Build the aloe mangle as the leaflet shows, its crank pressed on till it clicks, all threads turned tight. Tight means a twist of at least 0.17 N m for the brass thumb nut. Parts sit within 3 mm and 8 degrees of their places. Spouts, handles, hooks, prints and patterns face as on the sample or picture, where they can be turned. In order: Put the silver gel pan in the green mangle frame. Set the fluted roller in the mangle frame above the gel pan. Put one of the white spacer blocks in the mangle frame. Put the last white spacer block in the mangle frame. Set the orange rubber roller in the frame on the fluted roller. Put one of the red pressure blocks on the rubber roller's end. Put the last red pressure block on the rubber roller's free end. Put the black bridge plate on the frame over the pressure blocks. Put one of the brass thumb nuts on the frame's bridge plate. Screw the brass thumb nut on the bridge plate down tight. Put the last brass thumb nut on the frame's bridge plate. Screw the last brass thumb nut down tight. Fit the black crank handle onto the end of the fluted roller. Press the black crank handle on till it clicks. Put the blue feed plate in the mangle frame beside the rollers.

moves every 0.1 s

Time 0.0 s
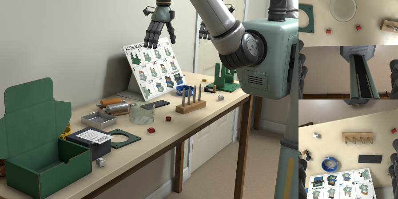C518 R576569717500600500435500424126t500425645i523574647m500574647r477574647e650494736 L516572668501600499565500576126t500576645i523426647m500426647r477426647e527495593

R501499499 L501499499
L499503499500496500500t500496500i500504500m500504500r500504500
L496508500500489500500t500493500i500507500m500507500r500507500
L492515500500480500500t500490500i500510500m500510500r500510500
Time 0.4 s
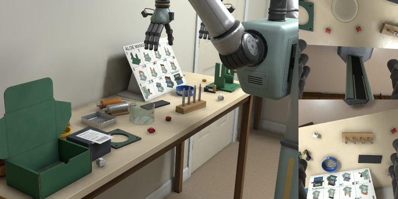C518 R576569717500600500435500424126t500425645i523574647m500574647r477574647e650494736 L515574668501600499556500583121t500571645i523432647m500432647r477432647e526496593

L488522501500471500500t500489500i500510500m500510500r500510500
L485528501501464500500t500491500i500511500m500511500r500511500
L484530500501461500500t500492500i500511500m500511500r500511500
L482534500500460501500t500494500i500511500m500511500r500511500e481519506
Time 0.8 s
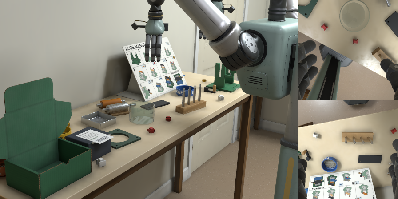C518 R575569717501600500435501424126t500425645i523574647m500574647r477574647e650494736 L508587668501600500505500600097t500560646i523445647m500445647r477445647e517504594

L479540501500460501500t500494500i500511500m500511500r500511500e481521508
R502500500 L478547502500461500500t500493500i500511500m500511500r500511500e478526509
L477554502500462500500t500492499i500511500m500511500r500511500
L481554501501465501500t500491499i500511500m500511500r500511500
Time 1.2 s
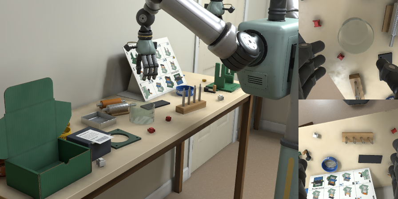C518 R575569717500600500435500424126t500425645i523574647m500574647r477574647e650494736 L498609669501600499449501586077t500553645i523458647m500458647r477458647e508515598

L488551500501469501500t500491500i500512500m500512500r500512500
L495540499501478501500t500490500i500512500m500512500r500512500
L499527499500489501500t500490500i500512500m500512500r500512500
L502513500500496500500t500490500i500511500m500511500r500511500
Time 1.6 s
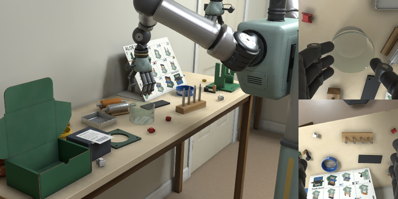C518 R575569717501600500435501424126t500425645i523574647m500574647r477574647e650494736 L495624669500600500428500569053t500542645i523472647m500472647r477472647e502525600

L502504500t500490500i500506500m500506500r500506500
Lt500489500i500505500m500505500r500505500
Lt500488500
Lt500488500
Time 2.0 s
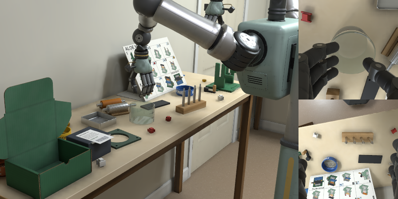C518 R576569717501600500435500424126t500425645i523574647m500574647r477574647e650494736 L495625670500600500427500568037t500532645i523478647m500478647r477478647e501526600

Lt500489497i500506498m500506498r500506498
Lt500498500i500500499m500500499r500500499
L502498499t500498500i500499500m500499500r500499500
hold
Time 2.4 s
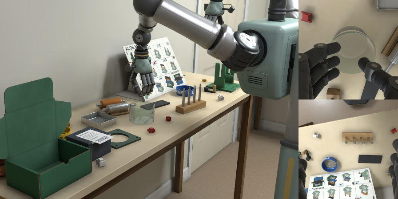C518 R575569717501600500435501424126t500425645i523574647m500574647r477574647e650494736 L495625669500600500427500569028t500525645i523479646m500479646r477479646e501526600

hold
hold
hold
B503504502
B512513507
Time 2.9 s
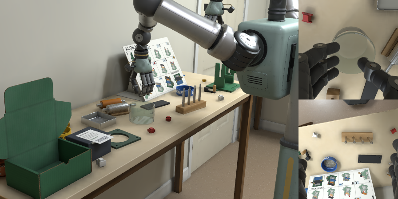C518 R575569717500600500435500424126t500425645i523574647m500574647r477574647e649494736 L495624669500600500427500568028t500524645i523479647m500479647r477479647e501526600

B522524514
B530534520
B535540523
B536540523
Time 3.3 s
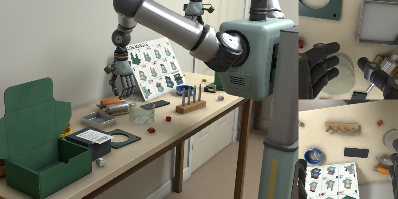C518 R552570712501600500439500420126t500425645i523574647m500574647r477574647e625494734 L475625659500600500423500564028t500524645i523479647m500479647r477479647e485526590

B532536521
B524527516
B513515509
hold
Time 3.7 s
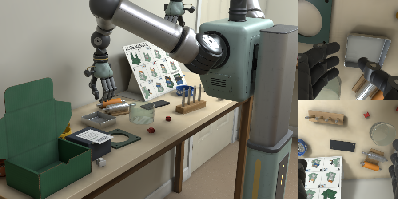C518 R530569704501600501444501417126t500425645i523574647m500574647r477574647e605494732 L456625648501600500420501560028t500524645i523479647m500479647r477479647e471526580

hold
hold
hold
hold
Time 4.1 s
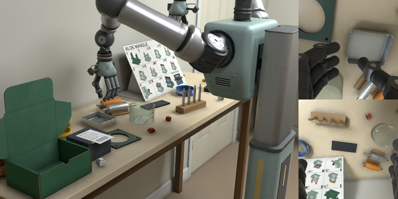C518 R533569705500600500443500418126t500425645i523574647m500574647r477574647e605494732 L459624649500600500420500561028t500524645i523479647m500479647r477479647e471526581

hold
hold
hold
hold
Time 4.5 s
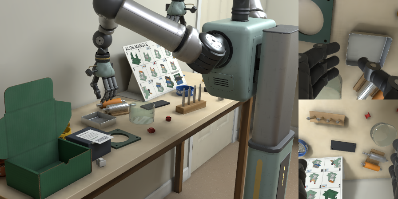C518 R532569705501600500443501418126t500425645i523574647m500574647r477574647e605494731 L458625649500600500420500561028t500524645i523478647m500479647r477479647e471526581

hold
R495505502500495500500t500503500i500497500m500497500r500497500 L503505503500501500500
R487512504500489500500t500506500i500494500m500494500r500494500 L505511507500502500500
R478521506499482499500t500509500i500491500m500491500r500491500 L507519509500502500500
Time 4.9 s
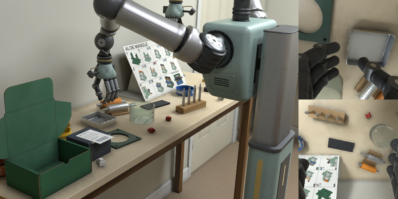C518 R529573706501600500453500412122t500429645i523569647m500569647r477569647e602495732 L459628651500600500422500562028t500524645i523479647m500479647r477479647e470527583

R471527509499476499500t500510500i500490500m500490500r500490500 L508523508500502500500
R466533511500472499500t500510500i500490500m500490500r500490500 L506521505
R464535511500470500500t500508500i500489500m500489500r500489500e462509493 L502514501
R463535511500468500500t500506499i500489499m500489499r500489499e461510490 L501507499e496509502
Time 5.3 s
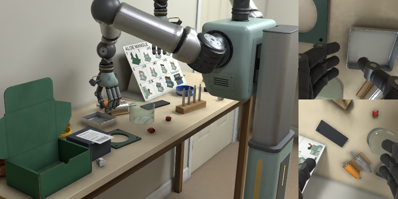C518 R515586711503600500489500401101t500439646i523558647m500558647r477558647e587498730 L461636653501600500422501563028t500524645i523479647m500479647r477479647e468532586

R463535511500468500500t500506499i500489499m500489499r500489499e459513489
R463536511500468500500t500506500i500490500m500490500r500490500
R465536512500470500500t500508499i500489500m500489500r500489500e459524493
R471533510501475500500t500509499i500489500m500489500r500489500e464527498
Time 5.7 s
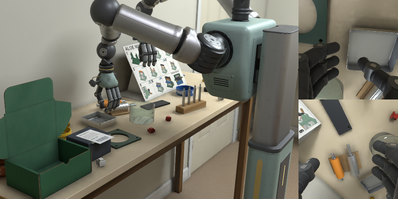C518 R497604716505600502540499408079t500447645i523543646m500543646r477543646e570505726 L461636652500600500422500563028t500524645i523478647m500478647r477478647e468533586

R478529507501481501500t500510500i500488500m500488500r500488500e471526502 L502499500
R489522504500489501500t500510500i500495500m500495500r500495500e482519503
R498515501t500510500i500495500m500495500r500495500e491512503
R502507500t500510500
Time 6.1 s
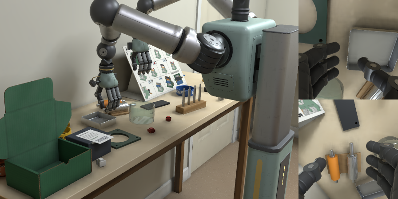C518 R492613718505600502553500415060t500457645i523535646m500535646r477535646e562513727 L461636652500600500422500563028t500524645i523478647m500479647r477479647e468533586

Rt500506500i500499500m500499500r500499500
Rt500510499i500494499m500494499r500494499
Rt500501500i500499500m500499500r500499500
Rt500503500
hold
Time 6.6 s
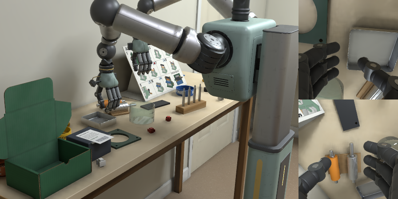C518 R492614718504600502552500415050t500464645i523532646m500532646r477532646e562513728 L461636652501600500422500563028t500524645i523478647m500478647r477479647e468533586

hold
R503498500
hold
hold
hold
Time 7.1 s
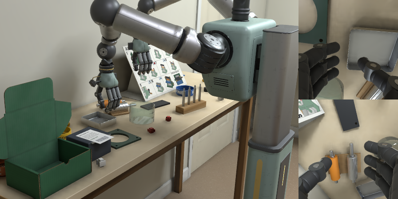C518 R493613718504600503552500415050t500465645i523532646m500532646r477532646e562513728 L461636652500600500422500563028t500524645i523478647m500478647r477479647e468533586

L502506502
L504515504
L505523506
L505528507
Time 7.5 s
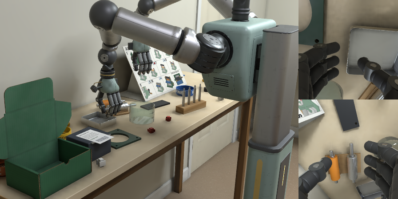C518 R493613718504600503552500415050t500465645i523532646m500532646r477532646e562513728 L462644654501600500422501563028t500524645i523478647m500478647r477479647e467536589

L504528504
L503524502t500498500i500502500m500502500r500502500
L502517500t500495500i500505500m500505500r500505500
L502512500
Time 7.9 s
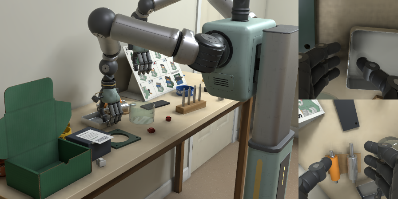C518 R493613718504600503552500415050t500465645i523532646m500532646r477532646e562513728 L463653655501600500422501563025t500522645i523480647m500480647r477480647e465543592

L501505500t500495500i500505500m500505500r500505500
Lt500495500i500505500m500505500r500505500
L501499500500500501500t500495500i500505500m500505500r500505500
Lt500495500i500505500m500505500r500505500
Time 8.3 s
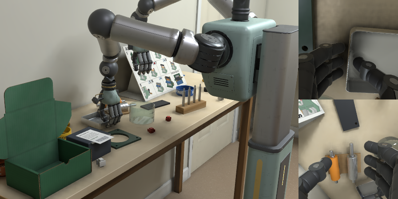C518 R493613718504600503552500415050t500465645i523532646m500532646r477532646e562513728 L463655655500600500422500563012t500516645i523487647m500487647r477487647e465544592

Lt500495500i500505500m500505500r500505500
Lt500495500i500505500m500505500r500505500
Lt500495500i500505500m500505500r500505500
Lt500495500i500505500m500505500r500505500
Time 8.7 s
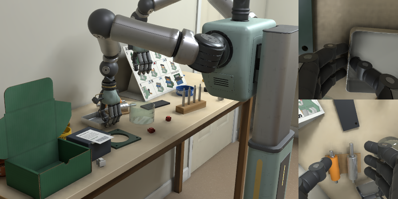C518 R493613718504600503552500415050t500465645i523532646m500532646r477532646e562513728 L463655655500600500422500563001t500511645i523492647m500492647r477492647e465544593

Lt500497500i500504500m500504500r500504500
Lt500486493i500507496m500507496r500507496
Lt500472482i500515492m500515492r500515492
Lt500463471i500520488m500520488r500520488
R500500499 L501497499t500465473
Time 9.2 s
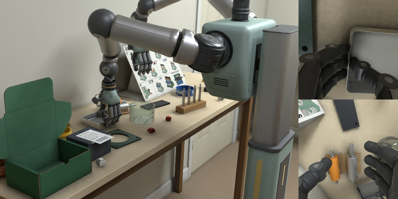C518 R493613718504600503552500415050t500465645i523532646m500532646r477532646e562513728 L463655655500600500422500563000t500508644i523494646m500494646r477494646e465544593

R497503495 L502489499t500465473i500520489m500520489r500520489
R491507489 L502479500t500465474e503487498
R483512482 L501464500e506479495
R476516477 L501451498e508474490
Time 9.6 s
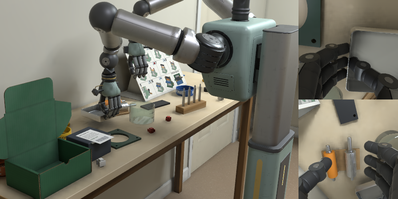C518 R487618712505600502552500415050t500465645i523532646m500533646r477533646e557516724 L463643655500600500422500563000t500508644i523494646m500494646r477494646e466538590

R471521472 L502445491500498500500e510472482
R469523470 L503444483500495500500e511473476
R473525473500500500500 L505446475500493500500e512476468
R479523479 L506450467500492500500e512481463
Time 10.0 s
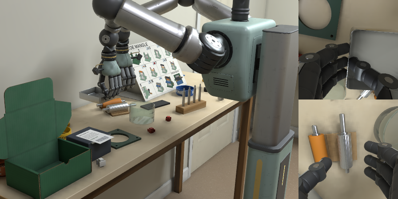C518 R475627702505600503552499415050t500465645i523533646m500533646r477533646e544526713 L463623648500600500419500558000t500508644i523494646m500494646r477494646e471526579

R489520489e484526491 L508454461500490500500e514485459
R498516497e491520501 L508457459500489500500e520481459
R502509501e497511502 L508465462499490500500e520485464
L507475468499492500500e517489471
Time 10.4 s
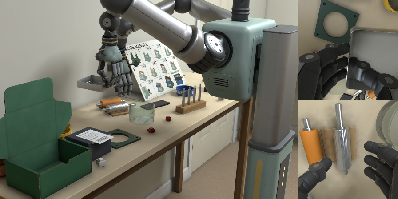C518 R472634698505600503552500415050t500465645i523533646m500533646r477533646e539533711 L466604629500600500410499544000t500508644i523494646m500494646r477494646e479519560

R502499501 L504493481499495500500e511492486
L501507494e503497498
L501509500
hold
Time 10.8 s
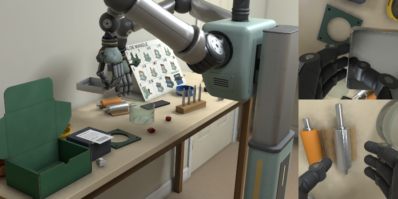C518 R471634699505600503552500415050t500465645i523533646m500533646r477533646e539533711 L467606626500600500409500541000t500508644i523494646m500494646r477494646e482518556

hold
hold
hold
hold
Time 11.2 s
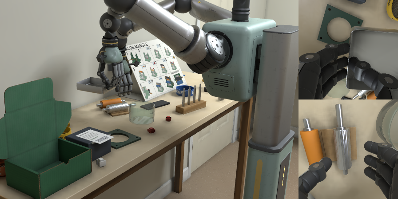C518 R472634698505600503552500415050t500465645i523533646m500533646r477533646e540533711 L467606626500600500409500541000t500508644i523494646m500494646r477494646e482518556

R499507502
R496515503t500508499i500496500m500496500r500496500e492517497
R493523504t500501500i500499500m500499500r500499500e489527497
R492529503500501500500t500506499i500497500m500497500r500497500e488533495
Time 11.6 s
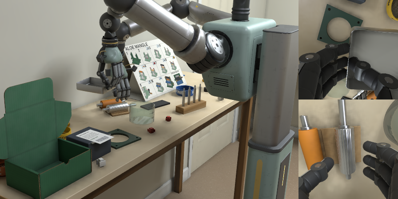C518 R469642700505600502552499415045t500468644i523531646m500531646r477531646e537539711 L467606626500600500409500541000t500508644i523494646m500494646r477494646e482518556

R496529502t500499500i500499500m500499500r500499500e491531497
R500525501i500500501m500500501r500500501e494525499
R502518501i500501500m500501500r500501500
R502512501
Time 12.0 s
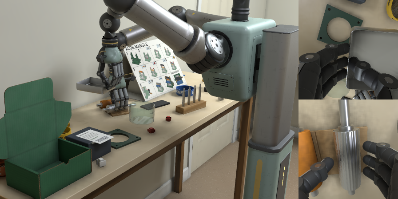C518 R468652700505600502552499414045t500468644i523531647m500531647r477531647e534550710 L467606626500600500409500541000t500508644i523494646m500494646r477494646e482518556

R502505500
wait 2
Rt500501500i500498500m500498500r500498500
Rt500504500i500495500m500495500r500495500
Rt500508500i500492500m500492500r500492500
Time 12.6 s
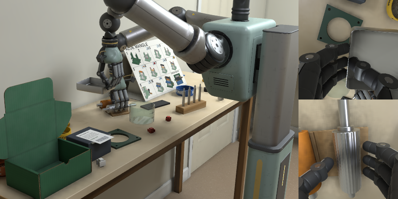C518 R468653700505600503552500414044t500468644i523530647m500530647r477530647e534551710 L467606626500600500409500541000t500508644i523494646m500494646r477494646e482518556

Rt500510500i500495500m500495500r500495500
Rt500504500i500495500m500495500r500495500
Rt500505499i500496499m500496499r500496499
Rt500521492i500487496m500487496r500487496
Rt500535482i500480493m500480493r500480493
Rt500538479i500478492m500478492r500478492
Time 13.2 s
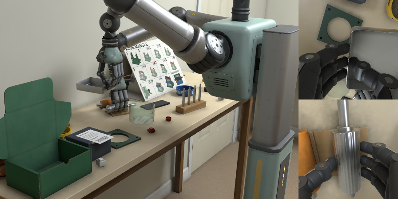C518 R468653700505600503552500414032t500475644i523524646m500524646r477524646e534551710 L467606626500600500409500541000t500508644i523494646m500494646r477494646e482518556

Rt500538479i500477492m500477492r500477492
Ri500476492m500476492r500476492
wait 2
R501489501
R502478502
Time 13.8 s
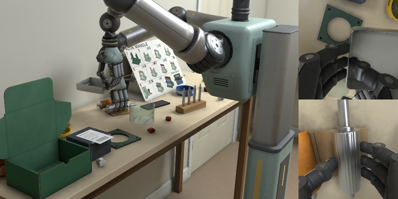C518 R468652700505600503552500414031t500476644i523524646m500524646r477524646e534550710 L467606626500600500409500541000t500508644i523494646m500494646r477494646e482518556

R506466506500501501500
R512458514 L502498500
R521458527500502500500
R528463536500504500500
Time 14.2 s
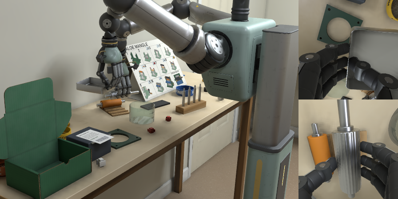C518 R472636707504600503550500414031t500476644i523524646m500524646r477524646e540539718 L467606626500600500409500541000t500508644i523494646m500494646r477494646e482518556

R530466542500504500500
R530468542500504500500e528477528
R530468542500504500500e530477524
R530468541500504500500e530480522
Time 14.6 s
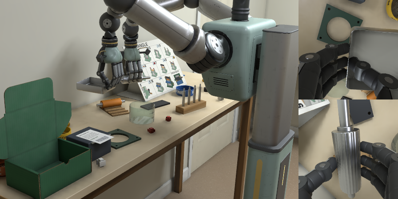C518 R483625723504600503545500411031t500476644i523524646m500524646r477524646e554528732 L467606627500600500409500542000t500508644i523494646m500494646r477494646e482518556

R531468541500504500500e529483520
R531468542500504500500e529484517
R531469542500504500500e526485513
R530470542500504499500e526487511
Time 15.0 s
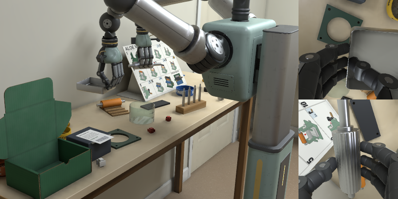C518 R498610743504600502539500408031t500476644i523524646m500524646r477524646e569520741 L467606626500600500409500541000t500508644i523494646m500494646r477494646e482518556

R527475537500504500500e522490509
R523483531500503500500e517494507
R514496518e507500504
R505507506e498505503
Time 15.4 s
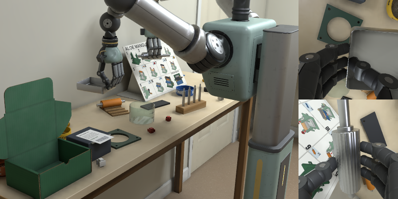C518 R507603757504600502535500406031t500476644i523524646m500524646r477524646e578517745 L467606626500600500409500541000t500508644i523494646m500494646r477494646e482518556

R501508499e495505501
hold
hold
hold
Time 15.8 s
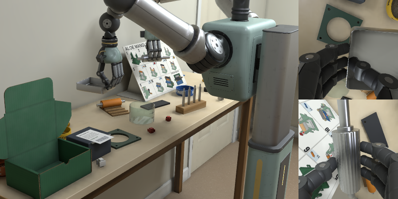C518 R507606757505600502535500406031t500476644i523524646m500524646r477524646e578518745 L467606626500600500409500541000t500508644i523494646m500494646r477494646e482518556

R502498499500501500500
hold
R501498499500500500500 B500499500
B499495500
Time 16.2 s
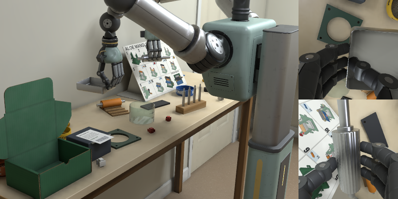C518 R507606757505600502534500406031t500476644i523524646m500524646r477524646e577519745 L467606626500600500409500541000t500508644i523494646m500494646r477494646e482518556

B498488500
R503498501 B497481500
B496474500
B496469499
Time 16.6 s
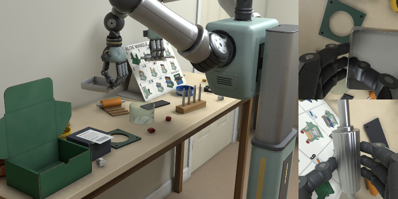C518 R510605760505600502535500406031t500476644i523524646m500524646r477524646e583518751 L471606630500600500409500541000t500508644i523494646m500494646r477494646e487518561

B495463499
B494458499
B493453500
B492449500
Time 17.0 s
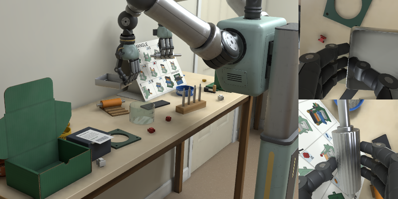C518 R524606776505600502534500406031t500476644i523524646m500524646r477524646e595519764 L484606646500600500409500542000t500508644i523494646m500494646r477494646e499518575

B491444499
B491441499
B491438499
B490434499
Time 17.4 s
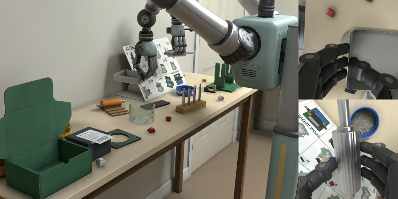C518 R543606795505600502534500406031t500476644i523524646m500524646r477524646e613518783 L502605665500600500409500542000t500508644i523494646m500494646r477494646e517518594

B489431499
B489430499
B489428499
B489428499
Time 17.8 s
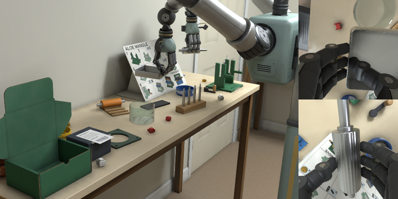C518 R564606818505600502534500406031t500476644i523524646m500524646r477524646e635518806 L523606688500600500409500542000t500508644i523494646m500494646r477494646e538518617

B489428499
B489429498
B489430499
B490432499
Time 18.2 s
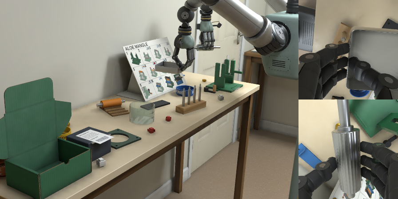C518 R584606839505600502533500406031t500476644i523524646m500524646r477524646e657519829 L543606709500600500409500543000t500508644i523494646m500494646r477494646e559518641

B490435499
B490437499
B491439499
B492443499
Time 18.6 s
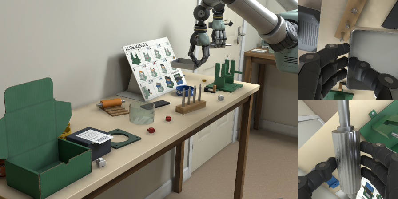C518 R607606862505600502533500406031t500476644i523524646m500524646r477524646e677519850 L565606733500600500410500543000t500508644i523494646m500494646r477494646e579518662

B492448499
B493453499
L500499497501500500500 B494458500
B494463500
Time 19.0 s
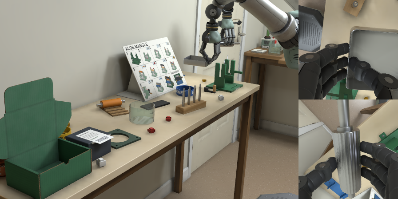C518 R621606877505600501533500406031t500476644i523524646m500524646r477524646e692519866 L579605748500600499410500543000t500508644i523494646m500494646r477494646e593518677

B495469500
L501499498 B496475499
Lt500466475i500521489m500521489r500521489 B497480499
Rt500537480i500476491m500476491r500476491 B498487500
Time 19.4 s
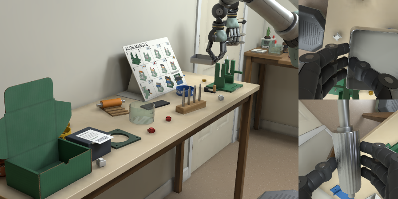C518 R631606887505600501533500406031t500476644i523524646m500524646r477524646e701519874 L589605758500600500410500543000t500508644i523494646m500494646r477494646e602518686

B499493500
hold
hold
hold
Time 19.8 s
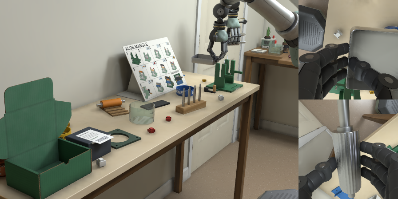C518 R632606888505600502533500406031t500476644i523524646m500524646r477524646e702519875 L589606759500600500410500543000t500508644i523494646m500494646r477494646e603518687

hold
hold
hold
L504499506500502500500
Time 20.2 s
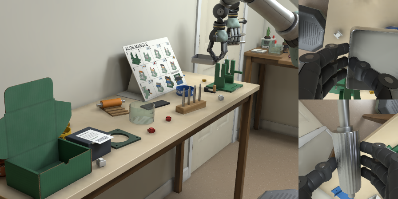C518 R632606888505600502533500406031t500476644i523524646m500524646r477524646e702518875 L589606759500600500410500543000t500508644i523494646m500494646r477494646e603518687

L506499514500504500500
L509499525500507501500
L511500533500509501500
L511505533500508501500
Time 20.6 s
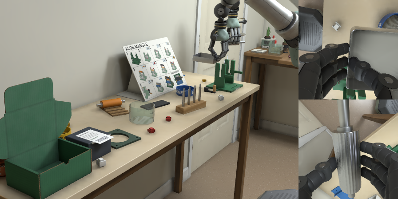C518 R632606888505600502533500406031t500476644i523524646m500524646r477524646e702518875 L592606768500600500414500552000t500508644i523494646m500494646r477494646e601515697

L510510527500507500500
L506512515e496501520
L502512503
L501507498501500501500
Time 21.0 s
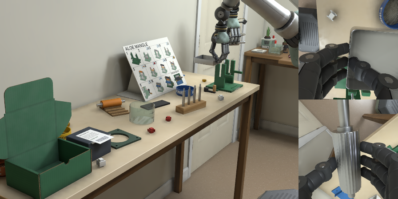C518 R632606888505600502533500406031t500476644i523524646m500524646r477524646e702519875 L595611776500600499418501557000t500508644i523494646m500494646r477494646e600515706

hold
hold
hold
L507494505
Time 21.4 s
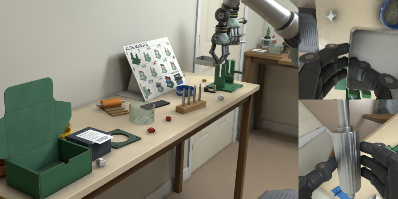C518 R632606888505600502533500406031t500476644i523524646m500524646r477524646e702518875 L595612776500600500418500557000t500508644i523494646m500494646r477494646e599516706

L513488512501500499500
L521482523
L528480531501500498500
L533485537e507489535
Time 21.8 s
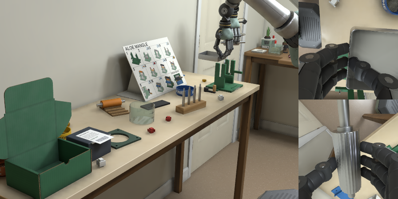C518 R632606888505600502533500406031t500476644i523524646m500524646r477524646e702518875 L603606785501600500418501557000t500508644i523494646m500494646r477494646e601512713

L536492541e508491541
L537497541501500500500e508495544
L536500540e509499543
L534503538e509502543
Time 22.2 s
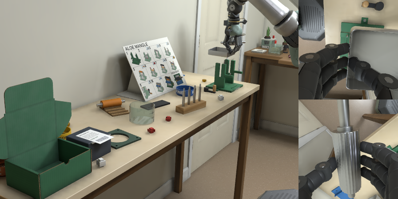C518 R632606888505600502533500406031t500476644i523524646m500524646r477524646e702518875 L618604803502600501418501557000t500508644i523494646m500494646r477494646e606509731

L530509532e508506539
L518519518e501511528
L507529506e494516517
L500534499e490518512
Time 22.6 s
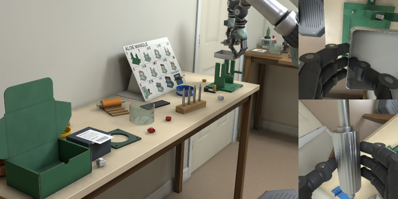C518 R632606888505600502533500406031t500476644i523524646m500524646r477524646e702518875 L626612813502600500418501557000t500508644i523494646m500494646r477494646e607513744

L499537497e490520511
L500541497e490524513
L500548498t500468477i500523487m500522487r500522488e490528516
Rt500536481 L500551498t500472482i500527484m500525486r500523487e491530519
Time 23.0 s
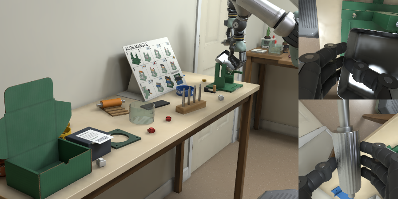C518 R632606888505600502533500406031t500476644i523524646m500524646r477524646e702519875 L626630813502600502418501557000t500502639i523491649m500491648r477492647e602523749

L500549499t500476485i500528483m500527484r500526485e493530519
L500538499e495525514
L501528498t500476485i500521487m500529483e497519510
L501517498i500519489r500526485
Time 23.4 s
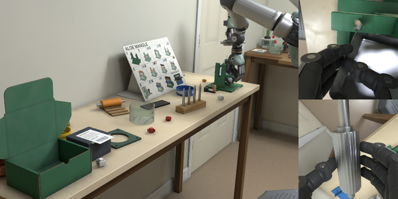C518 R632606888505600502533500406031t500476644i523524646m500524646r477524646e702518876 L626646813502600501418501557000t500502640i523497644m500491648r477491648e600532755

L501518498t500478487i500513494m500519491r500519491
L501517499t500492496i500504498m500507497r500507497
Lt500500501i500500501m500500499r500501500
Lt500501501i500500501m500500499r500502500
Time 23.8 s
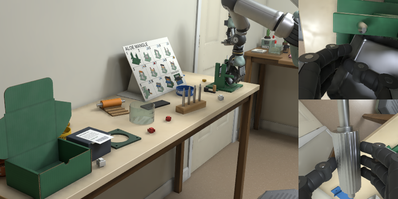C518 R632606888505600502533500406031t500476644i523524646m500524646r477524646e702519875 L626648813499600502418498557000t500503639i523496644m500488649r477485649e600534756

Lt500502501i500500501m500501499r500504499
Lr500505498
L503510499t500504502i500498500m500499499r500504497
Lt500511504i500491501m500494498r500498497
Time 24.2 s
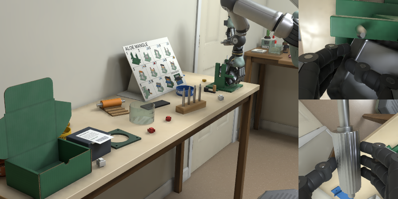C518 R632606888505600502533500406031t500476644i523524646m500524646r477524646e702519875 L625648812499600502418498557000t500504638i523495645m500487649r477484649e600534756

Lt500520506i500484501m500490497r500494496
Lt500524506i500483501m500492498
Lt500525507i500491501m500497500r500496500
Lt500527507i500498501r500499501
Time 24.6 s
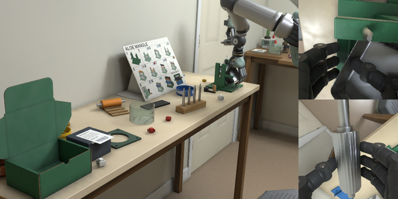C518 R632605888505600502533500406031t500476644i523524646m500524646r477524646e702519875 L626649812500600502418499557019t500515641i523478646m500479646r477480645e600535756

Lt500525506i500502501
Lt500522504
Lt500516503
Lt500509502
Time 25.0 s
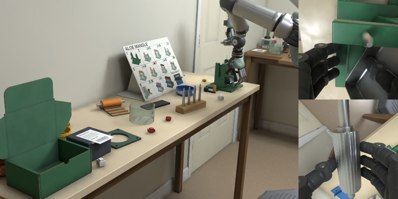C518 R632606888505600502533500406031t500476644i523524646m500524646r477524646e702519875 L626650812500600502417499556039t500536646i523480647m500479647r477480646e599535756

Lt500503502
Lt500498501
Lt500494500
Lt500492500
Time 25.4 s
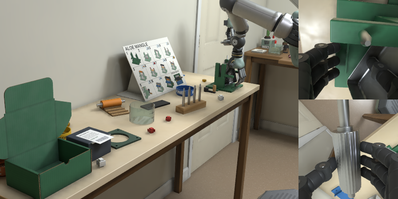C518 R632605888505600502533500406031t500476644i523524646m500524646r477524646e702519875 L625650812500600502417499556041t500538647i523480647m500480647r477480646e600535756

Lt500489499
Lt500487498
Lt500486498
Lt500484497
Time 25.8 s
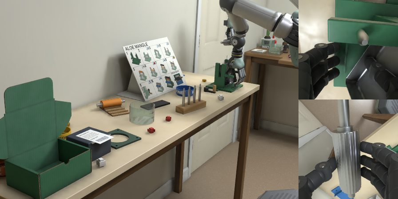C518 R632606888505600502533500406031t500476644i523524646m500524646r477524646e702519875 L625650812500600503417498556037t500534647i523480647m500480647r477480646e599535756

Lt500484497
Lt500483496
Lt500484496
Lt500485496
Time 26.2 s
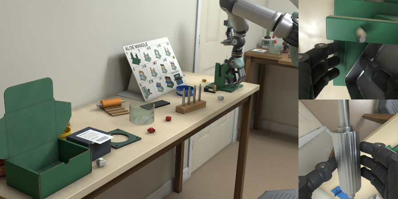C518 R632606888505600502533500406031t500476644i523524646m500524646r477524646e702518875 L625650813500600503417498556029t500526645i523480647m500480647r477480646e599535756

Lt500486496
hold
hold
hold
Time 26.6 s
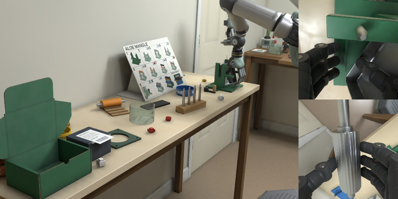C518 R632606888505600502533500406031t500476644i523524646m500524646r477524646e702518875 L625650813500600503417498556023t500520644i523480647m500480647r477480646e600535756

L504501498498501499500t500493498
L504497498500502501500
L503492497503504505500t500498500
L502488496507506510500t500505502
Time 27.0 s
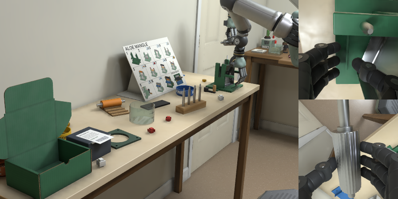C518 R632606889505600501533500406031t500476644i523524646m500524646r477524646e702519875 L626648812495600507420492560018t500515642i523480647m500480647r477480646e600533756

L502485495513509515500t500507502
L502482494518512519500t500506502
L501480494520512520500e508482498
L500481495519511519500
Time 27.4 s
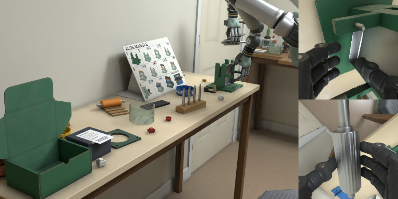C518 R632605888505600502533500406031t500476644i523524646m500524646r477524646e702518876 L626641811472589535438455564024t500521645i523480647m500480647r477480646e603526754

L500485497515508514500
L500489498511506509500
L499494498506503505500
hold
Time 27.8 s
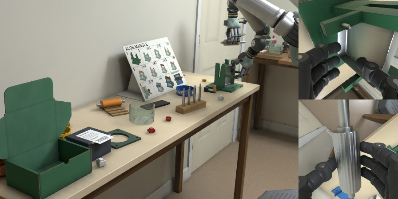C518 R632606888505600502533500406031t500476644i523524646m500524646r477524646e702518875 L625637811465580549449440561024t500521645i523480647m500480647r477480646e605524756

hold
hold
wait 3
L500501498
hold
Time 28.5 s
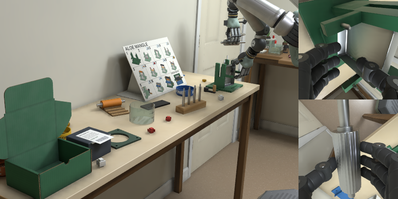C518 R632606888505600502533500406031t500476644i523524646m500524646r477524646e702518876 L625637811465580549449440562024t500521645i523480647m500480647r477480646e605524756

hold
hold
L501492497501498502500
L500486496502496505500
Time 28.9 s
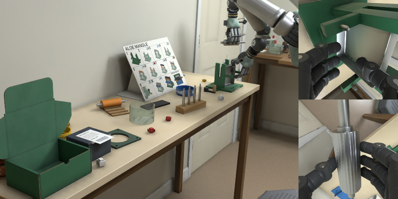C518 R632606888505600502533500406031t500476644i523524646m500524646r477524646e702518876 L625635810462579549449438560024t500521645i523480647m500480647r477480646e607523757

L500484496502496506500
L500483497503496506500
L499484499504498505500e518487508
L498486501505500505500e514491506
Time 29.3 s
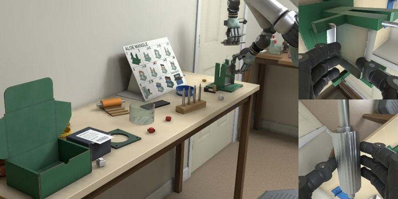C518 R632606888505600502533500406031t500476644i523524646m500524646r477524646e702518875 L624628810454573551452431555024t500521645i523480647m500480647r477480646e616516762

L495491504506500506500
L493496507507500507500
L492500509507500507500
L492501509507500506500
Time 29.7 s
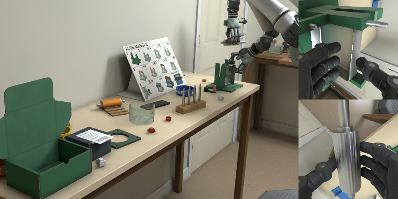C518 R632606888505600502533500406031t500476644i523524646m500524646r477524646e702518875 L620627814447562558459422547024t500521645i523480647m500480647r477480646e622517770

L493501507506500505500
L495501505505500504500
L497500502
hold
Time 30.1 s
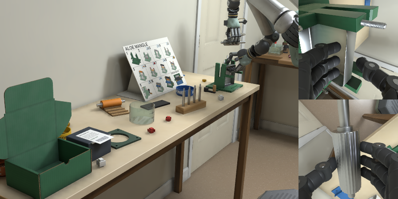C518 R632606888505600502533500406031t500476644i523524646m500524646r477524646e702518875 L618627817445557561463418543024t500521645i523480647m500480647r477480646e626521775

hold
Lt500499500i500502500m500502500r500501500
Lt500496500i500506500m500505500r500504500
hold
Rt500536483 Lt500496500i500506500m500505500r500504500
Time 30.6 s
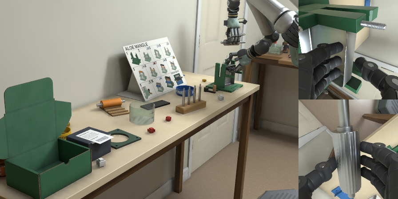C518 R632606888505600502533500406031t500476644i523524646m500524646r477524646e702518875 L618627817445557561463418543020t500519645i523483647m500482647r477482646e626521775

Lt500496500i500506500m500505500r500504500
Lt500496500i500506500m500505500r500504500
Lt500496500i500506500m500505500r500504500
Lt500496500i500506499m500505500r500504500
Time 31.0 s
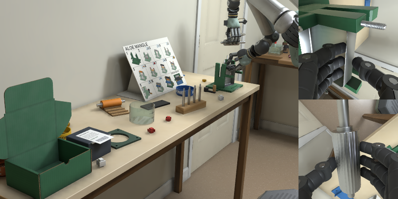C518 R632606888505600502533500406031t500475644i523524646m500524646r477524646e702518875 L618627817445557561463418543009t500515645i523490647m500488647r477487646e626521775

Rt500537481 Lt500496500i500501499m500505500r500504500
Lt500496500m500505500r500505500
Lt500498500m500502499r500505500
Lt500501500m500500499r500505500
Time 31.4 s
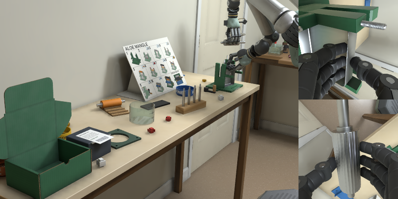C518 R632606888505600502533500406031t500475644i523524646m500524646r477524646e702518875 L618627817445557561463418543003t500512645i523491647m500492647r477491647e626521775

Lt500493497i500504499m500505498r500503499
Lt500478488i500512495m500514494r500510495
Lt500466477i500519490m500521490r500517490
Lt500464474i500521489m500522488r500520489
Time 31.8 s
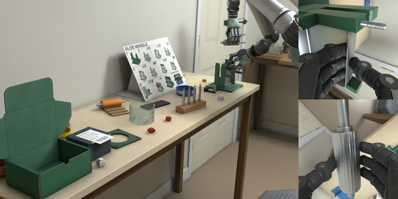C518 R632606888505600502533500406031t500475644i523524646m500524646r477524646e702518875 L618627817444557561463418543000t500509644i523493646m500493646r477493646e626521775

Lt500466475
Lt500467476
hold
Lm500522488
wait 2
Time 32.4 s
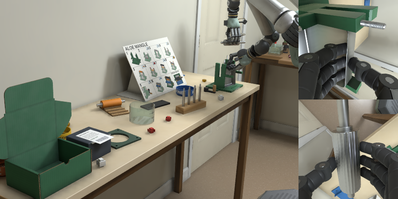C518 R632606888505600502533500406031t500475644i523524646m500524646r477524646e702518875 L618627817444556561463417543000t500508643i523493646m500494646r477494646e626521775

L500499499499497499500
L500498500497495498500
L499498501495493496500
L498498502494492494500
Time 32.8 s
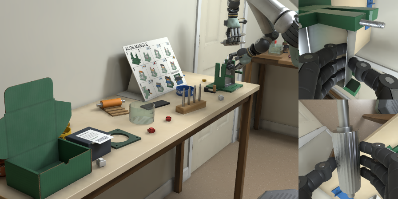C518 R632606888505600502533500406031t500475644i523524646m500524646r477524646e702519875 L617627818442561555458420543000t500508643i523493646m500494646r477494646e624519773

L496498503493492492500
L494498505491492490500t500468477
L493499505490494488500
L492500505490496486500e475500470
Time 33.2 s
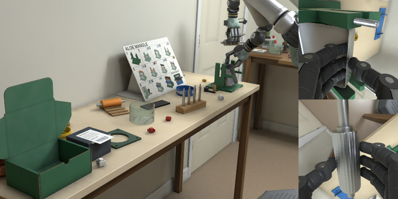C518 R632606888505600502533500406031t500475644i523524646m500524646r477524646e702518875 L615627820447575539442434547000t500508643i523493646m500494646r477494646e616517763

L491501505491498486500e478502473
L491501505491499486500
L492502505491499486500
L493504504492500487500
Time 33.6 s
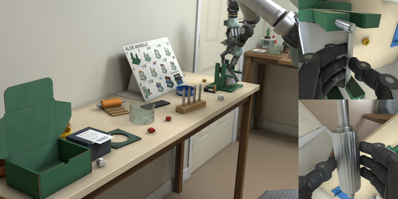C518 R632606888505600502533500406031t500475644i523524646m500524646r477524646e702519875 L612629822464589526428455554000t500508643i523493646m500494646r477494646e608519754

L494505503492500489500
L494506503493500490500
L494506503493500490500
L494506503493500490500t500468478i500521488r500519489
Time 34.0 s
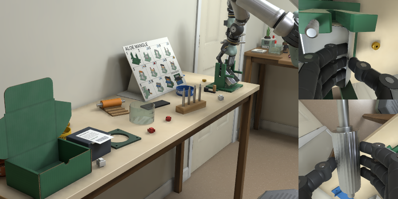C518 R632606888505600502533500406031t500475644i523524646m500524646r477524646e702519875 L609632824479597515423474558000t500508643i523493646m500494646r477494646e604524753

L494506504494500490500
L494507503494500490500
L495506503494500491500
L496505502494500492500
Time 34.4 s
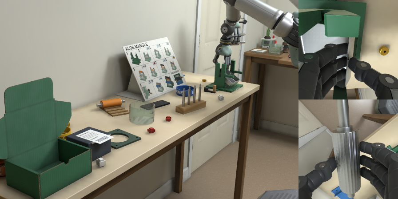C518 R632606888505600502533500406031t500475644i523524646m500524646r477524646e702519875 L607635826494600506420492560000t500508643i523494646m500494646r477494645e603528756

L496504502495500494500
L497503501497500495500
L499501500498500497500
hold
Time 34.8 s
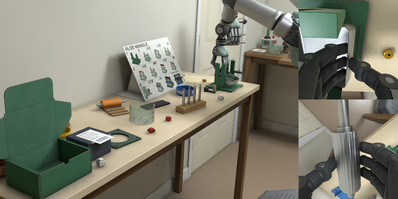C518 R632606888505600502533500406031t500475644i523524646m500524646r477524646e702518875 L605637827501600500420501560000t500508643i523494646m500494646r477494645e603531759

hold
hold
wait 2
L500498498
hold
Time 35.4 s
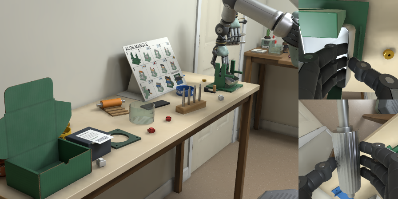C518 R632606888505600502533500406031t500475644i523524646m500524646r477524646e702518875 L605637827501600500420501560000t500508643i523494646m500494646r477494645e603531759

Lt500469479r500520489
hold
hold
L498503500498500497500
L496508501496500494500
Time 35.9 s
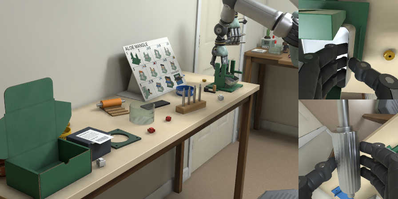C518 R632606888505600502533500406031t500475644i523524646m500524646r477524646e702518875 L605638827504600498420505560000t500508643i523494646m500494646r477494645e604532760

L496510502495500493500
L496510502495499493500
L496511502495499492500
L496512502495500492500
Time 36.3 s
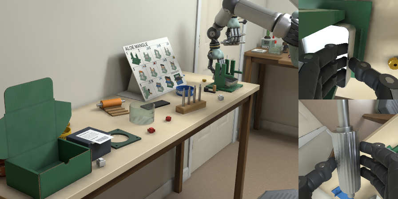C518 R632606888505600502533500406031t500475644i523524646m500524646r477524646e702518875 L603643829516598490421519558000t500508643i523494646m500494646r477494645e605538766

L496511501495500493500
L497510501495500493500
L497509500495500493500
L498509500496500494500
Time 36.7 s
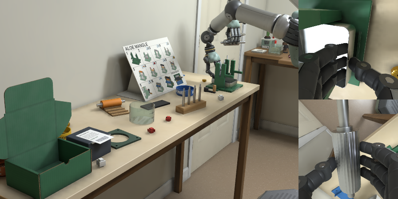C518 R632606888505600502533500406031t500475644i523524646m500524646r477524646e702518875 L601648830526595482423532556000t500508643i523494645m500494646r477494645e610546775

L500508499497500496500e512521517
L500506499498500497500
L500504498498500497500
L501503498t500476486i500516491m500517492r500515492
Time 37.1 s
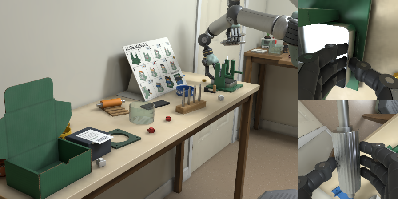C518 R632606888505600502533500406031t500475644i523524646m500524646r477524646e702518875 L601651830531593479425537555000t500508643i523494645m500494646r477494645e614553780

Lt500491497i500506498m500506498r500505498
Lt500501500i500499500m500499500r500499500
hold
Lt500500499
Lt500500499i500500499m500500499r500500499
Lt500502499i500497499m500498499r500498499
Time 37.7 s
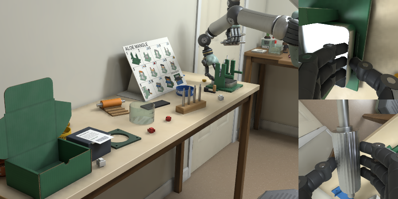C518 R632606888505600502533500406031t500475644i523524646m500524646r477524646e702518875 L601651831531593479425537555001t500511643i523491646m500492646r477492646e615553781

Lt500508500i500491500m500491500r500491500
Lt500511501i500490501m500489500r500490501
Lt500509502i500493501m500492501
Lt500504502r500497501
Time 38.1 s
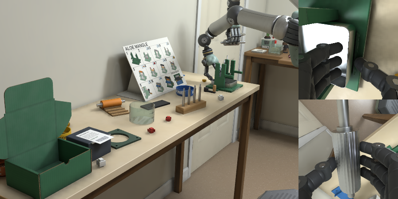C518 R632606888505600502533500406031t500475644i523524646m500524646r477524646e702518875 L601651830531593479425537555021t500520644i523482646m500482647r477482646e615553781

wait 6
L501500497
hold
hold
L501490497
R500498496500499500500 L501478497500501500500
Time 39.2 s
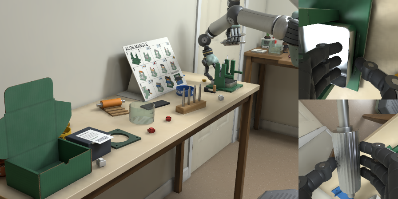C518 R632606888505600502533500406031t500475644i523524646m500524646r477524646e702518875 L601650830531593479425537555021t500520645i523482646m500482647r477482647e614552780

R499497487500494500500 L501463498501507501500
R497496475501487500500 L501451497502515502500
R494495460501478500500 L498444493503525503500
R492495446500472500500 L494445487503533503500
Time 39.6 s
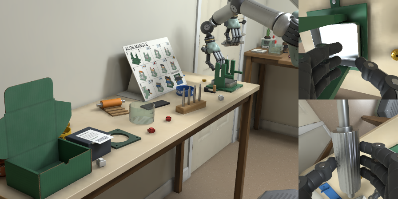C518 R630605879505600503551500414031t500475644i523524646m500524646r477524646e701517873 L600631830523594476438534571021t500520645i523482646m500482647r477482647e619536779

R491494439500471500500 L486456478504536503500e513460489
R490495437500474500500 L477468470505537503500e497469478
R488496436500481500500 L469486461505534502500e478483467
R488496436500487500500 L466501453504532501500e467491458
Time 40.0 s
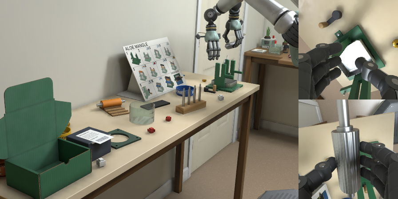C518 R625604852503600504579500439031t500475644i523524646m500524646r477524646e694513865 L590617818505597475483526595021t500520645i523482646m500482647r477482647e617521768

R489498440500494500500 L471510447504532500500e463494448
R491501446 L481511444505533500500e463496439
R497509467 L495511442505533500500e469498432
R501514488 L506510441505534499500e475501429
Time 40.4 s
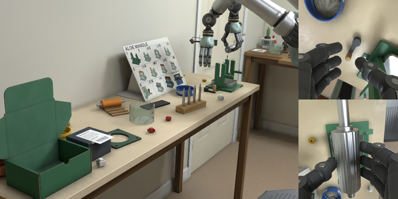C518 R620606830503600505582500443031t500475644i523524646m500524646r477524646e686513857 L581622794495598483531518593021t500520645i523482646m500482647r477482647e602518741

R502510500 L516510443504534498500e479508428
L522509445504532498500e486511431
L526510445503532497500e491514433
L527510447502531496500e494522436
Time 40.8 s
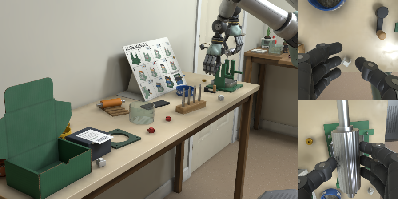C518 R621609830503600504582500443031t500475644i523524646m500524646r477524646e685514858 L589627770492599493573510567021t500520645i523482646m500482647r477482647e595522709

L525511452502527496500e499522443
L520513461501522497500
L513514478500513498500
L506515493
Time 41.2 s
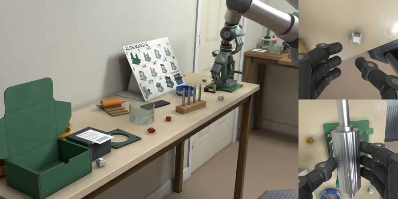C518 R621609830503600505582500443031t500475644i523524646m500524646r477524646e685514858 L597633753495600498591505540021t500520645i523482646m500482647r477482647e595530689

L502509501
hold
L501499500
hold
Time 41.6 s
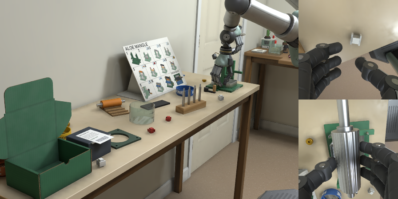C518 R620609831503600504582500443031t500475644i523524646m500524646r477524646e685514858 L597635754496600498591505540021t500520645i523482646m500482647r477482647e594531690

hold
hold
L502499502
L502498503
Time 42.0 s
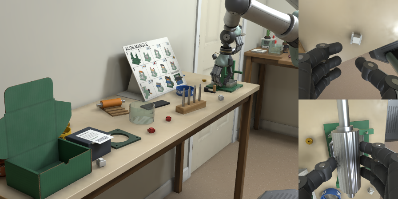C518 R621609830503600504582500443031t500475644i523524646m500524646r477524646e685514858 L597635753496600498591505540021t500520645i523482646m500482647r477482647e594531690

L502498502
hold
hold
Lt500503501i500496502m500498501r500495501
Lt500516505i500479505m500484504r500482504
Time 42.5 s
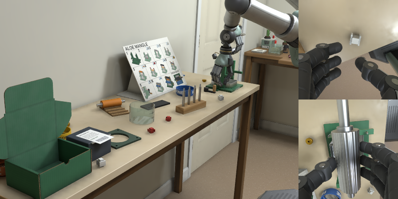C518 R621609830503600504582500443031t500475644i523524646m500524646r477524646e685514858 L597635754496600498591505540021t500520645i523481647m500481647r477482647e594531690

Lt500533505i500450501m500464504r500452502
Lt500547500i500430487m500452500r500433490
Lt500543496i500444484m500459496r500442484
Lm500476495
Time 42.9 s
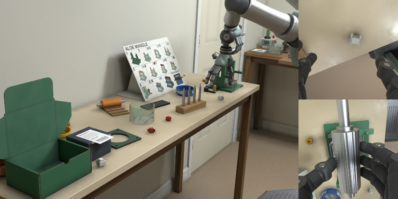C518 R621609830503600504582500443031t500475644i523524646m500524646r477524646e685514858 L597635754496600498591505540107t500560649i523416642m500436650r477419644e594531690

Li500487491
Li500489491r500488491
hold
R498500497 Lt500499499m500503500
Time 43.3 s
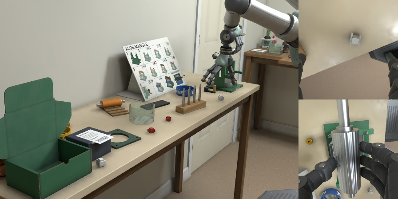C518 R621609830503600504582500443031t500475644i523524646m500524646r477524646e685514858 L597635754496600498591505540126t500574646i523400631m500426647r477400631e594531690

R492503490500499500500 Lt500494499m500507499
R486507485 Lt500491499m500509499r500499499
R482511482501500499500 Lt500490499m500510499
R486515486 Lt500491500m500510500
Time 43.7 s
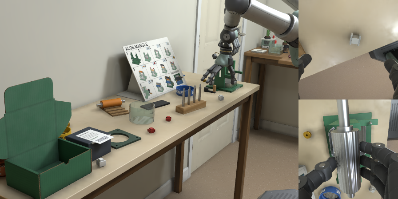C518 R614613825504600505582500443031t500475644i523524646m500524646r477524646e678517852 L597635754496600498591505540112t500566645i523398629m500437647r477398630e594531690

R494518493 Lt500492500m500510500
R501516500 Lt500493500m500511500
R503511502 Lt500494499m500511500
R503508501e497504499 Lt500494499m500512500
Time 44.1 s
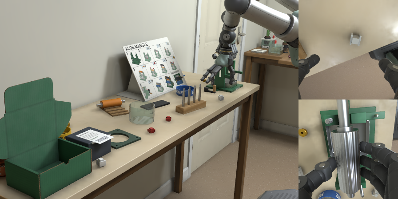C518 R612620823504600505582500443031t500475644i523524646m500524646r477524646e674522851 L597635754496600498591505540093t500558646i523398629m500448646r477398629e594531690

R502507499e497503498 Lt500493499m500512500
R501505499e497504499 Lt500492500m500512500
Re498503500 Lt500491500m500511500
Lt500491500m500511500
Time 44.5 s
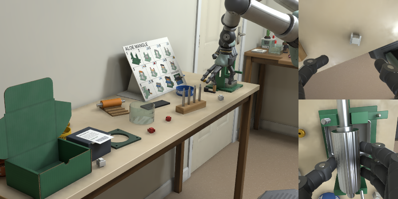C518 R612623823504600505582500443031t500475644i523523646m500523646r477523646e673523851 L597635754496600498591505540069t500550645i523398629m500463647r477398629e594531690

L502499501t500491500m500512500
Lt500491500m500505500
R502498500 Lt500491500m500505500
Lt500490500m500503500
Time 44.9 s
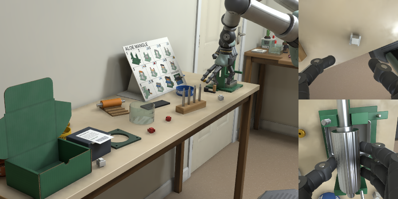C518 R613623823504600505582500443031t500475644i523523646m500523646r477523646e673523851 L597635754496600498591505540050t500540645i523398629m500472647r477398629e594531690

Lt500489500
R502503500 Lt500495500
R502510500 Lt500489497i500501501m500518494r500503502
R502518500 Lt500499500i500499500m500501500r500500499
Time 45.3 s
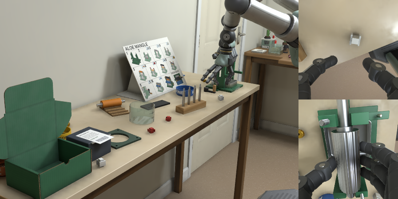C518 R613625823504600505582500443031t500475644i523523646m500523646r477523646e673524851 L598635754496600498591505540035t500531645i523398629m500478646r477398630e594531690

R501522501 Lt500496500m500497501r500499499
R502524501 Lt500498501
R501522500
R501517500
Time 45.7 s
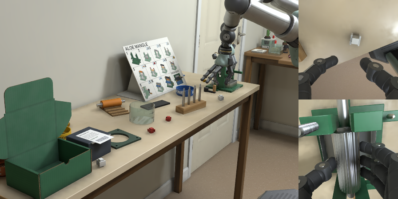C518 R613636823504600505582500443031t500475644i523523646m500523646r477523646e670531852 L597635754496600498591505540033t500527645i523397629m500476647r477397629e594531690

R502511500t500536482i500478492m500478491r500479492
R502506501t500519494i500489497m500489497r500489497
Rt500499500i500500501m500500501r500499500
Ri500501500m500501500r500501500
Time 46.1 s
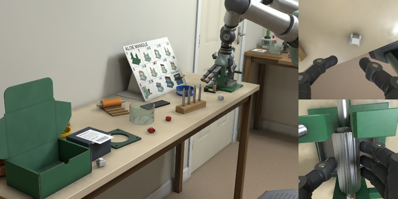C518 R613640823504600505582500443033t500474645i523524647m500524647r477524646e669533852 L598635754496600498591505540033t500526645i523397629m500476647r477397629e594531690

R501499500
Rt500500499i500501499m500501499r500501499
Rt500499500m500501500r500501500
Rt500495500i500505500m500505500r500505500
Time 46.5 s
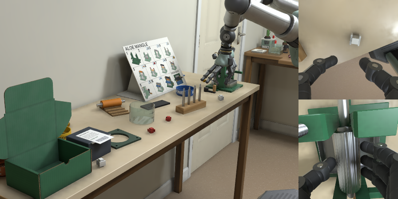C518 R613640823504600505582500443037t500472644i523526646m500526647r477526646e669533852 L597635754496600498591505540033t500526645i523397629m500476647r477397629e594531690

Rt500494500i500506500m500506500r500507500
Rt500495500m500505500r500505500
Rt500498500i500502500m500502500r500502500
hold
hold
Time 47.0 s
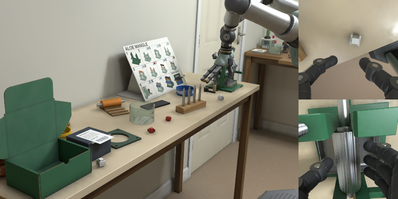C518 R613640823504600505582500443046t500467644i523531646m500531647r477532646e669533852 L597635754496600498591505540033t500526645i523397629m500476647r477397629e594531690

R502489500 L501495507500502501500
R502477500t500498500i500502500m500502500r500501500 L500492514500503501500
R503462502e510477497 L500493520500504500500
R506452506500502500500e516471498 L501497523500504500500
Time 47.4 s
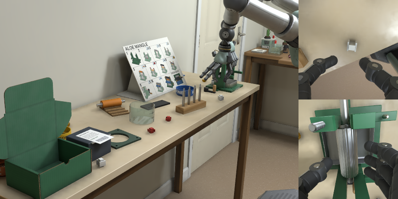C518 R613628823504600505582500443049t500466644i523533646m500533647r477532646e671527852 L597633760495600498593505536033t500526645i523397629m500476647r477397629e594529695

R513450517500507501500r500501500e524472509 L501505515
R520454529499512501500 L501510505e492515504
R526461539499517500500 L501508500
R530471545499519500500e538484526
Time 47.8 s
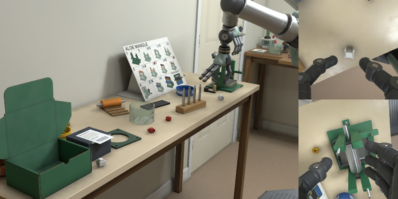C518 R622609837503600504569500428050t500466644i523533646m500533647r477533646e685516860 L597636763495600498594505535033t500526645i523397629m500476647r477397629e591532699

R532478548499520501500e541484524
R533481550499521501500e542490525
R534484550499521501500e540497525
R533487550499521501500e538501523
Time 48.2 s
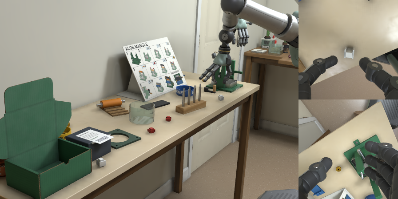C518 R636602859502600501543500410050t500466644i523533646m500533647r477533646e705512872 L597636763495600498594506535033t500526645i523397629m500476647r477397629e591532699

R533487550500521500500e538503520 L501499500
R533487551500521500500e537499513
R533487551500521501500e536495508
R533488549500521501500e533498507
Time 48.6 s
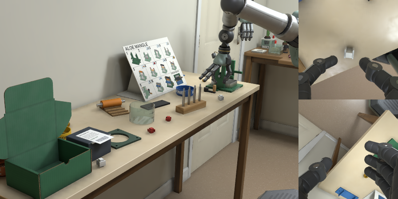C518 R650596881501600500512500401050t500466644i523533646m500533647r477533646e723511878 L597636763495600498594506535033t500526645i523397629m500476647r477397629e591532699

R530491545500519501500e527504508
R525496538500517501500e520507508
R514505522501510500500
R505512506
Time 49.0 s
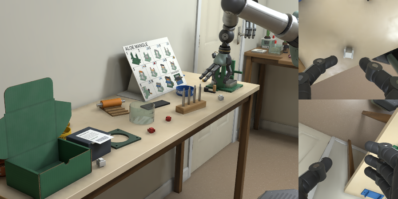C518 R659597895500600500492500400050t500466644i523533646m500533647r477533646e733514882 L597636763495600498594506535033t500526645i523397629m500476647r477397629e591532699

R500509499
hold
hold
hold
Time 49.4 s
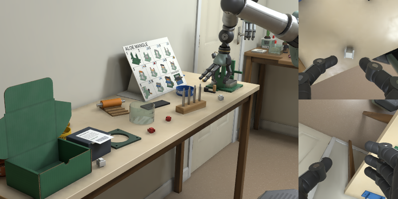C518 R659599894500600500492500400050t500466644i523533646m500533647r477533646e733515882 L597636763495600498594506535033t500526645i523397629m500476647r477397629e591532699

hold
R501499499
R501499498
L500500499
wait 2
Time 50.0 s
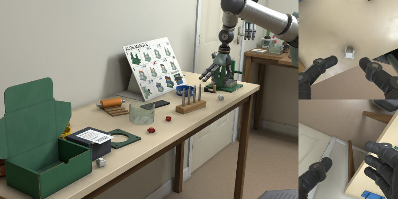C518 R659598894500600500492500400050t500466644i523533646m500533647r477533646e733515882 L597636763495600498594506535033t500526645i523397629m500476647r477397629e591532699

L501499499
hold
L502503498
L503509495
L504517491500501500500
L505524489
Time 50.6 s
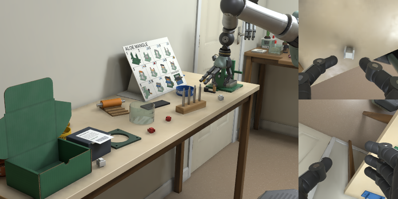C518 R659598894500600500492500400050t500466644i523533646m500533647r477533646e733515882 L597639762495600498594506535033t500526645i523397629m500476647r477397629e591535698

L505527489e493524495
L504526491e493525496
L502522495t500497500m500503500e494521499
L501515498t500493500m500507500e496514501
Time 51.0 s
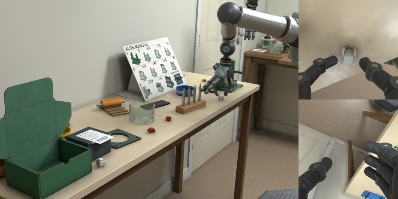C518 R659598894500600500492500400050t500466644i523533646m500533647r477533646e733515882 L599652758495600498594505534032t500526645i523397629m500476647r477397629e588545697

R501500499 L501508499t500490500m500510500e497509499
Lt500498500m500504499
Lt500490497i500503502m500516494r500504503
Lt500481492i500505505m500528486r500506505
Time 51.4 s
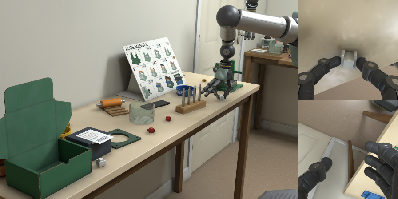C518 R659599894500600500492500400050t500466644i523533646m500533647r477533646e733514883 L599654758495600498594505534020t500520645i523398630m500483646r477398629e587547697

Lt500475488i500506505m500535480r500506505
Li500506505r500506505
Lt500475488i500506505m500535480r500506505
Li500506505r500507505
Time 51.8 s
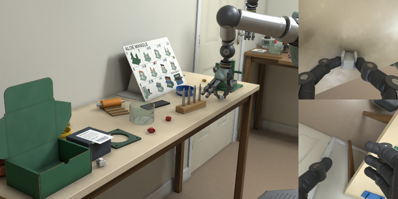C518 R659599894500600500492500400050t500466644i523533646m500533647r477533646e733515883 L599654758495600498594505534017t500518644i523405635m500484645r477405636e587547697

Li500507505r500507504
L501494500i500505503r500507504
L501485500r500507504
L502471500i500503502r500507504
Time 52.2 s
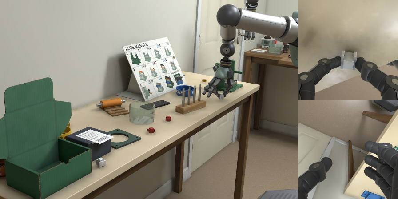C518 R659599894500600500492500400050t500466644i523533646m500533647r477533646e733514883 L599652758495600498594506534017t500518644i523411640m500484645r477413640e588545696

L502455501i500505503r500507504
L504447506500497500500r500506503e509473496
L506444515500493499500e511463507
R501499500 L509449528500488499500e512457526
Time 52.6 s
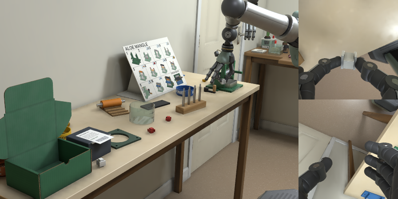C518 R659598894500600500492500400050t500466644i523533646m500533647r477533646e733515882 L600630761495600498592505539017t500518644i523416643m500484645r477421645e592534695

L512458542500482500500e509461541
L516470551500478500500i500502501e511465553
L517480555500477499500e511474558
L517485557500479499500e509486558
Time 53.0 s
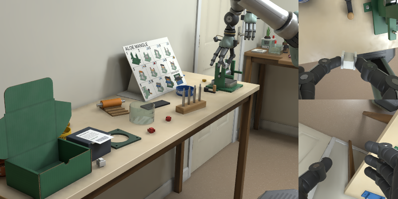C518 R659599894500600500492500400050t500466644i523533646m500533647r477533646e732515882 L606616781496600496576506565017t500518644i523417643m500484645r477421645e597518716

L518486557501482500500e510493557
L518487557501485500500e513496556
L518486556501489500500e517497554
L518486556501494500500e526492553
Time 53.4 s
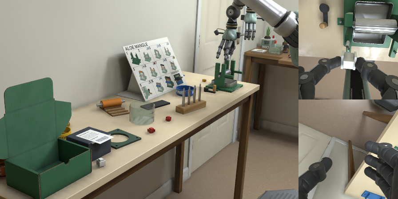C518 R659598894500600500492500400050t500466644i523533646m500533647r477533646e733515882 L613610807497600495559506581017t500518644i523418644m500484645r477422645e604515740

L517487556501497500500e533490551
L516488555
L516491551
L512499538
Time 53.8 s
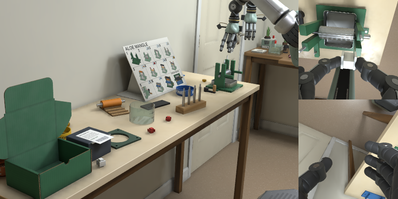C518 R659599894500600500492500400050t500466644i523533646m500533647r477533646e733515882 L621605832497600495557506582017t500518644i523418644m500484645r477422645e618513762

L505511516
L500513501
L499507496
L500501497
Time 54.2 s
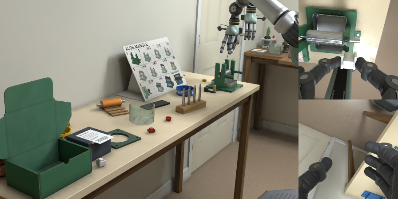C518 R659598894500600500492500400050t500466644i523533646m500533647r477533646e732514882 L622609836497600496557505582017t500518644i523418644m500484645r477422645e619516766

hold
hold
L500506495500500499500
L499513490
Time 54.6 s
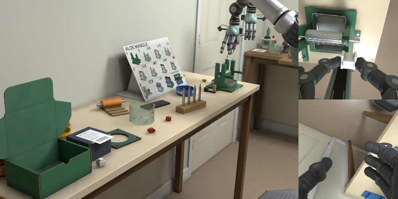C518 R659599895500600500492500400050t500466644i523533646m500533647r477533646e733515882 L622610836497600496557505582017t500518644i523418644m500484645r477422645e618517766

L499517491501500499500
L500516496
L500513499
L501510499
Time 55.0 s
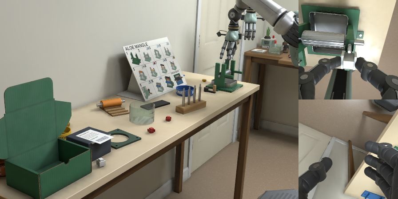C518 R659598894500600500492500400050t500466644i523533646m500533647r477533646e733515882 L621617834498600496557504582017t500518644i523418644m500484645r477422645e615520765

L501505499
hold
hold
hold
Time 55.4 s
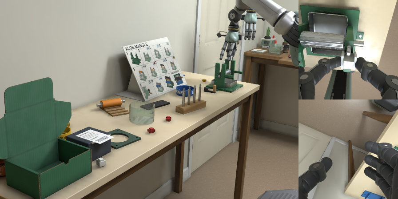C518 R659598894500600500492500400050t500466644i523533646m500533647r477533646e732515882 L622618834498600497557504582017t500518644i523418644m500484645r477422645e615521766

L500500498
L500498497
L500498498
hold
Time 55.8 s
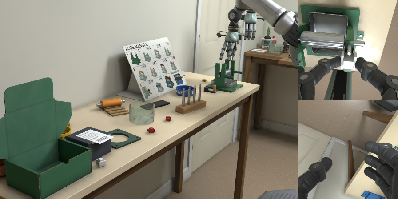C518 R659599894500600500492500400050t500466644i523533646m500533647r477533646e732515882 L621618834498600496557504582017t500518644i523418644m500484645r477422645e615521765

L501500498
L501502498
hold
L500502498i500501500m500534481r500501500
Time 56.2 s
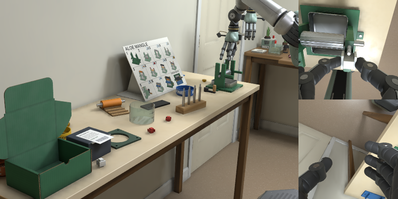C518 R659598894500600500492500400050t500466644i523533646m500533647r477533646e733515882 L621618834498600497557504582017t500518644i523418644m500484645r477422645e615521765

hold
hold
L500496498i500503501
L500489498
L501483498
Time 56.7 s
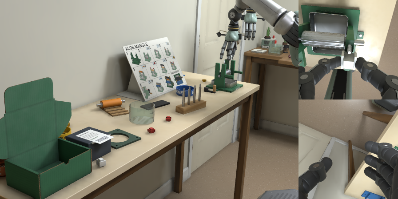C518 R659599894500600500492500400050t500466644i523533646m500533647r477533646e732515882 L621616834498600496557504582017t500518644i523421644m500484645r477423645e615520765

L501481498
L501482498
L501485499
L500491499
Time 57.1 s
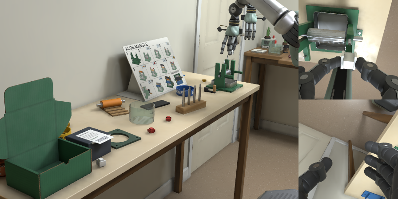C518 R659598894500600500492500400050t500466644i523533646m500533647r477533646e733515882 L622609834498600497557504582017t500518644i523421645m500484645r477423645e617516764

hold
hold
hold
L501499498
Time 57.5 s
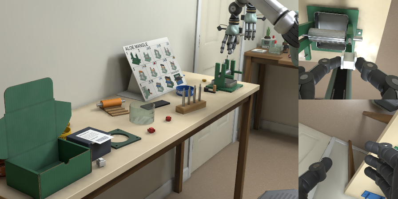C518 R659599894500600500492500400050t500466644i523533646m500533647r477533646e733515882 L621608834498600496557504582017t500518644i523421645m500484645r477423645e617516763

hold
L501499498
L501499497
hold
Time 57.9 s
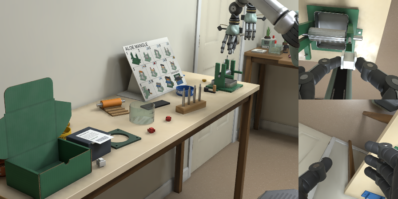C518 R659599894500600500492500400050t500466644i523533646m500533647r477533646e733515882 L622608834498600496557504582017t500518644i523421645m500484645r477423645e617516763

hold
hold
L500508498
L499517498
L499520499
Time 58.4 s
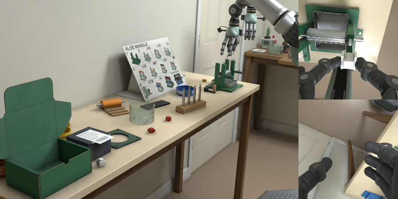C518 R659598894500600500492500400050t500466644i523533646m500533647r477533646e733515882 L622612833498600496557504582017t500518644i523421645m500484645r477423645e616518764

L499518499
L500514498
L501510498
hold
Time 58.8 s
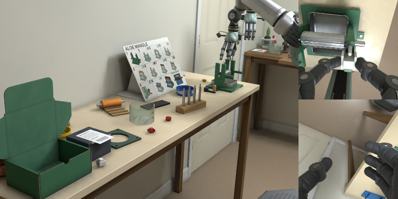C518 R659599894500600500492500400050t500466644i523533646m500533647r477533646e733515882 L621619834498600496557504582017t500518644i523422645m500484645r477423645e614521765

hold
hold
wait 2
L499499499
hold
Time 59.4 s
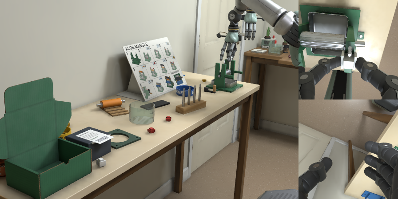C518 R659599894500600500492500400050t500466644i523533646m500533647r477533646e733515882 L621619834498600496557504582017t500518644i523422645m500484645r477423645e614522765

hold
L500509499
L500519499
L500525499
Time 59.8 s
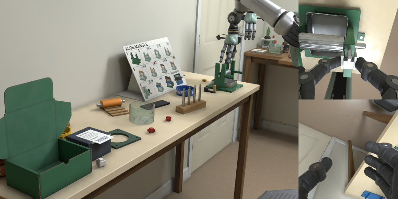C518 R659598894500600500492500400050t500466644i523533646m500533647r477533646e733515882 L621623834498600496557504582017t500518644i523422645m500484645r477423645e613524766

L500526499
L500520499
L500512499t500481491m500527488
L500505499t500493498m500510497
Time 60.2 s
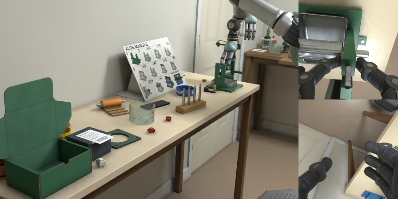C518 R659599894500600500492500400050t500466644i523533646m500533647r477533646e733515882 L621632834498600496557504582017t500518644i523422645m500484646r477423645e612529769

Lt500501500m500501500
Lm500500499
Lt500501500m500500499
Lm500499500
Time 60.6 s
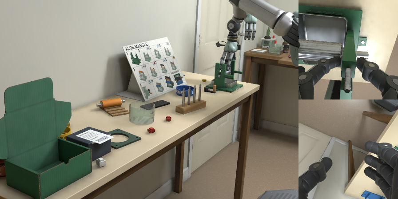C518 R659599894500600500492500400050t500466644i523533646m500533647r477533646e733515882 L621632834498600496557504582021t500521644i523422645m500482645r477423645e612529769

Lt500503500i500498499m500497500r500498499
Lm500496500
Lt500503499
Lt500501500m500497501
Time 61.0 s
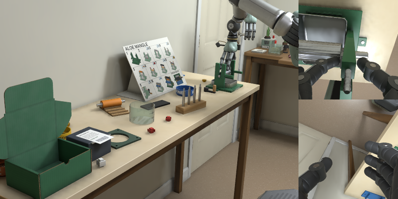C518 R659599894500600500492500400050t500466644i523533646m500533647r477533646e733515882 L621632834498600496557504582026t500523644i523420644m500479645r477421644e612529769

Lm500499501
hold
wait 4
L501500498
hold
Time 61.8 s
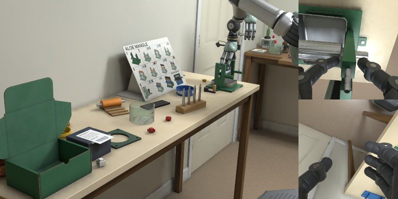C518 R659599894500600500492500400050t500466644i523533646m500533647r477533646e733515882 L621632834498600496557504582027t500523644i523420644m500479646r477421644e612529769

hold
hold
L500490499
L500478499t500501500i500499499m500498500r500498499
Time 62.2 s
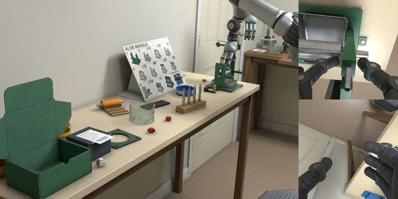C518 R659599894500600500492500400050t500466644i523533646m500533647r477533646e733515882 L621631834498600496557504582027t500523644i523420644m500479646r477421644e612528768

L499462497t500502500i500489494m500498500r500488494e508478492
L495451494i500486492m500498500r500484491e509472487
L483450488i500483489e505473481
L470456480t500501500i500488491m500499500r500488491
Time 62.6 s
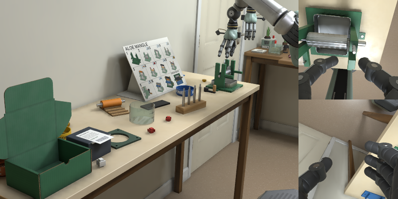C518 R659598894500600500492500400050t500466644i523533646m500533647r477533646e733515882 L618612832498600497557504582031t500525644i523407636m500477646r477407637e614517762

L458472473i500491493r500491493
L450488468
L447499466500500501500r500496497
L448505467501499503500
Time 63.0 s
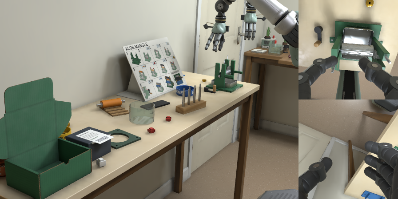C518 R659599894500600500492500400050t500466644i523533646m500533647r477533646e732515882 L597605819498600497557503582032t500525644i523398629m500476646r477398630e609513749

L450507466503498505500
L450507465505497508500
L449507465507496511500e481510460
L449507465508494514500e481513457
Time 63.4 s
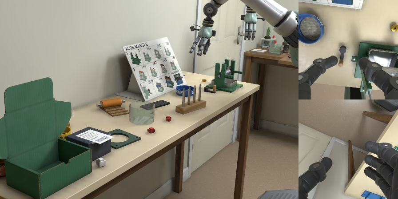C518 R659599894500600500492500400050t500466644i523533646m500533647r477533646e733515882 L575608806487599504553503585032t500525644i523398629m500476646r477397629e601516732

L450508465510492518500e480519453
L450508465511492522500e482524450
L452508466512491526500e485528452
L452509466513489529500e486534457
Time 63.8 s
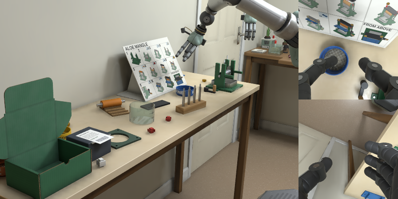C518 R659599894500600500492500400050t500466644i523533646m500533647r477533646e733515882 L552612791456588516541503591032t500525644i523398629m500476646r477397629e593525710

L452510467512489532500e487540462
L453511468511489533500e488545472
L457512471509489531500e491544478
L464513476507491526500e494538485
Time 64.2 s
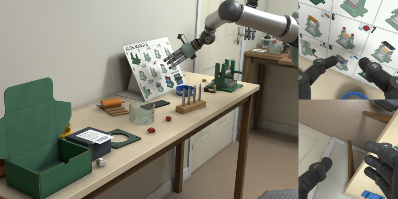C518 R659598894500600500492500400050t500466644i523533646m500533647r477533646e733515882 L530616778420557519525503597032t500525644i523398629m500476646r477397629e589543696

L479516485504494516500e496531491
L495515494e497521496
L502508500500500502500e498511500
L502502501
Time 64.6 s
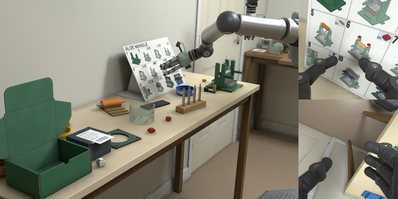C518 R659598894500600500492500400050t500466644i523533646m500533647r477533646e733515882 L524622774412544516519503598032t500525644i523398629m500476646r477397629e587553693

hold
hold
hold
hold
L502499501
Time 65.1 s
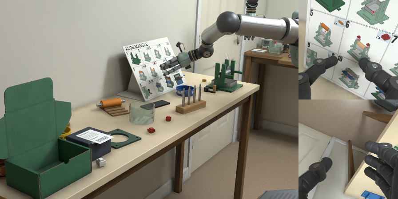C518 R659598894500600500492500400050t500466644i523533646m500533647r477533646e733515882 L524622774411544516519503598032t500525644i523398629m500476646r477397629e587553693

L502498501
hold
L501499500
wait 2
B501502502
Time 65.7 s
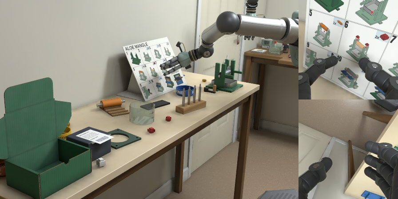C518 R659598894500600500492500400050t500466644i523533646m500533647r477533646e733515882 L525622775412544516519503598032t500525644i523398629m500476646r477397629e587553694

B504507507
B509514515
R498499497500500500500 B514522522
B518529530
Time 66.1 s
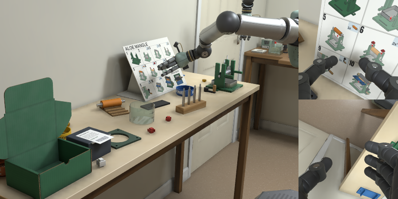C518 R648599890499600500496500400050t500466644i523533646m500533647r477533646e721515880 L519621765411543512515503599032t500525644i523398629m500476646r477397629e584553686

R497499497 B521536537
B524542542
B527547547
B529551552
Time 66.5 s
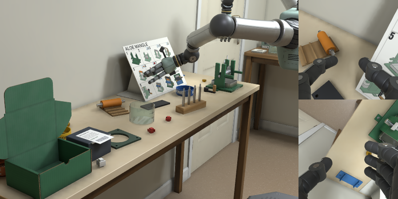C518 R612599870500600500509500400050t500466644i523533646m500533647r477533646e686515871 L499622730410544501503503600032t500525644i523398629m500476646r477397629e575553660

B531555556
B533558558
B534560561
B534560562
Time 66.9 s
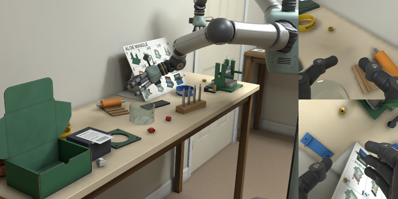C518 R567599836500600500526500404050t500466644i523533646m500533647r477533646e641515850 L481622678411544485485503599032t500525644i523398629m500476646r477397629e568553623

B534560562
B533559560
B531557557
B529552553
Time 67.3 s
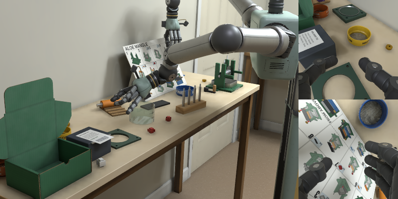C518 R528599793500600500544500410050t500466644i523533646m500533647r477533646e598515820 L472623622415544469467503594032t500525644i523398629m500476646r477397629e568553583

B528548550
B525543545
B523538539
B519531532
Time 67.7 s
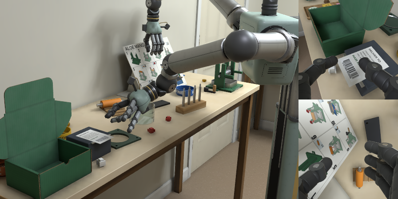C518 R504598755500600500556500417050t500466644i523533646m500533647r477533646e570515793 L473622579420544458454502589032t500525644i523398629m500476646r477397629e573553554

B515525525
B510517518
B506510510
hold
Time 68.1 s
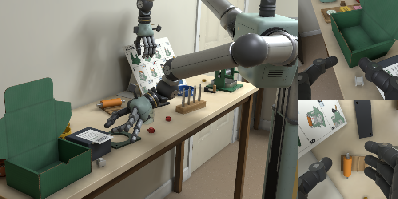C518 R496598739500600500561500420050t500466644i523533646m500533647r477533646e559515780 L475622560423544453449502586032t500525644i523398629m500476646r477397629e576553542

hold
hold
hold
hold
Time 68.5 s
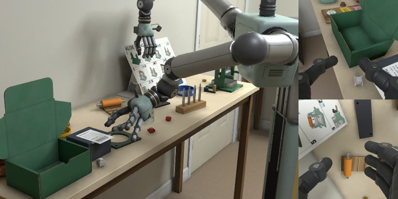C518 R496598740500600500560500420050t500466644i523533646m500533647r477533646e559515780 L475622562423544453449503586032t500525644i523398629m500476646r477397629e576553542

hold
hold
hold
hold
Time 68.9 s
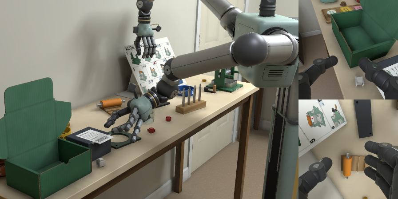C518 R496598739500600500561500420050t500466644i523533646m500533647r477533646e559515780 L475622561423544453449503586032t500525644i523398629m500476646r477397629e576553542

R495504497 L506504505
R488509492500501500500 L512512509
R478516486500502500500 L517524513
R470522481500503500500 L519533515
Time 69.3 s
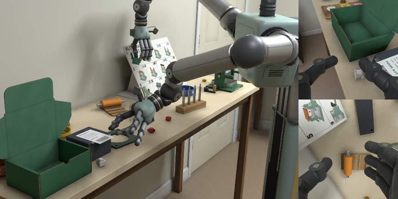C518 R490603736500600500559500419050t500466644i523533646m500533647r477533646e553516775 L479628565423544453449503586032t500525644i523398629m500476646r477397629e575556543

R464526478500504500500 L514540512
R462528476500504501500 L508541507
R462529476500503501500 L504532502500501501500
R463529477500503501500 L502521501
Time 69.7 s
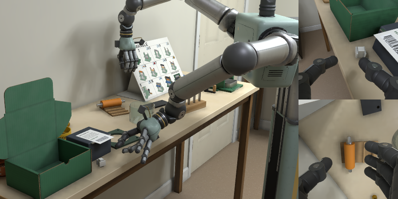C518 R476613727500600500555500417050t500466644i523533646m500533647r477533646e539524760 L483643568423544453449503586032t500525644i523398629m500476646r477397629e569560546

R469527481500503501500 L501508500
R477524486500502501500
R488519493
R498514499
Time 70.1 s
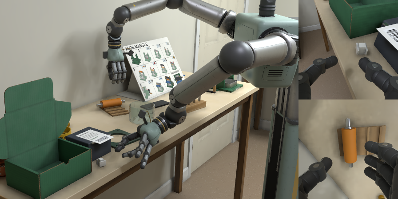C518 R463626719500600501553500415050t500466644i523533646m500533647r477533646e531533748 L483647568423543454450502586032t500525644i523398629m500476646r477397629e568559547

R502508501499501501500
hold
R501500501500500500500
hold
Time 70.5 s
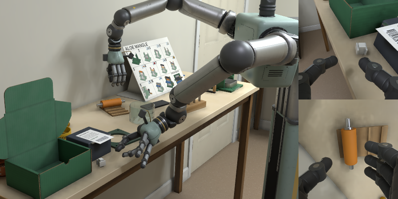C518 R463628720500600500552500414050t500466644i523533646m500533647r477533646e531534749 L483647568423543454450502586032t500525644i523398629m500476646r477397629e568559547

hold
L497502502
L494505505
L490508506
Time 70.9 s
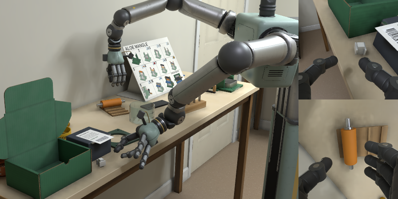C518 R463628719500600500552500415050t500466644i523533646m500533647r477533646e531534748 L482648569423543454450502586032t500525644i523398629m500476646r477397629e566560549

R501499501 L487510505500499500500
L483511505
L482512504
L483508500e490508509
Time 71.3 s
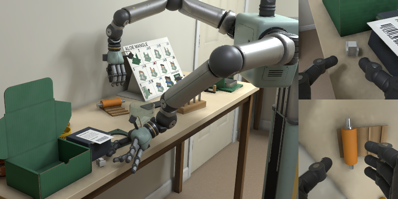C518 R462628719500600500552500415050t500466644i523533646m500533647r477533646e531534748 L474654570423543453449502586032t500525644i523398629m500476646r477397629e561565554

L485503495e499509502
L488501493e499506500
L490500493500500500500e498504502
L492500495e499505501
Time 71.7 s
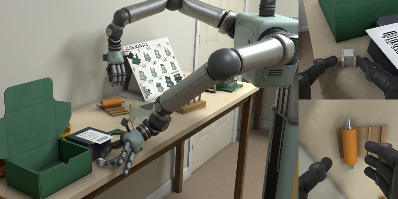C518 R463628719500600500552500415050t500466644i523533646m500533647r477533646e531534748 L469655568423543453449502586032t500526644i523398629m500476646r477397629e560567554

L495500497e499505499
L498499499e499503501
Le499502502
hold
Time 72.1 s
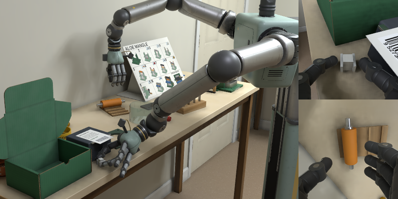C518 R462628719500600500552500415050t500466644i523533646m500533647r477533646e531534748 L466655567423544453449502586032t500525644i523398629m500476646r477397629e561568554

Lt500499500m500501500
Lt500496500m500504500
Lt500492500m500508500
Lt500490500m500510500
Lt500495499i500501501m500509498r500501501
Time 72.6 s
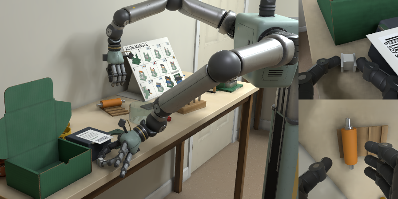C518 R462628719500600500552500415050t500466644i523533646m500533647r477533646e531534748 L466656567423544453449502586021t500520645i523398629m500482647r477397629e561568554

Lt500487495i500506505m500521491r500504503
Lt500479490m500534481r500506505
Lt500477488i500506505m500535479r500506505
Lt500475488i500506505m500536479r500506505
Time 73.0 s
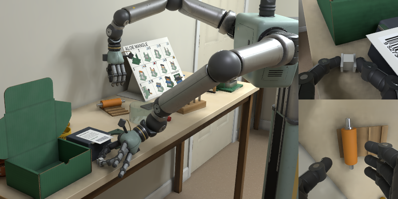C518 R463628719500600500552500415050t500466644i523533646m500533647r477533646e531534748 L466656567423544453449502586017t500518644i523403634m500484646r477403634e561568554

Li500507505m500536480r500506505
Lt500476489i500507505r500507505
Li500506504
Li500506504
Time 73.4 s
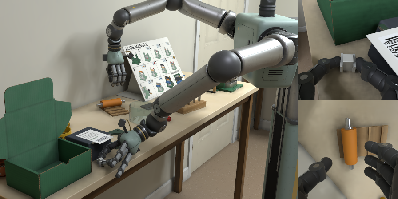C518 R463628719500600500552500415050t500466644i523533646m500533647r477533646e531534748 L466656567423543453449502586017t500518644i523411640m500483646r477410639e561568554

Lt500477489m500536479r500503502
hold
hold
R499502498 L509495497
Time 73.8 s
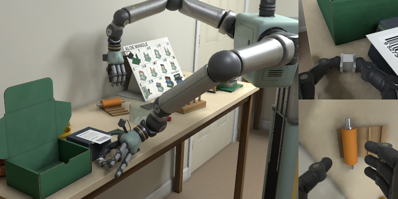C518 R463628719500600500552500415050t500466644i523533646m500533647r477533646e531534748 L466656567423544453449502586017t500518644i523415642m500483646r477413641e561568554

R497506497 L518490494
R498511497e493516494 L526481492e523495478
R500512499e493519498 L529472494500502500500e532493473
R502508501 L521464511500508500500e529487477
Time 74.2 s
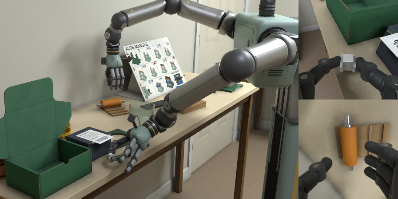C518 R461633718500600500552500415050t500466644i523533646m500533647r477533646e529539747 L476648564423544454450502587017t500518644i523415642m500483646r477413641e571565545

L510461531499514500500e521484487
L505464544499519500500e517487490
L505470548500521499500
L506474549500521499500
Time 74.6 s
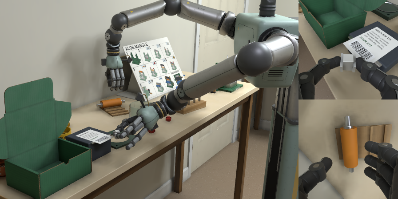C518 R461634719500600500552500415050t500466644i523533646m500533647r477533646e529540747 L480633581414544475474503597017t500518644i523415642m500483646r477413641e580558539

L505473551500520500500
L506475552500517500500
L506474553500515501500
L505474553500512500500e482484514
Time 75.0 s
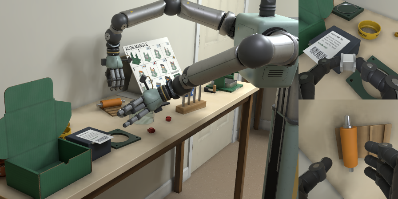C518 R461633718500600500552500415050t500466644i523533646m500533647r477533646e529540747 L482622604410544499500503600017t500518644i523415642m500483646r477413641e579553540

L505473553500509500500e474481521
L506474553500506500500e468481528
L506475554500504500500e463479537
L506474555e457478549
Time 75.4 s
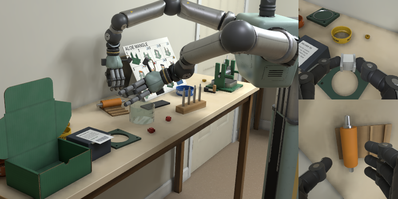C518 R461634718500600500552500415050t500466644i523533646m500533647r477533646e529540747 L484612624410544508510504599017t500518644i523415642m500483646r477413641e566544552

L506475554e458478557
L506480549e464481558
L506488540501499500500e474487550
L504500522
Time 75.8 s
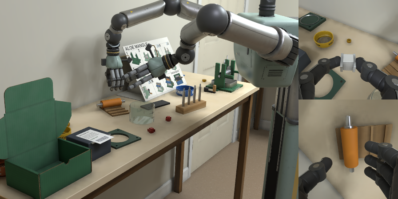C518 R461634719500600500552500415050t500466644i523533646m500533647r477533646e529540747 L486603648411544509511503599017t500518644i523415642m500483646r477413641e551535576

L502509506500500500500
L501509498
hold
hold
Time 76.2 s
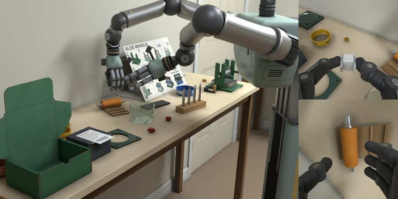C518 R461634718500600500552500415050t500466644i523533646m500533647r477533646e529540747 L486606649411544509511503599017t500518644i523415642m500483646r477413641e549537578

hold
hold
hold
L502499500
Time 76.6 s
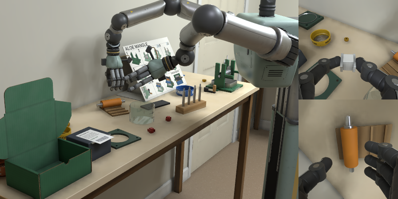C518 R461634719500600500552500415050t500466644i523533646m500533647r477533646e529540747 L486606649411544509511504599017t500518644i523415642m500483646r477413641e549537578

L503499500
hold
hold
hold
R500507498
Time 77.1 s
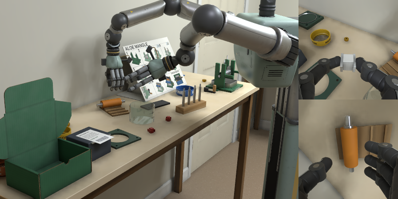C518 R461634719500600500552500415050t500466644i523533646m500533647r477533646e529540747 L487606649411544509511503599017t500518644i523415642m500483646r477413641e549537578

R498516496
R497525495
R496529495
R498529496e493528491
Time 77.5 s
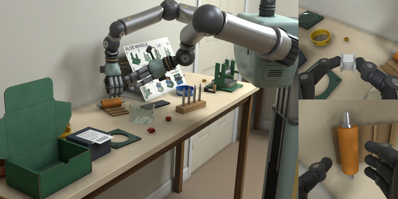C518 R460642717500600500552500415050t500466644i523533646m500533647r477533646e527547744 L487606649411544509511503599017t500518644i523415642m500483646r477413641e549537578

R500525498t500501500i500499500m500498500r500499500
R502519500t500504500i500495500m500495500r500495500
R502512501t500508500i500492500m500492500r500492500
R502506500t500511500i500489500m500489500r500489500
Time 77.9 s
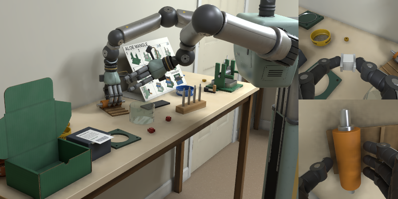C518 R459653716500600500552500415043t500469644i523529646m500529647r477529646e525554744 L487606649411544509511503599017t500518644i523415642m500483646r477413641e549537578

Rt500503500i500498500m500498500r500498500
Rt500514496i500494498m500493498r500493498
Rt500528488i500486495m500486495r500486495 L501499500
Rt500537480i500480493m500479493r500480493
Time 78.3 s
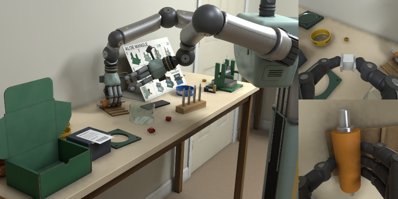C518 R459653716500600500552500415032t500475644i523525646m500525646r477525646e525554743 L487606649411544509511504599017t500518644i523415642m500483646r477413641e549537578

Rt500535481m500480493r500480493
Rt500537480i500477492m500477492r500477492
Rt500536481
hold
Ri500477493
R502497500
hold
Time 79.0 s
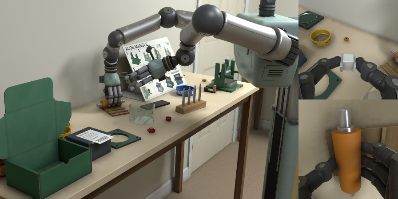C518 R459653716500600500552500415031t500476643i523525646m500525646r477525646e525554744 L486606649411544509511503599017t500518644i523415642m500483646r477413641e549537578

hold
hold
R502488500
R502477500
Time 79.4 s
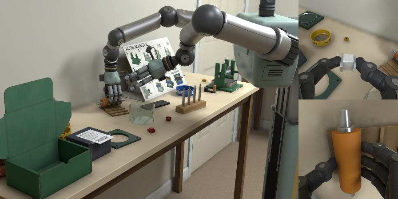C518 R459652716500600500552500415031t500476643i523525646m500525646r477525646e525553744 L486606649411544509511503599017t500518644i523415642m500483646r477413641e549537578

R502463500
R504451501500499501500
R507445505501496502500
R510442509503492503500
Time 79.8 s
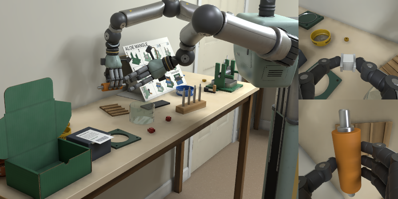C518 R460630718498600501556502417031t500476643i523525646m500525646r477525646e528542747 L486606649411544509511503599017t500518644i523415642m500483646r477413641e549537578

R515444515504488504500e516462514
R518447519505484505500
R522450525506481507500
R525453528506478509500
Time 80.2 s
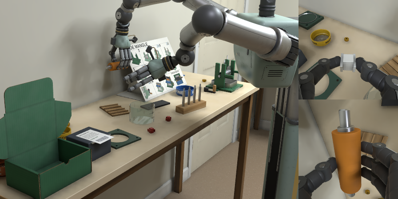C518 R468607727487599507574515435031t500476643i523525646m500525646r477525646e538525759 L486606649411544509511503599017t500518644i523415642m500483646r477413641e549537578

R527456530505476510500
R528457532504475511500
R528458533503474512500e547489551
R528460532502474512500
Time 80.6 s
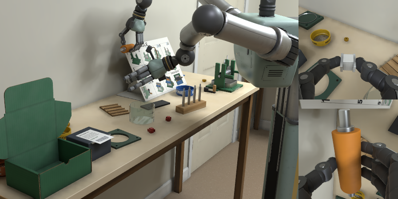C518 R479589742468595504589532468031t500476643i523525646m500525646r477525646e558517782 L487606650411544509511504599017t500518644i523415642m500483646r477413641e549537578

R526465530501476511500
R521475525501480509500
R512492514501489505500
R504506503500496502500
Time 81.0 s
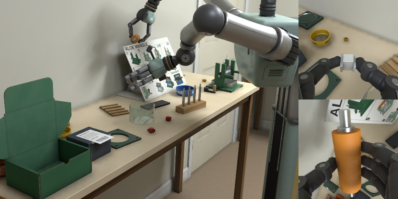C518 R486582751458590495590542490031t500476643i523525646m500525646r477525646e574523798 L487606650411544508511504599017t500518644i523415642m500483646r477413641e549537578

R500507497
hold
hold
hold
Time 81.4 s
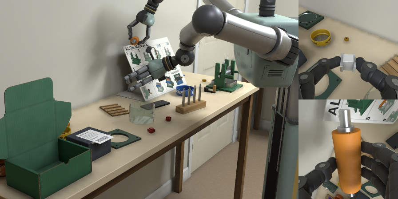C518 R486584750458590495590542491031t500476643i523525646m500525646r477525646e574525799 L486606649411544509511504599017t500518644i523415642m500483646r477413641e549537578

R503498500
hold
B498499499
B494495495
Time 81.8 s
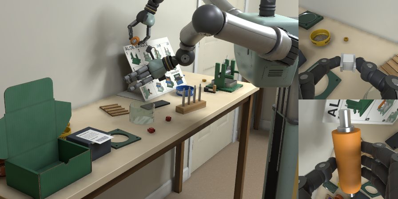C518 R486584751458591495590542490031t500476643i523525646m500525646r477525646e574525799 L487606650411544509512503599017t500518644i523415642m500483646r477413641e550537578

B487488489
B480482483
B473477478
Rt500535482i500477491 B468472473
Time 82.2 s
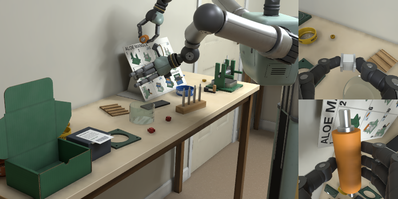C518 R500584768458590498590542485031t500476643i523525646m500525646r477525646e588525810 L494606668411544514517503598017t500518644i523415642m500483646r477413641e552537590

B462467469
B457464465
B454462462
B451459459
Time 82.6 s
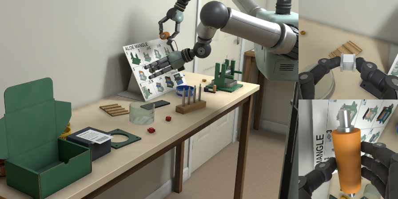C518 R528584801458591502588542475031t500476643i523524646m500525646r477525646e619525831 L512606701413544524528503596017t500518644i523415642m500483646r477413641e561537616

B449457457
B448457456
B447457456
B447456457
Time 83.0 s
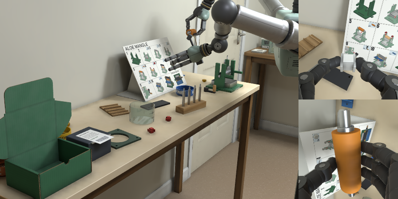C518 R568584835458590508583542464031t500476643i523524646m500525646r477525646e662525853 L538606739417544535540504591017t500518644i523415642m500483646r477413641e575537648

B450458459
B452460460
B456463463
B460466466
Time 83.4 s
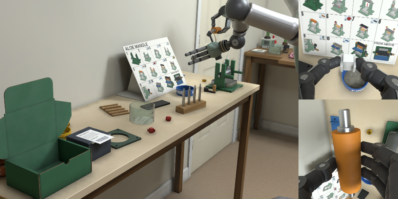C518 R602584858459590512579542455031t500476643i523524646m500525646r477525646e702525868 L563606766421544543550504587017t500518644i523415642m500483646r477413641e592537675

B465470470
B470475475
Lt500477490m500537478 B477480480
B483485486
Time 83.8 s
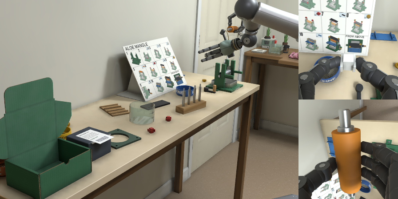C518 R631583874460590516575542449031t500476643i523524646m500525646r477525646e730525875 L584606785425544550557504582017t500518644i523415642m500484646r477413641e604537691

B490491492
hold
hold
hold
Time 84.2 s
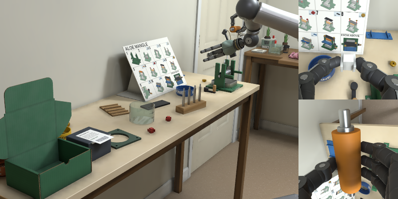C518 R634584875461591516575542448031t500476643i523524646m500525646r477525646e735524876 L586606787426544551558503582017t500518644i523415642m500484646r477413641e607537693

hold
hold
hold
hold
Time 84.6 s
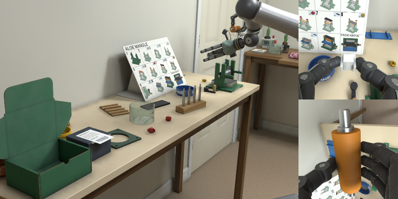C518 R634584876460590516574542448031t500476643i523524646m500525646r477525646e735525876 L587606787426544551558504581017t500518644i523415642m500484646r477413641e607537694

hold
hold
hold
L509497506
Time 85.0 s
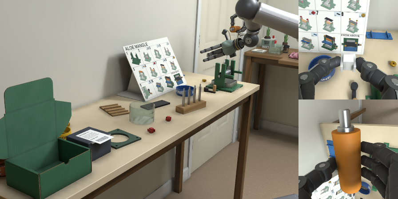C518 R634584875461591516575542448031t500476643i523524646m500525646r477525646e735525876 L586606787426544550558503582017t500518644i523415642m500484646r477413641e607537694

L518495516e505493531
L529492529e517477554
L537492538500501500500e533464569
L540493541e545461570
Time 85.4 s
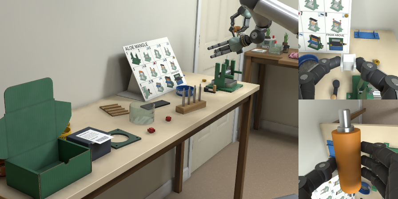C518 R634584876461590516575542448031t500476643i523524646m500525646r477525646e735525876 L599603801426544551559504581017t500518644i523415642m500484646r477413641e615527716

L537496536e548468561
L523506521e537482542
L508515505e520495523
L500512498e508501510
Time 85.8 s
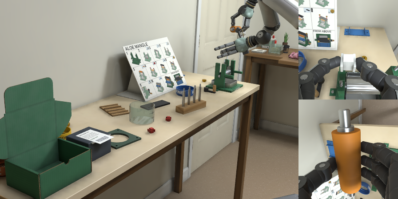C518 R634584876460590516575542448031t500476643i523524646m500525646r477525646e735525876 L607607809426544551558504581017t500518644i523415642m500484646r477413641e631518735

Le502501503
hold
hold
hold
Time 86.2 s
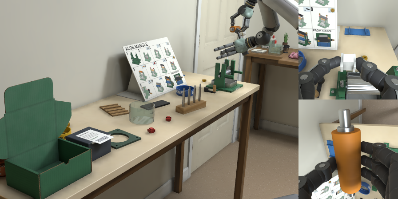C518 R634584875461590516575542448031t500476643i523524646m500525646r477525646e735525876 L607607809426544551558504581017t500518644i523415642m500484646r477413641e632518736

L501499498
hold
L500500497
hold
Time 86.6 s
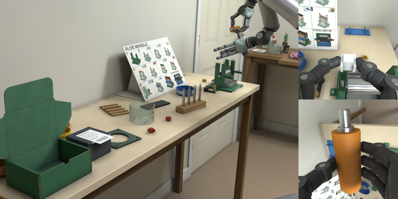C518 R634584875461590516575542448031t500476643i523524646m500525646r477525646e735525876 L606607809426544551558504581017t500518644i523415642m500484646r477413641e632518736

L501499498
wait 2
L499503496
L498508494
L498512494501501500500
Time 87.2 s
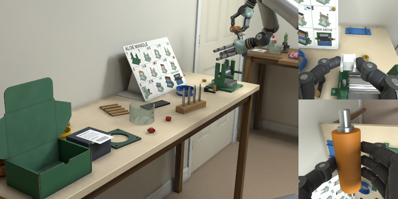C518 R634584875461590516575542448031t500476643i523524646m500525646r477525646e735525876 L606609808426544551558504581017t500518644i523415642m500484646r477413641e631519736

L499513496
L499513497
L500513498
L501511498
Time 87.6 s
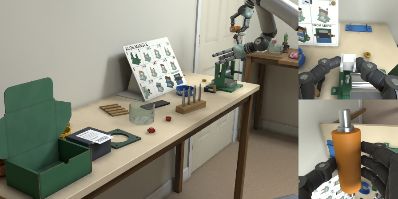C518 R634584875461590516575542448031t500476643i523524646m500525646r477525646e735525876 L605615807427544552559503581017t500518644i523415642m500484646r477413641e629524738

L502508498
L501507498
L501506498
L501505498
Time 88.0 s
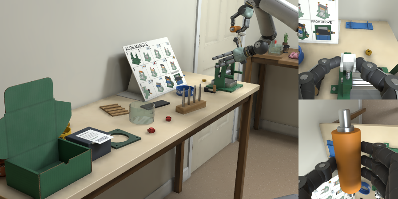C518 R634584875461590516575542448031t500476643i523524646m500525646r477525646e735525876 L605619807427544552559503581017t500518644i523415642m500484646r477413641e629526740

L501504498
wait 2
Rt500535483i500476491m500476492
hold
L501501499
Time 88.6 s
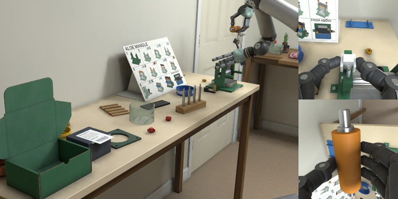C518 R634584875461590516575542448031t500476643i523524646m500524646r477524646e735525876 L605620807427544552559503581017t500518644i523415642m500484646r477413641e629527740

L501508498
L501517498
L500523498e493523507
L500524498e488529503
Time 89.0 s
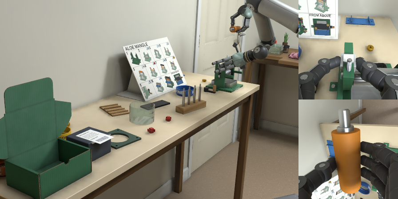C518 R634584876461590516575542448031t500476644i523524646m500524646r477524646e735525876 L605627807427544552559503581017t500518644i523415642m500484646r477413641e628533743

L500519497e490524501
L501512497t500482493m500529485
Lt500494498m500510496
Lt500500499m500499500
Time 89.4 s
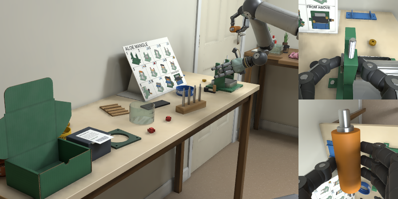C518 R634584876461590516575542448031t500476644i523524646m500524646r477524646e735525876 L605633807427544552559503581018t500519644i523415642m500483646r477413641e625540743

Lt500500499
Lt500500499
Lt500500499m500499500
Lt500502500m500497500
Lt500503500m500496500
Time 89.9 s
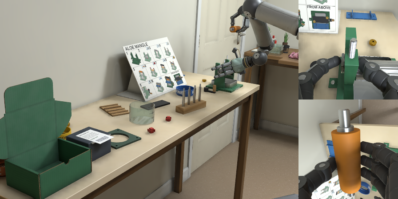C518 R634584875461590516575542448031t500476644i523524646m500524646r477524646e735525876 L605633807427544552559503581024t500522644i523415642m500480646r477413641e625540743

Lm500497500
Lm500499500
Li500495497m500499500r500496497
Li500491494m500499500r500492494
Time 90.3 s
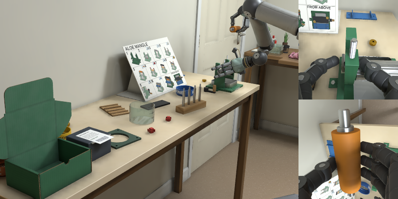C518 R634584875461590516575542448031t500476644i523524646m500524646r477524646e735525876 L605633807427544552559503581028t500524644i523412641m500478646r477412640e625540743

Lt500501500i500488491r500488491
Li500492494m500499500r500490492
Lt500501501i500494495r500492494
Lt500500501i500491492m500501501r500495495
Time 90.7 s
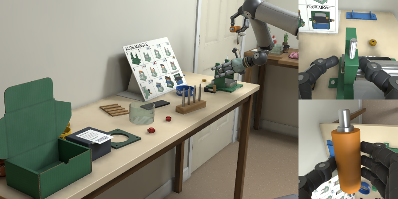C518 R634584875461590516575542448031t500476644i523524646m500524646r477524646e735525876 L605633807427544552559503581030t500525645i523405636m500477646r477400631e625540743

Lt500496500i500492493m500505500
Lt500492500m500508500
Lt500495500m500506500
Lt500498500m500505500
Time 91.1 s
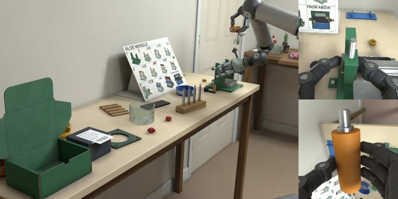C518 R634584876461590516575542448031t500476644i523524646m500524646r477524646e735525876 L605633807427544552559503581021t500521645i523401632m500482647r477398629e625540743

Lt500498499m500504498
Lt500493497i500499499m500512495r500501502
Lt500488495i500503502m500518492r500504504
Lt500487495i500505504m500518492r500506505
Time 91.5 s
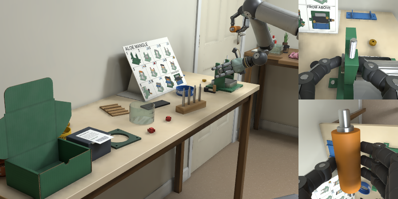C518 R634584875461590516575542448031t500476644i523524646m500524646r477524646e735525876 L605633807427544552559503581018t500520644i523405635m500484646r477400631e625540743

L500499498i500506504r500506505
Li500504503m500518493r500506505
Lr500506505
Lr500507505
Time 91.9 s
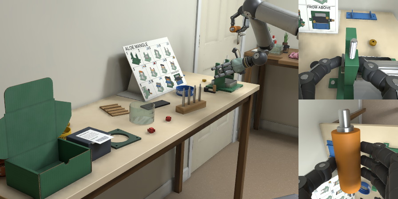C518 R634584876461590516575542448031t500476644i523524646m500524646r477524646e735525876 L605633807427544552559503581018t500520644i523411640m500484646r477407637e625540743

Li500500499r500507504
Lr500506504
L501500498r500507504e497504498
Lt500491497i500498499m500513495r500505503e495505496
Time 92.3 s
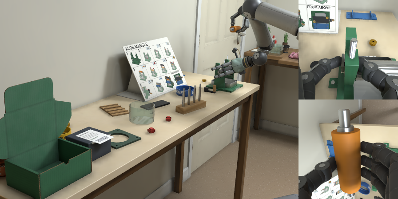C518 R634584876461590516575542448031t500476644i523524646m500524646r477524646e735525876 L605633807427544552559503581018t500520644i523415643m500484646r477415642e625540743

Lt500497499i500497498m500505498r500500499
Lt500501500m500499500r500496497
hold
Lt500501500m500499500
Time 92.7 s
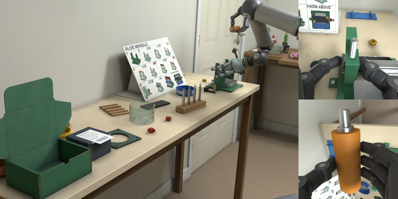C518 R634584875461590516575542448031t500476644i523524646m500524646r477524646e735525876 L605633807427544552559503581021t500521645i523415643m500483646r477413640e624541742

hold
Lt500503500m500497500r500499500
Lt500504500
hold
L501499498t500503500
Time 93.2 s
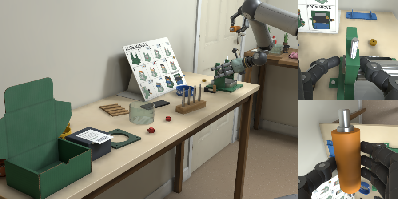C518 R634584875461590516575542448031t500476644i523524646m500524646r477524646e735525876 L605633807427544552559503581028t500525645i523415643m500480646r477411640e624541742

hold
hold
hold
R498501491499500496500 L501489498t500500499
R494505481497500491500 L500477498499499500500t500501500i500495497m500498500r500499499
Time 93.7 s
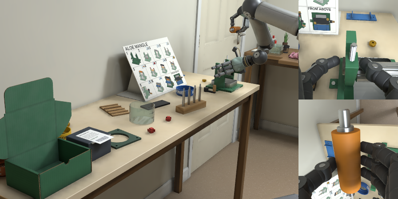C518 R633585873464592515576538447031t500476644i523524646m500524646r477524646e733523875 L605630807426544552559503581029t500526644i523415643m500480646r477411640e624540742

R489510469494500486500 L497462496497496496500t500500501i500494496m500497500r500493495
R485515460493501482500 L493451492494493491500i500490493m500497500r500490492e502454471
R482519453492501481500e439478469 L481451482493491488500t500499500i500486490m500497500r500489492e501450459
R482520450493500483500e441484466 L470460470492491488500r500492494e493464448
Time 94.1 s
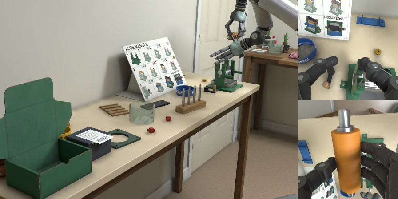C518 R627593856490599504582511444031t500475644i523524646m500524646r477524646e711514866 L599612801428557539550504587032t500526645i523405636m500476646r477400632e624522729

R482520449495500488500e449495472 L462474462493492489500i500493494e485482443
R483521451497500493500e458504479 L458486458495493491500i500495495r500498498e479499444
R486522456498500496500e466508485 L455495457496494493500t500501500
R489522463e474510489 L455501456497495494500
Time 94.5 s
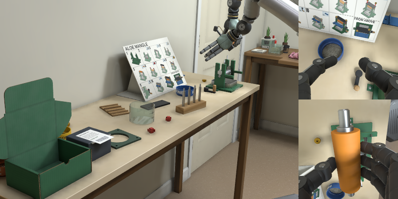C518 R620602838500600500582500443031t500475644i523524646m500524646r477524646e692514856 L582607786433568528543504590033t500526645i523399630m500475646r477399631e617518705

R494520478e483510495 L456504455498496495500i500498499r500498498
R500517492e491509501 L457506454498496495500r500497497
R502509499 L458507454498496495500
L460507454498496496500
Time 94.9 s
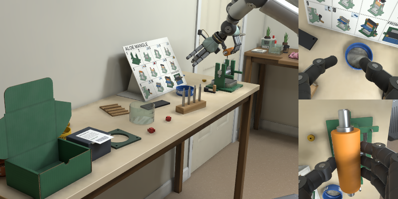C518 R618610832500600500583500444031t500475644i523524646m500524646r477524646e688518855 L563610766437575522537504593033t500526645i523397629m500475646r477400631e613523684

L461507452497496495500
L462507451497495494500
L464508449498495494500e498519471
R501498500 L468508448498495494500e497525471
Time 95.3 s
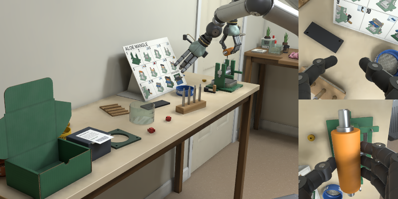C518 R618610832500600500583500444031t500475644i523524646m500524646r477524646e688518856 L544614742444581515531504595033t500526645i523397629m500475646r477400631e612530669

L470509445497494493500e498522477
L473509445497494492500e500515483
L477509444498494492500e500517484
L481509443498494491500e500515487
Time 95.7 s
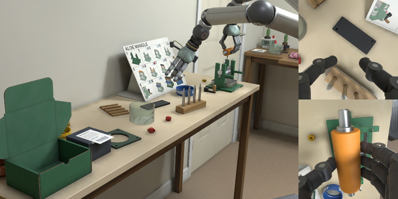C518 R618610832500600500583500444031t500475644i523524646m500524646r477524646e688518856 L533619718453588507523504597033t500526645i523397629m500475646r477400631e612538659

L483509441497493491500
L486509442497493491500
L488510442498493490500
L488510442498493490500
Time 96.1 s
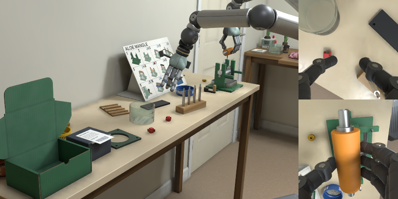C518 R618609832500600500583500444031t500475644i523524646m500524646r477524646e688518856 L526623695465594501515505599033t500526645i523397629m500475646r477400631e613542655

L489511447498494492500
L491512457499495493500
L496514474499496496500
L500514493
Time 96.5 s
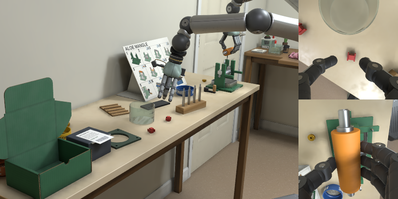C518 R618609832500600500583500444031t500475644i523524646m500524646r477524646e688518856 L522630676476597497507505600033t500526645i523397629m500475646r477400631e610546658

L502509500
hold
hold
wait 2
R501499501 L502498502
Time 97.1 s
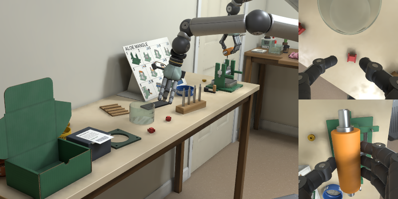C518 R618609832500600500583500444031t500475644i523524646m500524646r477524646e688518856 L522632676475597497507505600033t500526645i523397629m500475646r477400631e610547658

R502500502 L502498503
hold
hold
hold
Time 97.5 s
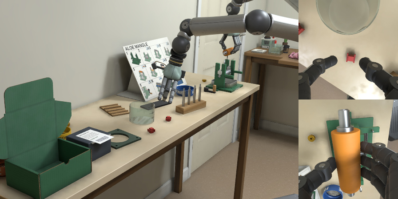C518 R618610832500600500583500444031t500475644i523524646m500524646r477524646e688518856 L522632677475597497507505600033t500526645i523397629m500475646r477400631e610547658

R497501492
R492504484
R488509479 L502499500
R488513478501501500500
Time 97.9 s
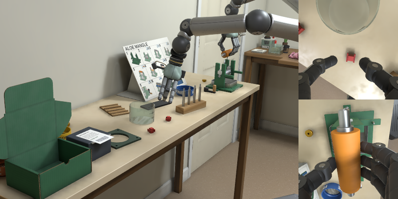C518 R615612827500600500583500444031t500475644i523524646m500524646r477524646e683519853 L522632677475597497507505600033t500526645i523397629m500475646r477400631e610547658

R494516486
R500517496500500500500 L502498501
R502514501
R502510502
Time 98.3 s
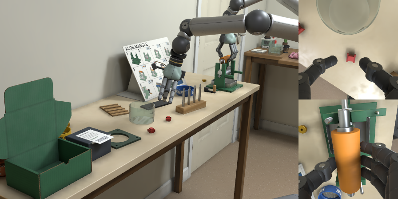C518 R612619823501600501582500443031t500475644i523524646m500524646r477524646e679523851 L522632677475597497507505600033t500526645i523397629m500475646r477400631e610547658

R502508501
R502507500
R501503500
hold
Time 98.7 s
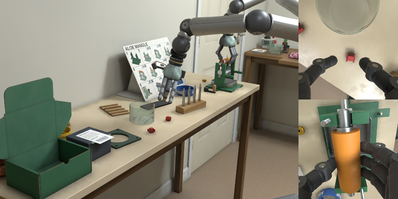C518 R613623823500600501582500443031t500475644i523524646m500524646r477524646e678525852 L522632677475597497507505600033t500526645i523397629m500475646r477400631e610547658

hold
R502507501
R502514501e494507499
R501515501e494507498
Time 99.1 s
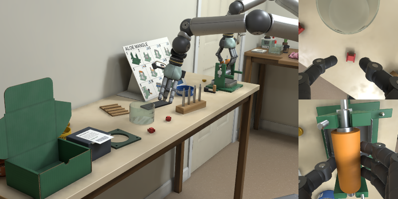C518 R613627823500600501582500443031t500475644i523524646m500524646r477524646e677527852 L522632677475597497507505600033t500526645i523397629m500475646r477400631e610547658

R501510500t500528488i500482493m500482494r500483495e495505498
R501505500t500510497i500494498m500494498r500494498
Rt500499500i500501500m500501500r500501500
hold
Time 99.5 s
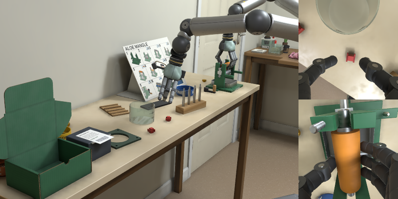C518 R613630823500600501582500443034t500473644i523525646m500525646r477525646e676528852 L522632677475597497507505600033t500526645i523397629m500475646r477400631e610547658

hold
Rt500500499i500501500m500501500r500501500
Rt500498500i500503500m500502500r500502500
Rt500495500i500505500m500506500r500505500
R502499501t500494501i500505500r500505500
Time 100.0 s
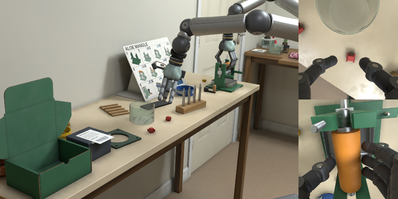C518 R612630823500600501582500443041t500470644i523529646m500529646r477529646e676528852 L522632677475597497507505600033t500526645i523397629m500475646r477400631e610547658

Rt500496501
Rm500501500
hold
Rt500499500
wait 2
R502490500 L505503505500502500500
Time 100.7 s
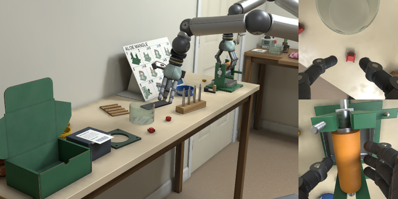C518 R613629823500600501582500443047t500467645i523532646m500532646r477532646e676528852 L522632677475597497508505600033t500526645i523397629m500475646r477400631e610547658

R502480501 L507508508500504500500
R503471507500498500500 L506512506500504500500
R505469516500494500500 L504513502
R507479533500488500500 L502508500500500500500
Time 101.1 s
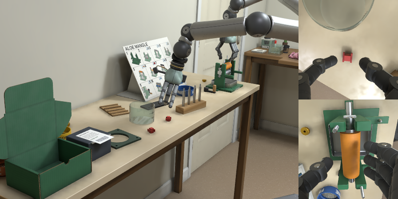C518 R613618828500600501586501449047t500467645i523532646m500532646r477532646e681522852 L524638679475597498512505599033t500526645i523397629m500475646r477400631e610549657

R510493549500483500500 L501502501
R512502556499481501500
R512504558499480501500e517509520
R512505556500480500500e513510516
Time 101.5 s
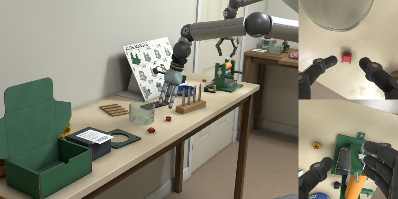C518 R618618852500600499597500475047t500467645i523532646m500532646r477532646e690523861 L524638680475597498512505599033t500526645i523397629m500475646r477400631e610549657

R512507555501480500500e511514516
R510512553501481501500e508517515
R510520549501483501500e504521514
R508527536500487500500e500523511
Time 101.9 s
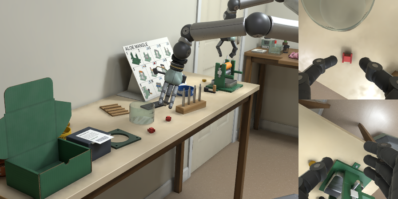C518 R623625874500600500600500502047t500467645i523532646m500532646r477532646e695530868 L524638680475597498512505599033t500526645i523397629m500475646r477400631e610549657

R505531521500492500500e496525509
R502526509e494522506
R501518502e495515503
R501508499
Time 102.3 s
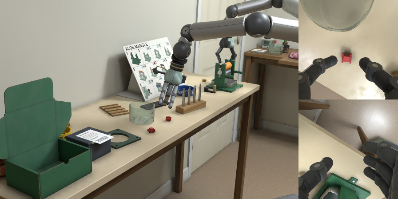C518 R623636878500600499600500507047t500467645i523532646m500532646r477532646e695538871 L524638680475597498512505599033t500526645i523397629m500475646r477400631e610549657

hold
hold
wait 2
Rt500489502i500511502m500511502r500511502
Rt500465500i500533501m500531500r500533501
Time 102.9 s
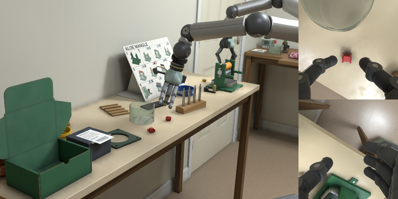C518 R623636878500600500600500507051t500465645i523534647m500533647r477534647e694539871 L524638680475597498512505599033t500526645i523397629m500475646r477400631e610549657

Rt500444489i500553492m500551493r500553492
Rt500442480i500553485m500559481r500553485
Ri500541480m500542481r500541480
Rt500477485i500522486m500523486r500522486
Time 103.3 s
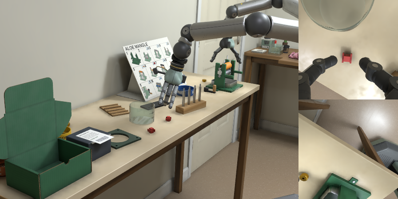C518 R623636878500600500600500507126t500408634i523592636m500594635r477592636e694539871 L524638680475597498512505599033t500526645i523397629m500475646r477400631e610549657

Rt500489491m500508494
Rt500493494
Rt500497497
Rt500502501i500498501m500498501r500498501 L502500500
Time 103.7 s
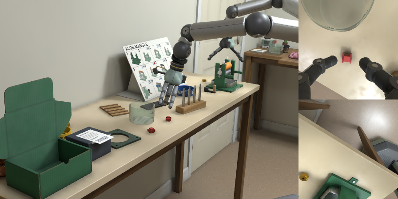C518 R623636878500600500600500507126t500397625i523601629m500602629r477601630e694539871 L524638680475597498512505599033t500526645i523397629m500475646r477400631e610549657

Rt500506506i500494504m500494504r500494504 L504505499
Rt500509508i500490506m500490506r500491506 L507512498
Rt500510509i500494503m500489507r500494503 L510521497
Rt500506505i500495503m500496502r500495502 L510527497
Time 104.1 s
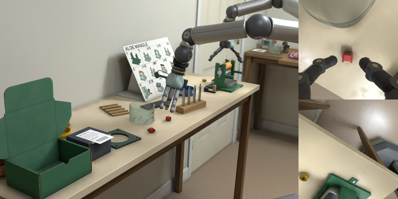C518 R623636878500600500600500507126t500403631i523594634m500595634r477594634e694539871 L525642679475597498512505599033t500526645i523397629m500475646r477400631e610552655

Rt500505504i500496503m500497502r500496502 L508527497
Ri500499500m500497502r500499501 L504524498t500499500m500501500r500498498
Rt500506504i500498501m500495503r500498502 L502518499t500495500m500505500
Rt500501500i500498501m500498501 L501511500t500492500m500508500
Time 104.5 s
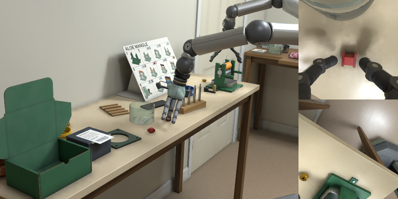C518 R623636878500600500600500507126t500409635i523590636m500590637r477590636e694539871 L528654678476597498512505599033t500526645i523397629m500476646r477400632e610557654

L501504501t500489500m500510500
Rt500499499 Lt500495499i500501501m500508498r500498498
Lt500488495i500504503m500519492r500501500
Lt500481491i500506505m500531484r500503503
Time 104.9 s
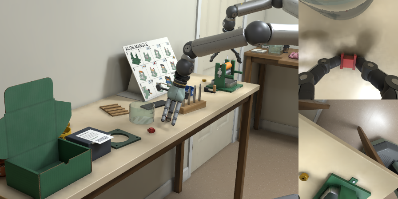C518 R623636878500600500600500507126t500410636i523588637m500588637r477589637e694539871 L528656678475597498512505599019t500519645i523399630m500483646r477402633e610557654

Lt500479490i500506505m500532483r500505504
Lt500478490i500506505m500532483r500505504
Li500506505r500505504
Lt500479491i500507505r500504503
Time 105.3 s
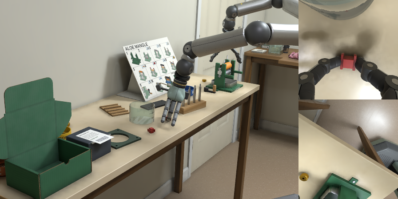C518 R623636878500600500600500507126t500410636i523588637m500588637r477589637e694539871 L527656678475597498512505599017t500518644i523406636m500484646r477408638e610557654

R503499501 L501497500r500503502
R508498508500505500500 L502489500
R514496517500511500500 L504478501i500503502
R523494530500518500500 L505463505500501500500i500504502r500501501
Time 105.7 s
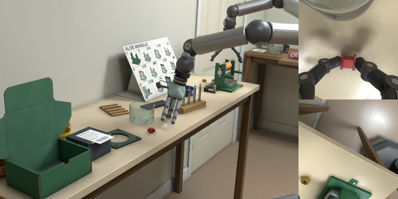C518 R626635881500600500600500499126t500410636i523588637m500588637r477589637e697539873 L528652678475597498512505599017t500518644i523411640m500484646r477411640e611555653

R531492541500523501500 L506453511500503500500
R536491547500521501500 L508455527500506500500e500477509
R536492548500516500500 L509462542500508500500i500504502e496478518
R533495545500508499500 L510471552500510500500
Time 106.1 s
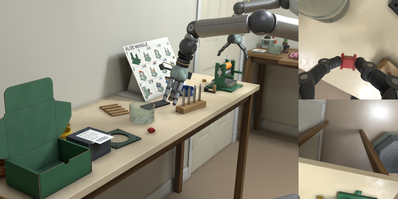C518 R641632901499600500595501469126t500410636i523588637m500588637r477589637e710540878 L531633689475597500520505598017t500518644i523415642m500484646r477412641e612545654

R527500538 L510479556500512499500i500504502r500499499
R517507521 L511484558500512499500
R506512505 L512486557500511500500i500503501
R501509499 L516486556500511500500
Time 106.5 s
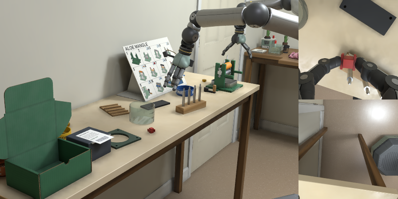C518 R648634911500600500595500468126t500410636i523588637m500589637r477589637e713543880 L535625714476597504536506593017t500518644i523420644m500484646r477415643e609540665

L519486556501510500500i500503501
L522487554501509500500
L526488553500508500500
L529488552500507500500
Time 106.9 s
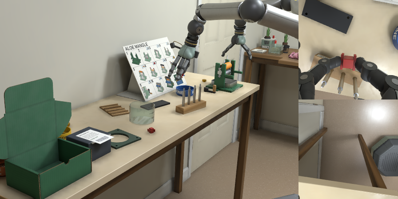C518 R648635911500600500595500468126t500410636i523588637m500589637r477589637e713543880 L545620738476597507549506587017t500518644i523422645m500484646r477416643e608537677

L531488551501505499500e500490532
L534488549501504499500
L535488547500503500500
L537488545500503500500
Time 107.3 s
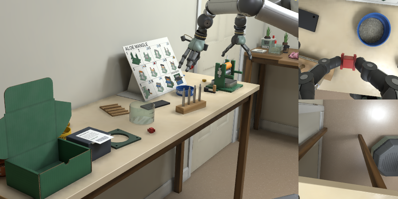C518 R648635911500600500595500468126t500410636i523588637m500589637r477589637e713543880 L559615761477597509555505584017t500518644i523422645m500484646r477416643e608532689

L540489545e508485534
L541489543501501500500e511483535
L543489542
L543489541e514487537
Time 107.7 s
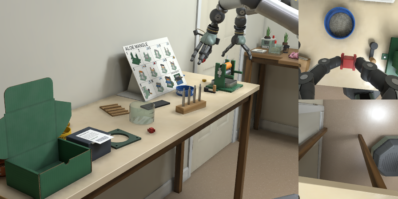C518 R648636911500600500595500468126t500410636i523588637m500589637r477589637e713543880 L577610780477597509556505583017t500518644i523422645m500484646r477416643e612526703

R501498498 L543490541e518485541
L543490542
L543491541
L541493539e523492539
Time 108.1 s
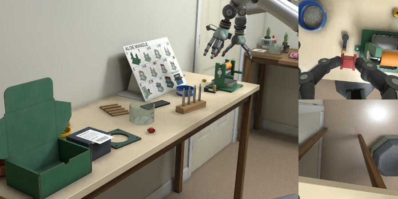C518 R648635911500600500595500468126t500410636i523588637m500589637r477589637e713543880 L595606799477597509556506583017t500518644i523422645m500484646r477416643e620521720

L536497534e524492536
L522506519
L508513505
L500511498
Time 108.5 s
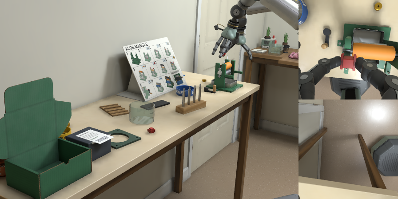C518 R648635911500600500595500468126t500410636i523588637m500589637r477589637e713543880 L606609809477597509556506583017t500518644i523422645m500484646r477416643e626520730

hold
hold
hold
L502499499
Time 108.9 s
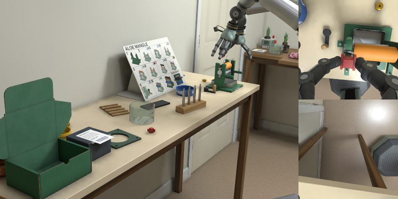C518 R648635911500600500595500468126t500410636i523588637m500589637r477589637e713543880 L605610808477597509556505583017t500518644i523422645m500484646r477416643e626520730

hold
R500498498 L500500497
R500498497 L499500496
hold
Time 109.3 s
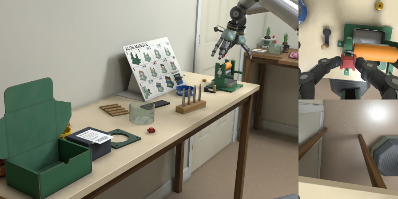C518 R648635911500600500595500468126t500410636i523588637m500589637r477589637e713543880 L605610808477597509556505583017t500518644i523422645m500484646r477416643e625521730

hold
hold
L501508499
L500517499499500500500
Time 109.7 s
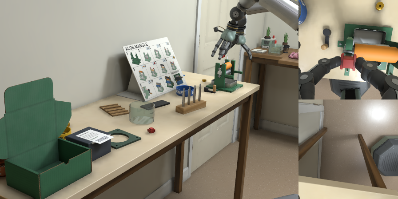C518 R648635911500600500595500468126t500410636i523588637m500589637r477589637e713543880 L605610808477597509556505583017t500518644i523422645m500484646r477416643e625521730

L499519498
L500516498
L501513498
L501509498
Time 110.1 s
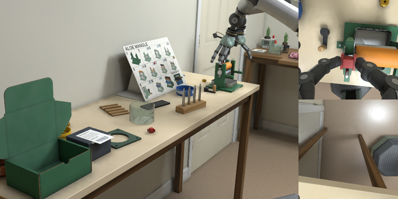C518 R648635911500600500595500468126t500410636i523588637m500589637r477589637e713543880 L605619808477597508556506583017t500518644i523422645m500484646r477416643e624525732

L501505498
hold
hold
hold
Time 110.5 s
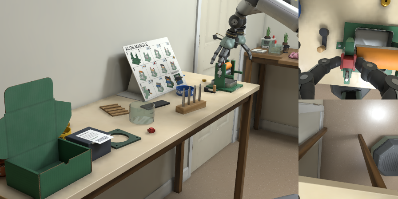C518 R648635911500600500595500468126t500410636i523588637m500589637r477589637e713543880 L604621808477597508556506583017t500518644i523422645m500484646r477416643e623526732

L501500498
L500502498
L500502497501499500500
L501501498t500484494m500525489r500496498
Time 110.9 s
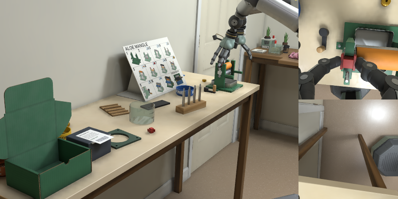C518 R648635911500600500595500468126t500410636i523588637m500589637r477589637e713543880 L604621808477597509556506583017t500518644i523422645m500484646r477416643e623526731

L501502498500500500500t500494498m500509497r500499499
Lt500501500m500500501r500501500
Lm500500499r500501501
Lt500501500m500500499r500503502
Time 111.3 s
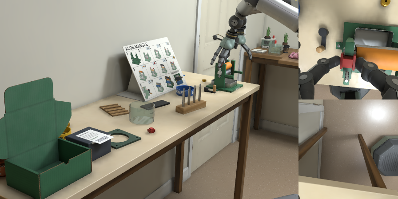C518 R648635911500600500595500468126t500410636i523588637m500589637r477589637e713543880 L605621808477597509556505583020t500519644i523422645m500481647r477416643e623527731

Lt500502500m500500499
Lt500505501i500495498m500498500r500497498
Lt500506501m500497500
L500501498t500507501i500496498m500497500
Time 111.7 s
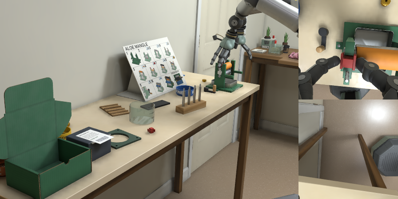C518 R648635911500600500595500468126t500410636i523588637m500589637r477589637e713543880 L605621808477597509556505583022t500520643i523420644m500480646r477416643e623527731

Lr500499499
Lt500506501r500501501
hold
Lt500506502
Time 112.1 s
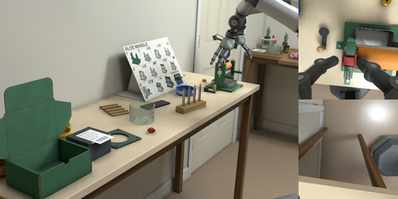C518 R648635911500600500595500468126t500410636i523588637m500589637r477589637e713543880 L604621808477597509556505583028t500523643i523418643m500477646r477413642e623527731

Lr500499499
Lm500501500
L500500499t500508502i500495498m500498500r500495497
L496499501t500510502i500488493m500497500r500488492
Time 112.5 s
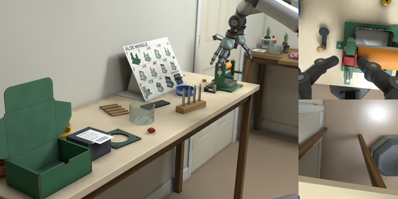C518 R648635911500600500595500468126t500410636i523588637m500589637r477589637e713543880 L604621808477597509556505583029t500524644i523416642m500477646r477415643e623527731

L491497503t500511502i500487491r500489493
L490500503t500509502i500489492r500487490
L491504501t500505501i500491493r500492493
L495503497t500498500i500493495r500494495
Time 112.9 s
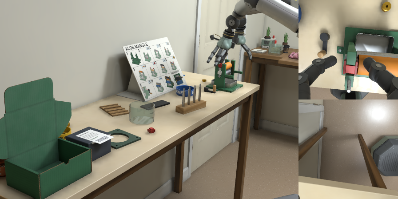C518 R648635911500600500595500468126t500410636i523588637m500589637r477589637e713543880 L600622809477597509556506583041t500533646i523402633m500475646r477402633e623528732

L497501494t500495499r500496496
L498499494t500494499i500498498
L498500494t500495499
L499501496t500495499i500498498
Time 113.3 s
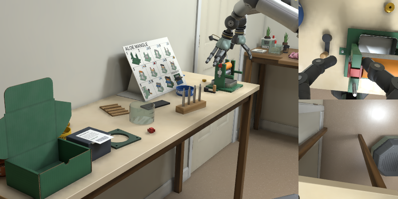C518 R648635911500600500595500468126t500410636i523588637m500589637r477589637e713543880 L599622808477597509556505583038t500530645i523400631m500475646r477398630e622528731

L499502497
L500502497t500494499
L500501498
L501501501t500494499
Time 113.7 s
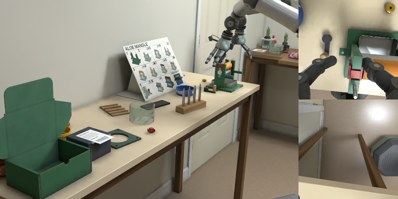C518 R648635911500600500595500468126t500410636i523588637m500589637r477589637e713543880 L599623808477597509556505583037t500529645i523399631m500475646r477398629e622528731

L502500505
L502499504
Lt500499500
Lt500502500
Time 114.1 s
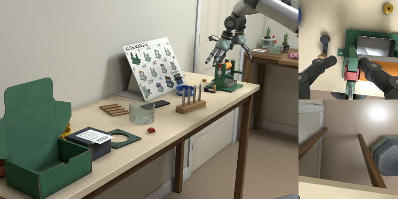C518 R648635911500600500595500468126t500410636i523588637m500589637r477589637e713543880 L599623810477597509556506583033t500525644i523399631m500475646r477398629e623529733

hold
R500498497 L501498499t500503500
R496495490500499500500 L501489499
R490492480500496501500 L501480496500498500500t500500501i500498498m500501500
R483487467500493500500 L502479481500489499500t500495499i500499499m500507498r500501501
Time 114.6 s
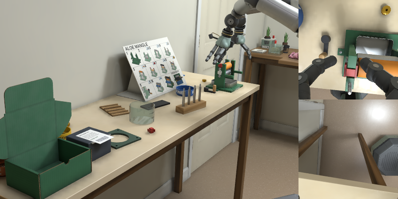C518 R646634907500600500595500470126t500410636i523588637m500589637r477589637e713542880 L599619810477597508555506583035t500527645i523399631m500475646r477398629e624527732

R477482456500491500500e483486490 L505484465499478498500t500499500i500498498m500501500r500499500e497489484
R472479450501490500500 L505492451499469497500t500495499i500499499m500507499r500501501e497486479
R471479448501489500500 L506500444499464497500t500501500i500497497m500497501r500499500e496486475
R471479447500489500500 L506505441500462496500t500501501e493490471
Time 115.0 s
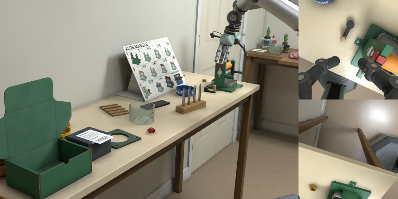C518 R633626887500600501599501485126t500410636i523588637m500589637r477589637e706535875 L601615790479598498515505599027t500524644i523400632m500479646r477398629e622520722

R471479448499489500500 L505506441500461496500m500496501e494490468
R471480449499489500500 L502506442500461496500e491496465
R471480448500489500500 L499506442501461496500e486504459
R472480448500489500500 L494506442501461496500e485510454
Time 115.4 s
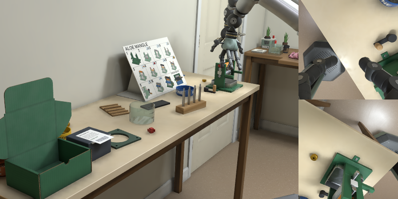C518 R620617865500600500600500501126t500410636i523588637m500589637r477589637e694529867 L602618765488599490458505591033t500526645i523400631m500476647r477399630e617518704

R471479447500489500500e468481467 L488506441501461497500e488510452
R471479448500489500500e469482463 L484506442502462497500e496504452
R471479449500489500500e469487462 L480506442503461498500e499505450
R472480450500489500500 L477506444503462498500e499512450
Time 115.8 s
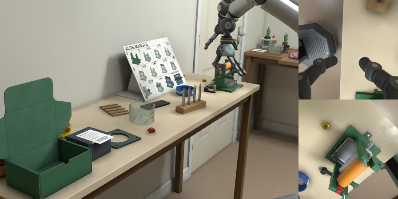C518 R608610845500600500599500516126t500410636i523588637m500589637r477589637e681522852 L597621743498599489419505558033t500526645i523400631m500476647r477399630e614521682

R471480449500489501500 L472506444503462499500e500516452
R471481448500489500500e473490450 L469505446503463499500
R472481449500489500500e474491444 L467505447503464500500
R472480449500489501500e474498442 L467506448502464501500
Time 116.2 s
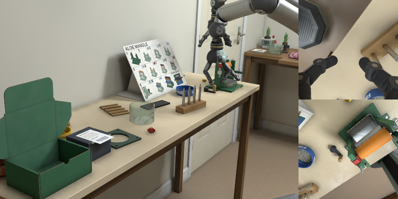C518 R595602823500600500595500532126t500410636i523588637m500589637r477589637e669517831 L584624720506600495400506505033t500526645i523400631m500476647r477399630e616528660

R472481450499489501500e474505438 L467506449502465501500
R474485455499490500500e478510437 L471507455502469501500
R478490463500492500500e482515443 L477509463502474501500e502519481
R488501478500495501500e487515468 L487513479501484501500
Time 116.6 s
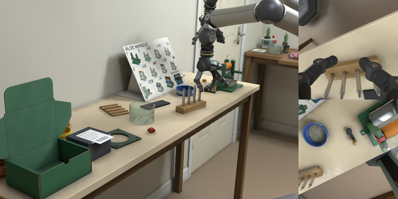C518 R580594800500600500588500548126t500410636i523588637m500589637r477589637e660520805 L569628697506600503412506452033t500526645i523400631m500476647r477399630e618536648

R498511494 L497514494
R503509504 L502507503499500501500
R504503504
L502499501
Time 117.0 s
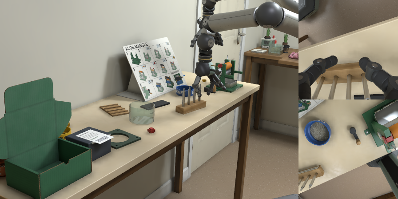C518 R579597799500600500587500549126t500410636i523588637m500589637r477589637e659522805 L567632696505600503415506448033t500526645i523400631m500476647r477399630e618538647

hold
hold
hold
R503500503 L501498503
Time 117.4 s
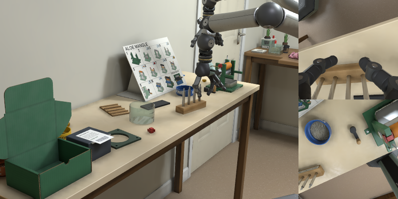C518 R579597798500600500587500549126t500410636i523588637m500588637r477589637e658522805 L567632695505600503415506448033t500526645i523400631m500476647r477399630e618538647

R504501504
L502498502
hold
hold
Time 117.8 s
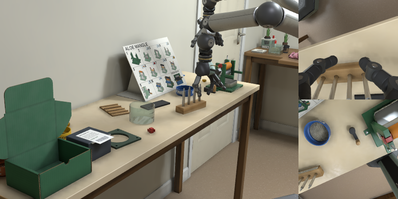C518 R580597799500600500587500549126t500410636i523588637m500589637r477589637e659522806 L567632696505600503415506448033t500526645i523400631m500476647r477399630e618538647

hold
B501501500
B506507502
B513515505
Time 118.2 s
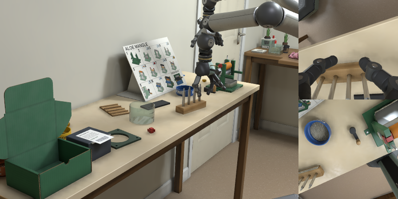C518 R579597798499600500587501549126t500410636i523588637m500589637r477589637e657522805 L567631695504600503415505448033t500526645i523400631m500476647r477399630e616538647

B521524508
B527532511
B533539513
B538545515
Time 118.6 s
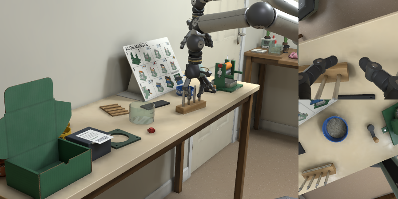C518 R561598785500600500585501552126t500410636i523588637m500589637r477589637e639522794 L552632682505600503416505445033t500526645i523400631m500476647r477399630e604538636

B540548516
B541549516
B541549516
B540548516
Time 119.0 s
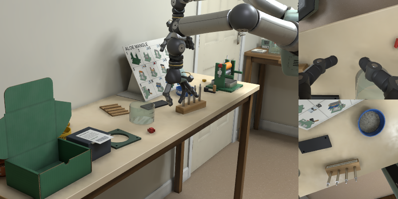C518 R537597766500600500583500556126t500410636i523588637m500589637r477589637e612522777 L533632663505600503419506442033t500526645i523400631m500476647r477399630e584538616

B537544515
B534540514
B528533511
B521526508
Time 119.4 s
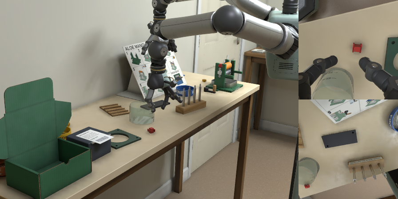C518 R512598744500600500580500560126t500410636i523588637m500589637r477589637e590522762 L513632641505600504422506438033t500526645i523400631m500476647r477399630e569538599

B514517506
B507508503
hold
hold
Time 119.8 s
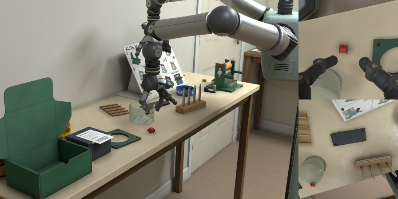C518 R507597739500600500580500561126t500410636i523588637m500589637r477589637e585521758 L509632636504600504422506437033t500526645i523400631m500476647r477399630e565538594

hold
hold
hold
hold
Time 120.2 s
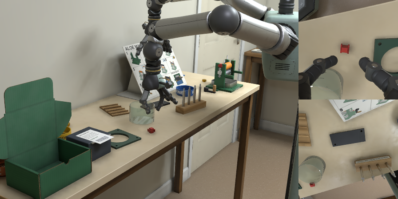C518 R507597739500600500580500561126t500410636i523588637m500589637r477589637e585522757 L509632636504600504422506437033t500526645i523400631m500476647r477399630e565538595

hold
hold
hold
R505507496500497500500
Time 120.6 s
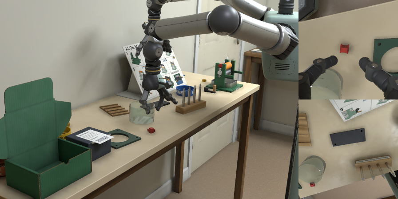C518 R507597740499600500580500561126t500410636i523588637m500589637r477589637e585522757 L509632636504600503422506437033t500526645i523400631m500476647r477399630e565538595

R507517490500494500500
R507531489500494500500
R506543492500495500500
R505554495
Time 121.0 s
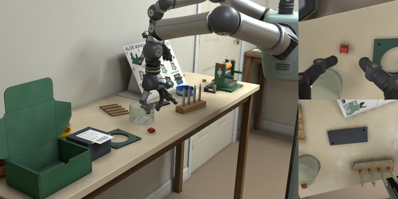C518 R510610735500600500574500567126t500410636i523588637m500589637r477589637e582526761 L509632636504600504422506437033t500526645i523400631m500476647r477399630e565538595

R502556497499498501500
R501554499
R502548500
R502536501
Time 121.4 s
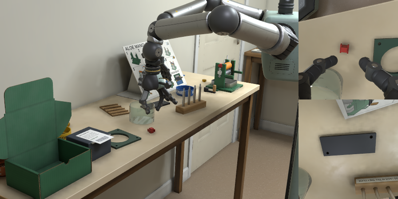C518 R510634734500600500573500568126t500410636i523588637m500589637r477589637e578538765 L509632636504600504422506437033t500526645i523400631m500476647r477399630e565538595

R502523501
R502510501
R502502501
hold
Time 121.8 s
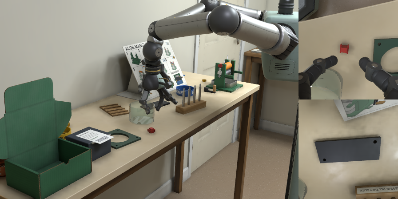C518 R510641734499600500573501568126t500410636i523588637m500589637r477589637e577542765 L509632636504600504422506437033t500526645i523400631m500476647r477399630e565538595

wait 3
R501498501
hold
hold
R502499500
hold
R502500500
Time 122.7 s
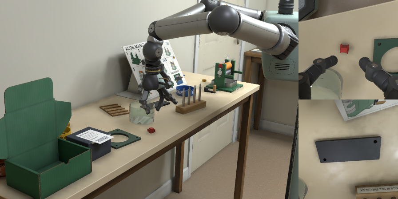C518 R510641734499600500573501568126t500410636i523588637m500589637r477589637e577542765 L509632636504600504422506437033t500526645i523400631m500476647r477399630e565538595

R503506499
R504513498
R506522496
R508529494
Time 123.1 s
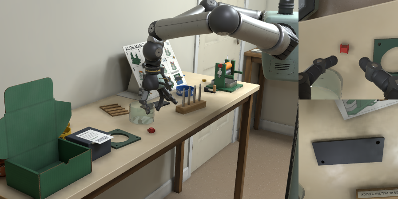C518 R511646733499600500573501568126t500410636i523588637m500589637r477589637e576545765 L509632636504600504422506437033t500526645i523400631m500476647r477399630e565538595

R507530494
R505526496500500500500e496524496
R503519499e497521496
R502511501e498514496
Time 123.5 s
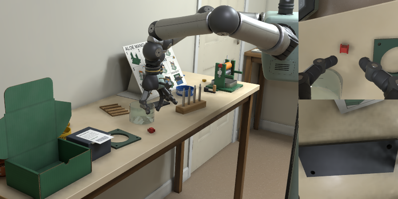C518 R512658731500600500573500568126t500410636i523588637m500589637r477589637e574554764 L509632636504600504422506437033t500526645i523400631m500476647r477399630e565539595

R502504501
R502501501
hold
Rm500498501r500498501
Rt500504503i500497503m500495504r500495504
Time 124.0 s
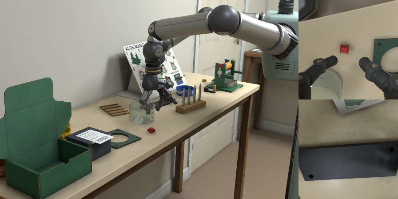C518 R513660731500600500573500568126t500410636i523588637m500588637r477589637e574555764 L509632636504600504422506437033t500526645i523400631m500476647r477399630e565538595

Rt500508505i500493505m500492506r500491506
Rt500511507i500490507m500489507r500489507
Rt500511507i500489507m500493504r500494504
Rt500498499i500495503m500492504r500494503
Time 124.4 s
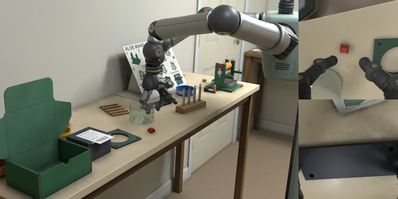C518 R513659731500600500573500568126t500417641i523582642m500582642r477582642e574555764 L509632636504600504422506437033t500526645i523400631m500476647r477399630e565538595

Rt500499500i500498501m500497501r500498501
Rt500507503i500495501m500494502r500494502
Rt500517507i500492503m500492503r500492503
Rt500522508i500489504m500489504r500489504
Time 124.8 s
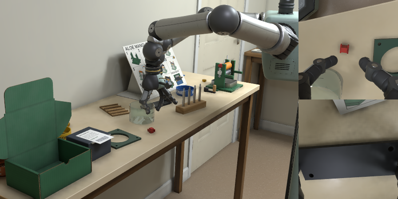C518 R513659731500600500573500568126t500417641i523581642m500581643r477581643e574555764 L509632636504600504422506437033t500526645i523400631m500476647r477399630e565538595

Rm500488505r500489505
Rr500488505
Rt500519507
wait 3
R501491501 L502502509
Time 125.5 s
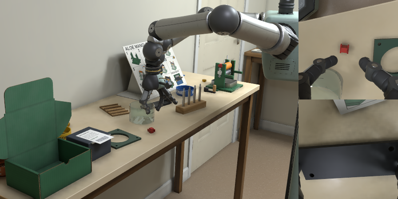C518 R513659731500600500573500568126t500418641i523581642m500581643r477581643e574555764 L509632636504600504422506437033t500526645i523400631m500476647r477399630e565538595

R502479502 L502507516500501500500
R506467511 L502512513
R512460522500501500500 L503515505
R517460536500502500500 L503510501
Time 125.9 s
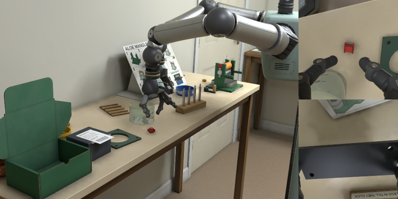C518 R515644737500600500574500568126t500418641i523580643m500580643r477580643e576545771 L509638640505600503422506438033t500526645i523400631m500476647r477399630e563540597

R521465545500502500500
R523469551500502500500
R523470551499502500500
R523470551500502500500 L501500500
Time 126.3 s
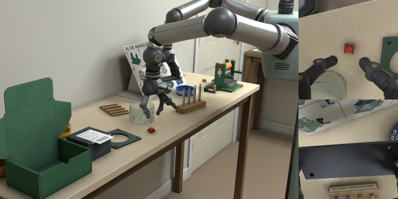C518 R525631759499600499576501565126t500418641i523580643m500580643r477580643e586534793 L509638641504600504422506438033t500526645i523400631m500476647r477399630e563541597

R523470551500503499500
R523470551500503499500
R524470551e531482529
R524471551500502500500
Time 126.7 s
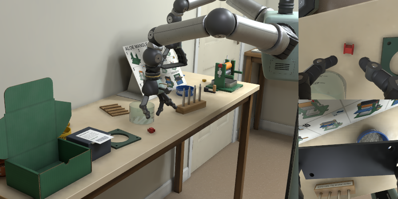C518 R535618781499600500578501563126t500418641i523580643m500580643r477580643e600526809 L509638640505600504422506438033t500526645i523400631m500476647r477399630e563541597

R523471552500503500500
R523472552
R522473550500502499500
R521476547501503500500
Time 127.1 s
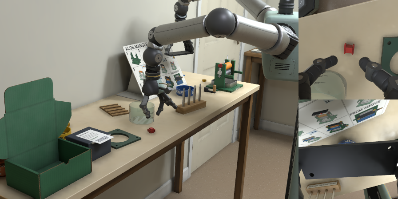C518 R544606803500600499580501559126t500418641i523580643m500580643r477580643e615521820 L509638640504600504422506438033t500526645i523400631m500476647r477399630e563541597

R518481540501502500500e521493510
R511496524
R504509508
R501510500
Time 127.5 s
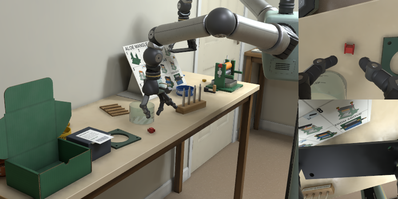C518 R548605812500600500581501559126t500418641i523580643m500580643r477580643e622521824 L510638641504600503422506438033t500526645i523400631m500476647r477399630e563541597

hold
hold
hold
L502498500
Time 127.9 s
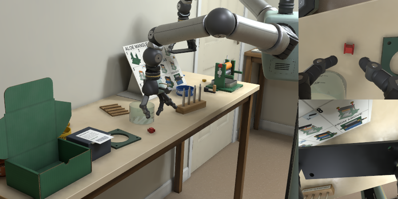C518 R548606812500600500581500559126t500418641i523580643m500580643r477580643e622521825 L509638640504600503422506438033t500526645i523400631m500476647r477399630e563541597

hold
hold
R500500499 L501499499
hold
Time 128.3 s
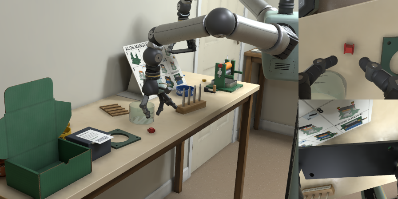C518 R548607812500600500581500559126t500418641i523580643m500580643r477580643e621521824 L509638640504600503422506438033t500526645i523400631m500476647r477399630e563541597

hold
hold
L501506502
R502499500 L500513503
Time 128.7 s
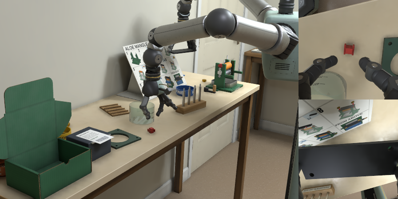C518 R548606812500600500581500559126t500418641i523580643m500580643r477580643e621521824 L509639641504600503422506438033t500526645i523400631m500476647r477399630e562541597

L499521504500501500500e491516506
L498527505
L499528503500501501500
L500523502t500497500i500497498m500502500e493517505
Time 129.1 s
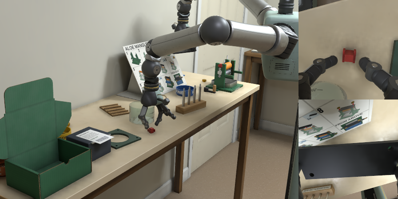C518 R548607812500600500581500559126t500418641i523580643m500580643r477580643e621521824 L508652642504600503421505439033t500526645i523400631m500476647r477399630e559548599

L501517501t500494500m500505500
L502510500t500491500m500508500
L501504500t500494500m500505500
Lt500494500m500505500
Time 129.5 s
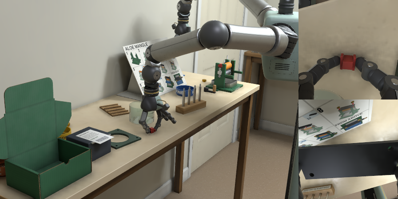C518 R548606812500600500581500559126t500418641i523580643m500580643r477580643e621521824 L508656643504600503421505439021t500519645i523398629m500481647r477399630e558552599

Lt500495498m500507498r500499499
Lt500487495i500505504m500520492r500501501
Lt500480490i500506505m500531484r500504504
Lt500478489i500506505m500534481r500507506
L502499500t500478490i500506505m500534482r500508506
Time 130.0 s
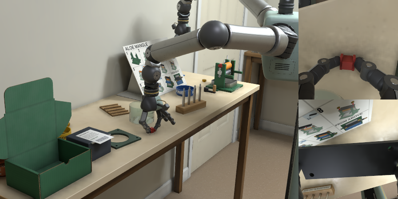C518 R548607812500600500581500559126t500418641i523580643m500580643r477580643e621521824 L508656643504600503421505439017t500517645i523402633m500483646r477402633e558552599

Li500506505
R501498500 L501497500i500507505r500506504
R501493500 L501489500i500507504r500506504
R502488500r500490504 L501480501i500506504r500506504
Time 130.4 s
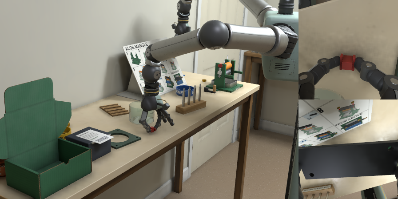C518 R548606812500600500581500559126t500418641i523580643m500580643r477580643e621521824 L508654643504600503421505439017t500517644i523411639m500483646r477410639e559551599

R502489500 L504470508500498500500i500507504r500505503
L508464518500497500500i500507504
R501502500 L514464533500495500500i500504502r500502501
R501507500 L519469544500492499500i500503501r500502501e493484518
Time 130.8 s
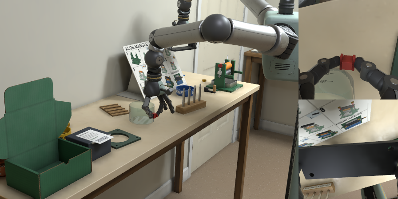C518 R548603811500600500581500559126t500418641i523580643m500580643r477580643e622520824 L511640650503600504424505436017t500517644i523418643m500483646r477415642e560545599

R501506501 L521473549500491499500e491484522
L520473551500491500500i500503501r500502501e491478528
L521474551500491500500i500503501r500502501e492477530
L522475549501491500500e493480531
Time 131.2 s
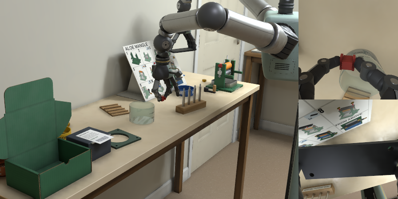C518 R548605812500600500581500559126t500418641i523580643m500580643r477580643e621520824 L519630669503600503432505427017t500517644i523420644m500483646r477417643e556536610

L522475550501491500500e495477534
L521474550501491499500e495479537
L521475549501491499500e495484537
L521475550501492500500e500479539
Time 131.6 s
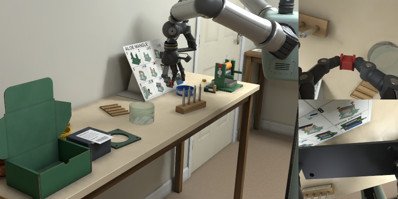C518 R548605812500600500581500559126t500418641i523580643m500580643r477580643e621520824 L529618694503600504444505417017t500517644i523422645m500483646r477418644e555527624

L521475550500492500500e503478541
L522475549500491500500e502484542
L522475549501491500500e502488541
L522476548501491499500e509482542
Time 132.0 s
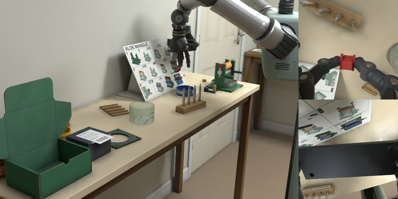C518 R548605812500600500581500559126t500418641i523580643m500580643r477580643e621520824 L538607716502600504455505411017t500517644i523422645m500483646r477418644e556519642

L521476548501491499500e513482544
L521476548501491500500e512488544
L520481543501492500500e510495540
L516488535500494500500
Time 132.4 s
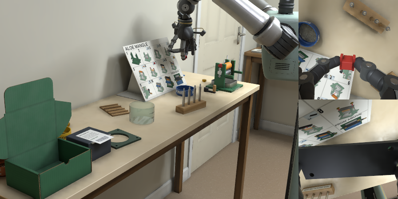C518 R548605812500600500581500559126t500418641i523580643m500580643r477580643e621520824 L547598737502600505468505405017t500517644i523422645m500483646r477418644e562513661

L509500519501497500500
L503509505501499500500
L500509498
hold
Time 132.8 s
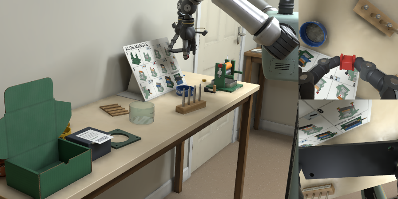C518 R548605812500600500581500559126t500418641i523580643m500580643r477580643e621521824 L549600742502600505471505404017t500517644i523422645m500483646r477418644e562514666

hold
hold
L502499499
hold
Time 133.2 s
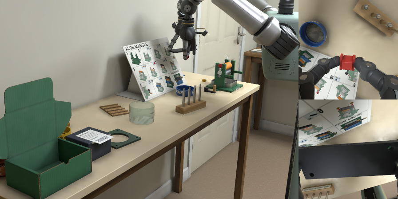C518 R548605812500600500581500559126t500418641i523580643m500580643r477580643e621521824 L549600742502600505471505405017t500517644i523422645m500483646r477418644e562514666

L500499497
R501498497 L500500496
R501498497
hold
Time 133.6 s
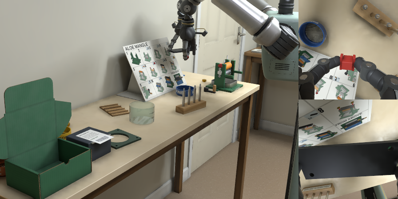C518 R548605812500600500581500559126t500418641i523580643m500580643r477580643e621520824 L549600742502600505471505405017t500517644i523422645m500483646r477418644e562514665

hold
hold
B498495496
B494485490
B490474483
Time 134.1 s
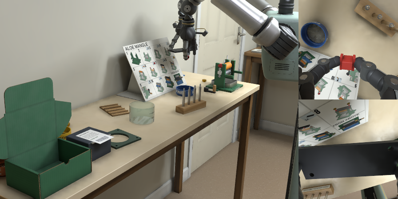C518 R550605814500600500582500558126t500418641i523580643m500580643r477580643e625520827 L550600744502600505470506405017t500517644i523422645m500483646r477418644e563514669

B486465477
B482457471
B479450466
Lm500535481r500501500 B477445463
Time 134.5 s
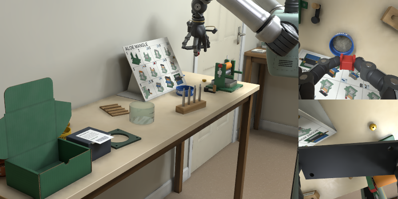C518 R573605840500600500586500550126t500418641i523580643m500580643r477580643e648520845 L567600770502600505461505408017t500517644i523422645m500483646r477418644e573514692

L501499498 B476442461
Lr500502501 B475441460
Lr500503501 B475442459
B476444461
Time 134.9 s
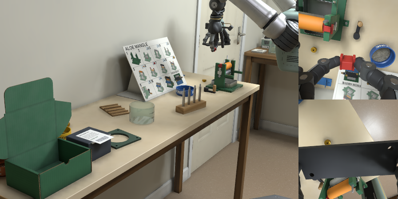C518 R609605872500600500592500539126t500418641i523580643m500580643r477580643e684520867 L595600803503600504451505413017t500517644i523422645m500483646r477420644e591514725

B478448464
B481453468
B484461473
B488470479
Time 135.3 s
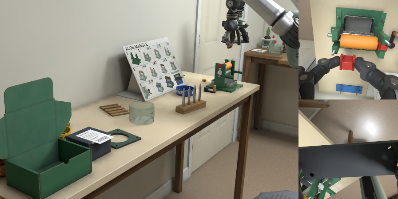C518 R641605894499600500595501530126t500418641i523580643m500580643r477580643e714520882 L620600827503600504442505419017t500517644i523422645m500483646r477422645e607514749

B492480486
B496489493
hold
hold
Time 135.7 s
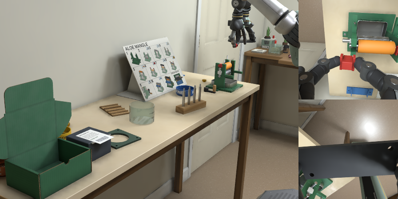C518 R649605899500600500596501528126t500418641i523580643m500580643r477580643e722520885 L626600833503600504440505420017t500517644i523422645m500483646r477422645e612514756

hold
hold
hold
hold
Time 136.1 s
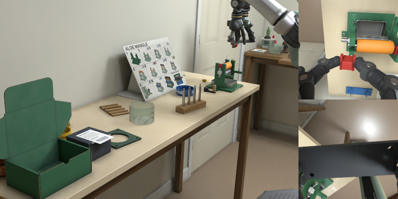C518 R649605899500600500596500528126t500418641i523580643m500580643r477580643e722521885 L626600832503600504440505420017t500517644i523422645m500483646r477422645e612514756

hold
hold
hold
L496503498500499500500
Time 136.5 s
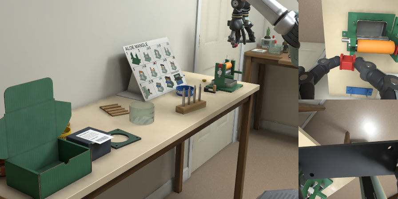C518 R649605899500600500596500528126t500418641i523580643m500580643r477580643e722520886 L626600833503600504440505420017t500517644i523422645m500483646r477422645e612514756

L492508499500498500500
L489515500500498500500
R501499499 L489519499501498500500
L493518498
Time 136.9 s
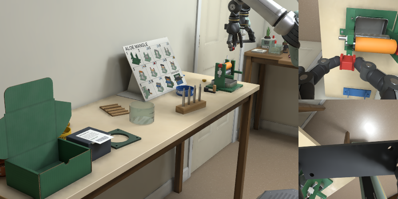C518 R649605899500600500596500528126t500418641i523580643m500580643r477580643e722521886 L622606833503600504442505418017t500517644i523422645m500483646r477422645e610518757

L497514498
L501506498500500500500
hold
hold
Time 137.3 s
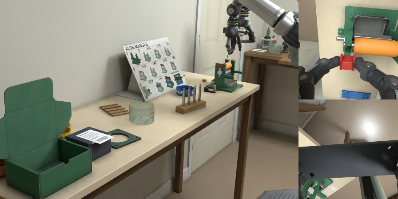C518 R649605899500600500596500528126t500418641i523580643m500580643r477580643e722521886 L621610833503600504443506418017t500517644i523422645m500483646r477422645e608520757

hold
hold
hold
L500508499499500500500
L501517500
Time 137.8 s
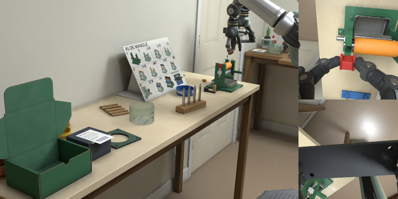C518 R649605899500600500596500528126t500418641i523580643m500580643r477580643e722521886 L621611833503600504443505418017t500517644i523422645m500483646r477422645e608521758

L501520500
L500518499
L500514498
L501509498
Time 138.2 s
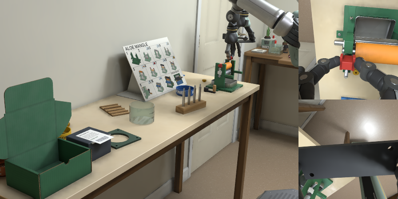C518 R649605899500600500596500528126t500418641i523580643m500580643r477580643e722521886 L621619833504600503443505418017t500517644i523422645m500483646r477422645e607526760

L501504498
hold
L500499499
L500499499
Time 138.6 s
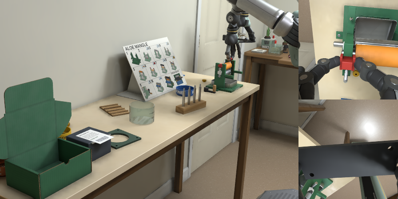C518 R649605899500600500596500528126t500418641i523580643m500580643r477580643e722521886 L621621833503600503443505418017t500517644i523422645m500483646r477422645e607527760

hold
hold
L501501499
Ri500489505m500488505r500491504 L501502500500499501500
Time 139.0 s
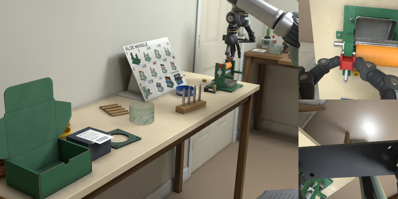C518 R649605899500600500596500528126t500418641i523580643m500580643r477580643e722521886 L621621833503600503443505418017t500517644i523422645m500483646r477422645e607527760

L501502500
L501502499500500500500t500484494m500528487
Lt500494498m500510497
Lt500501500m500499500
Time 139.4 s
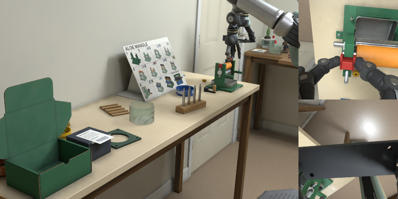C518 R649605899500600500596500528126t500418641i523580643m500580643r477580643e722521886 L621621834503600503443504418017t500517645i523422645m500482646r477422645e607527761

hold
Lt500501500
Lt500501500m500500499
Lt500503500m500498500
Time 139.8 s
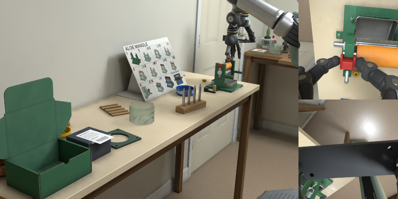C518 R649605899500600500596500528126t500418641i523580643m500580643r477580643e722521886 L621621834503600503443504418021t500519644i523422645m500480646r477422645e607527761

Lt500507500i500492496m500495500r500492496
Lt500508500i500486493r500484491
Lt500508501i500486492m500498500r500483490
Lt500508501i500487491r500485490
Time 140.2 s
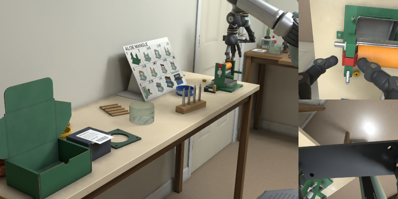C518 R649605899500600500596500528126t500418641i523580643m500580643r477580643e722521886 L622621834503600503443504418029t500523644i523409638m500476646r477407637e607527761

Lt500507502i500488491r500490492
Lt500507502r500493494
hold
Li500498498
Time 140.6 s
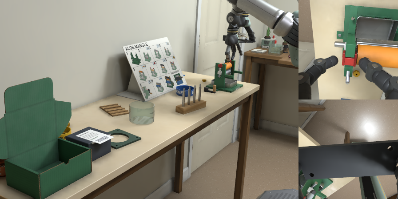C518 R649605899500600500596500528126t500418641i523580643m500580643r477580643e722521886 L622621834503600503443504418032t500526644i523398630m500477646r477399630e607527761

Lt500505502
Li500499499r500499499
Rt500520508i500490504
R497498493500497500500 L500496497e503496500
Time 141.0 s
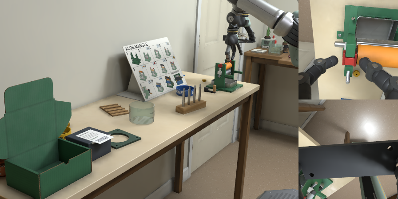C518 R649605899500600500596500528126t500418641i523580643m500580643r477580643e722521886 L622621834503600503443504418033t500527645i523397629m500477646r477398629e607527761

R492498484500493500500 L500486497t500505502m500499500
R484497471501486500500 L493477491500496500500t500502500m500498500
R477496459501480500500 L483472480500489500500t500499499
R472496451500477500500t500518506i500488505m500488505r500487505 L471478467501482500500t500497499
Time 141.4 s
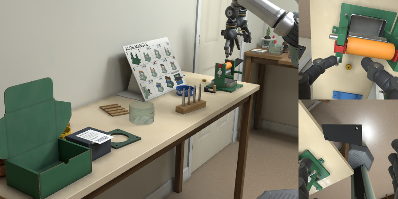C518 R641604886500600500587500550117t500435648i523571647m500569648r477572647e716519883 L617612829502600503453504412037t500529646i523397629m500475646r477398629e607522756

R469497446500476500500t500491497i500503500m500504499r500502500 L461489458501476500500e479498459
R475497458500482500500t500487496m500507498 L467498465500480500500
R489498480500492500500 L485500483
L500500498499498500500
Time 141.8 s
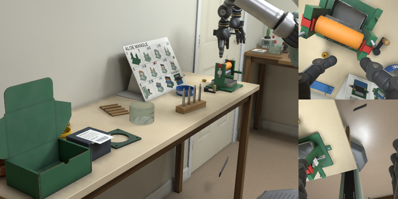C518 R632604871500600501574499567126t500425645i523574647m500574646r477574647e706516877 L605611817502600505473505404035t500528645i523397629m500475646r477398629e600522742

Ri500501499
hold
R501499499
L499499497
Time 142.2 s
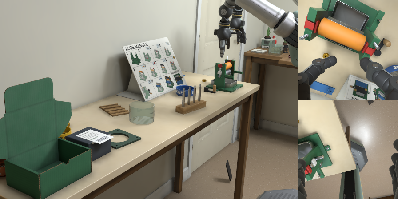C518 R633604873500600500574500567126t500423645i523575646m500575646r477575646e707516878 L606611818501600504473504404035t500527645i523397629m500475646r477398629e600522743

hold
hold
hold
L502500500
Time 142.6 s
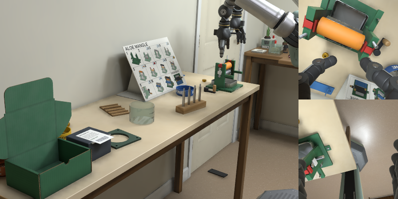C518 R632604872500600500574500567126t500423644i523575646m500575646r477575646e707516877 L606610818502600504474504404035t500527645i523397629m500475646r477398629e600522743

hold
hold
hold
hold
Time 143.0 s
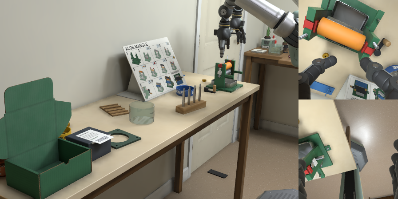C518 R632604872500600500574500567126t500423644i523575646m500575646r477575646e707516878 L606611818502600504473504404035t500527645i523397629m500475646r477398629e600522743

R493498502 L496494501500504500500
R485496505 L490489503499509500500e509489506
R478495508 L485484504499513501500e516481508
R475495510 L482481505499515501500
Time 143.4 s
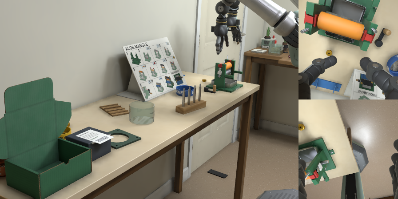C518 R625602876500600500574500567126t500423644i523575646m500575646r477575646e701516875 L601606820501600502460503409035t500527645i523397629m500475646r477398629e604517744

R478496509 L481480506499517501500
R483496506 L482481506499517502500
R492497503 L486484505499513502500
R498498500 L490488503499510501500
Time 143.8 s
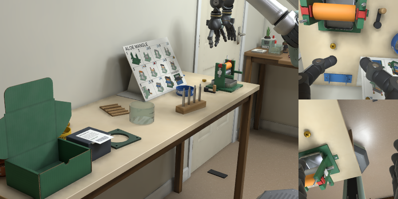C518 R619601878500600500575500567126t500423644i523575646m500575646r477575646e694517870 L594599823501600501442501419035t500527645i523397629m500475646r477398629e609513749

L495494501
hold
hold
hold
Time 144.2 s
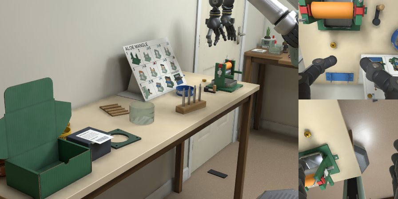C518 R619601878500600500574500567126t500423644i523575646m500575646r477575646e694517870 L593598823500600500438500421035t500527645i523397629m500475646r477398629e611512750

L501499499
R502500499
R503500500 L502499500
hold
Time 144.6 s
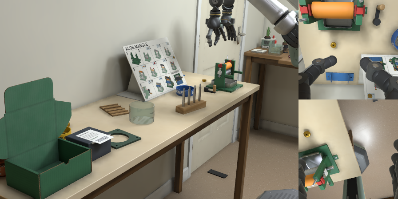C518 R619601878500600500574500567126t500423644i523575646m500575646r477575646e694517871 L593597823500600500438500421035t500527645i523397629m500475646r477398629e611512750

hold
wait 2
Lt500507502i500504503m500493502r500504503
Lt500523505i500513510m500478504r500513510
Lt500538502i500522514m500462502r500522514
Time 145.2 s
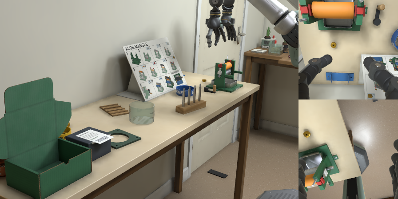C518 R619601878500600500574500567126t500423644i523575646m500575646r477575646e694517871 L593598823500600500438500421060t500539649i523405635m500461650r477405635e611512750

Lt500538499i500524514m500461498r500524514
Lt500530495
Lm500485497r500509505
hold
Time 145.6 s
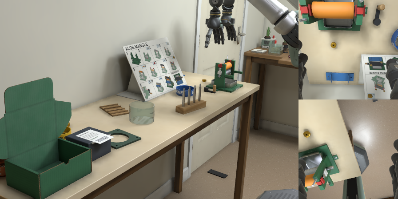C518 R619601878500600500574500567126t500423644i523575646m500575646r477575646e694517871 L593598823500600500438500421125t500571646i523424646m500429647r477424646e611512750

Lm500497499
Lt500503499
hold
B501496500
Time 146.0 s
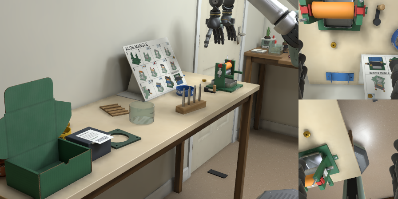C518 R619601878500600500574500567126t500423644i523575646m500575646r477575646e694517871 L593598824500600500438500421126t500575645i523425646m500426647r477426647e611512750

B502490500
B503483500
B504476500
B505468500
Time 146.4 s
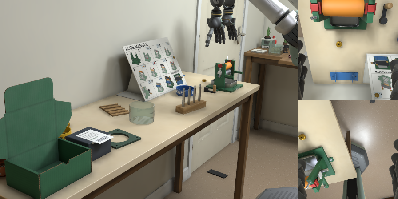C518 R621601884500600500574500567126t500423644i523575646m500575646r477575646e697517877 L595598829500600501438501421126t500576645i523425646m500426646r477426647e613512756

B506462500
B507457500
B508452500
B509447501
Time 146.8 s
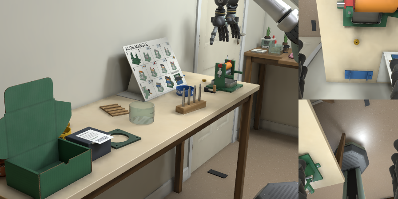C518 R631601904500600500574500567126t500423644i523575646m500575646r477575646e705517894 L605598849500600500438500421126t500576645i523425646m500426646r477426647e622512773

B510443501
B511439500
B511436500
B512433500
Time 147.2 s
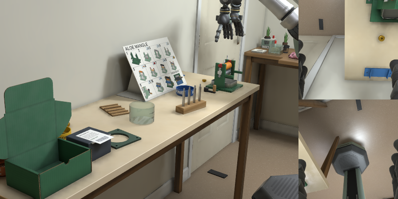C518 R642601929500600500574500567126t500423644i523575646m500575646r477575646e716517919 L616598874500600500438500421126t500576645i523425646m500426646r477426647e633512798

B512432500
B512431500
B512431501
B512432501
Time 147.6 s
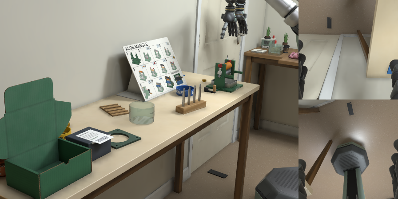C518 R655601958500600500574500567126t500423644i523575646m500575646r477575646e729517947 L629598902500600500439500421126t500576645i523425646m500426646r477426647e646512826

B511433500
B511434500
B511437500
B510441500
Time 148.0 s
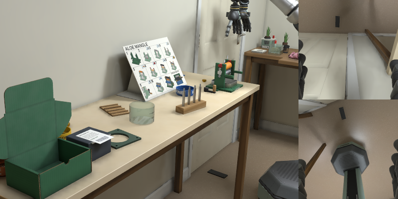C518 R667601984500600500574500567126t500423644i523575646m500575646r477575646e741517973 L642597929500600500439500421126t500576645i523425646m500426646r477426647e658512852

B509445501
B509450501
B508455500
B507460500
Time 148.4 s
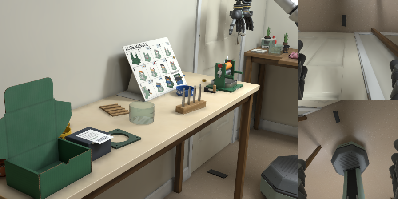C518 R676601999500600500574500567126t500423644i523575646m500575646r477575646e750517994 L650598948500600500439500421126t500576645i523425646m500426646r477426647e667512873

B506467500
B505474500
B503480500
B502486500
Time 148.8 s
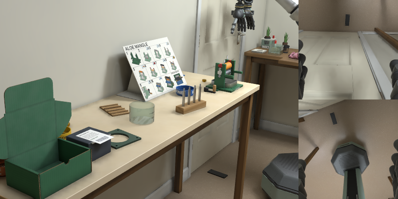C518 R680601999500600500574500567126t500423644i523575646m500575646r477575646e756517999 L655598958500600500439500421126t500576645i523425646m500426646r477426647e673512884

B501493500
hold
hold
hold
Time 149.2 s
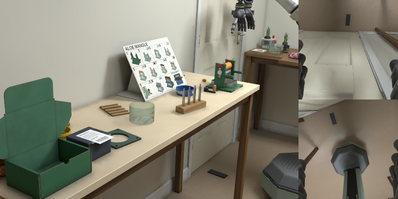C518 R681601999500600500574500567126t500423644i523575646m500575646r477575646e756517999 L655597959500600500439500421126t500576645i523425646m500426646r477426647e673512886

hold
hold
hold
hold
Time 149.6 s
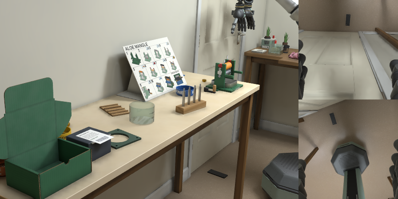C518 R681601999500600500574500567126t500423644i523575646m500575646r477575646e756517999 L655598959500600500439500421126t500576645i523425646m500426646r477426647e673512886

hold
hold
R501500499 L501500499
R501503499e496506499 L501503499e500506503
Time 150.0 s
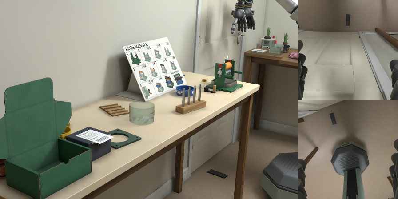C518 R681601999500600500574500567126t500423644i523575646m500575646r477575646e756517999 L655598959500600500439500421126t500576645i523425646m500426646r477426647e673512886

R501507499e496510498 L501507499e500510503
R501511499e497513498 L500511499e500513503
R501513499e497516498 L500513499e501516503
R501516499e497520498 L501517498e501519502
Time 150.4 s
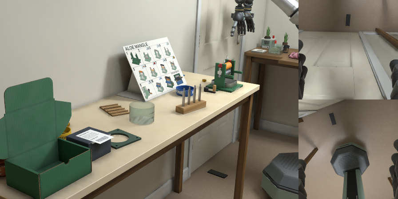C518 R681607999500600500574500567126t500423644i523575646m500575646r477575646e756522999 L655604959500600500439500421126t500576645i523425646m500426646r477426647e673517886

R501520498e497523499 L501520498e500522502
R501523498e496523500 L501522499e499524503
R501526499e496525501 L501526499e497525503
R501523500e496524500 L501524499e498524503
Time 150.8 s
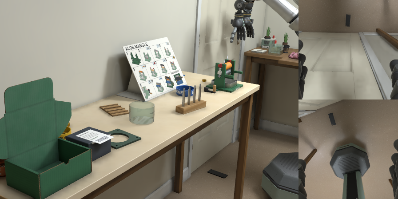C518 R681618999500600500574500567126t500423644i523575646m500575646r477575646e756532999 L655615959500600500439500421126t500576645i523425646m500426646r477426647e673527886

R500520499e497522499 L501521499e500523502
R501518498e497522498 L501518498e500522502
R501519498e497522498 L501518498e500522502
R501519499e497522499 L501519499e500522503
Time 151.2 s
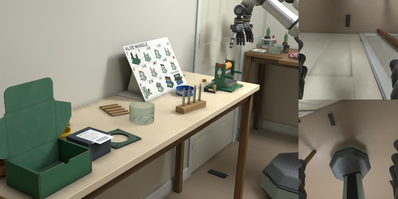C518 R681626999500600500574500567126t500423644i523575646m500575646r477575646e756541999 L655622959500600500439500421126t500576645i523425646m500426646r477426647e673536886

R501519499e497522499 L501520499e501522503
R501519499e497522499 L500520499e501522503
R501521499e497523499 L501520499e500523503
R501520499e497522498 L501519499e500522503
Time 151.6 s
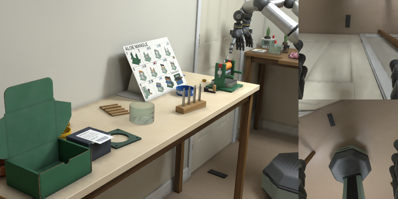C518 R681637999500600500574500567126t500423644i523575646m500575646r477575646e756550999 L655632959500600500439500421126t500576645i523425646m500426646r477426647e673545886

R501520499e496522499 L501521498e500522502
R500519499e496522499 L500520499e500522502
R500519499e497522499 L500519499e500522503
R501518499e497521498 L501518499e501521503
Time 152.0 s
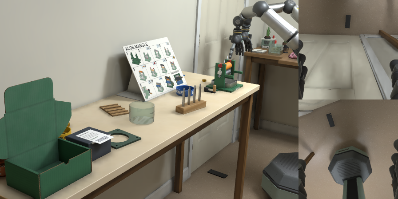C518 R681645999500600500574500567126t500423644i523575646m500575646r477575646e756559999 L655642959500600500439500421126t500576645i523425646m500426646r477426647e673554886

R501520499e497522499 L501520499e500522502
R501520499e497522499 L501520499e500522502
R501519499e497521499 L501519499e500522502
R501518499e497521498 L501518499e500522502
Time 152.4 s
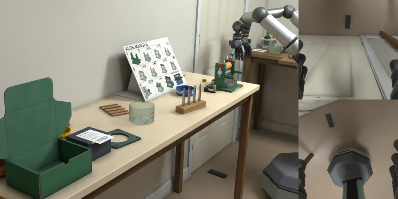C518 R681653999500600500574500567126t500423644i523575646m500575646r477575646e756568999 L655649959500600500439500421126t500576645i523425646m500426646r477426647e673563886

R501519499e497522499 L501520499e500522502
R501519499e497522499 L500520499e500522502
R500520499e497522499 L500520499e500522502
R500519499e497521499 L501518499e500521502
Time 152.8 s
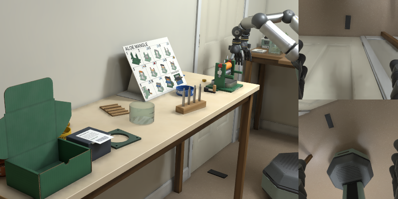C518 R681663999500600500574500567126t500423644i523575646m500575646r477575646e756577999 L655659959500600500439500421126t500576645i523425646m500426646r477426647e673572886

R501519499e497521499 L501519498e500521502
R501519499e497521499 L501519499e500521502
R501519499e497522499 L501519499e500521502
R501518499e497522499 L501519499e500522502
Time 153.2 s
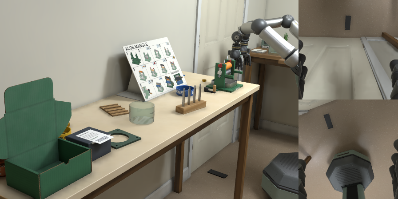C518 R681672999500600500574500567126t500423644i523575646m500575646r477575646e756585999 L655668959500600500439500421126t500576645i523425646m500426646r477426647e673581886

R501519499e497522499 L500519499e500522502
R501519499e497521499 L500519499e500522503
R501520499e497522499 L501520499e500522502
R500520499e497522499 L501520499e500522502
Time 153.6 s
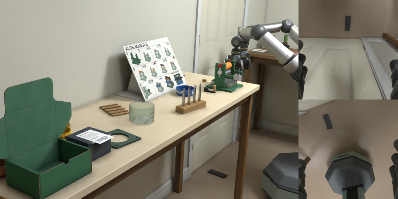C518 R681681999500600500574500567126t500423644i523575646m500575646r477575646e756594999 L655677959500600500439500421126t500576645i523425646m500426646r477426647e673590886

R500519499e497522499 L500519499e500522502
R501518499e497521499 L500518499e501521502
R501516499e498520498 L501516499e502520502
R501512499e498518497 L501513499e503518502
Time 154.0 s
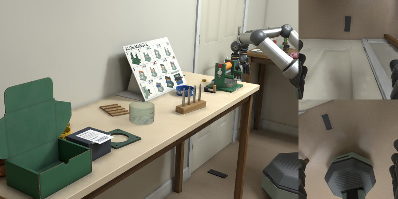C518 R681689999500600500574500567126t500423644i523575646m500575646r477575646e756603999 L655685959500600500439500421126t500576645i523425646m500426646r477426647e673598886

R501508499e497513498 L501509499e502513502
R501505499e497507499 L501505499e500508502
hold
hold
hold
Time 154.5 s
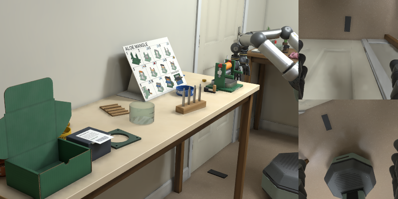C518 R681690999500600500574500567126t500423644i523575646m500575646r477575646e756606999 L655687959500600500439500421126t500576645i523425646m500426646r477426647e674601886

R500501499 L500501499
R500503499e497506499 L500503499e500505502
R500507499e497509499 L500507499e500509502
R501510499e498512499 L501510499e500512502
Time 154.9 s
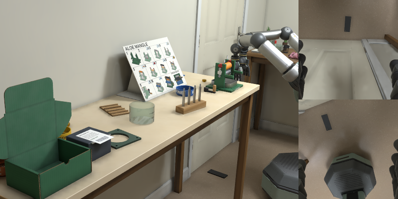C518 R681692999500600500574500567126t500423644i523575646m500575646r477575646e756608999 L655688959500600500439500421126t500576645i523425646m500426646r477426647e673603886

R501513499e498515499 L501513499e500516502
R501516499e498519499 L501517499e500519502
R501519499e497522500 L500520500e500521503
R500522499e497523501 L500522499e499523503
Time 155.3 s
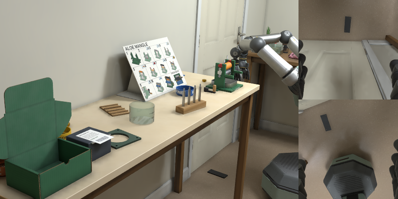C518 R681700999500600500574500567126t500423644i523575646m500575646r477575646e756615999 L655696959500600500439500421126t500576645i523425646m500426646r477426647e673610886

R500526500e497524501 L501525499e497525502
R501523500e498523500 L501523499e498524502
R501520499e498522500 L500520499e500522502
R501518499e498522499 L500518499e500521502
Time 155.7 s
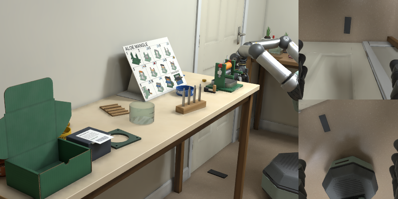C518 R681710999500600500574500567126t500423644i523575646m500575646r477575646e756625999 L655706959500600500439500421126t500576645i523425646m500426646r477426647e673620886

R500519499e497522499 L501519499e500521502
R500519499e497521499 L501520499e500521502
R501519499e498521499 L500519499e500521502
R501520499e498522499 L500519500e500522502
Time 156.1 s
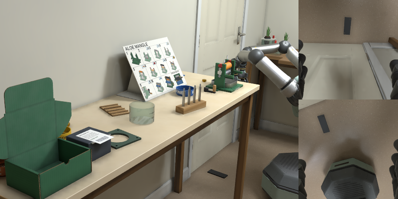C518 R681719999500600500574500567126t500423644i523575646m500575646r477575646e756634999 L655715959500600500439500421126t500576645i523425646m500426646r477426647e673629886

R500520500e498522500 L501520500e500523502
R500520500e498522499 L501520499e500522502
R501519499e498522499 L500519499e500522502
R501519499e498522499 L500520499e500522502
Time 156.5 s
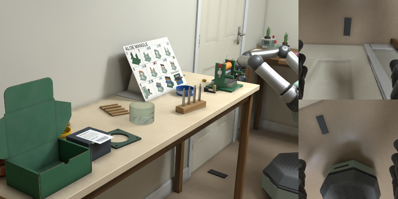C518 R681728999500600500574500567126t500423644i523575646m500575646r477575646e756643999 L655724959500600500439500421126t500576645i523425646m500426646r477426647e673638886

R500519499e498522499 L501520499e500522502
R500521499e498523500 L501521499e500523502
R501520499e498523500 L501520499e500522502
R501519500e498521499 L500519499e500522502
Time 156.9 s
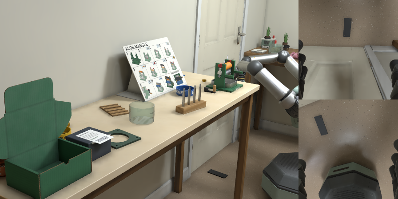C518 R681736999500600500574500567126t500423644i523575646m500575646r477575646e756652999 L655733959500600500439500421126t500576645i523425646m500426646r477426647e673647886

R500520500e498522499 L500520500e500522502
R500520499e498522499 L501520500e500522502
R501521499e498523500 L501521499e499523502
R501519499e498521499 L500519499e500522501
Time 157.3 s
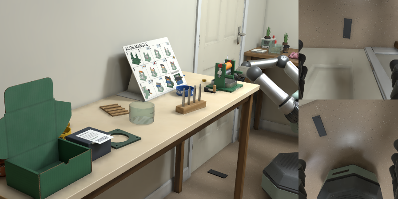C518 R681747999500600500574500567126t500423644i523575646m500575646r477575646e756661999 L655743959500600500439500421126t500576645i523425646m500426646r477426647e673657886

R500519499e498522499 L500520499e500522502
R500520499e498522500 L500520499e500522502
R501521500e498522500 L501521500e499522502
R501518500e498521499 L501518500e500521502
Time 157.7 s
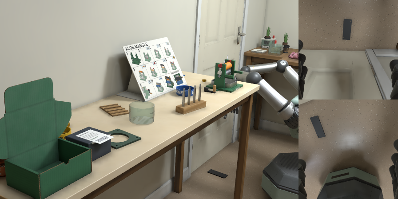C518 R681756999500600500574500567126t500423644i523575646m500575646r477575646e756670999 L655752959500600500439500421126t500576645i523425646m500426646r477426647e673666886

R500519499e498522499 L501519499e500522502
R500520499e498523500 L500520499e500522501
R501521500e498523500 L500521499e500522502
R501519500e498522499 L500520500e500522502
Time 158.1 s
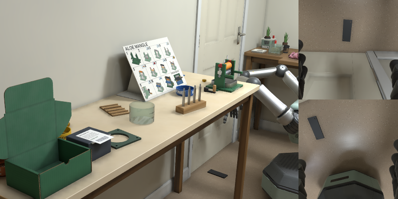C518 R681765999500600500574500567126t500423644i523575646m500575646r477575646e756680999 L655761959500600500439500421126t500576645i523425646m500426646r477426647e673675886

R500520499e498522499 L500521500e500523502
R500520499e498522499 L501520499e499522501
R500521500e498522500 L501520499e499522501
R501518500e498521500 L500518499e500521501
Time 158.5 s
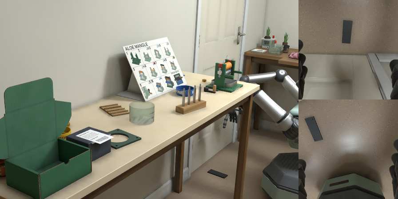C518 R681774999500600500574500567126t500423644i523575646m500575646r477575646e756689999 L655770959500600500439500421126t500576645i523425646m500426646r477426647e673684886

R501515499e499519498 L500515500e502519502
R500511499e499517497 L500511500e503517502
R500507500e498512498 L500507499e501511501
R500504499e498507500 L501505499e500506501
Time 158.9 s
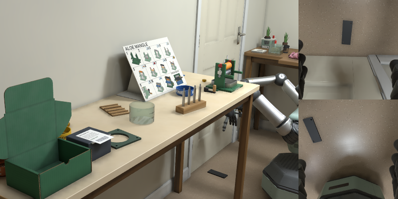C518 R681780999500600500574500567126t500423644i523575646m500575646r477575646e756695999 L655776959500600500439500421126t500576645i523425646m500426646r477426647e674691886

Le499503502
hold
R501500500
hold
hold
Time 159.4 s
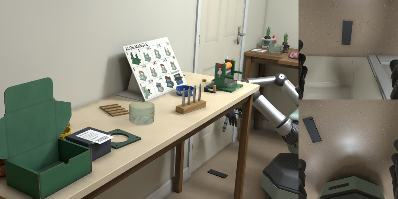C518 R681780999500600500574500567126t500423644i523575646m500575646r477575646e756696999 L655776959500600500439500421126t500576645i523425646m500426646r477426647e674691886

L499508501t500497500i500503500m500503500r500503500
L497519503t500493500i500507500m500507500r500507500
L494533505t500490500i500509500m500509500r500509500
L493543506t500489500i500510500m500510500r500510500
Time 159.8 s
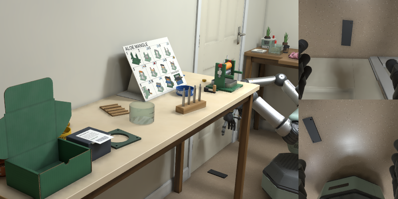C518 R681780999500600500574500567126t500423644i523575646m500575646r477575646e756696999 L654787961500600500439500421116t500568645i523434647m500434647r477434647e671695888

L493552508t500490500i500510500m500510500r500510500
L492555509t500492500i500511500m500511500r500510500e490532516
L491555508t500494500i500511500m500511500r500510500e492533517
L491555508t500495500i500511500m500511500r500511500e493536517
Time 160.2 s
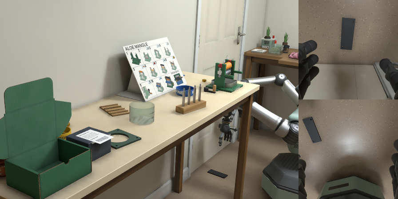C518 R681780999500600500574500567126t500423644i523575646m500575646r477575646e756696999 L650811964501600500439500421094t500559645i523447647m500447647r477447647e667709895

L492555508t500494500i500510500m500505500r500510500e494541517
L492555508t500493500i500505500m500505500r500504500e495545516
L493554507t500491500i500503500m500504500r500503500e497545514
L494551505t500499500m500501500r500501500e498547511
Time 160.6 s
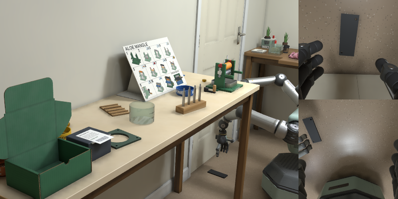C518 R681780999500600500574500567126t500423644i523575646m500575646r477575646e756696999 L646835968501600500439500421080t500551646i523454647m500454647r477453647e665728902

L496547503t500493500i500507500m500505500r500506500
L498542501t500500499i500501500m500501500r500501500
L499532501t500496500m500501500e502531507
L500521500t500495500i500501500m500502500r500502500e502524503
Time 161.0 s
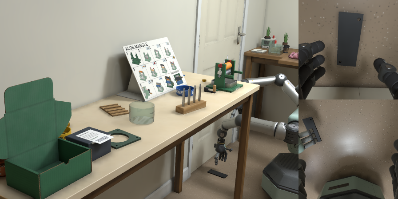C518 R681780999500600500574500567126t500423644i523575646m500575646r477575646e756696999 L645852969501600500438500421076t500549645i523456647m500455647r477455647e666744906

L500510499t500486499i500506499m500507499r500507499
Lt500498500i500499500m500499500r500499500
Lr500497500
Lt500505500m500496500
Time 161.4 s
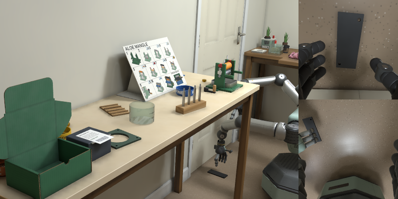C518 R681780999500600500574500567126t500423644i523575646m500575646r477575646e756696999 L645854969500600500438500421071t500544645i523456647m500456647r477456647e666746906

hold
hold
L500499500
hold
L500499500
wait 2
L499509500
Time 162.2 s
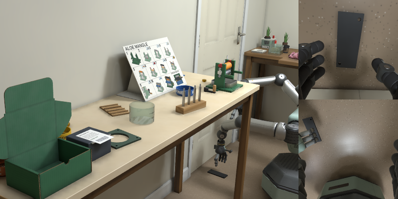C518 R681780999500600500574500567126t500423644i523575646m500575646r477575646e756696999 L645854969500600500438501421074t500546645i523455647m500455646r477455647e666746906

L498520501t500499500i500501500m500501500r500501500
L498532501500501499500
L498537501
L498535500
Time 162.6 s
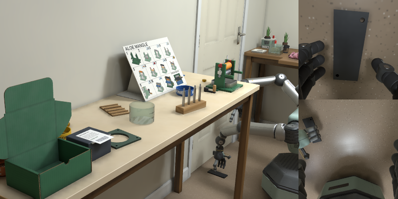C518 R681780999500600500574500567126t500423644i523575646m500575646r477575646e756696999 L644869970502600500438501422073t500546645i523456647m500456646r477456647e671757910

L499528500
L500520500
L500511500
L500504500
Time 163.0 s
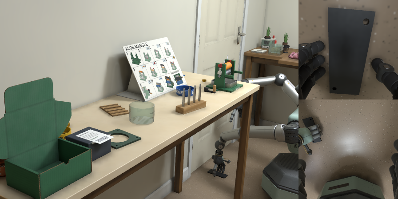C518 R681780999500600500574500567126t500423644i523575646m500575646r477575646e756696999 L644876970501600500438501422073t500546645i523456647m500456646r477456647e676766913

L501501500
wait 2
Lt500498500i500502500m500502500r500502500
Lt500495500i500505500m500506500r500505500
Lt500491500i500509500m500509500r500509500
Lt500488500i500512500m500511500r500512500
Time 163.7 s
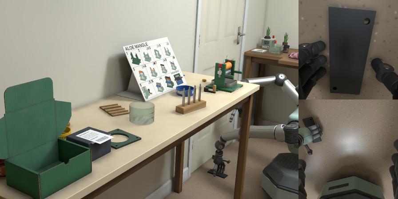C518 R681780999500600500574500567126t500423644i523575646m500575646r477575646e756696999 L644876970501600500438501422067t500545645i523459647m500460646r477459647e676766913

L501501499500500499500t500488500i500511500m500505500r500511500
L501501499t500489500i500505500m500505500r500505500
Lt500495500i500504500m500504500r500504500
Lt500492498i500504499r500504499
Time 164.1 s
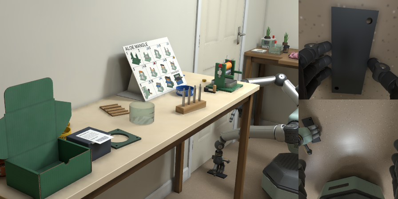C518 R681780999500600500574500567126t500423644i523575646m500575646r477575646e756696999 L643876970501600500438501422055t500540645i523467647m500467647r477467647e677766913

Lt500483496i500509498m500508498r500509498
Lt500474493i500512497m500511497r500513497
Lm500511498
Lt500475494i500514498m500512498r500514498
Li500514497
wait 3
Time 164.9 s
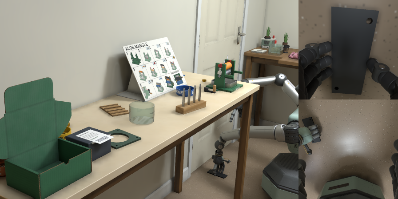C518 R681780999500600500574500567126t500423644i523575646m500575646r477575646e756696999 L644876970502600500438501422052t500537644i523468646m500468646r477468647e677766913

L501497498
L501491498
L501482499
L501475499t500480495i500512498m500511498r500512497
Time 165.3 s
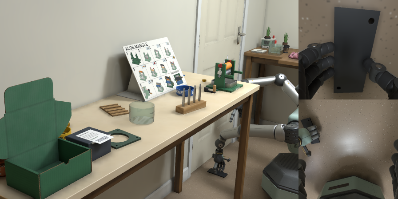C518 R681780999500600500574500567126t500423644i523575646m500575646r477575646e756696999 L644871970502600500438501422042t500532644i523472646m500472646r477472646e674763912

L500464499t500483496i500510499m500509499r500510498
L500456499t500486497i500508499m500507499r500508498
L502452498t500489498i500506499m500505499r500506499
L503451497t500492499i500504500m500503500r500504500
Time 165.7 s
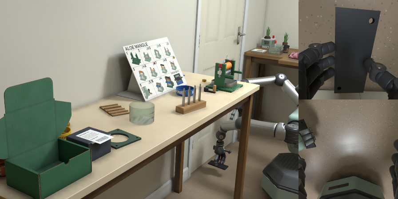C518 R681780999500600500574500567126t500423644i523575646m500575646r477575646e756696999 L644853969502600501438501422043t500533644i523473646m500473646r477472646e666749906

L504450496t500494499i500502500m500501500r500502500
L506449494t500496500r500501500
L507449493t500497500i500502500m500501500
L507448493t500498500i500501500
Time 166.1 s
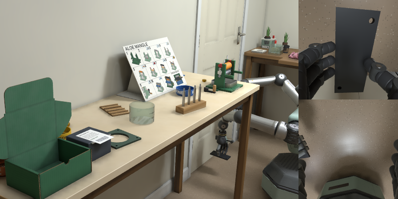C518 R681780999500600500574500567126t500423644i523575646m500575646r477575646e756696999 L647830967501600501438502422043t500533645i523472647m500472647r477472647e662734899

L508448493t500499500m500500499r500501500
L508447493m500501500e502463488
L508447492m500500501e507457490
L508447492i500497500m500498501r500498500e510457490
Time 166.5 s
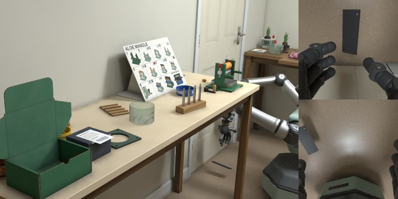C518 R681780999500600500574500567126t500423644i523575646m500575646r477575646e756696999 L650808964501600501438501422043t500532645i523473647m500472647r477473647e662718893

L508448492e511462490
L506459494e511470493
L503480497
Lr500499500
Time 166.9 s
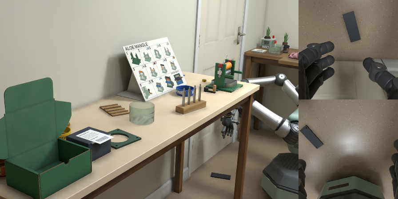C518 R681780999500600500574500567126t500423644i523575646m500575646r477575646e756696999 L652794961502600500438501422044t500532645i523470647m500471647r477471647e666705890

L500501500500500500500
hold
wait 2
Lt500506501i500494501m500493501r500494501
Lt500527501i500473501m500472501r500476501
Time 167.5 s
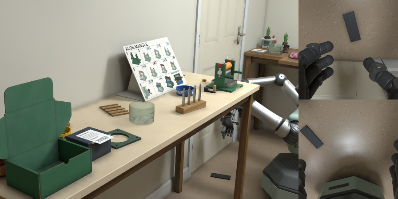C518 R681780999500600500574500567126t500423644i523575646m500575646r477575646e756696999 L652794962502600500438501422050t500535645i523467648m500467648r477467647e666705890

Lt500551494i500453496m500448494r500455497
Lt500557485i500444487m500440484r500444487
Lt500548479i500454482m500454481r500452483
Li500471483m500474484r500469483
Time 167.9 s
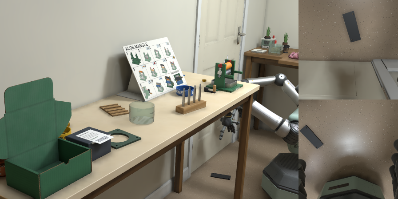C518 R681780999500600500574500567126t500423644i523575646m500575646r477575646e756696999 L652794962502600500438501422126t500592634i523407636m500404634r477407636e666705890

Lt500516488
hold
Lt500505495
Rt500502500m500499500r500499500 Lt500501499i500501501m500501501r500500499
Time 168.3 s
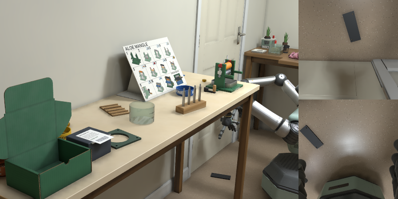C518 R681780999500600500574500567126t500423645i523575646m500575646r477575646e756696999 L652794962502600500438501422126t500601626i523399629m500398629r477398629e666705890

R499503498499500501500t500505500i500497500m500495500r500495500 L500506499500505500500t500496503i500505503m500505503r500505503
R496509496498500502500t500508500i500493500m500492500r500492500 L499516498500511500500t500492507i500509505m500509505r500508505
R492518492495500505500t500510500i500491501m500490500r500490500 L498526496500517500500t500490509i500511507m500511507r500509506
R488527488492499508500t500511500i500490500m500490500r500490500 L498532496500521501500t500491508i500505503m500506503r500506503
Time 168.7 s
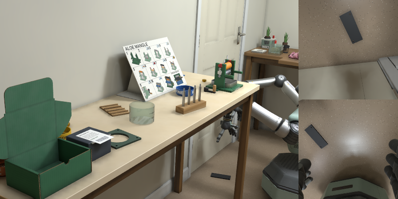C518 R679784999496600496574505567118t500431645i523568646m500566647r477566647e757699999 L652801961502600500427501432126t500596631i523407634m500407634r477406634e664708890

R485535486490499510500t500509500i500490500m500490500r500489500 L498535496500523501500t500495504i500505504m500505504r500504503
R483540484488499512500t500508500i500489500m500490500r500489500 L498534496500523500500t500496503m500504503r500503503
R483541484486499514500t500506500i500489500m500489500r500489500 L497534495500523500500t500495503i500503502m500502501r500503502
R484540485485499515500t500506500i500489500m500488500r500489500 L497534495501523501500t500499501m500502501
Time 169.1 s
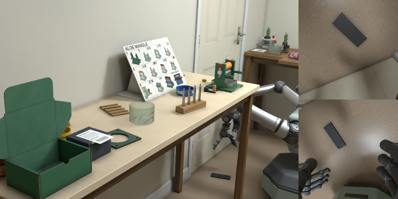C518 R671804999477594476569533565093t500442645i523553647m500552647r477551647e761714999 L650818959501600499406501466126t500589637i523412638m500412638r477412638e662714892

R487536487485499515500t500506500i500490500m500495500r500496500 L497535495501523501500e494521503
R490532490485499515500t500507500i500495500m500495500r500496500 L497535495500522501500e494525504
R493529494485499515500t500508500i500496500r500497500 L497535495500523501500e493527502
R496525497485499515500t500500499i500498500r500498500 L497534496500523500500e494527502
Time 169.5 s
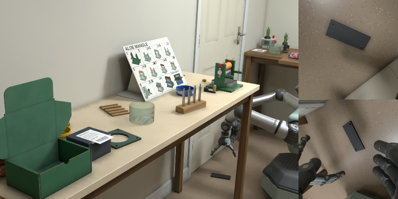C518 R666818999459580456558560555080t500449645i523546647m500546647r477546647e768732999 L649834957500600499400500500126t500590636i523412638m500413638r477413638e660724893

R500522500485499516500i500499500m500499500r500500499 L498534496500521500500e495528502
R504520503485499516500t500501500i500499500m500499500r500499500 L499534496500518501500e496529502
R507515506485499515500t500506500 L498531497501513501500e497527501
R511513510485499515500t500509500i500496500m500496500r500496500 L498530498501510500500e499524503
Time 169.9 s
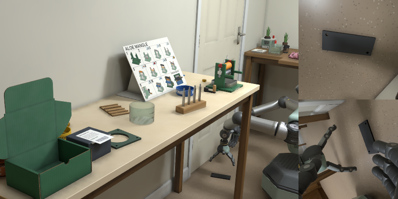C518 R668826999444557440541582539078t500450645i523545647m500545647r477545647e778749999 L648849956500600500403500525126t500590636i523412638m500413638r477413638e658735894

R515511514485499515500t500502500i500499500m500499500r500499500 L499526499500506500500e500521505
R519509517485499514500t500501500 L500522499500503500500e501521504
R523506521485499514500t500501500i500502500m500501500r500501500 L501514499e502515501
R526503525485499515500t500501500m500501500 L500505499e500506501
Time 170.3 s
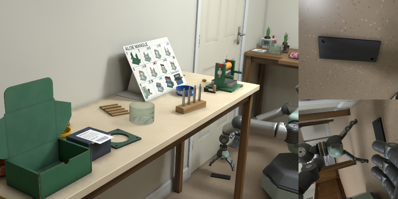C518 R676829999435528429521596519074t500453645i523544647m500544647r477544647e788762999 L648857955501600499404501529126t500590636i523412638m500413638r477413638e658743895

R530503528486499515500i500501500 Le500502501
R533500531486499514500
R533500530487499512500 L500498500
R530500526489499510500
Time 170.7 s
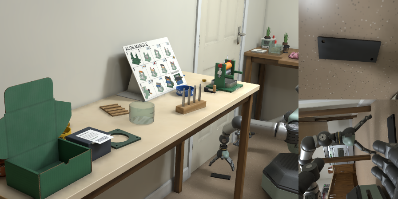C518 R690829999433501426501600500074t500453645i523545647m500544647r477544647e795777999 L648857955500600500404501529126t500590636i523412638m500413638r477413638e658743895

R522499520492499508500
R515498514495499505500
R508498506497500503500
R503499502499500501500
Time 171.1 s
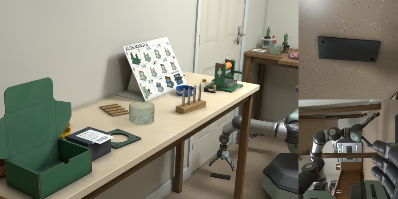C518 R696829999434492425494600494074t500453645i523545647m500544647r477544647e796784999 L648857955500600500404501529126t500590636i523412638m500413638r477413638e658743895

R500499500
hold
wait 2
R499498500
R498498500
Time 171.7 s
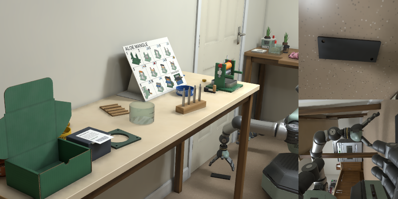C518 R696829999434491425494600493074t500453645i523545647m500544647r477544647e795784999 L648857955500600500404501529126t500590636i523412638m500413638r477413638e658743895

hold
hold
L501507502
L501516505
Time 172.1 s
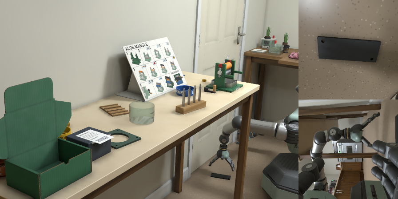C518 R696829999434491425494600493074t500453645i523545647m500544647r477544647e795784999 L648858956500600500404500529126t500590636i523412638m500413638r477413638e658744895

L502527507
L503533508500501500500e511535514
L503534506499501500500
L502529504
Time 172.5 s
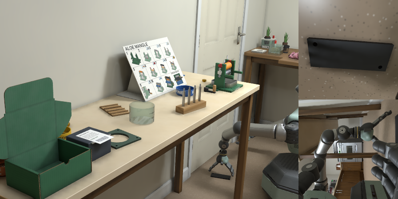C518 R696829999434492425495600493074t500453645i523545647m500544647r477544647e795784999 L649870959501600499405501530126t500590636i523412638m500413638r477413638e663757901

L501519503
L500512501
L499505500
hold
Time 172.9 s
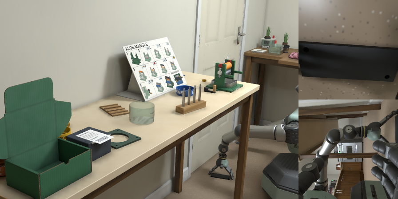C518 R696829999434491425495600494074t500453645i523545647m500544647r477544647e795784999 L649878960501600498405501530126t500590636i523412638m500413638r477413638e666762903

hold
Lt500496503i500502502m500501501r500501501
Lt500492505i500505504m500504503r500504503
Li500509506m500508506r500508506
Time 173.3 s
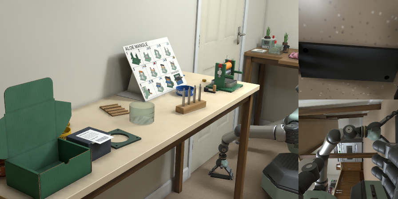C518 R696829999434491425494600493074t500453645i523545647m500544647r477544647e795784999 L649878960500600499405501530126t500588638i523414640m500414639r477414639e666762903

L501499500t500492505i500507504m500510507r500510507
Li500508505m500505504r500506504
Lt500498501i500508504m500507504r500508504
Lt500495502i500504501m500506502r500506502
Lt500489505i500506502m500509503r500509503
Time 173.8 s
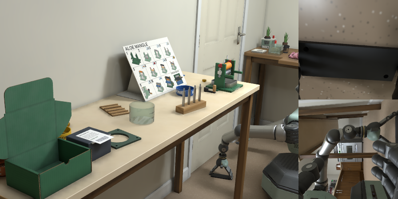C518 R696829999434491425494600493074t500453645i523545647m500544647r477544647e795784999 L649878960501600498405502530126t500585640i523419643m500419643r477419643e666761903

Lt500481508i500508503m500511504r500510504
Lt500480508i500509504r500511504
hold
Li500510504r500511505
Lt500482507m500511505
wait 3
L500500499
L500498499
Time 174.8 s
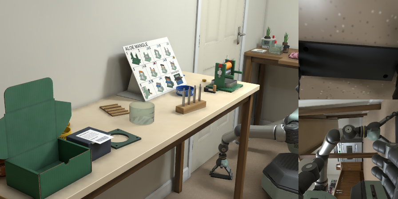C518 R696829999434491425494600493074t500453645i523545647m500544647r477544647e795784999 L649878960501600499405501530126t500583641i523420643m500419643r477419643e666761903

L500493500
L500489501
L502486504502500499500
L504486508504501498500
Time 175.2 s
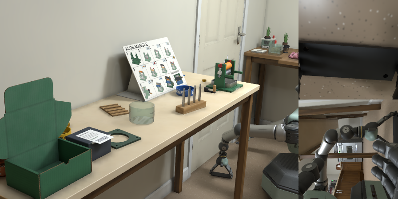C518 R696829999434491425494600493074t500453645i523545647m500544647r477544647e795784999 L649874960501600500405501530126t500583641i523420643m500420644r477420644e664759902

L506489514507502496500
L510492520511502494500
L513492528514503492500
L515491533517504491500
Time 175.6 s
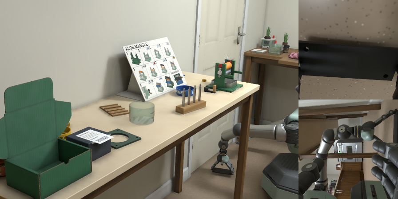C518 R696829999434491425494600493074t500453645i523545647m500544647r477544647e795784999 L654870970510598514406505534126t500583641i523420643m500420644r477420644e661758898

L517489534518505490500
L518488533518505490500
L518488533519504490500
L517488531519504490500
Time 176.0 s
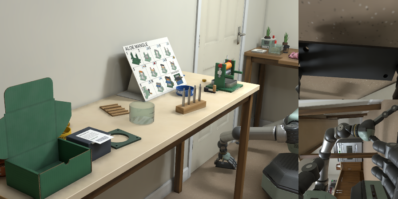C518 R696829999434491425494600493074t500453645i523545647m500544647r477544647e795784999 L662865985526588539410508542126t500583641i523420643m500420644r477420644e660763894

L516487528519504490500
L517484527520505490500
L516480524519505490500
L515475523519504490500
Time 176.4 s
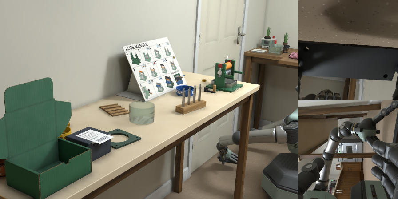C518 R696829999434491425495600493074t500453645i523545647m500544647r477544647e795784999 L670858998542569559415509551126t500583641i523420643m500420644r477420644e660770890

L514471520519504490500
L514469517519505489500
L513468515519505489500m500510504r500509504
L512468512519504490500
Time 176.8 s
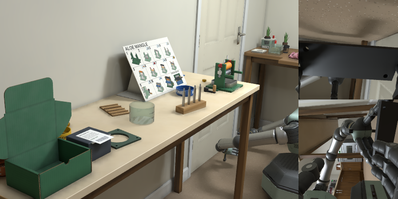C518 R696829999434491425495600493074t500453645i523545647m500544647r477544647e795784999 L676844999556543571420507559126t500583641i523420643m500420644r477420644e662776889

L510468508518504491500
L507470505516504491500
L505474503513503493500
L505479502511502495500
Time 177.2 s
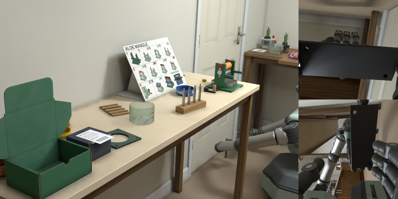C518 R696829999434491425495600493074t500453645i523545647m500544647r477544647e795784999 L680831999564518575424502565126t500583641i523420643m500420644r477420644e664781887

L504485501508502496500
L502490500505501497500
hold
L500498499501500499500
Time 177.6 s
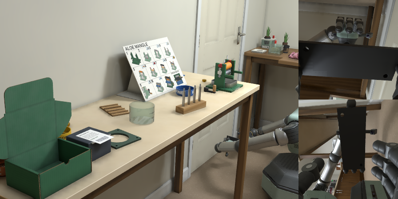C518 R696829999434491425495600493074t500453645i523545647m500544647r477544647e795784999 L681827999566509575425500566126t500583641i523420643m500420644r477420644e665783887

hold
hold
R497499496 L501499500
R493501492499500500500
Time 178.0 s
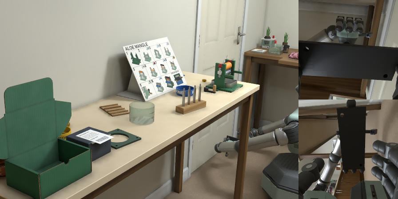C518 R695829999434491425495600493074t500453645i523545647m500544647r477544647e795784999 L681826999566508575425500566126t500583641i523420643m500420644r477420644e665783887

R487503486499499499500
R484504482499499499500 Lt500481507m500509503r500509503
R483502481
R484501481
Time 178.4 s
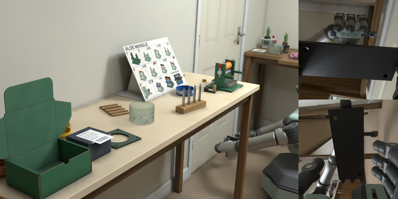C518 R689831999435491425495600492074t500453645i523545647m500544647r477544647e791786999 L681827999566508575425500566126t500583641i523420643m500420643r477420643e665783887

R486498483
R489498486
R492498490500500500500
R494498493
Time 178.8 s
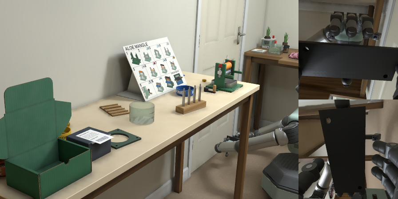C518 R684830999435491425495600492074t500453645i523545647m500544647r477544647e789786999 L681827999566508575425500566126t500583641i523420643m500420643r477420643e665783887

R496498496
R498498497
hold
hold
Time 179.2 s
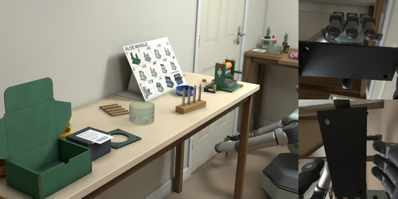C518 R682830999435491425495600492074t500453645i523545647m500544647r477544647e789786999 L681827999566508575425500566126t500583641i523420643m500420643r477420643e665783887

Rt500502500i500498500m500498500r500498500
Rt500505500i500495500m500495500r500495500
Rt500508500i500491500m500491500r500491500
Rt500511500i500489500m500489500r500489500
Rt500512500i500489500m500490500r500490500
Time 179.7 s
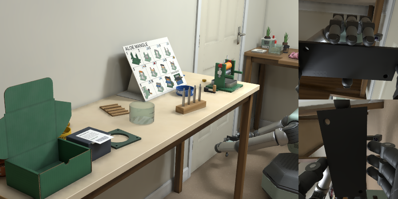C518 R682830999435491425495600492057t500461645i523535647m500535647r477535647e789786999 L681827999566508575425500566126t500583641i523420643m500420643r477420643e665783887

Rt500505500i500498500m500498500r500498500
Rt500510498i500497499m500496499r500496499
Rt500518496i500493499m500492499r500492499
Rt500519495i500491498m500491498r500491498
Rt500521495i500488498m500488498r500488498
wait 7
Lt500486506i500508503m500508503r500507503
Lt500495502i500503501m500502501r500502501
Lt500501500i500499500m500499500r500499500
Lt500501500i500499500
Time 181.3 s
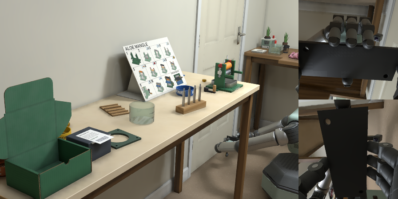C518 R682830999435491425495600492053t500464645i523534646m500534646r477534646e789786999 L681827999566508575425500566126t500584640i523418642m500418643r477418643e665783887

Lt500500499i500499499m500499499r500499499
Lt500500499i500499499m500499499r500499499
Lt500503498i500497498m500497498r500497498
Lt500507495i500494496m500494495r500493495
Lt500509494i500492494m500492494r500492494
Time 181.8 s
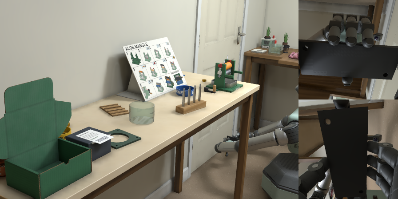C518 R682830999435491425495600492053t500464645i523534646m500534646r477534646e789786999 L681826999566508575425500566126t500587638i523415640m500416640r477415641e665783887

Lt500506495
hold
Lt500501499
hold
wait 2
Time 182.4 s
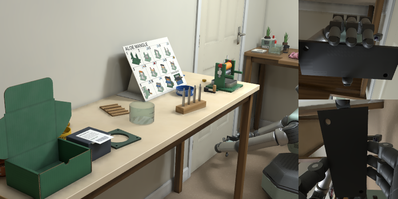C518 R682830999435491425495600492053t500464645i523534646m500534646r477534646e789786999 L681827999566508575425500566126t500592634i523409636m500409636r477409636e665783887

R501499501 L498499498
R504499504 L496498495
R510500510 L492497490
R514501516500500499500 L489498487499500501500
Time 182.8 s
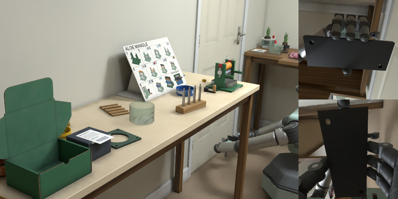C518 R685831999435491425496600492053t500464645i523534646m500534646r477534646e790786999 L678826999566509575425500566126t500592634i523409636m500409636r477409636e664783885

R511503513501500496500 L490503488496500503500
R504503506503500492500 L494508492492500506500
R495503495505500485500 L497516495486500511500
R488505488507500478500 L497521494481500516500i500502502m500502502r500502502
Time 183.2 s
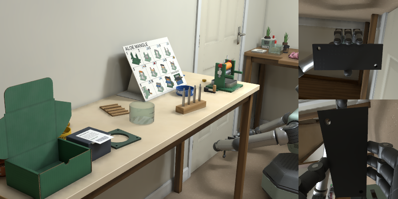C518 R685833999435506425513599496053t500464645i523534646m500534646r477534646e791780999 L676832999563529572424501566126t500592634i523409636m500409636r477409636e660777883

R487505486508502473500 L493520489477500519500t500496503i500505504m500505504r500506504
R488504487509504471500 L488517483474500520500t500493506i500508506m500509506r500509506e491453513
R491502490510506470500 L485510479475500520500t500490507i500511507m500511507r500511507
R494499494510507470500 L484503476477499519500t500489507i500512507m500512507r500512507
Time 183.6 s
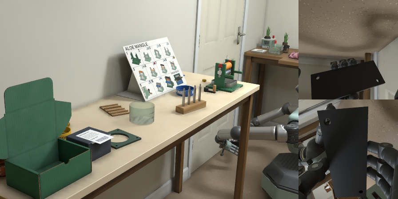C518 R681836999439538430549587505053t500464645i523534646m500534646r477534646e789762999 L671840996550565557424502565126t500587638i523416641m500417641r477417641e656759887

R496493496510508471500 L484494474478499518500t500488507i500506503m500505503r500505503
R498489498509510473500 L483486473479499516500t500496503i500505503m500505503r500504503
R500484500510511474500 L483479473481499515500t500497502i500503502m500503502r500503502
R501481502510512475500 L484474474483499514500t500497502i500503502
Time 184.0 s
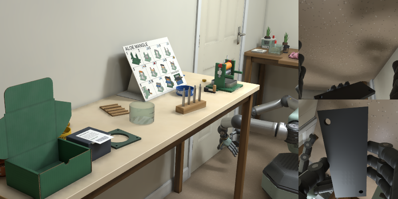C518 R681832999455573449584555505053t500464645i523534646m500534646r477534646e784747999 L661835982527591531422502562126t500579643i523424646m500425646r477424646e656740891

R501475503510513476500 L486468474485499512500t500498501i500501500
R503472503509514478500 L489464476487499510500t500492503i500504501m500505502r500505502
R502466503510515479500 L491460477488499509500t500499500i500501500m500501500r500501500e512461505
R502463503510516481500 L493457479489499508500t500499501e514461504
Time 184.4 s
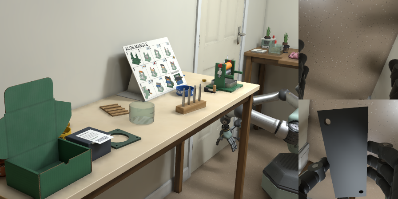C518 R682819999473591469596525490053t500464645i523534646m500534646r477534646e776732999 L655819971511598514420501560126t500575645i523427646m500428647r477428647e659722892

R501458503510516483500 L494454480491499507500i500499500r500498499
R501454502510517484500 L496452482492499506500
R500450500509517485500e472462477 L498450483494498505500m500499500
R499450498508517487500e472454470 L500450485495498503500
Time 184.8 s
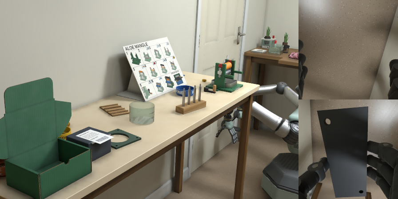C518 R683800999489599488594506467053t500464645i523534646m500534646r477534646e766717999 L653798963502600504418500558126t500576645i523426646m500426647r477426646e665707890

R497449496508516489500e474450464 L501451487496499502500
R496452495507515492500e477457464 L503455489497499502500t500500499
R495459494505512494500e482466466 L503462491
R495468495503509496500e486476472 L503470493
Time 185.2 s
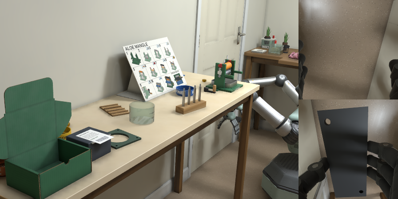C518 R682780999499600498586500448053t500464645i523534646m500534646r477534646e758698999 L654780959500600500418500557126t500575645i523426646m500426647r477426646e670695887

R496477495502507498500e490485480 L502479496t500501500
R497484496501504499500e493491487 L502486497
R499492497 L501493498
L500497499500499500500
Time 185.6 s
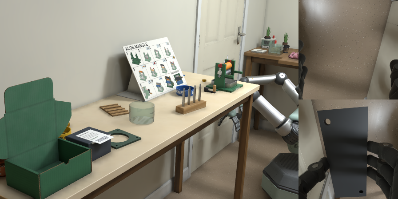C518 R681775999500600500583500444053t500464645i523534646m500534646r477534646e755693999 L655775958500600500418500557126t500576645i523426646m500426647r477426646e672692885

R500500499500500500500
hold
hold
R501497500 L501497500
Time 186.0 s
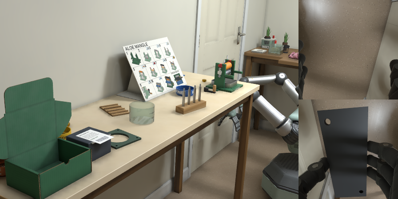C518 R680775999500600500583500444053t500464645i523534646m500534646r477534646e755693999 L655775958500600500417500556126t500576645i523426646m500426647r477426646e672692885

R501494500e498496499 L501494500e501495502
R500490500e498491499 L500490499e500491501
R500486499e498488500 L500487499e499488501
R501484499e498486500 L500485500e499486502
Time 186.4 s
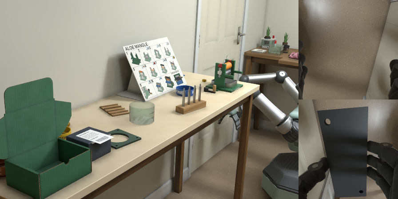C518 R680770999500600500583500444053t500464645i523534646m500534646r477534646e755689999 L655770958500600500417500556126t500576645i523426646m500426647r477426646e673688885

R501480499e498482500 L500481500e500482502
R500477500e498480499 L501477499e500480502
R500474500e498479498 L501474499e501479501
R500474499e498479498 L500475500e501479502
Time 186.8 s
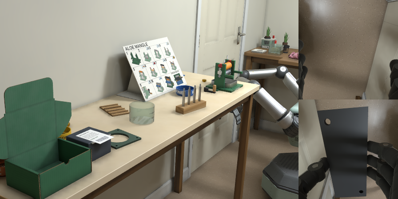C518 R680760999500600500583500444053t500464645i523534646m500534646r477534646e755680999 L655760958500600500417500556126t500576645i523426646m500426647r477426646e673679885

R501475499e498479498 L500476500e501479502
R501477500e498480499 L500477499e500480502
R500479500e498481499 L500479499e500481502
R500479499e498481499 L500479500e500481502
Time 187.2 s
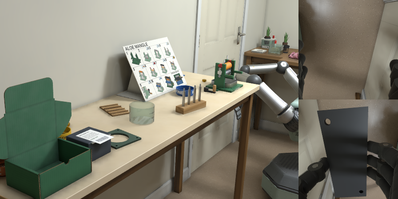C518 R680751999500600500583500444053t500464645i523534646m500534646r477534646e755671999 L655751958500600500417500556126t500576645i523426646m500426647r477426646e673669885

R501480499e498482500 L501480500e499482502
R501478500e498481500 L501479499e499481501
R500478500e498481499 L501479499e500481501
R500479499e498481499 L500479499e500481502
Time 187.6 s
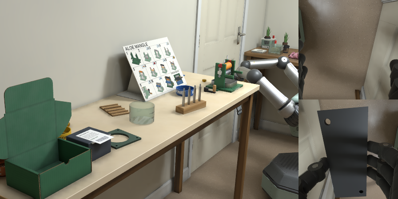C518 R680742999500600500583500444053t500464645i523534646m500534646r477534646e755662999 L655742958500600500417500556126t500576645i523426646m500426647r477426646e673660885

R501480499e498481500 L500480499e500482502
R501480499e498482500 L500481499e499482502
R500480499e498482500 L501481500e499482502
R500478500e497480499 L501478500e500480502
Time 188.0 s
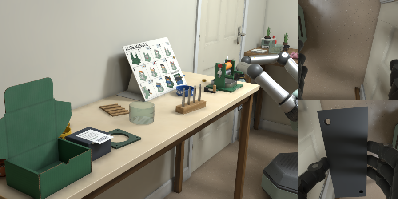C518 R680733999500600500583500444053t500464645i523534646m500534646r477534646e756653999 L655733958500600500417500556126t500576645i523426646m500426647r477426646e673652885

R501477500e498480499 L501478499e500480502
R501477499e498480499 L500477499e500480502
R501478499e498481500 L500478499e500481502
R500479499e497481500 L501480499e500481502
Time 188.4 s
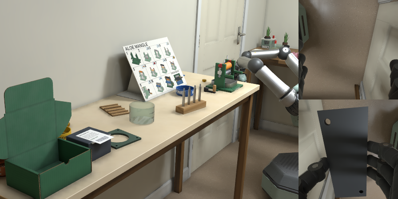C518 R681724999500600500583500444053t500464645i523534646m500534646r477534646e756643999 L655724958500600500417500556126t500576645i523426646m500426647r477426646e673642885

R500479499e497481499 L501480499e500481502
R500479499e497481499 L500479499e500481502
R501478499e498481499 L500478499e500481502
R501479500e498481500 L500479500e500482502
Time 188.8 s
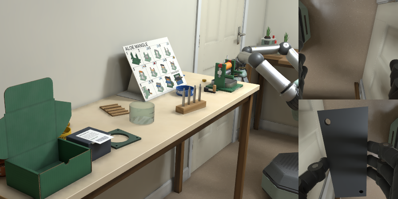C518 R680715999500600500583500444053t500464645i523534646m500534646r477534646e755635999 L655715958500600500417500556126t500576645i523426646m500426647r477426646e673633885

R501478500e498481499 L501479500e500481502
R501479499e497481499 L501479499e500481502
R501479499e497481499 L501479499e500482502
R500479499e497481499 L500479499e500482502
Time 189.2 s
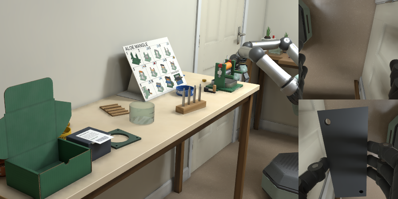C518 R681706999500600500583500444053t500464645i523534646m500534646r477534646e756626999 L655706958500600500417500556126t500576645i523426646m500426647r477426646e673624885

R500479499e497482500 L500481499e499482502
R501478499e497481499 L500479499e500481502
R501478500e498481499 L501478499e500481502
R501479499e497482499 L501479499e500482502
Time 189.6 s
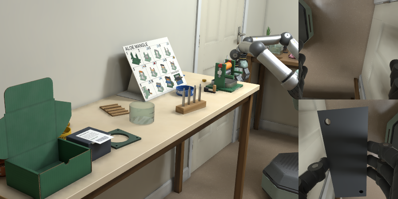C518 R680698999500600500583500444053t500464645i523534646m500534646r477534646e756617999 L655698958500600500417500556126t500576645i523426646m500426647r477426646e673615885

R500480499e497482499 L501480499e500482503
R500481499e497482499 L500481499e500482503
R501481499e497482500 L501482499e499483503
R501483499e498483501 L501484499e498483502
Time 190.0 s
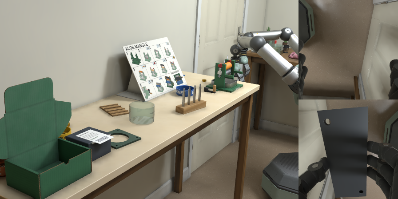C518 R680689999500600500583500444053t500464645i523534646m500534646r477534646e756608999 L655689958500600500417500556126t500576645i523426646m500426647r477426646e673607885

R501486499e497486502 L501487499e498486502
R501490499e497491501 L500490499e499491502
R501494499e497496499 L501494500e500496503
hold
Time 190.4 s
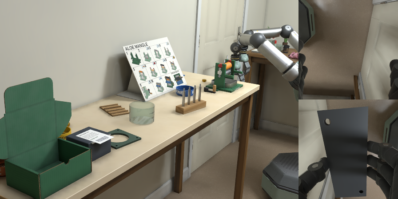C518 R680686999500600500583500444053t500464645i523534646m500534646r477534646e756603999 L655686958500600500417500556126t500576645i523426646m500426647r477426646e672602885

L501498499
hold
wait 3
R501496500 L500496499
R501493499e497495499 L500493499e500496502
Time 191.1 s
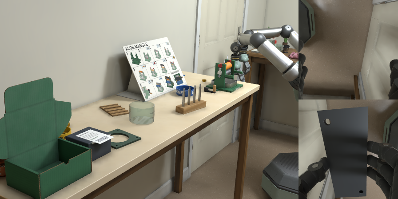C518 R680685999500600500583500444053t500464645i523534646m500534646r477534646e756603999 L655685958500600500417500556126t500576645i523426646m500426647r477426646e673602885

R501489499e497491499 L501489499e500491503
R500485499e497488499 L501486499e500488503
R501483499e497485499 L501484499e500485503
R501480499e497482499 L501480499e500482502
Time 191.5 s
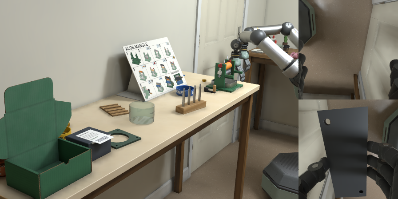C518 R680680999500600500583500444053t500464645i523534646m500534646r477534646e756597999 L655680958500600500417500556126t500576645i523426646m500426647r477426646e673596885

R501476499e497481499 L501477499e500480502
R501473499e497479497 L500474499e501479503
R500474499e497479497 L500474499e502480503
R500477499e497481498 L501477499e501481503
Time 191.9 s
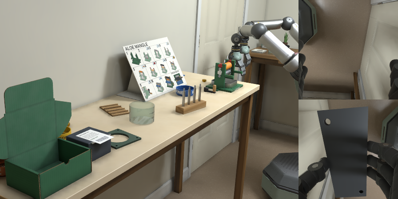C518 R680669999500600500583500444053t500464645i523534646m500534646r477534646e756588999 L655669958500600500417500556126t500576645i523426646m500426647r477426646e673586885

R501480499e497482499 L501480499e500482503
R501480499e497482499 L500481499e500482503
R501478499e497481499 L500479499e500481502
R501478499e497481499 L501478499e500481502
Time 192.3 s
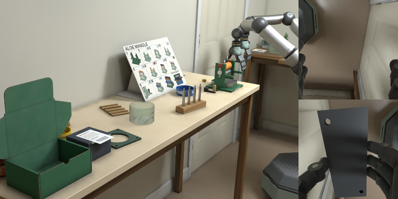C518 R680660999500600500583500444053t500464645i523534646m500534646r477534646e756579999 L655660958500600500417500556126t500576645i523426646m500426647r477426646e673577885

R501479499e497481499 L501479499e500482503
R500480499e497482499 L501481499e500482503
R500479499e497482499 L501480499e500481503
R501479499e497481499 L501479499e500481502
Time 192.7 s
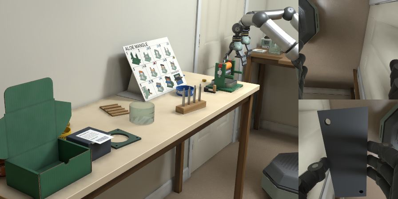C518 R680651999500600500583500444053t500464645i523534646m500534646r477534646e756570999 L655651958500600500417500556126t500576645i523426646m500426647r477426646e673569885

R501480499e497482499 L501480499e499482503
R501477499e497481499 L500478499e500481503
R501478499e497481499 L500478499e500481503
R501479499e497481499 L501479499e500481502
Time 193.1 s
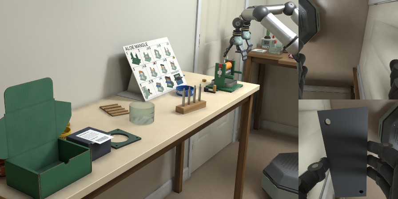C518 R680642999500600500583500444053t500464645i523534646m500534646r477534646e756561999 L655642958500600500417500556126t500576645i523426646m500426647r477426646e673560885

R501478499e497481498 L501479499e500481502
R501478499e497481498 L501479498e500481502
R501479499e497482499 L501479498e500482503
R501480499e496482499 L501480499e500482503
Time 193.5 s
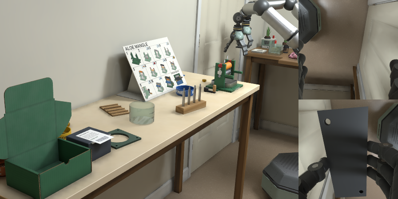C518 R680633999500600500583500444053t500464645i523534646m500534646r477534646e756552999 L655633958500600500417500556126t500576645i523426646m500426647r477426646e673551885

R501479499e496481499 L501479499e500481503
R501477499e497480498 L501478499e500480503
R501478499e497481499 L500479499e500481503
R501479499e496481499 L500479499e500481503
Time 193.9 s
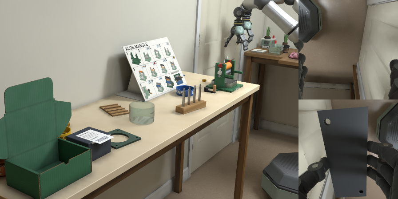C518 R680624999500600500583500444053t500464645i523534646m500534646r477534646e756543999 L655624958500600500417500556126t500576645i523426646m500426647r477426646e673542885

R501479499e496481499 L501479499e500481503
R501477498e496481498 L501478499e501481503
R501478498e496481498 L501478499e501482503
R501479499e496481499 L501479499e500482503
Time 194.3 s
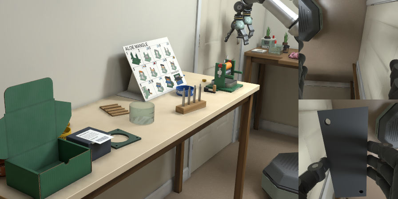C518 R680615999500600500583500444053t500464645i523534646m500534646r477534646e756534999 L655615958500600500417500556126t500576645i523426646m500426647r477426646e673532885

R501479499e496482499 L501480498e499482503
R501479499e496482499 L501480498e500482502
R501479499e496482499 L501480499e500482503
R501479499e496481499 L501479499e500481503
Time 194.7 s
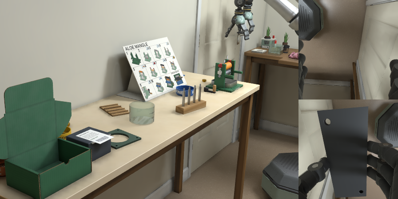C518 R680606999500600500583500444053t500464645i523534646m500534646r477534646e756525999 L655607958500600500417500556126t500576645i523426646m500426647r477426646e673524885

R501479498e496481499 L501479499e500481503
R501481498e496482499 L501481498e500482503
R501483499e496483500 L501484498e499484503
R501487499e496487500 L501487499e498487503
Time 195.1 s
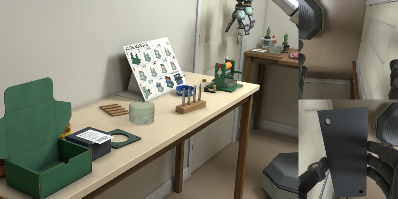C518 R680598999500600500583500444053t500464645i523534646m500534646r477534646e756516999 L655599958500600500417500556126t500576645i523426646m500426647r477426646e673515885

R501491499e496492500 L501491499e499492503
R501495499 L501495499
hold
hold
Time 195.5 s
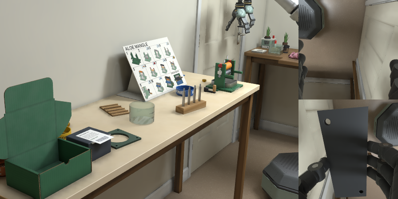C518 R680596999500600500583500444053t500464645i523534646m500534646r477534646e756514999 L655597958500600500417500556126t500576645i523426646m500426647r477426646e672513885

hold
L501493498500494500500e504496503
L500488497500487500500e507492502
L498482494500478500500e507492500
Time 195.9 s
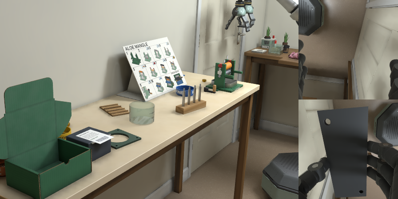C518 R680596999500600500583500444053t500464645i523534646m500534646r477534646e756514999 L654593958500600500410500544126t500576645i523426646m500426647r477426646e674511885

L495478490500470499500e507491496
L491477483500464499500e505490491
L487479477500463499500e503490485
L483484470500462499500e500491480
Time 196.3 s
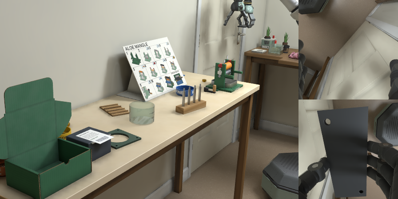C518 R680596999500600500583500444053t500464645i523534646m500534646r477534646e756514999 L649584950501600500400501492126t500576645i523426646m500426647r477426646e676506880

L479487464500461499500e495494474
L476491458501462499500e492497470
L473495453501462499500e492499466
L471498449500462499500e490503465
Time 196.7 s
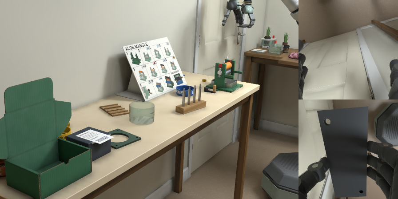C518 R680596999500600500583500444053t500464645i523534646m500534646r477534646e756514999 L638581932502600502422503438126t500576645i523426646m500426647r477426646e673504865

L470499449500462499500e488507466
L471503451501462500500e488510467
L474506454501462500500e493507470
L477511459500462500500e494508474
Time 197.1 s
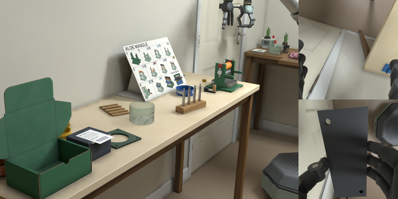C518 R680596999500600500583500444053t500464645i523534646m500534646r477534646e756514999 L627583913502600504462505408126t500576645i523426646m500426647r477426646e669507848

L481515467500463500500e491513478
L488522477501466500500e488517482
L493526486501471500500
L498523494500481500500
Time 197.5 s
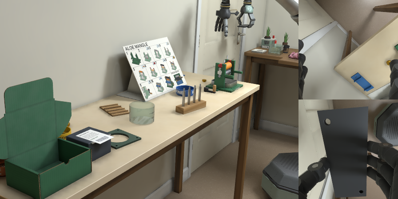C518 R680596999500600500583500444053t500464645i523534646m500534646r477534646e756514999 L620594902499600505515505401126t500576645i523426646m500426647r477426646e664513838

L501517499500491500500
L502508501
hold
hold
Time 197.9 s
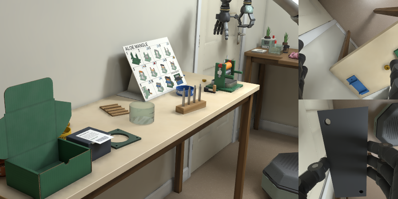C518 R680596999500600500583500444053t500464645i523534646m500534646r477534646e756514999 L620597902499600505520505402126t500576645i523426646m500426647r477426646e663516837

hold
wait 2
L502499500
L503499500
hold
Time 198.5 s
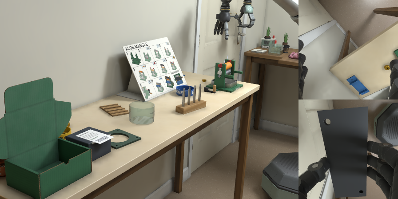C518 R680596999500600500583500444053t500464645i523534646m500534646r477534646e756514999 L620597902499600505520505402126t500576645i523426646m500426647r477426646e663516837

hold
L501499500500499500500
hold
Li500498500r500498499
Li500491496r500491496
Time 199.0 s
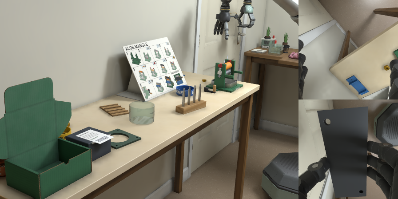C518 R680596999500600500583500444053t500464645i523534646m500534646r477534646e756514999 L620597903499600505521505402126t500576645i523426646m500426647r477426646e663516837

Li500483491r500486493
Rt500519496 Li500482490r500482490
Li500486492r500482488
Li500487491r500484489
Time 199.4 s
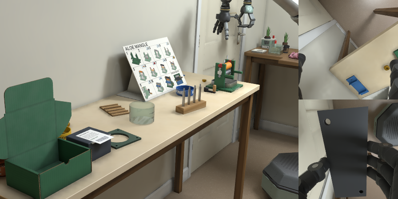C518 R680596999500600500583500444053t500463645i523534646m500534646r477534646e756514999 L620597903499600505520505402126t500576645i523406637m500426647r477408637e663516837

Li500491493
hold
hold
B500502500
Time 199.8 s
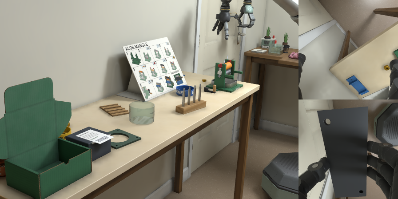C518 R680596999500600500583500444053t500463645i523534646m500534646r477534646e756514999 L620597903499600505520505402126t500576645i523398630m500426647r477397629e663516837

B499506500
B498513500
B496520500
B495527500
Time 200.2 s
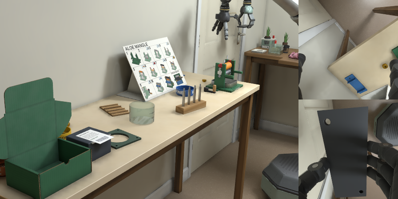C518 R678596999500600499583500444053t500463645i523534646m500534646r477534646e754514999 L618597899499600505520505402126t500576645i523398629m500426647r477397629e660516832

B494534500
B494540500
B493545499
B492550499
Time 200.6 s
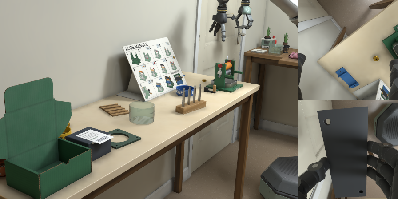C518 R671596994500600500583500444053t500463645i523534646m500534646r477534646e746514984 L611597883499600505520505402126t500576645i523398629m500426647r477397629e653516817

B491554500
L501499497 B490557500
B489562500
B489565499
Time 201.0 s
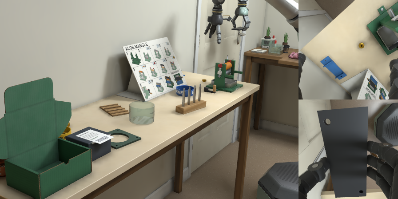C518 R661596971500600500583500444053t500463645i523534646m500534646r477534646e736514961 L600597860499600505520505402126t500576645i523398629m500426647r477397629e642516794

B489567500
B489568500
B488570500
B488570499
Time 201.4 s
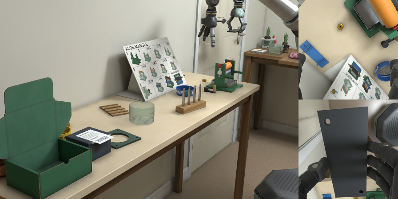C518 R648596944500600500583500444053t500463645i523534646m500534646r477534646e723514933 L587597832499600505520505402126t500576645i523398629m500426647r477397629e630516766

B488568499
B489565500
B489564500
B490562500
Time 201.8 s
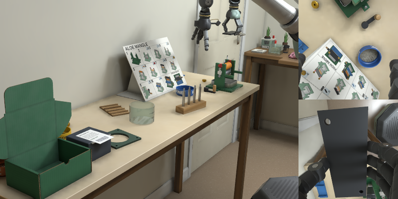C518 R635596916500600500583500444053t500463645i523534646m500534646r477534646e711514906 L575597805499600505520506402126t500576645i523398629m500426647r477397629e617516740

B491557499
B491553500
B492549500
B493544500
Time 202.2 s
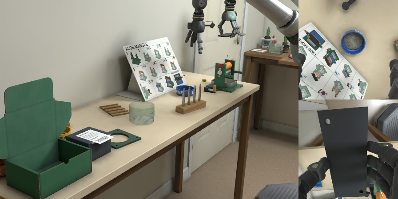C518 R625596895500600500583500444053t500463645i523534646m500534646r477534646e701514884 L564597783499600505520506402126t500576645i523398629m500426647r477397629e607516718

B494537500
B494532500
B495525499
B497519499
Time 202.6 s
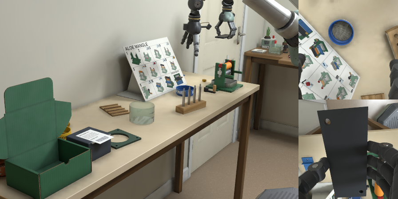C518 R619596881500600500582500443053t500463645i523534646m500534646r477534646e695514871 L558597770499600506520506402126t500576645i523398629m500426647r477397629e601516705

B498512500
hold
hold
hold
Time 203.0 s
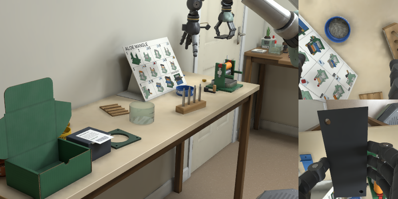C518 R618596879500600500583500444053t500463645i523534646m500534646r477534646e694514868 L557597767499600505520506402126t500576645i523398629m500426647r477397629e599516702

hold
hold
hold
R498499491 Lt500497500m500503500
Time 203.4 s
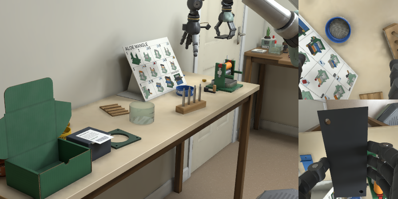C518 R618596879500600500582500443053t500463645i523534646m500534646r477534646e694514868 L557597768499600505520505402126t500576645i523398629m500426647r477397629e599516702

R494501484 Lt500493500m500507500
R489502473 Lt500490500m500510500
R485502463 Lt500490499m500510499
R481502454e479499478 Lt500491499m500510499
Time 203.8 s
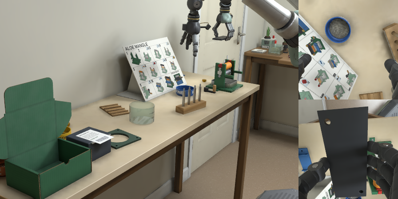C518 R613597868500600500583500443053t500463645i523534646m500534646r477534646e689514865 L557597768499600505520505402112t500566646i523398629m500436647r477397629e599516702

R480503451501499500500e477497472 Lt500492499m500510500
R482506456e478501475 Lt500494499m500511500
R485510464 Lt500494500m500511500
R492514480 Lt500493500m500512500
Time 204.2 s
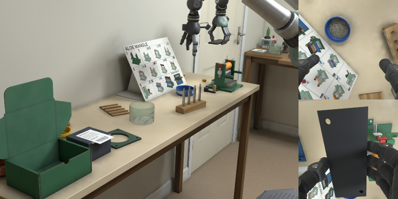C518 R604600849500600501583500444053t500463645i523534646m500534646r477534646e680514855 L557597767499600505520506402091t500558645i523398629m500449646r477397629e599516702

R499515494 Lt500492500m500511500
R502509501 Lt500491500m500512500
Lt500491500m500512500
Lt500491500m500512500
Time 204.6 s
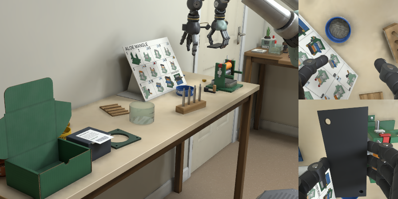C518 R603605847500600501583500444053t500463645i523534646m500534646r477534646e678517855 L557597768499600505520505402069t500549645i523398629m500463646r477397629e599516702

Lt500491500m500512500
R502499500 Lt500491500m500505500
Lt500491500m500505500
L502499502t500490500
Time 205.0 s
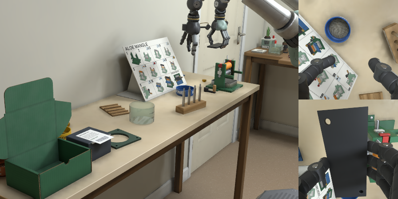C518 R603605847500600501583500444053t500463645i523534646m500534646r477534646e678517855 L557597767499600505520506402050t500540645i523398629m500472647r477397629e599516702

Lt500489500m500502500
Lt500499500m500503500
Lt500494499i500501501m500510498r500501501
Lt500497500i500500499m500499500r500500499
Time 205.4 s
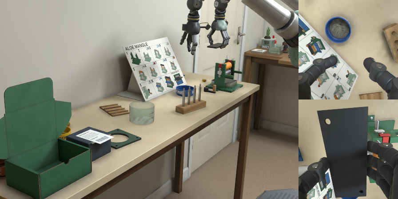C518 R603605847500600501583500444053t500463645i523534646m500534646r477534646e678517856 L557597768499600505520505402038t500533645i523398629m500477646r477398629e599516702

Lt500495500m500497501
R504500496 Lt500496500m500495501
R506502489 Li500496496
R510504481 Li500496496r500498498
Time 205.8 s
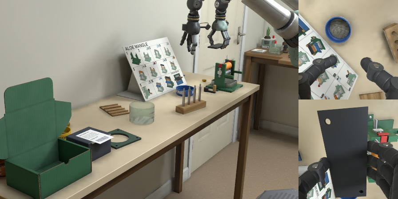C518 R604605845500600501583501444053t500463645i523534646m500534646r477534646e679517856 L557597768499600505520505402036t500528645i523401632m500475647r477401633e599516702

R514506472500501500500
R516507467 Lr500498498
R516508465
R515509468500500500500 Lr500495495
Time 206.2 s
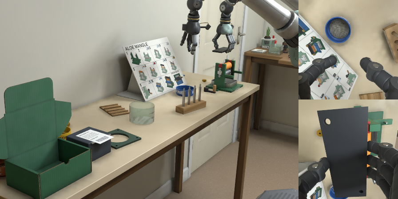C518 R610609831500600501582501443053t500463645i523534646m500534646r477534646e679517857 L557597768499600505520505402036t500528645i523401632m500475647r477403634e599516702

R513511473 Li500496496
R509511481
R505511491
R502507499 Li500496496
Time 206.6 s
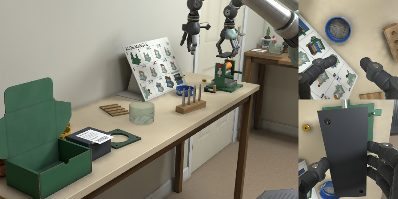C518 R613614823500600501582501443053t500463645i523534646m500534646r477534646e677519857 L557597768499600505520505402036t500528645i523401633m500475647r477402633e599516702

R502503501e499500498
hold
Li500496496
hold
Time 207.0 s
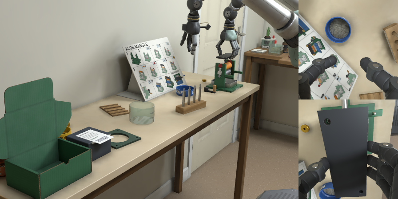C518 R613615823500600501582501443053t500463645i523534646m500534646r477534646e677519856 L557597768499600505520505402036t500528645i523402633m500475647r477402633e599516702

hold
Li500496496
R503499502
hold
R503499501
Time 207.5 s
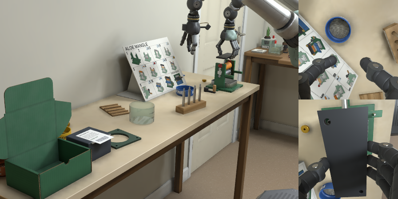C518 R613615823500600501582501443053t500463645i523534646m500534646r477534646e677519857 L557597768499600505520505402036t500528645i523402633m500475647r477402633e599516702

Li500496496
L502499500
hold
R500500499
R499502499 Li500496496
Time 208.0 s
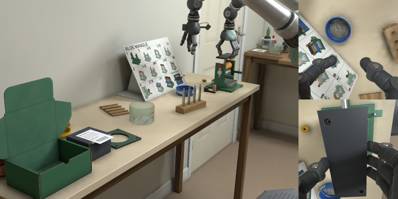C518 R613615823500600501582501443053t500463645i523534646m500534646r477534646e677519857 L557597768499600505520505402036t500528645i523402633m500475647r477402633e599516702

hold
hold
hold
R502500500 Li500496496
R502502500
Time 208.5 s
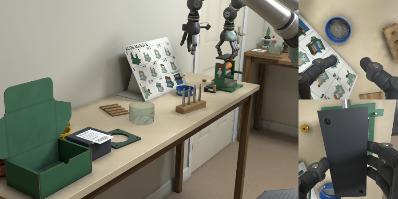C518 R613616823500600501582501443053t500463645i523534646m500534646r477534646e677520856 L557597768499600505520505402036t500528645i523403634m500475647r477402633e599516702

R502503500
R502504500
R502504500 Li500496497
R502504500
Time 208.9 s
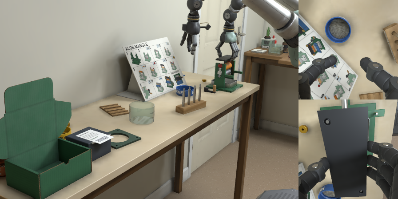C518 R613618823500600501583501443053t500463645i523534646m500534646r477534646e676521857 L557597768499600505520505402036t500528645i523402633m500475647r477402633e599516702

R502504500
R501504500 Li500496496
R501504501
R502504501 Li500496497
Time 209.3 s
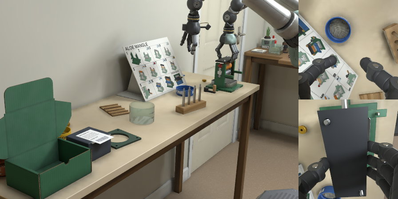C518 R613620823500600501583501444053t500463645i523534646m500534646r477534646e676522857 L557597768499600505520505402036t500528645i523401632m500475647r477402633e599516702

R502504500 Li500497498
R502504500 Li500496497
R501503500 Li500499499
hold
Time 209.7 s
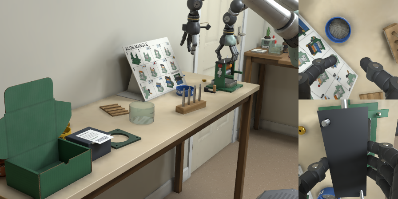C518 R613622823500600501582501443053t500463645i523534646m500534646r477534646e675523857 L557597768499600505520505402036t500528645i523398629m500475647r477402633e599516702

hold
R502500500t500516498i500491499m500489498r500489498
Rt500507499i500496499m500496499r500496499
Rt500500499i500501500m500501500r500501500
Rt500500499
Rt500499500i500501500m500501500r500501500
Ri500501500m500501500r500501500
Rt500498500i500502500m500502500r500502500
Rt500495500i500506500m500506500r500506500
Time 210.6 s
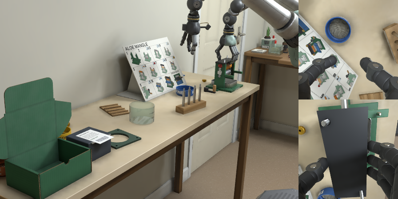C518 R613622823500600501583501443058t500460645i523536646m500536646r477536646e675523857 L557597768499600505520505402036t500528645i523398629m500475647r477402633e599516702

Rt500492500i500508500m500508500r500508500
Rt500494500
Rt500497500
hold
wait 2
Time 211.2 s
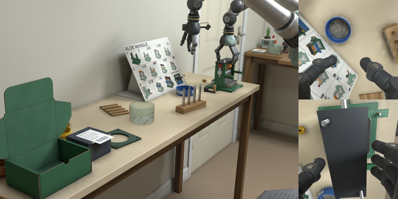C518 R613622823500600501583501444071t500455645i523543646m500543646r477543646e675523857 L557597768499600505520505402036t500528645i523398629m500475647r477402633e599516702

R502492501
R502482500
R502471500
R502464500
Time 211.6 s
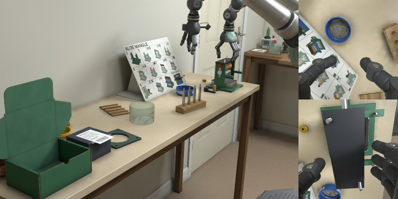C518 R613615823500600501582501443071t500455645i523543646m500543646r477543646e677520857 L557597768499600505520505402036t500528645i523398629m500475647r477402633e599516702

R502471500500499500500
R502484500500498500500
R501499501
R501507500
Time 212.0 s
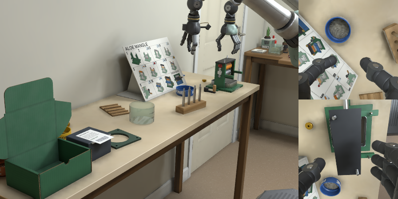C518 R613607823500600501583501445071t500455645i523543646m500543646r477543646e679516855 L557597768499600505520506402036t500528645i523398629m500475647r477402633e599516702

R502507500
hold
R502500500
hold
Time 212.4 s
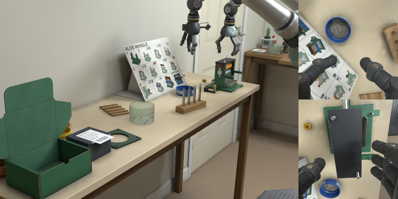C518 R613610823500600501583501445071t500455645i523543646m500543646r477543646e678517856 L557597768499600505520505402036t500528645i523398629m500475647r477402633e599516702

hold
hold
Rt500498501i500504501m500502501r500504501
Rt500491503i500516501m500509502r500516501
Rt500482503i500536497m500520502r500536497
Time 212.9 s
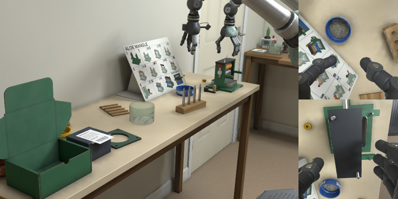C518 R613610823500600501583501445082t500450646i523553648m500549648r477553648e678517856 L557597768499600505520505402036t500528645i523398629m500475647r477402633e599516702

Rt500475500i500543490m500525500r500543490
Rt500481499i500537485m500521498r500537485
Rt500487498i500521489r500521489
Rt500492498i500512492r500512492
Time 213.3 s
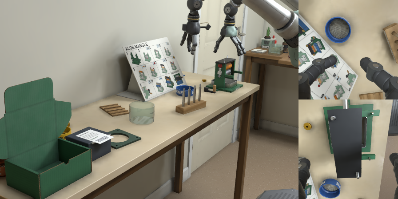C518 R613610823500600501583501445125t500429646i523594636m500572647r477594636e678517856 L557597768499600505520505402036t500528645i523398629m500475647r477402633e599516702

Ri500508494r500508494
Ri500505495r500506495
R500499502500502500500t500503500m500497500
R498500504500507500500t500508500i500502498m500493500
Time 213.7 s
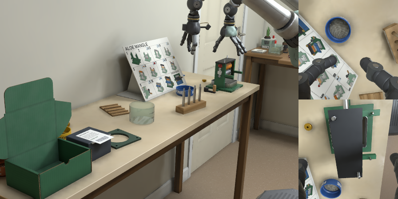C518 R612610823500600501582501443126t500427645i523601630m500572647r477603629e678517856 L557597768499600505520505402036t500528645i523398629m500475647r477402633e599516702

R497501505500511500500t500510500m500490500
R497502506500513500500t500511499m500490499
R496502506500513500500t500509499m500490499
R496501506499513500500t500507500m500490500
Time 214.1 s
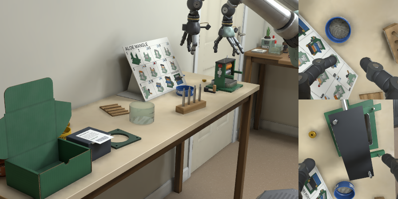C518 R610611826500600501570500428102t500439645i523603629m500558646r477603629e677519856 L557597768499600505520505402036t500528645i523398629m500475647r477402633e599516702

R496501506499513500500t500506500m500490500e496503498
R496501506500513500500t500506500m500489500e497501497
R496501506500513500500t500507500m500488500e497499495
R496501506499513500500t500508499m500488500e497499495
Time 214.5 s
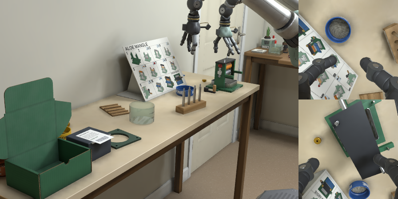C518 R608612828501600500554500416082t500445645i523603629m500545646r477603629e676520855 L557597768499600505520505402036t500528645i523398629m500475647r477402633e599516702

R496501506499513500500t500508499m500488500
R496501507500514500500t500508500m500488500
R496502507500514500500t500509500m500488500
R496502506499513500500t500509500m500489500
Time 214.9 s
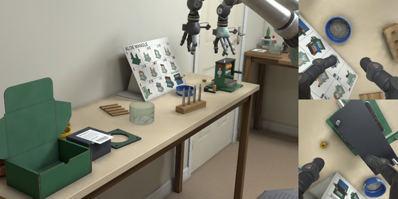C518 R605612831501600499537499407062t500453645i523603629m500533647r477603629e675521855 L557597768499600505520505402036t500528645i523398629m500475647r477402633e599516702

R497501506499513500500t500509500m500495500
R497501506500513500500t500509500m500496500
R496501506500513500500t500510500
R496501506499513500500t500512500e496504498
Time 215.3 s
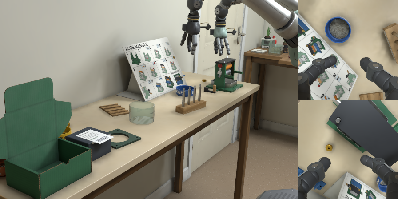C518 R603613834501600498516498401044t500464645i523603629m500526647r477603629e673524856 L557597768499600505520505402036t500528645i523398629m500475647r477402633e599516702

R495501507499513500500t500502500i500499501m500495499r500499501e497500496
R494502509500513501500t500507498i500497503m500486496r500497502e496501495
R493503510500513501500t500502500i500500501m500501500r500499500e495505497
R492504510499513500500m500503501r500501499
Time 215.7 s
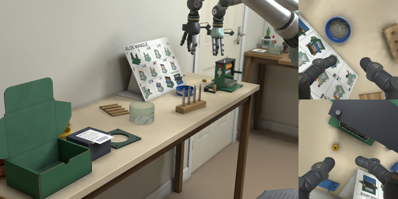C518 R599615838500600497496497400033t500470644i523602630m500520645r477601630e673524855 L557597768499600505520505402036t500528645i523398629m500475647r477402633e599516702

R492505510499513500500t500503501i500501499m500507502
R493506510499513500500
R493507510500513501500i500502498
R493507510500513501500
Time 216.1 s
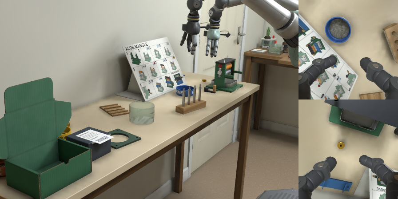C518 R595618842499600497476497403035t500472645i523600631m500525646r477603629e670529855 L557597768499600505520505402036t500528645i523398629m500475647r477402633e599516702

R494509508499513500500i500503497
R495511508499514500500
R495514507500514501500
R495515507500513501500
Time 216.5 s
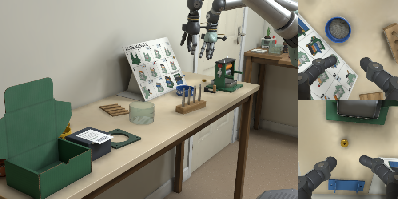C518 R592624845498600496456496410034t500473645i523600631m500525646r477603629e668534855 L557597768499600505520505402036t500528645i523398629m500475647r477402633e599516702

R497517506500512500500
R498519504500512500500
R499519502500511501500
R501520502500510501500
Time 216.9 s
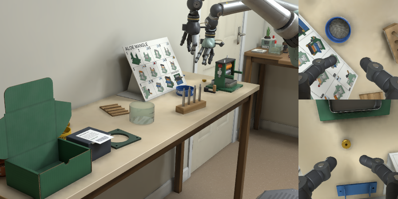C518 R590632847497600497441495419034t500473645i523600631m500525646r477603629e666540856 L557597768499600505520505402036t500528645i523398629m500475647r477402633e599516702

R502519501499507501500
R502517500499504501500
R502512500
R502505500
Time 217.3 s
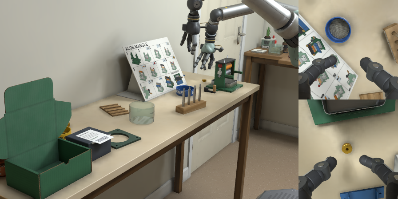C518 R591639847496600496437494423034t500473645i523600631m500525646r477603629e666546859 L557597768499600505520505402036t500528645i523398629m500475647r477402633e599516702

hold
hold
hold
R500506502
R499514503
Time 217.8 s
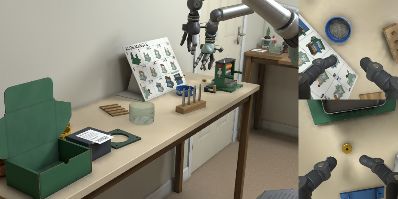C518 R590640847496600496437494423034t500473645i523600631m500525646r477603629e665546858 L557597768499600505520505402036t500528645i523398629m500475647r477402633e599516702

R498523503
R496529504500500500500e490518489
R497531504
R498525503
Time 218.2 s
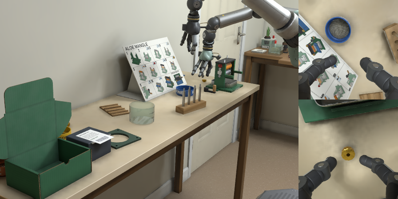C518 R588652849497600496437495423034t500473645i523600631m500525646r477603629e662553856 L557597768499600505520505402036t500528645i523398629m500475647r477402633e599516702

R501518501
R502511500
R502505500
hold
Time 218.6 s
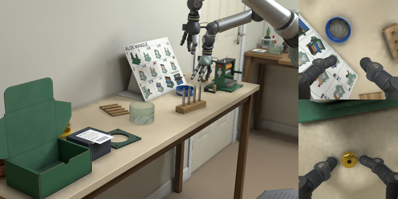C518 R588657849497600496437495423034t500473645i523600631m500525646r477603629e662557855 L557597768499600505520505402036t500528645i523398629m500475647r477402633e599516702

R501502500500500500500
hold
Rt500499500
hold
R502501500
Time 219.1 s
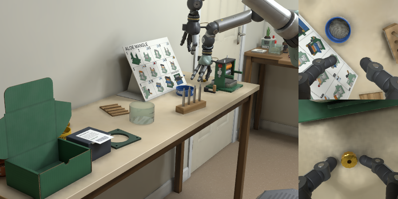C518 R588657849497600497437496423034t500473645i523600631m500525646r477603629e661557854 L557597768499600505520505402036t500528645i523398629m500475647r477402633e599516702

Rt500501500i500502498m500499500
Rt500505500m500495500
Rt500508500m500492500
Rt500511500m500489500
R502500499t500502500m500496499r500499501
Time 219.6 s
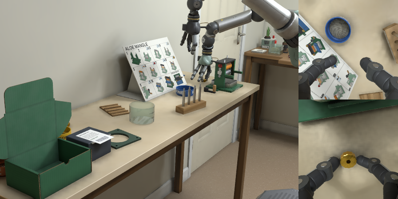C518 R588657849497600497437495423022t500479645i523599632m500519647r477603629e661557855 L557597768499600505520505402036t500528645i523398629m500475647r477402633e599516702

Rt500505498i500501499m500491496r500496504
Rt500509496i500498502m500484493r500494505
Rt500512496i500495504m500482493r500494505
Rt500512496i500494505r500494505
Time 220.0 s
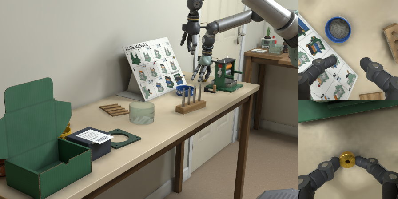C518 R588657849497600497437495423019t500480644i523598634m500517645r477599633e661557855 L557597768499600505520505402036t500528645i523398629m500475647r477402633e599516702

Rt500511497i500494505m500486495r500494505
Rt500509497i500495504m500488496r500493505
Rt500505499i500496503m500493498r500494504
Rt500504499m500494498
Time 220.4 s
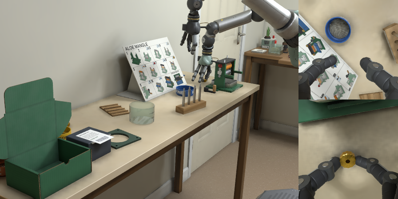C518 R588657849497600496437495423019t500480644i523590639m500517646r477590639e662557855 L557597768499600505520505402036t500528645i523398629m500475647r477402633e599516702

Rm500493498r500497502
Rt500505499m500491497r500496502
R502498500t500504499m500493498
R502490500t500505498m500492497
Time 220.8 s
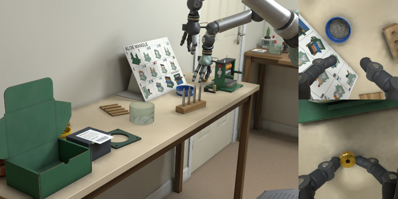C518 R588657849497600496437495423020t500480644i523589640m500517646r477585642e662557855 L557597768499600505520505402036t500528645i523398629m500475647r477402633e599516702

R502478500500499500500t500504499m500493498r500497502
R503461500500493500500t500505499m500492498r500496502
R506448500500485500500i500501499r500497501
R514442497500478500500t500506498m500491497r500499500
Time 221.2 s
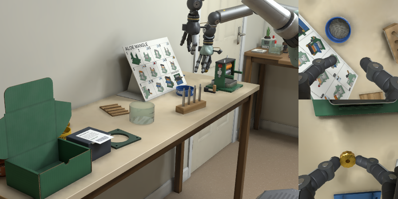C518 R589639849497600496450495414020t500480645i523589640m500517647r477581644e664547856 L557597768499600505520505402036t500528645i523398629m500475647r477402633e599516702

R522443494500473500500i500501500r500498501
R532447492500471500500t500508497m500489496r500497501e524455509
R539451490500470500500t500509497m500487495
R544455489500468500500i500499501m500485494r500498501
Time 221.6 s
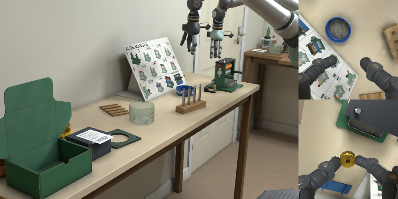C518 R601619845499600495486495401019t500480644i523589640m500517646r477579644e675527861 L557597768499600505520505402036t500528645i523398629m500475647r477402633e599516702

R544460489500465499500t500511496i500496502m500483493
R542466489500464499500t500512496i500497502m500482493
R538473489500468499500r500499500
R524492493500480500500i500498501m500482493
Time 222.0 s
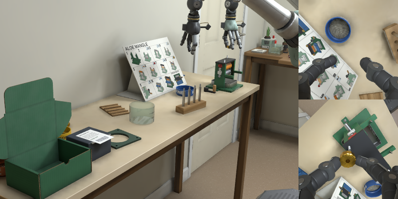C518 R619603840501600496540496408018t500481644i523586642m500517646r477578645e689514865 L557597768499600505520505402036t500528645i523398629m500475647r477402633e599516702

R509510498500492500500i500499500e500501502
R502512501t500510496i500499500m500485494e495504499
Rt500506498i500498501m500491497
Rt500505499i500496502m500493498
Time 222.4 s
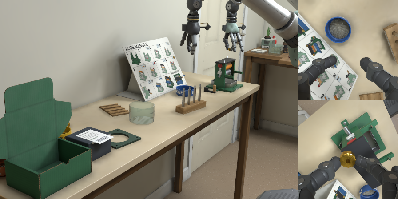C518 R620607840502600496543495410019t500480644i523584643m500517646r477578645e690514865 L557598768499600505520505402036t500528645i523398629m500475647r477402633e599516702

Rm500492498r500501500
Ri500498501r500502500
R501499500i500499500r500502499
R498502499500500499500
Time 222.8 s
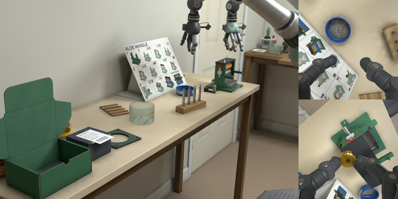C518 R620607840502600496543495410020t500480645i523581644m500517647r477580644e690514865 L557597768499600505520506402036t500528645i523398629m500475647r477402633e599516702

R492506496502500497500
R491511495502500497500
R494514496502501498500
R499513499
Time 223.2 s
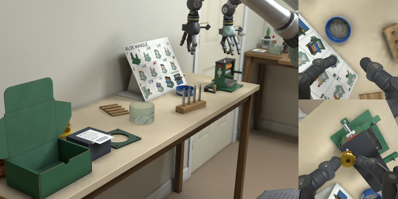C518 R616612838506600499542496409020t500480645i523581644m500517647r477580644e683516861 L557598768499600505520505402036t500528645i523398629m500475647r477402633e599516702

R501509500
R502505501
R502502500
hold
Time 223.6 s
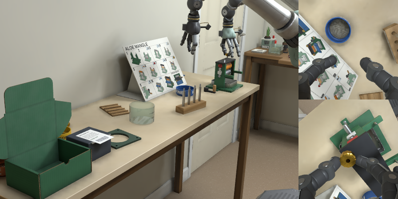C518 R617615838506600499542496409020t500480645i523581644m500517647r477580644e682518861 L557597768499600505520505402036t500528645i523398629m500475647r477402633e599516702

hold
hold
hold
R502501501
R502503501
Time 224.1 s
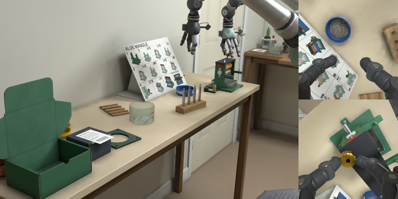C518 R616615838506600499542496409020t500480645i523581644m500517647r477580644e682518861 L557597768499600505520505402036t500528645i523398629m500475647r477402633e599516702

R502505500500499500500
R502505500t500504498m500494498
Rt500501499m500498499
Rt500499500m500501500
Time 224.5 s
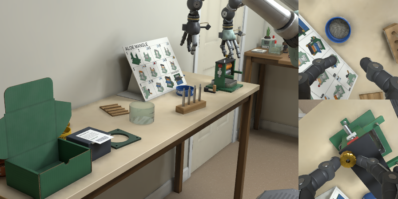C518 R617617838506600499543496410020t500480645i523581644m500518647r477580644e681519862 L557597768499600505520505402036t500528645i523398629m500475647r477402633e599516702

hold
R501500500t500499500m500501500
Rt500499500m500501500
Rt500496500m500503500
Rt500494500i500507496m500505500r500508496
Rt500496500i500513492r500513493
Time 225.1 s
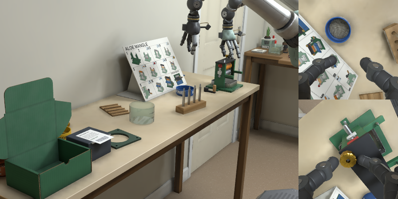C518 R616617838506600499543496410030t500475645i523584642m500522647r477584642e681519862 L557597768499600505520505402036t500528645i523398629m500475647r477402633e599516702

Ri500514492r500514492
Ri500512492r500512492
Ri500510493r500510492
Ri500507494r500508494
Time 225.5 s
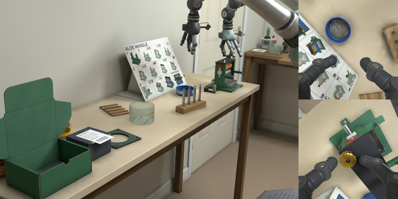C518 R616617838506600499543496410033t500474645i523599632m500524647r477598632e681519862 L557597768499600505520505402036t500528645i523398629m500475647r477402633e599516702

hold
hold
R504497501500478503500t500501500m500499500r500501499
R505496501500455506500i500501499e512486501
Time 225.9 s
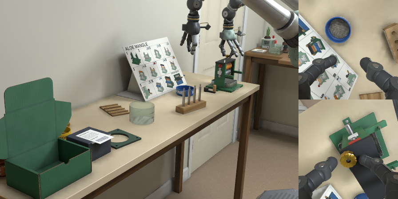C518 R617616838503600500562498422032t500474645i523602630m500524647r477602629e682518862 L557598768499600505520505402036t500528645i523398629m500475647r477402633e599516702

R505497501500447506500e510485497
R503499500500447503500e504488492
R502499500500447501500
R501499500500447500500
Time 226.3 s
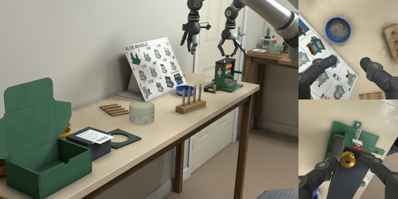C518 R617616838500600500600500491031t500475645i523602629m500523647r477603629e686512859 L557597768499600505520505402036t500528645i523398629m500475647r477402633e599516702

R501500500500447500500e498496493
R501499500500447500500
R502499501500447500500e498500498
R502499501500447501500e499502501
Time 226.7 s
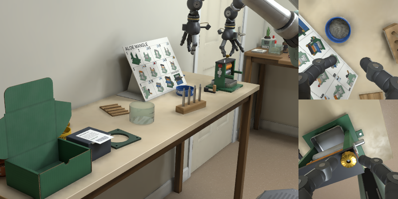C518 R617616838500600500576500565031t500475645i523602629m500523647r477603629e686510857 L557597768499600505520505402036t500528645i523398629m500475647r477402633e599516702

R502500501500447501500e499502501
R502499500500446501500e498502501
R502499500500446500500e498501499
R502499500500447500500t500502500m500498500e498502500
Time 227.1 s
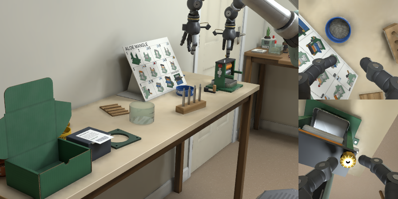C518 R617616839500600500505500600031t500475645i523602629m500523647r477603629e686510857 L557597768499600505520505402036t500528645i523398629m500475647r477402633e599516702

R501499500500446501500t500505500m500494500
R501499500500450501500
R502499500500469500500t500505500m500494500
Rt500505500m500499500
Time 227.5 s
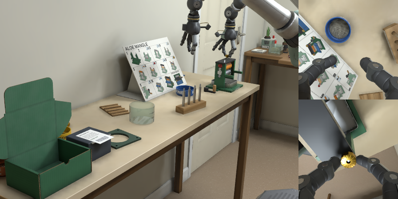C518 R617616838500600500449500586022t500479645i523602629m500519647r477603629e686508855 L557597768499600505520505402036t500528645i523398629m500475647r477402633e599516702

Rt500502500m500499499
Rt500504499i500499501m500490497r500498501
R502500500500504500500t500508497i500495504m500483494r500494505
R502500500500524500500t500512495i500494505m500478491r500494505
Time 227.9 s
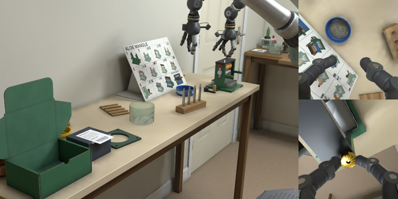C518 R617616838500600500455500589020t500481645i523600631m500518647r477599632e686508855 L557597768499600505520505402036t500528645i523398629m500475647r477402633e599516702

R502500500500545500500t500512495i500494505r500494505
R501500500500555500500t500512495i500494505m500479491r500494505
R501500500500557500500i500493505r500493505
R501500500500557500500i500493505m500479492r500493504
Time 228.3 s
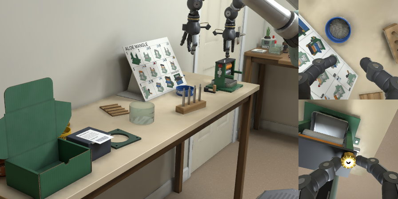C518 R617616838500600500534500594019t500481644i523592637m500518646r477592638e685513860 L557597768499600505520505402036t500528645i523398629m500475647r477402633e599516702

R502500500500557500500i500493504r500493504
R501500500500557500500i500493504r500493504
R501499500499557500500i500493504r500493504
R501499500499557500500i500493504r500493504e497512507
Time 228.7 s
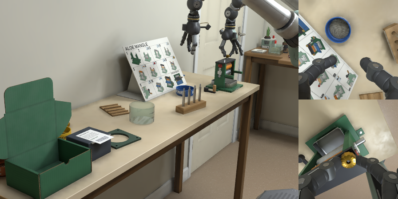C518 R617616838500600500594500535019t500481644i523584642m500518647r477583642e685519865 L557597768499600505520505402036t500528645i523398629m500475647r477402633e599516702

R501500501500557500500i500493504r500493503
R501500500500556499500
R501500500499557499500e498504501
R501500501500557500500e499500499
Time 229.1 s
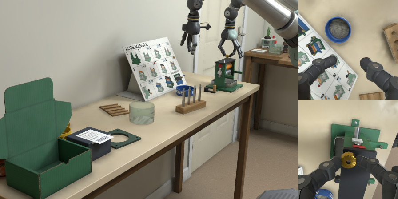C518 R617616839500600500588500452019t500481644i523579645m500518647r477578645e684523867 L557597768499600505520505402036t500528645i523398629m500475647r477402633e599516702

R502499500500556500500e499499498
R502500500500557500500e498501499
R501500500500556500500e498500498
R501499500500556500500
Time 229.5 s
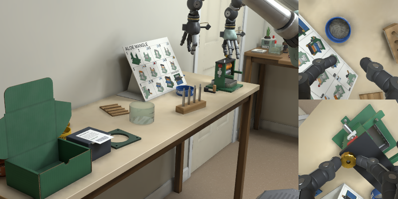C518 R617616838500600500521500402019t500481644i523579645m500518647r477578645e684522867 L557597768499600505520505402036t500528645i523398629m500475647r477402633e599516702

R502499500499557500500e498501499
R501500501499557500500
R501500500500556499500e498499498
R502500500500557499500e498500498
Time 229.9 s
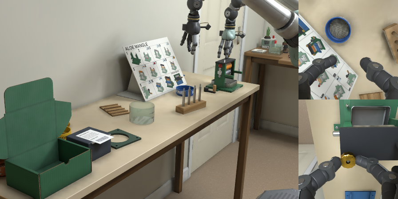C518 R617616838500600500440500420019t500481644i523579645m500517647r477578645e684523867 L557597768499600505520505402036t500528645i523398629m500475647r477402633e599516702

R501499500500558500500e499499498
R501500501499558500500e499502500
R502500500499557500500e499499499
R502499500500556500500
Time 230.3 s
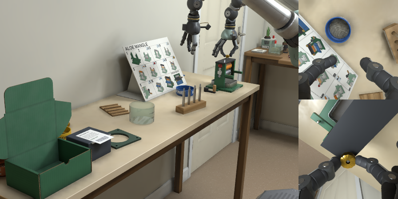C518 R617616838500600500400500493019t500481644i523579645m500517647r477578645e684522867 L557597768499600505520505402036t500528645i523398629m500475647r477402633e599516702

R501499500500552499500t500510497i500499500m500485494e497508502
R501500500500533500500t500503499i500499500m500495498
R502499500500512500500t500499500i500501500m500501500
Ri500501500
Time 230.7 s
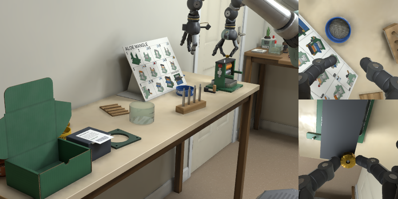C518 R617616838500600500406500534022t500479645i523579645m500519647r477578645e684524868 L557597768499600505520505402036t500528645i523398629m500475647r477402633e599516702

R501500500500495500500t500499500
R501500500500475500500m500500499
R502499500500454501500t500497500i500501499m500503500r500502499e501490494
R502499500500444501500t500495500m500505500
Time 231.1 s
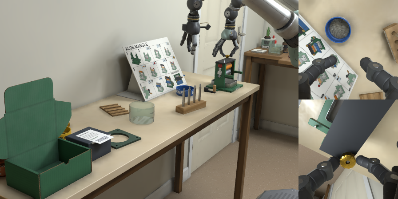C518 R617616838500600500401500487026t500477645i523579645m500520647r477578644e684522867 L557597768499600505520505402036t500528645i523398629m500475647r477402633e599516702

R502499500500442501500m500504500
R502500500500442500500t500498500i500509495r500509496e500488490
R501499501500441501500i500516491r500515492
R501499500500441501500t500501500i500516490r500514492
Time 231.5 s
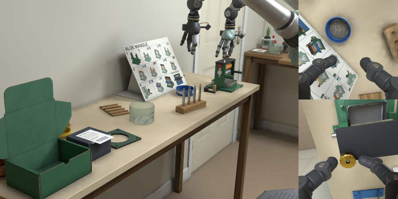C518 R617616839500600500447500415032t500474645i523591639m500523647r477589639e685517863 L557597768499600505520505402036t500528645i523398629m500475647r477402633e599516702

R502500500501441501500i500513491r500513491e500487487
R502500500501441501500i500509493r500510492
R502499500500441500500i500506495r500508494
R502499500500441500500i500503497e500489485
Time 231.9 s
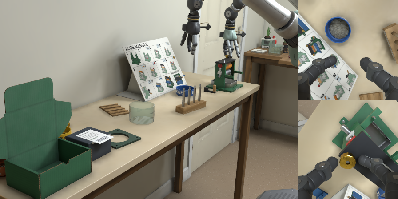C518 R617617838500600500533500405031t500475645i523601630m500523647r477601630e686511858 L557597768499600505520505402036t500528645i523398629m500475647r477402633e599516702

R501499501500441501500
R502499500500441501500i500502498
R502499500500442501500e499489484
R502500500500443500500i500503497
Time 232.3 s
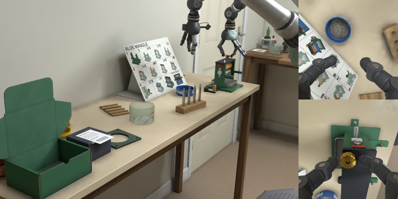C518 R617616839500600500594500465031t500475645i523600631m500523647r477602629e686506852 L557597768499600505520505402036t500528645i523398629m500475647r477402633e599516702

R502499500500444500500i500504497e498497492
R502499500500445501500e498502502
R502499501500445501500i500503497e498502502
R502500501500444501500i500501499e498501499
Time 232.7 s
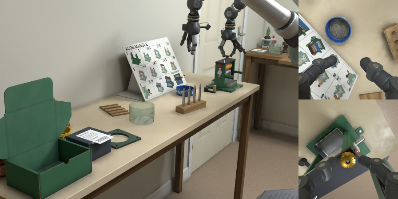C518 R617617839500600500588500547031t500475645i523603629m500523647r477602629e686504850 L557597768499600505520505402036t500528645i523398629m500475647r477402633e599516702

R501500500500444501500e498501498
R501499500500445501500e498502499
R501499500500444501500e498502500
R502499500500444500500e498502501
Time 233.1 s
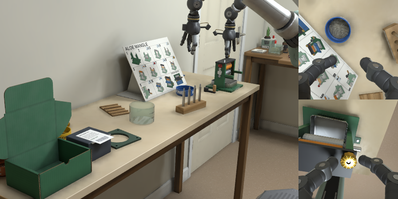C518 R617617838500600500524500597031t500475645i523603629m500523647r477602629e686504850 L557597768499600505520505402036t500528645i523398629m500475647r477402633e599516702

R502499500500444500500
R502499500500443501500t500503500m500497500
R502499500500442501500t500505500m500495500
R502499500500456500500m500495500
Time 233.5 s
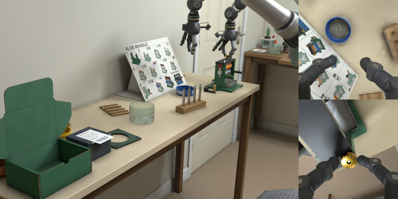C518 R617617838500600500450500587027t500477645i523603629m500521647r477602629e686502845 L557597768499600505520505402036t500528645i523398629m500475647r477402633e599516702

R502499500500479500500t500505500m500495500
Rt500505500m500500499
R502500501t500505500m500500499
Rt500503499i500498501m500492498
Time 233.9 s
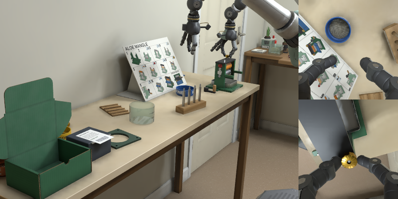C518 R617616838500600500435500576022t500481645i523603629m500521647r477602629e686501843 L557597768499600505520505402036t500528645i523398629m500475647r477402633e599516702

Rt500507497i500494505m500484495r500497503
R501500501500504500500t500507497i500494505m500484495r500493506e498505506
R501500500500524500500t500508497i500494505e498516525
R501499500500546501500t500509497i500494505m500485495r500493505e497526539
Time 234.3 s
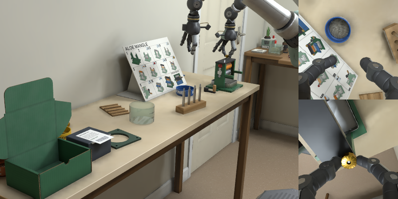C518 R617617838500600500456500590020t500481645i523596634m500519646r477597635e686504848 L557597768499600505520506402036t500528645i523398629m500475647r477402633e599516702

R501499501500555500500t500510496i500493505m500484494r500493505
R501499501500557500500t500511496i500493504m500482494r500493505
R501499500500557500500t500513495i500493504m500481493r500493504
R501499500500557500500i500493504m500482493r500494504
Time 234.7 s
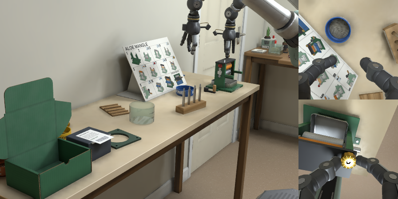C518 R617617838500600500539500592019t500481645i523588640m500518646r477588641e686511859 L557597768499600505520506402036t500528645i523398629m500475647r477402633e599516702

R501499500500557500500i500493504r500495503
R501499500499558500500i500493504r500495503
R501499501499557500500i500493503r500497501
R501499501500557499500
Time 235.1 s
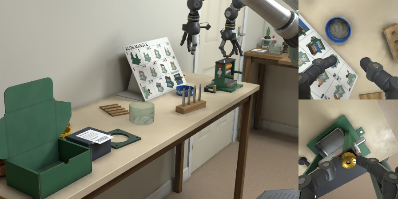C518 R617617838500600500595500530019t500481645i523579644m500518646r477583643e685518864 L557597768499600505520505402036t500528645i523398629m500475647r477402633e599516702

R501499500500557499500r500498501e496509504
R501499500500557500500i500499501r500496502
R502499501500557500500e498509505
R502499501499556500500
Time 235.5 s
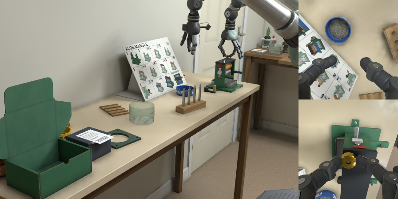C518 R617617839500600500585500447019t500481645i523578645m500518647r477579645e684522867 L557597768499600505520505402036t500528645i523398629m500475647r477402633e599516702

R501499500499558500500e498504501
R501499500500558500500
R502499500500556499500e498499497
R502499500499557499500e498499498
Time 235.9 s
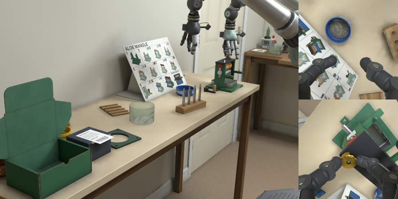C518 R617617839500600500515500401019t500482645i523578645m500518647r477579645e684523868 L557597768499600505520505402036t500528645i523398629m500475647r477402633e599516702

R501499500500558500500e498502500
R501499500500557500500e499500498
R502499500500557500500e499501499
R501499500500557500500e499499498
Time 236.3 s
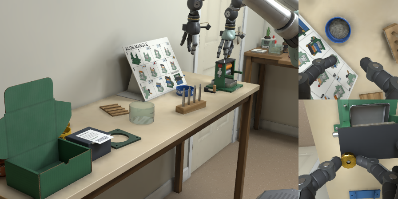C518 R617617839500600500435500424019t500481645i523578645m500518647r477579645e684523867 L557597768499600505520505402036t500528645i523398629m500475647r477402633e599516702

R501499500499558500500e498501500
R501499500499557500500e499500499
R501499500499556500500e498502499
R501498500500553500500t500509497m500486495r500499500
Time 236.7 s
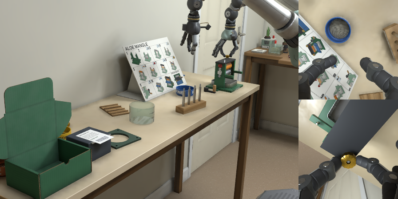C518 R617617839500600500400500500019t500481645i523578645m500518647r477579645e684523867 L557597768499600505520505402036t500528645i523398629m500475647r477402633e599516702

R501499500500534500500t500503499m500495499
Rt500500499m500501500r500501500
Rt500499500r500501500
R501499500500495500500m500501500
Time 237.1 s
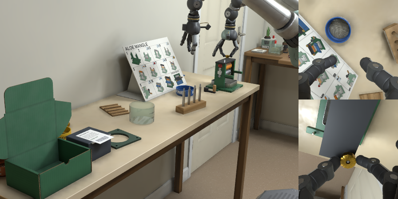C518 R617617838500600500402500518023t500479645i523578645m500519647r477579645e684525868 L557597768499600505520505402036t500528645i523398629m500475647r477402633e599516702

R501499500500475500500m500501500
R501499500500454500500t500498500m500503500e500490493
R502499500500444501500t500496500m500504500
R502500500500442501500t500496499e501487491
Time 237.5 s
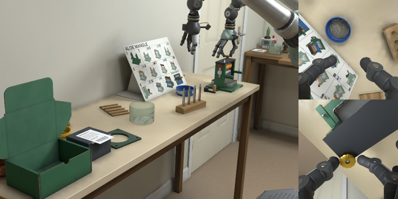C518 R617617838500600500412499452028t500476645i523578645m500522647r477579645e684521867 L557597768499600505520505402036t500528645i523398629m500475647r477402633e599516702

R502500500501442500500i500505498r500504498
R502499500501441501500t500499500i500514492r500513493
R502499500500441500500i500517490r500514492e501488489
R502499501500442500500i500516489r500512492
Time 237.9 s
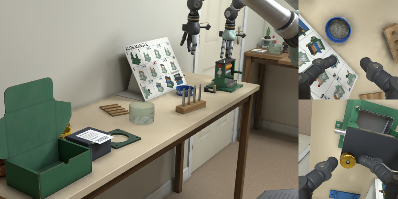C518 R617617838500600500471500404031t500475645i523589639m500523647r477590639e685515862 L557597768499600505520505402036t500528645i523398629m500475647r477402633e599516702

R502499500500442501500i500512491
R502500500500441501500i500508494r500510491e500488487
R502500500500441500500i500505496r500511491
R501499500500442501500
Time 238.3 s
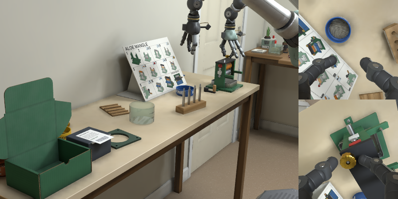C518 R617617838500600500564500423031t500475645i523602630m500523647r477598633e686510857 L557597768499600505520505402036t500528645i523398629m500475647r477402633e599516702

R501499500500442501500e500489485
R502499501500442501500i500502498r500502498
R502499500500443501500
R502499500500444501500e498497492
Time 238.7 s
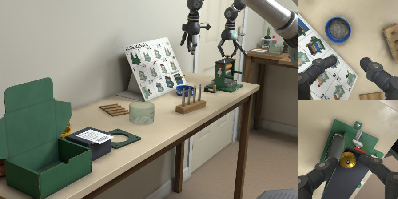C518 R617617838500600500600500500031t500475645i523600631m500523647r477602630e686505851 L557597768499600505520505402036t500528645i523398629m500475647r477402633e599516702

R502499500501444501500r500501499e497501497
R502500501501445501500
R501500501500445500500e497501499
R501499500500444500500e497505504
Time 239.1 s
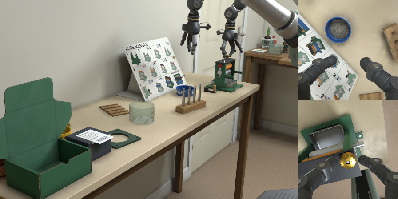C518 R617617839500600500567500575031t500475645i523601631m500523647r477603629e686504849 L557597768499600505520505402036t500528645i523398629m500475647r477402633e599516702

R501499500500444501500
R502499500500444501500e499500498
R502499500500445500500e498503501
R502499500500445500500e498501499
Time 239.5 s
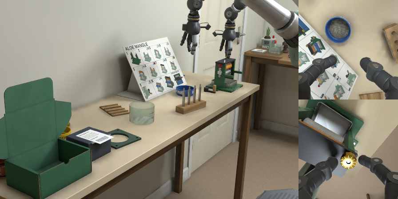C518 R617617838500600500488500599031t500475645i523601631m500523647r477603629e686504849 L557597768499600505520505402036t500528645i523398629m500475647r477402633e599516702

R502499500500444501500t500503500i500502498m500496500
R502499500500443501500t500505500m500494500
R502500500500455500500t500505500
R502499500500479500500t500505500m500494500
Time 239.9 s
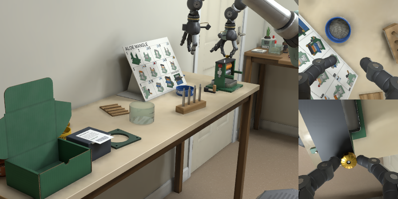C518 R617617839500600500426500567023t500479645i523600632m500520647r477603629e686501845 L557597768499600505520505402036t500528645i523398629m500475647r477402633e599516702

Rt500505500m500499499
Rt500505500
R501500500500500500500t500504498i500502498m500490496r500499501
Rt500508497i500499501m500482494r500494505
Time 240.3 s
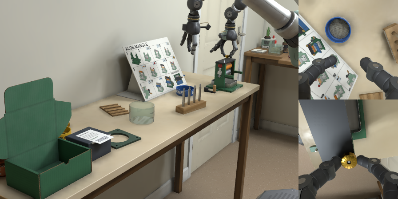C518 R617617838500600500425500566021t500481645i523600632m500520647r477603629e686501844 L557597768499600505520505402036t500528645i523398629m500475647r477402633e599516702

Rt500506497i500495504m500485495
Rt500505498i500493505m500489497r500494505
R502499500i500494505m500490497r500494505
Ri500494504r500494505
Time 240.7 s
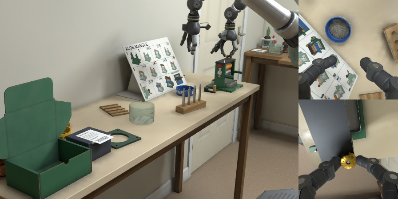C518 R617617839500600500425500566020t500481645i523593637m500518647r477595636e686501844 L557597768499600505520505402036t500528645i523398629m500475647r477402633e599516702

R502499499i500494504r500493505
hold
Ri500496503r500498501
Rt500506498i500496502m500488496r500497502
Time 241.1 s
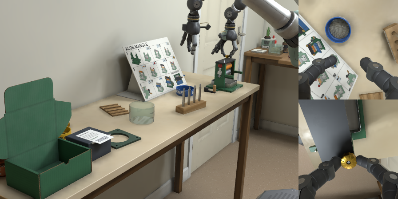C518 R617617838500600500425500566020t500481645i523588641m500519647r477589640e686501844 L557597768499600505520505402036t500528645i523398629m500475647r477402633e599516702

R502499500500504500500t500508497i500498501m500485495r500496502
R502499499500524500500t500510497m500483494
R501499499500546500500t500511496i500498501m500481493r500497502e498519529
R501499500499557500500t500512496m500479492r500496502e496531542
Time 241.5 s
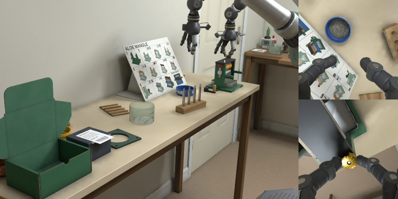C518 R617617838500600500462500593019t500482644i523585642m500519647r477585642e686504850 L557597768499600505520506402036t500528645i523398629m500475647r477402633e599516702

R502499501499560500500i500497502
R502499500500559500500i500497501r500498501
R501499500500560500500t500512495i500498501r500498501
R501499500500558499500
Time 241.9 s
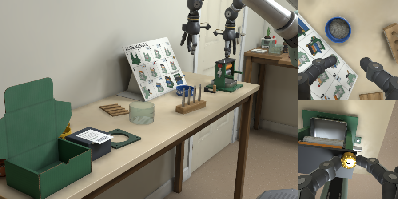C518 R617617838500600500549500587019t500481645i523581644m500518647r477582644e686513861 L557597768499600505520505402036t500528645i523398629m500475647r477402633e599516702

R501499500500558499500i500498501
R501499500500558500500
R502498500499558500500
R502498500499559500500e497510506
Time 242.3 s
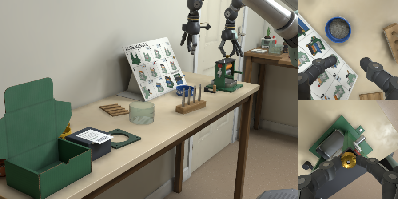C518 R617617838500600500596500529019t500481645i523580645m500518647r477581644e684520865 L557597768499600505520505402036t500528645i523398629m500475647r477402633e599516702

R501499500500559500500
R501499500500560500500
R502499500499558500500e497508503
R501499500499559500500e498500498
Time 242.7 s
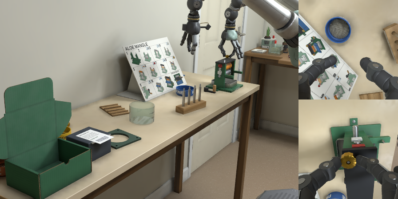C518 R617617838500600500576500435019t500481645i523580645m500518647r477581644e684523868 L557597768499600505520505402036t500528645i523398629m500475647r477402633e599516702

R501498500500559499500e498500498
R502498500500559499500e497501498
R501499500500558500500
R501499500500559500500e498503501
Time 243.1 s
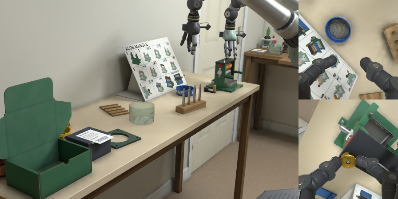C518 R617617838500600500498500400019t500481645i523580645m500518647r477581644e684524868 L557597768499600505520505402036t500528645i523398629m500475647r477402633e599516702

R502498500499558500500e500496497
R502498499499559500500e499499498
R501499499500558500500e498500498
R501499500500559500500e498501499
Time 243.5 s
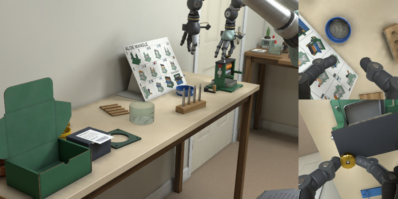C518 R617617838500600500421500439019t500481645i523580645m500517647r477581644e684523868 L557597768499600505520505402036t500528645i523398629m500475647r477402633e599516702

R502498500499558500500e498500498
R501499500499559500500
R501499500499555500500t500510497m500486495r500499500e497505501
R501498500499533500500t500503499m500495499
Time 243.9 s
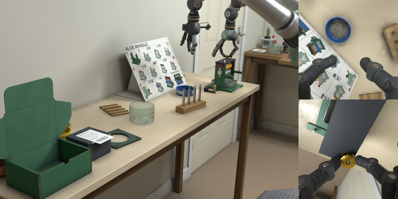C518 R617617838500600500401500515019t500480645i523580645m500517647r477580644e684525868 L557597768499600505520505402036t500528645i523398629m500475647r477402633e599516702

R501499500500512500500t500499500m500501500r500501500
Rr500501500
R502499500500495500500m500501500
R502499500500475500500t500500499e500493495
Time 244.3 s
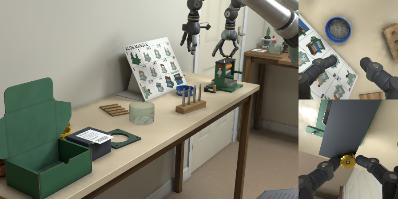C518 R617617838500600500401500512023t500478645i523580645m500519647r477581644e684524868 L557597768499600505520505402036t500528645i523398629m500475647r477402633e599516702

R502499500500454500500t500497500m500503500
R502499499501444501500t500495500m500504500
R502499499501442501500e501488490
R502500500500441500500t500498500i500509495m500503500r500509495
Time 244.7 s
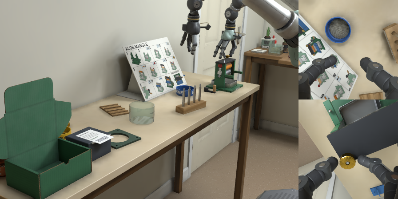C518 R617617838500600500424500434030t500474645i523580645m500523647r477581644e684519865 L557598768499600505520505402036t500528645i523398629m500475647r477402633e599516702

R501499501500441500500i500514492m500501499r500515490e500488489
R502499501500441501500i500517489r500515490
R502499500500441501500i500514490r500513490e501487488
R502500500500441500500
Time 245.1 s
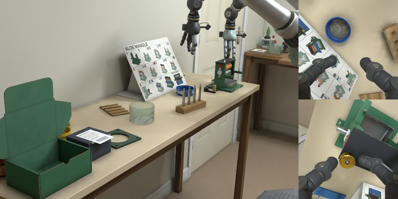C518 R617617838500600500504500400031t500474645i523598633m500523646r477598633e686513860 L557597768499600505520505402036t500528645i523398629m500475647r477402633e599516702

R502499500501442500500i500506495r500506495
R502499500500442501500e500489486
R501499501500443501500i500502498
R502500501500442501500
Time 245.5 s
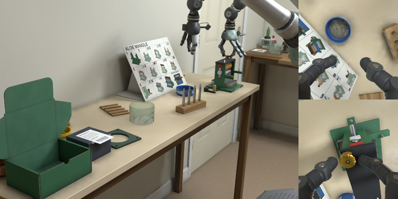C518 R617617838500600500579500439031t500474645i523601630m500523646r477603629e686508854 L557597768499600505520505402036t500528645i523398629m500475647r477402633e599516702

R502500500500441501500e499489484
R502499500500442501500i500502498e498493488
R502499500500445501500i500503497e498498495
R502500500500444500500e498502499
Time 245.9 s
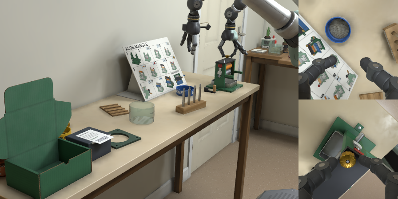C518 R617617838500600500598500521031t500474645i523600631m500523646r477603629e686504850 L557597768499600505520505402036t500528645i523398629m500475647r477402633e599516702

R501499501501444501500e498503500
R501499501500445501500e498501499
R502499500500445501500e498501499
R502499500500445501500e498502501
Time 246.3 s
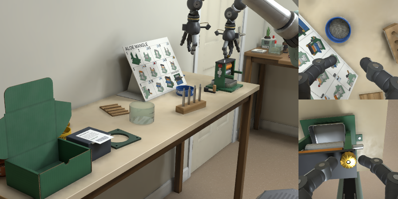C518 R617617838500600500549500587031t500474645i523600631m500523646r477603629e686504850 L557597768499600505520505402036t500528645i523398629m500475647r477402633e599516702

R501499500500444500500e497502499
R501499500500444500500e497502499
R502500500500445501500
R502500500500444501500t500503500i500502498m500497500
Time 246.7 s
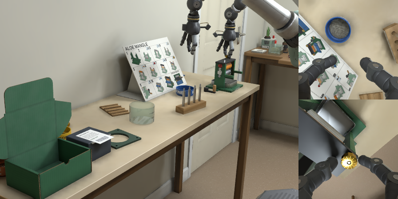C518 R617617838500600500468500595031t500474645i523600631m500523646r477603629e686504849 L557597768499600505520505402036t500528645i523398629m500475647r477402633e599516702

R502499500500442501500t500505500m500496500
R502499500500455500500m500496500
R502499500500479500500t500505500m500499500
R502499500500495500500t500505500i500503497m500501500
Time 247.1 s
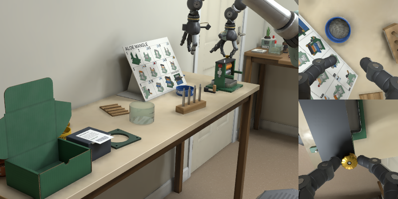C518 R617617838500600500425500566024t500480645i523599632m500521647r477603629e686501843 L557597768499600505520505402036t500528645i523398629m500475647r477402633e599516702

R502499501t500505500
Rt500502499m500495499
R501499501500514501500t500506497i500501499m500488496r500497503
R501500500500537501500t500510495i500498502m500481493r500494505e498514524
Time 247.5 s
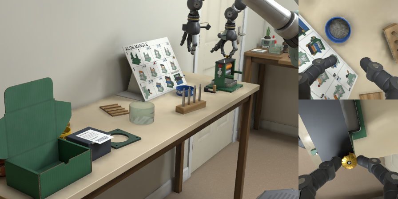C518 R617617838499600500436499577021t500481645i523598633m500520646r477602630e686501844 L557597768499600505520506402036t500528645i523398629m500475647r477402633e599516702

R501500500500553500500t500512495i500495504m500481493r500494505e496526539
R501499501499558499500i500494504m500481493r500494505e496528536
R502498501499558499500i500494504r500494505
R502498501500558500500i500494504r500494505
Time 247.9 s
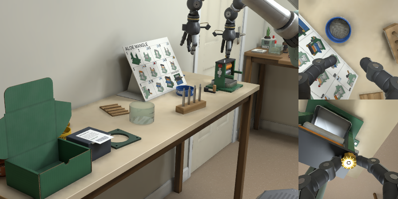C518 R617617838500600499506501600019t500481644i523592638m500518646r477595635e686511858 L557598768499600505520505402036t500528645i523398629m500475647r477402633e599516702

R502499500501559500500i500493504r500494504
R502499500500559499500i500493504r500496503
R502498500499558500500
R502499500499558500500i500494503r500497502
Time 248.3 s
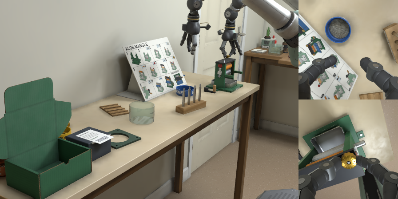C518 R617617839499600500587500549019t500481644i523584642m500518646r477590640e685517864 L557597768499600505520505402036t500528645i523398629m500475647r477402633e599516702

R502499500500559500500r500499501e496512507
R502498500500559499500e497507503
R502498500499558500500i500496502
R502499499499558500500
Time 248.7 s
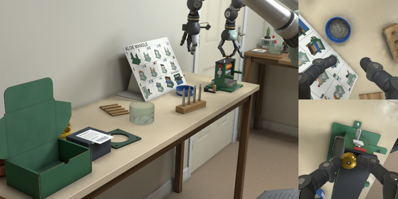C518 R617617839499600500593500464019t500481644i523579645m500518646r477588641e684522867 L557597768499600505520505402036t500528645i523398629m500475647r477402633e599516702

R502499499500558500500e496509503
R502498499500559499500e497501498
R501498499499558499500e498500498
R501499499499559500500e499500498
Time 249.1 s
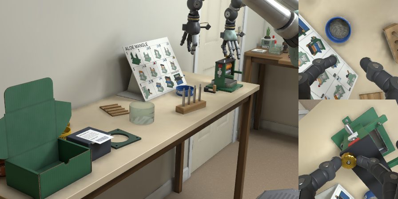C518 R617617839500600500531500405019t500481644i523578645m500518646r477588641e684524868 L557597768499600505520505402036t500528645i523398629m500475647r477402633e599516702

R501499499500559500500e499502500
R501498500500559500500e497503500
R501498500499558500500e498499498
R501499500499558500500e499501499
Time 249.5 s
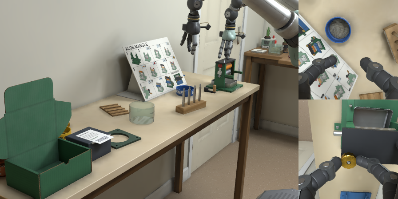C518 R617617839500600500446500416019t500481644i523578645m500518646r477588641e684524868 L557597768499600505520505402036t500528645i523398629m500475647r477402633e599516702

R501499500500559500500e498500498
R501498500500559500500e498501499
R501498500499558500500e498499498
R500499500499559500500
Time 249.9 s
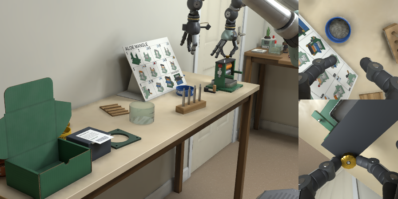C518 R618617838500600500402500478019t500481644i523578645m500518646r477588641e684523868 L557597768499600505520505402036t500528645i523398629m500475647r477402633e599516702

R501499500500545500500t500506498m500491497r500501500e497507502
R501498501500522500500t500501500m500501500
Rt500499500
R501499500m500501500
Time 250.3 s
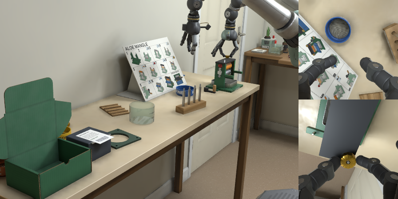C518 R617617838500600500402500519023t500479645i523578645m500520646r477588641e683525868 L557597768499600505520505402036t500528645i523398629m500475647r477402633e599516702

R501499500500487500500m500501500
R502500500500465500500t500500499m500501500
R502500500500450501500t500498499m500503500e501489493
R502499500500445501500m500502500r500500501
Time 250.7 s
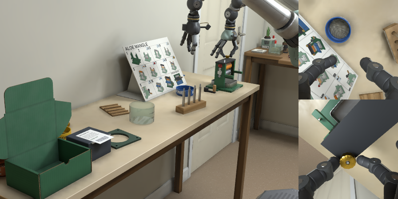C518 R617617838500600500403500475025t500478644i523578645m500521646r477588640e684522867 L557597768499600505520505402036t500528645i523398629m500475647r477402633e599516702

R502499500500444501500t500498500
R502500500500444500500i500506497m500501500r500503498e500489490
R501499501501445500500t500498500i500514492m500501500r500507495
R502499500501444501500i500519488r500505496
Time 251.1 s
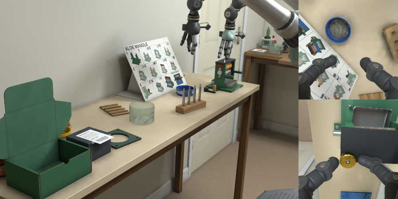C518 R617617838500600500465500406029t500476644i523586641m500523646r477591638e685517863 L557597768499600505520505402036t500528645i523398629m500475647r477402633e599516702

R502500500500445501500i500517489m500501500r500510492e500489489
R502499500500445500500t500499501i500511492r500509493
R502499500500444500500i500507495r500508493
R502499500500444501500r500505496e499496494
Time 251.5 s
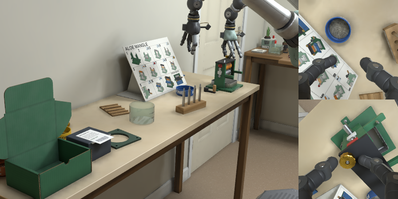C518 R617617838500600500546500411031t500475645i523601630m500523646r477600631e685512859 L557597768499600505520505402036t500528645i523398629m500475647r477402633e599516702

R501499501500445501500i500502498e499498497
R501499501501444501500e498500499
R501499500500444501500i500503498e498502500
R502500500500445500500e498501498
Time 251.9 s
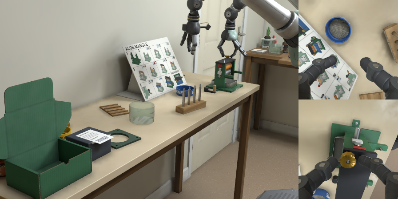C518 R617617838500600500597500476031t500475645i523601631m500523646r477603629e686511858 L557598768499600505520505402036t500528645i523398629m500475647r477402633e599516702

R502499500500444501500i500502498e498502499
R502499500500445501500
R502500500500445501500e498501499
R502499500501444501500e497503501
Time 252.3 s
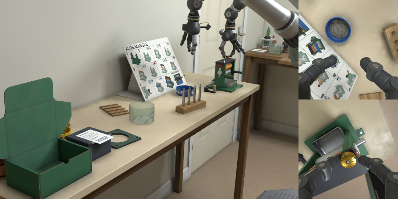C518 R617617838500600500583500556031t500475645i523602629m500523646r477603629e686510857 L557597768499600505520506402036t500528645i523398629m500475647r477402633e599516702

R501499500501444501500e497502500
R501499500500445500500e497503501
R502500500500445500500e498502499
R502500501500444501500e499501499
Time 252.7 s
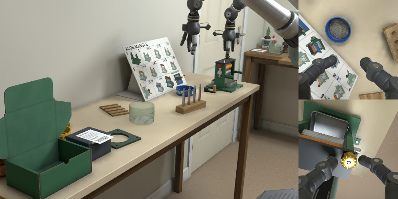C518 R617617838500600500513500599031t500475645i523602629m500523646r477603629e686511858 L557598768499600505520505402036t500528645i523398629m500475647r477402633e599516702

R502499500500444501500t500504500m500497500
R502499500500444501500t500506500m500495500
R502499500501457500500
R502499500500480500500t500506500m500495500
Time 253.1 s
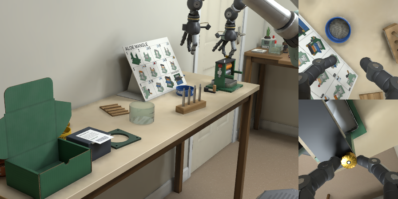C518 R617617838500600500449500586024t500479645i523602629m500520647r477603629e686508854 L557597768499600505520505402036t500528645i523398629m500475647r477402633e599516702

R501499500500495500500t500503500m500499500
Rt500504499i500499501m500493498
Rt500508497i500494505m500486495r500497503
R502499500500513500500t500515493m500476489r500494505
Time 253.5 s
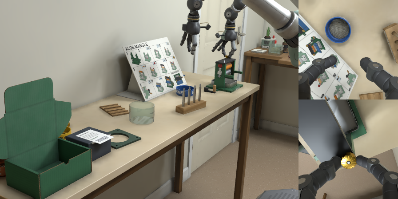C518 R617617838500600500445500584020t500481645i523601630m500519647r477602630e686507854 L557597768499600505520505402036t500528645i523398629m500475647r477402633e599516702

R502499500500536500500t500523488i500494505m500465481r500492506
R501499501500552500500t500524488i500494505m500464480r500494505
R501499501499557500500t500524488i500494505m500463479r500494505
R502499501499558500500i500493505r500493505
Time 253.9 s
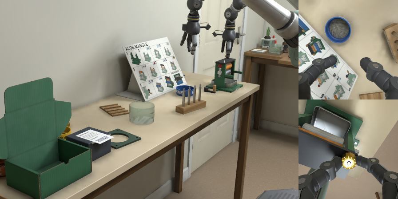C518 R617617838500600500520500598018t500482644i523593637m500518646r477593637e685512859 L557597768499600505520505402036t500528645i523398629m500475647r477402633e599516702

R502498501500558500500r500494504
R502499501500558500500
R502499500500557500500i500497502r500496502
R502498500500557500500i500496502m500464480r500496502e496512507
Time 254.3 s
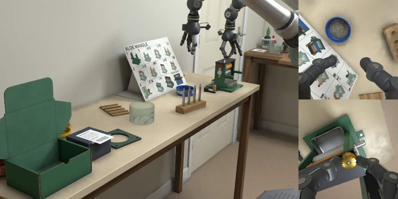C518 R617618838500600500588500547018t500482644i523588641m500518646r477587641e685518864 L557597768499600505520505402036t500528645i523398629m500475647r477402633e599516702

R502498500499557500500r500496502
R502498500499558500500r500495502
R502498500499557500500i500497502r500495502
R502499500500558500500i500496502r500495502e498503500
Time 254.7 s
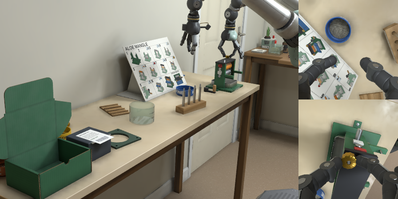C518 R617618839500600500593500463018t500483644i523584643m500518646r477581644e684524868 L557597768499600505520505402036t500528645i523398629m500475647r477402633e599516702

R502498500500558499500e498499497
R502498500500550500500e498500498
R502499500499539500500e499498498
R502498500499531500500i500498501r500498501
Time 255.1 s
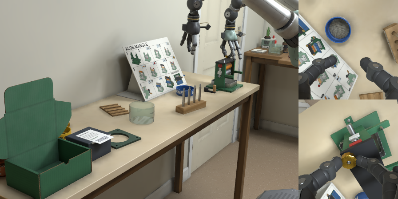C518 R617618839500600500549500413018t500482644i523581644m500518646r477579644e684523867 L557597768499600505520505402036t500528645i523398629m500475647r477402633e599516702

R502498500500528500500
R501498499500524500500
R501498499500517500500e499499498
R502498499500511500500
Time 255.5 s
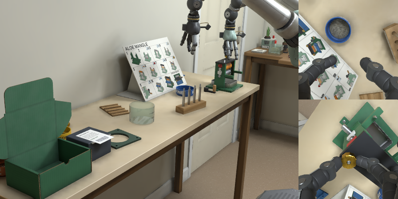C518 R617618839500600500522500402018t500482644i523579645m500518646r477578645e684524868 L557597768499600505520505402036t500528645i523398629m500475647r477402633e599516702

R502498499500509500500e500495496
R501499499500509500500
R501498499500509501500
R502498499500507501500
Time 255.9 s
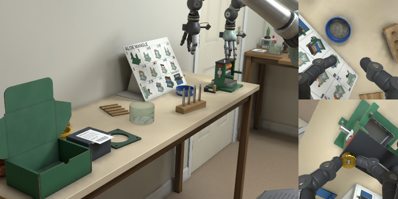C518 R617618839500600500507500400018t500482644i523579645m500518646r477578645e684523867 L557597768499600505520505402036t500528645i523398629m500475647r477402633e599516702

hold
hold
hold
R501498499500510500500
R501498499500520500500
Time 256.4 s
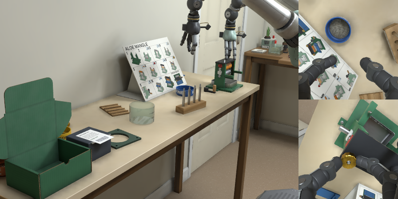C518 R617618839500600500499500400018t500482644i523579645m500518646r477578645e684524868 L557597768499600505520505402036t500528645i523398629m500475647r477402633e599516702

R501498499499524500500e498501499
R501498499499523500500e500494495
R501498499500514500500
hold
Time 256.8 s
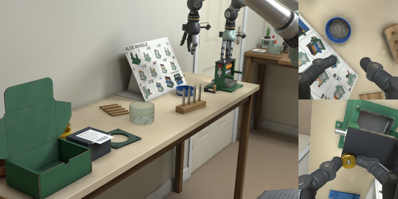C518 R617618839500600500471500404018t500482644i523579645m500518646r477578645e684522867 L557597768499600505520505402036t500528645i523398629m500475647r477402633e599516702

hold
R501498499500501500500
Rt500519492m500471487
Rt500507498m500490497
Rt500499500m500500501
Rm500501500
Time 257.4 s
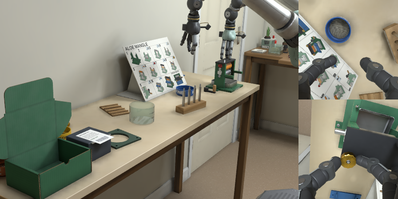C518 R617617838500600500470500405021t500480645i523579645m500519647r477578645e684522867 L557597768499600505520505402036t500528645i523398629m500475647r477402633e599516702

Rt500500499
R502500500t500500499m500501499
Rt500499499m500503499
Rt500496500i500508496m500505500r500508496
Rt500494500i500514492r500516491
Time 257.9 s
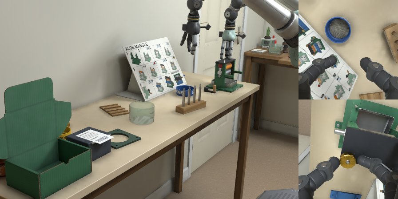C518 R617617838500600500470500405028t500477645i523583643m500523646r477581643e684522867 L557597768499600505520505402036t500528645i523398629m500475647r477402633e599516702

Rt500495500i500514492r500517491
R502494501t500498500i500511492r500516489
R502485501t500499500i500509493r500511492
R508476504t500498500i500508494m500502500r500507494
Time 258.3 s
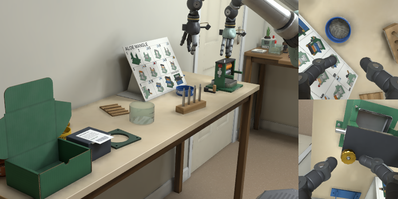C518 R618613839500600500470500405033t500474645i523597634m500524646r477600631e685521867 L557597768499600505520505402036t500528645i523398629m500475647r477402633e599516702

R518472510500502500500i500507494e520482504
R531473519500504500500m500502500r500501499e533476508
R542477526500505500500r500503497e543481516
R547481529500506500500i500503497e546490521
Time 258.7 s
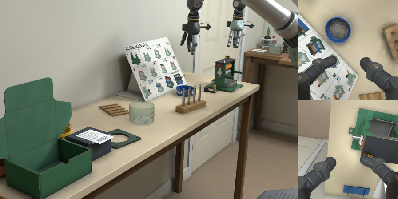C518 R629603846500600500465500406037t500472645i523600632m500526646r477600632e699512871 L557597768499600505520506402036t500528645i523398629m500475647r477402633e599516702

R547482530500506500500i500504496e548493519
R547484530500506500500e550489512
R547485529500506499500i500503498r500502498e550491509
R544487526500506499500e544499510
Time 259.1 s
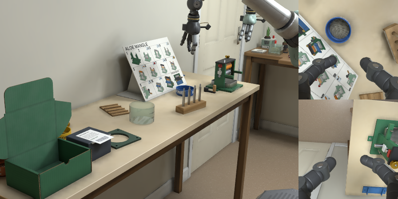C518 R652596860499600500456499410037t500472645i523601631m500526646r477600632e722509878 L557597768499600505520505402036t500528645i523398629m500475647r477402633e599516702

R537493522500505499500r500504496e536505510
R524501516r500504496
R510509507r500503497
R502510501501501500500
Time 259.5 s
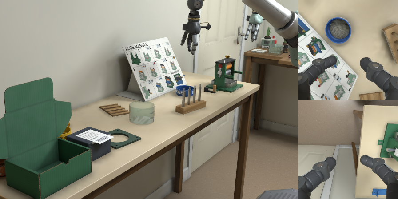C518 R660597866500600500453500412037t500472645i523602629m500526646r477599632e733511881 L558597768499600505520505402036t500528645i523398629m500475647r477402633e599516702

hold
R500500498500500500500r500503498
hold
Rr500504496
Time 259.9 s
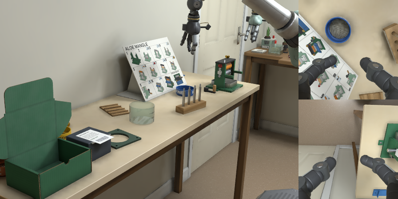C518 R660598866500600500452500412037t500472645i523602629m500526646r477601631e733512882 L557597768499600505520505402036t500528645i523398629m500475647r477402633e599516702

R501499500r500502498 B501502500
B503508500
B506516500
B509525500
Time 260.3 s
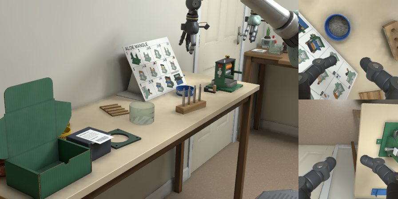C518 R658598864499600500452499412037t500472645i523602629m500526646r477602629e730512880 L555597767499600505520505402036t500528645i523398629m500475647r477402633e596516700

B511532500
B514539499
B516546499
B518552499
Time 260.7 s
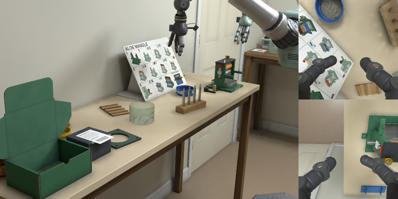C518 R643598854499600500452500412037t500472645i523602629m500526646r477602629e716512869 L540597756499600505520505402036t500528645i523398629m500474647r477402633e582516690

B519555500
B521559500
B523563499
B523565499
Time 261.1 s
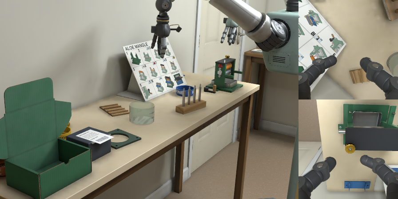C518 R618598836500600500452500412037t500472645i523602629m500526646r477602629e694512853 L515597738499600505519505402036t500528645i523398629m500474647r477402633e560516675

B523566500
B523565500
B523565499
B522563499
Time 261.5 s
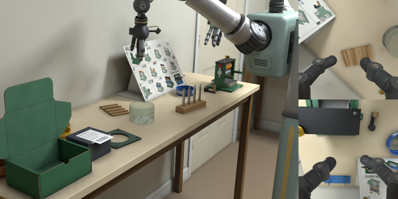C518 R593598817500600500452500412037t500472645i523602629m500526646r477602629e669512835 L490597720499600505519505402036t500528645i523398629m500474647r477402633e535516657

B521559499
B520554499
B518550500
B515543500
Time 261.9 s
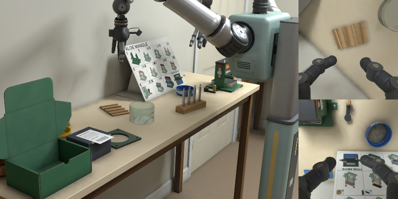C518 R573598803500600500452500413037t500472645i523602629m500526646r477602629e648512820 L469598706499600505519505402036t500528645i523398629m500475647r477402633e513516642

B513537500
B511530499
B508522500
B505514500
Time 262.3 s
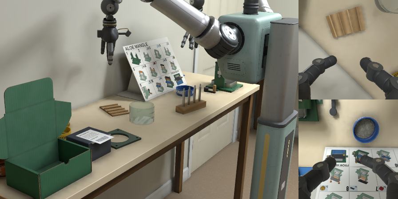C518 R562598796500600500452500413037t500472645i523602629m500526646r477602629e637512812 L459598699499600506519506402036t500528645i523398629m500475647r477402633e501516634

B502507500
hold
hold
hold
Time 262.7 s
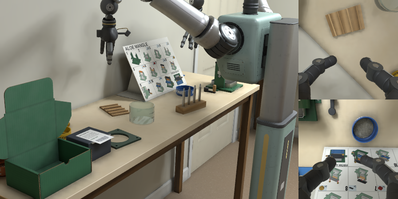C518 R562598795500600500451500413037t500472645i523602629m500526646r477602629e636512811 L459597699499600505519505402036t500528645i523398629m500475647r477402633e500516632

hold
hold
R500495499501494501500 L495504493
R502491499501487502500 L489509486
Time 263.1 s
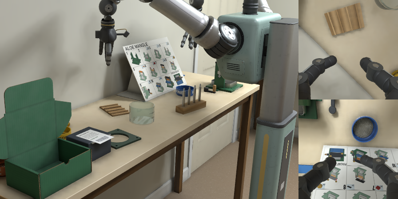C518 R562597795499600501457500410037t500472645i523602629m500526646r477602629e636512811 L457599697499600505519505402036t500528645i523398629m500474647r477402633e500516632

R503487499501477502500 L480516477500498500500
R503484499501470503500 L472522470500497500500
R502485499501465504500e513496497 L467527465500495500500
R503488500501463505500e514498498 L465528463500491501500
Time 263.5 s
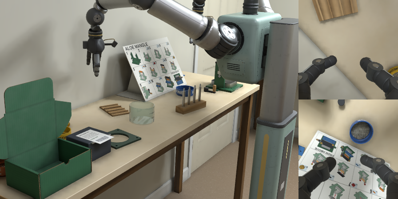C518 R563591795494600500503500400037t500472645i523602629m500526646r477602629e641510809 L444609684500600505525505403036t500528645i523398629m500474647r477402633e497523628

R504492501500462505500e514501501 L465528463500487501500e489524493
R505496501499462504500e512504503 L466528463500483500500
R506501502499462504500e509507504 L466529462499476500500
R506505502498462504500e508508505 L467527465499472501500e489529502
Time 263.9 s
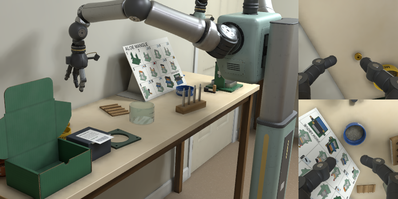C518 R564590796489599493557500418037t500472645i523602629m500526646r477602629e647512810 L428622668498600504553505415036t500528645i523398629m500474647r477402633e492533626

R506509502497462503500e503514510 L471527469500473501500
R506512502497462503500e499516511 L477527474500476501500
R507516502497462503500 L488521486500486501500r500498498
R507519502497462502500 L498516496
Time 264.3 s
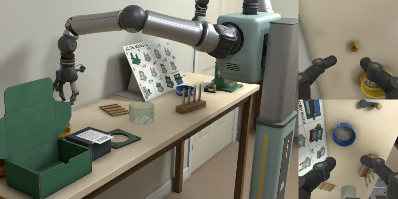C518 R566596796493598482592500462037t500472645i523602629m500526646r477602629e649518814 L419633659497600504575505434036t500528645i523398629m500474647r477403634e489543627

R508523502496462502500 L501507500
R508526502496461501500 L502502500r500497498
R506523502496462500500
R505520501496462500500 Lr500496497
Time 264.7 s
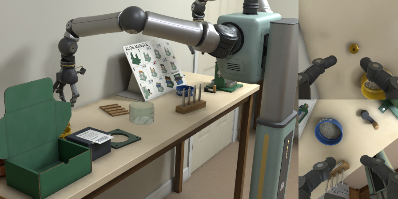C518 R569607797505597475598500519037t500472645i523602629m500526646r477602629e642520816 L420634659496600504575505434036t500528645i523398629m500474647r477401633e488544627

R504519501497462500500e471499499 Lr500495496
R505518500497462499500
R505519500497462498500
R505519501497463497500
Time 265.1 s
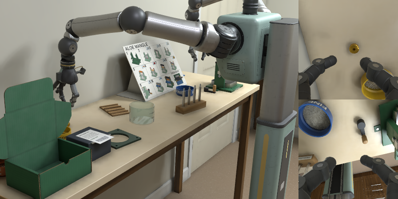C518 R571615798522595477572500570037t500472645i523602629m500526646r477602629e629518815 L419634659496600504574505433036t500528645i523398629m500474647r477398629e488544627

R505519500498463497500
R506520500498462497500
R506520500499462497500
R506520500499463496500e464495482
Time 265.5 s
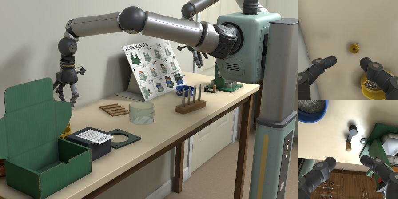C518 R574624798537592492522500598037t500472645i523602629m500526646r477602629e614516810 L419634659496600504574505433036t500528645i523398629m500474647r477397629e488544627

R505520499500464496500
R505520499501469497500e473505490
R504520500500481499500e483516503
R503519501e490518507
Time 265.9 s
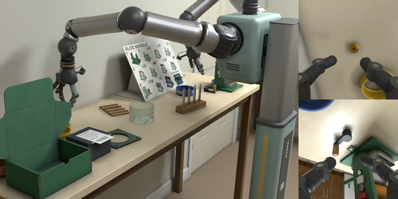C518 R575633798542591506484500599037t500472645i523602629m500526646r477602629e603518806 L419634659496600504574505433036t500528645i523398629m500474647r477397629e488544627

R502512501e494511504
hold
hold
hold
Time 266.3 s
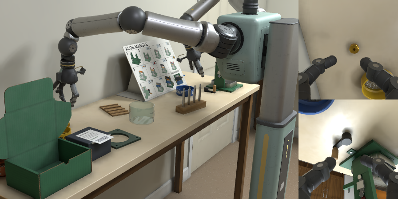C518 R575635798541591506485500599037t500472645i523602629m500526646r477602629e602521807 L419634659496600504574505433036t500528645i523398629m500474647r477397629e488544627

hold
R506507501500500500500
R510516502
R515526502
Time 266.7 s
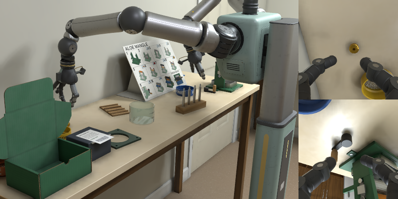C518 R577640798542591507485500599037t500472645i523602629m500526646r477602629e602523808 L419634659496600504574505433036t500528645i523398629m500474647r477397629e488544627

R517532501500500500500e499530516
R515532501e498532515
R511529501t500501500m500498500e496524509
R507521501t500505500m500495500e497517506
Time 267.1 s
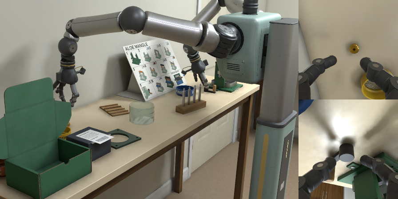C518 R583653799542590506485500599036t500472645i523602629m500526646r477602629e602534814 L419634659496600504574505433036t500528645i523398629m500474647r477397629e488544627

R505514500t500508500m500492500e498515505
R503506500t500511500m500490500e499510503
Rt500503500m500495499
Rt500515494i500496503m500476489r500496503
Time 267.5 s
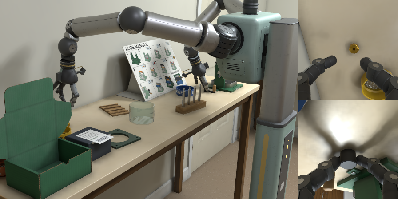C518 R584656799542591507485500599022t500479645i523602629m500519647r477602629e602538816 L419634659496600504574505433036t500528645i523398629m500474647r477397629e488544627

Rt500528485i500494505m500458473r500494505
Rt500538476i500494505m500449459r500494505
Rt500536478i500494505m500450461r500494505
Rt500536478i500494505m500449461r500494505
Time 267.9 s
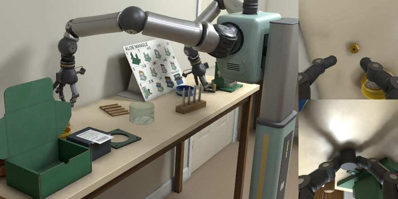C518 R584656799542591507485500599018t500482643i523595635m500517645r477595635e602538816 L419634659496600504574505433036t500528645i523398629m500474647r477397629e488544627

R502500500t500535479i500493505r500493505
R501498500i500493504r500493504 L502499499
R499490500i500494504r500493504 L502499496500497500500
R497478499501501500500i500493504r500493504 L503501493499494501500
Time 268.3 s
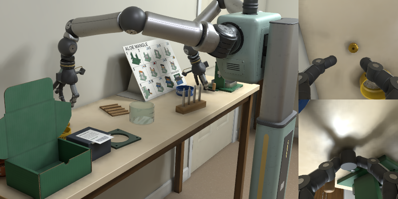C518 R583653799542591507485500599018t500482643i523588640m500517645r477587640e602536815 L419635658496600504576505436036t500528645i523398629m500474647r477397629e489544626

R497463499502510503500i500493504r500493504 L503507494
R499451498504521506500i500496502r500493504 L503512497500499500500
R501447498506530508500i500497501 L502508499
R503448498509535509500i500497501e542477501
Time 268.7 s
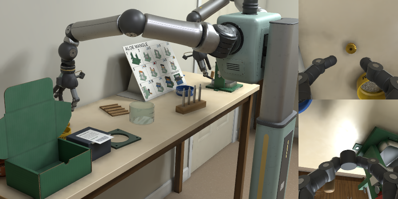C518 R582632798534594501521492598018t500482643i523581644m500517645r477580645e616527817 L420638657496600503578505438036t500528645i523398629m500474647r477397629e488546625

R503450495510537507500e535475495
R503452491511537506500i500497501e526471488 L502499500
R503456488512537503500e517470483
R502460486513537502500e508469478
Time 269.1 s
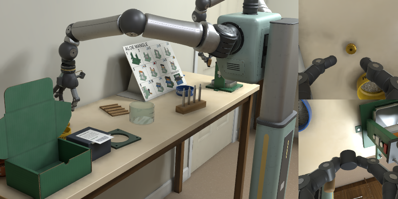C518 R582614795526597501564482574018t500482643i523578645m500517645r477580645e630514812 L420638657496600503578505437036t500528645i523398629m500474647r477397629e488546625

R502464483513538500500e499474479
R502469479513538498500e492474477
R502476475512537496500e484476474
R501481471512538494500e479482477
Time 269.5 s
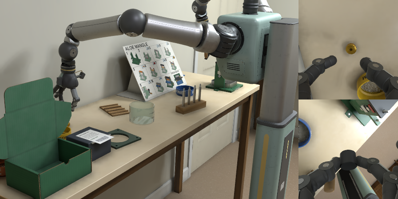C518 R582599784531595506594468516018t500482643i523578645m500517645r477579645e629502802 L420639657496600503578505437036t500528645i523398629m500474647r477397629e488546625

R501488467511538492500e474485477
R500494465510538491500e471490480
R497496470508538490500e470500489
R495498478506538488500e472504493
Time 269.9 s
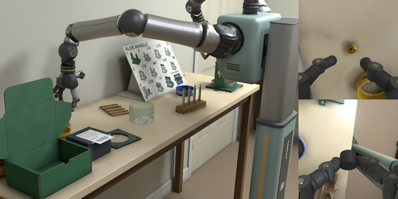C518 R581596770545589497581458459018t500482643i523578645m500517645r477579645e618498794 L420639657496600503578505437036t500528645i523398629m500474647r477397629e488546625

R492498487504538487500e476505495
R489498493503538487500e479511502
R486498499501538487500e483515508
R484498505499538487500e487514510
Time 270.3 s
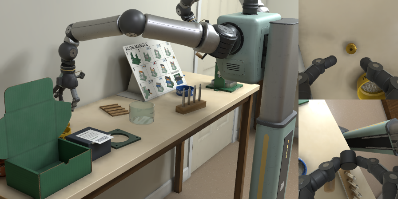C518 R575596767554579471535448422018t500482643i523578645m500517645r477579645e609503795 L420639657496600503578505437036t500528645i523398629m500474647r477397629e488547625

R483498511497537487500e492518515
R482498515495537488500e497525523
R480498520493537489500e505526527
R480498524492536490500e513529530
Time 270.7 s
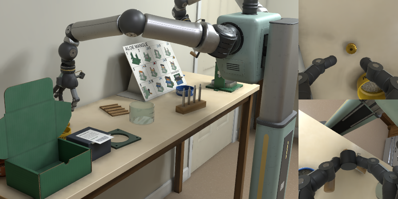C518 R566595774541566437479440423018t500482643i523578645m500517645r477579645e609512804 L420638657496600503578505437036t500528645i523398629m500474647r477397629e488546625

R479498526490537491500e522540537
R478499528489537493500e534549541
R478499529488537495500e545559541
R478498529487537497500
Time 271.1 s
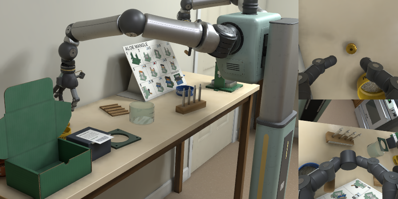C518 R554594785504550414438434458018t500482643i523578645m500517645r477579645e624532821 L420638657496600503578505437036t500528645i523398629m500474647r477397629e488546625

R479499529487536499500
R480499528488536500500
R480500525489534502500
R482501521490530504500
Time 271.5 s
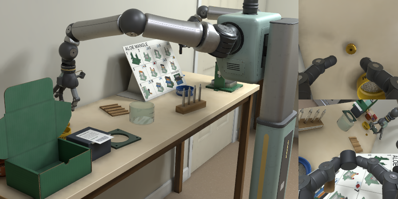C518 R544595797459535416428431506018t500482643i523578645m500517645r477579645e648560828 L420638657496600503578505437036t500528645i523398629m500474647r477397629e488546625

R488506512493520503500
R495511503497508502500
R498509499
hold
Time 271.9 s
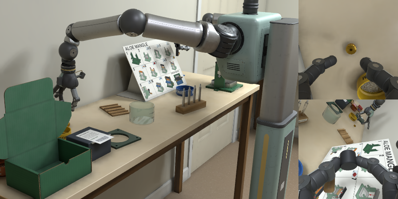C518 R542599800448530420431430518018t500482643i523578645m500517645r477579645e656567827 L420639657496600503578505437036t500528645i523398629m500474647r477397629e488546625

R501500498
hold
hold
hold
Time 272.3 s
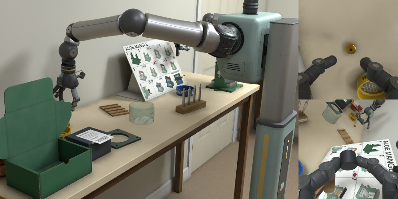C518 R542599800448530420431430518018t500482643i523578645m500517645r477579645e657567827 L420638657496600503578505437036t500528645i523398629m500474647r477397629e488546625

R500499499 L501499499
R500498498
L501499498
R501499499
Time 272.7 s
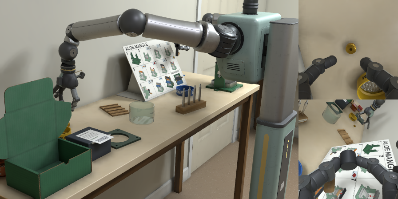C518 R542599799448530420431430518018t500482643i523578645m500517645r477579645e657567827 L420638657496600503578505437036t500528645i523398629m500474647r477397629e488546625

hold
L501499500
L501502500
L501509498e497512502
L501517496e496517502
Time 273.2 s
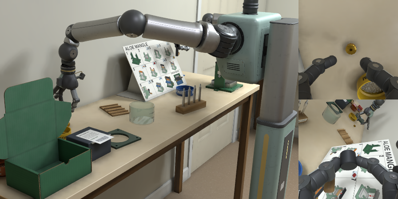C518 R542599799448530420431430518018t500482643i523578645m500517645r477579645e656567827 L420640657496600503578505437036t500528645i523398629m500474647r477397629e488548624

L500525495e497518501
L500529495e496521504
L500527496e497519503
L501522498
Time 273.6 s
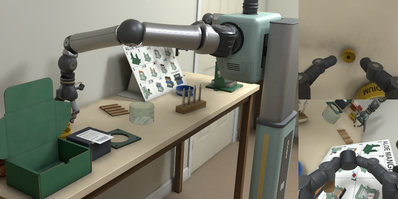C518 R542599799448530420431430518018t500482643i523578645m500517645r477579645e656568827 L419651655496600503578505437036t500528645i523398629m500474647r477397629e487556624

L501515499
L501508500
hold
L501502500
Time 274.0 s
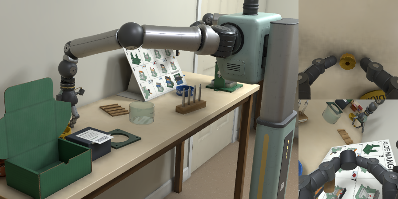C518 R542599799448530420431430518018t500482643i523578645m500517645r477579645e657568827 L419656655496600503578505438035t500527645i523398629m500474647r477397629e487559625

hold
hold
hold
L501501500t500499500m500502500
Lt500495500m500506500
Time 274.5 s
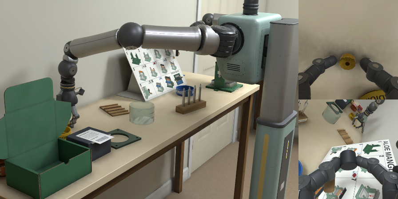C518 R542599799448530420431430518018t500482643i523578645m500517645r477579645e656568827 L419656655496600503578505437034t500527645i523398629m500475647r477397629e487559625

Lt500492500m500509500
Lt500489500m500511500
Lt500490500m500505500
Lt500501500m500501499
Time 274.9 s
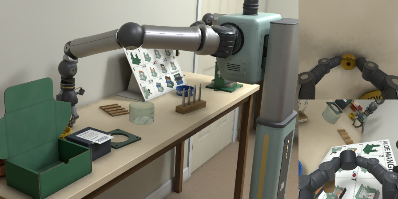C518 R542599799448530420431430518018t500482643i523578645m500517645r477579645e656568827 L419656655496600503578505438021t500520645i523398629m500482648r477397629e487559625

Lt500497498i500501501m500509496r500502501
Lt500493497i500505504m500517493r500505504
Lt500488496i500506505m500521492r500506505
Li500506505m500518493r500506505
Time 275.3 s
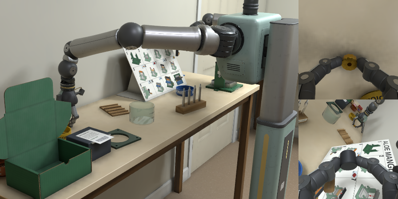C518 R542599799448530420431430518018t500482643i523578645m500517645r477579645e656568827 L419656655496600503578505437019t500521644i523402633m500485646r477402633e487559625

Li500506505r500506505
Li500506505r500507505
Lt500488496i500507505r500507504
Lr500507504
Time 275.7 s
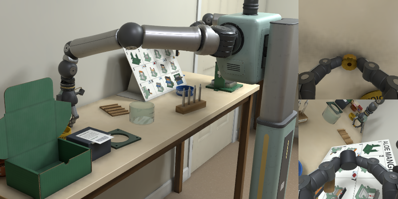C518 R542599799448530420431430518018t500482643i523578645m500517645r477579645e656568827 L419656655496600503578505438019t500521644i523409639m500485646r477411639e487559625

Lr500507504
L501499500i500503502r500507504
L501491500i500503502r500507504
L503480500t500487496r500507503
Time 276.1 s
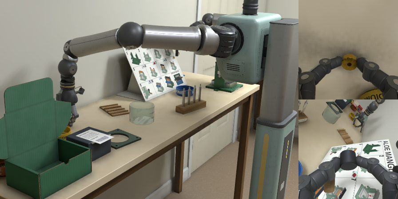C518 R541599799448530420431430518018t500482643i523578645m500517645r477579645e656568827 L419654655496600503578505437019t500521644i523413641m500485646r477418643e487558625

L511468504500505500500
L521462510500511500500
L534465519500518500500
L545471525500525500500
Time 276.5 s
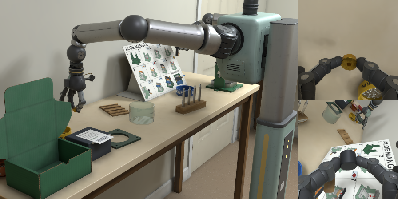C518 R542599799448530420431430518018t500482643i523578645m500517645r477579645e657568827 L430639661496600504563506423019t500521645i523414642m500484646r477422645e490551617

L549475528500528499500e508486485
L549477528500527499500e506486492
L550478529500527499500e504488497
L551478529500527499500e504488498
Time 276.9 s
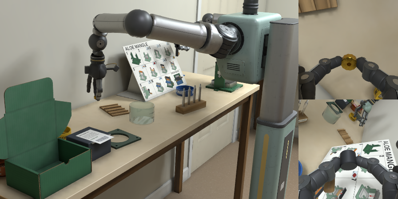C518 R542599799448530420431430518018t500482643i523578645m500517645r477579645e656568827 L452630673498600505526505404019t500521645i523414642m500484646r477422645e493545611

L550477529500525499500e503482504
L550478529500523499500e502480509
L551478529500520499500e503475513
L551478529500518499500e503474516
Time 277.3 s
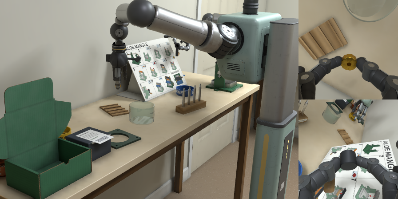C518 R542599799448530420431430518018t500482643i523578645m500517645r477579645e656568827 L474620685499600505493505400019t500520645i523414642m500484646r477422645e495536613

L550478529500515499500e502477518
L550477530500513499500e503474522
L550477529500511499500e506470524
L551477529501508499500e507473526
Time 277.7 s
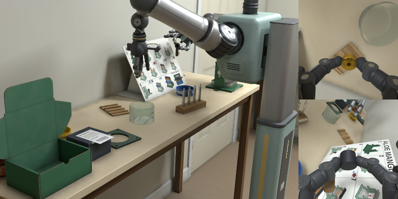C518 R542599799448530420431430518018t500482643i523578645m500517645r477579645e656567827 L495610698500600504474504403019t500520645i523414642m500484646r477422645e498525621

L551478529501506499500e506477527
L551478529e506479530
L551478529500502498500e507479533
L551478529e509479534
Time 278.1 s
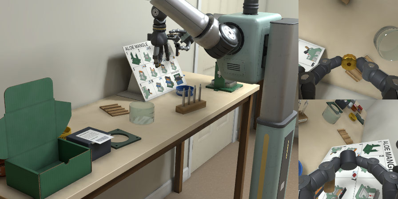C518 R542599800448530420431430518018t500482643i523578645m500517645r477579645e656568827 L517601710501600504470504405019t500520645i523414642m500484646r477422645e501514634

L551478529501500499500e511480535
L550480527e513482535
L547483525e513485534
L539488521e511489531
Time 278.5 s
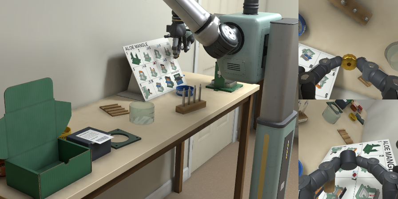C518 R542599800448530420431430518018t500482643i523578645m500517645r477579645e656568827 L538593722500600505470505405019t500520645i523414642m500484646r477422645e507506649

L523500512e504497521
L507510503e497504510
L499509498
L499503497
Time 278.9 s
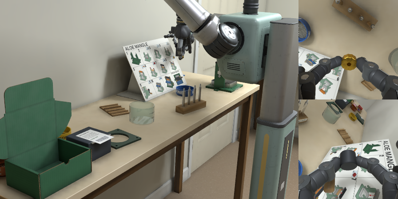C518 R542599800448530420431430518018t500482643i523578645m500517645r477579645e656568827 L541596724501600505470505405019t500520645i523414642m500484646r477422645e508506655

L501500498500500499500
hold
B500499500
B500494497
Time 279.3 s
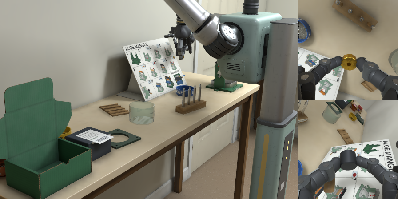C518 R542599800448530420431430518018t500482643i523578645m500517645r477579645e656568827 L541596724502600505470505405019t500520645i523414642m500484646r477422645e508506655

B500486491
B499476484
L503499502 B499466478
B499457473
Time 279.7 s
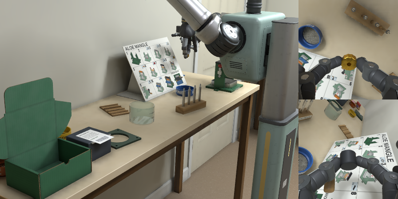C518 R555599813444530423432430521018t500482643i523578645m500517645r477579645e669568833 L550596737502600505465505406019t500520645i523414642m500484646r477422645e512506668

B498450469
B498445465
B498441463
B497439461
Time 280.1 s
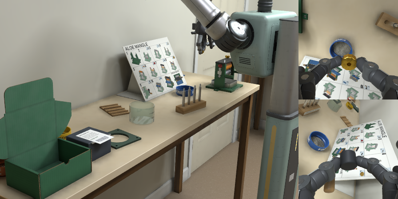C518 R581599836437530428435430528018t500482643i523578645m500517645r477579645e699567846 L569596761503600504456505410019t500520645i523414642m500484646r477422645e526506697

B497439461
B497441462
B498444464
B498450468
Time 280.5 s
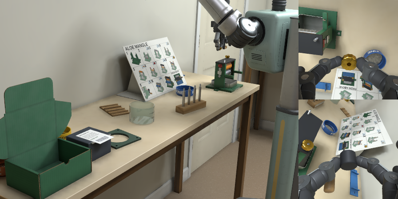C518 R616599860429530436439430535018t500482643i523578645m500517645r477579645e733568856 L596596787503600504446505416019t500520645i523414642m500484646r477422645e545506728

B498456472
B499463477
B499473482
B500483488
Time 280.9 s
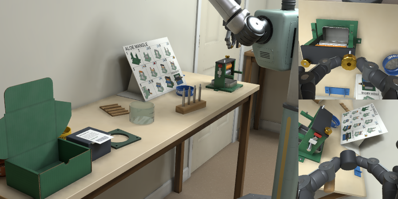C518 R641599873424530442442430540018t500482643i523578645m500517645r477579645e756568860 L615596802503600504440505420019t500520645i523414642m500484646r477422645e558506746

B500493495
hold
hold
hold
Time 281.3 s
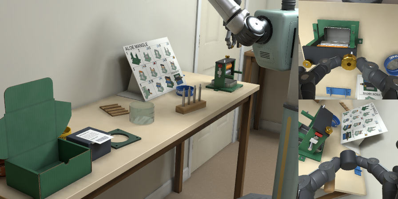C518 R640599873424530442441430540018t500482643i523578645m500517645r477579645e758568860 L614596802503600504440505420019t500520645i523414642m500484646r477422645e559506748

hold
hold
hold
hold
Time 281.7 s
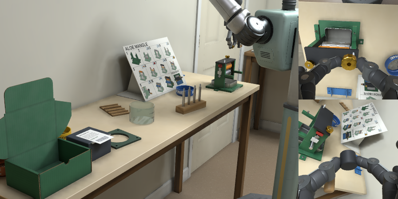C518 R642599874424530442442430540018t500482643i523578645m500517645r477579645e758568860 L615596803503600504439505421019t500520645i523414642m500484646r477422645e560506749

hold
hold
L495503498500499500500
L490508499500498500500
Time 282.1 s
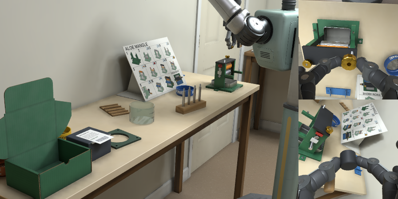C518 R641599873424530442441430540018t500482643i523578645m500517645r477579645e758568860 L614597803503600504440505420019t500520645i523414642m500484646r477422645e559506749

L487515499501497500500
L487520498501497500500
L492519498
L497514499
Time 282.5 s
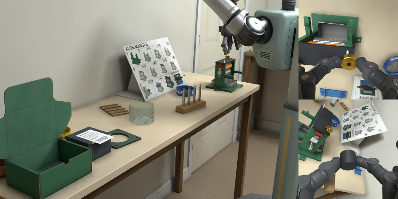C518 R641599873424530442441430540018t500482643i523578645m500517645r477579645e758568860 L609605803503600504443505418019t500520645i523414642m500484646r477422645e555511749

L500507498
L501501498
hold
hold
Lt500487495i500499499m500517494
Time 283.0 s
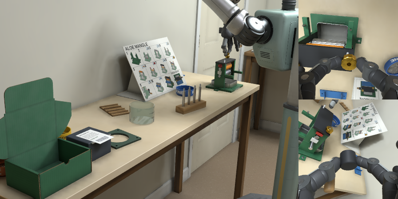C518 R642599873424530442442430540018t500482643i523578645m500517645r477579645e758568860 L610606803503600504443505418019t500520645i523414642m500484646r477422645e555512750

hold
L499500498i500500499
L498500498i500502501m500518493
Li500504502
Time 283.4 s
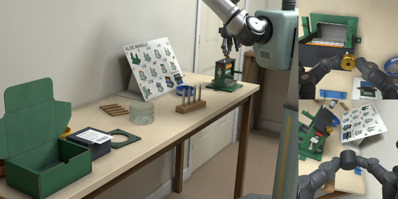C518 R641599874424530442441430540018t500482643i523578645m500517645r477579645e758568860 L609607803503600504443505418019t500520644i523414641m500483647r477422645e555512750

Li500506503
hold
hold
L498504503501500501500i500503501
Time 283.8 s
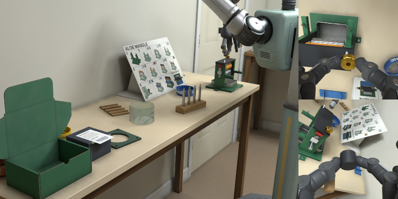C518 R641599873424530442441430540018t500482643i523578645m500517645r477579645e758568860 L609607803503600504443505418019t500520644i523420644m500483647r477422645e555512750

L497509506502499502500
L497513505502499502500
L498513502e500504507
L499511499e500503505
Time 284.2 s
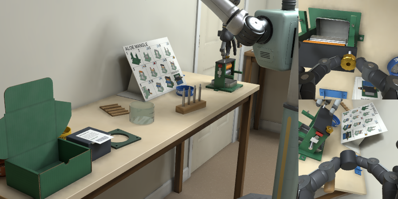C518 R641599874424530442441430540018t500482643i523578645m500517645r477579645e758568860 L608612805501600506443506418019t500520644i523422645m500483647r477422645e555514754

L500507498
L500504498
hold
hold
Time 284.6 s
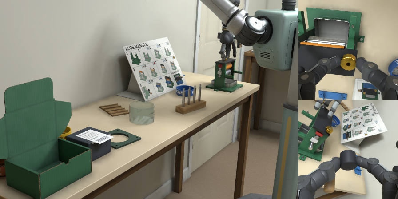C518 R641599873424530442441430540018t500482643i523578645m500517645r477579645e758568860 L608614805501600507443506418019t500520644i523422645m500483647r477422645e555514755

hold
L500501498
L500503498
L500504499
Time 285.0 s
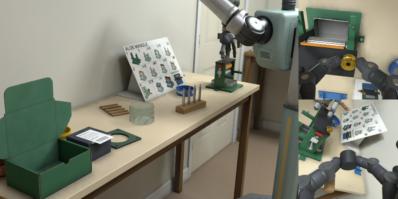C518 R641599873424530442441430540018t500482643i523578645m500517645r477579645e758568860 L608615805501600507443506418019t500520644i523422645m500483647r477422645e555515755

L500504499t500491497m500514495
Lt500497499m500505498
Lt500501500m500499500
hold
Lt500501500m500499500
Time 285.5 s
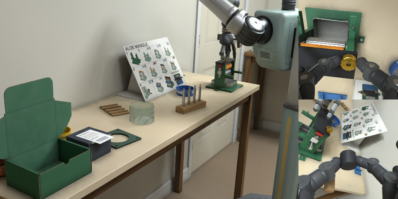C518 R641599873424530442441430540018t500482643i523578645m500517645r477579645e758568860 L608616805501600507443506418022t500522644i523422645m500482647r477422645e555515756

Lm500499500
Lt500503500i500498499m500497500r500498499
Lt500506500i500491495m500493500r500491496
Lt500507500i500486492r500487493
Lt500504500i500486492m500496499r500483490
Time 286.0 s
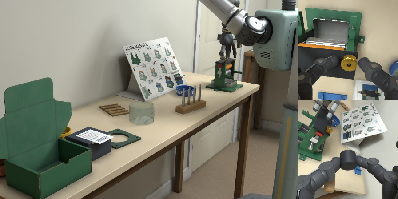C518 R641599873424530442441430540018t500482643i523578645m500517645r477579645e758568860 L608616805501600507443506418032t500526644i523415641m500476647r477415641e555516756

Lt500501500i500488493r500485490
Lt500498501i500491493r500489492
Lt500498500i500492493r500493495
Li500494495
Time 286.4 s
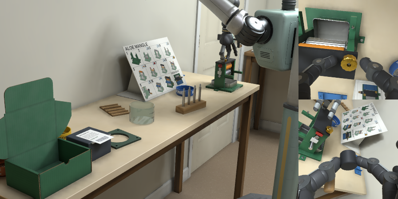C518 R641599873424530442441430540018t500482643i523578645m500517645r477579645e758568860 L608616805501600507443506418034t500527645i523402633m500475646r477399631e555516756

Lr500498498
L500500499500498500500t500499500m500501500
L499499499497483499500t500498500m500503500
L499497499494467499500t500494499i500504504m500509498r500500499
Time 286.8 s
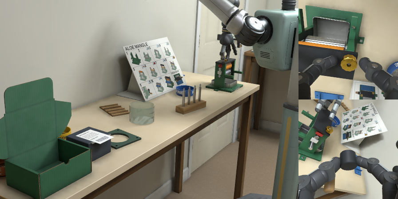C518 R641599873424530442441430540018t500482643i523578645m500517645r477579645e758568860 L608616805501600505453505412032t500526645i523398629m500476646r477400632e555516757

L499497499495460499500t500498500i500500499m500502500r500497497e504501508
L500499499498462500500t500496501i500499499m500503501
L499499498500476500500t500496500m500502501
Lt500496500m500504500
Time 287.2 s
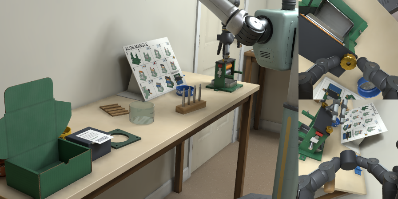C518 R642599874424530442442430540018t500482643i523578645m500517645r477579645e758567860 L608615805500600500501500400024t500522645i523398629m500480647r477401633e556517759

Lt500498500m500505500
L500500499t500497499i500501501m500505498
Lt500493497i500505504m500512495r500499499
Lt500488495i500506505m500518492r500502502
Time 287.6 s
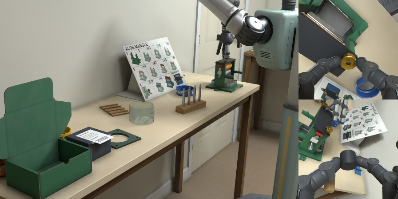C518 R641599873424530442441430540018t500482643i523578645m500517645r477579645e758567860 L608615806500600501502501400021t500520645i523398630m500482646r477401633e556517759

L500499498500504500500t500487495i500506505m500518493r500505504
L500499498500524500500i500506505r500506504
L500500499500546500500i500506505r500506504e505495500
L500500499500556501500i500507505r500506504
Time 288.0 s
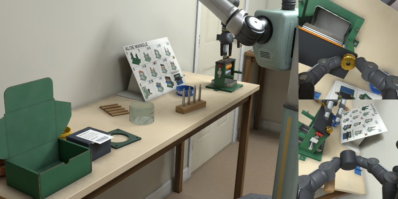C518 R641599873424530442441430540018t500482643i523578645m500517645r477579645e758567860 L608616805500600500467500406019t500520644i523406636m500483646r477409638e556516758

L500499499501558501500i500507504r500507504
L500500499500559501500i500506504r500507504e505494500
L500500499500558501500i500506504
L500499499500558500500i500507504r500505503e506493499
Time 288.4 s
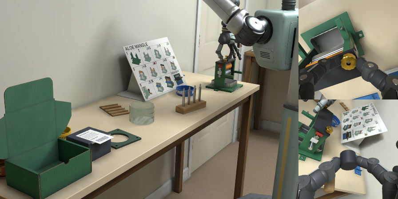C518 R641599873424530442441430540018t500482643i523578645m500517645r477579645e758568860 L608616805500600500406500466019t500520644i523413641m500483646r477416642e558513758

L500499499500558500500i500503502r500504502
L500500499501558500500
L500500499501558501500i500501500e506493499
L501499499500559501500i500500499r500502501
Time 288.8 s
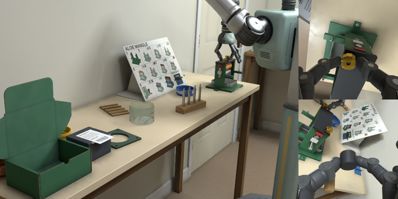C518 R641599873424530442441430540018t500482643i523578645m500517645r477579645e758567860 L607616805500600500413500550019t500520644i523417643m500483646r477420644e560510757

L501499500500559501500e507493500
L501500500500558500500i500503501
L500499499501558500500i500505502r500501500e506493498
L501499499501558500500
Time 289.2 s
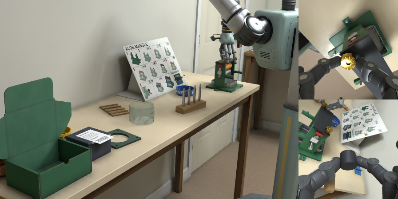C518 R641599873424530442441430540018t500482643i523578645m500517645r477579645e758567860 L607616805500600500483500599019t500519644i523419644m500483646r477421645e563507756

L501500499501559501500
L501500500501559501500e508493499
L501499499500558500500
L501499499500558500500
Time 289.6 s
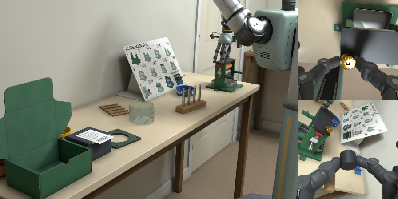C518 R641599873424530442441430540018t500482643i523578645m500517645r477579645e758568860 L607616805500600500565500576019t500519644i523422645m500482646r477422645e566504755

L501500499501559500500e507493499
L501500499501558500500
L501499499501559501500
L501499499500558501500e508494500
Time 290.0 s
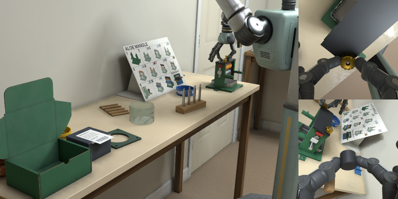C518 R641599873424530442441430540018t500482643i523578645m500517645r477579645e758567860 L608616805500600500600500497019t500519644i523422645m500482646r477422645e569501755

L501500499500558500500
L500500499500558500500e508494499
L500499499501554500500t500492497m500514495r500501500
L500499499501534500500t500497499m500505498r500501500
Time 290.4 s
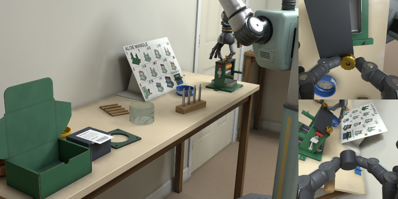C518 R641599873424530442441430540018t500482643i523578645m500517645r477579645e758568860 L608616805500600500571500430019t500519644i523422645m500482646r477422645e573498754

L500500499500512500500t500501500m500499500r500499500
Lr500499500
L500500499500495500500m500499500
L500499498500475500500t500501500m500499500
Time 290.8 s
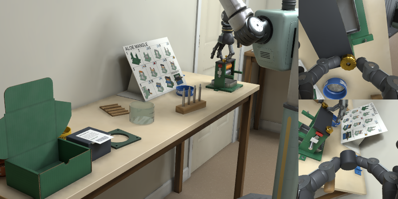C518 R641599874424530442441430540018t500482643i523578645m500517645r477579645e758568860 L608616806500600500558500418023t500521644i523422645m500481646r477421645e573498754

L500499498500454500500t500502500m500497500e495505502
L499500498500444499500t500503500m500497500
L499500498500442499500t500502500e492507503
L500499498500441499500t500502500i500490495r500490495
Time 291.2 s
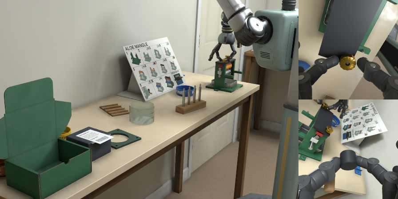C518 R641599874424530442441430540018t500482643i523578645m500517645r477579645e758568860 L608616805500600500596500471027t500523644i523422645m500478646r477421645e570501754

L500499499500441500500i500486492m500499500r500485491
L500500499500441500500i500486492r500482488e494507504
L500500498500442499500t500501500i500488492r500487491
L500499498500442499500i500490493r500491493e494507502
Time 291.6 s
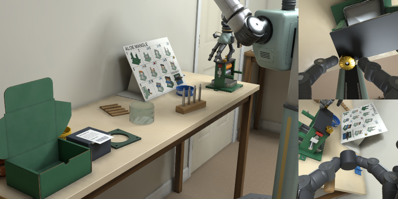C518 R641599874424530442441430540018t500482643i523578645m500517645r477579645e758568860 L608616806500600500576500565030t500524645i523407636m500477646r477404634e566504755

L500499498500442499500i500492494r500494495
L500499498500441500500i500494495e495507504
L500500498500441500500
L500500499500441499500e495507504
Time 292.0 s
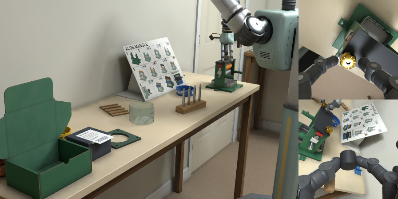C518 R641599873424530442441430540018t500482643i523578645m500517645r477579645e758568860 L608616805500600500498500600030t500525645i523398630m500477646r477398630e563507756

L500499499500442499500
L499499498500442499500
L500500499500442499500e495507503
L500500498500442499500
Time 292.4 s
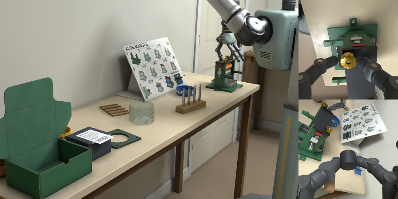C518 R641599873424530442441430540018t500482643i523578645m500517645r477579645e758567860 L608616806500600500421500562030t500525645i523398629m500477646r477398629e561510757

L500499498500441500500
L500499498499442500500e497506504
L500500499500441499500
L500499499500442499500e495507502
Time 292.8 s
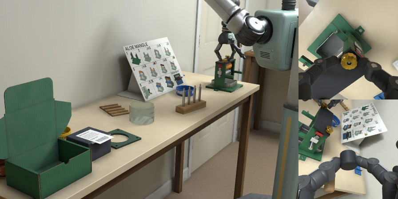C518 R641599873424530442441430540018t500482643i523578645m500517645r477579645e758568860 L608616806500600500402500478030t500525645i523398629m500477646r477398629e559513758

L499499498500441499500
L500500498500441499500e496506502
L500500498500442499500t500499500m500501500
L500499498500441500500t500496500m500505500
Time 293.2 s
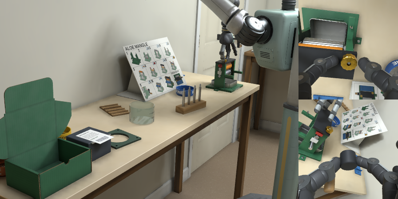C518 R641599873424530442441430540018t500482643i523578645m500517645r477579645e758568860 L608616805500600500455500411030t500525645i523398629m500477646r477398629e557516758

L500499499500445500500e497506503
L500500499500466500500t500496500m500505500
L500500498t500496500m500505500
Lt500501500m500501500
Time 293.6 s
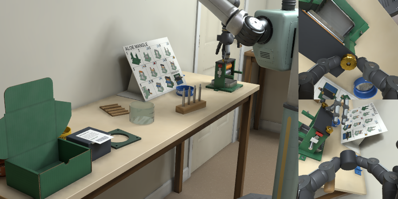C518 R641599874424530442441430540018t500482643i523578645m500517645r477579645e758568860 L608616806500600500506500400022t500521645i523398629m500482647r477398629e556517759

Lt500496499i500501501m500507498r500501501
Lt500492497i500505504m500514494r500504503
Lt500487496i500506505m500519492r500506505
Lt500488496i500506505r500506505
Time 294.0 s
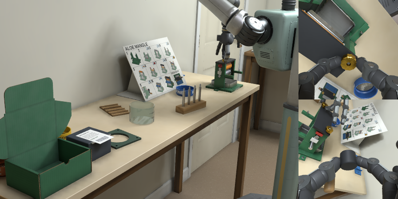C518 R641599874424530442441430540018t500482643i523578645m500517645r477579645e758568860 L608616806500600500506500400019t500520644i523402633m500483646r477402633e556517759

L501499498t500488496i500506505m500518493r500506505
Li500507505r500507505
Li500507505r500507504
Li500507504r500507504
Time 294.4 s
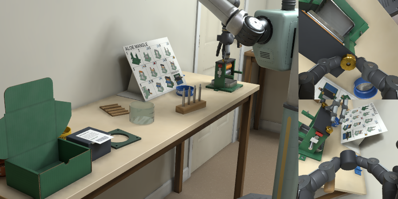C518 R641599873424530442441430540018t500482643i523578645m500517645r477579645e758568860 L608616806500600500506500400019t500520644i523410639m500483646r477410638e556517759

Li500507504r500507504
L500499498500513500500i500507504r500506504
L500499498500536500500i500507504r500506503
L500499498500552500500i500507504r500506503e503494498
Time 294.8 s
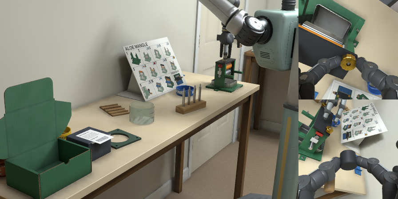C518 R641599874424530442441430540018t500482643i523578645m500517645r477579645e758568860 L608616805500600500471500404019t500520644i523418643m500483646r477418643e556517759

L500499498500558500500r500506503
L500499498501559500500e505493498
L500499499501559500500
L500499499500558501500
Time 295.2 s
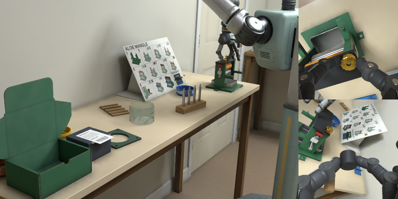C518 R641599873424530442441430540018t500482643i523578645m500517645r477579645e758567860 L608616805501600500407501462019t500520645i523422645m500483646r477422645e558514758

L501499499500558501500e507493501
L501499499501559501500
L501499499501558500500e505493498
L500499499500559500500
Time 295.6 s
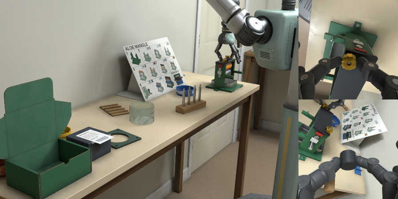C518 R641599873424530442441430540018t500482643i523578645m500517645r477579645e758567860 L608616805500600500412500548019t500520645i523422645m500484646r477422645e560511757

L501499499500559501500
L501499500501558501500e507493499
L501499500501559500500
L501499499500559500500
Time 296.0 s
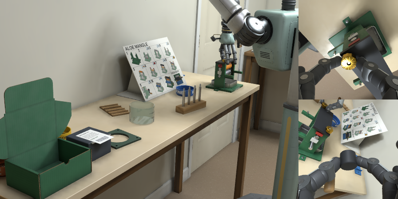C518 R641599873424530442441430540018t500482643i523578645m500517645r477579645e758568860 L607616805500600500482500598019t500520645i523422645m500484646r477422645e562508756

L501499500500558500500e507493500
L502499500501558500500
L502499499501559500500
L502499499501559501500e508493499
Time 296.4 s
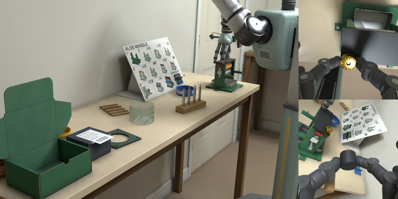C518 R641599873424530442441430540018t500482643i523578645m500517645r477579645e758567860 L607616805500600500564500577019t500519645i523422645m500483646r477422645e565505756

L502499499501560501500
L502499498500559500500e508493499
L502499498500558500500
L502499498500558500500
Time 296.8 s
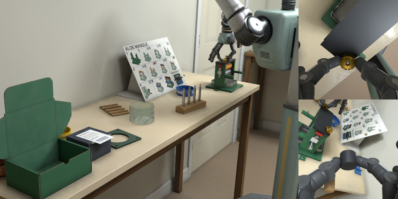C518 R641599874424530442441430540018t500482643i523578645m500517645r477579645e758568860 L608616805500600500600500498019t500519644i523422645m500482646r477422645e569502755

L501499498500559500500e508494499
L501499498501559500500
L501499498501559500500
L501499498500545500500t500495498m500510496e507495501
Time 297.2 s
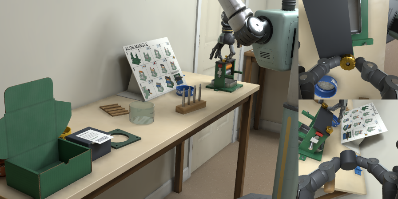C518 R641599873424530442441430540018t500482643i523578645m500517645r477579645e758568860 L608616805500600500564500423019t500519644i523422645m500482646r477422645e572499754

L500499498500521500500t500501500m500501500
Lm500499500
hold
L500500499500486500500t500501500
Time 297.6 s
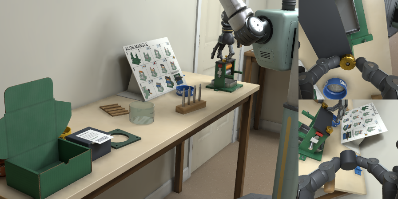C518 R642599873424530442442430540018t500482643i523578645m500517645r477579645e758567860 L608616805500600500558500418023t500520645i523422645m500480647r477422645e573498754

L500500499500463500500m500499500
L500499498500448499500t500504500m500497500e494507503
L500499498500443499500m500496500
L500500498500442499500
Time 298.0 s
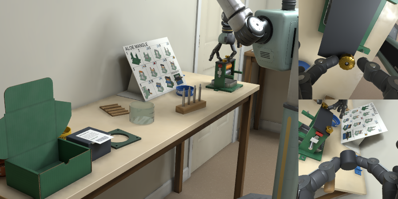C518 R641599873424530442441430540018t500482643i523578645m500517645r477579645e758568860 L608616805500600500598500482029t500523645i523422645m500477647r477422645e570500754

L500500498500441499500i500490495r500490495e493507503
L499499498500441500500t500501500i500484490r500484491
L500499498500442500500t500501500i500483489r500481489
L500500499500442499500i500486490m500501500r500485490e493508504
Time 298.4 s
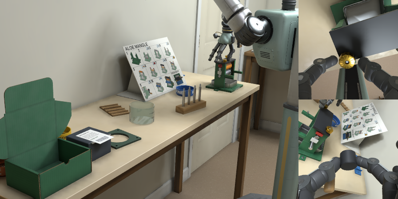C518 R641599873424530442442430540018t500482643i523578645m500517645r477579645e758567860 L608616805500600500576500565031t500525645i523406636m500476647r477406636e567503755

L499500499500441499500i500490492r500490492
L500499499500442499500i500494495
L500499498500442499500r500497497e495507503
L499499498499441500500i500498498
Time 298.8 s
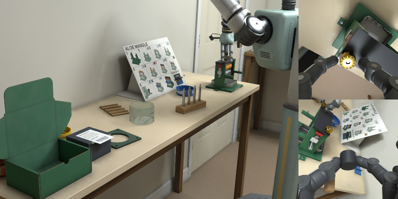C518 R641599873424530442441430540018t500482643i523578645m500517645r477579645e758567860 L608616805500600500498500600031t500525645i523399630m500477647r477401633e563507756

L500499498499441499500e496507503
L500500499500442499500
L500500499500442500500
L500499498500441500500r500496496e496507504
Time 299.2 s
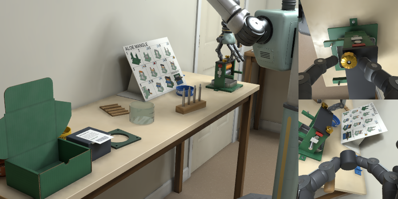C518 R641599873424530442441430540018t500482643i523578645m500517645r477579645e758568860 L608616805500600500421500562030t500525645i523398629m500477647r477400632e561510757

L500499498500441499500
L500499498500442499500e496506502
L500500498500442499500
L500500498500441500500
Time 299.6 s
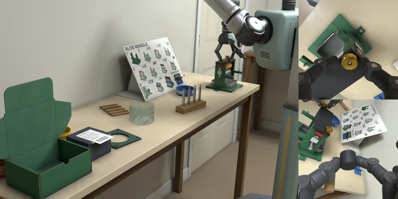C518 R641599873424530442442430540018t500482643i523578645m500517645r477579645e758567860 L608616805500600500402500478030t500525645i523398629m500477647r477400632e559513758

L500500499500442499500e497506503
L500499499500441499500
L499499498500441499500
L500500498500441499500t500497500m500504500r500497497e496507503
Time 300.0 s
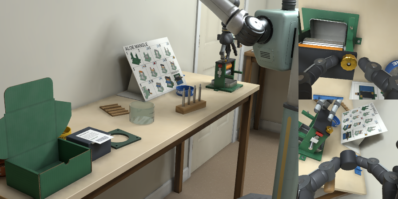C518 R641599873424530442442430540018t500482643i523578645m500517645r477579645e758567860 L608616805500600500455501411030t500525645i523398629m500477647r477400632e556516758

L500500498499442499500t500495500m500506500
L500499498499454500500
L500499498500478500500t500496500m500506500
Lt500496500m500501499
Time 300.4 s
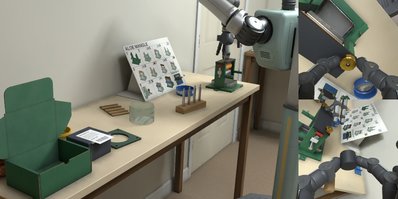C518 R641599874424530442441430540018t500482643i523578645m500517645r477579645e758567860 L608616805500600500506500400022t500521645i523398629m500481647r477401632e555518759

Lt500499499m500505498
Lt500494498i500503503m500512495r500498498
L499500499500513500500t500490496i500505504m500520492r500502501
L499500499500537501500t500488496i500506505m500521492r500505504e504494499
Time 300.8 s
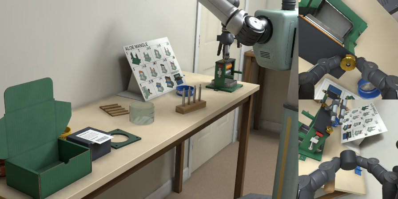C518 R641599874424530442441430540018t500482643i523578645m500517645r477579645e758567860 L608616805500600500491500400019t500519644i523401632m500483646r477404635e555518759

L500499498501553501500i500506505r500505504
L500499498501558501500i500506505r500504503e505493498
L499499499500559500500i500507505
L499499499500559500500i500507504r500502501e505494500
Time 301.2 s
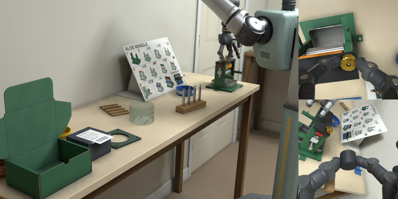C518 R641599873424530442441430540018t500482643i523578645m500517645r477579645e758568860 L608616805500600500418500443019t500520645i523408638m500483646r477409639e557515758

L500499499500559501500i500507504r500502501
L500499500501559501500i500507504e506493500
L500499500501559500500t500488495i500507504r500504502
L500499500501558500500i500507504m500518493r500505503e505494498
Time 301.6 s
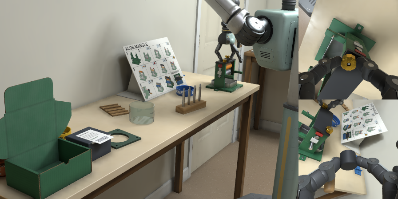C518 R641599873424530442441430540018t500482643i523578645m500517645r477579645e758567860 L608616805500600500404500527019t500520645i523417642m500484646r477413641e559512757

L501499500500559501500i500507503r500505503
L501499500500559501500r500504502
L501499500501559500500e507494499
L502499500501559500500
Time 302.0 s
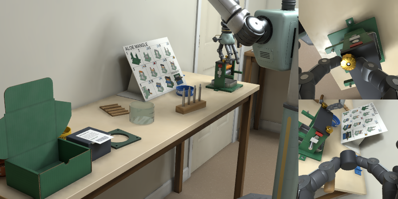C518 R641599873424530442441430540018t500482643i523578645m500517645r477579645e758567860 L607616805500600500461500592019t500520644i523422645m500483646r477418643e562509757

L502499500501559500500r500503501
L502499500500559500500e507493500
L502499499501560501500
L503499499501559501500r500502501
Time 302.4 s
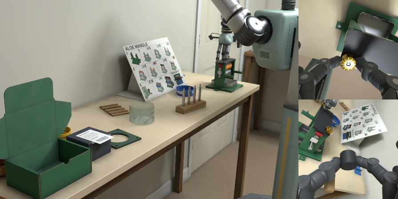C518 R641599874424530442441430540018t500482643i523578645m500517645r477579645e758567860 L607616805500600500547500588019t500519644i523423645m500483647r477421644e564506756

L503499499500558500500e508493499
L503499499500559500500
L502499498501559500500
L502499498501559500500e507494499
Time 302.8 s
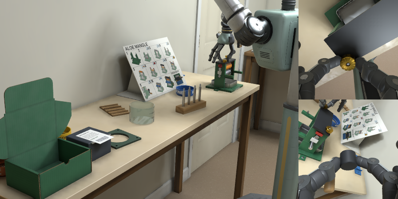C518 R641599874424530442441430540018t500482643i523578645m500517645r477579645e758568860 L607616806500600500598500520019t500519644i523423645m500483647r477422645e568503755

L502499497500559500500
L502499497500559501500
L501499497500559500500e508494500
L501499497500559500500
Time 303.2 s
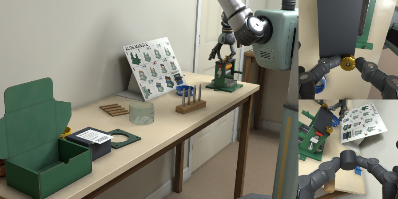C518 R641599874424530442441430540018t500482643i523578645m500517645r477579645e758567860 L608616806500600500578500437019t500519644i523423645m500483647r477422645e571499754

L500499498500545500500t500494498m500510496
L500499498500522500500t500499500m500501500
Lt500501500m500499500
hold
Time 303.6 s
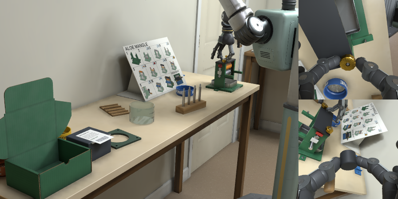C518 R641599873424530442441430540018t500482643i523578645m500517645r477579645e758567860 L608616805500600500555500417022t500520644i523423645m500480647r477422645e573498754

L500500498500486500500t500501500m500500499
L500500498500463500500t500501500i500498499m500499500r500498499e497504502
L499499498500448499500t500504500m500496500
L500499498500443499500e492507502
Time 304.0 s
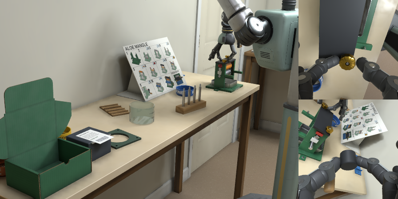C518 R641599874424530442441430540018t500482643i523578645m500517645r477579645e758568860 L608616805500600500592500460027t500522644i523421644m500478647r477421644e571500754

L500500498500442499500t500502500
L500500499500441500500t500501500i500490495r500489494e493507504
L500499499500442500500t500501500i500487493r500486492
L500499499500442499500i500483490r500486492e494506503
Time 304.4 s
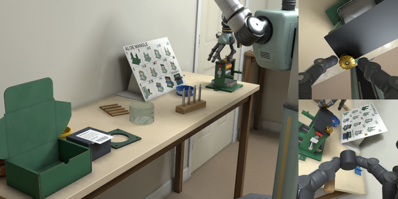C518 R641599873424530442441430540018t500482643i523578645m500517645r477579645e758568860 L608616805500600500589500546030t500524644i523411639m500476647r477410639e567503755

L500500498500442499500r500487491
L499500498500441499500i500490493r500491492
L500499499500441500500i500494495r500494495e494507503
L500499499500441500500i500496496r500496496
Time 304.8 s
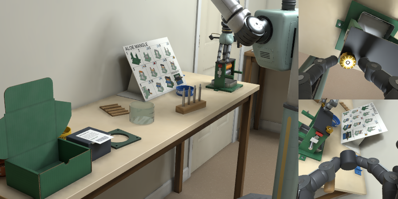C518 R641599873424530442441430540018t500482643i523578645m500517645r477579645e758568860 L608616805500600500521500598031t500525645i523399631m500476647r477401632e564506756

L500499498500442499500e496506502
L500500498500441499500
L500500498500441499500i500499499r500497498
L500499499500442499500e495508504
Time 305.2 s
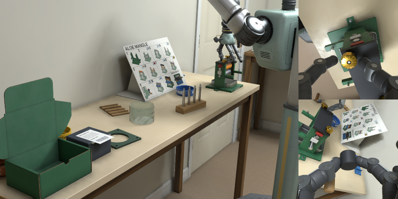C518 R642599873424530442442430540018t500482643i523578645m500517645r477579645e758568860 L608616805500600500446500584031t500525645i523398629m500476647r477400632e561509757

L499499498499442500500r500497497
L500500498499442500500e496506503
L500500499500442499500
L500499499500441499500e495507502
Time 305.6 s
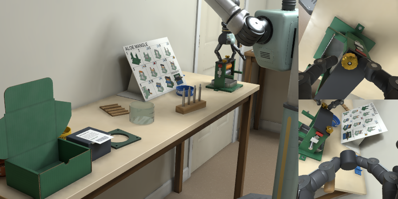C518 R642599874424530442442430540018t500482643i523578645m500517645r477579645e758568860 L608616805500600500400500501031t500525645i523398629m500476647r477397629e559512758

L499499498500441500500
L500499498500441500500e496506503
L500500498500441499500
L500499499500442499500e496507502
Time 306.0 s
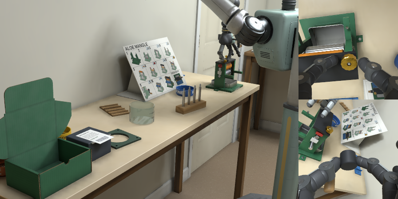C518 R641599873424530442442430540018t500482643i523578645m500517645r477579645e758568860 L608616805500600500428500431031t500525645i523398629m500476647r477397629e557515758

L500500498500441500500t500498500m500505499
L500500498500441500500t500496500m500506499e497506503
L500499498500455499500m500506500
L500499498500478499500t500496500m500505500
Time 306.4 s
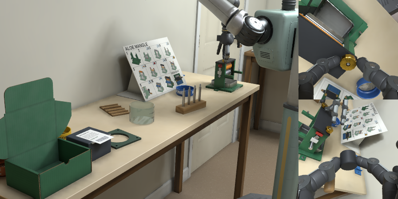C518 R641599874424530442441430540018t500482643i523578645m500517645r477579645e758568860 L608616805500600500504500400023t500521644i523398629m500481647r477397629e556517759

L500500498500494500500t500496500m500499500
Lt500496500m500500499
Lt500499500m500507498r500501501
L500499499500514500500t500495498i500503503m500515495r500505504
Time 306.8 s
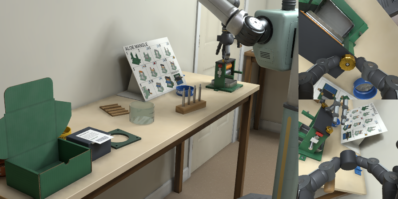C518 R641599873424530442441430540018t500482643i523578645m500517645r477579645e758568860 L608616805500600500503500400021t500520645i523398629m500481647r477398629e556518759

L500499499500537500500t500490496i500505504m500521492r500506505
L500499498501553500500t500489496i500506505m500521492r500506505e505494499
L499499498501558501500t500488495i500506505r500506505
L499499499501559501500i500506505r500506505e505493499
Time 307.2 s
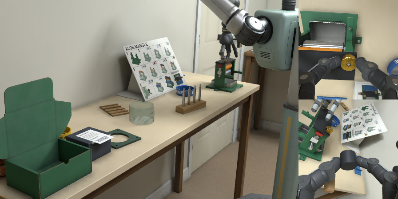C518 R641599873424530442442430540018t500482643i523578645m500517645r477579645e758568860 L608616805500600500432500427019t500520645i523404635m500483646r477405635e557515759

L499499499500559501500i500507505r500507505
L499499499500558500500i500507504m500518493r500507504e505493499
L500499500500558500500i500507504r500507504
L500499500501558501500i500507504r500507504
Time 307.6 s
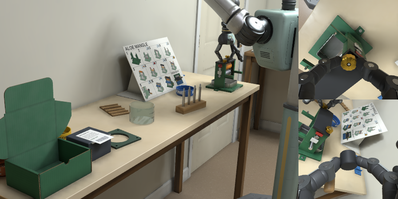C518 R641599873424530442441430540018t500482643i523578645m500517645r477579645e758567860 L608616805500600500400500506019t500520644i523413640m500484646r477413641e559512758

L500499500501559500500i500507504r500507504e506493498
L501499500501560500500i500507504r500507503
L501499500501558501500i500507503
L501499500500558501500r500504502e507493500
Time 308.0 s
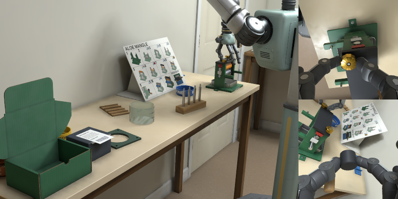C518 R641599873424530442441430540018t500482643i523578645m500517645r477579645e758568860 L607617805500600500441500581019t500520644i523421644m500483646r477421644e561510757

L502499500500559500500
L502499500501559500500
L502499500501558500500e507492499
L502499499501559501500
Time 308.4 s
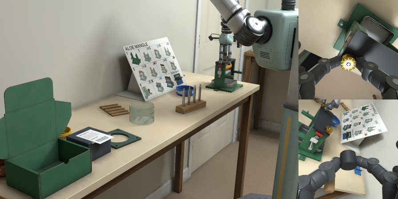C518 R641599873424530442441430540018t500482643i523578645m500517645r477579645e758568860 L607617805500600500526500597019t500520644i523423645m500483646r477422645e564507756

L503499499501559501500
L503499499500559500500e507494500
L502499499500559500500
L502499498500559500500
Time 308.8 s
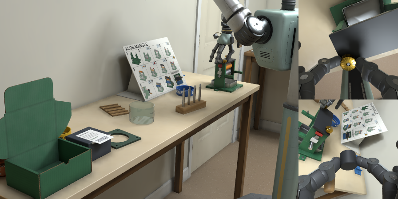C518 R641599874424530442441430540018t500482643i523578645m500517645r477579645e758567860 L607617806500600500586500551019t500519644i523423645m500483647r477422645e567503756

L502499498500559500500e508493499
L502499498500559500500
L502499498501559500500
L501499497501559500500e508494498
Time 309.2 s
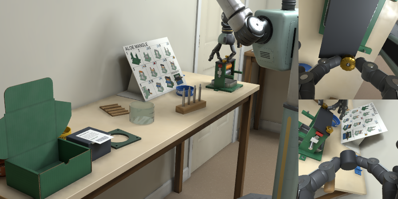C518 R642599874424530442441430540018t500482643i523578645m500517645r477579645e758567860 L608617806500600500590500456019t500519644i523423645m500483647r477422645e570501755

L501499497500559500500
L501499497500546501500t500494498m500510496
L500499498500521500500t500499500m500501500
Lt500501500m500499500
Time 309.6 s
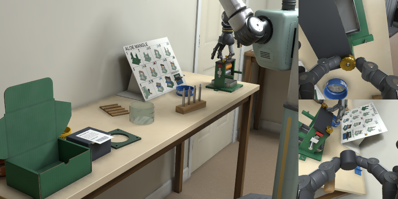C518 R642599874424530442442430540018t500482643i523578645m500517645r477579645e758568860 L608616806500600500555500416021t500520644i523423645m500481647r477422645e573498754

hold
L499500498500487500500t500501500m500500499
L500500498500466500500t500501500i500498499m500499500r500498499e497504503
L500499498500451499500t500504500m500496500
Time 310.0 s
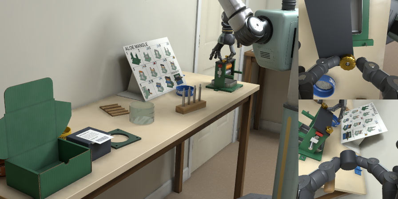C518 R641599873424530442441430540018t500482643i523578645m500517645r477579645e758568860 L608617805500600500579500439024t500521644i523422645m500480647r477422645e572499754

L500499498500445499500m500496500e493506503
L500500498500444499500t500502500
L500500499500445499500i500490495r500490495
L500500499500445500500t500501500i500487493r500485491e494507503
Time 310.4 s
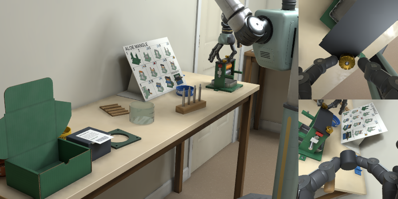C518 R641599873424530442441430540018t500482643i523578645m500517645r477579645e758567860 L608617805500600500598500518030t500524644i523416642m500476647r477416642e568502755

L500499499500445500500i500483490r500482489
L500499498500445499500i500486490e495506502
L499499498500445499500i500490493r500491493
L499499498500445500500i500494495r500495495
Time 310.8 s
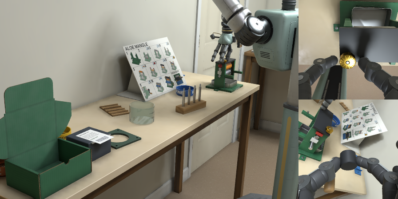C518 R641599873424530442442430540018t500482643i523578645m500517645r477579645e758568860 L608616805500600500553500585031t500525645i523400631m500476647r477401632e565505756

L500500499500444500500r500496497e495507504
L500500499500444499500i500499499
L500499499500444499500e495507503
L500499498500446499500
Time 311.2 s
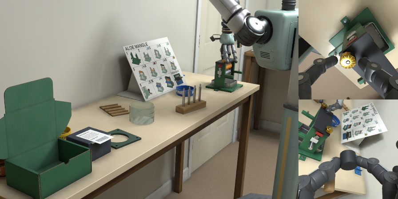C518 R641599874424530442441430540018t500482643i523578645m500517645r477579645e758568860 L608616806500600500472500596031t500525645i523400631m500476647r477398629e563508756

L500500498500445500500i500497497e495506503
L500500498500445499500i500497497
L500499498500445499500e496506503
L500499499500444499500
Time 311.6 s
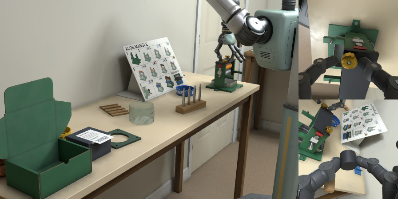C518 R641599873424530442441430540018t500482643i523578645m500517645r477579645e758568860 L608616805500600500410500544031t500525645i523400631m500476647r477398629e560511757

L500499499500444500500
L500500498499444499500e497507503
L500500498500444499500
L500499498500445500500
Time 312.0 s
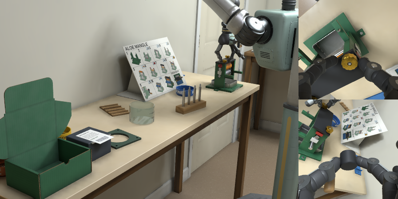C518 R641599874424530442441430540018t500482643i523578645m500517645r477579645e758568860 L608617805500600500407500462031t500525645i523400631m500476647r477398629e558513758

L499499498500445500500e496506503
L500499499500445499500t500497501i500498498m500504500
L500500499500445499500t500496501m500506500e496506502
L500500498500457499500t500496500
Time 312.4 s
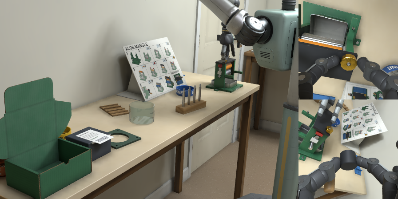C518 R641599873424530442441430540018t500482643i523578645m500517645r477579645e758568860 L608617805500600500463500407025t500522645i523401632m500480647r477398629e557516759

L500499498500479500500t500494500i500497497m500506500
Lt500494500m500505500
Lt500497499m500505498
Lt500493497i500499499m500512495r500503502
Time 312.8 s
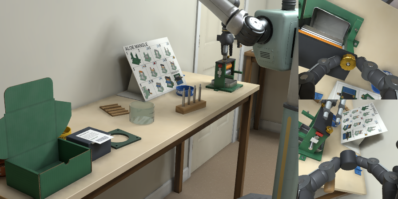C518 R641599873424530442441430540018t500482643i523578645m500517645r477579645e758568860 L608616805500600500474500404021t500520646i523401632m500482647r477398629e556517759

L500500499500512500500t500486493i500501501m500523489r500505504
L500500499500533500500t500477489i500504503m500534481r500506505
L500499499501547500500t500475488i500505504m500536479r500506505e504494499
L500499499501552500500t500475488i500506504m500536479r500506505
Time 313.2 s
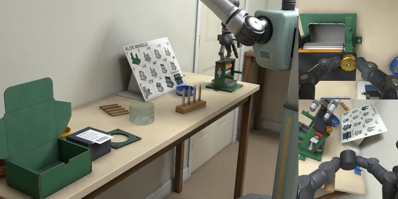C518 R641599873424530442441430540018t500482643i523578645m500517645r477579645e758567860 L608617805500600500429500429018t500519645i523405636m500484646r477405635e557516759

L500499499501552501500i500506504m500536480r500507505
L500499499500552501500i500505504r500507504e506494500
L500499500500552501500i500506504r500506504
L500498500500552500500r500507504e505494498
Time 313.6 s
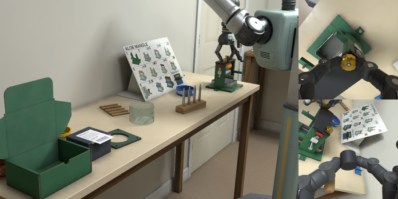C518 R641599873424530442441430540018t500482643i523578645m500517645r477579645e758568860 L608617805500600500400500500018t500519644i523412641m500484646r477412640e559513758

L501498500501552500500i500503502r500507504
L501499500501552500500
L501499500500552500500e506493500
L501498500500553501500r500503501
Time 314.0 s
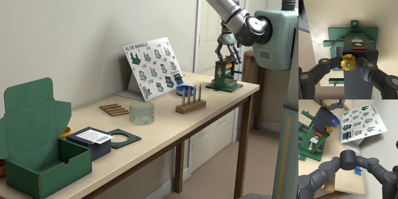C518 R641599873424530442441430540018t500482643i523578645m500517645r477579645e758568860 L607617805500600499430501571018t500519644i523414642m500484646r477418644e561510757

L502498500501553501500i500499499
L502499500501552500500e505494499
L502499500501547500500i500500499r500502501
L502498500501537500500i500502501
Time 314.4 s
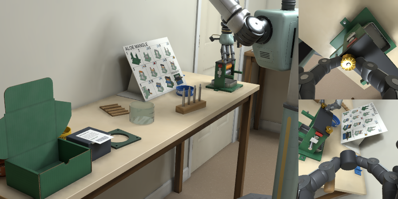C518 R641599873424530442441430540018t500482643i523578645m500517645r477579645e758567860 L607617805500600500495500600018t500519644i523414641m500484646r477421645e563508757

L502498500500530500500i500504502
L503499500500528500500i500505503
L503499499501528500500e505495500
L502498499501528500500
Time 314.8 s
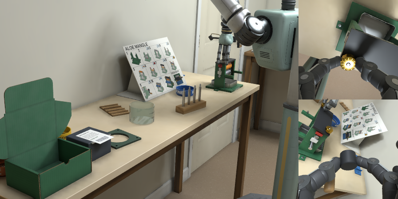C518 R641599874424530442441430540018t500482643i523578645m500517645r477579645e758567860 L607617805500600500536500593018t500519644i523419644m500484646r477422645e564506756

L502498499501521500500
L503499499500510500500
hold
L502498499501501499500
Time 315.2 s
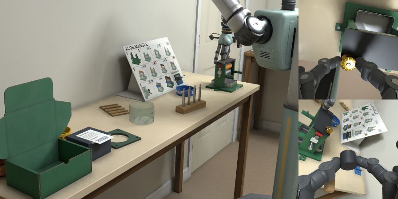C518 R641599874424530442441430540018t500482643i523578645m500517645r477579645e758567860 L607617805499600500549501587018t500519644i523419644m500483646r477422645e565505757

hold
hold
L503499499500511500500
L503499499500522500500
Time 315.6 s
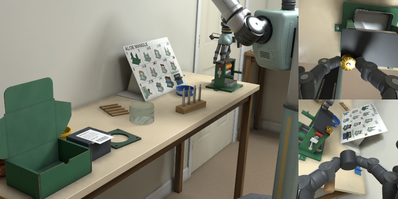C518 R641599873424530442441430540018t500482643i523578645m500517645r477579645e758567860 L607617805500600500559501581018t500519644i523419644m500483646r477422645e565505756

L503498499500526500500
L502498498501527500500e504496498
L502499498501527500500
L502499498500525500500
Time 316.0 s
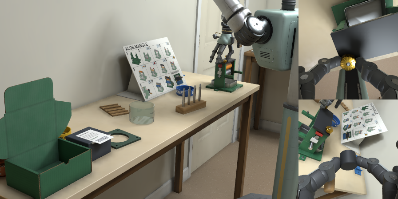C518 R641599873424530442441430540018t500482643i523578645m500517645r477579645e758567860 L607617805499600500585501552018t500518644i523419644m500483646r477422645e567504756

L502499498500516499500
hold
hold
hold
L500499498500500500500
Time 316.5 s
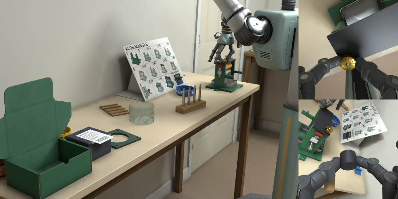C518 R641599874424530442441430540018t500482643i523578645m500517645r477579645e758567860 L607617806500600500589500545018t500518644i523419644m500483646r477422645e567504756

hold
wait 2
L500499498
L500499498500500500500
hold
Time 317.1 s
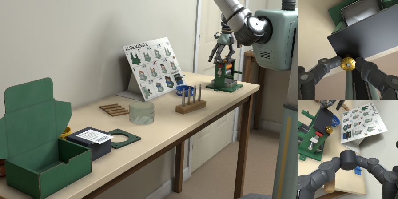C518 R641599874424530442441430540018t500482643i523578645m500517645r477579645e758567860 L607617806500600500589501545018t500519644i523419644m500483646r477422645e567504756

hold
Lt500477489m500536480
L501499497t500489496m500519493
L503499497501500499500t500501500m500500501
Lm500499500
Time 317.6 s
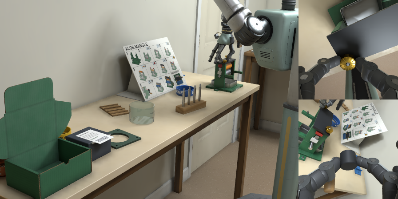C518 R641599873424530442441430540018t500482643i523578645m500517645r477579645e758567860 L608617806500600500589500545021t500519644i523419644m500481647r477422645e567503756

Lt500501500
Lt500501500m500501499
Lt500502500m500501499
Lt500505500i500497499m500497499r500497499
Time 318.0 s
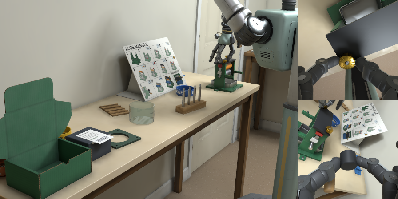C518 R641599873424530442441430540018t500482643i523578645m500517645r477579645e758567860 L608617805500600500589500545025t500521644i523419644m500479647r477422645e567504756

Lt500505500i500488493m500496499r500487493
Li500485490m500495499r500486492
Li500488491m500498500r500486492
R499502495 L500492498i500492494r500487491
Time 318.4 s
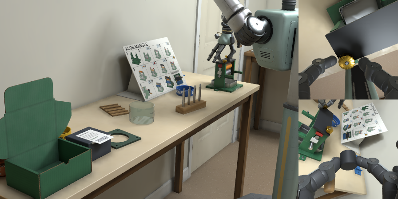C518 R641599873424530442442430540018t500482643i523578645m500517645r477579645e758567860 L608616805500600500589500545033t500525645i523405635m500475646r477407637e567504756

R498508490 L499482498t500502500i500492493m500499500r500490492
R497517482 L499476499499490500500t500505500m500496500r500493494
R496525474 L498476500498475499500t500509500i500496496m500492500
R495535473 L496478503498465498500t500511500i500497498m500490500e497498492
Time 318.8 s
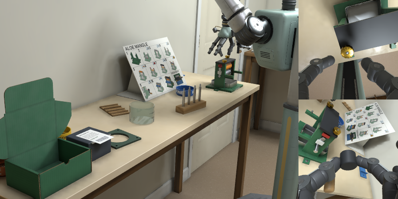C518 R640608865424530442441430540018t500482643i523578645m500517645r477579645e760570859 L607607806501600499576500565043t500531645i523399630m500470646r477398630e567501751

R495544478 L493481506498462497500t500512500m500489500e496500493
R496549485 L489483509498461497500t500513500m500488500
R498552490 L486485512499460498500t500513500m500488500
R499550494 L483488516499460498500t500513500m500488500
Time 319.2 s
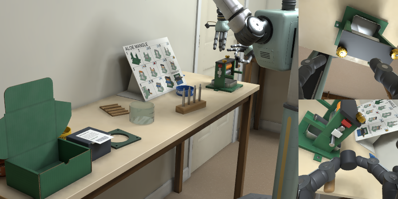C518 R639630859424530442441430540018t500482643i523578645m500517645r477579645e758577859 L603600811505600499526500597071t500544645i523397629m500456646r477398630e564502748

R499544497 L480490518500460497500t500513500m500488500
R497532494 L477491521500459497500t500513500m500488500e492508502
R493515489 L474493524500460497500t500513500m500488500e494508505
R494503490 L472495527501460497500m500491500e494510508
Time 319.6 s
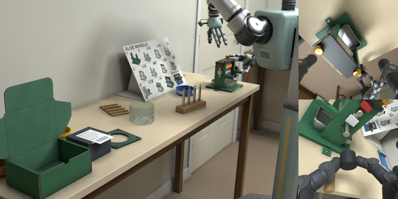C518 R637642856424530442441430540018t500482643i523578645m500517645r477579645e755582860 L592596822510599503465501594100t500559645i523397629m500442647r477398630e560506749

R497499494 L469497529502460498500t500506500
L467498531502460498500
L466499533502460498500
L467501534503461499500
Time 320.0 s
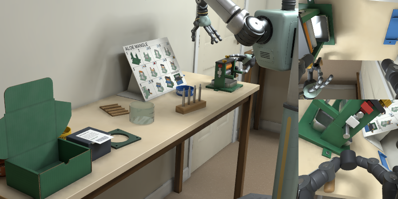C518 R637642856424530442441430540018t500482643i523578645m500517645r477579645e754582860 L580596835509599510422501562106t500562645i523397629m500439647r477398630e558511754

L467503533503461499500
L468506531503460499500e503513521
L470511529503460500500
L473516527503460501500
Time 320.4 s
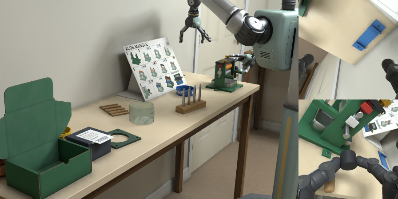C518 R637642856424530442441430540018t500482643i523578645m500517645r477579645e755582860 L564600852500598518400500499107t500563645i523397629m500439647r477398630e558517763

L476522525503460501500
R500499499 L479531522504460501500
L483540517504460501500
L488546512503463502500e506531525
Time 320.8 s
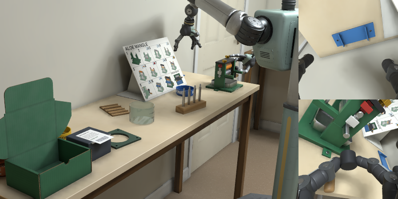C518 R637642856424530442441430540018t500482643i523578645m500517645r477579645e755582860 L555615861488598518419500442107t500563645i523397629m500439647r477398630e560529774

L494549506502468502500e507532524
L498541502502478501500e504527517
L499529499501488501500
L500514498
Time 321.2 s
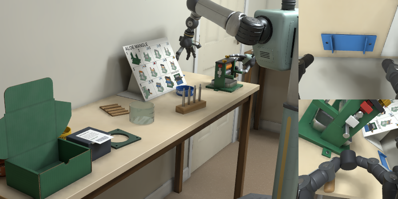C518 R637642856424530442441430540018t500482643i523578645m500517645r477579645e755582860 L554631863481597514438499421107t500563645i523397629m500439647r477398630e562540781

hold
L500500498
hold
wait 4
R499499498
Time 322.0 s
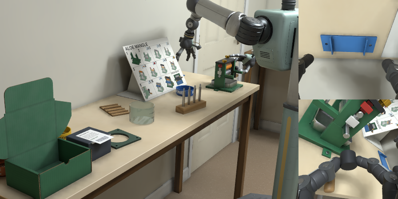C518 R637642856424530442441430540018t500482643i523578645m500517645r477579645e755582860 L554631863481597515438500422107t500563645i523397629m500439647r477398630e561541781

hold
hold
R499499498
R496500493500501500500
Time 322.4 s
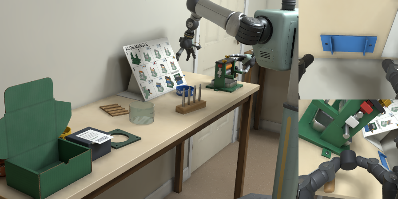C518 R636642856424530442441430540018t500482643i523578645m500517645r477579645e754582860 L554631863481597515438500422107t500563645i523397629m500439647r477398630e561540781

R493500487
R490500482500502500500e497503501
R487500479500502501500e497502501
R489500481
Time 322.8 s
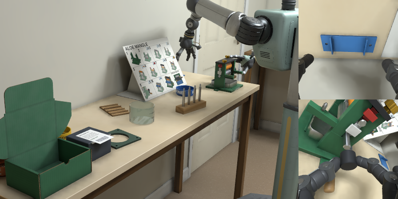C518 R631642848423530444443429542018t500482643i523578645m500517645r477579645e754583860 L554631863481597515438500422107t500563645i523397629m500439647r477398630e561540781

R492500486
R494500490
R496499492
R498499495
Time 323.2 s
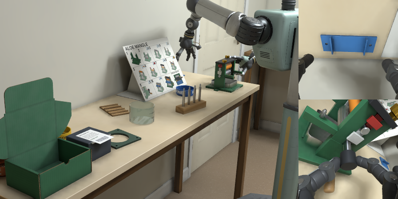C518 R629642845423529444443429542018t500482643i523578645m500517645r477579645e753584861 L554631863481597515438500422107t500563645i523397629m500439647r477398630e562541781

R499499498
hold
hold
R498499496
R497499494
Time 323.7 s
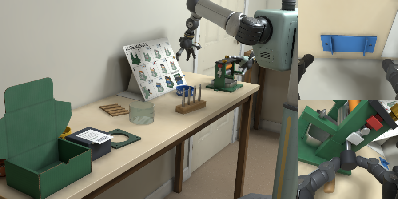C518 R629642844423529444443429542018t500482643i523578645m500517645r477579645e753585861 L554631863481597515438500422107t500563645i523397629m500439647r477398630e562541781

R497499493 L500499498
R497499494500501499500
R497499495
R498499495
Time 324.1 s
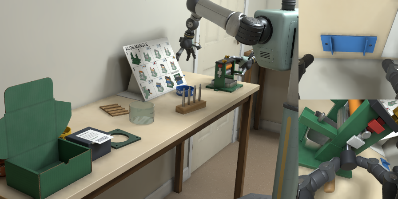C518 R628643843422530445443430542018t500482643i523578645m500517645r477579645e753585861 L554631863481597515438500422107t500563645i523397629m500439647r477398630e561540781

R497499494
R496499494
R496499493
R495499492
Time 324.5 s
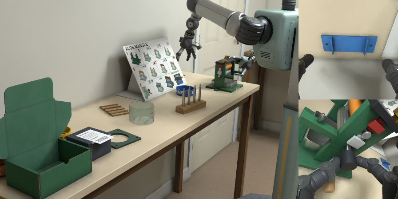C518 R627643842422530445443430542018t500482643i523578645m500517645r477579645e753585861 L554631863481597515438500422107t500563645i523397629m500439647r477398630e561540781

R495498491
R494498490
R494498490500499501500
hold
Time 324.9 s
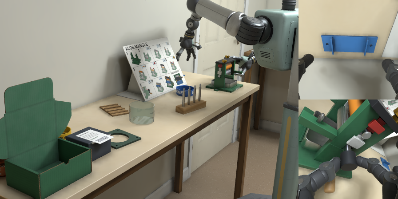C518 R627643842422530445443430542018t500482643i523578645m500517645r477579645e753585861 L554631863481597515438499422107t500563645i523397629m500439647r477398630e561540781

hold
R495498491t500519492m500469485
R496498491t500499500m500499500
R496499492m500500501
hold
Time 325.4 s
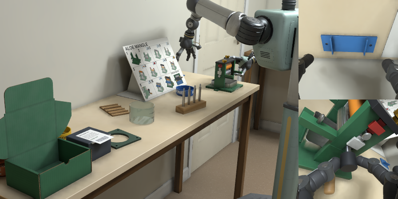C518 R627642842422530445443429542021t500480643i523578645m500518646r477579645e752586861 L554631863481597515438500422107t500563645i523397629m500439647r477398630e561540781

R498499496t500500499m500499500
Rt500499500m500500499
Rt500496500i500502499m500504499r500502499
Rt500493501i500512494m500507499r500512493
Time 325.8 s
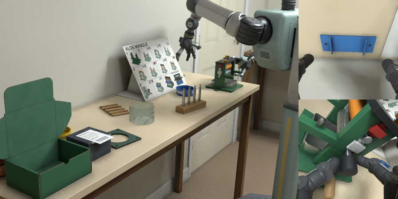C518 R626642841422530444443429542025t500478643i523578645m500520646r477580645e752586861 L554631863481597515438500422107t500563645i523397629m500439647r477398630e561540781

Rt500492502i500517491m500506501r500517489
Rt500495502i500514492r500517489
R502499501t500498501i500513491r500512491
R505499505i500509493r500507494
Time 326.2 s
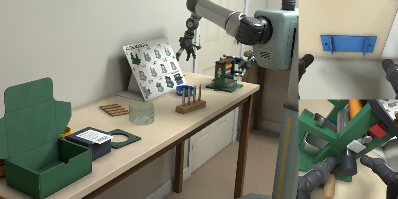C518 R627642841422530444443429542037t500472645i523595635m500526647r477599633e752586861 L554631863481597515438500422107t500563645i523397629m500439647r477398630e562541781

R507499509i500507494r500503497
R508499510r500502498
R508499510i500502498r500505496
R508499509i500503497r500502498
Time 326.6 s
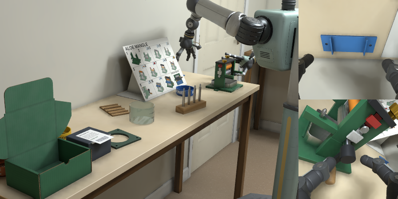C518 R630642846422530445443429542037t500472645i523600632m500526647r477598633e754584860 L554631863481597515438500422107t500563645i523397629m500439647r477398630e562540781

R505499506r500503497
R502498502r500504496
Rr500503498
hold
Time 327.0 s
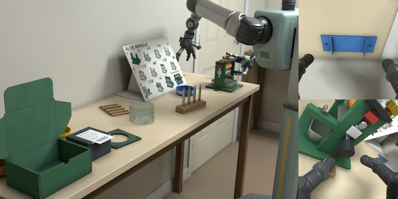C518 R632642848422530445443429542037t500472645i523600631m500526647r477598633e755584860 L554631863481597515438500422107t500563645i523397629m500439647r477398630e562540781

Rt500503500i500502498m500497500r500504496
Rt500505500m500495500
Rm500495500
Rt500505500i500503497m500495500
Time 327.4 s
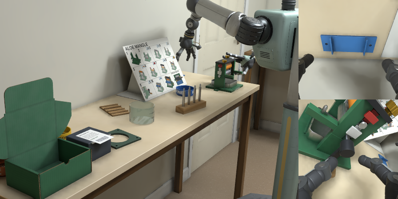C518 R632642848422530445443429542030t500475645i523599632m500523647r477602630e755584860 L554631863481597515438500422107t500563645i523397629m500439647r477398630e561540781

Rt500505500m500495500r500501499
Rt500505500m500495500
Rt500505500m500495500
Rt500504500m500495500
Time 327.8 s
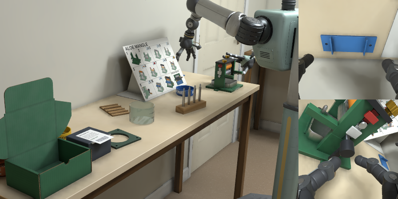C518 R632642848422530445443429542019t500480645i523599632m500517647r477602629e755584860 L554631863481597515438500422107t500563645i523397629m500439647r477398630e561540781

Rt500504500m500495500
Rt500504500m500495500
Rt500504500m500495500
Rt500504500m500495500
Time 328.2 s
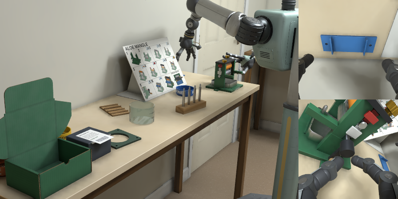C518 R632642848422530444443429542009t500485645i523599632m500511647r477602629e755584860 L554631863481597515438500422107t500563645i523397629m500439647r477398630e562540781

Rt500504500m500495500
Rt500504500m500495500
Rt500504500m500495500
Rt500504500m500497500
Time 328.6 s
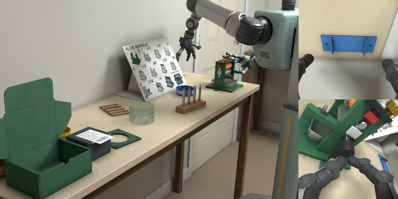C518 R632642848422530444443429542000t500489645i523599632m500505647r477602629e755584860 L554631863481597515438500422107t500563645i523397629m500439647r477398630e562540781

Rt500504500
Rt500505500
Rt500509496i500502498m500484492r500498502
Rt500505498i500495504m500491496r500494505
Rt500502498i500496503m500494497r500494505
Rr500494505
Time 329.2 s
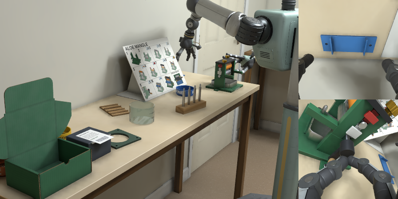C518 R632642848422530444443429542000t500491645i523594636m500505647r477598633e755584860 L554631863481597515438500422107t500563645i523397629m500439647r477398630e562540781

Ri500502499r500494504
R499500497r500494504
R498500495m500495498r500495503
R497499494t500502499r500498502
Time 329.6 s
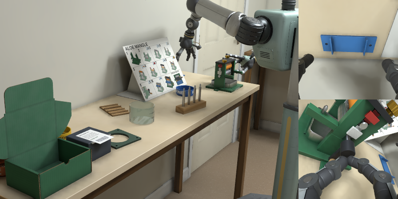C518 R631642847422530445443429542000t500491645i523595636m500505647r477592637e754584860 L554631863481597515438500422107t500563645i523397629m500439647r477398630e562540781

R496499494
R497499494i500499500
R496499493t500515492i500499500m500476485r500500499
R495498492t500528481i500497502m500459465r500498501
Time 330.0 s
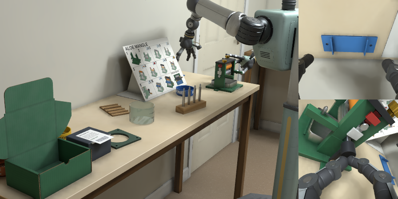C518 R631643847422530445443429542000t500492644i523594636m500504646r477591638e754584860 L554631863481597515438500422107t500563645i523397629m500439647r477398630e561540781

R494498491t500535473i500493504m500452450r500495503
R493497490t500534475m500452452r500494504
R493497489i500493504r500493504
R492497488i500493504r500493504
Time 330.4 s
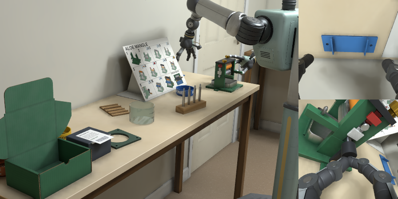C518 R631643846422530445443430542000t500494642i523587640m500503645r477585642e754584860 L555631863481597515438499422107t500563645i523397629m500439647r477398630e561540781

R492498487r500494503
R491497486i500494503r500495502
R490497485i500494503
R489497484
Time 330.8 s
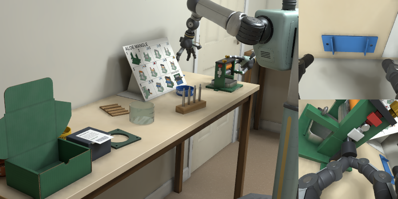C518 R631643846422531446443430542000t500494642i523580644m500503645r477578645e754585860 L555631863481597515438499422107t500563645i523397629m500439647r477398630e561540781

hold
hold
R491497488
R494497491
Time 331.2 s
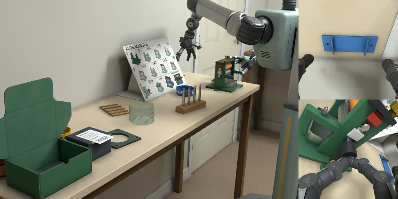C518 R631643846422531445443430542000t500494642i523578645m500503645r477578645e754585860 L555631863481597515438499422107t500563645i523397629m500439647r477398630e561540781

R496497494
R498497498
R500497501
R502498503
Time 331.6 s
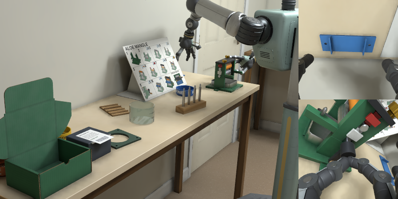C518 R630642846422530444443429542000t500494642i523578645m500503645r477578645e754584860 L554631862481597515438500422107t500563645i523397629m500439647r477398630e561540781

hold
R502500501m500451452
hold
hold
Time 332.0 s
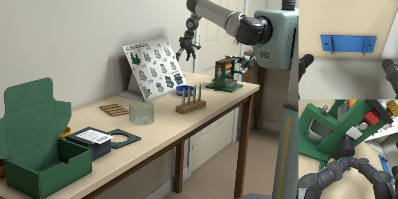C518 R631642848422530444443429542000t500494642i523578645m500504646r477578645e754584860 L554631863481597515438500422107t500563645i523397629m500439647r477398630e561540781

R506497505t500533477 L498505502501497500500
R513494514t500531477m500452453 L496510506501495500500
R515485525t500518488i500506497m500466472r500506497 L497514504500496500500
R512475533t500488500i500516491m500502495r500517491e501485503 L499514501
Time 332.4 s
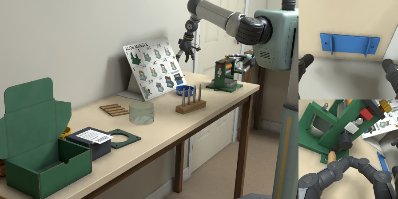C518 R636639854422530445443429542000t500494642i523579645m500504646r477579644e757582859 L553635865480597514442500419107t500563645i523397629m500439647r477398630e563544784

R504471542t500466503i500518489m500533502r500520488 L500510498
R497471548t500465503i500517489m500537503r500515490
R494476547t500473502i500512491r500510492
R494484540m500514500
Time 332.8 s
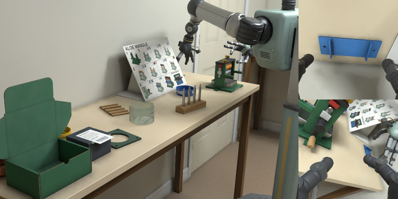C518 R636629872422529445443429542047t500467645i523598633m500532648r477598633e752577863 L553638865480597514442500418107t500563645i523397629m500439647r477398630e563546784

R496498524
R499510506t500498500i500502498
R500509499i500503497m500500499r500501499
Rt500501500
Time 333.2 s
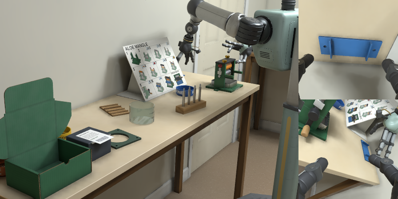C518 R635630881422530444443429542063t500459645i523600631m500539647r477602630e747577865 L553638865480597514442500419107t500563645i523397629m500439647r477398630e563545784

hold
Rm500499500
Rt500501500 L499501499
L496509500
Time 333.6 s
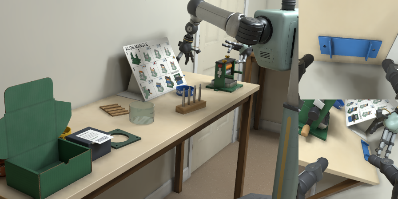C518 R635630881422530444443429542062t500459645i523600631m500539647r477603629e747577865 L553638865480597514442500419107t500563645i523397629m500439647r477398630e563546784

L492519501
L489529502
L489533502t500497500m500502500
L493528501t500493500m500505500
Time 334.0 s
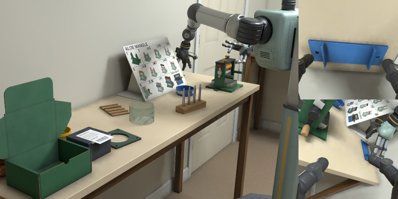C518 R635630881422530445443429542061t500460645i523600631m500538647r477603629e747578865 L549650867480597514442500419106t500562645i523397629m500439647r477398630e564554787

R500499498 L497518500t500490500m500508500
L499508499t500490500m500510500
Lt500500501m500505501
Lt500493501i500503502m500515501r500504503
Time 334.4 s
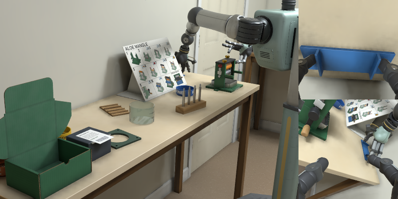C518 R635630881422530445443429542061t500460645i523600631m500538647r477603629e747577865 L548655867480597514442500418093t500556645i523397629m500445646r477398630e564557788

Lt500484501i500506505m500529499r500506505
Lt500477500i500506505m500534497r500506505
Li500506505r500506505
Lt500474498i500506505m500536495r500506505
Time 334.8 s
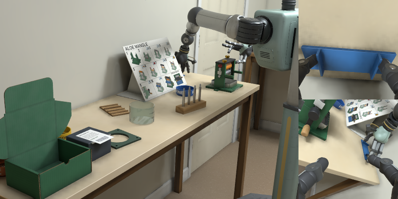C518 R635630881422530445443429542061t500460645i523600631m500538647r477603629e747578865 L548655867480597514442500419090t500556645i523404634m500448647r477404635e564557788

Li500507505r500507505
L500499498i500507505r500507504
L501490497
L502478496t500476499i500505503r500505503e501486499
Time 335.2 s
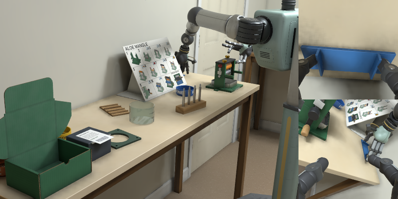C518 R635630881422530445443429542061t500460645i523600631m500538647r477603629e747578865 L548654867480597514442500419090t500554645i523411640m500447647r477413640e564556787

L502460496i500503502r500507504e502473497
L504446495e502469495
L510440492i500502501e501467491
L516441487i500501500e500467489
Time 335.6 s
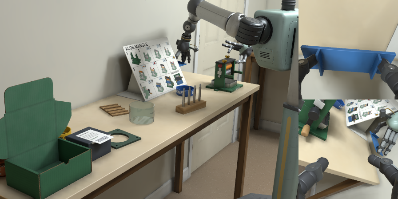C518 R635630881422530445443429542061t500460645i523600631m500538647r477603629e747578865 L551633865480597515442500419089t500554645i523414642m500447647r477419644e563542783

L525447480e499466485
L534455475i500502501r500502500e502462482
L541464470i500504502e505462482
L546473466499500499500e507466483
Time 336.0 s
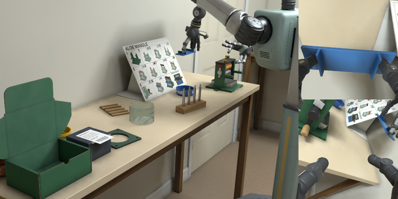C518 R635630881422530444443429542061t500460645i523600631m500538647r477603629e747577865 L564613855480597515442500419090t500555645i523417643m500448647r477421644e563525775

L549482464r500501501e507472485
L551489463e510474487
L552495462i500502501e510481491
L552498462e508489496
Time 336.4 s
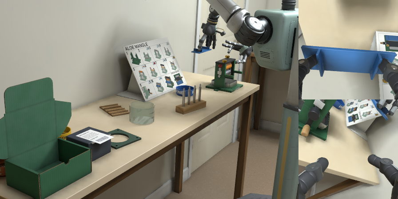C518 R635630881422530444443429542061t500460645i523600631m500538647r477603629e747578865 L583607841480597514442500419090t500556645i523419644m500448647r477422645e566514768

L553499463500500499500e515484498
L552500463e520481500
L553502461e520487504
L553503461499499499500e519493508
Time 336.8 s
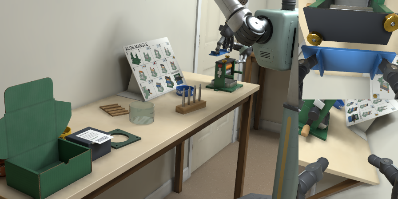C518 R635630881422530444443429542061t500460645i523600631m500538647r477603629e747577865 L609608823480597515442500418090t500556645i523420645m500448647r477422645e574507768

L552505462e522496512
L551510463e525498516
L545518468e526504522
L536525473e525509525
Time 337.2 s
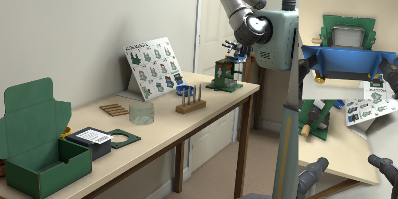C518 R635630881422530444443429542061t500460645i523600631m500538647r477603629e747578865 L630612808479597514443500418090t500556645i523420645m500448647r477422645e585506774

L520526484e517512521
L507522494500500499500e507512515
L500512498
hold
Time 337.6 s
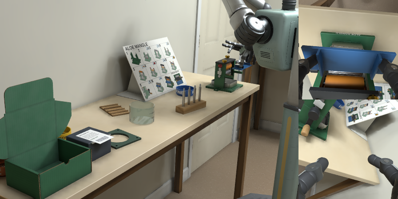C518 R635630881422530445443429542061t500460645i523600631m500538647r477603629e747578865 L635622804480597514443500418090t500556645i523420645m500448647r477422645e590510781

hold
hold
hold
L500500499
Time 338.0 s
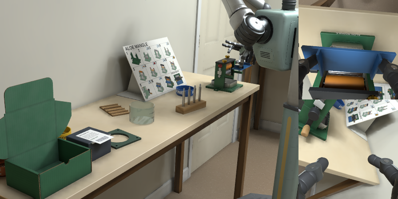C518 R635630881422530445443429542061t500460645i523600631m500538647r477603629e747578865 L635622804480597514443500418090t500556645i523420645m500448647r477422645e590510781

L496501502
L490502506
L484504511
L480507514
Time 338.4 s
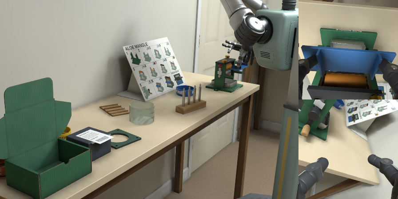C518 R635630881422530445443429542061t500460645i523600631m500538647r477603629e747578865 L632623807480597514443500418090t500556645i523420645m500448647r477422645e587512781

L483509513
L492512505
L498512500500499501500
L500509498
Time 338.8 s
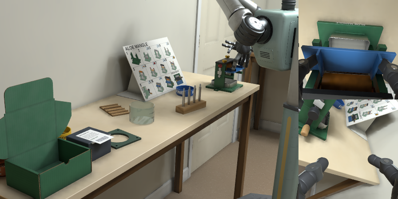C518 R635630881422530445443429542061t500460645i523600631m500538647r477603629e747578865 L627628811480597513443500418090t500556645i523420645m500448647r477422645e585515783

L501506498500500500500
hold
L499500499
hold
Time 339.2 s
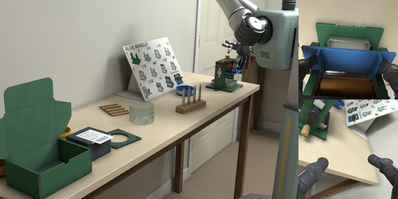C518 R635630881422530445443429542061t500460645i523600631m500538647r477603629e747578865 L627630811480597513443499418090t500556645i523420645m500448647r477422645e585517784

hold
L500501499
L500503499
L499505499
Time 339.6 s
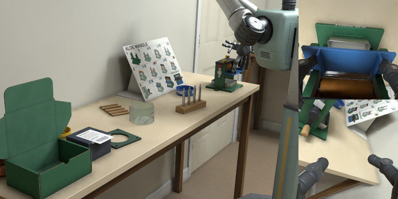C518 R635630881422530445443429542061t500460645i523600631m500538647r477603629e747578865 L627631811480597513443499418090t500556645i523420645m500448647r477422645e585517784

L499505499t500481500i500501500m500527498
Lt500494500m500509500
Lt500501500i500499500m500499500
Li500499500
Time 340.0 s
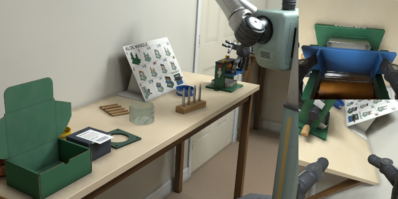C518 R635630881422530445443429542061t500460645i523600631m500538647r477603629e747578865 L627632811480597513443499418093t500557645i523420645m500447647r477422645e585518785

Lm500499500
Lt500500501
Lt500502501m500497500
Lt500503501
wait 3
L500491498t500501500e500493495
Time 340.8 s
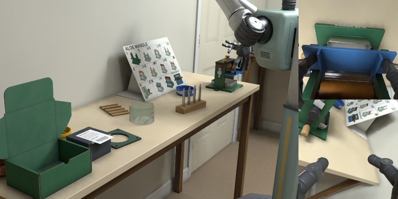C518 R635630881422530445443429542061t500460645i523600631m500538647r477603629e747578865 L627632811480597513443499418099t500561646i523420645m500444647r477422645e585518785

L500480498e499485488
L501465496i500490494m500497500r500489494
L503453494t500501499i500484490r500483490
L507447487i500483489m500497500r500482488
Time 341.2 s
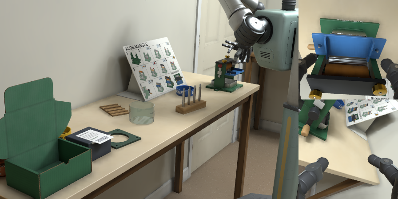C518 R635630881422530444443429542061t500460645i523600631m500538647r477603629e747578865 L627618810480597513443500418102t500561646i523412640m500442647r477414641e584509777

L513448479t500500499i500488491r500487491e502472471
L517454472i500492493r500490493e506474473
L518466471r500494495e507481479
L512487481i500496497
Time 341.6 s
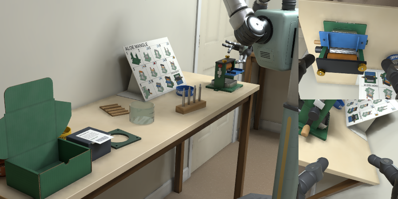C518 R635630881422530445443429542061t500460645i523600631m500538647r477603629e747578865 L634598800480597514443500418104t500562645i523400631m500440647r477399631e585498765

L505507492r500498498
L501511498
hold
hold
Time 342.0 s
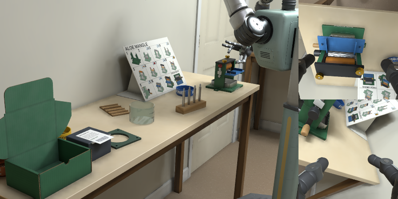C518 R635630881422530445443429542061t500460645i523600631m500538647r477603629e746578865 L635601799480597513443499418103t500561645i523397629m500440647r477400632e586499766

L500499497
Lr500497497
hold
hold
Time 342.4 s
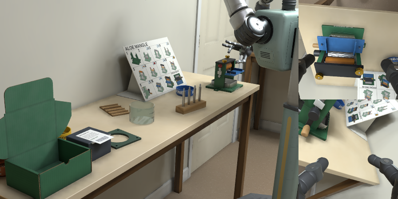C518 R635630881422530445443429542061t500460645i523600631m500538647r477603629e747578865 L635601798480597513443499418103t500561645i523397629m500440647r477400631e586499766

hold
hold
hold
hold
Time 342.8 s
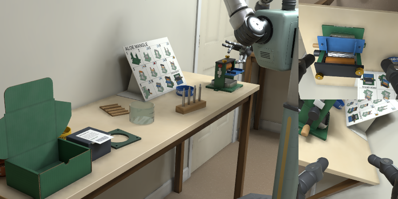C518 R635630881422530445443429542061t500460645i523600631m500538647r477603629e747578865 L635601798480597513443499418103t500561645i523397629m500440647r477400631e586499766

hold
hold
hold
hold
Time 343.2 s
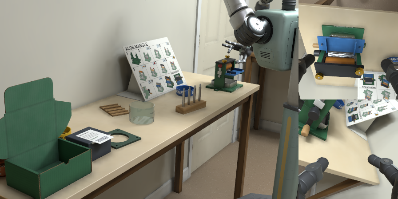C518 R635630881422530445443429542061t500460645i523600631m500538647r477603629e747578865 L635601798480597513443499418103t500561645i523397629m500440647r477400631e586499766

done
